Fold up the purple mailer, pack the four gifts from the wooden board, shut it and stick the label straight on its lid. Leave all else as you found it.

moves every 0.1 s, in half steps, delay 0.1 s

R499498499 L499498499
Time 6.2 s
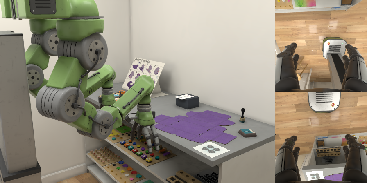C515 R507630534500600500450500587126t518426647i518574647m482574647r482426647e464582472 L463629603500600500550500414126t518574647i518426647m482426647r482574647e410587550

hold
Re500498500 Le503512503
R499500499
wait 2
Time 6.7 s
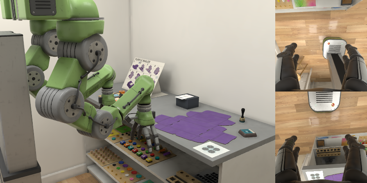C515 R507630534500600500450500587126t518426647i518574647m482574647r482426647e464582472 L463629603500600500550500414126t518574647i518426647m482426647r482574647e410588551

hold
B501500500
B506500502
B515500506
B525501510
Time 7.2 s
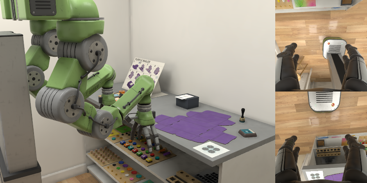C515 R508629535500600500450500586126t518426647i518574647m482574647r482426647e467582474 L463629603500600500551500414126t518574647i518426647m482426647r482574647e412588552

B534501514
B542502516
B548502519
B554502521
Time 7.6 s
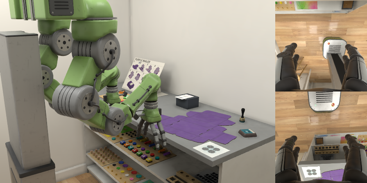C515 R519629546500600500446500584126t518426647i518574647m482574647r482426647e481582485 L471629613500600500554500416126t518574647i518426647m482426647r482574647e423588560

B558502523
B560503524
B561503524
B560503524
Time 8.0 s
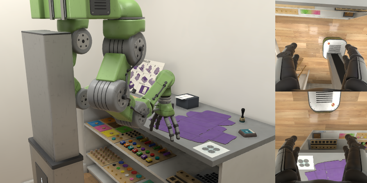C515 R536630566500600500441500580126t518426647i518574647m482574647r482426647e502582502 L484629630500600500560500420126t518574647i518426647m482426647r482574647e439588574

B558502523
B554502522
B548502519
B541502516
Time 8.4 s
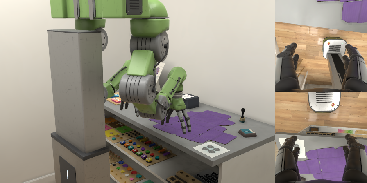C515 R551630587500600500436500576126t518426647i518574647m482574647r482426647e521582520 L495630647500600500565500424126t518574647i518426647m482426647r482574647e453588587

B534501513
B525500510
B516500507
hold
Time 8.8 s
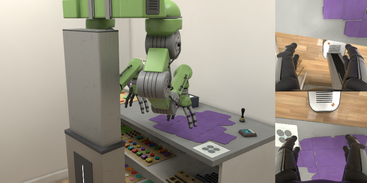C515 R558630599500600500433500574126t518426647i518574647m482574647r482426647e529582529 L500630656500600500567500426126t518574647i518426647m482426647r482574647e460588594

hold
hold
hold
hold
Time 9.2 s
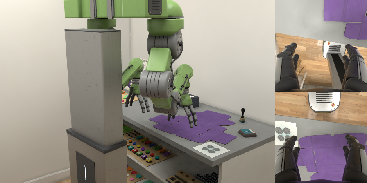C515 R558629598500600500433500574126t518426647i518574647m482574647r482426647e529582529 L500629656500600500567500426126t518574647i518426647m482426647r482574647e460588594

hold
hold
hold
hold
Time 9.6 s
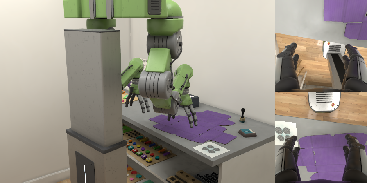C515 R559630599500600500433500574126t518426647i518574647m482574647r482426647e530582529 L501630657500600500567500426126t518574647i518426647m482426647r482574647e460588595

hold
hold
hold
hold
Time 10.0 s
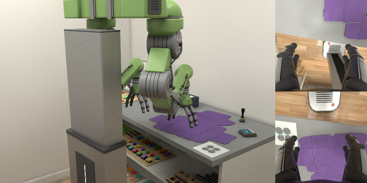C515 R558629599500600500433500574126t518426647i518574647m482574647r482426647e530582529 L500629657500600500567500426126t518574647i518426647m482426647r482574647e460588595

hold
hold
hold
hold
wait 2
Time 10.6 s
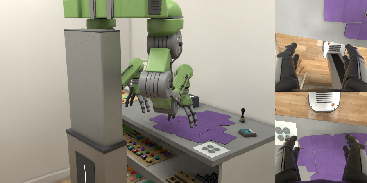C515 R558630599500600500433500574126t518426647i518574647m482574647r482426647e530582529 L500629657500600500567500426126t518574647i518426647m482426647r482574647e460588595

hold
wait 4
R561478530508486485500t500503500i500497500m500497500r500503500 L510500496500526500500t500497500i500504500m500504500r500496500e501498501
R625458561515472469500t500509500i500491500m500491500r500509500 L520502495501554501500t500491500i500509500m500509500r500491500e504498504
R652448566517462460500t500512500i500488500m500488500r500511500e524494538 L526502492503568500500t500488500i500512500m500512500r500488500e504506504
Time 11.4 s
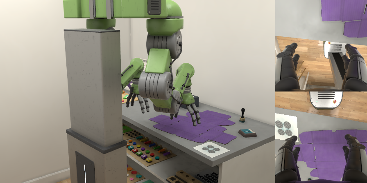C515 R570626605509599505426503567123t518430647i518569647m482569647r482431647e533581534 L502629656500600501553501415123t518570647i518431647m482431647r482569647e461588595

R643452550513456455500t500510500i500489500m500489500r500511500e515494519 L524502491503568500500t500490500i500511500m500511500r500489500e503508503
R630448537509454451500t500507500i500489500m500489500r500511500e511492509 L522498488503568500500t500493500i500511500m500511500r500489500e501504501
R622444528503452448500t500505500i500489500m500489500r500511500 L520496487503568503500t500494500i500511500m500511500r500489500
R615442521498454445500t500505500i500489500m500489500r500511500 L519498485503568503500t500495500i500511500m500511500r500489500
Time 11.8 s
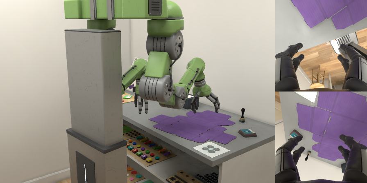C515 R599616614536591519413526542097t518442647i518555647m482555647r482445647e537579539 L507630655499600503507503400097t518558647i518445647m482445647r482555647e461589595

R610440515492456442500t500506500i500489500m500489500r500511500 L520500487501568501500t500494499i500511499m500511499r500489499
R604436512489458439500t500507500i500489495m500489495r500511496 L520500487501568501500t500493500i500511495m500511495r500489495
R597430507484462439500t500508500i500489491m500489491r500511491 L520500487503568503500t500492500i500512490m500512490r500488490
R590426503479466437500t500509499i500488485m500488485r500512485 L520500487503568503500t500491499i500513485m500513485r500487485
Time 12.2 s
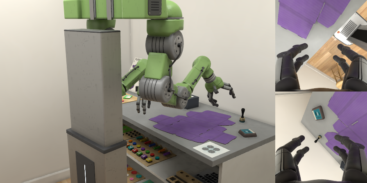C515 R621603618563573527423562513073t518450647i518540643m482540643r482460643e540580541 L512630652499600505460504409073t518549647i518460642m482460642r482540642e462591596

R585420497475468436500t500509495i500489488m500489488r500511487 L520500487501568501500t500491495i500507491m500507491r500493491
R577414497472472435500t500509491i500497493m500497493r500504493e507512502 L519498485501568501500t500491492i500503494m500503494r500497494e503500500
R568410494470476435500t500509489i500497498m500497498r500503498e504508502 L520498484503568503500t500491489i500502498m500502498r500498498e501498499
R558406495468480434500t500512488i500498499m500498499r500503499e506510500 L520500484504568504500t500489491i500501499m500501499r500499499e501496501
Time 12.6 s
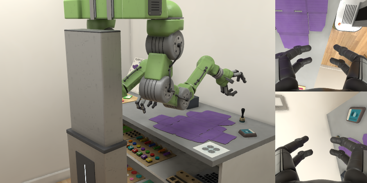C515 R638585618583546530456589485052t518463638i518531631m482531631r482469631e542582541 L516630649500600507422504438052t518537638i518469631m482469631r482531631e462592596

R551406496465482434500t500509496i500496499m500496499r500504499 L520500484504568504500t500490498i500510496m500510496r500490496
R540404498465486434500t500504503i500488496m500488496r500512496 L518500484503568503500t500502500i500501499m500501499r500500499
R530404502465486437500t500495502i500499500m500499500r500501500 L519498485503568503500t500501496
R518406508464488435500t500499496r500498501 L518498484503568506500t500501496r500504501
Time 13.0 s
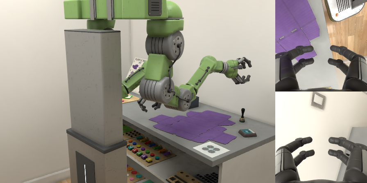C515 R648565618593513533501592460038t518469636i518523629m482523629r482477629e543583541 L520630646501600509402502482044t518532634i518472630m482472630r482529630e462593596

R508408512464488435500t500502495 L519498482503568506500
R495414518462488437500 L519500482503568506500t500499499
R486420526461488438500i500495498m500495498r500505498 L519498482504568504500
R476432536460486439500i500501500m500501500r500499500 L518498481504566504500
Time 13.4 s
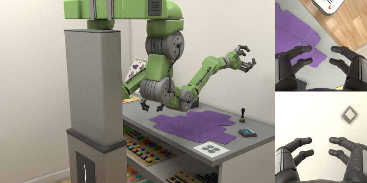C515 R648546622589482541542568440039t518471631i518526630m482526630r482474630e544584541 L524630643502599511405498530044t518531631i518470630m482470630r482530630e463595596

R467444544457484442500t500501500 L518500481505566506500
R460462551454482445500 L519498482505568506500
R456476555452482446500 L516498482504568507500
R456498558449482449500 L518498481504568507500
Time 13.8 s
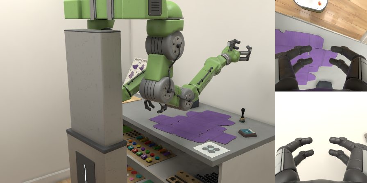C515 R640537633573466560568524431040t518472631i518528630m482528630r482472630e545581541 L528630640503599514430493571044t518530631i518470630m482470630r482530630e464597596

R456514561445480453500 L516498479504566507500
R456534561443480457500 L516498479505568506500
R457550557440482460500e501438499 L516498479505568506500
R463570551438482463500e506454503 L516500479507568507500
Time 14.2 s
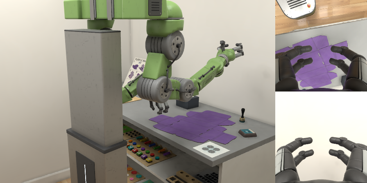C515 R631544646554474580576474440040t518472631i518528630m482528630r482472630e544569540 L532630636505599515471487595044t518530631i518470630m482470630r482530630e465598596

R467580544437482465500e508464506 L516498479505566509500
R475592535436484467500e510480507 L516500479505566509500e506502500
R478594526435484468500 L516498479507568507500e506508500
R481600515435484468500e511504512 L514500476508568509500e503508500
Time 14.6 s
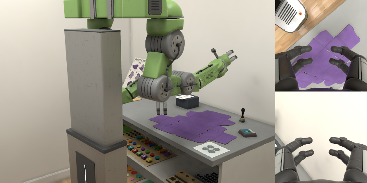C515 R625563655541501591570435470040t518472631i518528630m482528630r482472630e546564542 L536630632507598517519482597044t518530631i518470630m482470630r482530630e466600596

R484600507435484468500 L516504474507564507500
R487602498435482468500 L530542461505550506500
R488598490435480468500 L543574452504534504500
R489598483436476470500 L532562464
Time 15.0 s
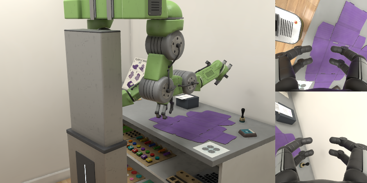C515 R622584655534534588553416512040t518472631i518528630m482528630r482472630e548564544 L542637625508598519553480582044t518530631i518470630m482470630r482530630e467603596

R488594478436472470500
R485588473437468471500 L500502497499500499500
R480582467440466474500
R477576464441462475500
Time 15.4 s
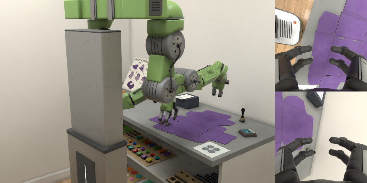C515 R619604649526563573528423557040t518472631i518528630m482528630r482472630e550563547 L544641623508598518555480581044t518530631i518470630m482470630r482530630e467603595

R476572462443458477500
R476564460445454480500
R473562457445452485500
R472552458448448488500
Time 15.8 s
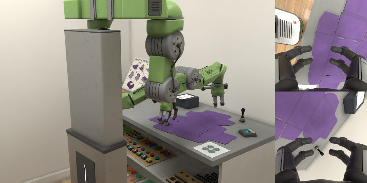C515 R614619640518585550494450586040t518472631i518528630m482528630r482472630e552561551 L544641623509598518555480581044t518530631i518470630m482470630r482530630e467603595

R467546459451446491500
R465538456452444496500
R465532456453442500500
R466524458456440503500
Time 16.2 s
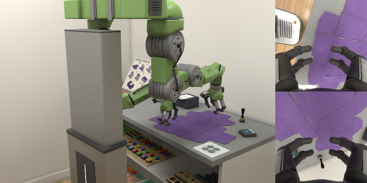C515 R608628631507597524457481588040t518472631i518528630m482528630r482472630e555559556 L544641623509598518555480581044t518530631i518470630m482470630r482530630e467603595

R464526465457442504500
R452552490467456503500
R446578515479472504500
R461564517489486502500
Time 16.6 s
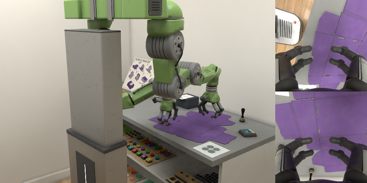C515 R599639628500600501431499572040t518472631i518528630m482528630r482472630e556560565 L544641623508598518555480581044t518530631i518470630m482470630r482530630e467603595

R486524508
R497500500
hold
hold
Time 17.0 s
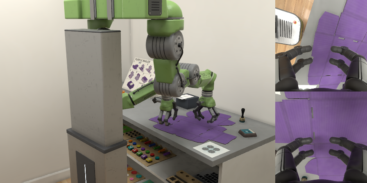C515 R597642629500600499429500570040t518472631i518528630m482528630r482472630e556561566 L544641623509598518555480581044t518530631i518470630m482470630r482530630e467603595

hold
R499498499
R497498497 L499500499
R497498497 L497498497
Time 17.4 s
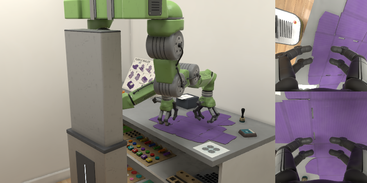C515 R597642629499600500429500570040t518472631i518528630m482528630r482472630e556561566 L544641623508598518555480581044t518530631i518470630m482470630r482530630e467603595

hold
hold
hold
R496518498 L492530500e483494497
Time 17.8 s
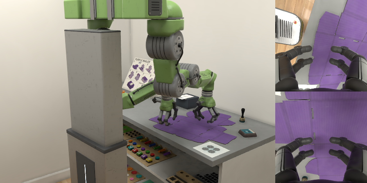C515 R597642629499600500429500570040t518472631i518528630m482528630r482472630e556561566 L544640623509598518555480581044t518530631i518470630m482470630r482530630e467603595

R490538498e501506504 L484556501501502499500e470500495
R487548498e494546497 L487558501e476500495
R489546497501502499500e490558493 L496540501501502501500e493504498
R493538496e495534494 L500528500503500503500e503506500
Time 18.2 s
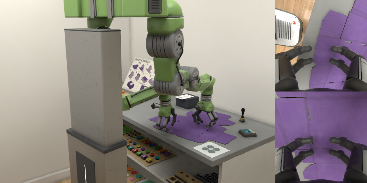C515 R595651629500600500429500571040t518472631i518528630m482528630r482472630e555568566 L542651623508598519556480581044t518530631i518470630m482470630r482530630e463603595

R497526497501500499500 L500524500503500503500
R499520499e500522500 L503516503501498501500e503500500
R499518499 L505506506500496500500m500499501
R499524499 L508504509
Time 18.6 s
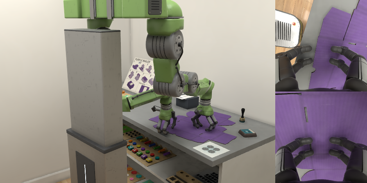C515 R595654628501600500429500571040t518472630i518528630m482528630r482472630e555571566 L542653624507598520555480581044t518530631i518470630m482470629r482530630e464603595

R499532499 L508504512501496499500
Ri500500502 L507502510496494490500m500499503
Rm500500502r500500502 L503500509491494478500
L501498507490496471500
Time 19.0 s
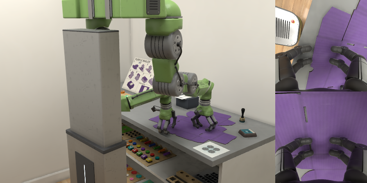C515 R595655629501600501429500571040t518472629i518528629m482528629r482472629e555571566 L543653625513598517551479583044t518530631i518470630m482468631r482530630e462603594

Ri500501504m500501503 L500498508490496471500
R499532496t500500503r500500503 L501496507490494471500i500499501
L501496507488494470500m500502499
Rt500501503 L503496506488494470500m500503499
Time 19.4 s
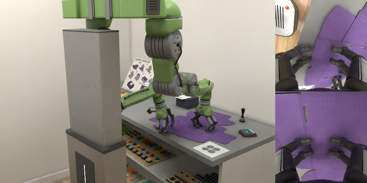C515 R595654629501600501429500571040t518472630i518527629m482527630r482472630e555571566 L543652625533594510543475587044t518530631i518470630m482468632r482530630e452604591

Ri500502504m500502503r500500503 L500498506490498471500m500502499
L506500503492510480500i500498502m500501499
Ri500502504m500502503 L511502503496524490500m500500499
Ri500502504 L516502502499532496500
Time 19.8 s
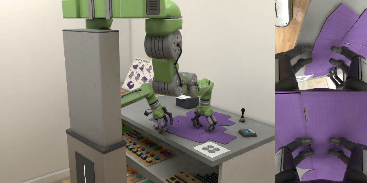C515 R595654629501600501429500571040t519472630i518528630m482527630r482472630e555571566 L543651625546589502545474585045t518530631i518470630m482470631r482530630e448603588

Rt500500503m500502503 L516504502500534497500
Ri500502504 L516504502500536497500
L514504503500536497500
Rm500503503 L514506503500536497500
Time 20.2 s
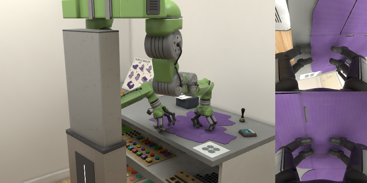C515 R595654629501600501429500571039t519472631i518528630m482527631r482472631e555571566 L545650624547588491564473572047t518530631i518467631m482469631r482530630e452604589

Ri500503504 L516504502499534499500
L516494502501536501500i500503501
L516482502506536503500i500505501
L521466511506526503500i500507499
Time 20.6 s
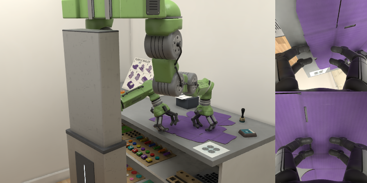C515 R595654629501600501429500571039t519472631i518528630m482527631r482472631e555571566 L547649623543588481579473554052t518530631i518463633m482469631r482530630e458604593

Rr500499502 L528456521504510502500i500509498
Ri500504504m500504502 L537452534501494501500i500512497
L545454543501482499500i500515496
Rt499499502 L554464551501476499500i500518495
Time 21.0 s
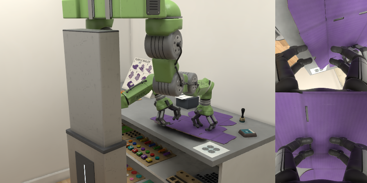C515 R595654630501600501430500571039t519473631i518528630m482527631r482472631e555571567 L551640629542589484579473555056t518530631i518459633m482469631r482530630e464603597

L555480556501474499500i500520494
Rm500504502 L556496557500470497500i500520495
Rt500498502 L553512554500466497500i500519497
L546528552501466499500i500513499
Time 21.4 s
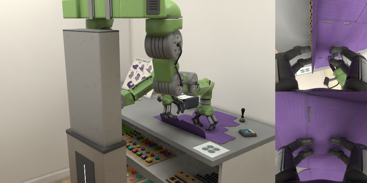C515 R596654630501600501430500571038t518474631i518528630m482528631r482471631e556571567 L561637639545589492566473570040t518530631i518474628m482473627r482530630e472602603

Rt500497502i500504504 L538542549501472501500i500508500m500496504
L524534532501484499500i500504501
L508508512501496499500i500500502
Rt501496503r500501502 L486488483501510499500i500498502
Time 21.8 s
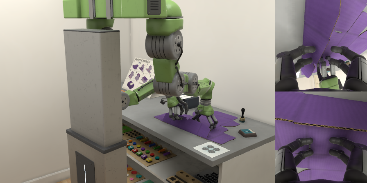C515 R596654630501600501430500571038t518473631i518528630m482528631r482471631e555571567 L566642646545589498557473578035t518530631i518479628m482470631r482530630e476602605

Rt501496502 L471472464501522499500i500496503
Ri500505504 L463474452501532499500i500495503
Rt500496502 L463484449500536500500i500495502
Rt500496502 L459500445499536501500i500495501
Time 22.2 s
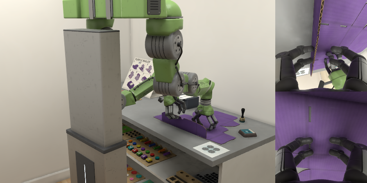C515 R596654630501600501430500571039t519473631i518528630m482528631r482471631e555571567 L559638637545589491570472566040t518530631i518474631m482469631r482530630e470602601

Rr500502501 L456506448497530503500i500496500
L463488466489508505500
Rt500495502m500503501 L478464491481486509500
L487458507477474511500
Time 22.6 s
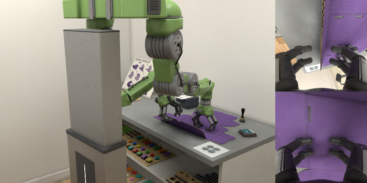C515 R596654630501600502430500571039t519472630i518528630m482528631r482471630e555571567 L551635629541589482575478562044t518530631i518470631m482469631r482530630e466602598

R492534488i500506505 L488472511476472512500
Rm500503502r500502502 L487486509475472515500
Rt500496503 L486490508477472513500
L486494508477472513500
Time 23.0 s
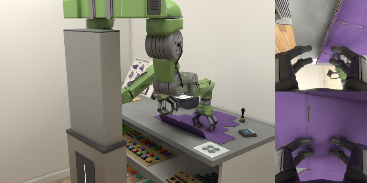C515 R596654630501600501430500571040t519472630i518528630m482528630r482471630e556571567 L548630631538589475562496579044t518530631i518470631m482469631r482530630e468599601

L486498508476472512500
Ri500507505 L487500509476472512500
Rr500503502 L487500509477472513500
L486500508478472512500
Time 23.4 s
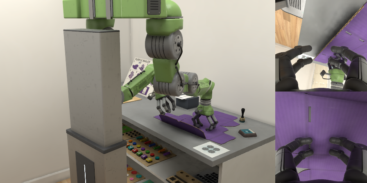C515 R596654630501600501430500571040t519472630i518528630m482528630r482471630e556571567 L545630632536587467544515588044t518530631i518470631m482469631r482530630e469597603

Rt499496503 L487500507478472512500
L486500508476472512500
Rr500502502 L486500508476472512500
L486500508477472513500
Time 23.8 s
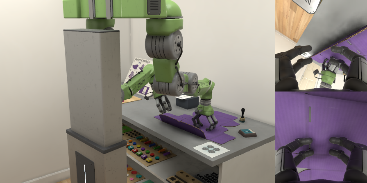C515 R596654630501600501430500571040t518472630i518528630m482528630r482473630e556571567 L542630634536584460524533591044t518530631i518470631m482469631r482530630e469595604

L487500509478472512500
Ri500507506r500501502 L487500509478472512500
L486500508477470513500
Rt500495504 L486500508477472513500
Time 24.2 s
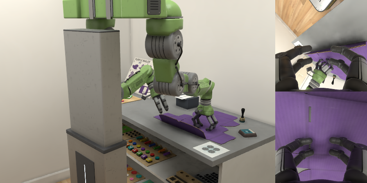C515 R596654630501600501430500571040t518472630i518528630m482528631r482472631e556571567 L539629635538581455502548588044t518530631i518470631m482469631r482530630e468593604

Ri500508506 L486500508477472511500
L486500508477472511500
Rt501496503m500502502 L487502507477472513500
Rr500500501 L490510510478474512500
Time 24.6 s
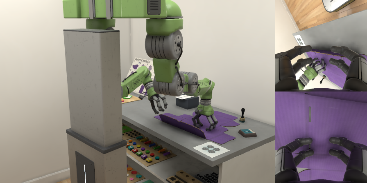C515 R596654630501600501430500571040t518472631i518528630m482528631r482472631e556571567 L535629636541576450480561577044t518530631i518470631m482469631r482530630e467591605

L493516510480476511500
L496514507487484507500
hold
L501502501
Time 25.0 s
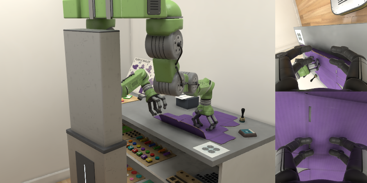C515 R596654630501600501429500571040t519471631i518527631m482528631r482472631e556571567 L534631638544573447469567567044t518530631i518470631m482469631r482530630e467590605

Ri500509505
hold
Rt500497502i500510505
L504502502
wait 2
Rr500499501
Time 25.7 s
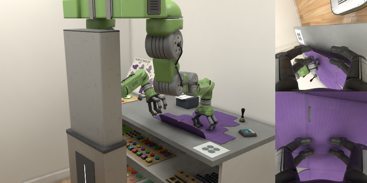C515 R596654630500600501429499571040t519471630i518528630m482528631r482472630e556571567 L534631638543573447469567568044t518530631i518470631m482469631r482530630e467591606

Rt499498502i500510505m500502501
hold
R493536490 L506494500506508497500
R493536493r500499502 L511484498514520492500
R496538496i500511506m500502502e500520503 L514480495522532485500e504496502
R497540497 L519490494525538482500
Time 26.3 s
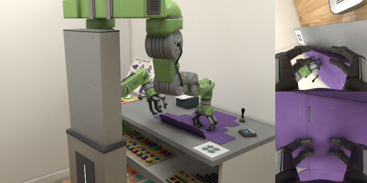C515 R596654630500600501429500571040t518472630i518528630m482528630r482472630e556571567 L535629637542575449478563574044t518530631i518470631m482469631r482530630e468590606

R499542499 L519502494526540484500
Rt500498502r500498502 L521508496527542483500
L520510498527542483500
Rt501499503r500498503 L523510498527542483500
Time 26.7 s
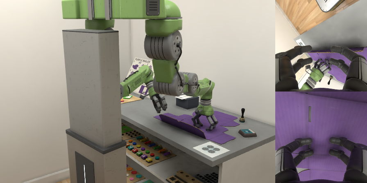C515 R596654630501600501429500571040t518471630i518528630m482528630r482472630e556572568 L538629635537580452509548587044t518530631i518470631m482469631r482530630e469592606

L521510496527540483500
Ri500512507 L521510496526540484500
Rt500500503m500502503 L521508496526540484500
L521508496527542483500
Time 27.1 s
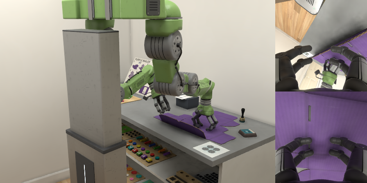C515 R596654630501600501429500571042t519471630i518529630m482528630r482472630e556571568 L541630634534584458540528588044t518530631i518470631m482469631r482530630e470595605

L519510496527542483500
Rr500498503 L520510495527540483500
Ri500509507m500503503 L520510495526540481500
Rt500501502 L521510496526540481500
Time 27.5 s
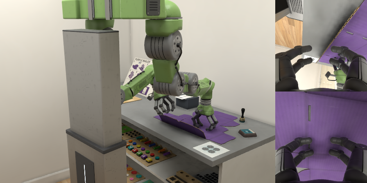C515 R596654630501600501429500571042t519471630i518530630m482528630r482472630e556571568 L544632632534588465566504575044t518530631i518470631m482469631r482530630e470598604

L520512498527542483500
L520516498527542483500
Rt499501502i500508507 L523530501525538485500
Rr500497503 L525550504520532487500
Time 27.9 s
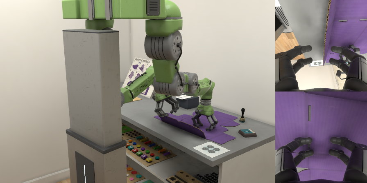C515 R596654630500600501429499571042t519472630i518530630m482528631r482472630e556572568 L548634631536589472584482551044t518530631i518470631m482469631r482530630e469601602

L527552511516520491500
Rt500501501 L526532516
Ri500508507 L529506525501494499500
Ri500507507 L537484534500484500500
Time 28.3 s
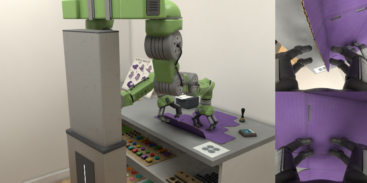C515 R596654630500600501429499571041t518472630i518529630m482528631r482472630e556571568 L552641633538589476588473539044t518530631i518470631m482469631r482530630e471602603

R497542494 L547478541500476500500
L552484544500474500500
Rm500504502 L554494548500472500500i500501499
L552506550500466500500
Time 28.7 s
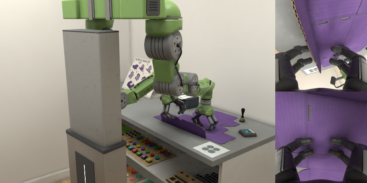C515 R596654630500600502429499571041t518472630i518529630m482528631r482472630e556572568 L561637641541589482581473553046t518530631i518468631m482469631r482530630e477600607

L548520548500466500500
Ri500506507 L545532545500472500500
L537532537501482499500i500504499
Rr500497504 L522520521501490499500i500505499
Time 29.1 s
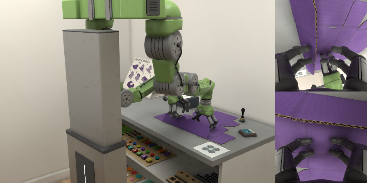C515 R596654630500600502429499571041t518472630i518529630m482528631r482472630e556571568 L570641649544589491568474568049t518530631i518466631m482469631r482530630e482599611

Rm500504502 L500502500501502499500i500507500
L479484478501516499500i500508501
Ri500505507 L466476464501528499500i500508500
L459480456499536499500
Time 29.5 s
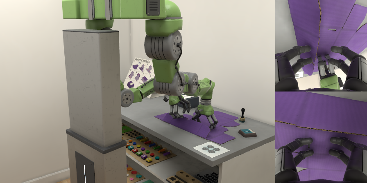C515 R596654631500600502430499571041t518473630i518529630m482528631r482472630e556571568 L567639648544589491570472565045t518530631i518469630m482469631r482530630e479600609

Rm500505502 L455496455497538500500
L449512452499536501500
R497536491t501500501 L455504463494520505500i500501500
R497524491i500504507 L469476485487498509500i500498501
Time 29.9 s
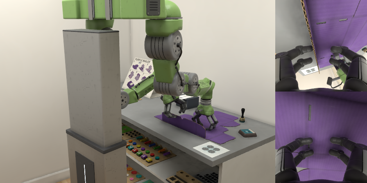C515 R596654631500600502430499571041t518473630i518529631m482528631r482472630e556571568 L557638638540589480584472547041t518530631i518474630m482469631r482530630e473601604

R497512491 L486460505480480513500i500496501
R497502491t500499500m500502501e493512493 L488466511477472516500
R496494493m500499500r500497502e493506493 L487478509477472516500e514486517
R496486493i500504503m500497498r500498500e495500494 L484486507478472515500e511492517
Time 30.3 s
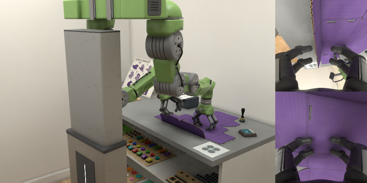C515 R596653630499600500429499571041t519472631i518529634m482532633r482470634e556572567 L553632638536590473578488562044t518530631i518470631m482469631r482530630e475598607

R495486494i500503501m500496498r500501497 L483490505478472515500
R496488496i500500498r500502497 L481494506478472515500
R497496497i500497495r500502498 L483496508480472516500
Ri500496495 L486498508480472516500
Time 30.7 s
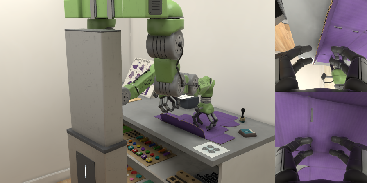C515 R595651630500600500429500571044t519472631i518532635m482528631r482471631e555572566 L550630640532588466564506577044t518530631i518470631m482469631r482530630e476596610

L486500508478472515500
L486500508480472513500
L483498508480472513500
L484498507478472515500
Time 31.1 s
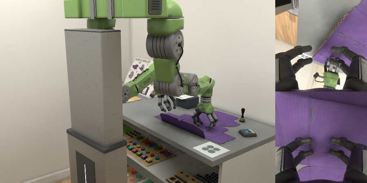C515 R596651630500600500429500571040t519472631i518528631m482528631r482472631e555572566 L547630642531586460546524586044t518530631i518470631m482469631r482530630e476593612

L484500507478472515500
L484498507480472516500
L483498508481472515500
L484498509480472513500
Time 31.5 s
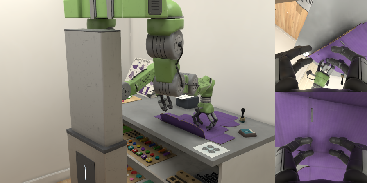C515 R596651630500600500429500571040t519472631i518528631m482528631r482472631e555572566 L544629643530583453525541588044t518530631i518470631m482469631r482530630e476590614

L486500508478472515500
L484500507480472516500
L484498507480472516500
L484498507480472513500
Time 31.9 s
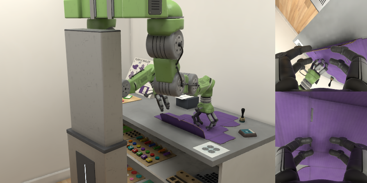C515 R596651630500600500429500571040t519472631i518528631m482528631r482472631e555572566 L541629645532579447502555583044t518530631i518470631m482469631r482530630e476587616

L486504508480472513500
L487512509480472513500
L493512510485480511500
L497506503494490505500
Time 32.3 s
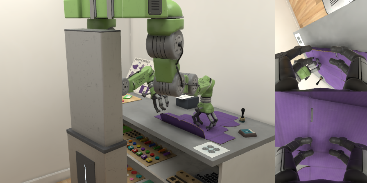C515 R596651630500600500429500571040t519472631i518528631m482528631r482472631e555572566 L539631647536574442480566572044t518530631i518470631m482469631r482530630e475586618

hold
L499500496500500500500
hold
hold
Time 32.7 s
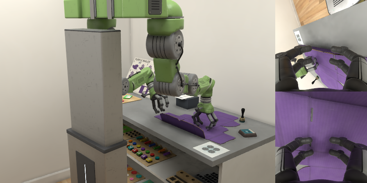C515 R596651630500600500429500571040t519472631i518528631m482528631r482472631e555572566 L539631647536573442478567571044t518530631i518470631m482469631r482530630e475586618

hold
L499498496 B500502498
R499500496500498500500 L499498493500498500500 B501505495
L496498490500496500500 B502508493
R496498496500496500500 L493500490500496500500 B503510491
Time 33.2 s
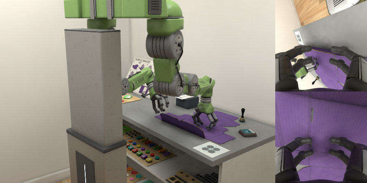C515 R596651629500600500429500571040t519472631i518528631m482528631r482472631e554572566 L539631647536573442478567571044t518530631i518470631m482469631r482530630e474586619

R496498496500496500500 L492502488500496500500 B503512489
R496498496500494500500 L493500487500496500500 B503514487
R497500494500494500500 L492498483500494500500 B503515487
R496500493500494500500 L494498481500494500500 B504515486
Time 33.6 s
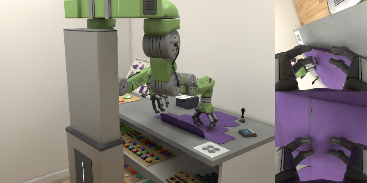C515 R596651630500600500429500571040t519472631i518528631m482528631r482472631e552572568 L539631647536573442478567571044t518530631i518470631m482469631r482530630e472587620

R496500493500494500500 L492500480500494500500 B504515486
R497498494500494500500 L495498483500494500500 B504515486
R497498494500496500500 L495500483 B504515487
R497498494500496500500 L493500484500496500500 B504513488
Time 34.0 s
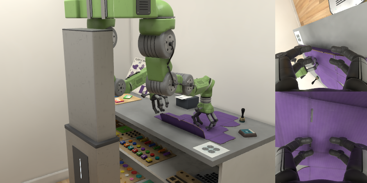C515 R595651630500600500429500571040t519472631i518528631m482528631r482472631e549573570 L538631647536574442477567571044t518530631i518470631m482469631r482530630e469589622

R497500494500496500500 L495498486500496500500 B503511489
R499498496500496500500 L496498487500496500500 B502509491
R499498493 L498498489 B501507493
B501505496
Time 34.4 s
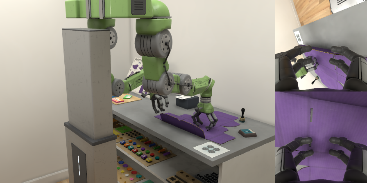C515 R595651630500600500429500571040t519472631i518528631m482528631r482472631e548573571 L538631648536574442478567571044t518530631i518470631m482469631r482530630e467589624

hold
hold
hold
hold
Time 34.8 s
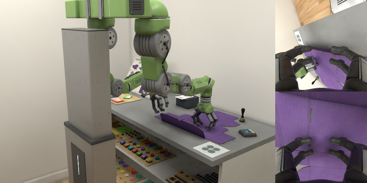C515 R595651630500600500430500571040t519472631i518528631m482528631r482472631e547573571 L538631648535573442478567571044t518530631i518470631m482469631r482530630e467589624

hold
hold
R499498499500502500500
R501500499500508500500
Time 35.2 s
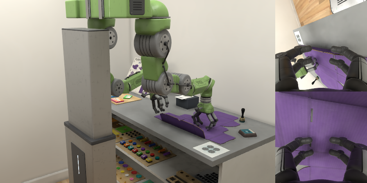C515 R595651630500600500430500571040t519472631i518528631m482528631r482472631e547573571 L538631648535574442478567571044t518530631i518470631m482469631r482530630e467589624

R504502499500516500500
R506504497500520500500
R506504497501520499500 L500502500
R504510499501514499500 L506516503
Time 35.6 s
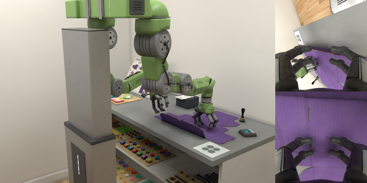C515 R597652630500600500439500580040t519472631i518528631m482528631r482472631e548573572 L539632648535574442478567571044t518530631i518470631m482469631r482530630e467589624

R501514499 L510530507500500497500
R499518499 L511540509
R499520499 L514538512502498496500
R497524497 L524518516
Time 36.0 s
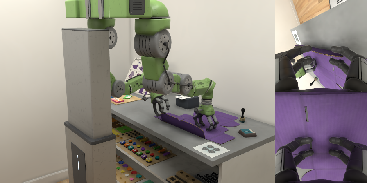C515 R597654630501600500442500581040t519472630i518528630m482528630r482472630e549573572 L541639650537573442479567571044t518530631i518470631m482469631r482530630e469592626

R497530497 L533496521
R496532496t499501501 L543484523
Rt499500501 L547486521
Rt500502501i500497501m500497500r500504500 L551488513
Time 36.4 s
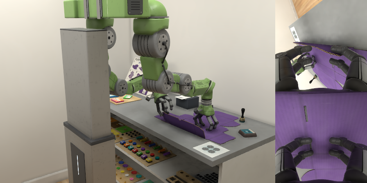C515 R597655630501600501442500581039t518472629i518527629m482527629r482471629e549573573 L548637654537573443479567571045t518531631i518470631m482469631r482530630e475590632

Rt500504500i500494500m500493499r500507499 L551490504500500500500
Ri500494500 L551494493
Rr500505500 L550500486
R496526493t500502502i500499502m500500501r500501501 L545506477
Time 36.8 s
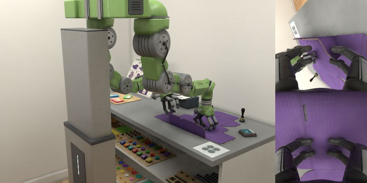C515 R597655631501600500441500581033t518474627i518523627m482522628r482477628e549573573 L558636653537573442479567571045t519531630i518470631m482469631r482530630e481589635

Rt500501502i500501502m500502502r500499502 L541508470
Rt500500502i500502502m500503502r500498502 L534514463t500498500
Rt500499503i500503503m500504503 L528514460
Rr500496503 L518518455
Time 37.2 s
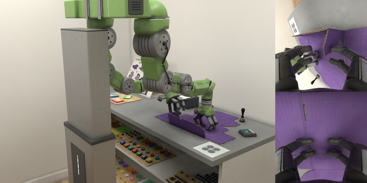C515 R597655631501600501441500581033t518475627i518523627m482522628r482478628e549573573 L565638647537573442479567571044t518530630i518470631m482469631r482530630e483590633

Rt500498503 L511518454
Ri500503503m500504503 L500518453
Rm500505503 L493518457
Ri500504503 L494512473
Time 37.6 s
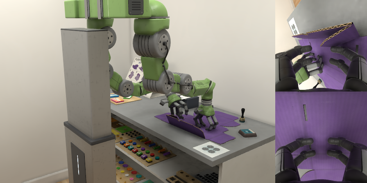C515 R597655631501600501441500581033t518475627i518523627m482522628r482477628e549573573 L565642637537573443479567572044t518530630i518470631m482469631r482530630e480592628

Rr500495503 L499504493t500501500
L506492524
L508484550
L501484565
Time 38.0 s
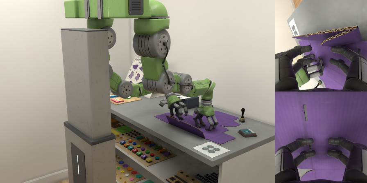C515 R597655631501600501441500581033t518475627i518524627m482522628r482477628e549573573 L566641641537573443479567571044t518530630i518470631m482469631r482530630e481592630

L485488566
L470486558
L466480551503500503500
L478470559512500510500
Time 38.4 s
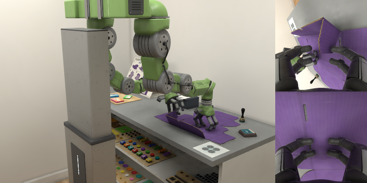C515 R597655631501600501441500581033t518475627i518524627m482522628r482477628e549573573 L560637653537573443479567572045t518531630i518470631m482469631r482530630e482589636

L500464574523498519500
L516478581530496524500
L522502576530496526500
Rt500497503 L526518563532496528500
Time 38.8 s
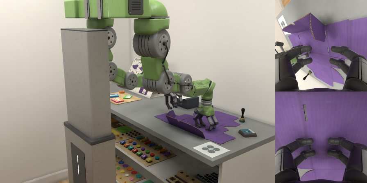C515 R597655631501600501441500581033t518475627i518524627m482522628r482477628e549573573 L561634669526587458469549581045t518531630i518470631m482469631r482530630e489583642

L532524552533498527500
L537530542533498524500
L541534535533496524500
L547548530529496522500
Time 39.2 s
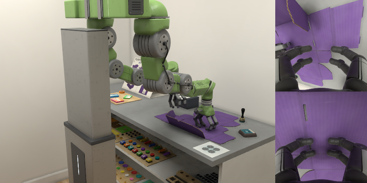C515 R597655631501600501441500581033t518475627i518524627m482522628r482477628e549573573 L567640679510597478461524589045t518531630i518470631m482469631r482530630e500579646

L549556526525498518500
L535540517515498510500
L515516505
L504504499503500500500
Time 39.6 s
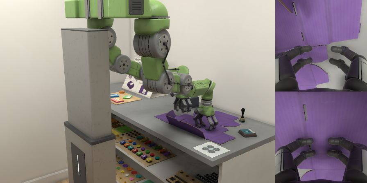C515 R597655631501600501441500581033t518475627i518524627m482522628r482477628e549573573 L574647683502599489458511590045t518531630i518470631m482469631r482530630e510574648

hold
hold
L503516500
L506530500500500503500
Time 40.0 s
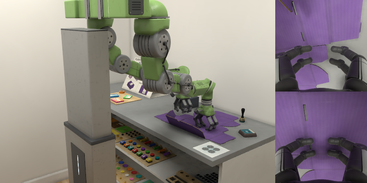C515 R597655631501600501441500581033t518475627i518524627m482522628r482477628e549573573 L574648683502599489458510590045t518531630i518470631m482469631r482530630e510575647

L507536499
L507532499500502503500
L506522495
L506508492500502500500
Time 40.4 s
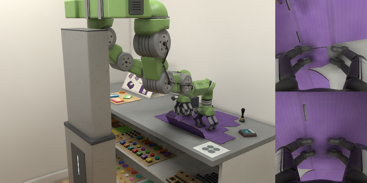C515 R597655631501600501441500581033t518475627i518524627m482522628r482477628e549573573 L575654683500599489458510590045t518531630i518470631m482469631r482530629e513572649

L506506489499504501500
L506506486499504499500r500500502
L505504487500506489500
L502502490504506477500r500497502
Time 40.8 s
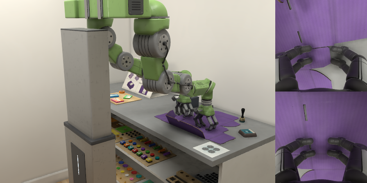C515 R597655631501600501441500581033t518475627i518523627m482522628r482477628e549573573 L575654682502599490461510591045t518531630i518470631m482469631r482535630e511575647

L500500492505506470500
L500498492504506469500r500493501
L500496492504508469500r500492500
L500498492504506469500r500490498
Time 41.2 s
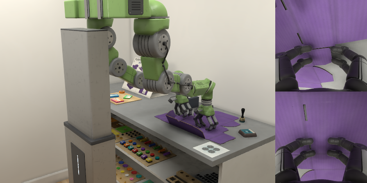C515 R597655631501600501441500581033t518475627i518523627m482522628r482477628e549573573 L575653681522597494467514593045t518531630i518470631m482469631r482537633e499586641

L500498492505506468500t500500501r500489497
L502498493505504470500r500487497
L506500492502492479500r500486496
L510502493500478489500r500486496
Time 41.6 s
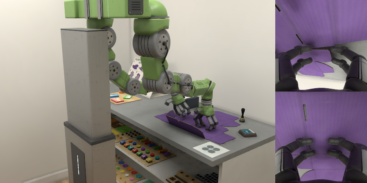C515 R597655631501600501442500581033t518475627i518523627m482522628r482477628e549573573 L576652681540592498469516594044t518530630i518470631m482469631r482536633e490592636

L514502492497470494500t500501502r500485495
L514502492497468494500r500486495
L514504492497466494500r500486495
L514504492497466497500
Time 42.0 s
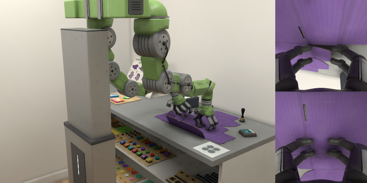C515 R597655631501600501442500581033t518475627i518523627m482522628r482477628e549573573 L578651682543590507449518584045t518531631i518470631m482469631r482532631e488594633

L514506492497468497500
L514504492497468497500r500488496
L513496493496466498500t500499500
L511486495494468503500
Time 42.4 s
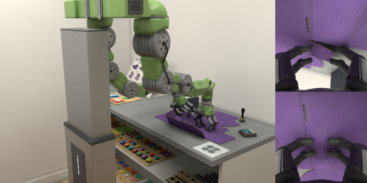C515 R597655631501600501442500581033t518475627i518523627m482522628r482477628e549573573 L579650682542590516431520570045t518531632i518470631m482469631r482529629e489594632

L515474489496474504500r500490497
L518466481496482504500t500500499
L525462468r500495499
L531466457499500501500r500497501
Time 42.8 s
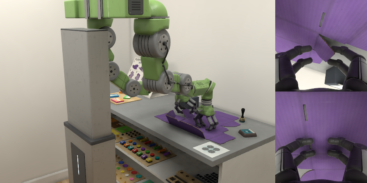C515 R597655631501600501442500581033t518475627i518523627m482523628r482477628e549573573 L582644680537591519422520559044t518530631i518470631m482469631r482523627e492591631

L537476446r500500502
L539490445r500502503
L540504446r500505502
L538518450r500507502
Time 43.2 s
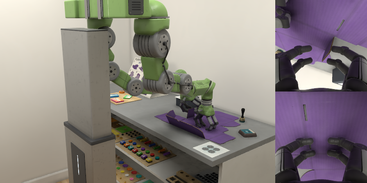C515 R597655631501600501442500581033t518475627i518523627m482523628r482477628e549573573 L590641669537591518422520560045t518532631i518470631m482469631r482524630e496589628

L533536456r500506501
L527542464t500498500
L515532478
L504508496t500499500
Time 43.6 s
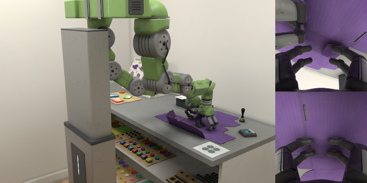C515 R597655631501600501442500581033t518475627i518523627m482523628r482477628e549573573 L595648662537591518422519560044t518530631i518470631m482469631r482530631e499589626

L487478521e489506505
L470454541e481506512
L457460559e475506518
L452474569e475504520
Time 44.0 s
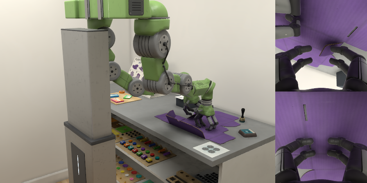C515 R597655631501600501442500581033t518475627i518523627m482523628r482477628e549573573 L590641669538591518423520560044t518530630i518470631m482469631r482530631e496590628

L448474568t500501500e475504520
L447462563
L440472565500502503500
L430494563497506506500
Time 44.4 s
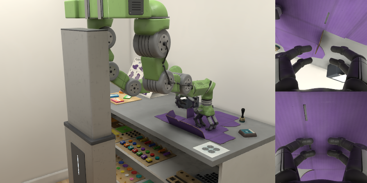C515 R597655631501600501442500581033t518475627i518523627m482523628r482477628e549573573 L578635682537591518423520560044t518530630i518470631m482469631r482530631e490591632

L426512547494516511500
L428520526492524518500
L436522511492528521500
L443524504491528522500
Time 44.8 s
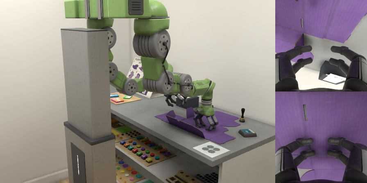C515 R597655631501600501442500581033t518475627i518523627m482523628r482477628e549573573 L563638689530595508431516571044t518530630i518470631m482469631r482530631e486591636

L448524500491528522500
L448524500491528522500
L446524498489528521500
L446524498489528521500
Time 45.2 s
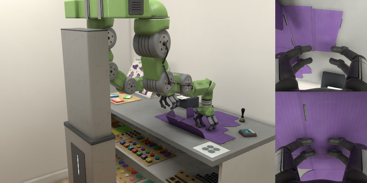C515 R597655631501600501442500581033t518475627i518523627m482523628r482477628e549573573 L551644688516599497444512582044t518530630i518470631m482469631r482530631e486590638

L448522500492528521500
L452522498492526521500
L469514499494516514500
L489506500
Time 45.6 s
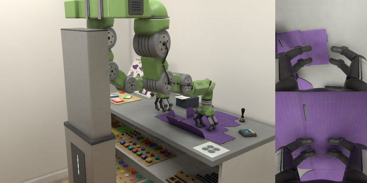C515 R597655631501600501442500581033t518475627i518523627m482523628r482477628e549573573 L541648688503599490458510590044t518530630i518470631m482469631r482530631e486589640

hold
hold
L503512500500502503500
L504526499
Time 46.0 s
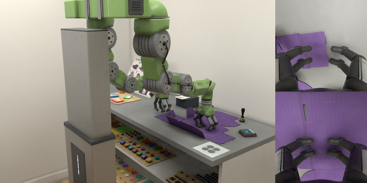C515 R597655631501600501442500581033t518475627i518523627m482523628r482477628e549573573 L541648688501599490458510590044t518530630i518470631m482469631r482530631e486589641

L506534500498502504500
L506534500
L507520496500502503500
L505510490
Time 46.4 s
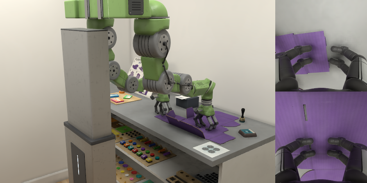C515 R597655631501600501442500581033t518475627i518523627m482523628r482477628e549573573 L542654688499599489459510591044t518530630i518470631m482469631r482530630e488589642

L507506488500504500500r500501501
L507504488499504499500
L503502489499506487500
L500500492499506476500
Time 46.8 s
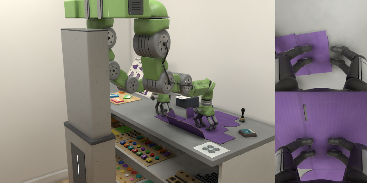C515 R597655631501600501441500581033t518475627i518523627m482523628r482477628e549573573 L543654687502599490462510592044t518530630i518470631m482469631r482533630e486590640

L499498493501504469500r500498501
L499496496500504467500r500496501
L500494494500504467500
L500494494500506467500r500494499
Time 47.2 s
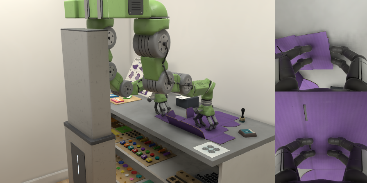C515 R597655631501600501442500581033t518475627i518523627m482523628r482477628e549573573 L543653686523597490468517593044t518530630i518470631m482469631r482535632e478595635

L500496494501506466500
L502496496502502468500r500492498
L506498495501490477500t500501502r500491498
L511500495498478489500r500491497
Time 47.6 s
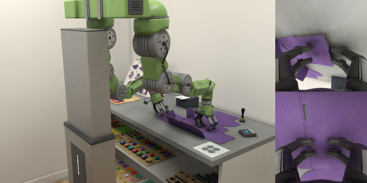C515 R597655631501600501442500581033t518475627i518523627m482523628r482477628e549573573 L543651686542590492471522593044t518530630i518470631m482469631r482534632e471598630

L513502496497472494500r500491497
L514502495497470494500r500491497
L514504495497468494500
L514504495497468494500
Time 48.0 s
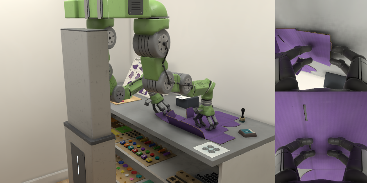C515 R597655631501600501442500581033t518475627i518523627m482523628r482477628e549573573 L545650687546589500453524585045t518531631i518470631m482469631r482531630e469599626

L514504495496468496500
L514500495496468496500
L514478495496468498500
L516452493496468504500
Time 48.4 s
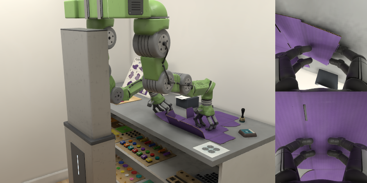C515 R597655631501600501442500581033t518475627i518523627m482523628r482477628e549573573 L547649687547588509435527571045t518531631i518470631m482469631r482529630e467599623

L520432487493474510500r500495499
L526424478487484512500t500500499
L531422466481498515500r500498500e546472534
L537424457477508519500t500499499
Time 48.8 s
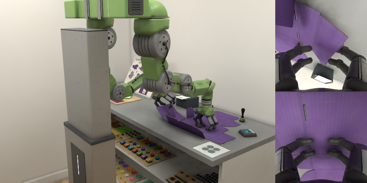C515 R597655631501600501442500581033t518475627i518523627m482523628r482477628e549573573 L551635683539592507425527561046t518532632i518470631m482469631r482526629e473595627

L543434446477512519500r500501502
L546442441478512518500t500498499r500502502
L546452432487514512500t500498499r500503501
L549460429494514505500r500503500
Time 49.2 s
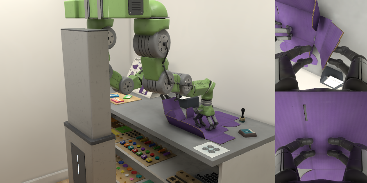C515 R597655631501600501442500581033t518475627i518523627m482523628r482477628e549573573 L559623671528596492428526564045t518531631i518470631m482469631r482528631e483587632

L551474425497514500500t500498499r500503500
L549482429499514499500
L533492453
L509498486
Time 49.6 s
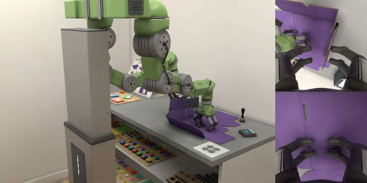C515 R597655631501600501442500581033t518475627i518523627m482523628r482477628e549573573 L568619658527596489433527570044t518530630i518470631m482469631r482530631e488584629

L479508530499494501500
L458514564499488501500
L451526579500486500500
L451536579503486497500
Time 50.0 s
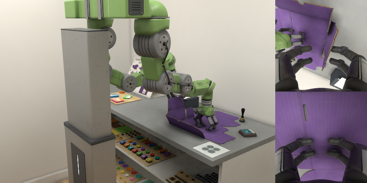C515 R597655631501600501442500581033t518475627i518523627m482523628r482477628e549573573 L561621668527596490429527565044t518530630i518470631m482469631r482530631e484585631

L454550571512486492500
L455550564517486486500t500498501i500502500m500503500r500498500
L457528559519492488500t500497500i500504499m500504499r500496499
L461498558516498496500t500495499i500508497m500508497r500493498
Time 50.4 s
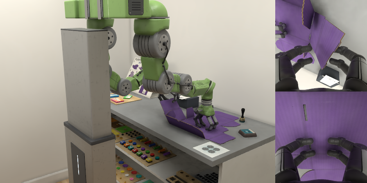C515 R597655631501600501442500581033t518475627i518523627m482523628r482477628e549573573 L551629682535594501426527561040t518528630i518471631m482471631r482529630e476592630

L480478535510508510500t500500501i500501500m500501500r500499500
L501472510503518524500t500502501i500498501e536478527
L516472491500522530500e551472529
R495520491 L520474484500524533500t500501500
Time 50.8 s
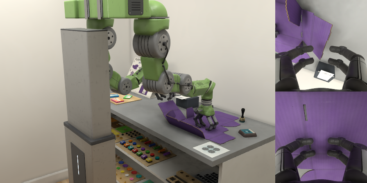C515 R597655631501600501442500581033t518475627i518523627m482523628r482477628e549573573 L549625686523597502430515570039t518528631i518473631m482473631r482527630e482588635

R492484488500500503500t500497503i500505503m500505503r500495503 L525478477499524531500m500499500
R489442483504500504500t500496503i500506503m500507503r500494503 L531480468500522530500
R481410471515496508500t500496501i500505501r500495501 L544488451502518523500
R468404454524492514500m500503500 L557496430501514516500
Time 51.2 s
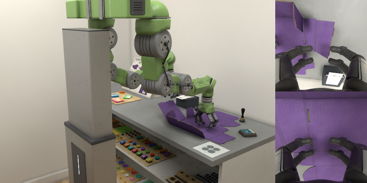C515 R596646628498600505441495581042t518471630i518529630m482529631r482472631e546572567 L556622680503600500440502580040t518528631i518472631m482472631r482528630e492581637

R460412439529488517500m500502500r500498500 L566506419
R458422438532488517500 L568516417500502503500
R460446439532488519500 L563540424
R461468441532488519500e467516438 L554560435e519504488
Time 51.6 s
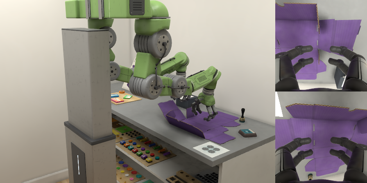C515 R587630617487596526437472572045t518469630i518530630m482530631r482470631e537571551 L569625663499600500442499582040t518528631i518472631m482472631r482528630e501578632

R459488442532486519500 L541582450
R457500439532486519500 L527596464
R454506439532486519500 L511604479
R455510441533488518500 L500602492
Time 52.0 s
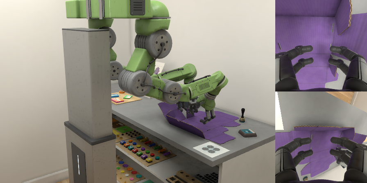C515 R579629605472585544436449558045t518469630i518530630m482530631r482470631e529575540 L576644656498600500442499582040t518528631i518472631m482472631r482528630e504582629

R462520448531488518500 L496574498
R472528455526490514500 L497542503
R484520474517494509500 L499524501
L499522501
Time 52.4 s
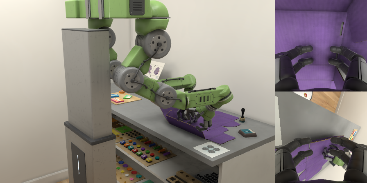C515 R573633597461572557439433542045t518469630i518530630m482530631r482470631e525577536 L576654655499600500442500582040t518528631i518472630m482473630r482528630e504584629

L496528501
L496534501
L496534501m500499502r500500502
Re500520500 Lt500499502i500499503e493520498
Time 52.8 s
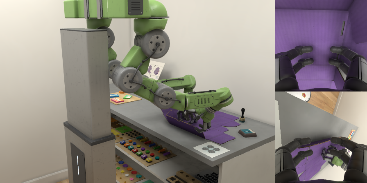C515 R572632596461572557439433542045t518469630i518530630m482530631r482470631e526577536 L576654655501600501442500582040t518529629i518472629m482473629r482528629e505584629

Lm500498503
hold
Lt500499503i500499504r500501503
Lm500498504
Li500498504r500501503
R505504506 Li500498504m500497504r500501503
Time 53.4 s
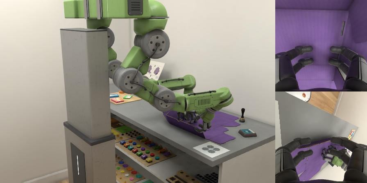C515 R572632596461572557439433542045t518469630i518530630m482530631r482470631e526580536 L576654655501600501442500582040t518529630i518473629m482473630r482528630e505585629

R508504509 Lt500498503i500498505
R508504509 Lr500501504
R508504506 Lm500496504
Li500497504
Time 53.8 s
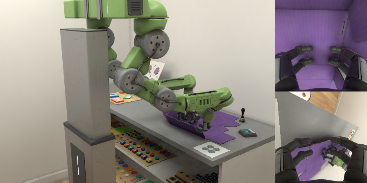C515 R573633597461572557439433542045t518469630i518530630m482530631r482470631e526580536 L576654655501600501443500582039t519528631i518472630m482473630r482527631e505585629

hold
R504502504 Li500497504r500502503
R507508507
R515524510 Lm500496503
R522538515499498501500
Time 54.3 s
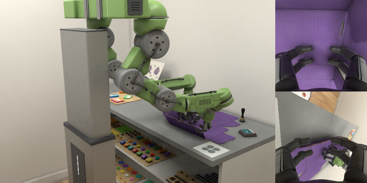C515 R574634598461572557439433542045t518469630i518530630m482530631r482470631e527581537 L576654655501600501443500582039t519528631i518472630m482473631r482527631e505585629

R526544516 Lm500495503r500503502
R528532518
R532510522
R534488531
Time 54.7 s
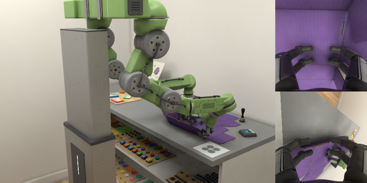C515 R578640601459572556439433542045t518469630i518530630m482530631r482470631e534583539 L576654655501600501443500582039t519528631i518472630m482473630r482527631e505585629

R536480535 Lt500500501i500496504r500504502
R531482539
R527484543 Lm500494503
R518486549t500501500
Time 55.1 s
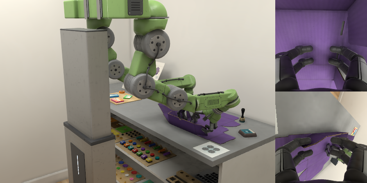C515 R584636607460572556439433542046t518469630i518530630m482530631r482470631e540581543 L576654655501600501443500582039t519528630i518473630m482473630r482528630e505585629

R510492551 Lt499499502r500504503
R503500552
R494508552t500502500 Li500495505m500493504
R488512549 Lt500500502
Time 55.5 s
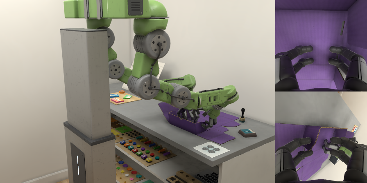C515 R584635617460572556439433542045t518469630i518530630m482530631r482470631e543580547 L576654655501600501443500582039t518527630i518472630m482473630r482528630e505585629

R483518546
R479520542
R469524534 Lm500492504
R464524526 Lt500501502i500494505
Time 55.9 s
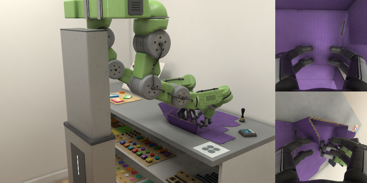C515 R579638625460572556438433542044t518470630i518530630m482530631r482470631e541582549 L576654655501600500443500582039t518527630i518473630m482473630r482528630e505585629

R460526516 L494536500r500504503
R466522510
R483514505
R506502503t500499501
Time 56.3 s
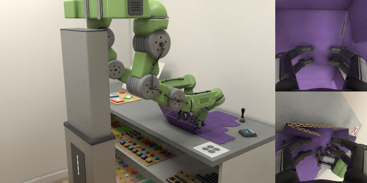C515 R572642627460572556438433542044t518470630i518530630m482530631r482470631e536584548 L576654655501600500443500582039t518527630i518472630m482473630r482528630e505585629

R535488497 Lm500491504
R556482486 Lt501502503i500493506r500505504
R562482472
R554486461
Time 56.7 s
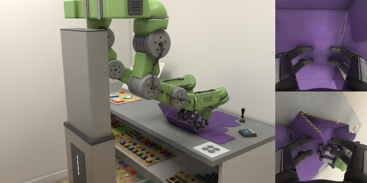C515 R580639624460572557439433542045t518470631i518530630m482530631r482470631e542582549 L577654655501600500443500582039t519527631i518472630m482472630r482528630e505585629

R541486450t500500499 Lm500492504
R527488453
R514494471 Lt500503502
Li500492505
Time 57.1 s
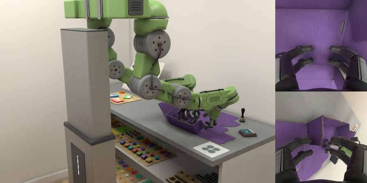C515 R586636614460572557439433542045t518470630i518530630m482530631r482470631e543581546 L577654655501600501442500582039t519527631i518473630m482471631r482528631e505585629

hold
Lm500493504
Lt499503502
hold
R493502493500500503500
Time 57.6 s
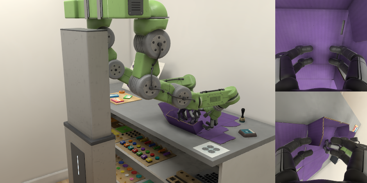C515 R586636614460572557439433542045t518470630i518530630m482530631r482470631e543580546 L577654655501600501442500582039t518528631i518473630m482471631r482528631e505585629

R469504461498502510500 Li500491505
R450506440497502517500
R444512449498502518500 Lt500503502m500494504r500504503
R447516464497500517500
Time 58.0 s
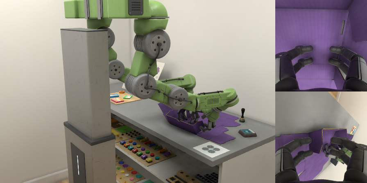C515 R579636606456570556444429543045t518470630i518530630m482530631r482470631e536581541 L577654655501600501442500582039t518528631i518473630m482471631r482528631e505585629

R449518471497500517500
R451516483497500514500 Li500490505
R454514507
R465510527
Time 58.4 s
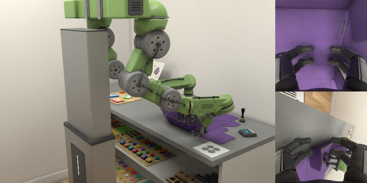C515 R567639601450566556452425545045t518470630i518530630m482530631r482470631e529581538 L577654655501600500442500582039t518528631i518473630m482471631r482528631e505585629

R485502536
R503492535
R517488527
R523488522 Li500489505
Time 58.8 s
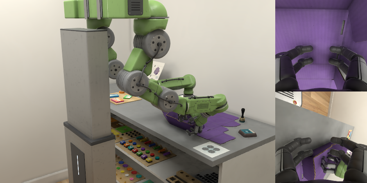C515 R564638607449566555452425545045t518470630i518530630m482530631r482470631e530581540 L577654655501600500443500582039t518528631i518473630m482471631r482528631e505585629

R526490519
R525492518 Lm500495504
hold
R504502504 Lt501504502
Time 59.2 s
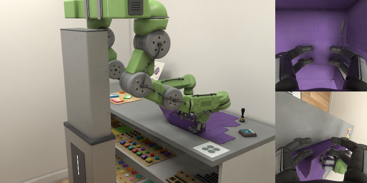C515 R569636610449566555452425545045t518470630i518530630m482530631r482469631e534581542 L577654655501600500443500582039t518528631i518473630m482471631r482528631e505585629

R490506495
R485510484 Lt501503501m500495503
R485516473
R503508462 Li500488504
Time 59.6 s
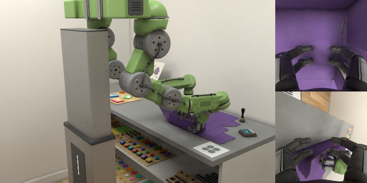C515 R566637607449566555452425545045t518470630i518530630m482530631r482469631e530581539 L577654655501600500443500582040t519529631i518472630m482471631r482528631e505585629

R533488453497500500500 Li500488505
R564470460492500494500
R584470487482498487500
R593480517474498481500 Lt500502502m500496503
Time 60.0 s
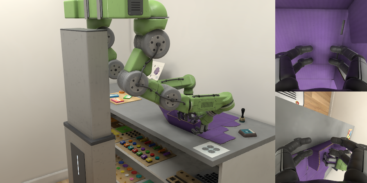C515 R574634599451569553450428548045t518470630i518530630m482530631r482469631e535578540 L577654656501600501443500582040t519529630i518472630m482471630r482528630e504585629

R594490533471498475500
R591500538471498475500 Lt499502502
R588510541471498475500
R586520545471498475500
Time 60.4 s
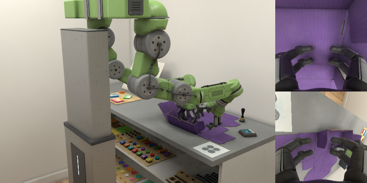C515 R592633604463585538439447559045t518470630i518530630m482530631r482469631e549575549 L577654656501600501443500582040t519529630i518472630m482471630r482528630e504585629

R580528548471498475500 Li500488506
R576530549473500474500 Lm500497504
R572534548473500474500 Lt500501502
R568540549474498475500 Li500487506
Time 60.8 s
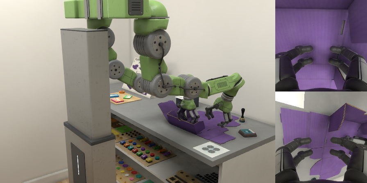C515 R608638612477595519431470566045t518470630i518530630m482530631r482469631e560572561 L577654656501600500443500582040t518529630i518472630m482471630r482528630e504585629

R562552552477498478500
R549554547484500482500
R527536529492500488500 Lt500501501r500504503
Lm500498503
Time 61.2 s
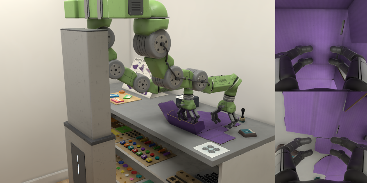C515 R620647621489599505428489568045t518470630i518530630m482530631r482469631e568567573 L577654656501600500443500582040t518528630i518472630m482471631r482528630e504585629

hold
Lt500500501
hold
hold
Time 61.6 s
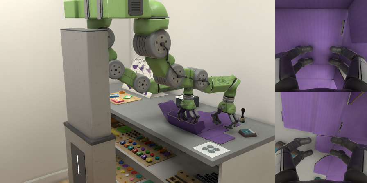C515 R620647621491599505427490568045t518470630i518530630m482530631r482469631e567568573 L577654656501600500443501582040t518528630i518472630m482471631r482528630e504585629

R501504501
hold
Lm500499503
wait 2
R501518501499500501500 Lt500499501i500486506
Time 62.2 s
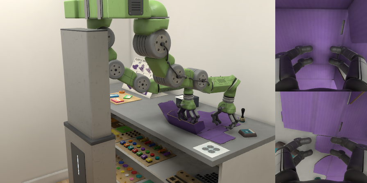C515 R620648621491599505427490568045t518470630i518530630m482530631r482469631e567568572 L577654656501600500443501582040t518528630i518472630m482471631r482528630e504585629

R501530501497500503500
R501538504496500504500
R501534504
R498522507499498501500
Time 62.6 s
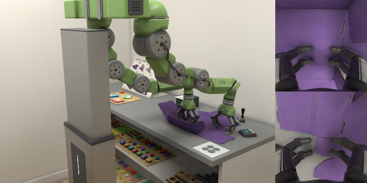C515 R620653621489599503428490568045t518470630i518530630m482530631r482469631e570567575 L577654656501600500443501582040t518528630i518472630m482471631r482528630e504585629

R495510510 Lm500500503
R494508511499496501500
R493508510501496501500
R494506508511494495500
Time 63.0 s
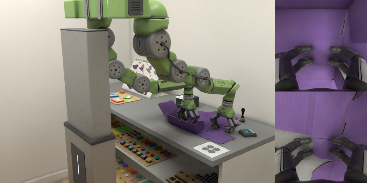C515 R619654622489599502426490567045t518470630i518530630m482530631r482469629e570567576 L577654656501600500443501582040t518528630i518472630m482471631r482528630e505585629

R494502505520494489500r500501502
R493500501526494487500 Lm500500503r500504504
R496498501527494485500r500504501 Lt500499500i500486507
R497498500527494485500
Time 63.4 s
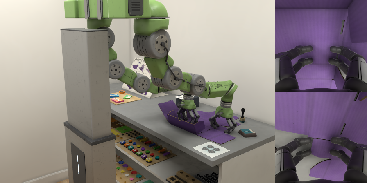C515 R618654623497599516423487563045t518470630i518530630m482530631r482465632e559578566 L577654656501600500443500582040t518528630i518472630m482471631r482528630e504585629

R496498501527494485500r500507499
R497498503527494485500t500499501r500508498 Lm500500503
R497498503527498485500
R498500507519510491500r500510497 Lm500500503
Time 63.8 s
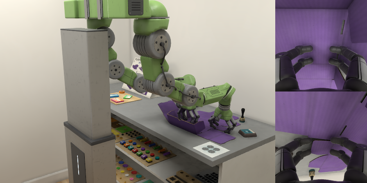C515 R618652623507594534420485558045t518470630i518530630m482530631r482465632e551586557 L577654656502600500443501582039t518528630i518472630m482472631r482529630e504585629

R500502511511522498500r500510497 Li500485507r500503504
R502504514506530500500r500510496
R504504516506534500500t500500501
R502504517504534502500r500508497
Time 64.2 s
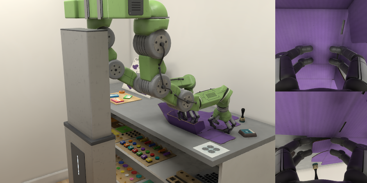C515 R619651624516591539429483569045t518469630i518530630m482530631r482469631e547588555 L577654655502600500443501582039t518527630i518472630m482472631r482529631e504585629

R501504516504534502500
R501506516504532502500 Li500484506m500500502
R504504516504534502500
R505496514503534503500
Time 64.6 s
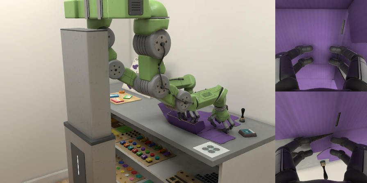C515 R620651626525590536448481583045t518469631i518530630m482530631r482470630e545588556 L577654656502600500443501582039t518527630i518472630m482472631r482529631e504585629

R504486513498532504500r500506499 Lt500501500
R501474516497526506500 Lt500501501r500502504
R494466522497518506500
R483462535r500503500
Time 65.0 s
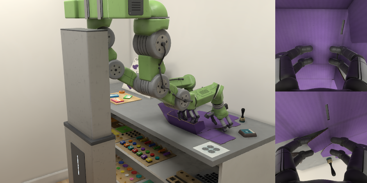C515 R620647628529591530466480592046t518469631i518530630m482530631r482473630e545586559 L577654656502600500443501582039t518528630i518472630m482471631r482528631e504585629

R475464543t500501499r500501500 Lm500501502
R467476553500498500500r500499501
R464490558 Li500484507
R464506555t500502499r500496501
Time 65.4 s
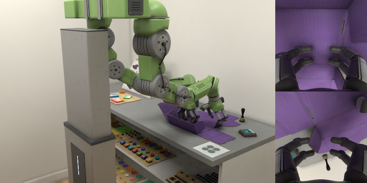C515 R614641636529591529468480593046t518469631i518530630m482530631r482474629e543584563 L577654656502600500443501582039t518527630i518472630m482471631r482528631e504585629

R467522553r500496501
R472536546 Lr500503503
R478544537 Li500484506
R488534522 Lt500502500m500502501
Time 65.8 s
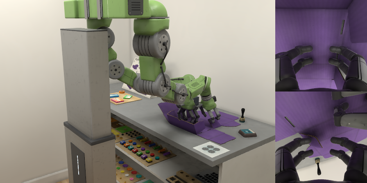C515 R607645646529591529468481593045t518470630i518530630m482530631r482470630e543583568 L577654656502600500443501582039t518527630i518472630m482471631r482528631e504585629

R498512507t500501500
R516478482
R532456459 Lt500501501
R546462441
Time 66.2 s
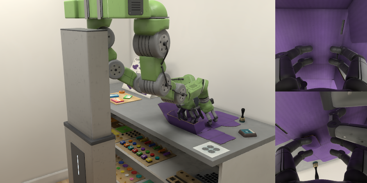C515 R608645645529591530468480593044t518471630i518530630m482530631r482470630e543583566 L577654656502600500443501582041t518528630i518472630m482471631r482528630e504585629

R552478432t500499501
R550476431
R548464431499500501500
R545474422497498503500
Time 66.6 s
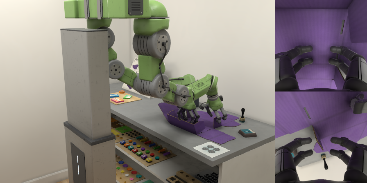C515 R617638631529591530468480592044t518470631i518530630m482530631r482470631e544583559 L577654656501600500443501582041t518528630i518472630m482472631r482528630e504585629

R540496414496494504500
R523514416491484508500 Lt500500501i500484507
R505520427485476514500
R492524439482472516500
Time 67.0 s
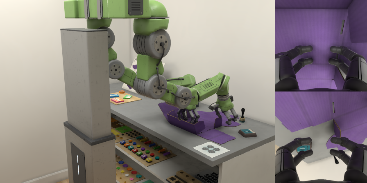C515 R623637614523593528461482590045t518470631i518530630m482530631r482470631e546583553 L577654656501600500443501582041t518528630i518472630m482472631r482528630e505585630

R488526446482472516500
R485526449482472516500 Lm500502502
R483526450482472516500
R483526450482472516500
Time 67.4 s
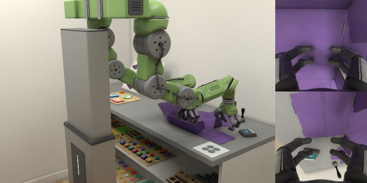C515 R619642602508598520445487583045t518470631i518530630m482530631r482470631e549582551 L577654656501600500443501582040t518528630i518472630m482472631r482528630e505585629

R485526451482472516500 Lm500503501
R485526451482472516500
R486524456484474515500
R491516470490482510500 Lr500504504
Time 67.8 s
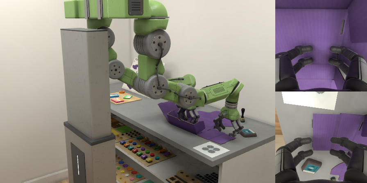C515 R615647591494599509431489572045t518470631i518530630m482530631r482470631e551581551 L577654656501600500443501582040t518528630i518472630m482472631r482528630e505585629

Lt500499501m500502501
hold
hold
Lm500501501
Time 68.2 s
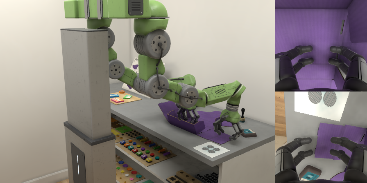C515 R614648588491599505427489568045t518470631i518530630m482530631r482470631e552581550 L577654656501600500443500582040t518528631i518472630m482473631r482528630e505585629

Li500484507
R501510504499500501500
R503524506497500503500
R503534506496500504500
R503536506 Lm500500501
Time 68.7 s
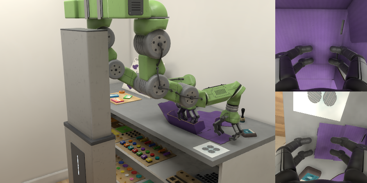C515 R614650588489599504427489568045t518470631i518530630m482530631r482470631e553581552 L577654656501600500443500582040t518528631i518472630m482473631r482528630e505585630

R500528506497500500500 Lt500499500
R497516508497498500500
R494508511499496501500
R493506512r500499501
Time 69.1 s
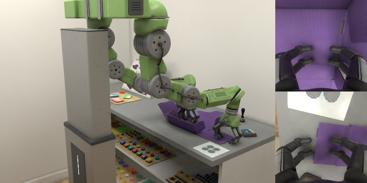C515 R613654589489599502427491568045t518470631i518530630m482530631r482470630e554582553 L577654656501600500443500582040t518528630i518472630m482473630r482528630e505585630

R493506510507496499500
R494502505519496494500 Lr500505504
R496500501527496491500r500500502 Lm500499501
R497498500529494490500
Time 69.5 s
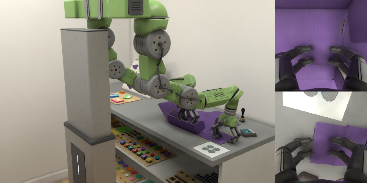C515 R612654591492599510425488565045t518470631i518530630m482530631r482468631e549585549 L577654656501600500443500582040t518527630i518472630m482473630r482528630e505585629

R497496500530494488500 Lt500500501
R499496501531496490500t500499500r500503499
R499496501531496490500
R499498501532496487500r500505499 Lt500501501
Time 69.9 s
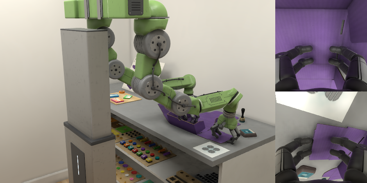C515 R612652591499595530422481559044t518470630i518530630m482530631r482466632e541589542 L577654656501600500443500582040t518527630i518472630m482473630r482528630e505585630

R498498504526504490500t500499501r500505498
R503500509516516496500r500506498
R504502513508526500500r500506498 Lm500498502
R504504513506530500500
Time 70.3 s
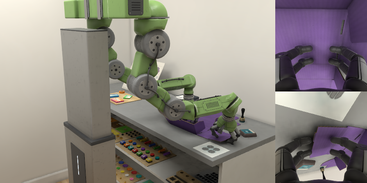C515 R612651591507590543424477561045t518470630i518530630m482530631r482468631e535591539 L577654656501600500443500582040t518527630i518472630m482473630r482528630e505585630

R502504514506532500500t500499501r500505499
R504504513504532502500
R504504513504532502500 Lr500506504
R504504516504532502500t500500501
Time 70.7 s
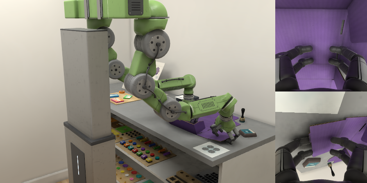C515 R613651593517589543439475575046t518469630i518530630m482530631r482470630e531592538 L577654656501600500443500582040t518527630i518472630m482473630r482528630e505585630

R504490516504534502500r500503499 Lt500502501
R504466516501534504500r500503499 Li500484508m500497502
R502442520497530508500
R496428525493520512500
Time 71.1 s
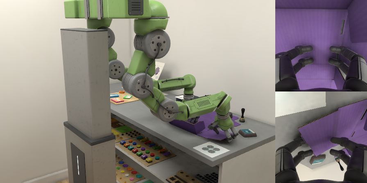C515 R614646595525588539459473587046t518469631i518530630m482530631r482471630e529591539 L577654656501600500443500582040t518528630i518472630m482473630r482528630e505585630

R486424535491508520500r500501500
R479426545489496527500t500501499r500498501
R470432553489490529500r500497501
R464440558489488529500t500502499 Lm500496502
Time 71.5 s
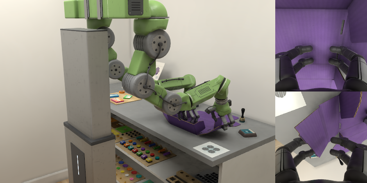C515 R610631601514594532466474590046t518468631i518530630m482530631r482472630e537582545 L577654656501600500443500582040t518528630i518472630m482473631r482528630e505585630

R458450567492486521500
R454458571497484511500
R450470572500486506500e501486527
R448480573500486503500t500501499e495492527
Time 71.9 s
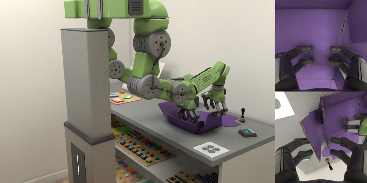C515 R600621614500596529461474588045t518469631i518530630m482530631r482470631e540576552 L577654656501600500443501582040t518528630i518472630m482473631r482528630e505585629

R460490560500488503500e495496521
R481496532t500501499e497498511 Lm500495502
R510504493501502501500
R540512455500508500500
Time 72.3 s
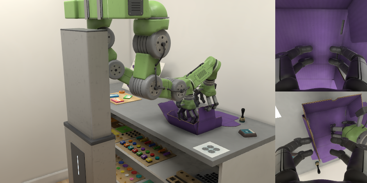C515 R593619623498596529456473586045t518470630i518530630m482530631r482470631e540576554 L577654656501600500443501582040t518528630i518472630m482472631r482528630e505585629

R557522433500514500500t500501500 Li500484507
R562534426500516500500 Lt500502501
R557546430502514493500
R552556435505514482500t500500501
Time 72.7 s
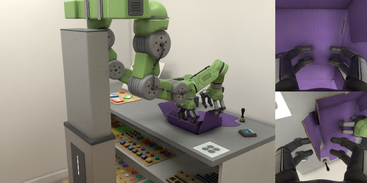C515 R603623610501596529464473589044t518470630i518530630m482530631r482470631e541579549 L577654656501600500443501582040t518528630i518472630m482472631r482528630e505585630

R549542441505510476500t500505501i500495500m500495500r500505500
R550514442502506479500
R551484466495496486500m500495500r500505500
R544474503485486492500t500502500i500495500m500495500r500505500
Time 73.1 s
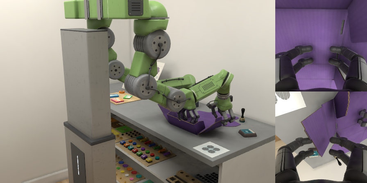C515 R614629597515594532465475590036t518475631i518527630m482527631r482474631e538583544 L577654656501600500443501582040t518528630i518472630m482472631r482528630e505585630

R537470537475476496500t500502500m500495500r500505500
R531472551472474496500t500502500i500496501m500495500r500505500
R529476563475474496500t500503500i500496501m500495500r500505500 L492520494
R527486579478476494500t500503500i500495500m500495500r500505500 L493490487
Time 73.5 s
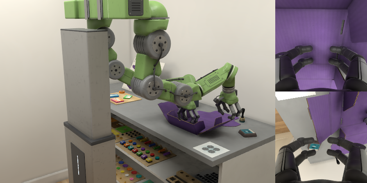C515 R620623603514597519450491586029t518477631i518522631m482521631r482479630e549576554 L577654656501600500443501582040t518528631i518472631m482472631r482528631e504585629

R522496594485484492500t500503500i500495500m500495500r500505500 L493474466
R514508599496492490500t500504500i500495500m500495500r500505500 L491474440501498501500t500499499m500501499r500501500
R507518598506498489500t500504500i500495500m500495500r500505500 L478486427i500507497m500503498r500496497
R507528595510500488500t500504500i500495500m500495500r500505500 L465508431i500513494m500503498
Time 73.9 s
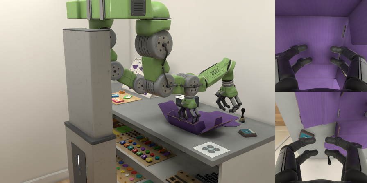C515 R626624623517598512442501581019t518481631i518516631m482515631r482485631e556571567 L576650648499600500442500581056t518529631i518457637m482469632r482533634e500587624

R514542591512500486500t500504500i500495500m500495500r500505500 L466522452i500513494r500496498
R524556587510500485500t500504500i500495500m500495500r500505500 L482526478r500498499
R523552566510500488500t500504500i500495500m500495500r500505500 L497526497m500501500
R513530534t500505500i500495500m500495500r500505500 L501526501i500502499
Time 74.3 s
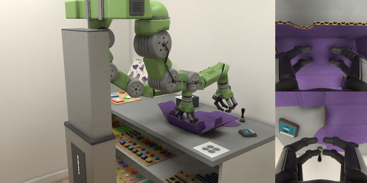C515 R629632641525595517441501581008t518486631i518511631m482509631r482491631e559570576 L571654639500600500442499581042t518529630i518471631m482471630r482528631e496590621

Rt500505500i500495500m500495500r500504500 L497528500
Rt500505500i500496500 L493536498i500500502
Rt500505499m500497499 L493540498t500498501i500501501m500501501r500498501
R504504502t500501498i500497498m500496497r500504497 L493540501t500496500i500504500m500504500r500494500
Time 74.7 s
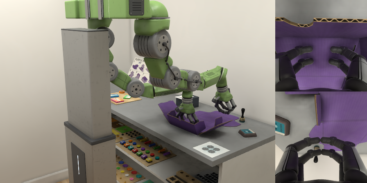C515 R630634643527594520441500581000t518492631i518506631m482506632r482493632e559570576 L572655639501600501442500581041t518529629i518472628m482473629r482528629e497590622

Rt500502498i500495497m500494497r500506497 Lt500494500i500507500m500507499r500491499
Li500507500
hold
R503516500 Lt500499503i500501502m500501502r500500502
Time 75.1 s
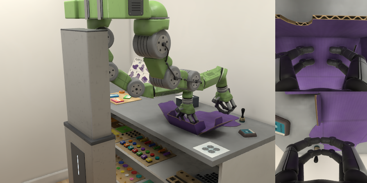C515 R630634643527594520441500581000t518492630i518505630m482506631r482494631e559570577 L572655640500600501442500581032t518525626i518477626m482477626r482522627e497590622

R504542499t500502499m500496497r500505497 Li500499503m500499503r500502503
R504562499i500497498 Lt500501503i500498503m500498503r500503503
R501570499r500504497 Lm500497503r500504503
R497554494 Lt500502504i500497504
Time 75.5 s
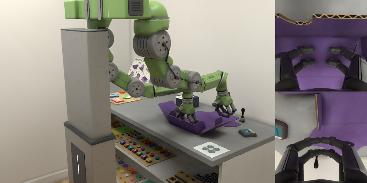C515 R631643643527594520441500581000t518492630i518505630m482506631r482494631e561572577 L572655640501600501442500581032t518525627i518477626m482478627r482521627e497590622

R492528491 Li500496504m500496504r500505504
R486498491502500496500t500501499m500497498
R480472491506500489500 Lm500495504
R476460486510500485500r500503498
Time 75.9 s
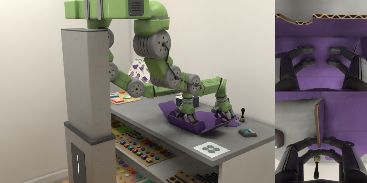C515 R629647641529593521441500581000t518492630i518505630m482506631r482494631e556577573 L572655640501600501442500581032t518525627i518477626m482478627r482522627e497590622

R471456483512500483500 Lr500506504
R467460479512500483500t500507496i500490494m500488493r500511493 Li500495504
R460466475513500482500t500513491i500482487m500481486r500519486
R454474472512500483500t500515489i500479483m500478482r500522483 Lt500503504
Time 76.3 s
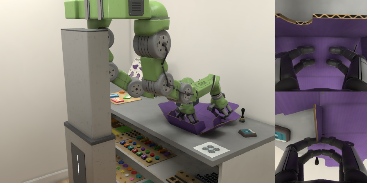C515 R623637638540587529441500581000t518493630i518503630m482505630r482494630e544586562 L572655640501600501442500581032t518525627i518477626m482478627r482522627e497590622

R452484469512500483500t500513490m500478483r500522483
R450494467512500483500r500522484 L490536498
R450502467512500483500
R449512469510500482500m500477483e462516462 L492512497e493512498
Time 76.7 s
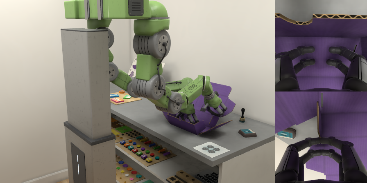C515 R614632632551578537441500581000t518494630i518503630m482505630r482495630e530592550 L572655640501600501442500581032t518525627i518477626m482478627r482522627e498590622

R452522469512500481500 L493468496t500504504i500494504m500493504r500507504
R458526473512500483500 L493428501504500499500t500499503i500499503m500498503r500502503
R474522481r500523484 L495400510512500492500t500492499i500508498m500509498r500491498
Ri500480485 L487406518516500491500t500486495i500518493m500518492r500482492
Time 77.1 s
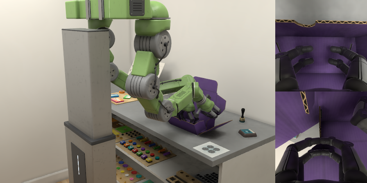C515 R606633627560568543442500581000t518494629i518503629m482505630r482495630e521595539 L572646640501600503442499581036t518526630i518474630m482474630r482526631e495589621

L482414531517500492500t500498501i500502501m500502501r500498501
L477434549514500495500t500499500i500502500m500502500r500498500
L471462568506500500500t500505503i500493504m500493504r500507504
L469492578500500503500
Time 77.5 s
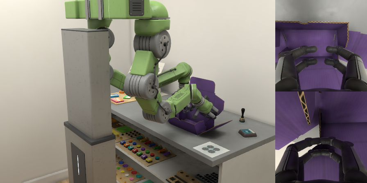C515 R605633626560568543442500581000t518494629i518503629m482505630r482495630e521595539 L568630648507599513442493581021t518519629i518482629m482482629r482517629e491587622

L471516574497500506500m500496502
L481522553497500506500
R499514499 L491514525
hold
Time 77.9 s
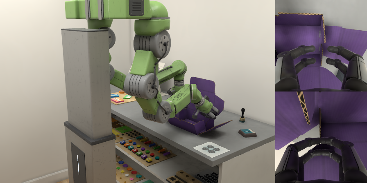C515 R605633626560568543442500581000t518494629i518503629m482505630r482495630e521595539 L563633661503599510442493581028t518522631i518478630m482478630r482521630e491587626

hold
hold
hold
Rr500522483
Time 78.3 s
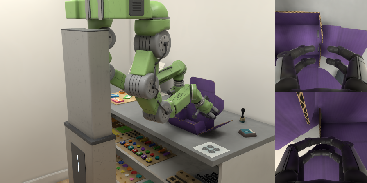C515 R605633626560568543442500581000t518494629i518503629m482505630r482495630e521595539 L563633661503599511442493581028t518522631i518478630m482478631r482521630e491588626

L499500499
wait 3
L499530501497498506500
L500562503493498510500t500495500i500503500m500503500r500498500
L499574501493500510500t500493500i500505500m500505500r500495500
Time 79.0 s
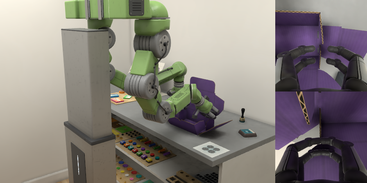C515 R605633626560568543442500581000t518494629i518503629m482505630r482495630e521595539 L562639661499600508442493581027t518521631i518478630m482479631r482521630e493588627

L500560500496500507500m500505500
L500536497498500504500i500505500m500505500r500495500
L502514496499500501500t500498500i500505500m500505500r500495500
L503500494t500498500m500504500
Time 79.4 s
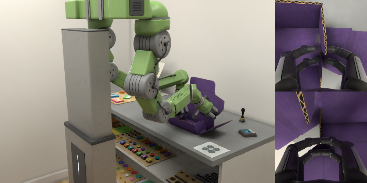C515 R605633626560568543442500581000t518494629i518503629m482505630r482495630e521595539 L563647661496600506442492581014t518515631i518485631m482485631r482515630e494589627

L503498494t500501500i500501500m500501500r500499500
Lt500498498i500505498m500505498r500496498
Lt500499500i500501500m500501500r500499500
Lt500498499i500503499m500504499r500496499
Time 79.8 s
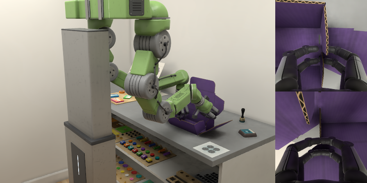C515 R605633626560568543442500581000t518494629i518503629m482505630r482495630e521595539 L563647660496600506442493581009t518514630i518488630m482489630r482512630e495589627

Lt500494497i500508496m500508496r500492496
Lt500491495i500513493m500513493r500486493
Li500512493m500512493r500488493
L500500500501500499500t500494497i500509495m500511494r500489494
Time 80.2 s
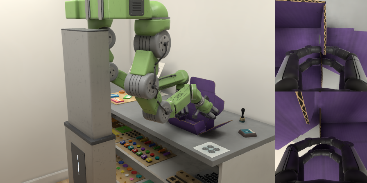C515 R605633626560568543442500581000t518494629i518503629m482505630r482495630e521595539 L563647660496600506442493581000t518509628i518494627m482493628r482508628e495589627

Re500516500 L500508500509500489500e499500499
L499514499515502478500
L497520497522504471500i500509496
L497526497522504471500
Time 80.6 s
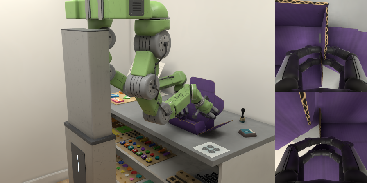C515 R605634626560568543442500581000t518494629i518503629m482505630r482495630e521597539 L564648660509599515442493581000t518509628i518494627m482493628r482508628e487592624

L497530500522502471500
L497532500519502474500
L496528498512504483500
L496520498506502495500
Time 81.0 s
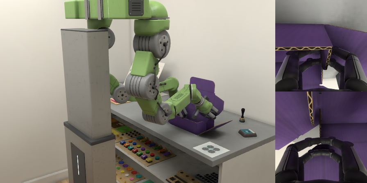C515 R605634626560568543442500581000t518494629i518503629m482505630r482495630e521597539 L565650661527593527441494581000t518509628i518494628m482493627r482509628e476597619

hold
hold
R505482470496500504500e493484487 Li500509495m500509496e496492498
R508456441493500510500
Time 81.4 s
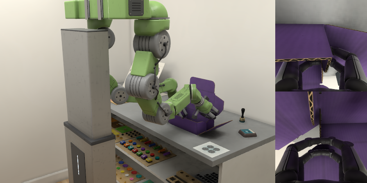C515 R605633624559569542442501581000t518494629i518503629m482505630r482495630e520596538 L565651661527592528441493581000t518509628i518494628m482493627r482509628e475597618

R516450433487500518500
R518474437481500526500 L494514497
R523486443479500530500
R524492447478500532500
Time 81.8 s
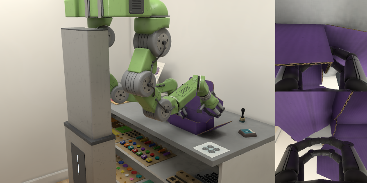C515 R608626611547581534441500581000t518494629i518503629m482505630r482495630e523591539 L565651661527592528441493581000t518509628i518494628m482493627r482509628e475596618

R523494448476502533500
R523494448476502533500
R524496447476500530500t500509493i500485489m500482487r500517487
R527496444476500530500t500505497i500491494m500488492r500511493
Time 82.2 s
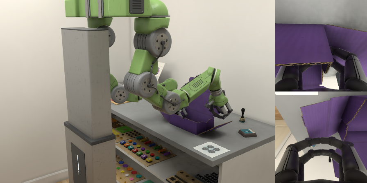C515 R613626600527594520442500581000t518494629i518503629m482505631r482495630e534585545 L565651661527592528441493581000t518509628i518494628m482493627r482509628e475596618

R533500436478500529500t500500499i500497498m500495497r500505497
R542504425479500528500t500499500i500500499m500498498r500502498
R551514417484500524500t500499500i500500499m500498498r500501499
R552522421488500517500i500500499m500498498r500502498
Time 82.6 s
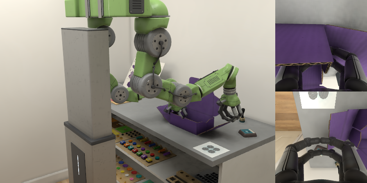C515 R621627585509599506442500581000t518491630i518505629m482506631r482494631e547578548 L565651661527592528441493581000t518509628i518494628m482493627r482509628e475596618

R534538449493500510500r500502498
R512548481494500505500 Li500510494m500509497r500487494
R497556500494502503500t500506496i500491494m500490493r500510493
R496556504496502501500t500511492i500484488m500483486r500517487
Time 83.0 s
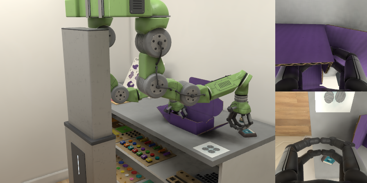C515 R625636578502600502442500581000t518492629i518504629m482506630r482494629e552579547 L565651661527592528441493581000t518509628i518494628m482493628r482509628e475596618

R497556503497500503500t500511492i500483487m500482486r500518486
R499552501497500506500t500506496i500489493m500488492r500511492
R499532501497500503500t500502499i500496498m500494497r500505497
Rt500498501i500502501m500501500r500499500
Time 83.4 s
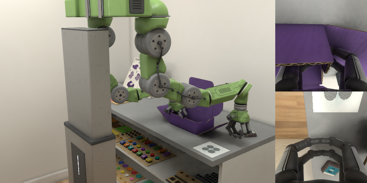C515 R625646578499600499442500582000t518493628i518504628m482505629r482495628e554581549 L565651661527592528441493581000t518509628i518494628m482493628r482509628e475596618

Rt500498501
Rt500498500
Rt500502499i500497498m500496498r500504498
Rt500508495i500488492m500488492r500512492
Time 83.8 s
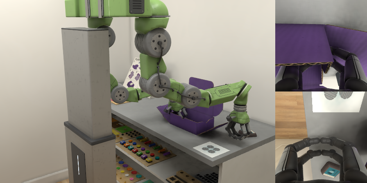C515 R624646578500600499442501581000t518490629i518505629m482507629r482493629e554581548 L565651661528592528441493581000t518509628i518494628m482493628r482509628e475596618

R499498499t500498502i500503502m500505502r500495502
R496496498t500500502i500504503m500504502r500496502
R496496498
Rt500502500i500501501m500501501r500499501
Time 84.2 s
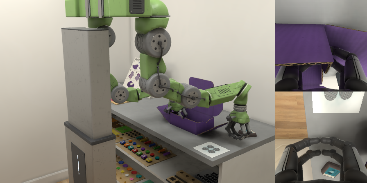C515 R624646578500600499442501581000t518491631i518507630m482509630r482491630e553581548 L565651661527592528441493581000t518509628i518494628m482493628r482509628e475596618

Rt500503500i500499500m500499500r500500501
Rm500498500r500501501
Rm500497500r500502500
Rt500503497i500494496m500495496r500505496 L494512497
Rt500509493i500485489m500487490r500514490 L496508498
Rt500510492i500483488m500486489r500515489 L496506498498502504500
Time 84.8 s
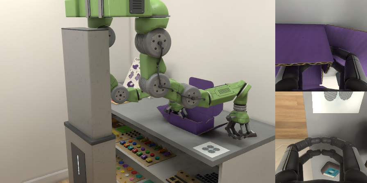C515 R624646578500600499442501581000t518494630i518506630m482506629r482493629e553581548 L565651661527592528441493581000t518509628i518494628m482493628r482509628e475596618

Rt500505496i500491494m500493496r500508496 L496504498
Rt500500499i500497499m500499500r500501500
Rt500498500i500501500m500502501r500498501
Rm500502501
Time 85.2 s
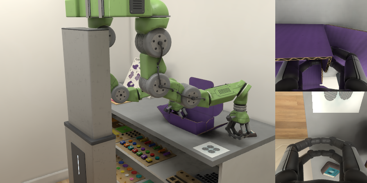C515 R624646578500600499442501581000t518493629i518505629m482506628r482494629e553581548 L565650661527593527442493581000t518509628i518494628m482493629r482508629e475596618

hold
R494498503 Lt500493496i500513491m500512494r500486491
R475498523t500494501i500506501m500506501r500494501 L496504498500500500500t500489494i500517487m500517490r500481487
R457494545501502499500t500483503i500518502m500517502r500483502 L494504500503500497500t500489493m500517489r500481486
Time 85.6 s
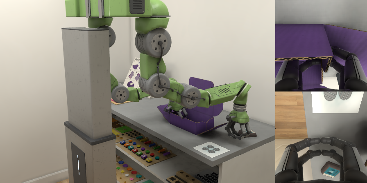C515 R623646579500600499442501581001t518491630i518507629m482509629r482491629e552581548 L565650661527593527442493581000t518509628i518494628m482493629r482508629e475596618

R450482558t500476501i500525501m500524501r500477501 L494504500504500496500i500518486r500480486
R451470559501502501500t500481501i500521501r500481501 Lm500517489
R456464558503500503500i500512500m500512500r500489500 L496502498501500499500
R457466557505500506500m500506500 Lr500480485
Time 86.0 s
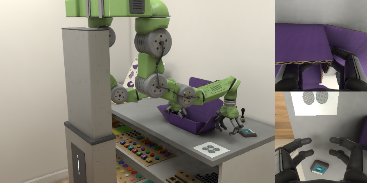C515 R613641591500600500443500582048t518467632i518531631m482531630r482469631e547580551 L565650661529591528441493581000t518508628i518494628m482493629r482508629e474597618

R458466558511500509500
R457468559515500510500t500501500 L496502498503502500500
R458466558520500509500t500502499i500499500
R457468557522500506500
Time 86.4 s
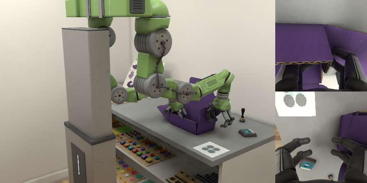C515 R605634604494599510443489582050t518467631i518533631m482533630r482468631e545577553 L565650661529591529442493581000t518508628i518494628m482493629r482508629e473597618

R456476558528502501500e475512491
R456488561533504497500e465528483 Le500504500
R456508561533506491500i500502500m500501501
R460526557526506487500t500498502i500505503m500501503r500498502
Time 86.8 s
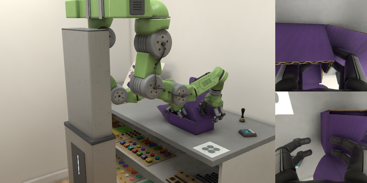C515 R596631616497595530445473579046t518468631i518529630m482534631r482468631e538581550 L565650661529591529442493581000t518509628i518494628m482493629r482508629e473597618

R475540540506504486500i500506503
R491550522486502485500i500508505r500499502
R500556508476500484500i500507504
R501560501476500484500i500505503
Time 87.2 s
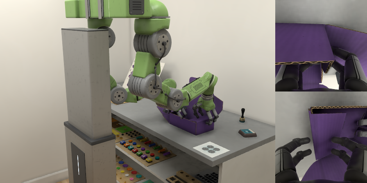C515 R593641622506596527444482581054t518466633i518536634m482534633r482466633e535585551 L564650661529591529442493581000t518509628i518494628m482493629r482508629e473597618

R500542497483500488500 Lt500489494i500517488m500518488
R502520496490500493500t500504498i500499501m500497498r500503498
R503504494496500496500t500506498i500497500m500495498r500505498
R502502493496500496500t500504498m500495498r500505498
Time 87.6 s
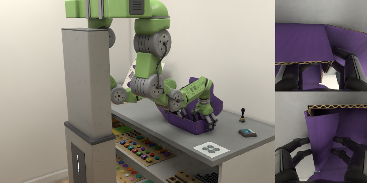C515 R594646622512598518443492582053t518470631i518538635m482532632r482468632e535586553 L564650661529591529442493581000t518508629i518494628m482493629r482508629e473597618

R502500493m500496499r500504499
R503500492496500496500m500496499r500505499
R504498493m500499499r500505499
R504498493494500497500t500502501r500505500
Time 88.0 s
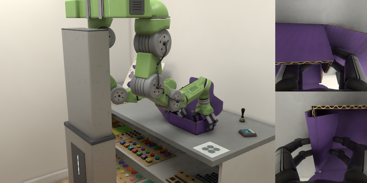C515 R595646620514598516443495582050t518471630i518537635m482529631r482474630e534586553 L565650661529591529442493581000t518508629i518494628m482493629r482508629e473597618

R504498493t500507500r500505500
R503498492494500497500t500506500r500505500
R503498492r500505500
R502498493496500496500m500499500r500505500
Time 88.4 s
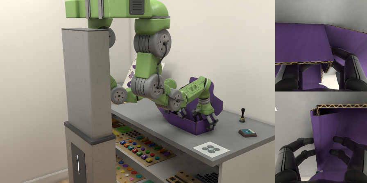C515 R596646619516598513443499582044t518477631i518537635m482530631r482480630e534586554 L565650661529591529442493581000t518508629i518494628m482493629r482508629e473597618

R503496494503500492500m500499500r500505500
R502494496507500488500t500498500m500499500r500505500
Rt500496500r500505500
R499498499502500496500r500505500 Lm500518487r500480483
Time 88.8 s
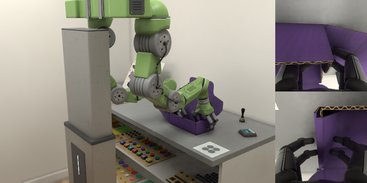C515 R596645619522596515443500582046t518475631i518538635m482530631r482486631e532587551 L565650661529591529442493581000t518508629i518494628m482493629r482508629e473597618

R500500500t500499500i500496500m500499500r500501500
Rt500503498i500490498m500494498r500504497
Rt500504498i500489498m500493497r500505496
Rt500504499i500489497m500492498r500506497
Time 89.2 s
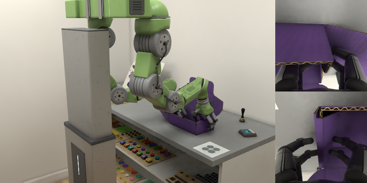C515 R596646619522596515443500582040t518476629i518533634m482526629r482487630e532587551 L565650661529591529442493581000t518508629i518494628m482493629r482508629e473597618

Rt500504499i500491497m500494498r500507497
Ri500492496m500494498r500507496
Rt500504499i500493496m500494498r500509496
Rt500505499i500492494m500492498r500511495
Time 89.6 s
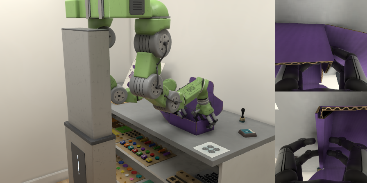C515 R597646619522596515443500582028t518481628i518525631m482521628r482490629e532587551 L565650661529591529442493581000t518508629i518494628m482493629r482508629e473597618

Rt500506499i500492495m500491498r500512495
Rr500512495
Rt500503499i500495498m500492497r500512494
Rt500502499
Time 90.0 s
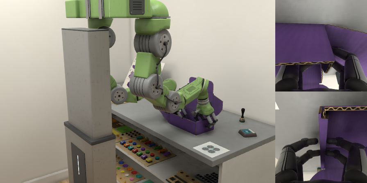C515 R597646618522596515443500582016t518487627i518519627m482517628r482492629e532587551 L564650661529591529442493581000t518508629i518494628m482493629r482508629e473597618

Rt500502499i500496498m500492496r500512493
Ri500496498r500513492
Rt500502499i500496498m500492495r500513492
Ri500496499r500513492
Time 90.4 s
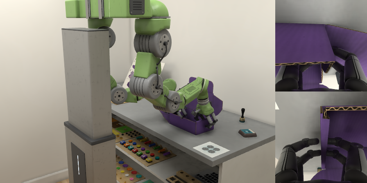C515 R597646618522596515443500582011t518489626i518516626m482515628r482493629e532588551 L564650661529591529442493581000t518508629i518494628m482493629r482508629e473597618

Rt500502499i500496498m500491495r500514491
Ri500496498r500515491
Ri500495498m500490494r500516490
Rt500501500m500489494
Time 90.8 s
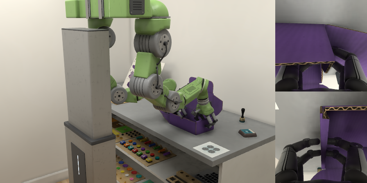C515 R597646618522596515443500582009t518491625i518515626m482514627r482493629e532587551 L564650661529591529442493581000t518508629i518494628m482493629r482508629e473597618

Rt500502499i500494497m500489493r500517488
Ri500493497m500488493r500518488
Ri500493496m500487492r500519487
Rt500502500i500492496
Rt500502499r500519486
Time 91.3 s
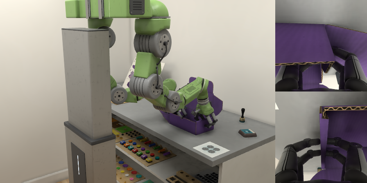C515 R597646618522596515444500583007t518492625i518515626m482514627r482493629e532587551 L564650661529591529442493581000t518508629i518494628m482493629r482508629e473597618

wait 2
Rt500501500i500496498m500493496r500511494
Rt500500501i500499500m500499500r500501500
R496494501506498492500t500499500i500501500m500501500r500499500
R496488501515498481500t500498500i500502500r500499500
R496482498519498471500
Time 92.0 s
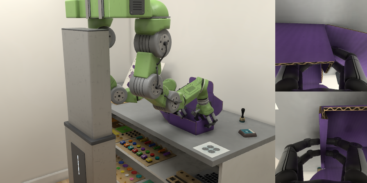C515 R597645619526595517443500582008t518491625i518516626m482515628r482491630e529589548 L564650661529591529442493581000t518508629i518494628m482493629r482508629e473597618

R494478497522500468500
R494478497524500467500i500499499m500500499
R496480496524500467500t500501499i500498499r500502498
R497482497521502467500r500503498
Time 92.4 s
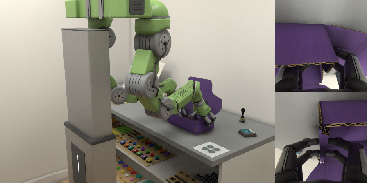C515 R596641619545583532443500582012t518490625i518518627m482516628r482490630e519593537 L565650661529591529442493581000t518508629i518494628m482493629r482508629e473597618

R496484496519506468500i500497499r500503498
R496486496518514472500m500498500
R496490496514522476500i500496498m500497500
R497496497509524483500
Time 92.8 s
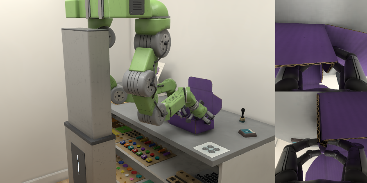C515 R597638618563568538449500586012t518490625i518518627m482515627r482492629e514595530 L565650661529591529442493581000t518508629i518494628m482493629r482508629e473597618

R499498499506520492500t500502499i500496498
R499498499501512499500i500496498r500499500
R499500499t500503498r500499501
hold
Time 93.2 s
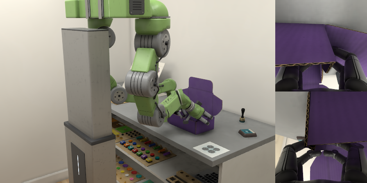C515 R597637618571563532459500591012t518489626i518517626m482513627r482492628e515596531 L565650661529591529442493581000t518508629i518494628m482493629r482508629e473597618

Rt501504497i500496498
Rt501496504i500504504m500504503r500503501
hold
Rt500496504i500504504r500504501
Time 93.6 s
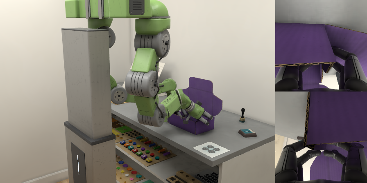C515 R597637618571563532459500591016t519487628i518519628m482515629r482493630e515596531 L565650661529591529442493581000t518508629i518494628m482493629r482508629e473597618

Rt500503500i500497500m500497500r500502499
Rt500506498i500491497m500491497r500505496
Rt500506497m500491496
Rt500503498i500494497m500496498r500502498
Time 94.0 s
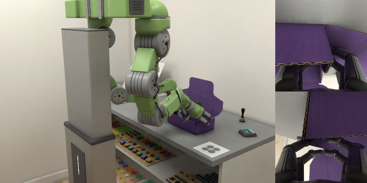C515 R597637618571563531459500591015t519488630i518519630m482511629r482497628e515596531 L565650661529591529442493581000t518508629i518494628m482493629r482508629e473597618

Rt500504498i500494498m500497499r500503499
R500502500497500506500t500504499
R500506500492500518500m500496499
R501512501488500528500t500505498i500494498r500504498
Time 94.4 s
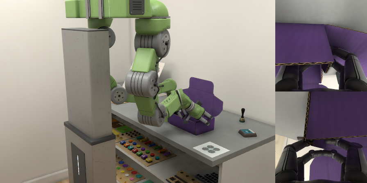C515 R597638618569566531459500591011t519489629i518516629m482510628r482498628e516595533 L565650661529591529442493581000t518508629i518494628m482493629r482508629e473597618

R503514500485500533500m500495498
R503520500482500536500t500506498i500494498m500494499r500506498
R503526500483502538500t500507497i500494497m500494499r500507497
R503530500483502538500t500508496i500492496m500492499r500508497
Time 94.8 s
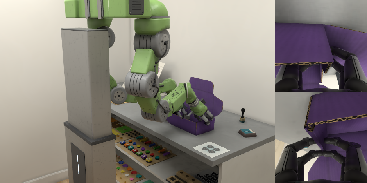C515 R597639618552582524459500591009t519489631i518514629m482510626r482498627e522592541 L564650661529591529442493581000t518508629i518494628m482493629r482508629e474597618

R501538499483500535500r500508497
R501540499486500526500t500509494i500492496
R500540497490502515500
hold
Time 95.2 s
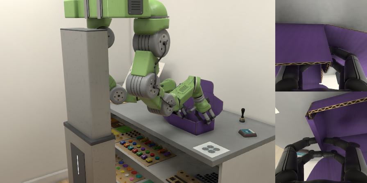C515 R597639618537591518459498591008t519488632i518513629m482510622r482497624e527589547 L564650660529591529442493581000t518508629i518494628m482493629r482508629e474597618

Lt500490494i500517489r500479482
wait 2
R500526500
R499516501 Lt500493495i500513491m500514490r500483487
R500514503 Lt500497498i500505497m500505497r500494496
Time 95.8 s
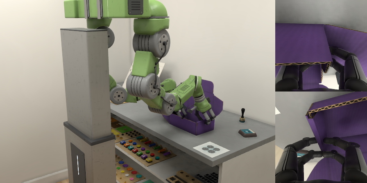C515 R597639618536592517459499591008t519488632i518512629m482510623r482497624e527589548 L564650660529591529442493581000t519508629i518494628m482493629r482508629e474597618

Lt500501500i500499500m500500501r500500501
Lt500501500m500499500r500501500
L501504501t500502500i500498500m500498500r500502500
Lt500503500i500498500m500497500r500503500
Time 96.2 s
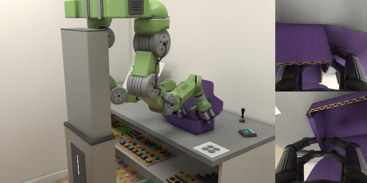C515 R597639618536592517459499591008t519488632i518512628m482510624r482497625e528589548 L564650660529591529442493581002t519510629i518492628m482492629r482509629e473597618

Lt500505500i500496500m500496500r500504500
hold
Lt500503500
Lt500502500
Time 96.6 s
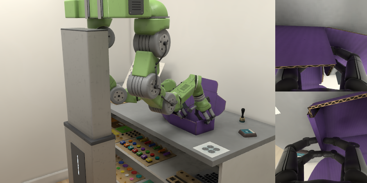C515 R597639619536592517459499591008t519488632i518512629m482510624r482497625e528589548 L564651661529591529442493581010t519514629i518489628m482488629r482513629e473597618

L501494501499500501500t500503500i500497500m500497500r500502500
L501464499494500508500t500510503i500491502m500491501r500508501
L500428497490500515500t500507502i500491502r500508501
L502408496485500519500t500504501
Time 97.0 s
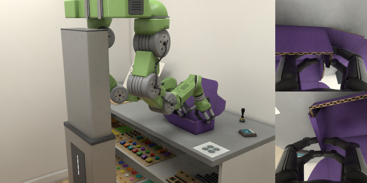C515 R597639619536592517459499591008t519489632i518513629m482510624r482497625e528588548 L564644660525593526442493581024t519522631i518482630m482481630r482519630e477595619

Ri500492495m500491500r500510498 L500410500485500519500i500496501m500497501
L487422521488500517500t500499500
L470442547490500512500m500499500r500501500
R500518497 L458466567491498508500
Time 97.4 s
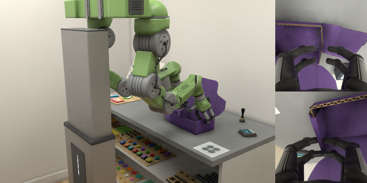C515 R597638619536592517459499591008t519489632i518513629m482510624r482497626e528588548 L560628664514597518443493582028t519522631i518478631m482479631r482521631e484588623

L454484573491498505500
R500518497496500504500 L452494575491500503500
L454498576491500503500
L454498576491500503500
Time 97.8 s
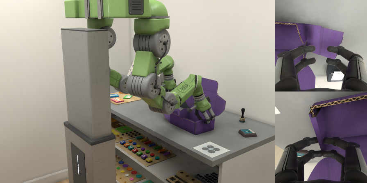C515 R597638619535592517459499591008t519489632i518513629m482510625r482497626e528588548 L551626679512599512443497582027t519522631i518478631m482478630r482522631e482586629

L457498571493500501500
L472498546496500501500
hold
hold
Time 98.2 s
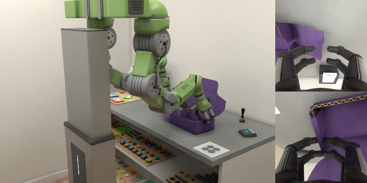C515 R597638619535592516459499591008t519489632i518513629m482510625r482497626e528588548 L544625689512599508443500582027t519522631i518478631m482478630r482522631e482584634

hold
hold
hold
L503502500
hold
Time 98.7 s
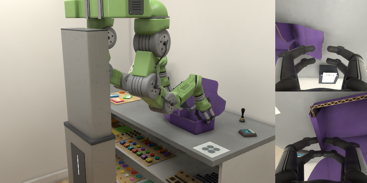C515 R597638619535592517459499591008t519489632i518513629m482510625r482497626e528588548 L544625688511599508443500582027t519522631i518478631m482478630r482522631e482584634

Rt500509495i500491495m500490499
hold
hold
R501522499503500489500
R503524500509500475500
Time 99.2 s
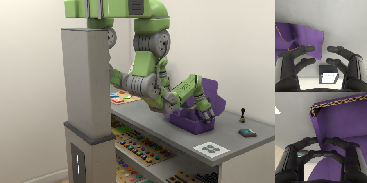C515 R597638619538591518459499591008t519490632i518513629m482509625r482497626e527589547 L545626688511599508443500582027t519522631i518478631m482478630r482522631e482584634

R501526499512502466500t500509493m500491499
R504528499512502466500
R507528499514500465500
R507528499514500465500
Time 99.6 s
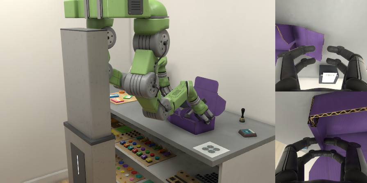C515 R597638619558577527459499591008t519490629i518514627m482509628r482498628e520594539 L544625688511599508443500582027t519522631i518478631m482478630r482522631e482584634

R508528500514502465500
R508526500512502466500
R506526500508500476500
hold
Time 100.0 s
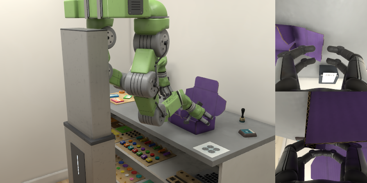C515 R598638620573560533459499591009t519490629i518515627m482509628r482498629e516597533 L544625688511599508443500582027t519522631i518478631m482478630r482522631e482584634

hold
hold
R504516499t500512494i500484494m500486491r500515489
R504510499t500514492i500480491m500482488r500519486
R504506499t500515491r500519485
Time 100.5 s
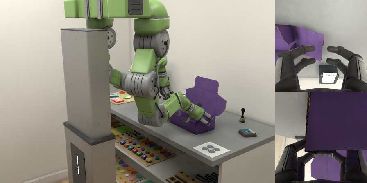C515 R598638620573559533459500591007t519491629i518514627m482509628r482498629e515597532 L544626688511599508443500582027t519522631i518478631m482478630r482522631e482584634

R503502500i500481490m500481488
hold
hold
R500502497
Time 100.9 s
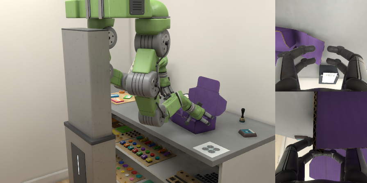C515 R599638620573559533459500591005t519493629i518514628m482509628r482498629e516597532 L545626689511599508443500582027t519522631i518478631m482478630r482522631e482584634

hold
hold
R499502499t499512492i500480488
hold
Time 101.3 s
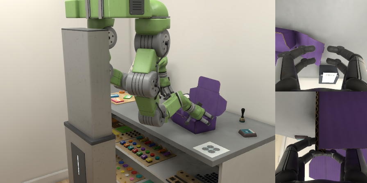C515 R599638620574559533459500591005t519493629i518514628m482509628r482498629e516597532 L545626689511599508443500582027t519522631i518478631m482478630r482522631e482584634

hold
R499506499499500501500
R500512500494500503500
R500516500493500504500
R500520497491500503500
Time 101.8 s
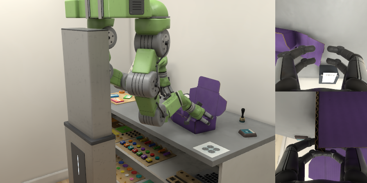C515 R599638621573561531459502591005t518493629i518514628m482509628r482498629e516596534 L545626688511599508443500582027t519522631i518478631m482478630r482522631e482584634

R500526497491500503500
R500530497490500504500
R500536497490500507500
R500540497490500507500
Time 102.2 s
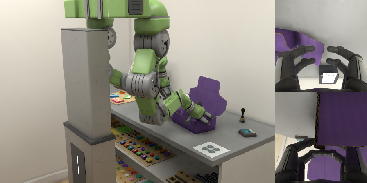C515 R599639621572563529459504591005t518493629i518514629m482509627r482498628e517596535 L544625688511599508443500582027t519522631i518478631m482478630r482522631e482584634

R500540497
hold
hold
R500540497490500512500
R501542499485500519500
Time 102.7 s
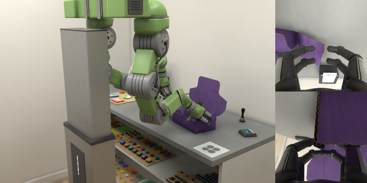C515 R599639621571564528459505591005t518493629i518514629m482508627r482498627e518596537 L544625688511599508443500582027t519522631i518478631m482478630r482522631e482584634

R503542497482500525500
R504540499484500526500m500482492r500519489
R504540499484500526500
R504540499485500522500
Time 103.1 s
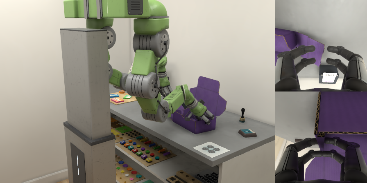C515 R599639621561576524458505591005t518492630i518513630m482509624r482497625e521593542 L544625688512599508443500582027t519522631i518478631m482478630r482522631e482584634

hold
R506540497490502510500
Rt501514490r500520492
hold
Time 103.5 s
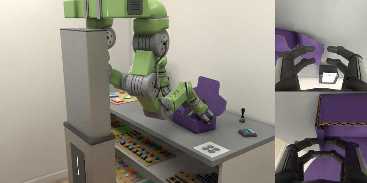C515 R599639621557580521458506590004t518492630i518513630m482508623r482496624e523593544 L544625688512599508443500582027t519522631i518478631m482478630r482522631e482584634

hold
R501528499496500501500t499510492i500486491m500487498r500516496
R500518500499500496500t499507495i500490494m500491501r500512499
R497510500505500487500t500505496i500493495m500494502r500509500
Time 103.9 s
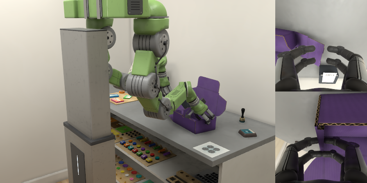C515 R599639621559578522458507590005t518492631i518513630m482508625r482497625e522593542 L544625688511599508443500582027t519522631i518478631m482478630r482522631e482584634

R497504500506502480500t500504497i500495497m500496502r500507501
R497502497509502475500t500503497i500497497m500497501r500505500
R496500496511500473500i500498498m500498501r500504500
R494500497508498482500t500502498i500499499m500498501r500503500
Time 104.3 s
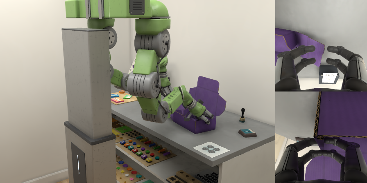C515 R599638621571566526459507591006t518492630i518514629m482509628r482497629e518596537 L545626689511599508443500582027t519522631i518478631m482478630r482522631e482584634

Rt500501499i500499500m500499500r500503499
Ri500499500m500499500r500502499
hold
Rt500501500
Ri500499500m500499500
Rt500501499i500498499m500498499r500503498 L503500497501500499500t500497500i500503500m500503500r500497500
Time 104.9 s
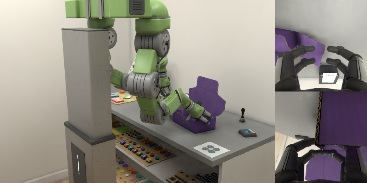C515 R598638621572563528459507591007t518491630i518514630m482510630r482497630e517596535 L545626689511599508443500582027t519522631i518478631m482478630r482522631e482584634

Rt500504497i500494497m500494497r500507496 L523498489506504492500t500495500i500505500m500505500r500495500
Rt500507495i500490495m500490494r500511493 L544498483510508482500t500495500i500505500r500495500
Ri500490495m500490494r500511493 L557498479514510476500i500505500m500505500r500495500
Rt500507496i500490495m500489494r500511493 L560498479514510476500t500498500i500505500m500505500r500495500
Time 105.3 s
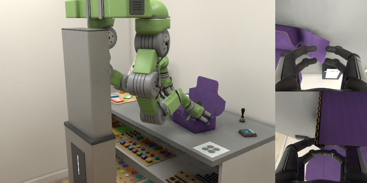C515 R598638621572563528459507591005t518492630i518514629m482509629r482498629e517596535 L553626686521597513447500585017t519516631i518483631m482483630r482517631e482587632

L560498479514510476500t500498500i500505500m500505500r500495500
Ri500489495 L559498481514510476500t500497500i500505500m500505500r500495500
L557500479515510475500t500496500i500505500m500505500r500495500
L556500478514510474500t500496500i500505500m500505500r500495500
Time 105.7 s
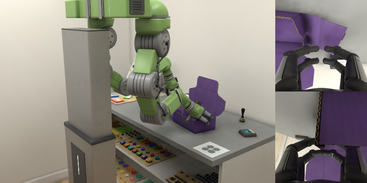C515 R598638621572563528459507591005t518493630i518514629m482509629r482498629e517596535 L566625683538590520453500588008t519513631i518489631m482489630r482511631e481590628

R499502499 L553502475514508474500t500496500i500505500m500505500r500495500
R500506500500502500500 L550502472514506474500t500496500i500505500m500505500r500495500
R500508500499506501500 L545506469514504474500t500495500m500504500r500496500
R501510499497512503500 L542510469512502472500t500495500
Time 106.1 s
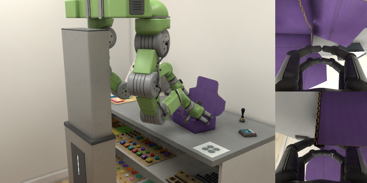C515 R598639621573563526461507592005t518492630i518513629m482509629r482498629e517596536 L577625678554580526457500590000t519508631i518494631m482493631r482507631e478594624

R501514499498514504500 L539524477511500473500t500499499i500502499m500502499r500497499
R501518499498514504500 L536532486511500476500t500498498i500505497m500505497r500494497
R503520497496510507500 L521532494508500485500
R503524497495506510500 L507528496
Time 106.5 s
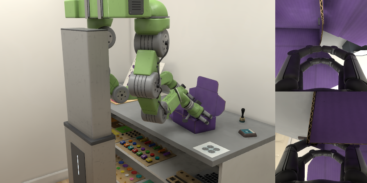C515 R598639621573565520468507595005t518491630i518512629m482510628r482499628e519595540 L584630674566569531457500590000t519507631i518495631m482494631r482506631e475598621

R503528497494502514500 L499524496
R504532496492502515500 L496522496
R504536496492502518500 L496520496r500496497
R504540496491502520500 L497518497t500496498i500508496m500509495r500492495
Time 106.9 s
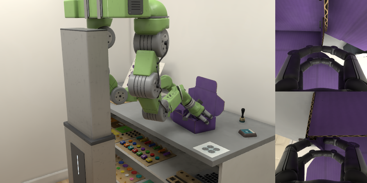C515 R598639621568571518468506595005t518491631i518512629m482510626r482499627e521594543 L583633673566568532457500590000t519507630i518495630m482494631r482506631e473599620

R506542497489500524500 Lt500492496i500512493m500514492r500487492
R506542497489500524500 Lt500492495i500513492m500514491r500486491
Rt500509494m500489499r500510498
hold
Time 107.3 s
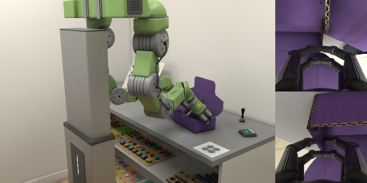C515 R598639621560579516467506594005t518490631i518512629m482510624r482498625e523593546 L583633673567568532457500590000t518507630i518496630m482494631r482506631e473599620

R504542496
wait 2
R504538496 L478486521497500506500
R503534497 L453462538494500511500
R503530497 L450458552489500521500
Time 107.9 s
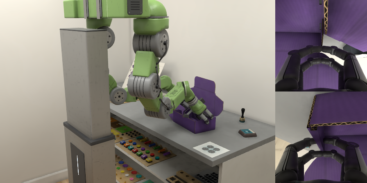C515 R598639621560579516467506594005t518491631i518512629m482510624r482498625e523593545 L579631675565569531457500590000t518507630i518496630m482494631r482506631e472598620

R503526497 L457482554485500531500
R501522499 L463498554483500535500
R501518499 L466504551485500536500
L466504551485500536500
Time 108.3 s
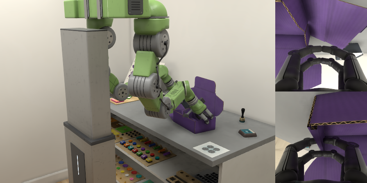C515 R598639621559579515467507594005t518490632i518512630m482509625r482498626e523593546 L570628685550583523457500590000t518507630i518496630m482494631r482506631e479593628

R503518497 L464504550485498536500
R503518497 L464504550483498535500t500496498i500507496m500508495r500491495
L464506550483500535500t500499500i500503499m500504498r500496498
L460510562483500535500
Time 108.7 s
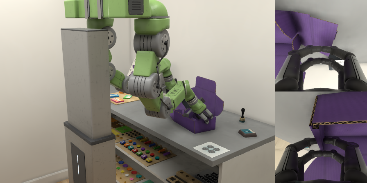C515 R598639622559579515467507594005t518491632i518512630m482509626r482498626e523592546 L561629695528595513457500590000t518507630i518496630m482494631r482506631e488585639

L456516576486500532500t500499499i500502499m500503498r500497498
L455520586489500524500i500502498
L459526585494500517500t500499498r500497497
L474538554497500511500
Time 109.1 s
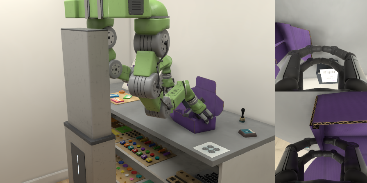C515 R598639622559579515467507594005t518491631i518512630m482509626r482498626e523592546 L552633710509600504457501590000t518508631i518495631m482494631r482506631e495576653

L491550520497500508500t500499499
L503556497498500507500m500503498
L506556495500500506500r500497498
L504556496500500506500m500502498
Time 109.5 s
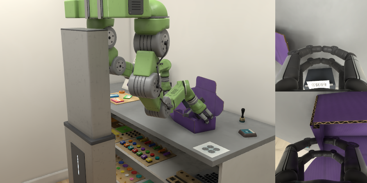C515 R598639622559579515467507594005t518491631i518512630m482509626r482498626e523592546 L549643715503600501457500590000t518508630i518495630m482494631r482506631e497575657

L503552497498500504500
L501534499500500503500
hold
hold
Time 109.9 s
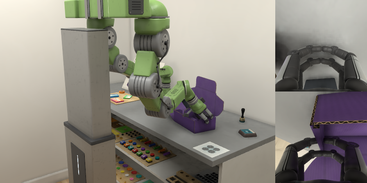C515 R598639622559579515467507594005t518491631i518512630m482509626r482498626e523592546 L549652715500600500457500590000t518508630i518495630m482494630r482506630e499575658

hold
hold
L522486474500502500500m500502499r500498499
L540470449500504500500t500505501i500494500m500495500r500505500
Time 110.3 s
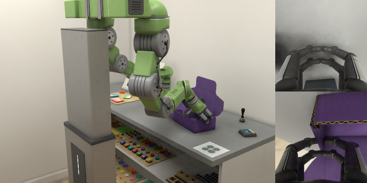C515 R598639622559579515467507594005t518491631i518512630m482509626r482498626e523592546 L549651715500600500457500590000t518508630i518495630m482494630r482506630e499575657

R503518494497500506500 L549462435500506500500t500516501i500481501m500481501r500519501
Re504498504 L545460434t500521502i500477501m500475501r500525501e511508465
L539458433t500519500i500477500m500478500r500522500
L533458430497502500500m500486499
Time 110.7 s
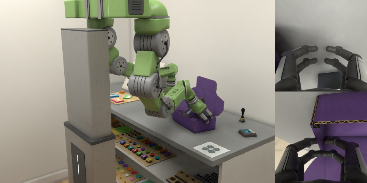C515 R598639622559580515467507594005t518491631i518512630m482509626r482498626e523592546 L559644702500600501460500592033t518526632i518477631m482475631r482525631e501577650

L532462429489502497500i500493499m500492499
L532466429483500494500i500498500r500501500
L532466429480500491500m500498500
L531468427479498487500t500499500m500501500
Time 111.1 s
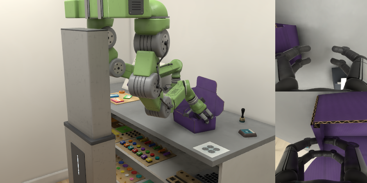C515 R598639622559580515467507594005t518491631i518512630m482509626r482498626e523592546 L565636687504600493460507591050t518533631i518467630m482465630r482533631e502576645

L532474426479498478500
L532486426484496471500m500502500
L532506426490494466500i500499500m500501500r500499500
L529526432495492469500t500501502i500496503m500499503r500501502
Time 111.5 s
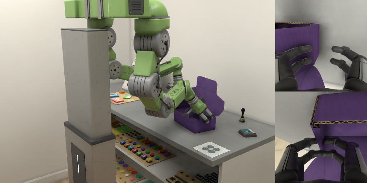C515 R598639622559580515467507594005t518491631i518512630m482509626r482498627e523592546 L572631672520596482461525589047t518533631i518470630m482467630r482533631e495580638

L526542454508496485500i500495504m500499503
L519550479520500503500i500494505r500501502
L511558495525500512500i500495504
L506558500525500512500
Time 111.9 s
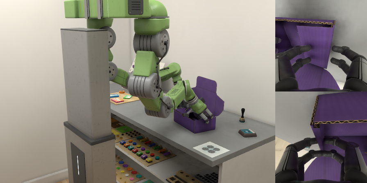C515 R598639622559580515467507594005t518491631i518512630m482509626r482498627e523592546 L576639665527596489461521590052t518534633i518466634m482466633r482534633e494585632

L500542503520500509500
L498522504513500505500t500497498i500500501m500503498r500497498
L498508504507500502500t500495498i500502500m500505498r500495498
L498504504506500500500m500505498r500495498
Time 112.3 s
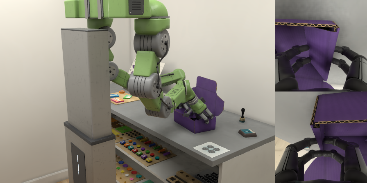C515 R598639621559580515467506594005t518491631i518512630m482509626r482498627e523592546 L576646665522598500461509592053t518532632i518463635m482467632r482533632e494587631

L498502504504500502500m500504499r500496499
L498502507506500503500m500505499r500495499
L497500508506500503500m500505500r500495500
L497500508504500502500t500497500m500501500r500495500
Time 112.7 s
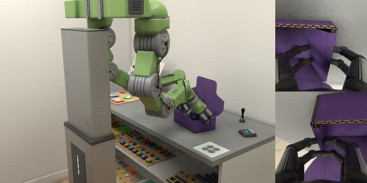C515 R598639621559580515467506594005t518491631i518512630m482509626r482498627e523592546 L576647667521598504461505592049t518529631i518463635m482471631r482527631e494587630

L498498507504500502500t500493500r500495500
L498500507504500502500t500495500r500495500
L498498507506500503500m500501499r500495500
L498500507506500500500t500499500r500495500
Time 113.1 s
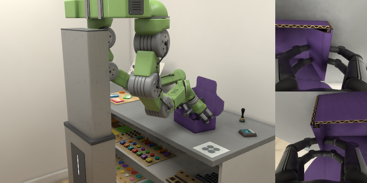C515 R598639622559580515467506594005t518491631i518512630m482509626r482498627e523592546 L575646668520598506461502592043t518523631i518463635m482470632r482521631e494587630

L500498506506500495500r500495500
L501498504506500489500t500504500r500495500
L500496503505500490500r500495500
Lr500495500
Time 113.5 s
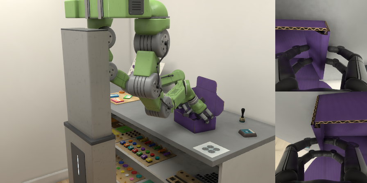C515 R598639622559580515467506594005t518491631i518512630m482509626r482498627e523592546 L575646669524596510460500592046t518525631i518463635m482471631r482515631e491589629

Lt500499499i500504500m500503499r500498499
Lt500494497i500513497m500509496r500493495
Lt500490496i500521494m500516494r500486491
Lt500487494i500528489m500522490r500480486
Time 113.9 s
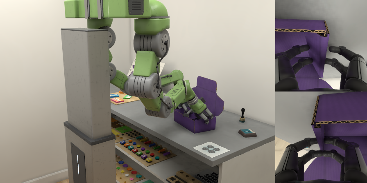C515 R598639622559580515467506594005t518491631i518512630m482509626r482498627e523592546 L575645669525596511460500592038t518523629i518468634m482475629r482513630e491589628

Lt500490495i500522491r500481487
Lt500495498i500516493
hold
Li500511495m500512494
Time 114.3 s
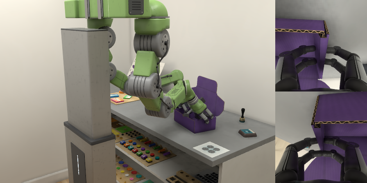C515 R598639622559580515467507594005t518491631i518512630m482509626r482498627e523592546 L575645670525596511460500592014t518513625i518482631m482484626r482511629e491589629

Li500508497m500510495r500481488
Li500505498m500508496
hold
Lm500508496
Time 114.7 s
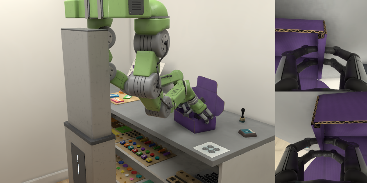C515 R598639622559580515467507594005t518491631i518512630m482509626r482498627e523592546 L575645670525596511460500592011t518512625i518485630m482485626r482510628e491589629

Lt500500501i500504498m500506497r500486491
Lt500499500i500501499m500502499r500495497
L504500496501502499500t500500499i500500499m500501500r500499500
L510494496506504486500t500500499i500501500m500501500r500499500
L514486498512506472500i500501500m500499500r500499500
L511482498515504464500m500499500
R500520497 L507482496515502461500t500499500m500501500
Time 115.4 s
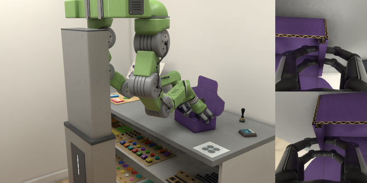C515 R598639621559580515467506594005t518491631i518513630m482508626r482497627e523592546 L577643670540590516462500593011t518513625i518485630m482485626r482512630e484593625

L504482496515502461500m500502500r500497498
L506482497517500462500m500503500
L504484499517498462500t500498499m500503500r500496497
L503486500515494464500r500496497
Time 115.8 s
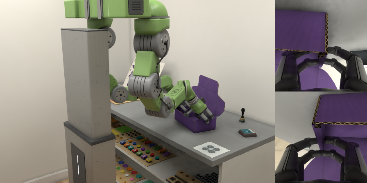C515 R599639621559580515468506594005t518491631i518513630m482508626r482497627e523592546 L578640670561575525462500592012t518513625i518485630m482487626r482512630e471598619

L501488499515488464500t500497499r500495497
L501490499515486467500m500502499
L500494497511486479500m500503498
L501496499505490490500t500497498
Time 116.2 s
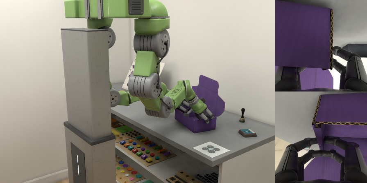C515 R599639621559580515468506594005t518491631i518513630m482508626r482497627e523592546 L578638670572559537454499589012t519513626i518485630m482487627r482510628e463601615

L503498500502494496500
Lt500496497m500505497r500497498
hold
Lt500499503i500504498m500502501r500497499
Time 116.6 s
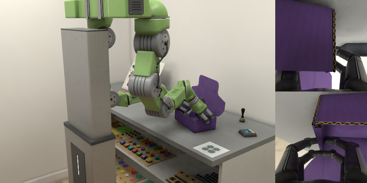C515 R599639621559580515468506594005t518491631i518513630m482508626r482497627e523592546 L578638671572557540452499588013t519513626i518485630m482486627r482510628e463601614

Lt500495500i500512493m500509497r500490495
Lt500489497i500520488m500516492r500483490
Lt500487493i500521487m500518488r500481487
Lt500489494i500517490m500516490r500483489
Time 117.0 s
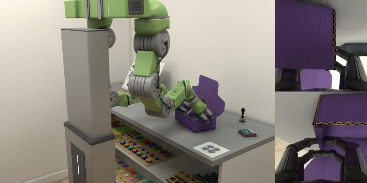C515 R599639622559580515467506594005t518491631i518513630m482508626r482497627e523592546 L578637671572557540452499588006t519512628i518491628m482487628r482508629e463601614

Lt500488492i500514491m500519488r500481487
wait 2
L501506501497498503500t499490494i500510494m500515491r500485490
L500514506496496507500t499492495i500508496m500513493r500487492
L501518507494496508500t500493495i500506497m500511494r500489493
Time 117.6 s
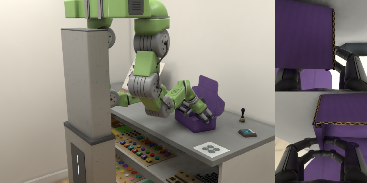C515 R598639622559580515467506594005t518491631i518513630m482508627r482497627e523592546 L578638671571558539452499588005t518512628i518490629m482487628r482508629e463601615

L503518506494498508500t500495497i500504498m500508496r500492495
L503512503496498507500t500498499i500502499m500503499r500497499
Lt500501500i500500499m500500501r500500501
L500508500i500499500m500499501r500501501
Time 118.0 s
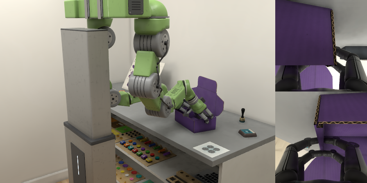C515 R598639622559580515467506594005t518492631i518513630m482509627r482498627e524592546 L578640672568562538451500587007t518512629i518489629m482486628r482508629e465601616

Lt500502499i500498499m500498500r500502500
Lt500503500i500498500m500498500r500503500
Lt500503500i500497500m500497500r500503500
Lt500501500i500498500m500498500
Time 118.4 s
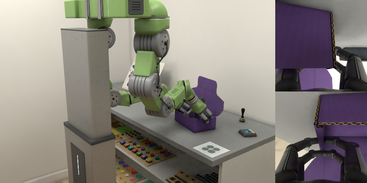C515 R598639622559580515467506594005t518492631i518513630m482509627r482498627e523592546 L577641672568563538451500587012t518515629i518487629m482484629r482511629e465601616

Lt500501501i500497501m500499501r500505501
Li500497501
Lt500501501m500500501
L503494500500502500500t500501501i500498501m500500501r500502500
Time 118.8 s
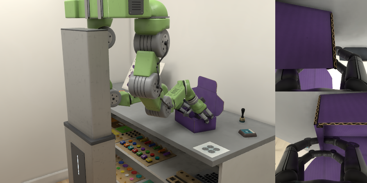C515 R598639622559580515467506594005t518492631i518513630m482509627r482498627e523592546 L577641672568563539451500587016t518517630i518484630m482483630r482516630e465601616

L504488499500504500500
L504484499501504499500r500501500
L503486500502502496500
L503488500502500496500
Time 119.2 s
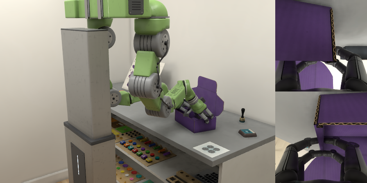C515 R598639622559580515467506594005t518492631i518513630m482509627r482498627e523592546 L578639672569562537452500588018t518518630i518483631m482483630r482517630e465600616

L503490500503500497500
hold
hold
hold
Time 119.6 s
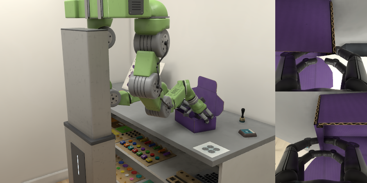C515 R598639622559580515467506594005t518492631i518513630m482509627r482498627e523592546 L578637672570560538452500588019t518518630i518483631m482483630r482517630e465600616

Lt500495500i500505500m500505500r500495500
hold
Lt500495500i500505500m500505500r500495500
Lt500497500i500505500m500505500r500495500
Lt500502500i500505500m500505500r500495500
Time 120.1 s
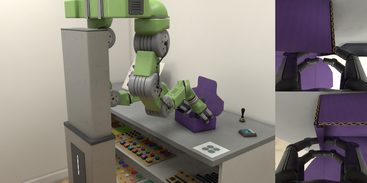C515 R598639622559580515467506594005t518492631i518513630m482509627r482498627e523592546 L578637672570560538452500588008t518512631i518488631m482488630r482512630e465600616

Li500500499m500505500r500495500
Li500499499m500505500r500495500
Lt500499500i500502499m500501500r500499500
Lt500496499i500506498m500503498r500497498
Lt500494497i500510496m500506495r500494495
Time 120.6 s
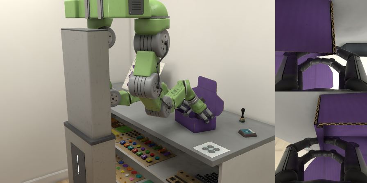C515 R598639622559580515467506594005t518492631i518513630m482509627r482498627e523592546 L578637672570560538452500588009t518514631i518489631m482493631r482507631e465600616

Lt500494496i500511494m500508494r500492494
Lt500495497m500507496
Lt500494497i500511494m500508496r500492496
hold
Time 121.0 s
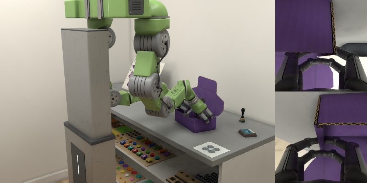C515 R598639622559580515467506594005t518492631i518513630m482509627r482498627e523592546 L578637672570560538453500588006t518512630i518490631m482494629r482506629e465600616

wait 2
L501506501498500504500t500492495i500515491m500511493r500488493
L501510501495500510500t500491495i500517490m500513492r500487492
L501516501494500517500
L501522501494498520500
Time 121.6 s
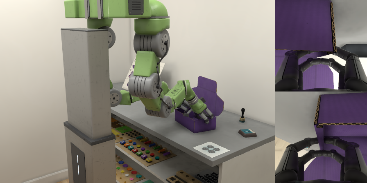C515 R598639622559580515467506594005t518492631i518513630m482509627r482498627e524592546 L578638672567565536453499588005t518511630i518490630m482494629r482506629e467600617

L501526501491498522500
L501530501491500525500r500487491
Rr500511495 L501536501491500525500
L501542501491500525500
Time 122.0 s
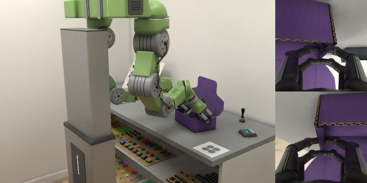C515 R598639622559580515467506594005t518492631i518513630m482509627r482498628e524592547 L579639672557575533453497588005t518512630i518490630m482494627r482505627e474597620

L501540501494498520500
hold
Lm500512496r500487495
hold
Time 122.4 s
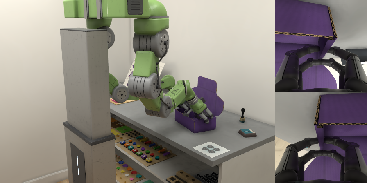C515 R598639622559580515467506594005t518492631i518513630m482509627r482498628e524592547 L579639672553579532453496588005t518512630i518491630m482494626r482506626e477596621

hold
R499516496 L500532500496500507500
R500512497 L501522501
R500508500 L501514501
R496504501 L499506501498498504500
R484504509497496503500 L479506506498494504500
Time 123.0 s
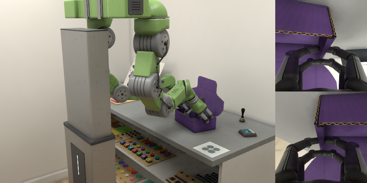C515 R598639622558580514467507594005t518492631i518513630m482509627r482498628e524592547 L579639672552580531453496588005t518512630i518491631m482494626r482506627e477596621

R468504519499490501500 L453506511500488503500
R455504523499486501500 L435506512500486503500t501490493
R453504522499486501500 L429506512500486503500
R454504524499486501500 L432506512498486504500
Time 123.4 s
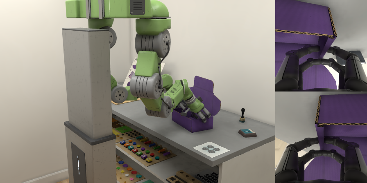C515 R593639626557580518461507592005t518492631i518513630m482509628r482498628e522592546 L570638674550580534447496585005t519512631i518491632m482494627r482505628e469597618

R455504525500486503500 L433508513498486504500
R457504524498488504500 L435508512499486501500
R455504525498488504500 L435508512499484501500
R455504525499486501500 L433508511500484503500
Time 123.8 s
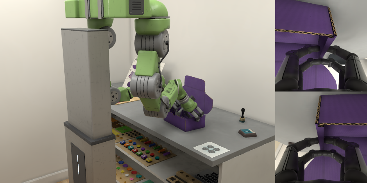C515 R584638631555580522453507588005t518492631i518513630m482509628r482498628e520592545 L557638677547580538440497580005t519512631i518491632m482494628r482505628e461598614

R458504526499486501500 L436508511498486504500
R470504517 L456508506
L479508504
L494508500500498503500
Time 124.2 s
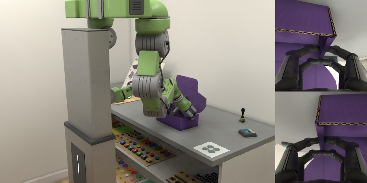C515 R577638635553580526447508584005t518492631i518513630m482509628r482498628e520592545 L547638679543580541434497575005t519512631i518491632m482494628r482505628e456597611

hold
hold
R499502501 L500504500
R499500501t500506497i500493496m500493498r500508497 L501500499t499493495i501511493m500508496r500492496
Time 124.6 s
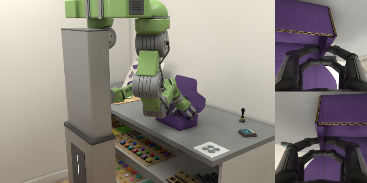C515 R577638635553580526447508584005t518492631i518513630m482509628r482498628e520592545 L547638679543580542434496575005t519512631i518491632m482494628r482505628e456598611

Rt500502499i500497499m500497499r500503499 Lt500498499i500504498m500503499r500497499
Rt500499500i500501500m500501500r500499500 Lt500501500i500499500m500500501r500501500
Rt500499499 Lt500501500m500499500
Rt500499499i500502500m500502500r500498500 Lt500501499i500497500m500498500r500502500
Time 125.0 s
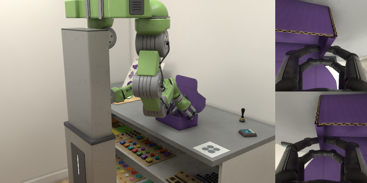C515 R577638635553581526447508584008t518490632i518513631m482510628r482497628e520592546 L547638679542580542434496575008t519514632i518490632m482494628r482506628e456597611

Rt500498499i500503500m500502500r500498500 Lt500502499i500497500m500497500r500502500
Rt500494500i500506500m500505500r500492501 Lt500505500i500493500m500493501r500507501
Rt500490499i500508500m500508501r500483502 L500500500t500508501i500492499m500490502r500513502
Rt500493499i500505500m500506502r500481503 Lt500504499m500489503r500514503
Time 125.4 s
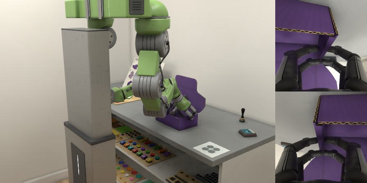C515 R577639635553581526447508584017t518485632i518518631m482514628r482493628e520592546 L547638679542581542434496575017t519518631i518485632m482490628r482510628e457597612

Rt500497499i500501500r500485502 Lt500500499m500493502r500507502
Rt500501500i500498500r500497501 Lr500502501
Rm500501501 Lr500499500
R497496497500500503500t500498500i500501500m500504500r500501500 L499496496499500501500t500501500i500498500m500498500r500501500
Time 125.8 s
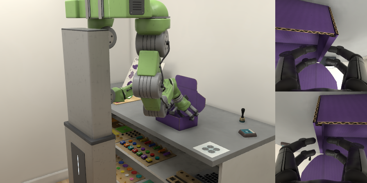C515 R577639635553581526447508584023t518481631i518520631m482518630r482478630e520592546 L548639679542581541434496575023t519520631i518481631m482481630r482520631e457597612

R493480496497500514500t500492500i500508500m500509500r500494500 L496486496493506507500t499507500i500493500m500492500r500507500
R489462491492500529500t500491500m500509500r500493500 L495474494485512514500t499508501i500492500m500491500r500508500e530496521
R486450488487498536500 L493466496480514519500t500506500e541494530
R485450481486498538500i500503500e526472533 L490464495478514521500
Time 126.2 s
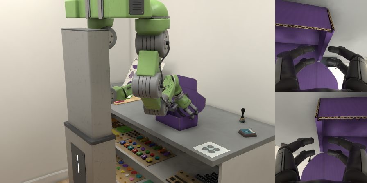C515 R575634634541588523446503584037t518473631i518526631m482526630r482474631e522588549 L547635678539586534438497578036t518527631i518474631m482474630r482526631e461597615

R481450471483500538500e525468529 L485464495479512522500e528488521
R480454464480502535500 L476462495479510525500
R487468471485500522500 L469460496479506528500
R495486486 L468460498482502525500
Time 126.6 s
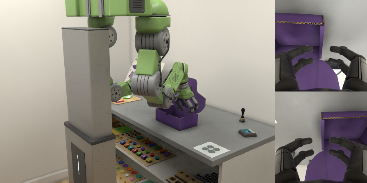C515 R571625628519597512446500584041t518471631i518528631m482528630r482472631e526581553 L543628677527595518445500583040t519528631i518472631m482472630r482528631e469592621

L476474498488500517500
hold
hold
hold
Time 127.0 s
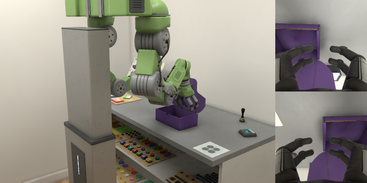C515 R571624628517598511445500584041t518471631i518528631m482528630r482472631e526581554 L539624677518598511445500584040t519528631i518472631m482472630r482528631e472589624

hold
hold
L497498497
R499498496 L494498497
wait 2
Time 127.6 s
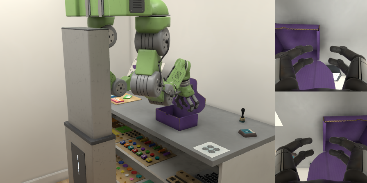C515 R571624627517598511445500584041t518471631i518528631m482528630r482472631e526581553 L538624677518598511445500583040t519528631i518472631m482472630r482528631e471589623

hold
R499500499 Li500499500r500501500
Lt500505506i500494506m500495506r500506506
Lt500518514i500480514m500481514r500520514
Lt500535516i500465516m500465516r500535516
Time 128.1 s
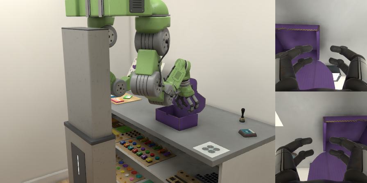C515 R571624627517598511445500584041t518471631i518528631m482528630r482472631e526581553 L538624677518598511445500584055t519535638i518464638m482465637r482536638e471589623

Lt500536509i500462509m500462509r500538509
Li500475502r500525502
Lt500512499i500489499m500488499r500511499
Li500497499
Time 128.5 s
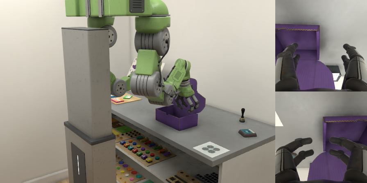C515 R571624627517598511445500584041t518471631i518528631m482528630r482472631e526581553 L538624677518598511445500584126t519572647i518427647m482426646r482573647e471589623

Lr500501500
hold
Rt500495506i500505506m500505506r500494506
Rt500482513i500520514m500519514r500480514
Rt501466516i500535516m500535516r500465516
Rt501467510i500538509m500538509r500463509
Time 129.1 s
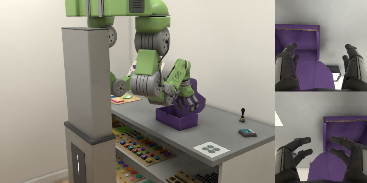C515 R571624627517598511445500584066t518459641i518541642m482541641r482459641e526581553 L538624677518598511445500584126t519574647i518426647m482426646r482574647e471589623

Rt500475502
Rt500487499m500512499r500488499
hold
Rt500498499i500501500
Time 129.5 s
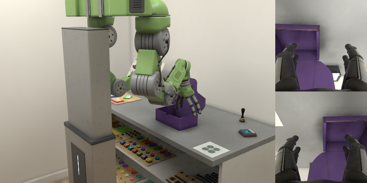C515 R571624627517598511445500584126t518426647i518573647m482574646r482426646e526581553 L538624677518598511445500584126t519574647i518426647m482426646r482574647e471589623

R502498493t500504500i500498500m500497500r500503500 L494498505501502501500t500498500i500503500m500503500r500497500
R521496461500490500500t500509500i500492500m500491500r500509500 L465494538500504503500t500492500i500509500m500509500r500492500
R542492428497478500500t500512500i500489500m500488500r500512500 L431492573497506506500t500489500i500512500m500512500r500489500
R553492407496474501500t500510500i500489500m500489500r500511500 L413490592496508507500t500490500i500511500m500512500r500489500
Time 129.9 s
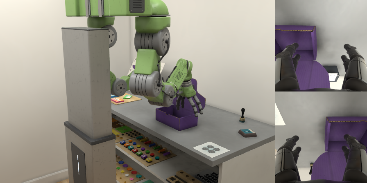C515 R575623620516598512439501580114t518435647i518566647m482565647r482435647e526582549 L532624684516598510447500585115t519566647i518435647m482434647r482566647e471588626

R554490406496474501500t500507500i500490500m500489500r500511500 L412490596497508508500t500492500i500511500m500512500r500489500
R554492406496472501500t500505500i500490500m500489500r500511500 L410490598497508508500t500494500i500511500m500512500r500489500
R555490407496472498500t500504500i500490500m500489500r500511500 L410492598497508508500t500495500i500511500m500512500r500489500
R555492407496472498500t500505500i500490500m500489500r500511500 L410494598498508510500t500494499i500510500m500505500r500490500
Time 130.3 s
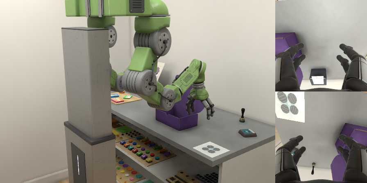C515 R586622601513598512425502566093t518444647i518553647m482552647r482448647e525583542 L513622704511599506452501588092t519556647i518448647m482449647r482552647e471585637

R555492407494474500500t500507500i500489500m500488500r500511500 L410498598500508508500t500493499i500504500m500505500r500496500
R554492406494474500500t500508500i500489500m500488500r500512500 L412506596500508508500t500492500i500503500r500496500
R554490406494472500500t500508500i500489500m500488500r500512500 L412514596497508508500t500502500i500504500m500504500r500497500
R554490406494472500500t500508500i500489500m500488500r500512500 L412520596498508510500t500498500i500511499m500510499r500490499
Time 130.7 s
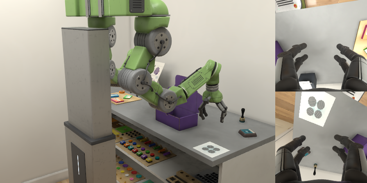C515 R598620582511599512414503550072t518453647i518540647m482538647r482462647e527583539 L495624724506600502458501591079t519549647i518454647m482454647r482546647e470582651

R555490407494472500500t500509500i500488500m500494500r500506500 L412524596500508508500t500498500i500501500m500501500r500499500
R555492407494474500500t500508500i500495500m500495500r500505500e537504493 L413528595500508508500t500496500i500501500m500502500r500498500e490488542
R555492407494474500500t500511500i500494500m500496500r500504500 L419526586500508508500t500497500i500495500m500496500r500504500
R554492406496474501500t500501499i500497499m500498499r500502499 L449516556m500497500
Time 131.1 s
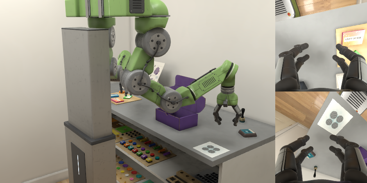C515 R609619564508599511405504532051t518464647i518531647m482530647r482470647e534583537 L478630743501600500463501593073t519547647i518457647m482457646r482543647e466577667

R555488404496472498500t500505499i500490498m500491498r500509498 L479500522
R555492404496472498500i500499500m500499500r500501500 L499500499
R555492404494472500500t500505500
R555490404494474500500t500505500
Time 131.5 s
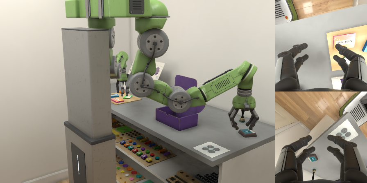C515 R620617545505599510401504513042t518469646i518527647m482527646r482473646e545580534 L475630746500600500464500593075t519546647i518455646m482455646r482545647e465576670

R551490411496476498500t500503500i500496499m500496499r500504499
R530494444497484500500i500501500m500501500r500499500
R511496479i500501500m500501500r500499500
R499498499
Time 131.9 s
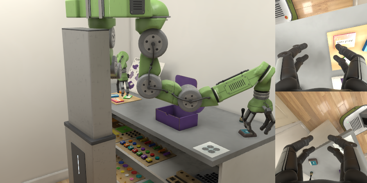C515 R628616532503600509400503501040t518471646i518527647m482527646r482473646e552578530 L475630746500600501464499593075t519546647i518455646m482455646r482545647e465576670

hold
hold
hold
hold
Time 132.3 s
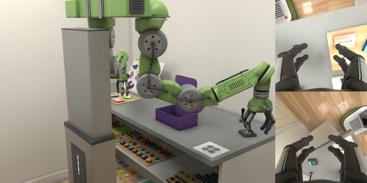C515 R627615533504600508400504501040t518471646i518528647m482528646r482472646e552578530 L475630746500600500464499593075t519546647i518455646m482455646r482545647e465576670

R500502500
hold
hold
R499498499
hold
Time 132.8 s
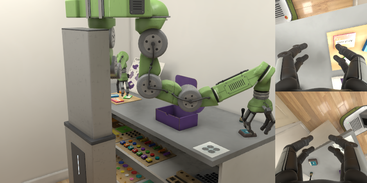C515 R628616533504600508400504501040t518471646i518528647m482528646r482472646e552579530 L475630746500600500464499593075t519546647i518455646m482455646r482545647e465576670

B500503500
B501510499
B503522498
B504534497
B505544497
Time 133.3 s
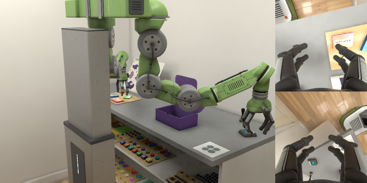C515 R626616536504600509400503501040t518471646i518528647m482528646r482472646e548579537 L474629750499600501464499593075t519546647i518455646m482455646r482545647e462576676

B506551496
B507557495
B507560495
B507560495
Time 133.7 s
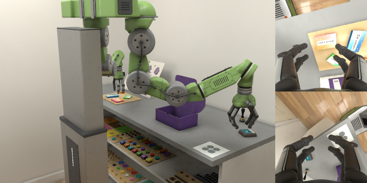C515 R614616555504600508400504503040t518471646i518528647m482528646r482472646e537579556 L465630770500600500465500594075t519546647i518455646m482455646r482545647e452576696

B507557495
B506552495
B505545496
B504536497
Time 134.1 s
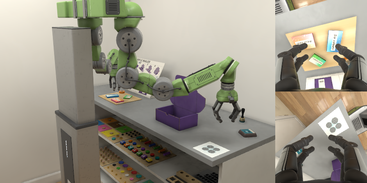C515 R602616573504600508400504504040t518472646i518528647m482528646r482472646e526579574 L456631791500600500467500594075t519546647i518455646m482455646r482545647e443576716

B503525498
B502513499
hold
hold
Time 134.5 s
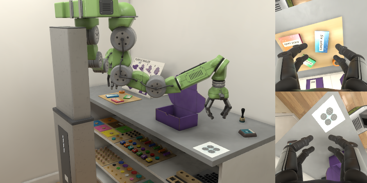C515 R598615581504600508400504504040t518471646i518528647m482528646r482472646e523579580 L453631799500600500467500594075t519546647i518455646m482455646r482545647e441576722

hold
hold
hold
hold
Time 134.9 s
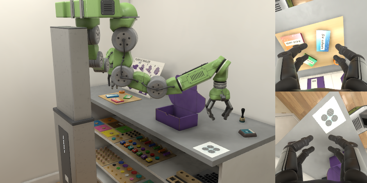C515 R599616579504600508400504505040t518471646i518528647m482528646r482472646e523579580 L454630797500600501467499594075t519546647i518455646m482455646r482545647e441576722

hold
hold
hold
L499500496
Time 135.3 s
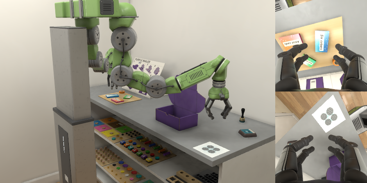C515 R598616580504600508400504504040t518471646i518528647m482528646r482472646e523579580 L453630798500600500467500594075t519546647i518455646m482455646r482545647e441576722

L499522499
L496546501500502500500
L496560501
L496560501500502500500
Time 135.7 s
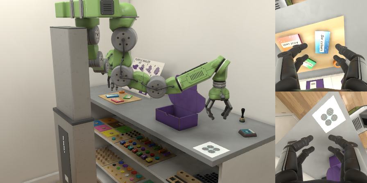C515 R598616580504600508400504505040t518471646i518528647m482528646r482472646e523579580 L453637798500600500468500595075t519546647i518455646m482455646r482545647e441578722

L497554500
L499544499
L500528497
L500518497
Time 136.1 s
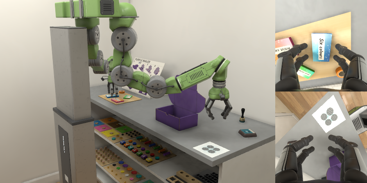C515 R598616580504600508400504504040t518472646i518528647m482528646r482472646e523579580 L453647799500600500468500595075t519546647i518455646m482455646r482545647e441579723

hold
hold
hold
Lt500497500i500503500m500503500r500497500
Lt500495500i500505500m500505500r500495500
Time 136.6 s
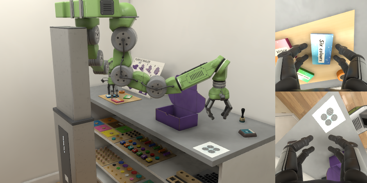C515 R598616580504600508400504504040t518471646i518528647m482528646r482472646e523579580 L453649799500600500468500595075t519546647i518455646m482455646r482545647e441579723

Lt500495500i500505500m500505500
Lt500495500i500505500m500505500r500495500
Lt500495500i500505500m500505500r500495500
Lt500495500i500505500m500505500r500495500
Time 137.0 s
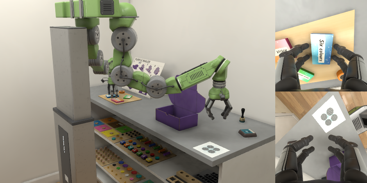C515 R598616580504600508400504504040t518472646i518528647m482528646r482472646e523579580 L453649799500600500468500595063t519540647i518461646m482460646r482540647e441579723

Lt500495500i500505500m500505500r500495500
Lt500495500i500505500m500505500r500495500
Lt500495500i500505500m500505500r500495500
Lt499500500i500499500m500505500r500495500
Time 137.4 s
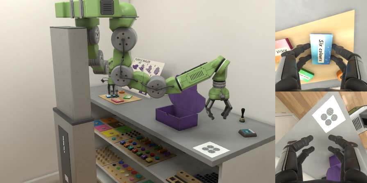C515 R598616580504600508400504504040t518471646i518528647m482528646r482472646e523579580 L453649799500600500468500595054t518535647i518464647m482465647r482535647e441579723

Lt500497500i500503500m500503500r500497500
Lt500493499i500509499m500508499r500492499
Lt500489497i500515497m500513497r500487497
Li500515497m500515497r500486497
Li500515497m500514497
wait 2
L497478497
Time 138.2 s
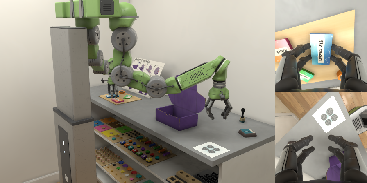C515 R598616580504600508400504504040t518471646i518528647m482528646r482472646e523579580 L453649799500600500468500595051t518533646i518466646m482466646r482533646e441579723

L503454492
L524430464500498500500
L548420431500496500500
L565432406500496500500
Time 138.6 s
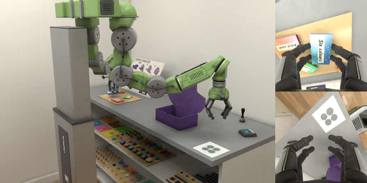C515 R598616580504600508400504504040t518471646i518528647m482528646r482472646e523579580 L458637792500600501467499594051t518533646i518466646m482466646r482533646e442581716

L576452394500496500500
L580474387497494500500
L580482387497494500500
L580488387497494500500
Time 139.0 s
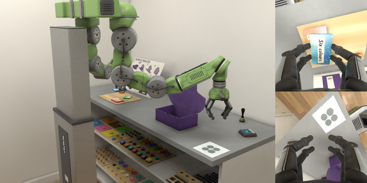C515 R599616579504600508400504505040t518471646i518528647m482528646r482472646e523579580 L474630770500600502464498593051t518533646i518466646m482466646r482533646e445584700

L580488387497494500500
L580488387496494498500
L582488385497494497500e507500446
L582490385499494499500
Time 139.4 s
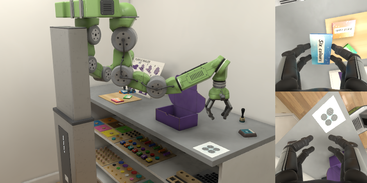C515 R599616580504600508400504504040t518471646i518528647m482528646r482472646e523579580 L490627748500600501460499591051t518533646i518466646m482466646r482533646e447584686

L582490385497494500500
L580488387497494500500
L580490387497494500500
L579492385499494499500
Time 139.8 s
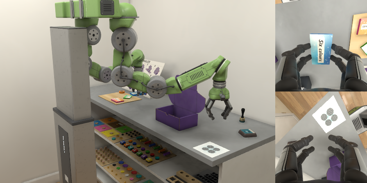C515 R599616580504600508400504504040t518472646i518528647m482528646r482472646e523579580 L507625725499600501456499590051t518533646i518466646m482466646r482533646e448582678

L579494385499492499500
L577498384499490499500
L577500384496490498500e536492483
L577500384496492498500e543492482
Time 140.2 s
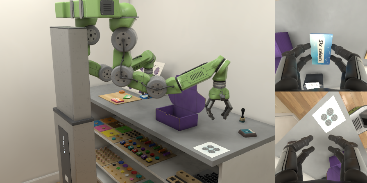C515 R599616579504600508400504505040t518471646i518528647m482528646r482472646e523579580 L523625701499600501450499587051t518533646i518466646m482466646r482533646e453579673

L580500384499492499500e550488480
L580502384499492499500e557484476
L580504387499494499500e563486474
L581506388499496499500
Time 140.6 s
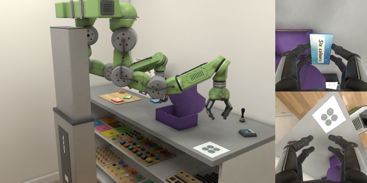C515 R599616579504600508400504505040t518472646i518528647m482528646r482472646e523579580 L540625678499600501446499584051t518533646i518466646m482466646r482533646e465577669

L583506390
L584506388
L578506396
L549504432
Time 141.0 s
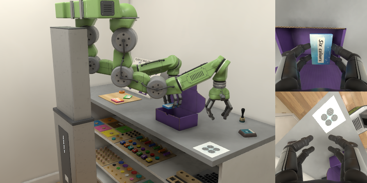C515 R599616579504600508400504505040t518472646i518528647m482528646r482472646e523579580 L557627656499600501445498584051t518533646i518466646m482466646r482533646e481571661

L518500472499498496500
hold
hold
hold
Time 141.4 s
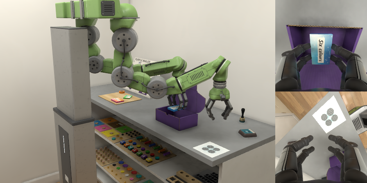C515 R599616579504600508400504504040t518472646i518528647m482528646r482472646e523579580 L559627653500600500444500583051t518533646i518466646m482466646r482533646e482571660

hold
hold
L500498500
L499498501
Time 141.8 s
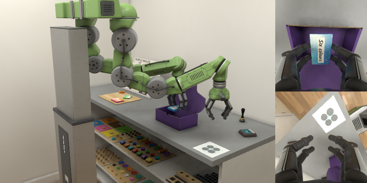C515 R599616579504600508400504505040t518472646i518528647m482528646r482472646e523579580 L560627653500600500445500583051t518533646i518466646m482466646r482533646e483571660

hold
hold
L497536511500502500500
L499576520499504501500
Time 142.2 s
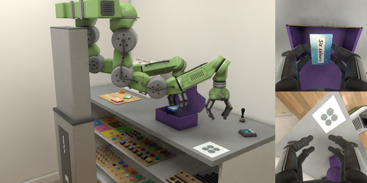C515 R599616579504600508400504504040t518472646i518528647m482528646r482472646e523579580 L560629654500600500445500583051t518533646i518466646m482466646r482533646e483572660

L498600518
L500594508
L496570501
L496538498
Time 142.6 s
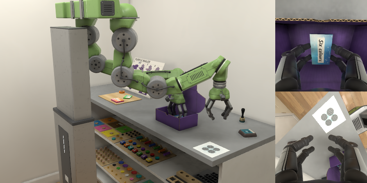C515 R599616580504600508400504504040t518471646i518528647m482528646r482472646e523579580 L560648656499600500446500584051t518533646i518466646m482466646r482533646e484577661

L494514500
Lt500493499i499511498m499510498r499490498
Lt500498500i500504500m500503500r500497500
Lt500501500i500499500m500499500r500501500
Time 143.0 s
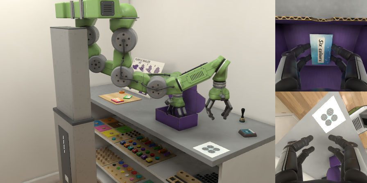C515 R599616579504600508400504505040t518471646i518528647m482528646r482472646e523579580 L560650656500600500446500584052t518534647i518466647m482466646r482534646e483578661

L499500501t500501500m500499500r500501500
Lt500501500i500498500m500498500r500502500
Lt500502500i500497500m500498500r500502500
Lt500506500i500494500m500494500r500506500
Li500493500m500493500r500507500
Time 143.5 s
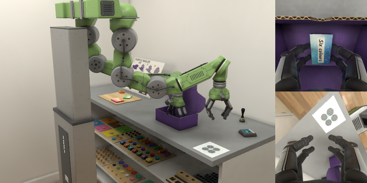C515 R599616579504600508400504504040t518471646i518528647m482528646r482472646e523579580 L560650656500600500446500584057t518536647i518463646m482464646r482536646e483578661

Li500493500m500493500r500507500
Lm500494500r500505500
L497496500t500503500i500495500m500494500r500506500
L497472500i500495500m500494500r500506500
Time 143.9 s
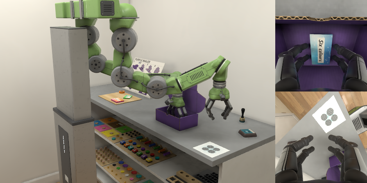C515 R599616579504600508400504505040t518471646i518528647m482528646r482472646e523579580 L560650656500600500446500584068t518541647i518457646m482457646r482542646e483578661

L497440503i500499500m500499500r500502500
L493404510i500502500m500502500r500499500
L479392525r500497500e485474511
L454414557e465494522
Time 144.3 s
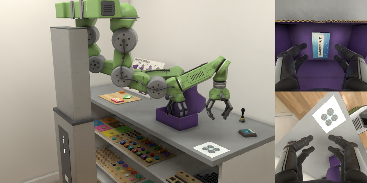C515 R599616579504600508400504504040t518471646i518528647m482528646r482472646e523579580 L559636657500600500446500584072t518543647i518455646m482455646r482546646e481574662

L431452587
L416482606
L414490610501496501500t500503500i500498500m500498500r500503500
L416494609501486501500t500504500i500497500m500497500
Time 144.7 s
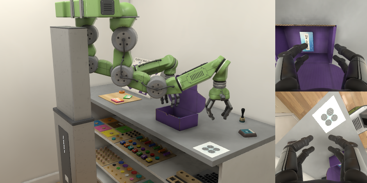C515 R599616580504600508400504504040t518471646i518528647m482528646r482472646e523579580 L546627674501600499446501584072t518543647i518456646m482456646r482544646e467577669

L420494605501472501500
L429494591501462501500
L438496577501454501500
L445496568500452503500
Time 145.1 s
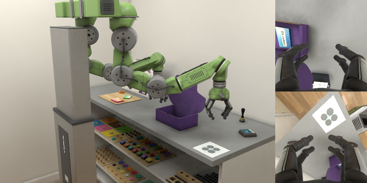C515 R599616579504600508400504504040t518471646i518528647m482528646r482472646e523579580 L531626694501600500430501571078t518547647i518453646m482453646r482547646e457578673

L448496565500450503500
L450496563501452501500
L448498565501452501500
L444498569500452500500
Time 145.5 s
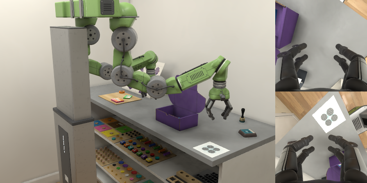C515 R599616579504600508400504504040t518471646i518528647m482528646r482472646e523579580 L521625707500600500410500543078t518547647i518453646m482453646r482547646e452577675

L438502574500452500500e478504512
L428506581501454501500e477508511
L416512589501454501500e477508513
L409514593501456501500e478508515
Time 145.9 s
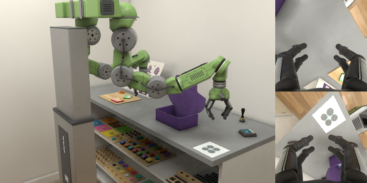C515 R599616579504600508400504505040t518471646i518528647m482528646r482472646e523579580 L508626723500600499401500511078t518547647i518453646m482453646r482547646e447577677

Re501500501 L406516596503458500500e482512519
L408516597503460500500
L405518597501460501500
L406518596501460501500
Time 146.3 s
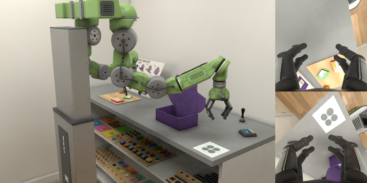C515 R599616579504600508400504505040t518472646i518528647m482528646r482472646e523579580 L489629743500600500402500481078t518547647i518453646m482453646r482547646e443579682

L408518597501460501500
L409522599503462500500
L416524592503464500500
L446516559503476500500
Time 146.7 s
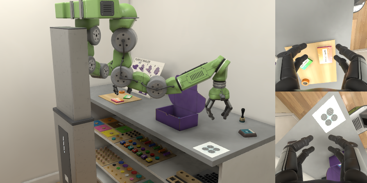C515 R599616580504600508400504505040t518471646i518528647m482528646r482472646e523579580 L470634762500600499411500454078t518547647i518453646m482453646r482547646e441579693

L478504523
hold
hold
L500498497
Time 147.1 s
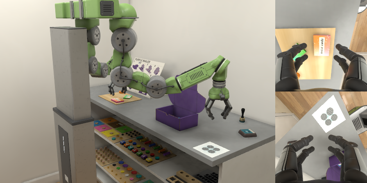C515 R598616580504600508400504504040t518471646i518528647m482528646r482472646e523579580 L465635768500600500415500448078t518547647i518453646m482453646r482547646e441579695

hold
L497518503
L494546511
L493562512
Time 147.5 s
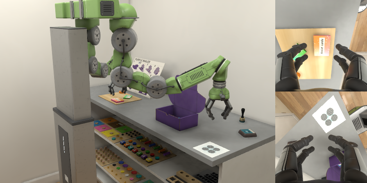C515 R599616580504600508400504504040t518471646i518528647m482528646r482472646e523579580 L465638768500600500415500448078t518547647i518453646m482453646r482547646e441581695

L494556508
L497540503501500501500
L499524499
L500512497
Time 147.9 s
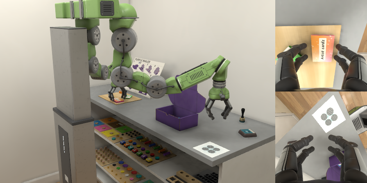C515 R599616580504600508400504504040t518472646i518528647m482528646r482472646e523579580 L465648770499600500415499448078t518547647i518453646m482453646r482547646e441583696

hold
hold
hold
Lt500494500i500506500m500506500r500494500
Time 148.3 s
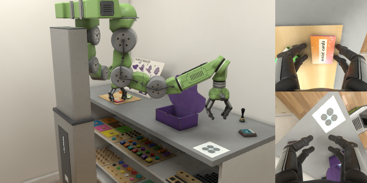C515 R598616580504600508400504505040t518471646i518528647m482528646r482472646e523579580 L465649770500600500415500448078t518547647i518453646m482453646r482547646e441584696

hold
hold
Lt500495500i500506500m500505500r500495500
Lm500505500r500495500
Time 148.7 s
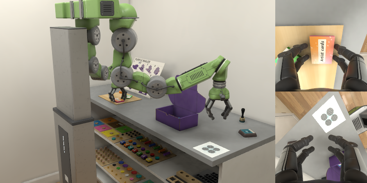C515 R599616580504600508400504505040t518472646i518528647m482528646r482472646e523579580 L465649770500600501415500448068t518541647i518457646m482458646r482542646e441584696

Lt500495500i500505500m500505500r500495500
Lt500495500i500505500m500505500r500495500
Lt500495500i500505500m500500501r500495500
Lt500499500i500502500m500502500r500498500
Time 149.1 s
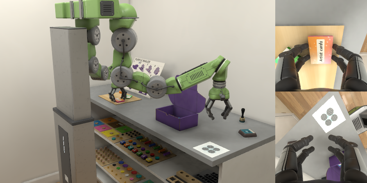C515 R599616580504600508400504505040t518472646i518528647m482528646r482472646e523579580 L465649770500600501415500448061t518536647i518459646m482460646r482538646e441584696

Lt500496499i500507500m500508499r500494499
Lt500492498i500513499m500514498r500489498
Lt500490498i500515498m500516498r500486498
hold
Lm500514498
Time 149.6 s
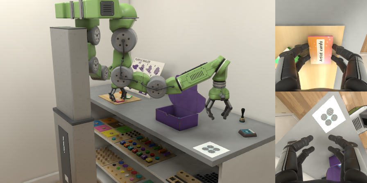C515 R599616580504600508400504504040t518471646i518528647m482528646r482472646e523579580 L465649770500600501415500448059t518536646i518461646m482462646r482537646e441584696

hold
hold
L499480499
L503456494499502501500
L524428472500512500500
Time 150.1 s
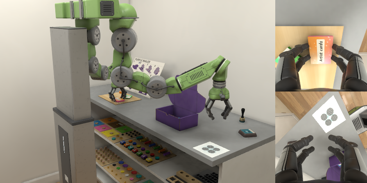C515 R599616580504600508400504504040t518471646i518528647m482528646r482472646e523579580 L465645769499600500415500448059t518536646i518461646m482462646r482537646e441582696

L547420442500522500500
L568430417500532500500e510486452
L581450405497538500500e511492454
L588470401497540500500e511496457
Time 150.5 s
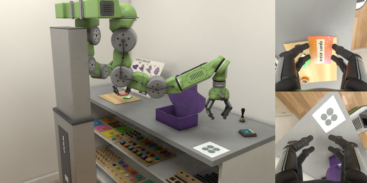C515 R598616579504600508400504505040t518471646i518528647m482528646r482472646e523579580 L478632755499600501406500466059t518536646i518461646m482462646r482537646e443580687

L591478401497540500500e511496462
L591484401497540500500
L591484401499540499500
L590486400499542499500
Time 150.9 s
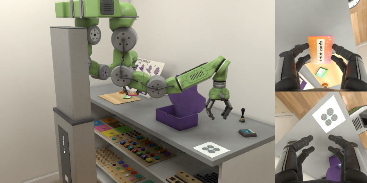C515 R599616580504600508400504504040t518471646i518528647m482528646r482472646e523578580 L496628735499600501400499494059t518536646i518461646m482462646r482537646e445579679

L588484398497544500500
L584488402497546500500
L578490408497548497500
L569496413497550497500
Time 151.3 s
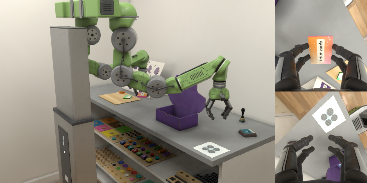C515 R599616579504600508400504504040t518471646i518528647m482528646r482472646e523578580 L514625715499600501403499525059t518536646i518461646m482462646r482537646e449577676

L562496420497550500500
L558496424497548500500
L555498424499548499500
Re501498501 L558500418499548499500e537508487
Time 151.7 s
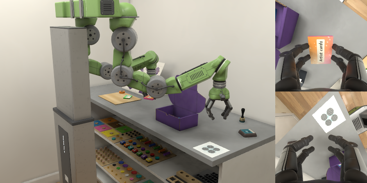C515 R599616580504600508400504504040t518472646i518528647m482528646r482472646e523578580 L527625699499600500418499557059t518536646i518461646m482462646r482537646e456576673

L564500413499546499500
L570502405499542499500
L577504398499536499500
L578506394499524499500
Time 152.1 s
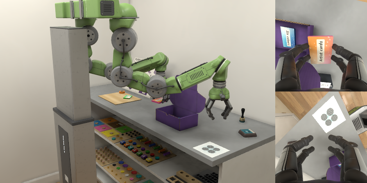C515 R599616579504600508400504505040t518472646i518528647m482528646r482472646e523578580 L541626680499600501438499579059t518536646i518461646m482462646r482537646e466576669

L578506394499514499500
L578506394499510499500
L574506401499508499500
L546502435
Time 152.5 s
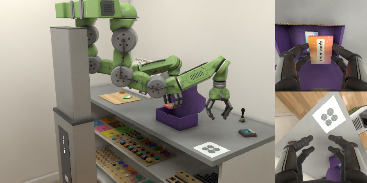C515 R599616579504600508400504505040t518471646i518528647m482528646r482472646e523578580 L558628658498600501446498584059t518536646i518461646m482462646r482537646e482571662

L515500475
hold
hold
hold
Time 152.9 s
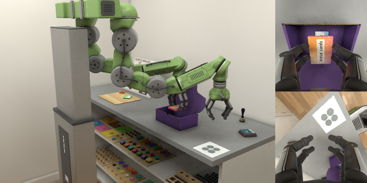C515 R599616579504600508400504504040t518472646i518528647m482528646r482472646e523578580 L560628655499600500446499584059t518536646i518461646m482462646r482537646e483570661

L499498501499500499500
L499516501
L499548501500498497500
L496572501
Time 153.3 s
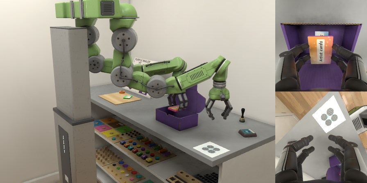C515 R599616579504600508400504505040t518471646i518528647m482528646r482472646e523578580 L560632655500600500446500584059t518536646i518461646m482462646r482537646e483572661

L496580501
L497568500
L497544500
L497522500
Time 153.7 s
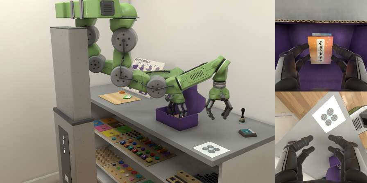C515 R599616580504600508400504504040t518472646i518528647m482528646r482472646e523578580 L560646655500600500445500584059t518536646i518461646m482462646r482537646e483577661

hold
Lt500495499i500507499m500507499r500493499
L496500501500498500500t500499500i500500501m500500501r500499500
Lt500501500i500499500m500499500r500501500
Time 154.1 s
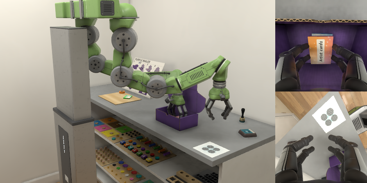C515 R599616579504600508400504505040t518471646i518528647m482528646r482472646e523578580 L560647655500600500445500584060t518536646i518460646m482461646r482538646e483577661

Lt500502500i500499500m500499500r500502500
Lt500502500i500498500m500498500r500502500
Lt500503500i500498500m500498500r500503500
Lt500506500i500495500m500495500r500505500
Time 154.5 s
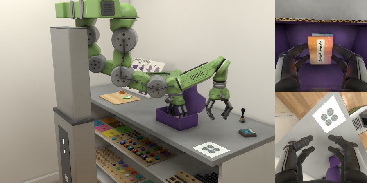C515 R599616579504600508400504504040t518471646i518528647m482528646r482472646e523578580 L560647655500600500445500583065t518539646i518458646m482459647r482540646e483577661

Li500497500m500497500
Lt500504500i500499500
hold
L497482500t500503500i500498500m500497500r500504500
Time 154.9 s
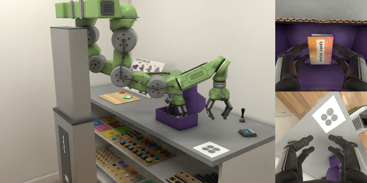C515 R599616579504600508400504504040t518472646i518528647m482528646r482472646e523578580 L560647655500600500445500583073t518544646i518455646m482456647r482544646e483577661

L497456500
L491426508
L478408526e485482511
L457416554e468494522
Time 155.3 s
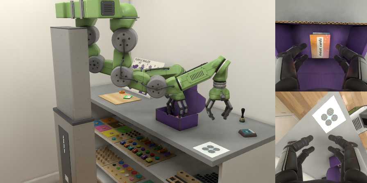C515 R599616579504600508400504504040t518471646i518528647m482528646r482472646e523578580 L559634657501600500445500583077t518546646i518453646m482453647r482547646e481575662

L434448581
L417480602t500499500i500502500m500501500r500498500
L413492609t500495500i500507500m500507500r500492500
L416494609500496503500t500497500i500503500m500502500r500497500
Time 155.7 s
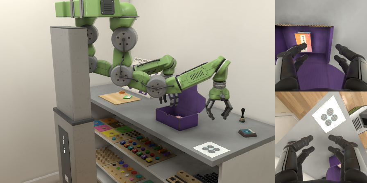C515 R599616580504600508400504505040t518471646i518528647m482528646r482472646e523578580 L544627676501600500445501583073t518545646i518455646m482455647r482545646e467577668

L419494612500488503500t500497500i500504500m500503500r500496500
L424494615501480501500t500499500i500500501r500500501
L428496617501472501500
L428496619501468501500i500499500
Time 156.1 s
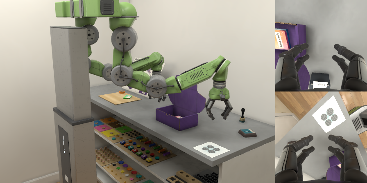C515 R599616579504600508400504505040t518471646i518528647m482528646r482472646e523578580 L529626699501600499435501576069t518542646i518458647m482458647r482542647e457578674

L430496621501466501500
L432500621501470501500e488504534
L438504621501472501500e497506538
L442508623501476501500
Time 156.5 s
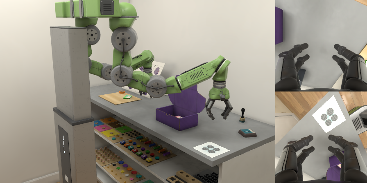C515 R599616579504600508400504504040t518472646i518528647m482528646r482472646e523578580 L516626723501600499420501560069t518542646i518457647m482458647r482543647e453579680

L445512626501480501500
L446514627501482501500
L448516626503484500500
L446516624503484500500
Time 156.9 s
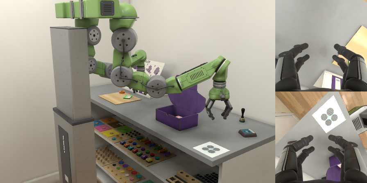C515 R599616580504600508400504504040t518471646i518528647m482528646r482472646e523578580 L505629748500600499413501549069t518542646i518457647m482458647r482542647e455578692

L446516624503484500500
L448514626501482499500
L448516626501482499500
L446518624503482500500
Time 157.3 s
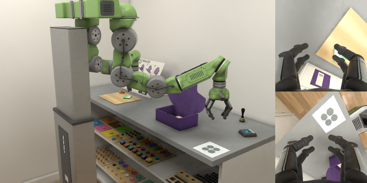C515 R599616580504600508400504504040t518471646i518528647m482528646r482472646e523578580 L495632774500600498407501538069t518542646i518457647m482458647r482542647e456575708

L445524623503484500500
L454520595503488500500
L473508547
L491500511
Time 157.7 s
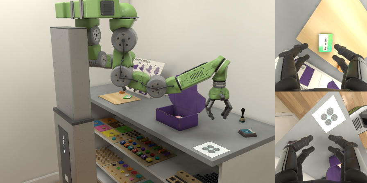C515 R598616580504600508400504504040t518471646i518528647m482528646r482472646e523578580 L486636793500600498405501530069t518542646i518457647m482458647r482542647e456569722

hold
hold
hold
hold
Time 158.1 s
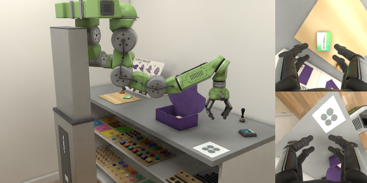C515 R598616579504600508400504505040t518471646i518528647m482528646r482472646e523578580 L486636792500600500405500530069t518542646i518457647m482458647r482542647e456570722

L499502499
hold
hold
L500498497
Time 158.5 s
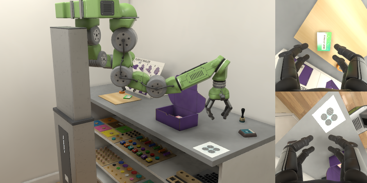C515 R598616580504600508400504504040t518471646i518528647m482528646r482472646e523578580 L486636793500600499405500530069t518542646i518457647m482458647r482542647e456570722

hold
Lt500498500i500503500m500502500r500498499
L493502496500498500500t500496500i500505500m500505500r500495499
L488508493t500498500i500502500m500502500r500498500
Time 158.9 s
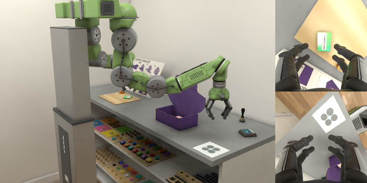C515 R599616580504600508400504504040t518471646i518528647m482528646r482472646e523578580 L486636792500600500404500530065t518541646i518459647m482459647r482540646e456570722

L483512491500498500500
L485514492503498500500
L489524494
L494534497500498500500
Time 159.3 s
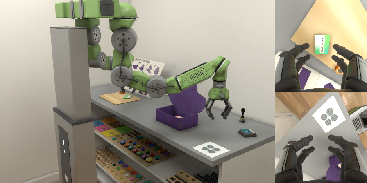C515 R598616580504600508400504504040t518471646i518528647m482528646r482472646e523578580 L484640791500600501404500528064t518540646i518460647m482460647r482540647e454573719

L497542497
L499540499
L499530499
L499518499
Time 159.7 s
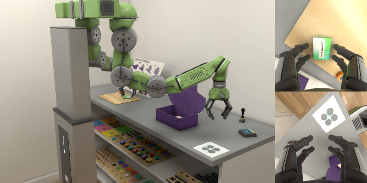C515 R599616580504600508400504504040t518471646i518528647m482528646r482472646e523578580 L484648791500600500404500528064t518540646i518460647m482460647r482540647e454574720

L499508499
hold
hold
Lt500497500i500503500m500503500r500497500
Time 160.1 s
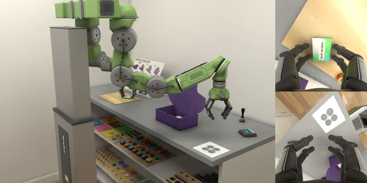C515 R598616579504600508400504505040t518471646i518528647m482528646r482472646e523578580 L484649791500600500404500528064t518540646i518460647m482460647r482540647e454575720

Lt500495500i500505500m500505500r500495500
Lt500495500
Lt500495500i500505500m500505500r500495500
Lt500495500i500505500m500505500r500495500
Lt500495500i500505500m500505500r500495500
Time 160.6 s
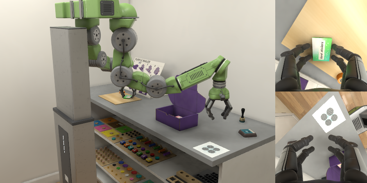C515 R599616580504600508400504504040t518471646i518528647m482528646r482472646e523578580 L484649791500600500404500528054t518534647i518464647m482465647r482538647e454575720

Lt500495500i500505500m500505500r500495500
Lt500501500i500505500m500499500r500495500
Lt500501500i500501500m500499500r500495500
Li500499500r500495500
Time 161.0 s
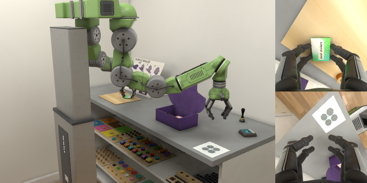C515 R599616580504600508400504504040t518471646i518528647m482528646r482472646e523578580 L484649791500600500404500528050t518532647i518466647m482467647r482535647e454575720

Lr500495500
Lr500495500
Lr500495500
Lr500494500
hold
Lt500497499i500503499m500503499r500496499
Lt500494499i500509499m500509499r500491498
Lt500491498i500514498m500514498r500486497
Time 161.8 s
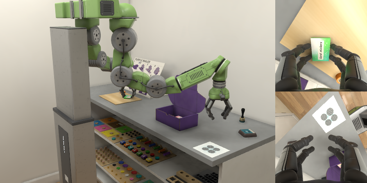C515 R599616580504600508400504504040t518472646i518528647m482528646r482472646e523578580 L484649791500600500404500528048t518531646i518466646m482467646r482531646e454575720

Lt500491498i500514497m500514497r500485496
Lr500486497
hold
Li500512498
hold
L497498497
L497480497
L502456493500502500500
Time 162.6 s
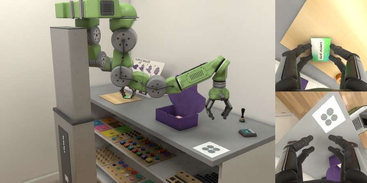C515 R599616580504600508400504505040t518471646i518528647m482528646r482472646e523578580 L483648791500600500404500528047t518530646i518467646m482468646r482531646e454575720

L518430467500504500500e502502470
L533420433500510500500e504514449
L544430404500514500500
L550450387500516500500
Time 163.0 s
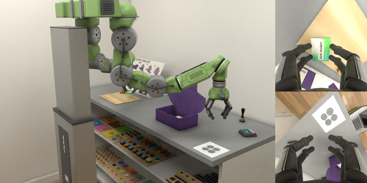C515 R598616580504600508400504505040t518471646i518528647m482528646r482472646e523578580 L489634780500600501406500533047t518530646i518467646m482468646r482531646e454577710

L552472380497516500500
L555480380497516500500
L555486380497518500500
L554486379497518500500
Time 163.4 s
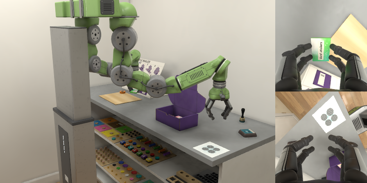C515 R599616580504600508400504505040t518471646i518528647m482528646r482472646e523578580 L501629756500600501410500544047t518530646i518467646m482468646r482531646e454580695

L551486379497518500500
L552486377497518500500
L554486379497518500500
L556488379497520500500
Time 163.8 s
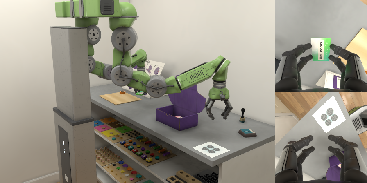C515 R599616579504600508400504505040t518472646i518528647m482528646r482472646e523578580 L511626731500600501416500555047t518530646i518467646m482468646r482531646e453579683

L558492380497522500500
L559494382499524501500
L560498383499526501500
L563498383499528499500e528500474
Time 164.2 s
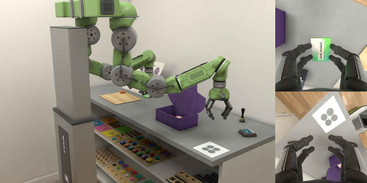C515 R599616579504600508400504505040t518471646i518528647m482528646r482472646e523578580 L524625708499600501427499568047t518530646i518467646m482468646r482531646e455578676

L565500385499528499500e535500476
L566502386497526500500e542496477
L569502389497520500500e552490476
L573504391499514499500
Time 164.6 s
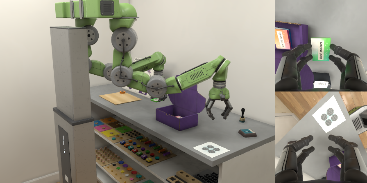C515 R599616579504600508400504504040t518472646i518528647m482528646r482472646e523578580 L538625685499600501440499580047t518530646i518467646m482468646r482531646e464577671

L576506394499510499500
L577506395499506499500
L577506395497504497500
L573506402497504497500
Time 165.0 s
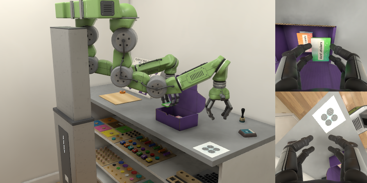C515 R599616579504600508400504504040t518472646i518528647m482528646r482472646e523578580 L554627663499600501444499583047t518530646i518467646m482468646r482531646e478573664

L546502438
L518498475
hold
hold
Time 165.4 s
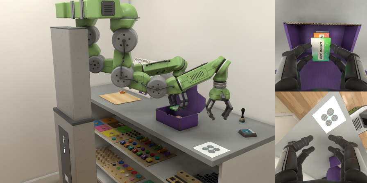C515 R599616579504600508400504505040t518471646i518528647m482528646r482472646e523578580 L561627655500600500445500583047t518530646i518467646m482468646r482531646e483571661

hold
hold
L497500503
hold
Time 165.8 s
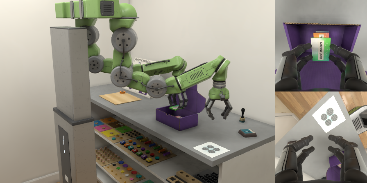C515 R599616579504600508400504504040t518472646i518528647m482528646r482472646e523578580 L560627655500600500445500583047t518530646i518467646m482468646r482531646e483571661

hold
hold
L494526503
L493552501
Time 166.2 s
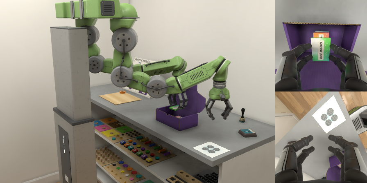C515 R599616579504600508400504505040t518471646i518528647m482528646r482472646e523578580 L560629655500600500445500583047t518530646i518467646m482468646r482531646e483572661

L494568500
L497564500
L499548501
L499528501501502499500
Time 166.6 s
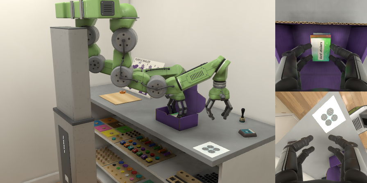C515 R599616579504600508400504504040t518471646i518528647m482528646r482472646e523578580 L560642655500600500445500583047t518530646i518467646m482468646r482531646e483576661

L497512500
Lt500493498i500510498m500510498r500490498
Lt500498500i500503500m500503500r500497500
Lt500501500i500499500m500499500r500501500
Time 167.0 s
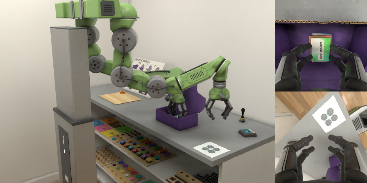C515 R599616579504600508400504504040t518471646i518528647m482528646r482472646e523578580 L560644655500600500445500584048t518531646i518466646m482467646r482532647e483577661

Lt500501500i500499500m500499500r500501500
Lt500502500i500498500m500498500r500502500
Lt500502500i500498500m500498500r500502500
Lt500505500i500496500m500496500r500504500
Li500497500m500497500r500504500
Li500499500
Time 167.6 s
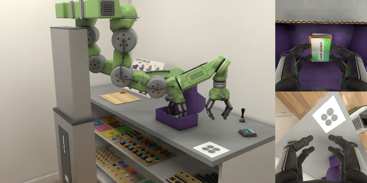C515 R599616579504600508400504504040t518471646i518528647m482528646r482472646e523578580 L560644655500600500445500584058t518536646i518462646m482463646r482536647e483577661

hold
L496494501t500503500i500498500m500497500r500503500
L496470501t500503500r500503500
L494442505
L479422525e485486511
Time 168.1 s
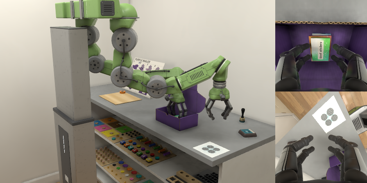C515 R599616579504600508400504504040t518472646i518528647m482528646r482472646e523578580 L560640655500600500445500584062t518539646i518461646m482461646r482539647e482575661

L457424551i500499500e468496522
L435448580
L419474601t500497500i500503500m500503500r500497500
L413492609500498503500t500498500i500503500
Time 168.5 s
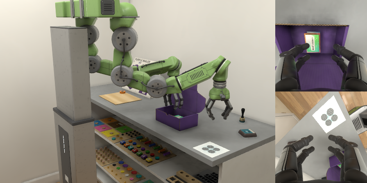C515 R599616579504600508400504505040t518471646i518528647m482528646r482472646e523578580 L551627667501600500445500584063t518540646i518460646m482460646r482540647e471576667

L416492612t500494499i500508499m500508499r500492499
L420494613500494503500t500497500i500503500m500503500r500497500
L424494615501490501500t500496500i500505500m500505500r500495500
L427496618501486501500t500500501i500499501m500499501r500501501
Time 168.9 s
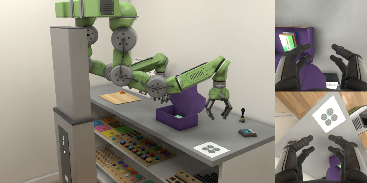C515 R599616580504600508400504505040t518471646i518528647m482528646r482472646e523578580 L534626690500600500443501582053t518535646i518466646m482466646r482534646e459578673

L428496619501484501500r500501500
L431496622501484501500r500502500e481506532
L432498624501484501500i500499500e488508534
Re501500501 L436502625501486501500e496508539
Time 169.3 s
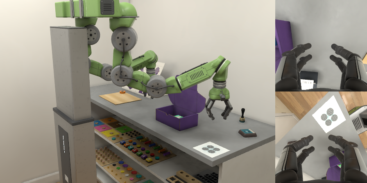C515 R599616579504600508400504504040t518472646i518528647m482528646r482472646e523578580 L520625714501600500435501576054t518535647i518465647m482465647r482535647e454580679

L439504625501488501500
L443508627501490501500
L445510628501492499500
L445510628501492499500
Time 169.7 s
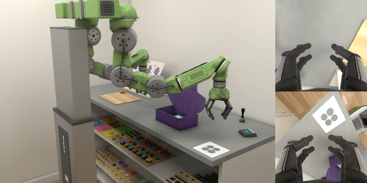C515 R599616579504600508400504505040t518471646i518528647m482528646r482472646e523578580 L509626739500600499429500570054t518535647i518465647m482465647r482535647e455580689

L445510628503492500500
L446510627503492500500
L446510627503492500500
L446508627503490500500
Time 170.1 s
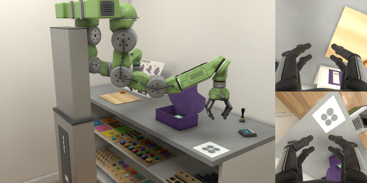C515 R599616580504600508400504505040t518471646i518528647m482528646r482472646e523578580 L498628765500600499425501566054t518535647i518465647m482465647r482535647e456577704

L443510627503490500500
L442516625503492500500
L444520616503492500500
L462514574
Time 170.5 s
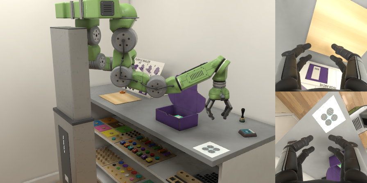C515 R599616580504600508400504505040t518471646i518528647m482528646r482472646e523578580 L487631791500600499421501561054t518535647i518465647m482465647r482535647e456569723

hold
hold
hold
hold
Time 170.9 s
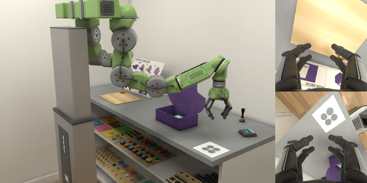C515 R598616580504600508400504504040t518472646i518528647m482528646r482472646e523578580 L484633797500600500420500560054t518535647i518465647m482465647r482535647e455568725

hold
hold
L501500499
L500498497
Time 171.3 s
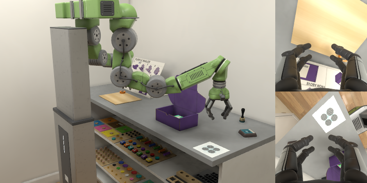C515 R599616580504600508400504504040t518471646i518528647m482528646r482472646e523578580 L484633797500600500420500560054t518535647i518465647m482465647r482535647e455568725

hold
hold
hold
B501504500
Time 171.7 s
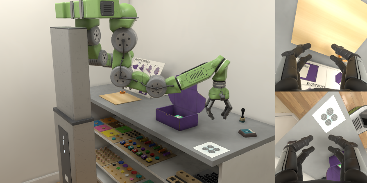C515 R598616580504600508400504504040t518471646i518528647m482528646r482472646e523578580 L484633797500600500420500560054t518535647i518465647m482465647r482535647e455568725

B504514500
B508528501
B512541501
B514550501
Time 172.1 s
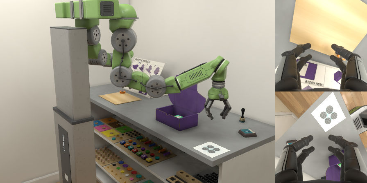C515 R597617585504600509400503504040t518471646i518528647m482528646r482472646e520578590 L482631802500600501420499560054t518535647i518465647m482465647r482535647e452568735

B514553501
B513549501
B511539501
B507525501
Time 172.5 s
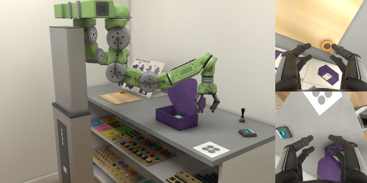C515 R589615610504600508400504504040t518472646i518528647m482528646r482472646e513578609 L474634826500600499420501560054t518535647i518465647m482465647r482535647e445569754

hold
hold
hold
hold
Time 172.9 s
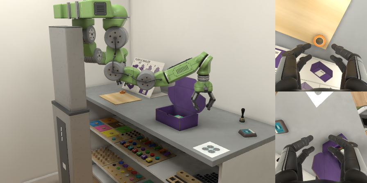C515 R588616612504600508400504504040t518471646i518528647m482528646r482472646e513578611 L473632828500600500420500560054t518535647i518465647m482465647r482535647e444569756

hold
hold
hold
hold
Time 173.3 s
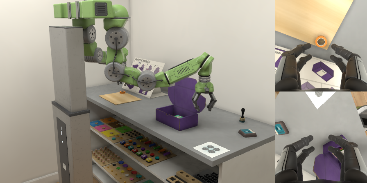C515 R588616612504600508400504504040t518471646i518528647m482528646r482472646e513578612 L472633829500600500420500559054t518535647i518465647m482465647r482535647e444568757

hold
hold
L499502493
L498538489
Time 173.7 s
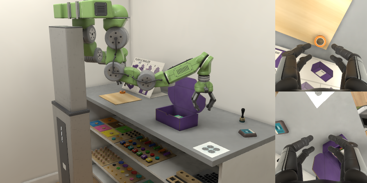C515 R588616612504600508400504504040t518472646i518528647m482528646r482472646e512578612 L472633829500600500420500559054t518535647i518465647m482465647r482535647e444569756

L496574481
L496578484500502500500
L497554491
L500530497
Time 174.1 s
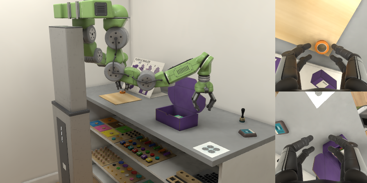C515 R588616612504600508400504504040t518471646i518528647m482528646r482472646e513578612 L472645826500600500420500560054t518535647i518465647m482465647r482535647e444573755

L499518496
L499506499
hold
hold
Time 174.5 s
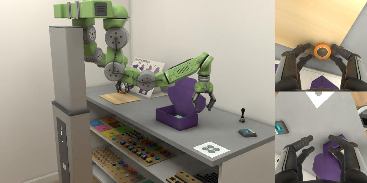C515 R588616612504600508400504504040t518472646i518528647m482528646r482472646e513578612 L472649826500600500420500560054t518535647i518465647m482465647r482535647e444574755

Lt500497500i500503500m500503500r500497500
Lt500495500i500505500m500505500r500495500
Lt500495500i500505500m500505500r500495500
Lt500494500i500505500m500505500r500495500
Lt500494500i500505500m500506500r500495500
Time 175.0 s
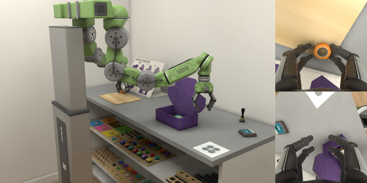C515 R588616612504600508400504504040t518471646i518528647m482528646r482472646e513578612 L472649826500600500420500560046t518530647i518468647m482468647r482531647e444574755

Lt500494500i500506500m500506500r500495500
Lt500494500i500506500m500506500r500495500
Lt500494500i500506500m500506500r500495500
Lt500494500i500506500m500506500r500495500
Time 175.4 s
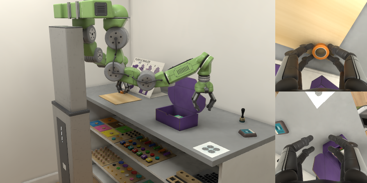C515 R588616612504600508400504504040t518471646i518528647m482528646r482472646e513578612 L472649826500600500420500560033t518523647i518474647m482473647r482525647e444574755

Lt500499500i500502500m500506500r500495500
Li500501499m500501499r500495500
Lt500496498i500505498m500505498r500497499
Lt500491497i500510497m500510497r500493497
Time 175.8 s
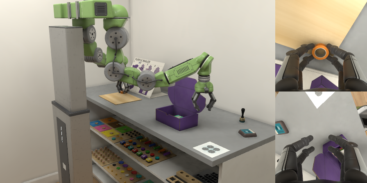C515 R588616612504600508400504504040t518471646i518528647m482528646r482472646e513578612 L472649826500600500420500560031t518521647i518474647m482474647r482521647e444574755

Lt500491497i500512497m500513497r500491497
Lt500491498i500512497m500513497r500491497
Li500513497m500513497r500490497
Lt500491497
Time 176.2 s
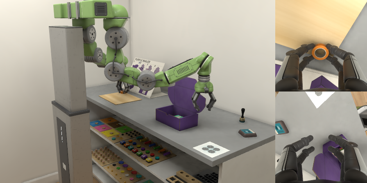C515 R588616612504600508400504504040t518471646i518528647m482528646r482472646e513578612 L472649826500600500420500560028t519519647i518476646m482476647r482520646e444574755

hold
Li500513496m500513496
L499496499t500490497i500514496m500514496r500489497
L499478499r500489496
L503454492r500488496
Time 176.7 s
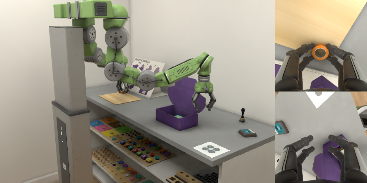C515 R588616612504600508400504504040t518471646i518528647m482528646r482472646e513578612 L472649826500600500420500560027t519519647i518476647m482476647r482520646e444574755

L517432460500502500500t499490496m500514496
L534422422500504500500t499489496i500515496m500515496
L546432394500506500500
L552452380499506501500
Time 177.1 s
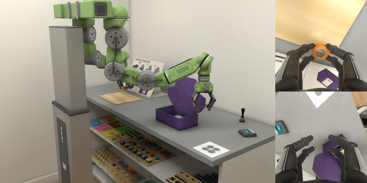C515 R588616612504600508400504504040t518471646i518528647m482528646r482472646e512578612 L477635816500600501421500562027t519519647i518476647m482476647r482520646e444576743

L551470373499506501500
L551480373497508500500
L552486372497508500500
L552486372497508500500
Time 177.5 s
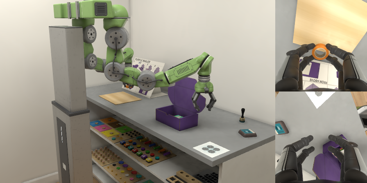C515 R588616612504600508400504504040t518471646i518528647m482528646r482472646e513578612 L488629791500600502424499565027t519519647i518476647m482476647r482520646e443579726

L551486370497506500500e496506438
L551486370497508500500
L552488372497508500500
L552490372497508500500
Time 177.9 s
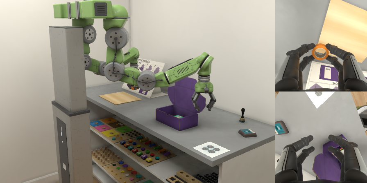C515 R588616612504600508400504504040t518471646i518528647m482528646r482472646e513578612 L499626765500600502428499569027t519519647i518476647m482476647r482520646e441580713

L554492373497508500500
L555494372497510500500
L557498373497510500500
L557500373497510500500
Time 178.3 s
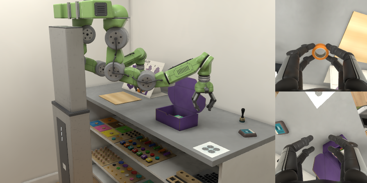C515 R588616612504600508400504504040t518471646i518528647m482528646r482472646e513578612 L510625739500600502432499573027t519519647i518476647m482476647r482520646e442578705

L558500372497510500500e528494474
L558500372497510500500e536496474
L559500373499510499500e542494472
L558500375499510499500e548488469
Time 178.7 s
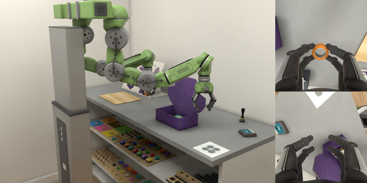C515 R588616612504600508400504504040t518471646i518528647m482528646r482472646e513578612 L522625714499600501437498578027t519519647i518476647m482476647r482520646e449577700

L561500375497510497500e553486466
Re503498500 L562502376496508498500e562486464
L566502378497506500500
L570504382499506499500
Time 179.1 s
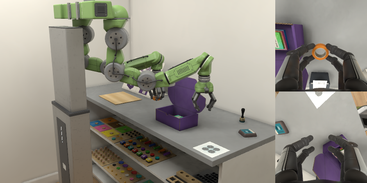C515 R588616612504600508400504504040t518471646i518528647m482528646r482472646e513578612 L535625689499600501442499582027t519519647i518476647m482476647r482520646e461573692

L576506385
L579506388499504499500
L580504392
L575506399
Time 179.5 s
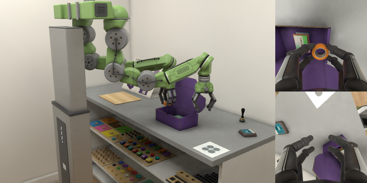C515 R588616612504600508400504504040t518472646i518528647m482528646r482472646e512578612 L551627666498600501445498583027t519519647i518476647m482476647r482520646e479565681

L550504431
hold
L500498497
hold
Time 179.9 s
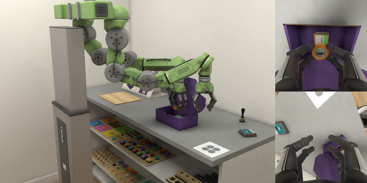C515 R589616611504600508400504504040t518471646i518528647m482528646r482472646e512578612 L560628654499600501445498583027t519519647i518476647m482476647r482520646e486560676

L497500503e501490501
L498534504499502499500
L500574506
L496578507499500499500
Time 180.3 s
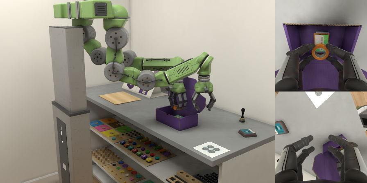C515 R588616612504600508400504504040t518471646i518528647m482528646r482472646e512578612 L560632655500600500446500584027t519519647i518476647m482476647r482520646e487561676

L498546504
L497518503500500497500
Lt500491497i500513496m500513496r500489496
Lt500496499i500505499m500505499r500495499
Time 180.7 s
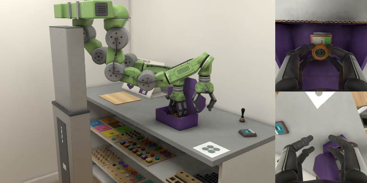C515 R588616612504600508400504504040t518471646i518528647m482528646r482472646e512578612 L560641655500600500445500584027t519519647i518476647m482476647r482520646e487563677

Lt500501500i500499500m500499500r500501500
Lt500501500i500499500m500499500r500501500
Lt500502500i500499500m500499500r500502500
Lt500502500i500498500m500498500r500502500
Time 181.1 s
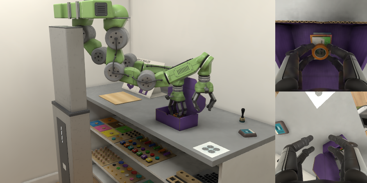C515 R588616612504600508400504504040t518471646i518528647m482528646r482472646e512578612 L560641655501600500446500584031t519521647i518474647m482474647r482522646e487563677

Lt500505500i500496500m500496500r500504500
Lt500511500i500491500m500491500r500510500
Li500494499m500493499
Lt500506499i500497499m500497499r500506500
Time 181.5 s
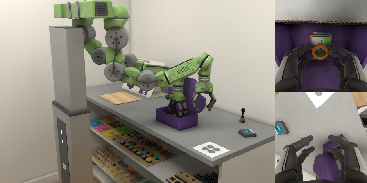C515 R588616612504600508400504504040t518471646i518528647m482528646r482472646e512578612 L560641655501600500446500584048t519531647i518467647m482467647r482530647e487563677

hold
Lm500501500
L496496501t500502500i500498500m500499500r500503500
L496474501m500498500
L494446503
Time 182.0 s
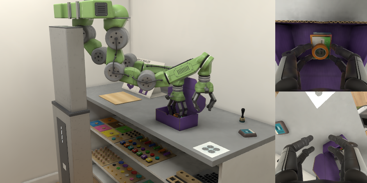C515 R588616612504600508400504504040t518471646i518528647m482528646r482472646e512578612 L560640655500600500446500584052t519534646i518466646m482466646r482534647e486563677

L481426512502500496500
L459420527504500493500
L438426542507500490500
L428434551509500489500e417530526
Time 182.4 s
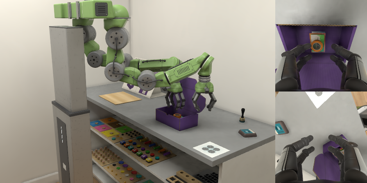C515 R588616612504600508400504504040t518471646i518528647m482528646r482472646e512578612 L554624660506600502446501584053t519535646i518466646m482465646r482535647e476565680

L444460539507500493500
L474482519
hold
L501502499501500501500
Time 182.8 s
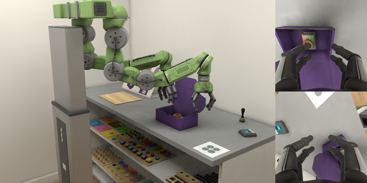C515 R588616612504600508400504504040t518471646i518528647m482528646r482472646e513578612 L547619665509599505446501584053t519535646i518466646m482465646r482535647e468568683

hold
hold
R493496504
L493498504
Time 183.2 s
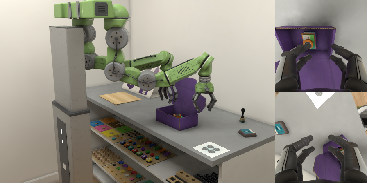C515 R588616612504600508400504504040t518471646i518528647m482528646r482472646e512578612 L547619665509599506446500584053t519535646i518466646m482465646r482535647e468568682

R496498504 L494498505 B499498500
R497498506 L497498508 B499497500
R497498508 L497498508 B499495500
R495498510 L497500508 B499495500
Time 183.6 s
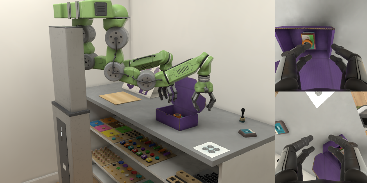C515 R588616612504600508400504504040t518472646i518528647m482528646r482472646e512578611 L547619665509599506446500584053t519535646i518466646m482465646r482535647e468568682

R494498514 L494500511 B498494500
R492498515 L492498515 B497493500
R491496517 L490496518 B497492500
R491498517 L492498518 B497492500
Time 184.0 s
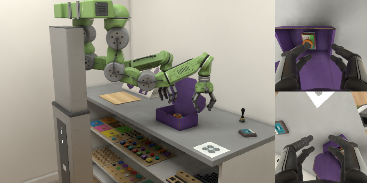C515 R588616612504600508400504504040t518471646i518528647m482528646r482472646e512578609 L547619665509599506446500584053t519535646i518466646m482465646r482535647e467569680

R492498518 L492498518 B497491500
R492500521 L492500521 B497490500
R492498524 L492500524 B497489500
R491498525 L491498525 B496488500
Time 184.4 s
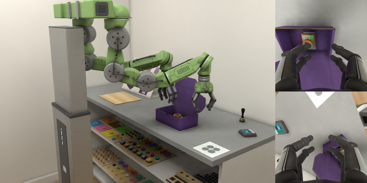C515 R588616612504600508400504504040t518471646i518528647m482528646r482472646e512578607 L547619665509599506446500584053t519535646i518466646m482465646r482535647e467569678

R491498525 L489498527 B496487500
R488498525 L489498527 B495487500
R489496527 L489498527 B495487500
R489498529 L489500529 B495486500
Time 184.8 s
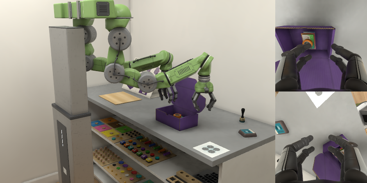C515 R588616612504600508400504504040t518472646i518528647m482528646r482472646e512578603 L547619665509599506446500584053t519535646i518466646m482465646r482535647e466570675

R489498532 L488498531 B496485500
R489498532 L489500532 B495485500
R490498534 L490498534 B495484500
R488498534 L488500534 B495484500
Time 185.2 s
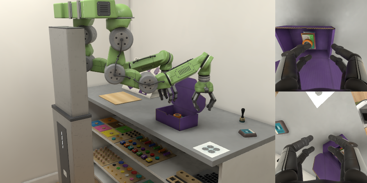C515 R588616612504600508400504504040t518472646i518528647m482528646r482472646e513578599 L547619665509599506446500584053t519535646i518466646m482465646r482535647e466571671

R488498534 L488498534 B495483500
R488500534 L488500534 B494483500
R486498535 L487498536 B494483500
R486498535 L488498534 B494483500
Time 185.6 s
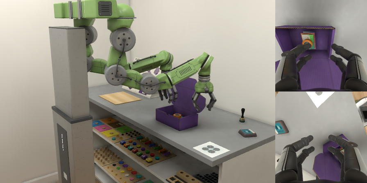C515 R588616612504600508400504504040t518471646i518528647m482528646r482472646e514578594 L547619665509599506446500584053t519535646i518466646m482465646r482535647e466572667

R487496536 L487498536 B494483500
R487498536 L487498536 B494483500
R487498536 L487500536 B495483500
R487500536 L487498536 B495482500
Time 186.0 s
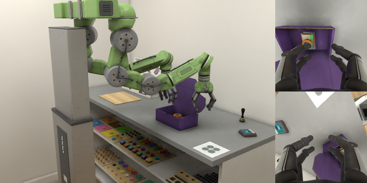C515 R588616613504600508400504504040t518471646i518528647m482528646r482472646e515578589 L547619666509599506446500584053t519535646i518466646m482465646r482535647e466573662

R487500536 L487498536 B494482500
R489498535 L488500534 B494483500
R488496534 L488500534 B494483500
R486496535 L486498535 B495483500
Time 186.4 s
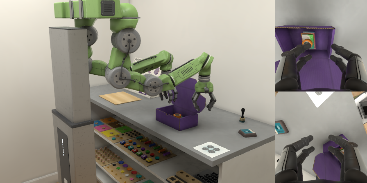C515 R589616613504600508400504504040t518471646i518528647m482528646r482472646e516577584 L548619665509599506446500584053t519535646i518466646m482465646r482535647e466573657

R486498535 L487498536 B495483501
R489500535 L488498534 B495484501
R490500534 L489500532 B494484500
R489498529 L489498532 B495485499
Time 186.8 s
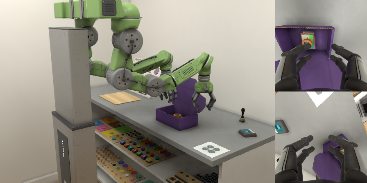C515 R589616613504600508400504504040t518471646i518528647m482528646r482472646e518577579 L547619666509599506446500584053t519535646i518466646m482465646r482535647e467574653

R488496528 L489498529 B495485500
R489498529 L489498527 B495486500
R490498531 L489500529 B495486500
R489498527 L489498527 B496487500
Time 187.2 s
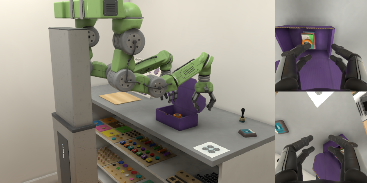C515 R589616613504600508400504504040t518471646i518528647m482528646r482472646e520576575 L547619666509599506446500584053t519535646i518466646m482465646r482535647e467574648

R491498525 L491498525 B496487500
R491500525 L492500524 B496488500
R491498522 L492500524 B496489500
R491498520 L492498521 B497490500
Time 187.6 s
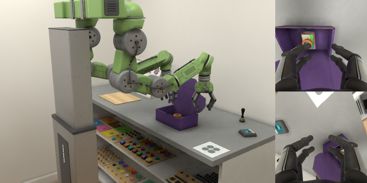C515 R588616613504600508400504504040t518472646i518528647m482528646r482472646e521576572 L548619666509599506446500584053t519535646i518466646m482465646r482535647e468574645

R491498520 L491498520 B497490500
R492498518 L491498520 B497491500
R494498517 L494500517 B497492500
R494498514 L494498514 B498493500
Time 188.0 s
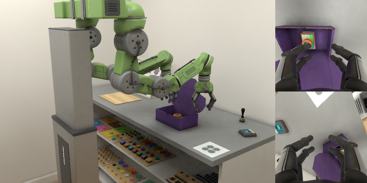C515 R589616613504600508400504504040t518471646i518528647m482528646r482472646e523576569 L547619666509599506446500584053t519535646i518466646m482465646r482535647e469575642

R493500512 L494498511 B498494500
R494498511 L494498511 B498495500
R495498510 L494500508 B499496500
R496496507 L496500507 B499496500
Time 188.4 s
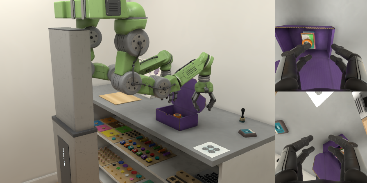C515 R588616613504600508400504504040t518471646i518528647m482528646r482472646e523575568 L547619666509599506446500584053t519535646i518466646m482465646r482535647e470575641

hold
R499498501 L497498503 B499498500
hold
hold
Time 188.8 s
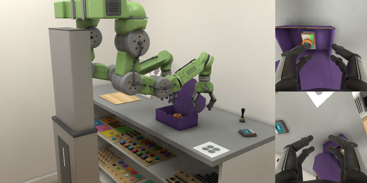C515 R589616613504600508400504504040t518471646i518528647m482528646r482472646e524575567 L547619666509599506446500584053t519535646i518466646m482465646r482535647e470575640

hold
R521490508513482499500t500496500i500504500m500504500r500496500 L488490511500520500500t500496500i500504500m500503500r500496500
R543484517524464499500 L479480522500540500500t500491500i500509500m500509500r500491500
R555480520530456500500t500497500 L475476529500550500500t500497500i500504500m500504500r500496500
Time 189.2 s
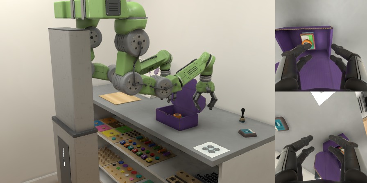C515 R593614615503599517400504492046t518469646i518530647m482530646r482470646e527575568 L546617668510599505457500590046t519531647i518469646m482468646r482532647e469575641

R555480520531456498500 L475478529501550501500t500489497i500516496m500517496r500484496
R555480520531456498500i500501500 L475476529501550501500t500496500i500503500m500503500r500497500
R556480522531456498500 L475474529500550503500t500497501i500502501m500503501r500497501
R556480530531456498500 L474476527499550501500t500494499i500510498m500509498r500490498
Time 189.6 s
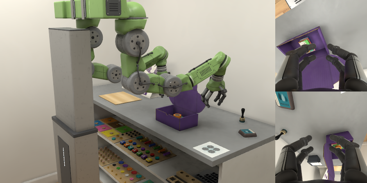C515 R604610620494593537408509463048t518468646i518532647m482531646r482468646e539572568 L541613674510599501492500600032t519524646i518476646m482476646r482524646e467574643

R555478541528460498500 L476476528500550500500t500500501i500500501m500500501r500500501
R540482564520472498500 L479476530500550500500i500498501
R519494581513486499500 L485474531501550501500t500503501
R491532572520492506500 L499476534501550501500r500503500e522474523
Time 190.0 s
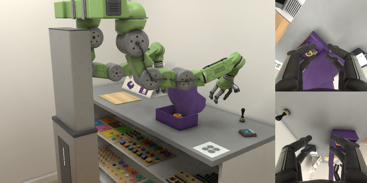C515 R613608632485586548417516446048t518468646i518532647m482531646r482468646e552566573 L537608680510599498527500596030t519524647i518477646m482477647r482523647e467572646

R474562549531494512500 L513474537501550501500e532464528
R477556522525498512500 L530472538500550500500e545460537
R489524505513500505500 L543472540500550500500e555462541
L548472540500550500500e561464544
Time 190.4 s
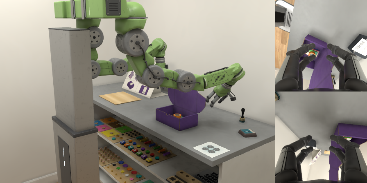C515 R610616639478577560418519446048t518468646i518532647m482531646r482468646e552570572 L543603688507600494560500580031t519524647i518477647m482476647r482524646e475564653

L550474538501550499500e560468540
L553476519501544499500
L557480493501536499500
L552490465501520499500
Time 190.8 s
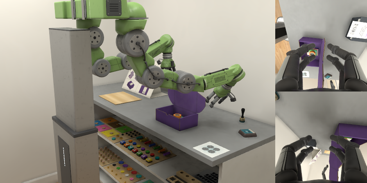C515 R610616639478577560418519446048t518468646i518532647m482531646r482468646e552571572 L554598692505600492582501558031t519524647i518477647m482476647r482524646e487558659

L543500446
L537506438501500499500
L535508437t500497500i500503500m500503500r500498500
L537510438t500495500i500505500m500505500r500492500
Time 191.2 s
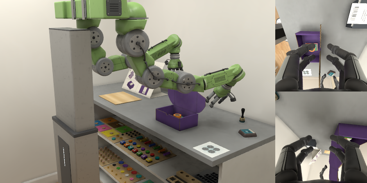C515 R610616639478577560418519446048t518468646i518532647m482531646r482468646e551571572 L563599680505600493584500555030t519523647i518477647m482477647r482524646e492557654

L539510436t500495500i500505500m500505500r500490500
L540512435t500495500i500505500m500505500r500495500
L537512438t500495500i500505500m500505500r500495500
L523506460t500495500i500505500m500505500r500495500
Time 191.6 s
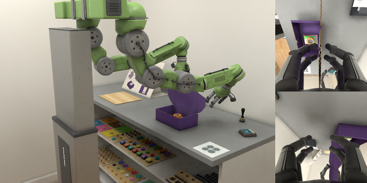C515 R610616639478577560418519446048t518468646i518532647m482531646r482468646e552571572 L572602668505600493583500555017t519516647i518483647m482483647r482516647e497557649

L506500483t500495500i500505500m500505500
Lt500495500i500505500m500505500r500495500
Lt500495500i500505500m500505500r500495500
Lt500495500i500505500m500505500r500495500
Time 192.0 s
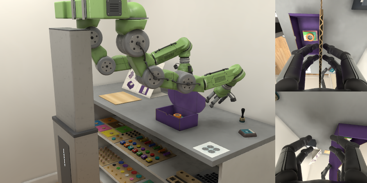C515 R610616639478577560418519446048t518468646i518532647m482531646r482468646e552571572 L573602665505600493583500555005t519510647i518489647m482489647r482510647e497558648

Lt500495500i500505500m500506500r500495500
Lt500496500i500506500m500506500r500496500
Lt500495497i500508496m500508496r500492496
Lt500486492i500521488m500521488r500479488
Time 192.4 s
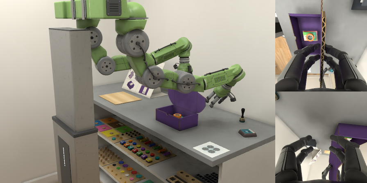C515 R610616639478577560418519446048t518468646i518532647m482531646r482468646e552571572 L573602666505600493583500555000t519507647i518492648m482492648r482507647e497557648

Lt500477486i500532478m500532478r500468478
Lt500476485i500534477m500534477r500466476
Lr500467477
Li500533478m500533478
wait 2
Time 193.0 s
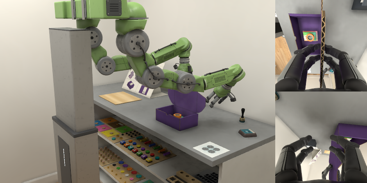C515 R610616639478577560418519446048t518468646i518532647m482531646r482468646e552571572 L573602666505600493583500555000t519505646i518493646m482493646r482506646e497558648

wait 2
R494496500 L496496501
hold
L494496500
R496498501
hold
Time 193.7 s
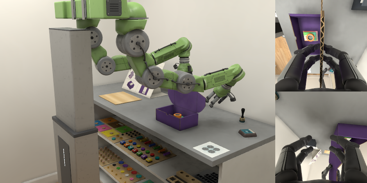C515 R610616639478577560418519446048t518468646i518532647m482531646r482468646e551571572 L573602666505600493583500555000t519505646i518493646m482493646r482506646e497558648

R494498500 L497500500
R490502498501498501500 L497506500
R483504494504496502500 L497512500
R469504485m500501500 L494512500
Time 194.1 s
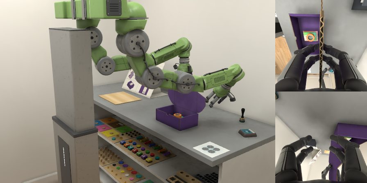C515 R609617639477576560418519445048t518468646i518532647m482531646r482468646e551572571 L573602666505600493583499555000t519505645i518493646m482493646r482506646e497558648

R456500476
R448500474
R447500481
R444500492m500503501
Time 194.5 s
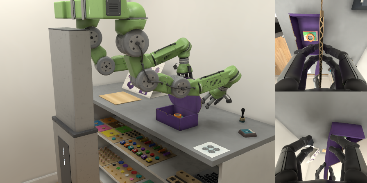C515 R600617634477576561419519445048t518468646i518532647m482530646r482468646e542578567 L573602666506600493583499555000t519505645i518493646m482493646r482505645e497558648

R443500504
R447500517m500504501
R454500530
R460500543m500505501
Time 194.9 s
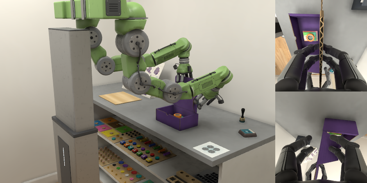C515 R590617635477576561419519445048t518468646i518532647m482530646r482468646e534581567 L573602666506600493583499555000t519505645i518493646m482493646r482506645e497558648

R467498550
R478498553m500504500
R490498553
R508498550
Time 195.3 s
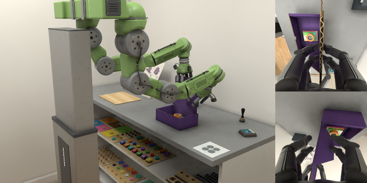C515 R584617645476576561419519445048t518468646i518532647m482535647r482468646e533581571 L573602666506600493583499555000t519505645i518493646m482493646r482506645e497558648

R521498543m500499500
R519498529m500498500
R504498507m500496500
R484500477m500495500
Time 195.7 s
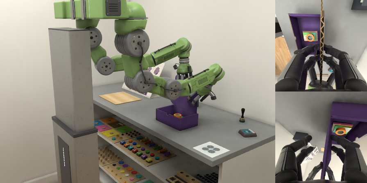C515 R587617652476576561419519445050t518468646i518534647m482536647r482468646e537579574 L573602666506600493583499555000t519505645i518493646m482493646r482506645e497558648

R470500451m500495499
R484500436m500495499
R509500431m500496499
R532500432m500497500
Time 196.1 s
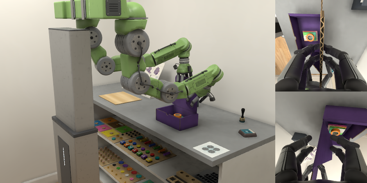C515 R584617642477576561419519445049t518468646i518532647m482532646r482468646e532582568 L573602666506600493583499555000t519505645i518493646m482493646r482506645e497558648

R539500439m500499500
R527500464m500501500
R509500486
hold
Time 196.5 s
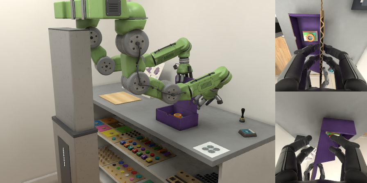C515 R591617632476575561419519445049t518468646i518532647m482531646r482468646e535581565 L573602666506600493583499555000t519505645i518493646m482493646r482506645e497558648

hold
hold
hold
L496504501
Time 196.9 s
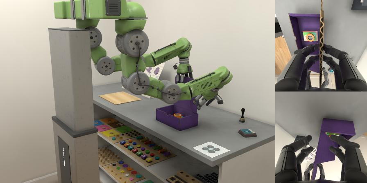C515 R591617632476576561419519445049t518468646i518532647m482532646r482468646e535581565 L573602666506600493583499555000t519505645i518493646m482493646r482506645e497558648

L496496501t500483490i500526484m500526484r500475485
Lt500494497i500510496m500510496r500491496
Lt500501500i500499500m500499500r500501500
L496496498t500501500m500499500
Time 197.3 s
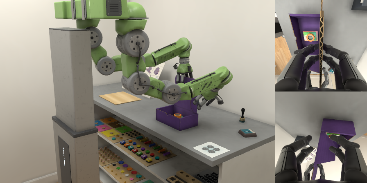C515 R591617632476576561419519445049t518468646i518532647m482532646r482468646e535581565 L573602666505600493583500555000t519507646i518492646m482492646r482507646e497558648

Lt500501500i500499500m500498500r500501500
Lt500501499i500498499r500501499
Lt500505500i500496500m500496500r500505500
Lt500506500i500495500m500496500r500506500
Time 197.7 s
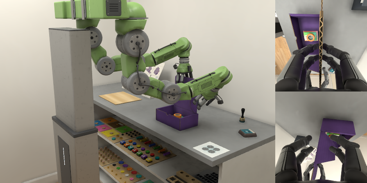C515 R591617632476576561419519445049t518468646i518532647m482532646r482468646e534581565 L573602666505600493583500555004t519510646i518489646m482490646r482510646e497558648

Lm500496500r500505501
Li500498500
R497494500497500500500t500503500i500497500m500498500r500502500 L491498505t500503500i500497500m500496500r500503500
R501476501482502495500t500505500i500495500m500496500r500505500 L470488539t500508501i500492500m500491500r500509500
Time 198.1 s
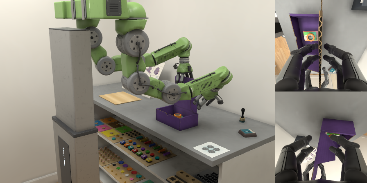C515 R591617632476576561419519445047t518468646i518532647m482531646r482469646e535581565 L573602666505600493583500555014t519515646i518485646m482486646r482515647e497558648

R504456504465504489500i500495500m500496500 L448476573500502500500t500513501i500486500m500486500r500514500
R504444507455506484500t500505500i500495500m500496500r500505500 L435476597t500515500i500485500m500485500r500515500
R501444507452506484500t500504500i500495500m500496500r500504500 L430484601
R503444506454506486500i500495499r500504499 L432492602500500497500
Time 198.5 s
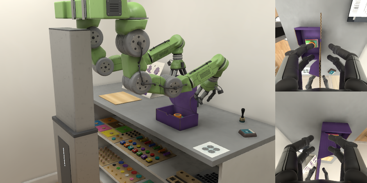C515 R592608632486591538418510444035t518475646i518526647m482527646r482474646e536572572 L561598683505600493584500554044t519531646i518470646m482470647r482530647e491557655

R503444509455506487500t500509498i500486496m500487497r500513497 L439496601497500494500
R492452521459504489500t500501500i500498500m500499500r500501500 L457510600488502481500
R482460536466504490500i500503501m500501501 L483522598478504465500
R482476531479502492500t500496501 L524538584470504457500
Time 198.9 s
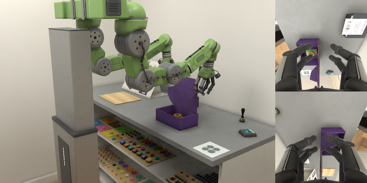C515 R592598636494599511416501445026t518478646i518520646m482522646r482479646e538560583 L553600704518597484584493554048t519532646i518468646m482468647r482532646e484560667

Rr500497501 L557548561466504455500
L556570519463506458500
L537582481463506461500
L516560474475504474500
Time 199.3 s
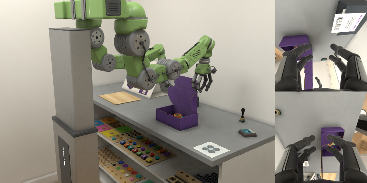C515 R591597638496600507416501445031t518476646i518524646m482523647r482476647e537559585 L563613710542581459583483553048t519532646i518468646m482468647r482532646e483565678

L505522485489500488500
hold
hold
hold
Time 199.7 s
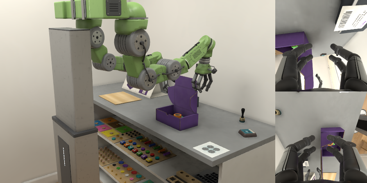C515 R591597638496600508416501445031t518476646i518524646m482523647r482476647e537559585 L564616708546577455582481554048t519532646i518468646m482468647r482532646e483567679

hold
R500500497 L500500494
R502500496 L502500493
R500500494 L502500493
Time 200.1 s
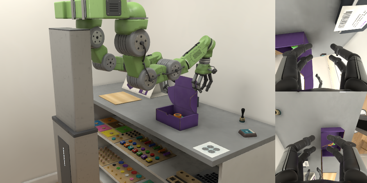C515 R591598638496600507416501445031t518476646i518524646m482523647r482476647e537559585 L564616708546577456582482554048t519532646i518468646m482468647r482532646e483567678

hold
hold
L497498497
R496500504
R482502525
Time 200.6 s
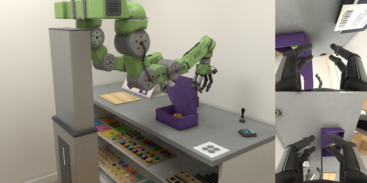C515 R591598638496600508416501445031t518476646i518524646m482523647r482476647e537559585 L565617708546577456582482554048t519532646i518468646m482468647r482532646e483567678

R467504544
R460506557
R457508559501500499500t500503500i500497500m500497500r500503500
R456510561t500505500i500491500m500495500r500505500
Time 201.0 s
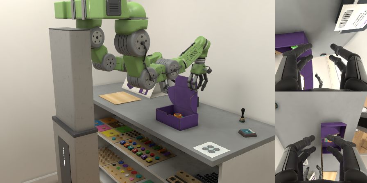C515 R584599649496600507416501445030t518477646i518523646m482523647r482477647e535559591 L565617708546577456582482554048t519532646i518468646m482468647r482532646e483567678

R455510564i500495500m500495500r500505500
R455512564t500505500i500495500m500495500r500505500
R460510557t500505500i500496500m500495500r500505500
R473506533t500501500i500499500m500499500r500501500
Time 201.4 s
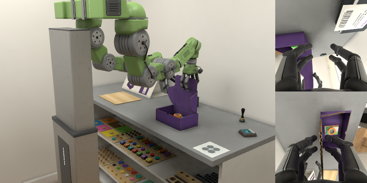C515 R575602662497600507416501445017t518484646i518516647m482517647r482483647e532559598 L565617708546577456582482554048t519532646i518468646m482468647r482532646e483568678

R490500510t500506497i500489496m500489496r500510496
Rt500502500i500499500m500498500r500502500
R500498494t500504499i500494498m500494498r500506498
Rt500510496i500486494m500485494r500515494
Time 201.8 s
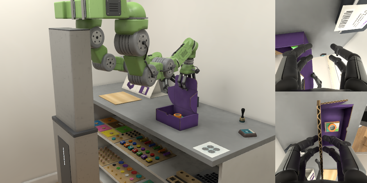C515 R574602664497600508416501445008t518487646i518511645m482512645r482488645e531559598 L565617708546577456582482554048t519532646i518468646m482468647r482532646e483568678

Rt500502501i500498501m500498501r500502501
Rt500497503i500506503m500506503r500494503
Rt500504499i500493497m500492497r500508497
Rt500517492i500475487m500475487r500525487
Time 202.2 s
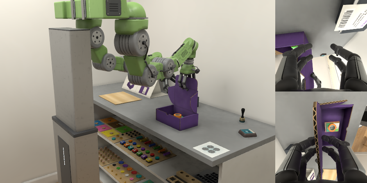C515 R574602664497600508416501445003t518490646i518509645m482509646r482490645e531559598 L564617708546577455582482554048t519532646i518468646m482468647r482532646e483568678

Rt500524486i500467479m500467479r500534479
Rt500521488i500471482m500470481r500531481
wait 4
R499496496
R499494496
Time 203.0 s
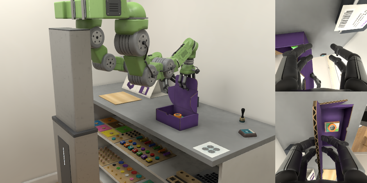C515 R574602664497600508416501445000t518493645i518505644m482506644r482493644e531559598 L565617708546577455582482554048t519532646i518468646m482468647r482532646e483568678

hold
R499496496
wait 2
R499502496 L496500493
R499512496 L490502490500500497500
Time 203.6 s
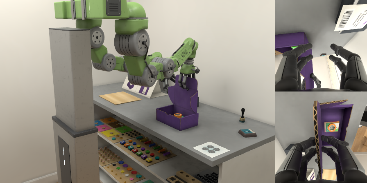C515 R574602663497600508416501445000t518493645i518505644m482506644r482493644e531559598 L565617708546577456582482554048t519532646i518468646m482468647r482532646e483568678

R499514496 L478502482
L464500473
L456500465
L457500460
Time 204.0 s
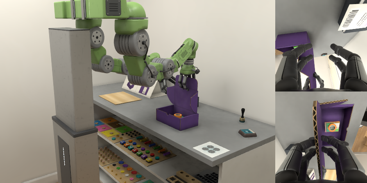C515 R574602663497600508416502445000t518493645i518505644m482506644r482493644e531559598 L559617704548576456582480554048t519532646i518468646m482470646r482532646e477573673

L466500455497502500500m500497500
L476500448
L489500444
L505500444m500496500
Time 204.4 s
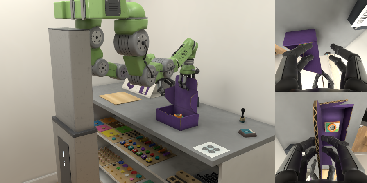C515 R574602664497600508416502445000t518493645i518505644m482506644r482493644e531559598 L553617695548576455582481554048t519532646i518468646m482470646r482532646e471578665

L517500445m500495501
L529500449500500500500
L538498456m500495501
L544498465
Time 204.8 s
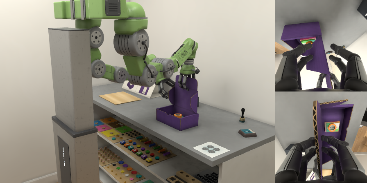C515 R574602664497600508416502445000t518493645i518505644m482506644r482493644e531559598 L557617685547576455582481554048t519532646i518468646m482467647r482532646e472580660

L549498482
L551500499
L541498506m500502500
L520498503m500504500
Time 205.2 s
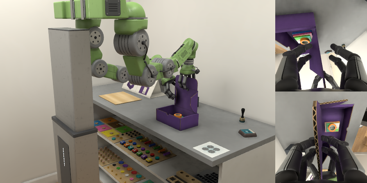C515 R574602664497600509416502445000t518493645i518505644m482506644r482493644e531559598 L567617682547576454582481553048t519532646i518468646m482462647r482532646e478577662

L486498497m500505500
L452498490m500505500
L435500501m500506500
L437500526t500501500i500499500m500504500r500502500
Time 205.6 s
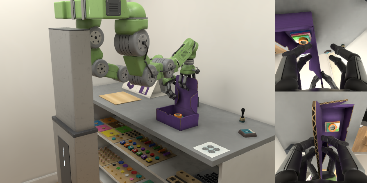C515 R575602664497600509416502445000t518493645i518505644m482506644r482493644e531559598 L562617682547576455582481554049t519532646i518468646m482466647r482532646e473580660

L447500549t500507500i500493500m500496500r500508500
L456500561t500512500i500488500m500487499r500513500
L469500548t500516500i500484500m500482499r500516500
L485500522t500517500i500482500m500481499r500518500
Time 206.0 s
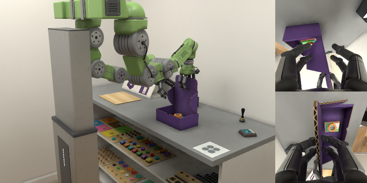C515 R574602664497600509416502445000t518493645i518505644m482506644r482493644e532559598 L552617692548575455582480554066t519541646i518460647m482460647r482541647e470579664

Lt500516500i500482500m500482500r500518500
Lt500511500r500512500
Lm500493500
hold
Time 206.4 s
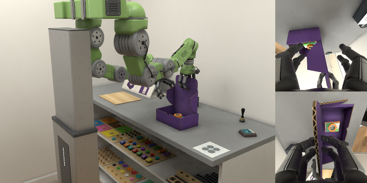C515 R574602664497600509416502445000t518493645i518505644m482506644r482493644e531559598 L551617693548576455582481554103t519560646i518440647m482441647r482560647e470579664

L500498500
hold
hold
L496502496499500501500
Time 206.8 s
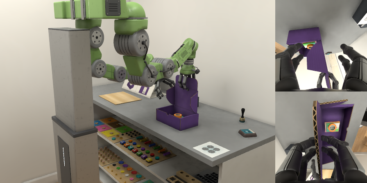C515 R574602664497600509416502445000t518493645i518505644m482506644r482493644e531559598 L551617693547576455582481554105t519561646i518439647m482439647r482560647e470579664

L476516486494500508500
L454532474488500517500
L443544466487498521500
L450548462488498519500
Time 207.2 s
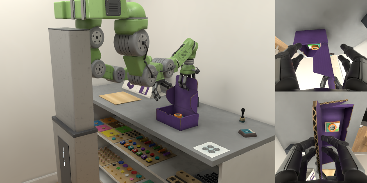C515 R574602664497600508416502445000t518493645i518505644m482506644r482493644e531559598 L543623689541577450583492555105t519561646i518439647m482439647r482561647e467580662

L477552455491500514500
L504552452
L512542466497500503500
R499510496 L508528485
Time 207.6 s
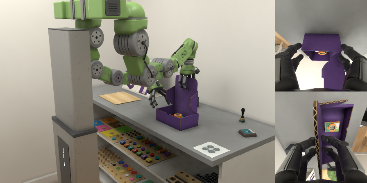C515 R574602664497600509416502445000t518493645i518505644m482506644r482493644e531559598 L541633681536577447583500556105t519561646i518439647m482439647r482561647e465584658

R497502497 L503520497500500500500
R496496496t500515492i500478487m500477487r500524486 L502520496
Rt500505497i500492496m500492496r500509496 L499516496
R500496497t500499500i500501500m500501500r500499500 L497516494
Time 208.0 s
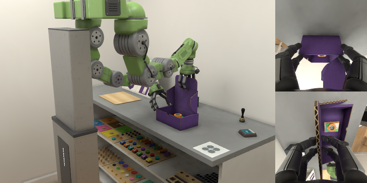C515 R574602663497600508416502445000t518492645i518506644m482506645r482493645e531559598 L542635681538576447583498556105t519561646i518439647m482439647r482560646e465585658

Rt500499500
Rt500499500i500501500m500501500r500499500 Lr500501500
Rt500499499i500501499m500501499r500499499 Lr500502500
hold
hold
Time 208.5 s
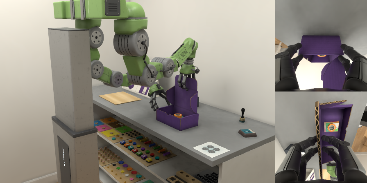C515 R574602663497600508416502445003t518490644i518508644m482509644r482490644e532559598 L542635681538576447583498556105t519561646i518439647m482439646r482560646e465585658

R499496499501500499500t500497500i500502500m500502500r500498500 Lm500501500
R496474501505500487500t500494501i500508501m500507501r500493501 Lr500503501
R491450505508500473500t500493502i500509502m500508502r500493502 Lm500501501
R488436508508500465500i500507502m500507502r500494502
R489440505507500466500t500500501i500501502m500500501r500500501
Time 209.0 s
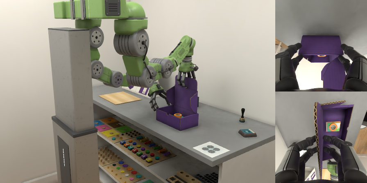C515 R573595664509599512417514446016t518483646i518516645m482515646r482484646e526561597 L542635681538576447583497556105t519561646i518439647m482439646r482560647e465585658

R494462503505500479500t500504501i500498501m500497501r500503501 Lr500504500
R499486501i500496500m500496500r500504500 Lm500501500
Rt500505500i500495500m500495500r500505500
Rt500506500i500496500m500495500r500505500
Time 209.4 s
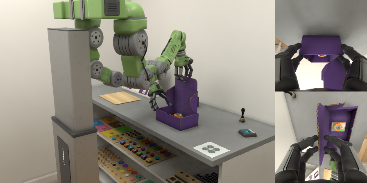C515 R572588665521597515420526446012t518486647i518514646m482513646r482486647e523562597 L542635681538576447583498556105t519561646i518439647m482439647r482560647e465585658

Rt500506500i500496500m500495500r500505500
Rt500505500i500495500m500495500r500505500
Rt500505500m500495500r500505500
Rt500500499i500495500m500499500r500505500 Lr500505499
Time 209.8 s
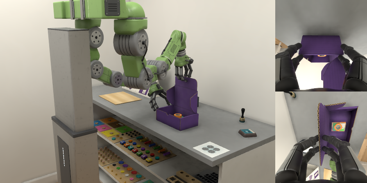C515 R572588665521597515420526446001t518492647i518509647m482509647r482491647e523562597 L542635681538576447583497556105t519561646i518439647m482439646r482560647e465585658

Rt500506497i500493497m500492496r500508496
Rt500516491i500480489m500478488r500521488
Rt500524486i500469480m500467479r500532479
R501500499500500497500t500525485i500467478m500465477r500534477
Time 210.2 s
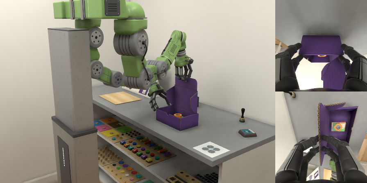C515 R572588665521597515420526446000t518494646i518507646m482507646r482494646e523562597 L542635681538576447583498556105t519561646i518439647m482439646r482560647e465585658

R493502496509500486500m500466477
R483504488518500472500 Lm500501501r500505500
R476506484524500467500m500467478
R476506484524500467500 Lr500506499
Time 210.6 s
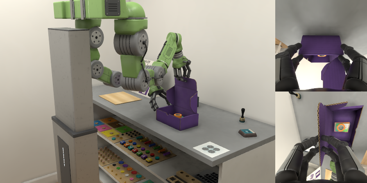C515 R570589663535590524425543449000t518494646i518507645m482506646r482494646e517572590 L542635681538576447583498556105t519561646i518439647m482439647r482561647e465585658

R476510484522500468500 Lr500506499
R475512482521500467500
R475516482521500467500
R479520484524502467500
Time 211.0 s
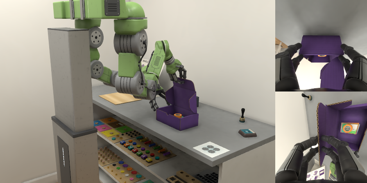C515 R565590660554575537438566458000t518494646i518507645m482506646r482493646e507585578 L542635681538576447583498556105t519561646i518439647m482440647r482561646e466585658

R482524487524502467500
R486528488521500467500
R488532490521500467500i500469480m500468479r500534476 Lm500499500
R489536491521500467500 Lr500504500
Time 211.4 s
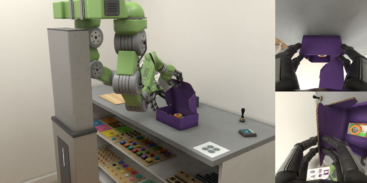C515 R562593658570554547455584470000t518494646i518506645m482506645r482493646e499595563 L542635681538576447583498556105t519561646i518439647m482440647r482562646e466585658

R492544491518500472500
R495550494513500479500t500519490i500476487m500475486r500527484 Lm500498499
R499540499t500507497i500491496m500491496r500510496
R503524500503500497500t500499501i500500499m500500499r500499501 Lm500497499r500502500
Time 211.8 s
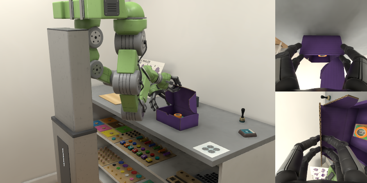C515 R559598656577537552469593479000t518494646i518507646m482507646r482494646e496599553 L542635681537576447583498556105t519561646i518439647m482440646r482565646e466585658

Rt500498500i500500499m500500499r500498500 Lr500499500
R503510500499500501500t500498500i500501499m500501499r500498500 Lm500498501r500497501
R503508500t500498499r500498499
Rt500496499i500505500m500505500r500496499 Lr500497501
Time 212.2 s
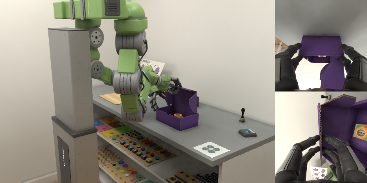C515 R560599656577537552469593479003t518489647i518508645m482508645r482489647e496600553 L542636681537576446583499556105t519561646i518439647m482438646r482564646e466585659

Rt500496500i500504501r500496500 Lr500496501
Rt500497500i500504501m500504501r500497500 Lr500495501
Rr500499500
R499508499t500497499i500505501m500504501r500497500 Lm500500501r500495501
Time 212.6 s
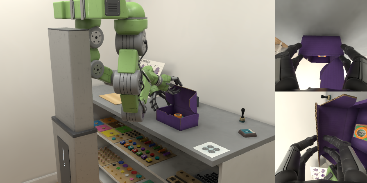C515 R560599657577537552469593479013t518484647i518513646m482513646r482484647e496600553 L542636681537576446583500556105t519561646i518439647m482438646r482564646e466585659

R492516494494500508500 Lr500494501
R485526490488500517500t500498499i500504500m500504500r500498499
R483528488484500524500t500498499i500504500m500504500r500498499 Lr500494501
R486526488482500525500t500497499i500505500m500505500r500497499 Lm500501500r500494501
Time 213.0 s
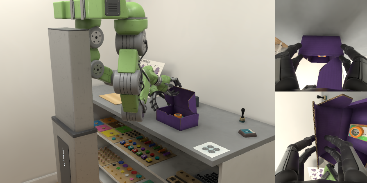C515 R557602655573547550461588474023t518478646i518517646m482517646r482478647e496599553 L542636681537576446583500556105t519561646i518439647m482438647r482563646e466585659

R489522491484500526500t500497499i500505500m500505500r500498499
R495520494484500526500t500497500i500506500m500506500r500497500 Lm500501500r500493501
R497518497482500525500t500498500m500505500r500498500
R497516497482500522500t500497500i500506500m500506500r500497500 Lm500501501r500492501
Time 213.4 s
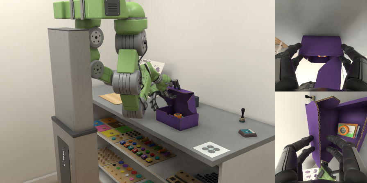C515 R555606654564563544447577465036t518472646i518524647m482524647r482472646e497596558 L542636681537576446583500556105t519561646i518439647m482438646r482563646e466585659

R497516497487500518500t500498500i500504500 Lm500502501
R499516496491500514500t500496500i500505500m500505500r500498500 Lr500491502
R499514496i500504500m500504500
R497510497496502507500t500496500i500506500m500506500r500498500 Lr500491502
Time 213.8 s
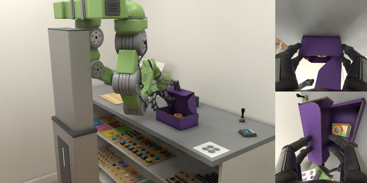C515 R554607653558571540441571460047t518467646i518529647m482529647r482465646e498595561 L542636681537576446583500556105t519561646i518439647m482438646r482563646e466585659

R496496496490502512500i500504500m500504500 Lm500503501r500490502
R495480494485500522500t500496500i500505500m500505500r500499500
R497464497481500529500m500504500
R501456499478500532500t500496500i500505500m500505500r500498500 Lr500489502
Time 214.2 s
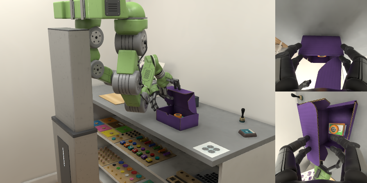C515 R553604652549581533433559455057t518461646i518534647m482535647r482462646e501590567 L542636681537576446583500556105t519561646i518439647m482438646r482563646e466585659

R507452504476500533500i500504500m500504500 Lm500504501
R511452506476500533500i500505500m500504500r500498500
R517456509479500533500t500500501i500503500
R518460510479500533500t500501500 Lr500489502
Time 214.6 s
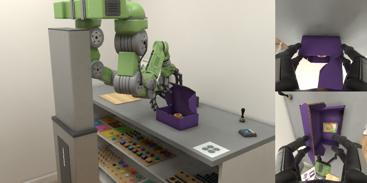C515 R555595653528594519422534448065t518459646i518539647m482539647r482459647e509576581 L542636681537576446583499556105t519561646i518439647m482438646r482562646e466585659

R526452516481500529500t500501500r500501500 Lm500505501
R535444522482500525500 Lr500488503
R548456531485500522500 Lm500505502
R560476537487500521500e560400556 Lr500487503e500506497
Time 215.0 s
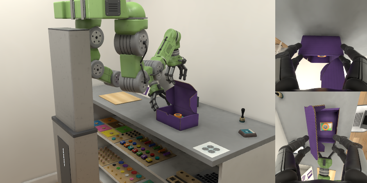C515 R562586658510599507418512445064t518460646i518540647m482539647r482460647e520556593 L542636681537576447583499556105t519561646i518439647m482438646r482562647e466585659

R567494542490500518500 Lm500505502
R565504540493500512500 Lr500487502
R543508525496500507500 Lm500506501
Lm500507501
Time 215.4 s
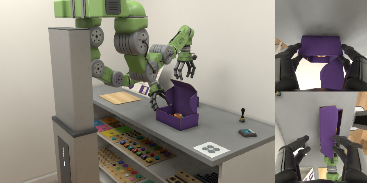C515 R573585666499600499417499444064t518460646i518540647m482539647r482460647e532542604 L542635681537576447583499556105t519561646i518439647m482437647r482561647e466585658

hold
Lm500508501
Lr500488501
Lm500508502
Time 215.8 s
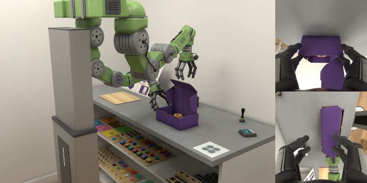C515 R573585666500600500417500444064t518460646i518540647m482539647r482460647e532542604 L542636681537576447583499556105t519561646i518439647m482438646r482562647e466585658

R500504500 Lr500487501
R500504500
R500502500 Lm500509502r500487502
Lr500487502
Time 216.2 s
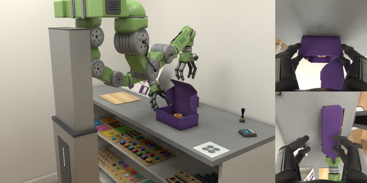C515 R574586666500600500417500444064t518460646i518540647m482539647r482460647e532543604 L542636681537576446583499556105t519561646i518439647m482438646r482562646e466585659

R500500497
Lm500510502r500486502
R500504497
R503520500
R501536499 Lm500511502
R488540490
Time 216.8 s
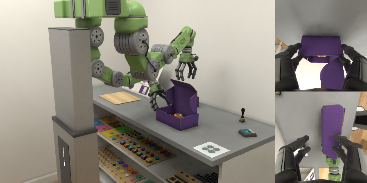C515 R574589666500600500417500444064t518460646i518540647m482539647r482460647e532545604 L542636681537576446583499556105t519561646i518439647m482438646r482562646e466585659

R474536481
R471540478 Lr500485502
R478544482 Lm500512502
R486550488i500501500m500501500
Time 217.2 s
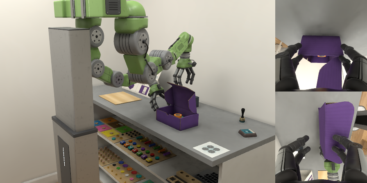C515 R570596663500600500417500444064t518460646i518540646m482539647r482460647e528552600 L542636681537576446583499556105t519561646i518439647m482438646r482562646e466585659

R495552494t500504500i500496500m500496500r500504500
R497540497t500505500i500495500m500495500r500505500 Lm500512502
R497526497t500505500r500505500
R492518494t500505500i500501500m500501500r500505500 Lr500484502
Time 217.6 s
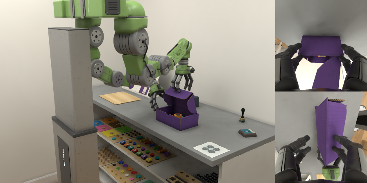C515 R568604662500600500417500444058t518464647i518538646m482538646r482463647e527557599 L542636681537576446583499556105t519561646i518439647m482438646r482562646e466585659

R486516488t500505500r500505500
R481516485i500494500m500494500r500505500 Lm500513502r500483502
R482512487t500504499i500489499m500489499r500507499
R489508491 Lr500483503
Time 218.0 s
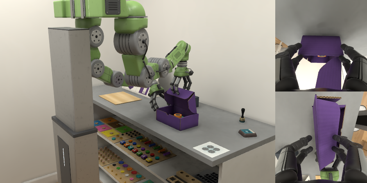C515 R565607660500600500417500444051t518469647i518536646m482536646r482469647e524560596 L542636681537576446583499556105t519561646i518439647m482438646r482562646e466585659

R496504496r500504499
Rt500498500i500500501m500500501r500498500 Lm500514502
Rt500498501r500497501 Lr500482502
R496506496i500500502m500500502
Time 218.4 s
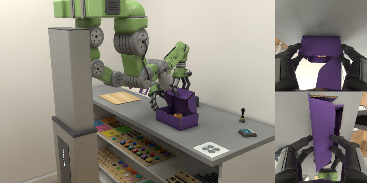C515 R564607660500600500417500444045t518470646i518531646m482531646r482470646e524560596 L542636681537576447583499556105t519561646i518439647m482438646r482562647e466585659

R485518487501498499500
R474530478503498494500r500501500
R467538473509500486500t500501500r500501500 Lm500515502r500482502
R466540472516500476500
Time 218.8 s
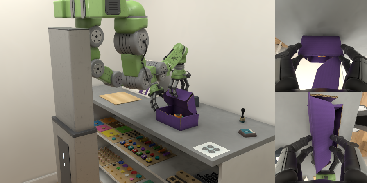C515 R561611657503600502417503444048t518468647i518532647m482531647r482468647e519567590 L542636681537576447583499556105t519561646i518439647m482438646r482562647e466585658

R467544473521500470500
R467552473519500468500i500499499m500499499r500503499 Lm500516502
R471552478519500471500t500503499r500504499 Lr500481502
R475550482516500476500t500502500i500497499r500502500e455558435
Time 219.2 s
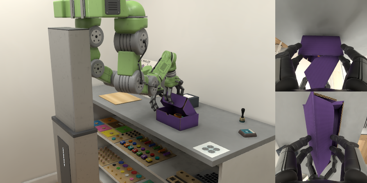C515 R555619653523596516420528446050t518467647i518533647m482533647r482467647e507582574 L542636681537576447583499556105t519561646i518439647m482438646r482562647e466585659

R484540485510500485500t500504499i500492498m500492498r500505499e472540455
R488530490t500506499i500488498m500488498r500509499e485526475 Lm500516503e500508497
R492520491
R492520491497500503500i500492499m500492499 L493502501m500517502
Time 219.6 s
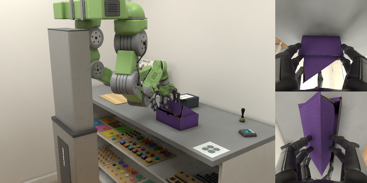C515 R551625650532592522424539449044t518469646i518529646m482529646r482469646e502588568 L542636681537576446583499556105t519561646i518439647m482438646r482562647e466586659

R492518494491500511500i500495499m500495499 L481474515m500517502r500480501
R490520493485500522500t500503499i500498499m500498499r500505499 L469444534m500517502
R495518494481500529500t500501500i500499500m500499500r500503500 L461424553
R496520496478500532500t500499500i500501500m500499500r500502500 L463436551m500496499r500505500
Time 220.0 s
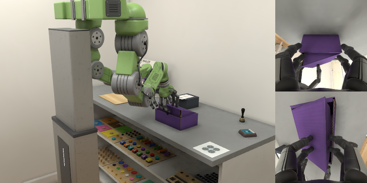C515 R549629649523596516421528446041t518471646i518528646m482529646r482469646e505585571 L538629686536577447583500556105t519561646i518439647m482451648r482546648e465582661

R500518497478500532500r500502500 L478464532m500488498r500515499
R501514499482500528500t500498501i500503500m500502500r500501500 Lm500487498r500515499
R500512497487500521500m500503500 Lr500509499
R499510496491500511500
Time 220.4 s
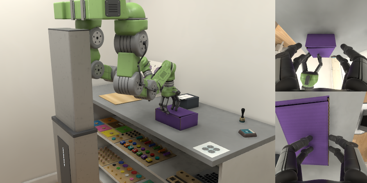C515 R549632649503600503417504444044t518469646i518529646m482529647r482469646e511580580 L534623692536577447583500556105t519561646i518439647m482442647r482558647e465579664

Lm500498500
R499492496
R499452496r500501501
R500424497 Lr500501500
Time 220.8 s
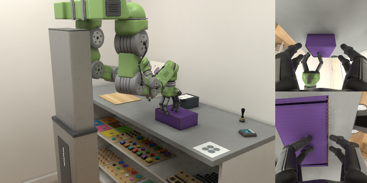C515 R549631648500600500417500444046t518469647i518530646m482531647r482469646e512578581 L534622691536577447583500556105t519561646i518439647m482439647r482560647e465579663

R501440499
hold
hold
Rr500500499
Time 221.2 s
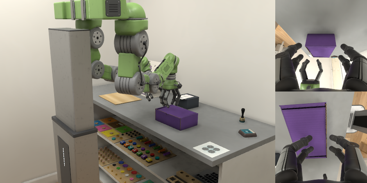C515 R549622649500600500417500444046t518469647i518531646m482531647r482469647e512574582 L534622691536577447583500556105t519561646i518439647m482439647r482561647e465579664

hold
hold
R497496497
hold
hold
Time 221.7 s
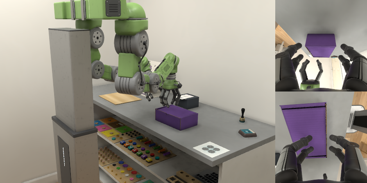C515 R549621649500600500417500444046t518469647i518531646m482531647r482470646e512574582 L535623691536577447583500556105t519561646i518439647m482439647r482561647e465579663

hold
R533478483t500504500i500497500m500496500r500503500 L504494502501472501500t500496500i500504500m500504500r500497500
R568456467500498500500t500505500i500496500m500495500r500504500 L510488505500444503500t500490500i500509500m500510500r500491500
R588444459t500506500i500496500m500495500r500504500 L510486505501430504500t500488500i500512500m500512500r500489500
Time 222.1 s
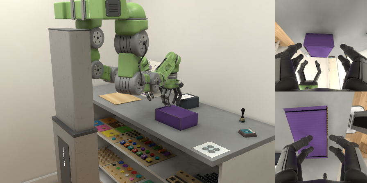C515 R555617646500600500418500443040t518472647i518528646m482528647r482471646e515572582 L536622692544577454571501570097t519556646i518443647m482443647r482558647e461582660

R586444458500496500500t500506500i500496500m500495500r500504500 L513484505501430504500i500512500m500512500r500489500
R586444458t500506500i500496500m500495500r500504500 L515486505501430504500t500495500i500512500m500512500r500489500
R580448463500498500500t500506500i500496500m500495500r500504500 L517486506500432503500t500497500i500512500m500512500r500489500
R552468476500498500500t500506500i500496500m500495500r500504500 L515488508500432503500t500495500i500512500m500512500r500488500
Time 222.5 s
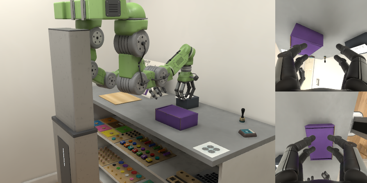C515 R573607638499600500419500442028t518480647i518524646m482523646r482476646e524565582 L539619695558579481529502596073t519547646i518458647m482458647r482544647e454586649

R520486489t500506500i500496500m500495500r500504500 L515488508499430501500t500493500i500512500m500512500r500488500
Rt500506500i500496500m500495500r500504500 L515490508496430498500t500492500i500512500m500512500r500488500
Rt500505500i500496500m500495500r500504500 L515490508494432497500t500490500i500512500m500512500r500488500
Rt500505500i500496500m500495500r500504500 L517492509489432494500t500488500i500511500m500512500r500487500
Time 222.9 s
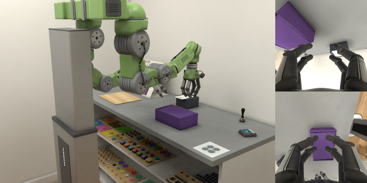C515 R576605637500600500419500441016t518487647i518519646m482517647r482481646e525564582 L543617698561579508481505598049t519538646i518472647m482472647r482530647e451588641

Rt500505500i500496500m500495500r500504500 L518494510486432491500t500488500i500505500m500505500r500494500
Rt500505500i500496500m500495500r500504500 L519498512484434485500t500488500i500504500m500504500r500494500
Rt500505500i500496500m500495500r500504500 L522498512479436481500t500498500i500505499m500505499r500495499
Rt500504500i500496500m500495500r500504500 L521502513477438475500t500491497i500518494m500518494r500482494
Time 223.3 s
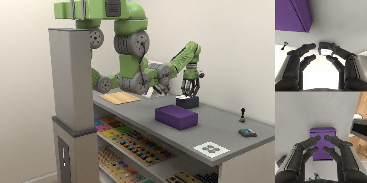C515 R576605637500600500419500441005t518493647i518515646m482511647r482485646e525564582 L547616701560576527440520577029t519524647i518479647m482479647r482521647e450589639

Ri500496500m500495500r500504500 L521502513477442472500t500496500i500501500m500501500r500499500
Ri500496500m500495500r500504500 L521506513476444468500t500493499i500506498m500506498r500494498
Ri500496500m500496500r500504500 L519506515474446464500t500500502i500492503m500492503r500508503
Ri500496500m500497500r500504500 L519508515473450459500
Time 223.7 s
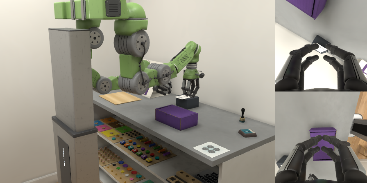C515 R575605637500600500419500441000t518495647i518510646m482506647r482490646e525564582 L552617705562568539422546543016t519518646i518486645m482486645r482514645e450590638

Ri500495500r500504500 L519508515472452458500
Ri500495500r500505500 L521510513473452457500
Rt500503499i500496499m500495498r500503499 L521510513473452457500r500501500
Rt500505498i500494497m500493497r500505497 L521508513473452457500
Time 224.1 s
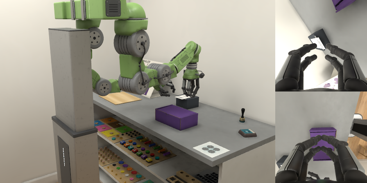C515 R575605637500600500419500441000t518495647i518508647m482506647r482492647e525564582 L556619708566558549432573505023t519520647i518481647m482481647r482520647e450592637

Ri500495498m500494498r500504498 L522508515473452457500
Ri500495498m500494498r500505498 L522510512473452457500
Rm500494497 L521508513474454458500
Rm500495497 L512504507484470471500
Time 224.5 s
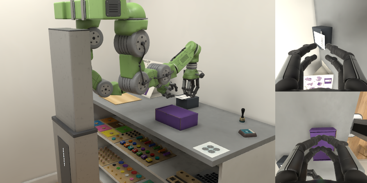C515 R576605637500600500419500441000t518495647i518508647m482504647r482492647e525564582 L561621712563548560461587471024t519520647i518480647m482481647r482520647e453594638

hold
Rm500495498
Rr500505498
hold
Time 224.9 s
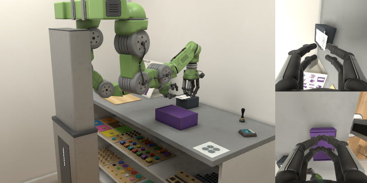C515 R575605637500600500419500441000t518495647i518508647m482504647r482492647e525564582 L562621712563547562467589467024t519520647i518480647m482481647r482520647e453594638

Rt500503498
Ri500496498r500504498
L497498500
hold
Ri500496498
Rm500496497
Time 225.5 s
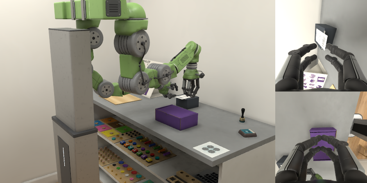C515 R575605637500600500419500441000t518495647i518508647m482504647r482492646e525564582 L561621712563547562467589467024t519520647i518480647m482481647r482520647e453594638

hold
Rm500496498 L504512504504500496500e506490503
L511536517512498489500
L516554526516498485500
Ri500496498 L519562526519498482500
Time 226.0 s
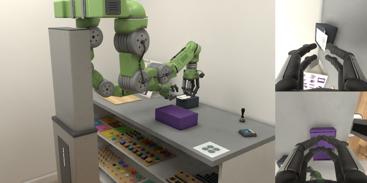C515 R575605637500600500419500441000t518495647i518508646m482505646r482492646e525563582 L564627716565539566473592473024t519520647i518480647m482481647r482520647e455595639

L526550531516500482500
L533538535512500486500
Rt500502498 L531520534507500493500
L522508523
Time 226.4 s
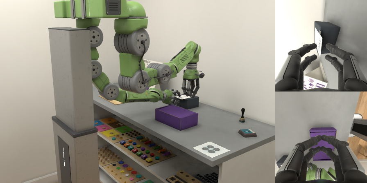C515 R576605637500600500419500441000t518495646i518508646m482505646r482492646e525563582 L570635723567526569482596481024t519520647i518480647m482481647r482520647e462599643

L514500515
L511498512
Ri500497499 L508498509
hold
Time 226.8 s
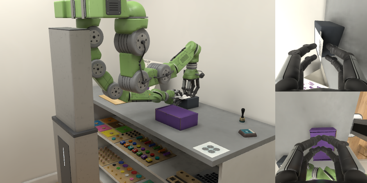C515 R575605637500600500419500441000t518495646i518508646m482505646r482492646e525563582 L573635726567526569482597481024t519520647i518480647m482481647r482520647e466599645

Rm500496498
Rr500503498
Lt500494500i500505500m500505500r500494500
hold
Lt500494500i500506500m500505500r500494500
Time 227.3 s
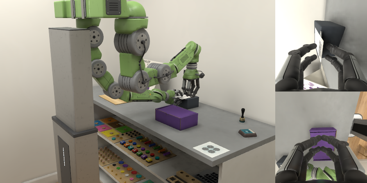C515 R576605637500600500419500441000t518495646i518508646m482504646r482492646e525563582 L573635726567526569481596481018t519517647i518482647m482482647r482518647e466598646

Lt500494500i500506500m500506500r500494500
Lt500494500i500506500m500505500r500494500
Lt500494500i500506500m500506500r500494500
Lt500494500i500506500m500506500r500494500
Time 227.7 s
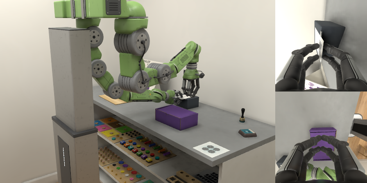C515 R576605637500600500419500441000t518495646i518508646m482504646r482491646e525563582 L573635726567526569481596481004t519509647i518489647m482489647r482511647e466598646

Li500503500m500506500r500494500
Lt500498498i500504498m500503498r500497498
L499498499t500493496i500511495m500510495r500491495
Lt500488494i500518491m500517491r500484491
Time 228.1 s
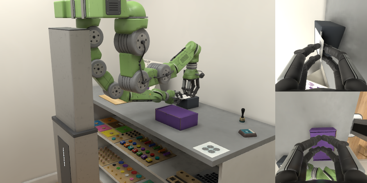C515 R575605637500600500419500441000t518495646i518508646m482504646r482491646e525563582 L573635726567526569482596481000t519506647i518492647m482492647r482507647e466598646

Lt500486493i500520490m500519490r500481490
hold
L497496497
L497488497i500519490r500483491
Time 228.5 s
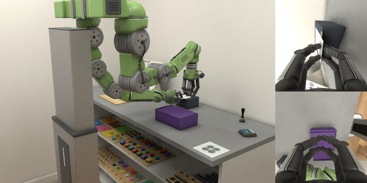C515 R576605637500600500419500441000t518495646i518508646m482504646r482491646e525563582 L573635726567526569482597481000t519505646i518493647m482493646r482505646e466598646

L495464491r500484491
L489428483m500519490
L484410460i500517491r500485492
L476438427499500501500
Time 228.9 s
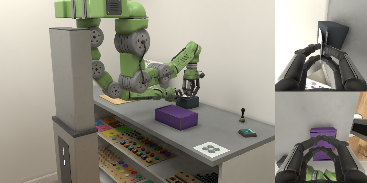C515 R576605637500600500419500441000t518495646i518508646m482504646r482491646e525563582 L572625724567526569482596481000t519505646i518494646m482493646r482504645e462596643

L472466406499498501500
L474484396499498501500
R500500500 L475496394499498501500
L474500393499498501500
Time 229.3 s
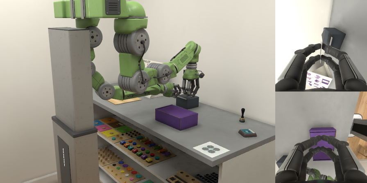C515 R575605637500600500419500441000t518495646i518508646m482504646r482491646e525563582 L567619705567528569480596480000t519505646i518494646m482493646r482504646e451598635

L471498393499498501500
Rm500497498 L471498393499498501500
R487498518 L472498392497498503500
R470498556 L472498392
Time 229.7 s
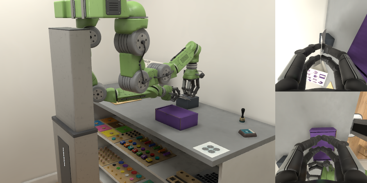C515 R575605637500600500419500441000t518495646i518508646m482504646r482492646e525563583 L562619683565531569479595478000t519505646i518494646m482493646r482504646e443599631

R456498585r500503499 L474498393499498501500
R450498596 L474498396499496501500
R447500596 L472498394497496503500
R449498595 L474498393
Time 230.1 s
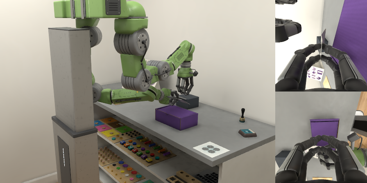C515 R567605654500600499419499441000t518495646i518508646m482505646r482492646e524559594 L556618662564533570478594476000t519505646i518494646m482493646r482504646e440598630

R459498571 L479498413
R478496535 L489498453
hold
R500498497 L500500497499500501500
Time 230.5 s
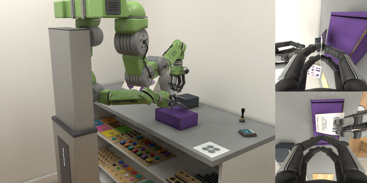C515 R560605666500600499419499441000t518495646i518508646m482505646r482492646e523557600 L553618648563534570477594475000t519505646i518494646m482493646r482504646e441598630

hold
hold
hold
L499502501
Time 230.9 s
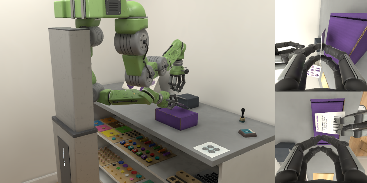C515 R561605666500600500419500441000t518495646i518508646m482505646r482492646e523557600 L553618648563535570477594475000t519505646i518494646m482493646r482504646e441598630

L500508506500498500500
L501510507
R500504497500498500500 L500510506500498500500
R516526493497488503500 L499510501
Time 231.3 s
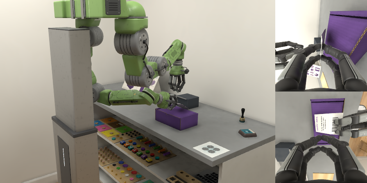C515 R561605666500600500419500441000t518495646i518508646m482505646r482492646e523557600 L553620649562535570477594474000t519505646i518494646m482493646r482504646e441599630

R533552488494478505500 L497512500
R540570484493474507500m500496499 L499514499
R536576480496474507500 L499514499r500486493
R523580475498482504500 L499516499
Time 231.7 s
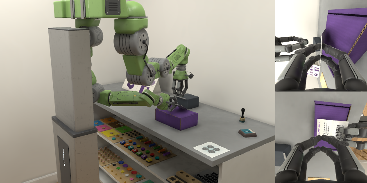C515 R567616664496600495429494430000t518495646i518508646m482505646r482492646e529561602 L553623650562535571477594474000t519505646i518494646m482493646r482504646e441599630

R509578475 L497514497
R499562482500498500500 L496508496
R497538491
R499528499
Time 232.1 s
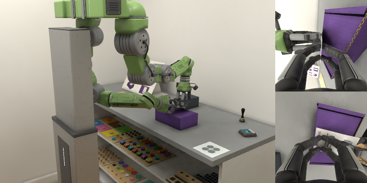C515 R569631660494600494433492426000t518495646i518508646m482504646r482491646e529568600 L553625649562535571477594474000t519505646i518494646m482493646r482504646e441599630

R500524500
R497522497t500510495i500484492m500484491r500516493 L500498500
R497522497t500519490i500471483m500471482r500527484
Rt500523487i500466478m500466477r500533479
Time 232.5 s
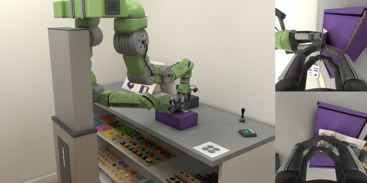C515 R569632660495600495433493426000t518497644i518508645m482504645r482493645e529568600 L553626649562535571477594474000t519505646i518494646m482493646r482504646e441599630

Rt500522487
hold
R495520494499500501500
Ri500465478m500466477 Lt500490495i500513493m500514493r500490495
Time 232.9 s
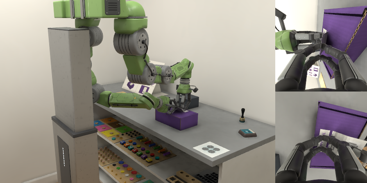C515 R570632661495600495433493426000t518499644i518508645m482504645r482494644e529568600 L553626649562535570477594474000t519505646i518494646m482493646r482504646e441599630

Lt500496498i500505498m500505498r500496498
Lt500501500i500499500m500499500r500501500
Lt500501500i500499500m500499500r500501500
Lt500502500i500498500m500498500r500502500
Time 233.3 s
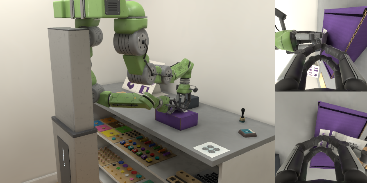C515 R570632661496600495433493426000t518499644i518508645m482504645r482494644e529568600 L553625649562535571477594474000t519507647i518493646m482492646r482506646e441599630

Lt500502500i500497500m500498500r500503500
Lt500506500i500494500m500495500r500507500
Lt500512499i500490500m500490500r500514500
Lt500513499i500491500m500492500r500514500
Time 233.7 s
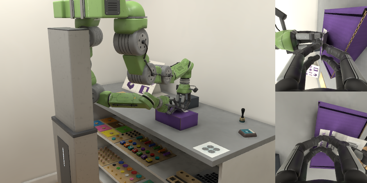C515 R570632661496600495433493426000t518499644i518508645m482504645r482494644e529568600 L553625649562535571477594474010t519513646i518487646m482487646r482513646e441599630

Lt500511499r500512500
Lt500506500r500508501
Lt500504501i500501500m500501500
Lt500499501r500498501
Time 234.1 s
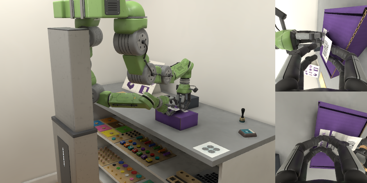C515 R570632661496600495433493426000t518499644i518508645m482504645r482494644e529568600 L553625649562535571477594474026t519524646i518482646m482482646r482525646e441599630

Lr500496500
Lt500497500
hold
hold
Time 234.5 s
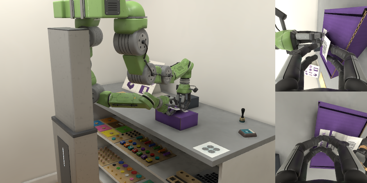C515 R570632661496600495433493426000t518499644i518508645m482504645r482494644e529568600 L553625649562535571477594474023t519522647i518483646m482483646r482521646e441599630

L501500501
hold
hold
hold
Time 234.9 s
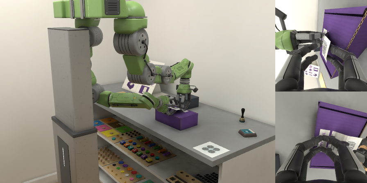C515 R570632661496600495433493426000t518499644i518508645m482504645r482494644e529568600 L553625649562535571477594474022t519522646i518483646m482483646r482521646e441599630

L495496494
L488492490
L479490484
L474488481
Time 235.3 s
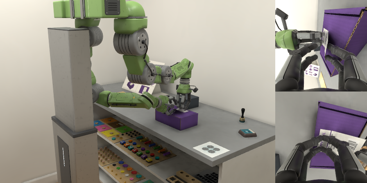C515 R570632661495600495433493426000t518499644i518508645m482504645r482494644e529568600 L551624647562535570477594474023t519522647i518483646m482483646r482524648e440599630

L456486473t500499500i500501500m500501500r500495498
R496520493 L445484464t500499500
Rr500532480 L457490475t500499500i500499500m500499500
Rt500522487 L483496488t500498500i500497500m500497500
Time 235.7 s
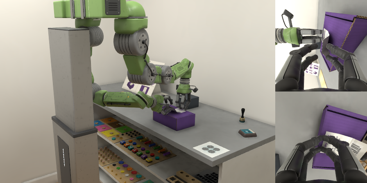C515 R569632661495600495433493426000t518499644i518508645m482503645r482494645e529568600 L542622642562534570477594474021t519521647i518484646m482484646r482520646e435599633

Lt500498500r500499500
hold
hold
hold
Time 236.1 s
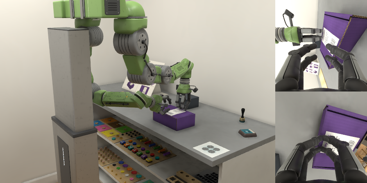C515 R569632661495600495433493426000t518499645i518508645m482503645r482494645e529568600 L542622642562535570477594474022t519519647i518481646m482481646r482519646e435599632

R496504493 L467498509500486500500
R493488493500502500500 L436498519500472500500
R478486488507506493500r500533479 L427496527500466500500
R462490483515508486500 L432494533501466499500
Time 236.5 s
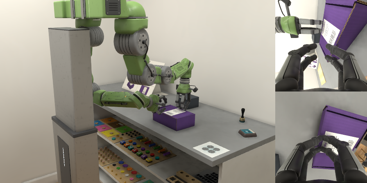C515 R568631660497600497432495427000t518499645i518508646m482503645r482494645e527570598 L533622646551535579481594471022t519519647i518481646m482481646r482519646e433598634

R465512480512506489500 L435490536501464499500
R482526490506504495500 L434492537500464500500
R497524497 L439494540501464501500
R500516500 L446498542501466501500
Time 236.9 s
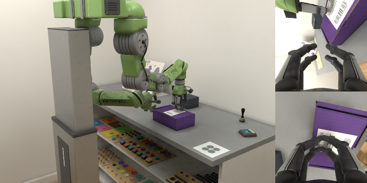C515 R564632658503600503430504429000t518499645i518508645m482503645r482494645e522576592 L519620653531534589489594467022t519519647i518481646m482481646r482519646e432598634

R500502500 L467498529500476500500
R494488497
R470486479 L499500501
R443492463
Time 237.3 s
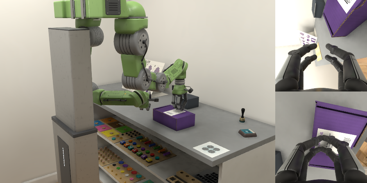C515 R563631657502600502430503429000t518499645i518508646m482503645r482494645e520576590 L515620658522535591492594466022t519519647i518481646m482481646r482519646e432598634

R450514464e470514465
R476528484e486504485
R497524497e500498500
R500516500
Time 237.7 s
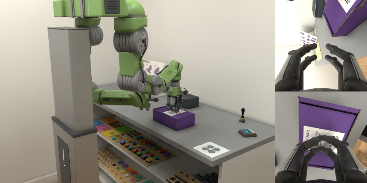C515 R556632653503600503430504429000t518499645i518508645m482503645r482494645e516577585 L514620657522534591493594467022t519519647i518481646m482481646r482519646e432597634

R500502500
R496486496
R470484479
R445492461
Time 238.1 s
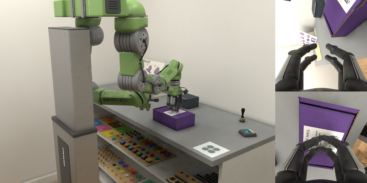C515 R555631652502600502430503429000t518499645i518508646m482503645r482494645e515577584 L515620658522535591492594466022t519519647i518481646m482481646r482519646e432597634

R450514464
R476528484
R497526497
hold
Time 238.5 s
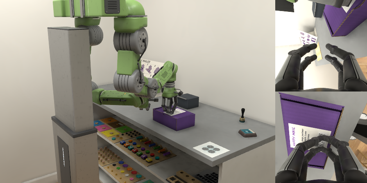C515 R548633647503600503430504429000t518499645i518508645m482503645r482494645e511579579 L514620657522534591492594467022t519519647i518481646m482481646r482519646e432597634

R500518500
hold
R500518500
hold
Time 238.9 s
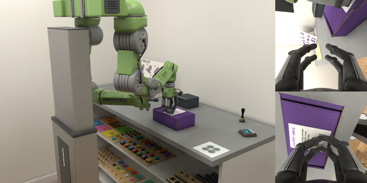C515 R548633647503600502430503429000t518499645i518508645m482503645r482494645e511579579 L514620657522534591492594467022t519519647i518481646m482481646r482519646e432597634

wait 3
L501502504
hold
L503500503
hold
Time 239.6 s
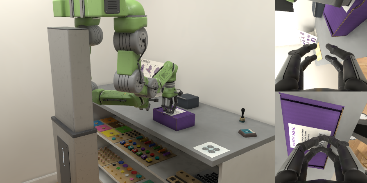C515 R548633647503600502430503429000t518499645i518508645m482503645r482494645e511579579 L514620657522534591492594467022t519519647i518481646m482481646r482519646e432597634

hold
R500504500t500517489i500470482m500471481r500528483
R500488500t500497498i500492495m500495495r500506495
R504456499501506501500t500474501i500520501m500524501r500478501
R509428495503516500500t500469502i500531501m500534501r500468501
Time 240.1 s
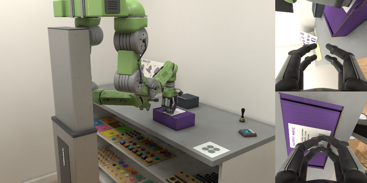C515 R548631647502600502430502429000t518495645i518507645m482505645r482493645e511578579 L515620658522535591492594466022t519519647i518481646m482481646r482519646e432597634

R513436488504528499500t500472502
R515460484503536500500t500485500
R518478484504540502500r500494500
R520484487504540502500i500502500
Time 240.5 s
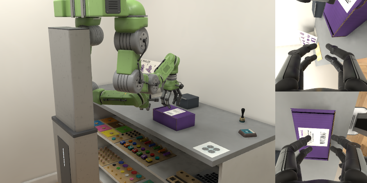C515 R551620645503600504416504445058t518463647i518537646m482536647r482463646e512573578 L514620657522534591492594466022t519519647i518481646m482481646r482519646e432597634

R520488487504538502500
R520488487504540499500
R519488485504540499500
R516490485506540500500
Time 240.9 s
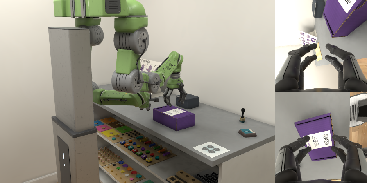C515 R556618643504600506404505471060t518462646i518538646m482538646r482462646e512572576 L515620658522535591492594466022t519519647i518481646m482481646r482519646e432597634

R518488484506538500500
R519490485503540500500 L499500499
R520488487503540500500
R520488487506540500500
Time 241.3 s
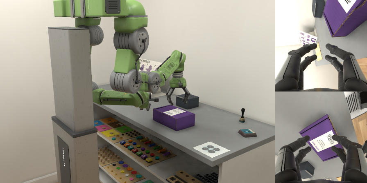C515 R560616640505600508400506499060t518462646i518538646m482538646r482462646e513570574 L515620657522534591492594466022t519519647i518481646m482481646r482519646e432597634

R517488486506538500500
R516490485504538499500
R518490484503540500500
R519488485504540502500e504504496
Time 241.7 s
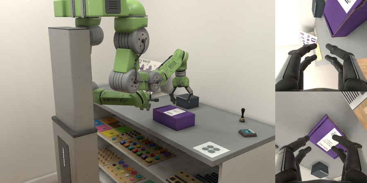C515 R564614637508599510404505527060t518462646i518538646m482538646r482462646e513569572 L515620657522534591492594466022t519519647i518481646m482481646r482519646e432597634

R517488486506538500500e504506496
R519488488504538499500e502502496
R520486487504540499500e503492497
R517490486504540502500e504494499
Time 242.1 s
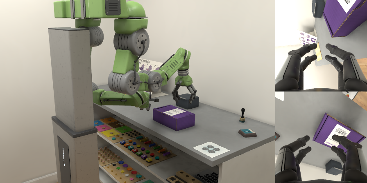C515 R568611635511599510415504553060t518462646i518538646m482538646r482462646e514569571 L515620657522535591492594466022t519519647i518481646m482481646r482519646e432598634

R516490485504540502500e503502497
R518490484503540500500e506506500 Le500502500
R519488485504538499500
R517488489504536499500
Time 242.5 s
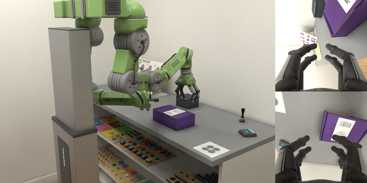C515 R572609632513599510434501575060t518462646i518538646m482538646r482462646e515570571 L515620657522534591492594466022t519519647i518481646m482481646r482519646e432598634

R510492493503524500500
hold
hold
R497500497
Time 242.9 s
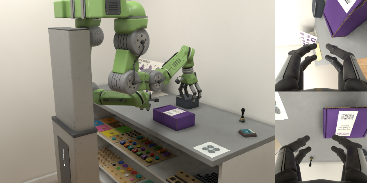C515 R575608631514599510445500583060t518462646i518538646m482538646r482462646e515569571 L515620657522534591492594466022t519519647i518481646m482481646r482519646e432598634

hold
hold
hold
hold
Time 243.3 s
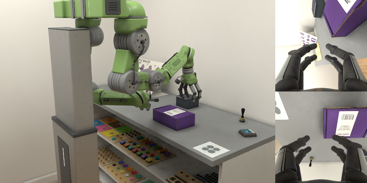C515 R574608631514599510445500583060t518462646i518538646m482538646r482462646e515569571 L515620657522534591492594466022t519519647i518481646m482481646r482519646e432598634

hold
hold
hold
hold
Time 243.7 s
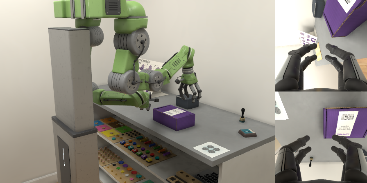C515 R574608631514599510445500583060t518462646i518538646m482538646r482462646e515569571 L515620657522534591492594466022t519519647i518481646m482481646r482519646e432598634

hold
hold
hold
hold
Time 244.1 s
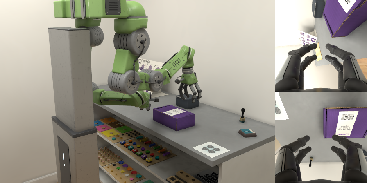C515 R574608631514599510445500583060t518462646i518538646m482538646r482462646e515569571 L515620657522534591492594466022t519519647i518481646m482481646r482519646e432598634

done
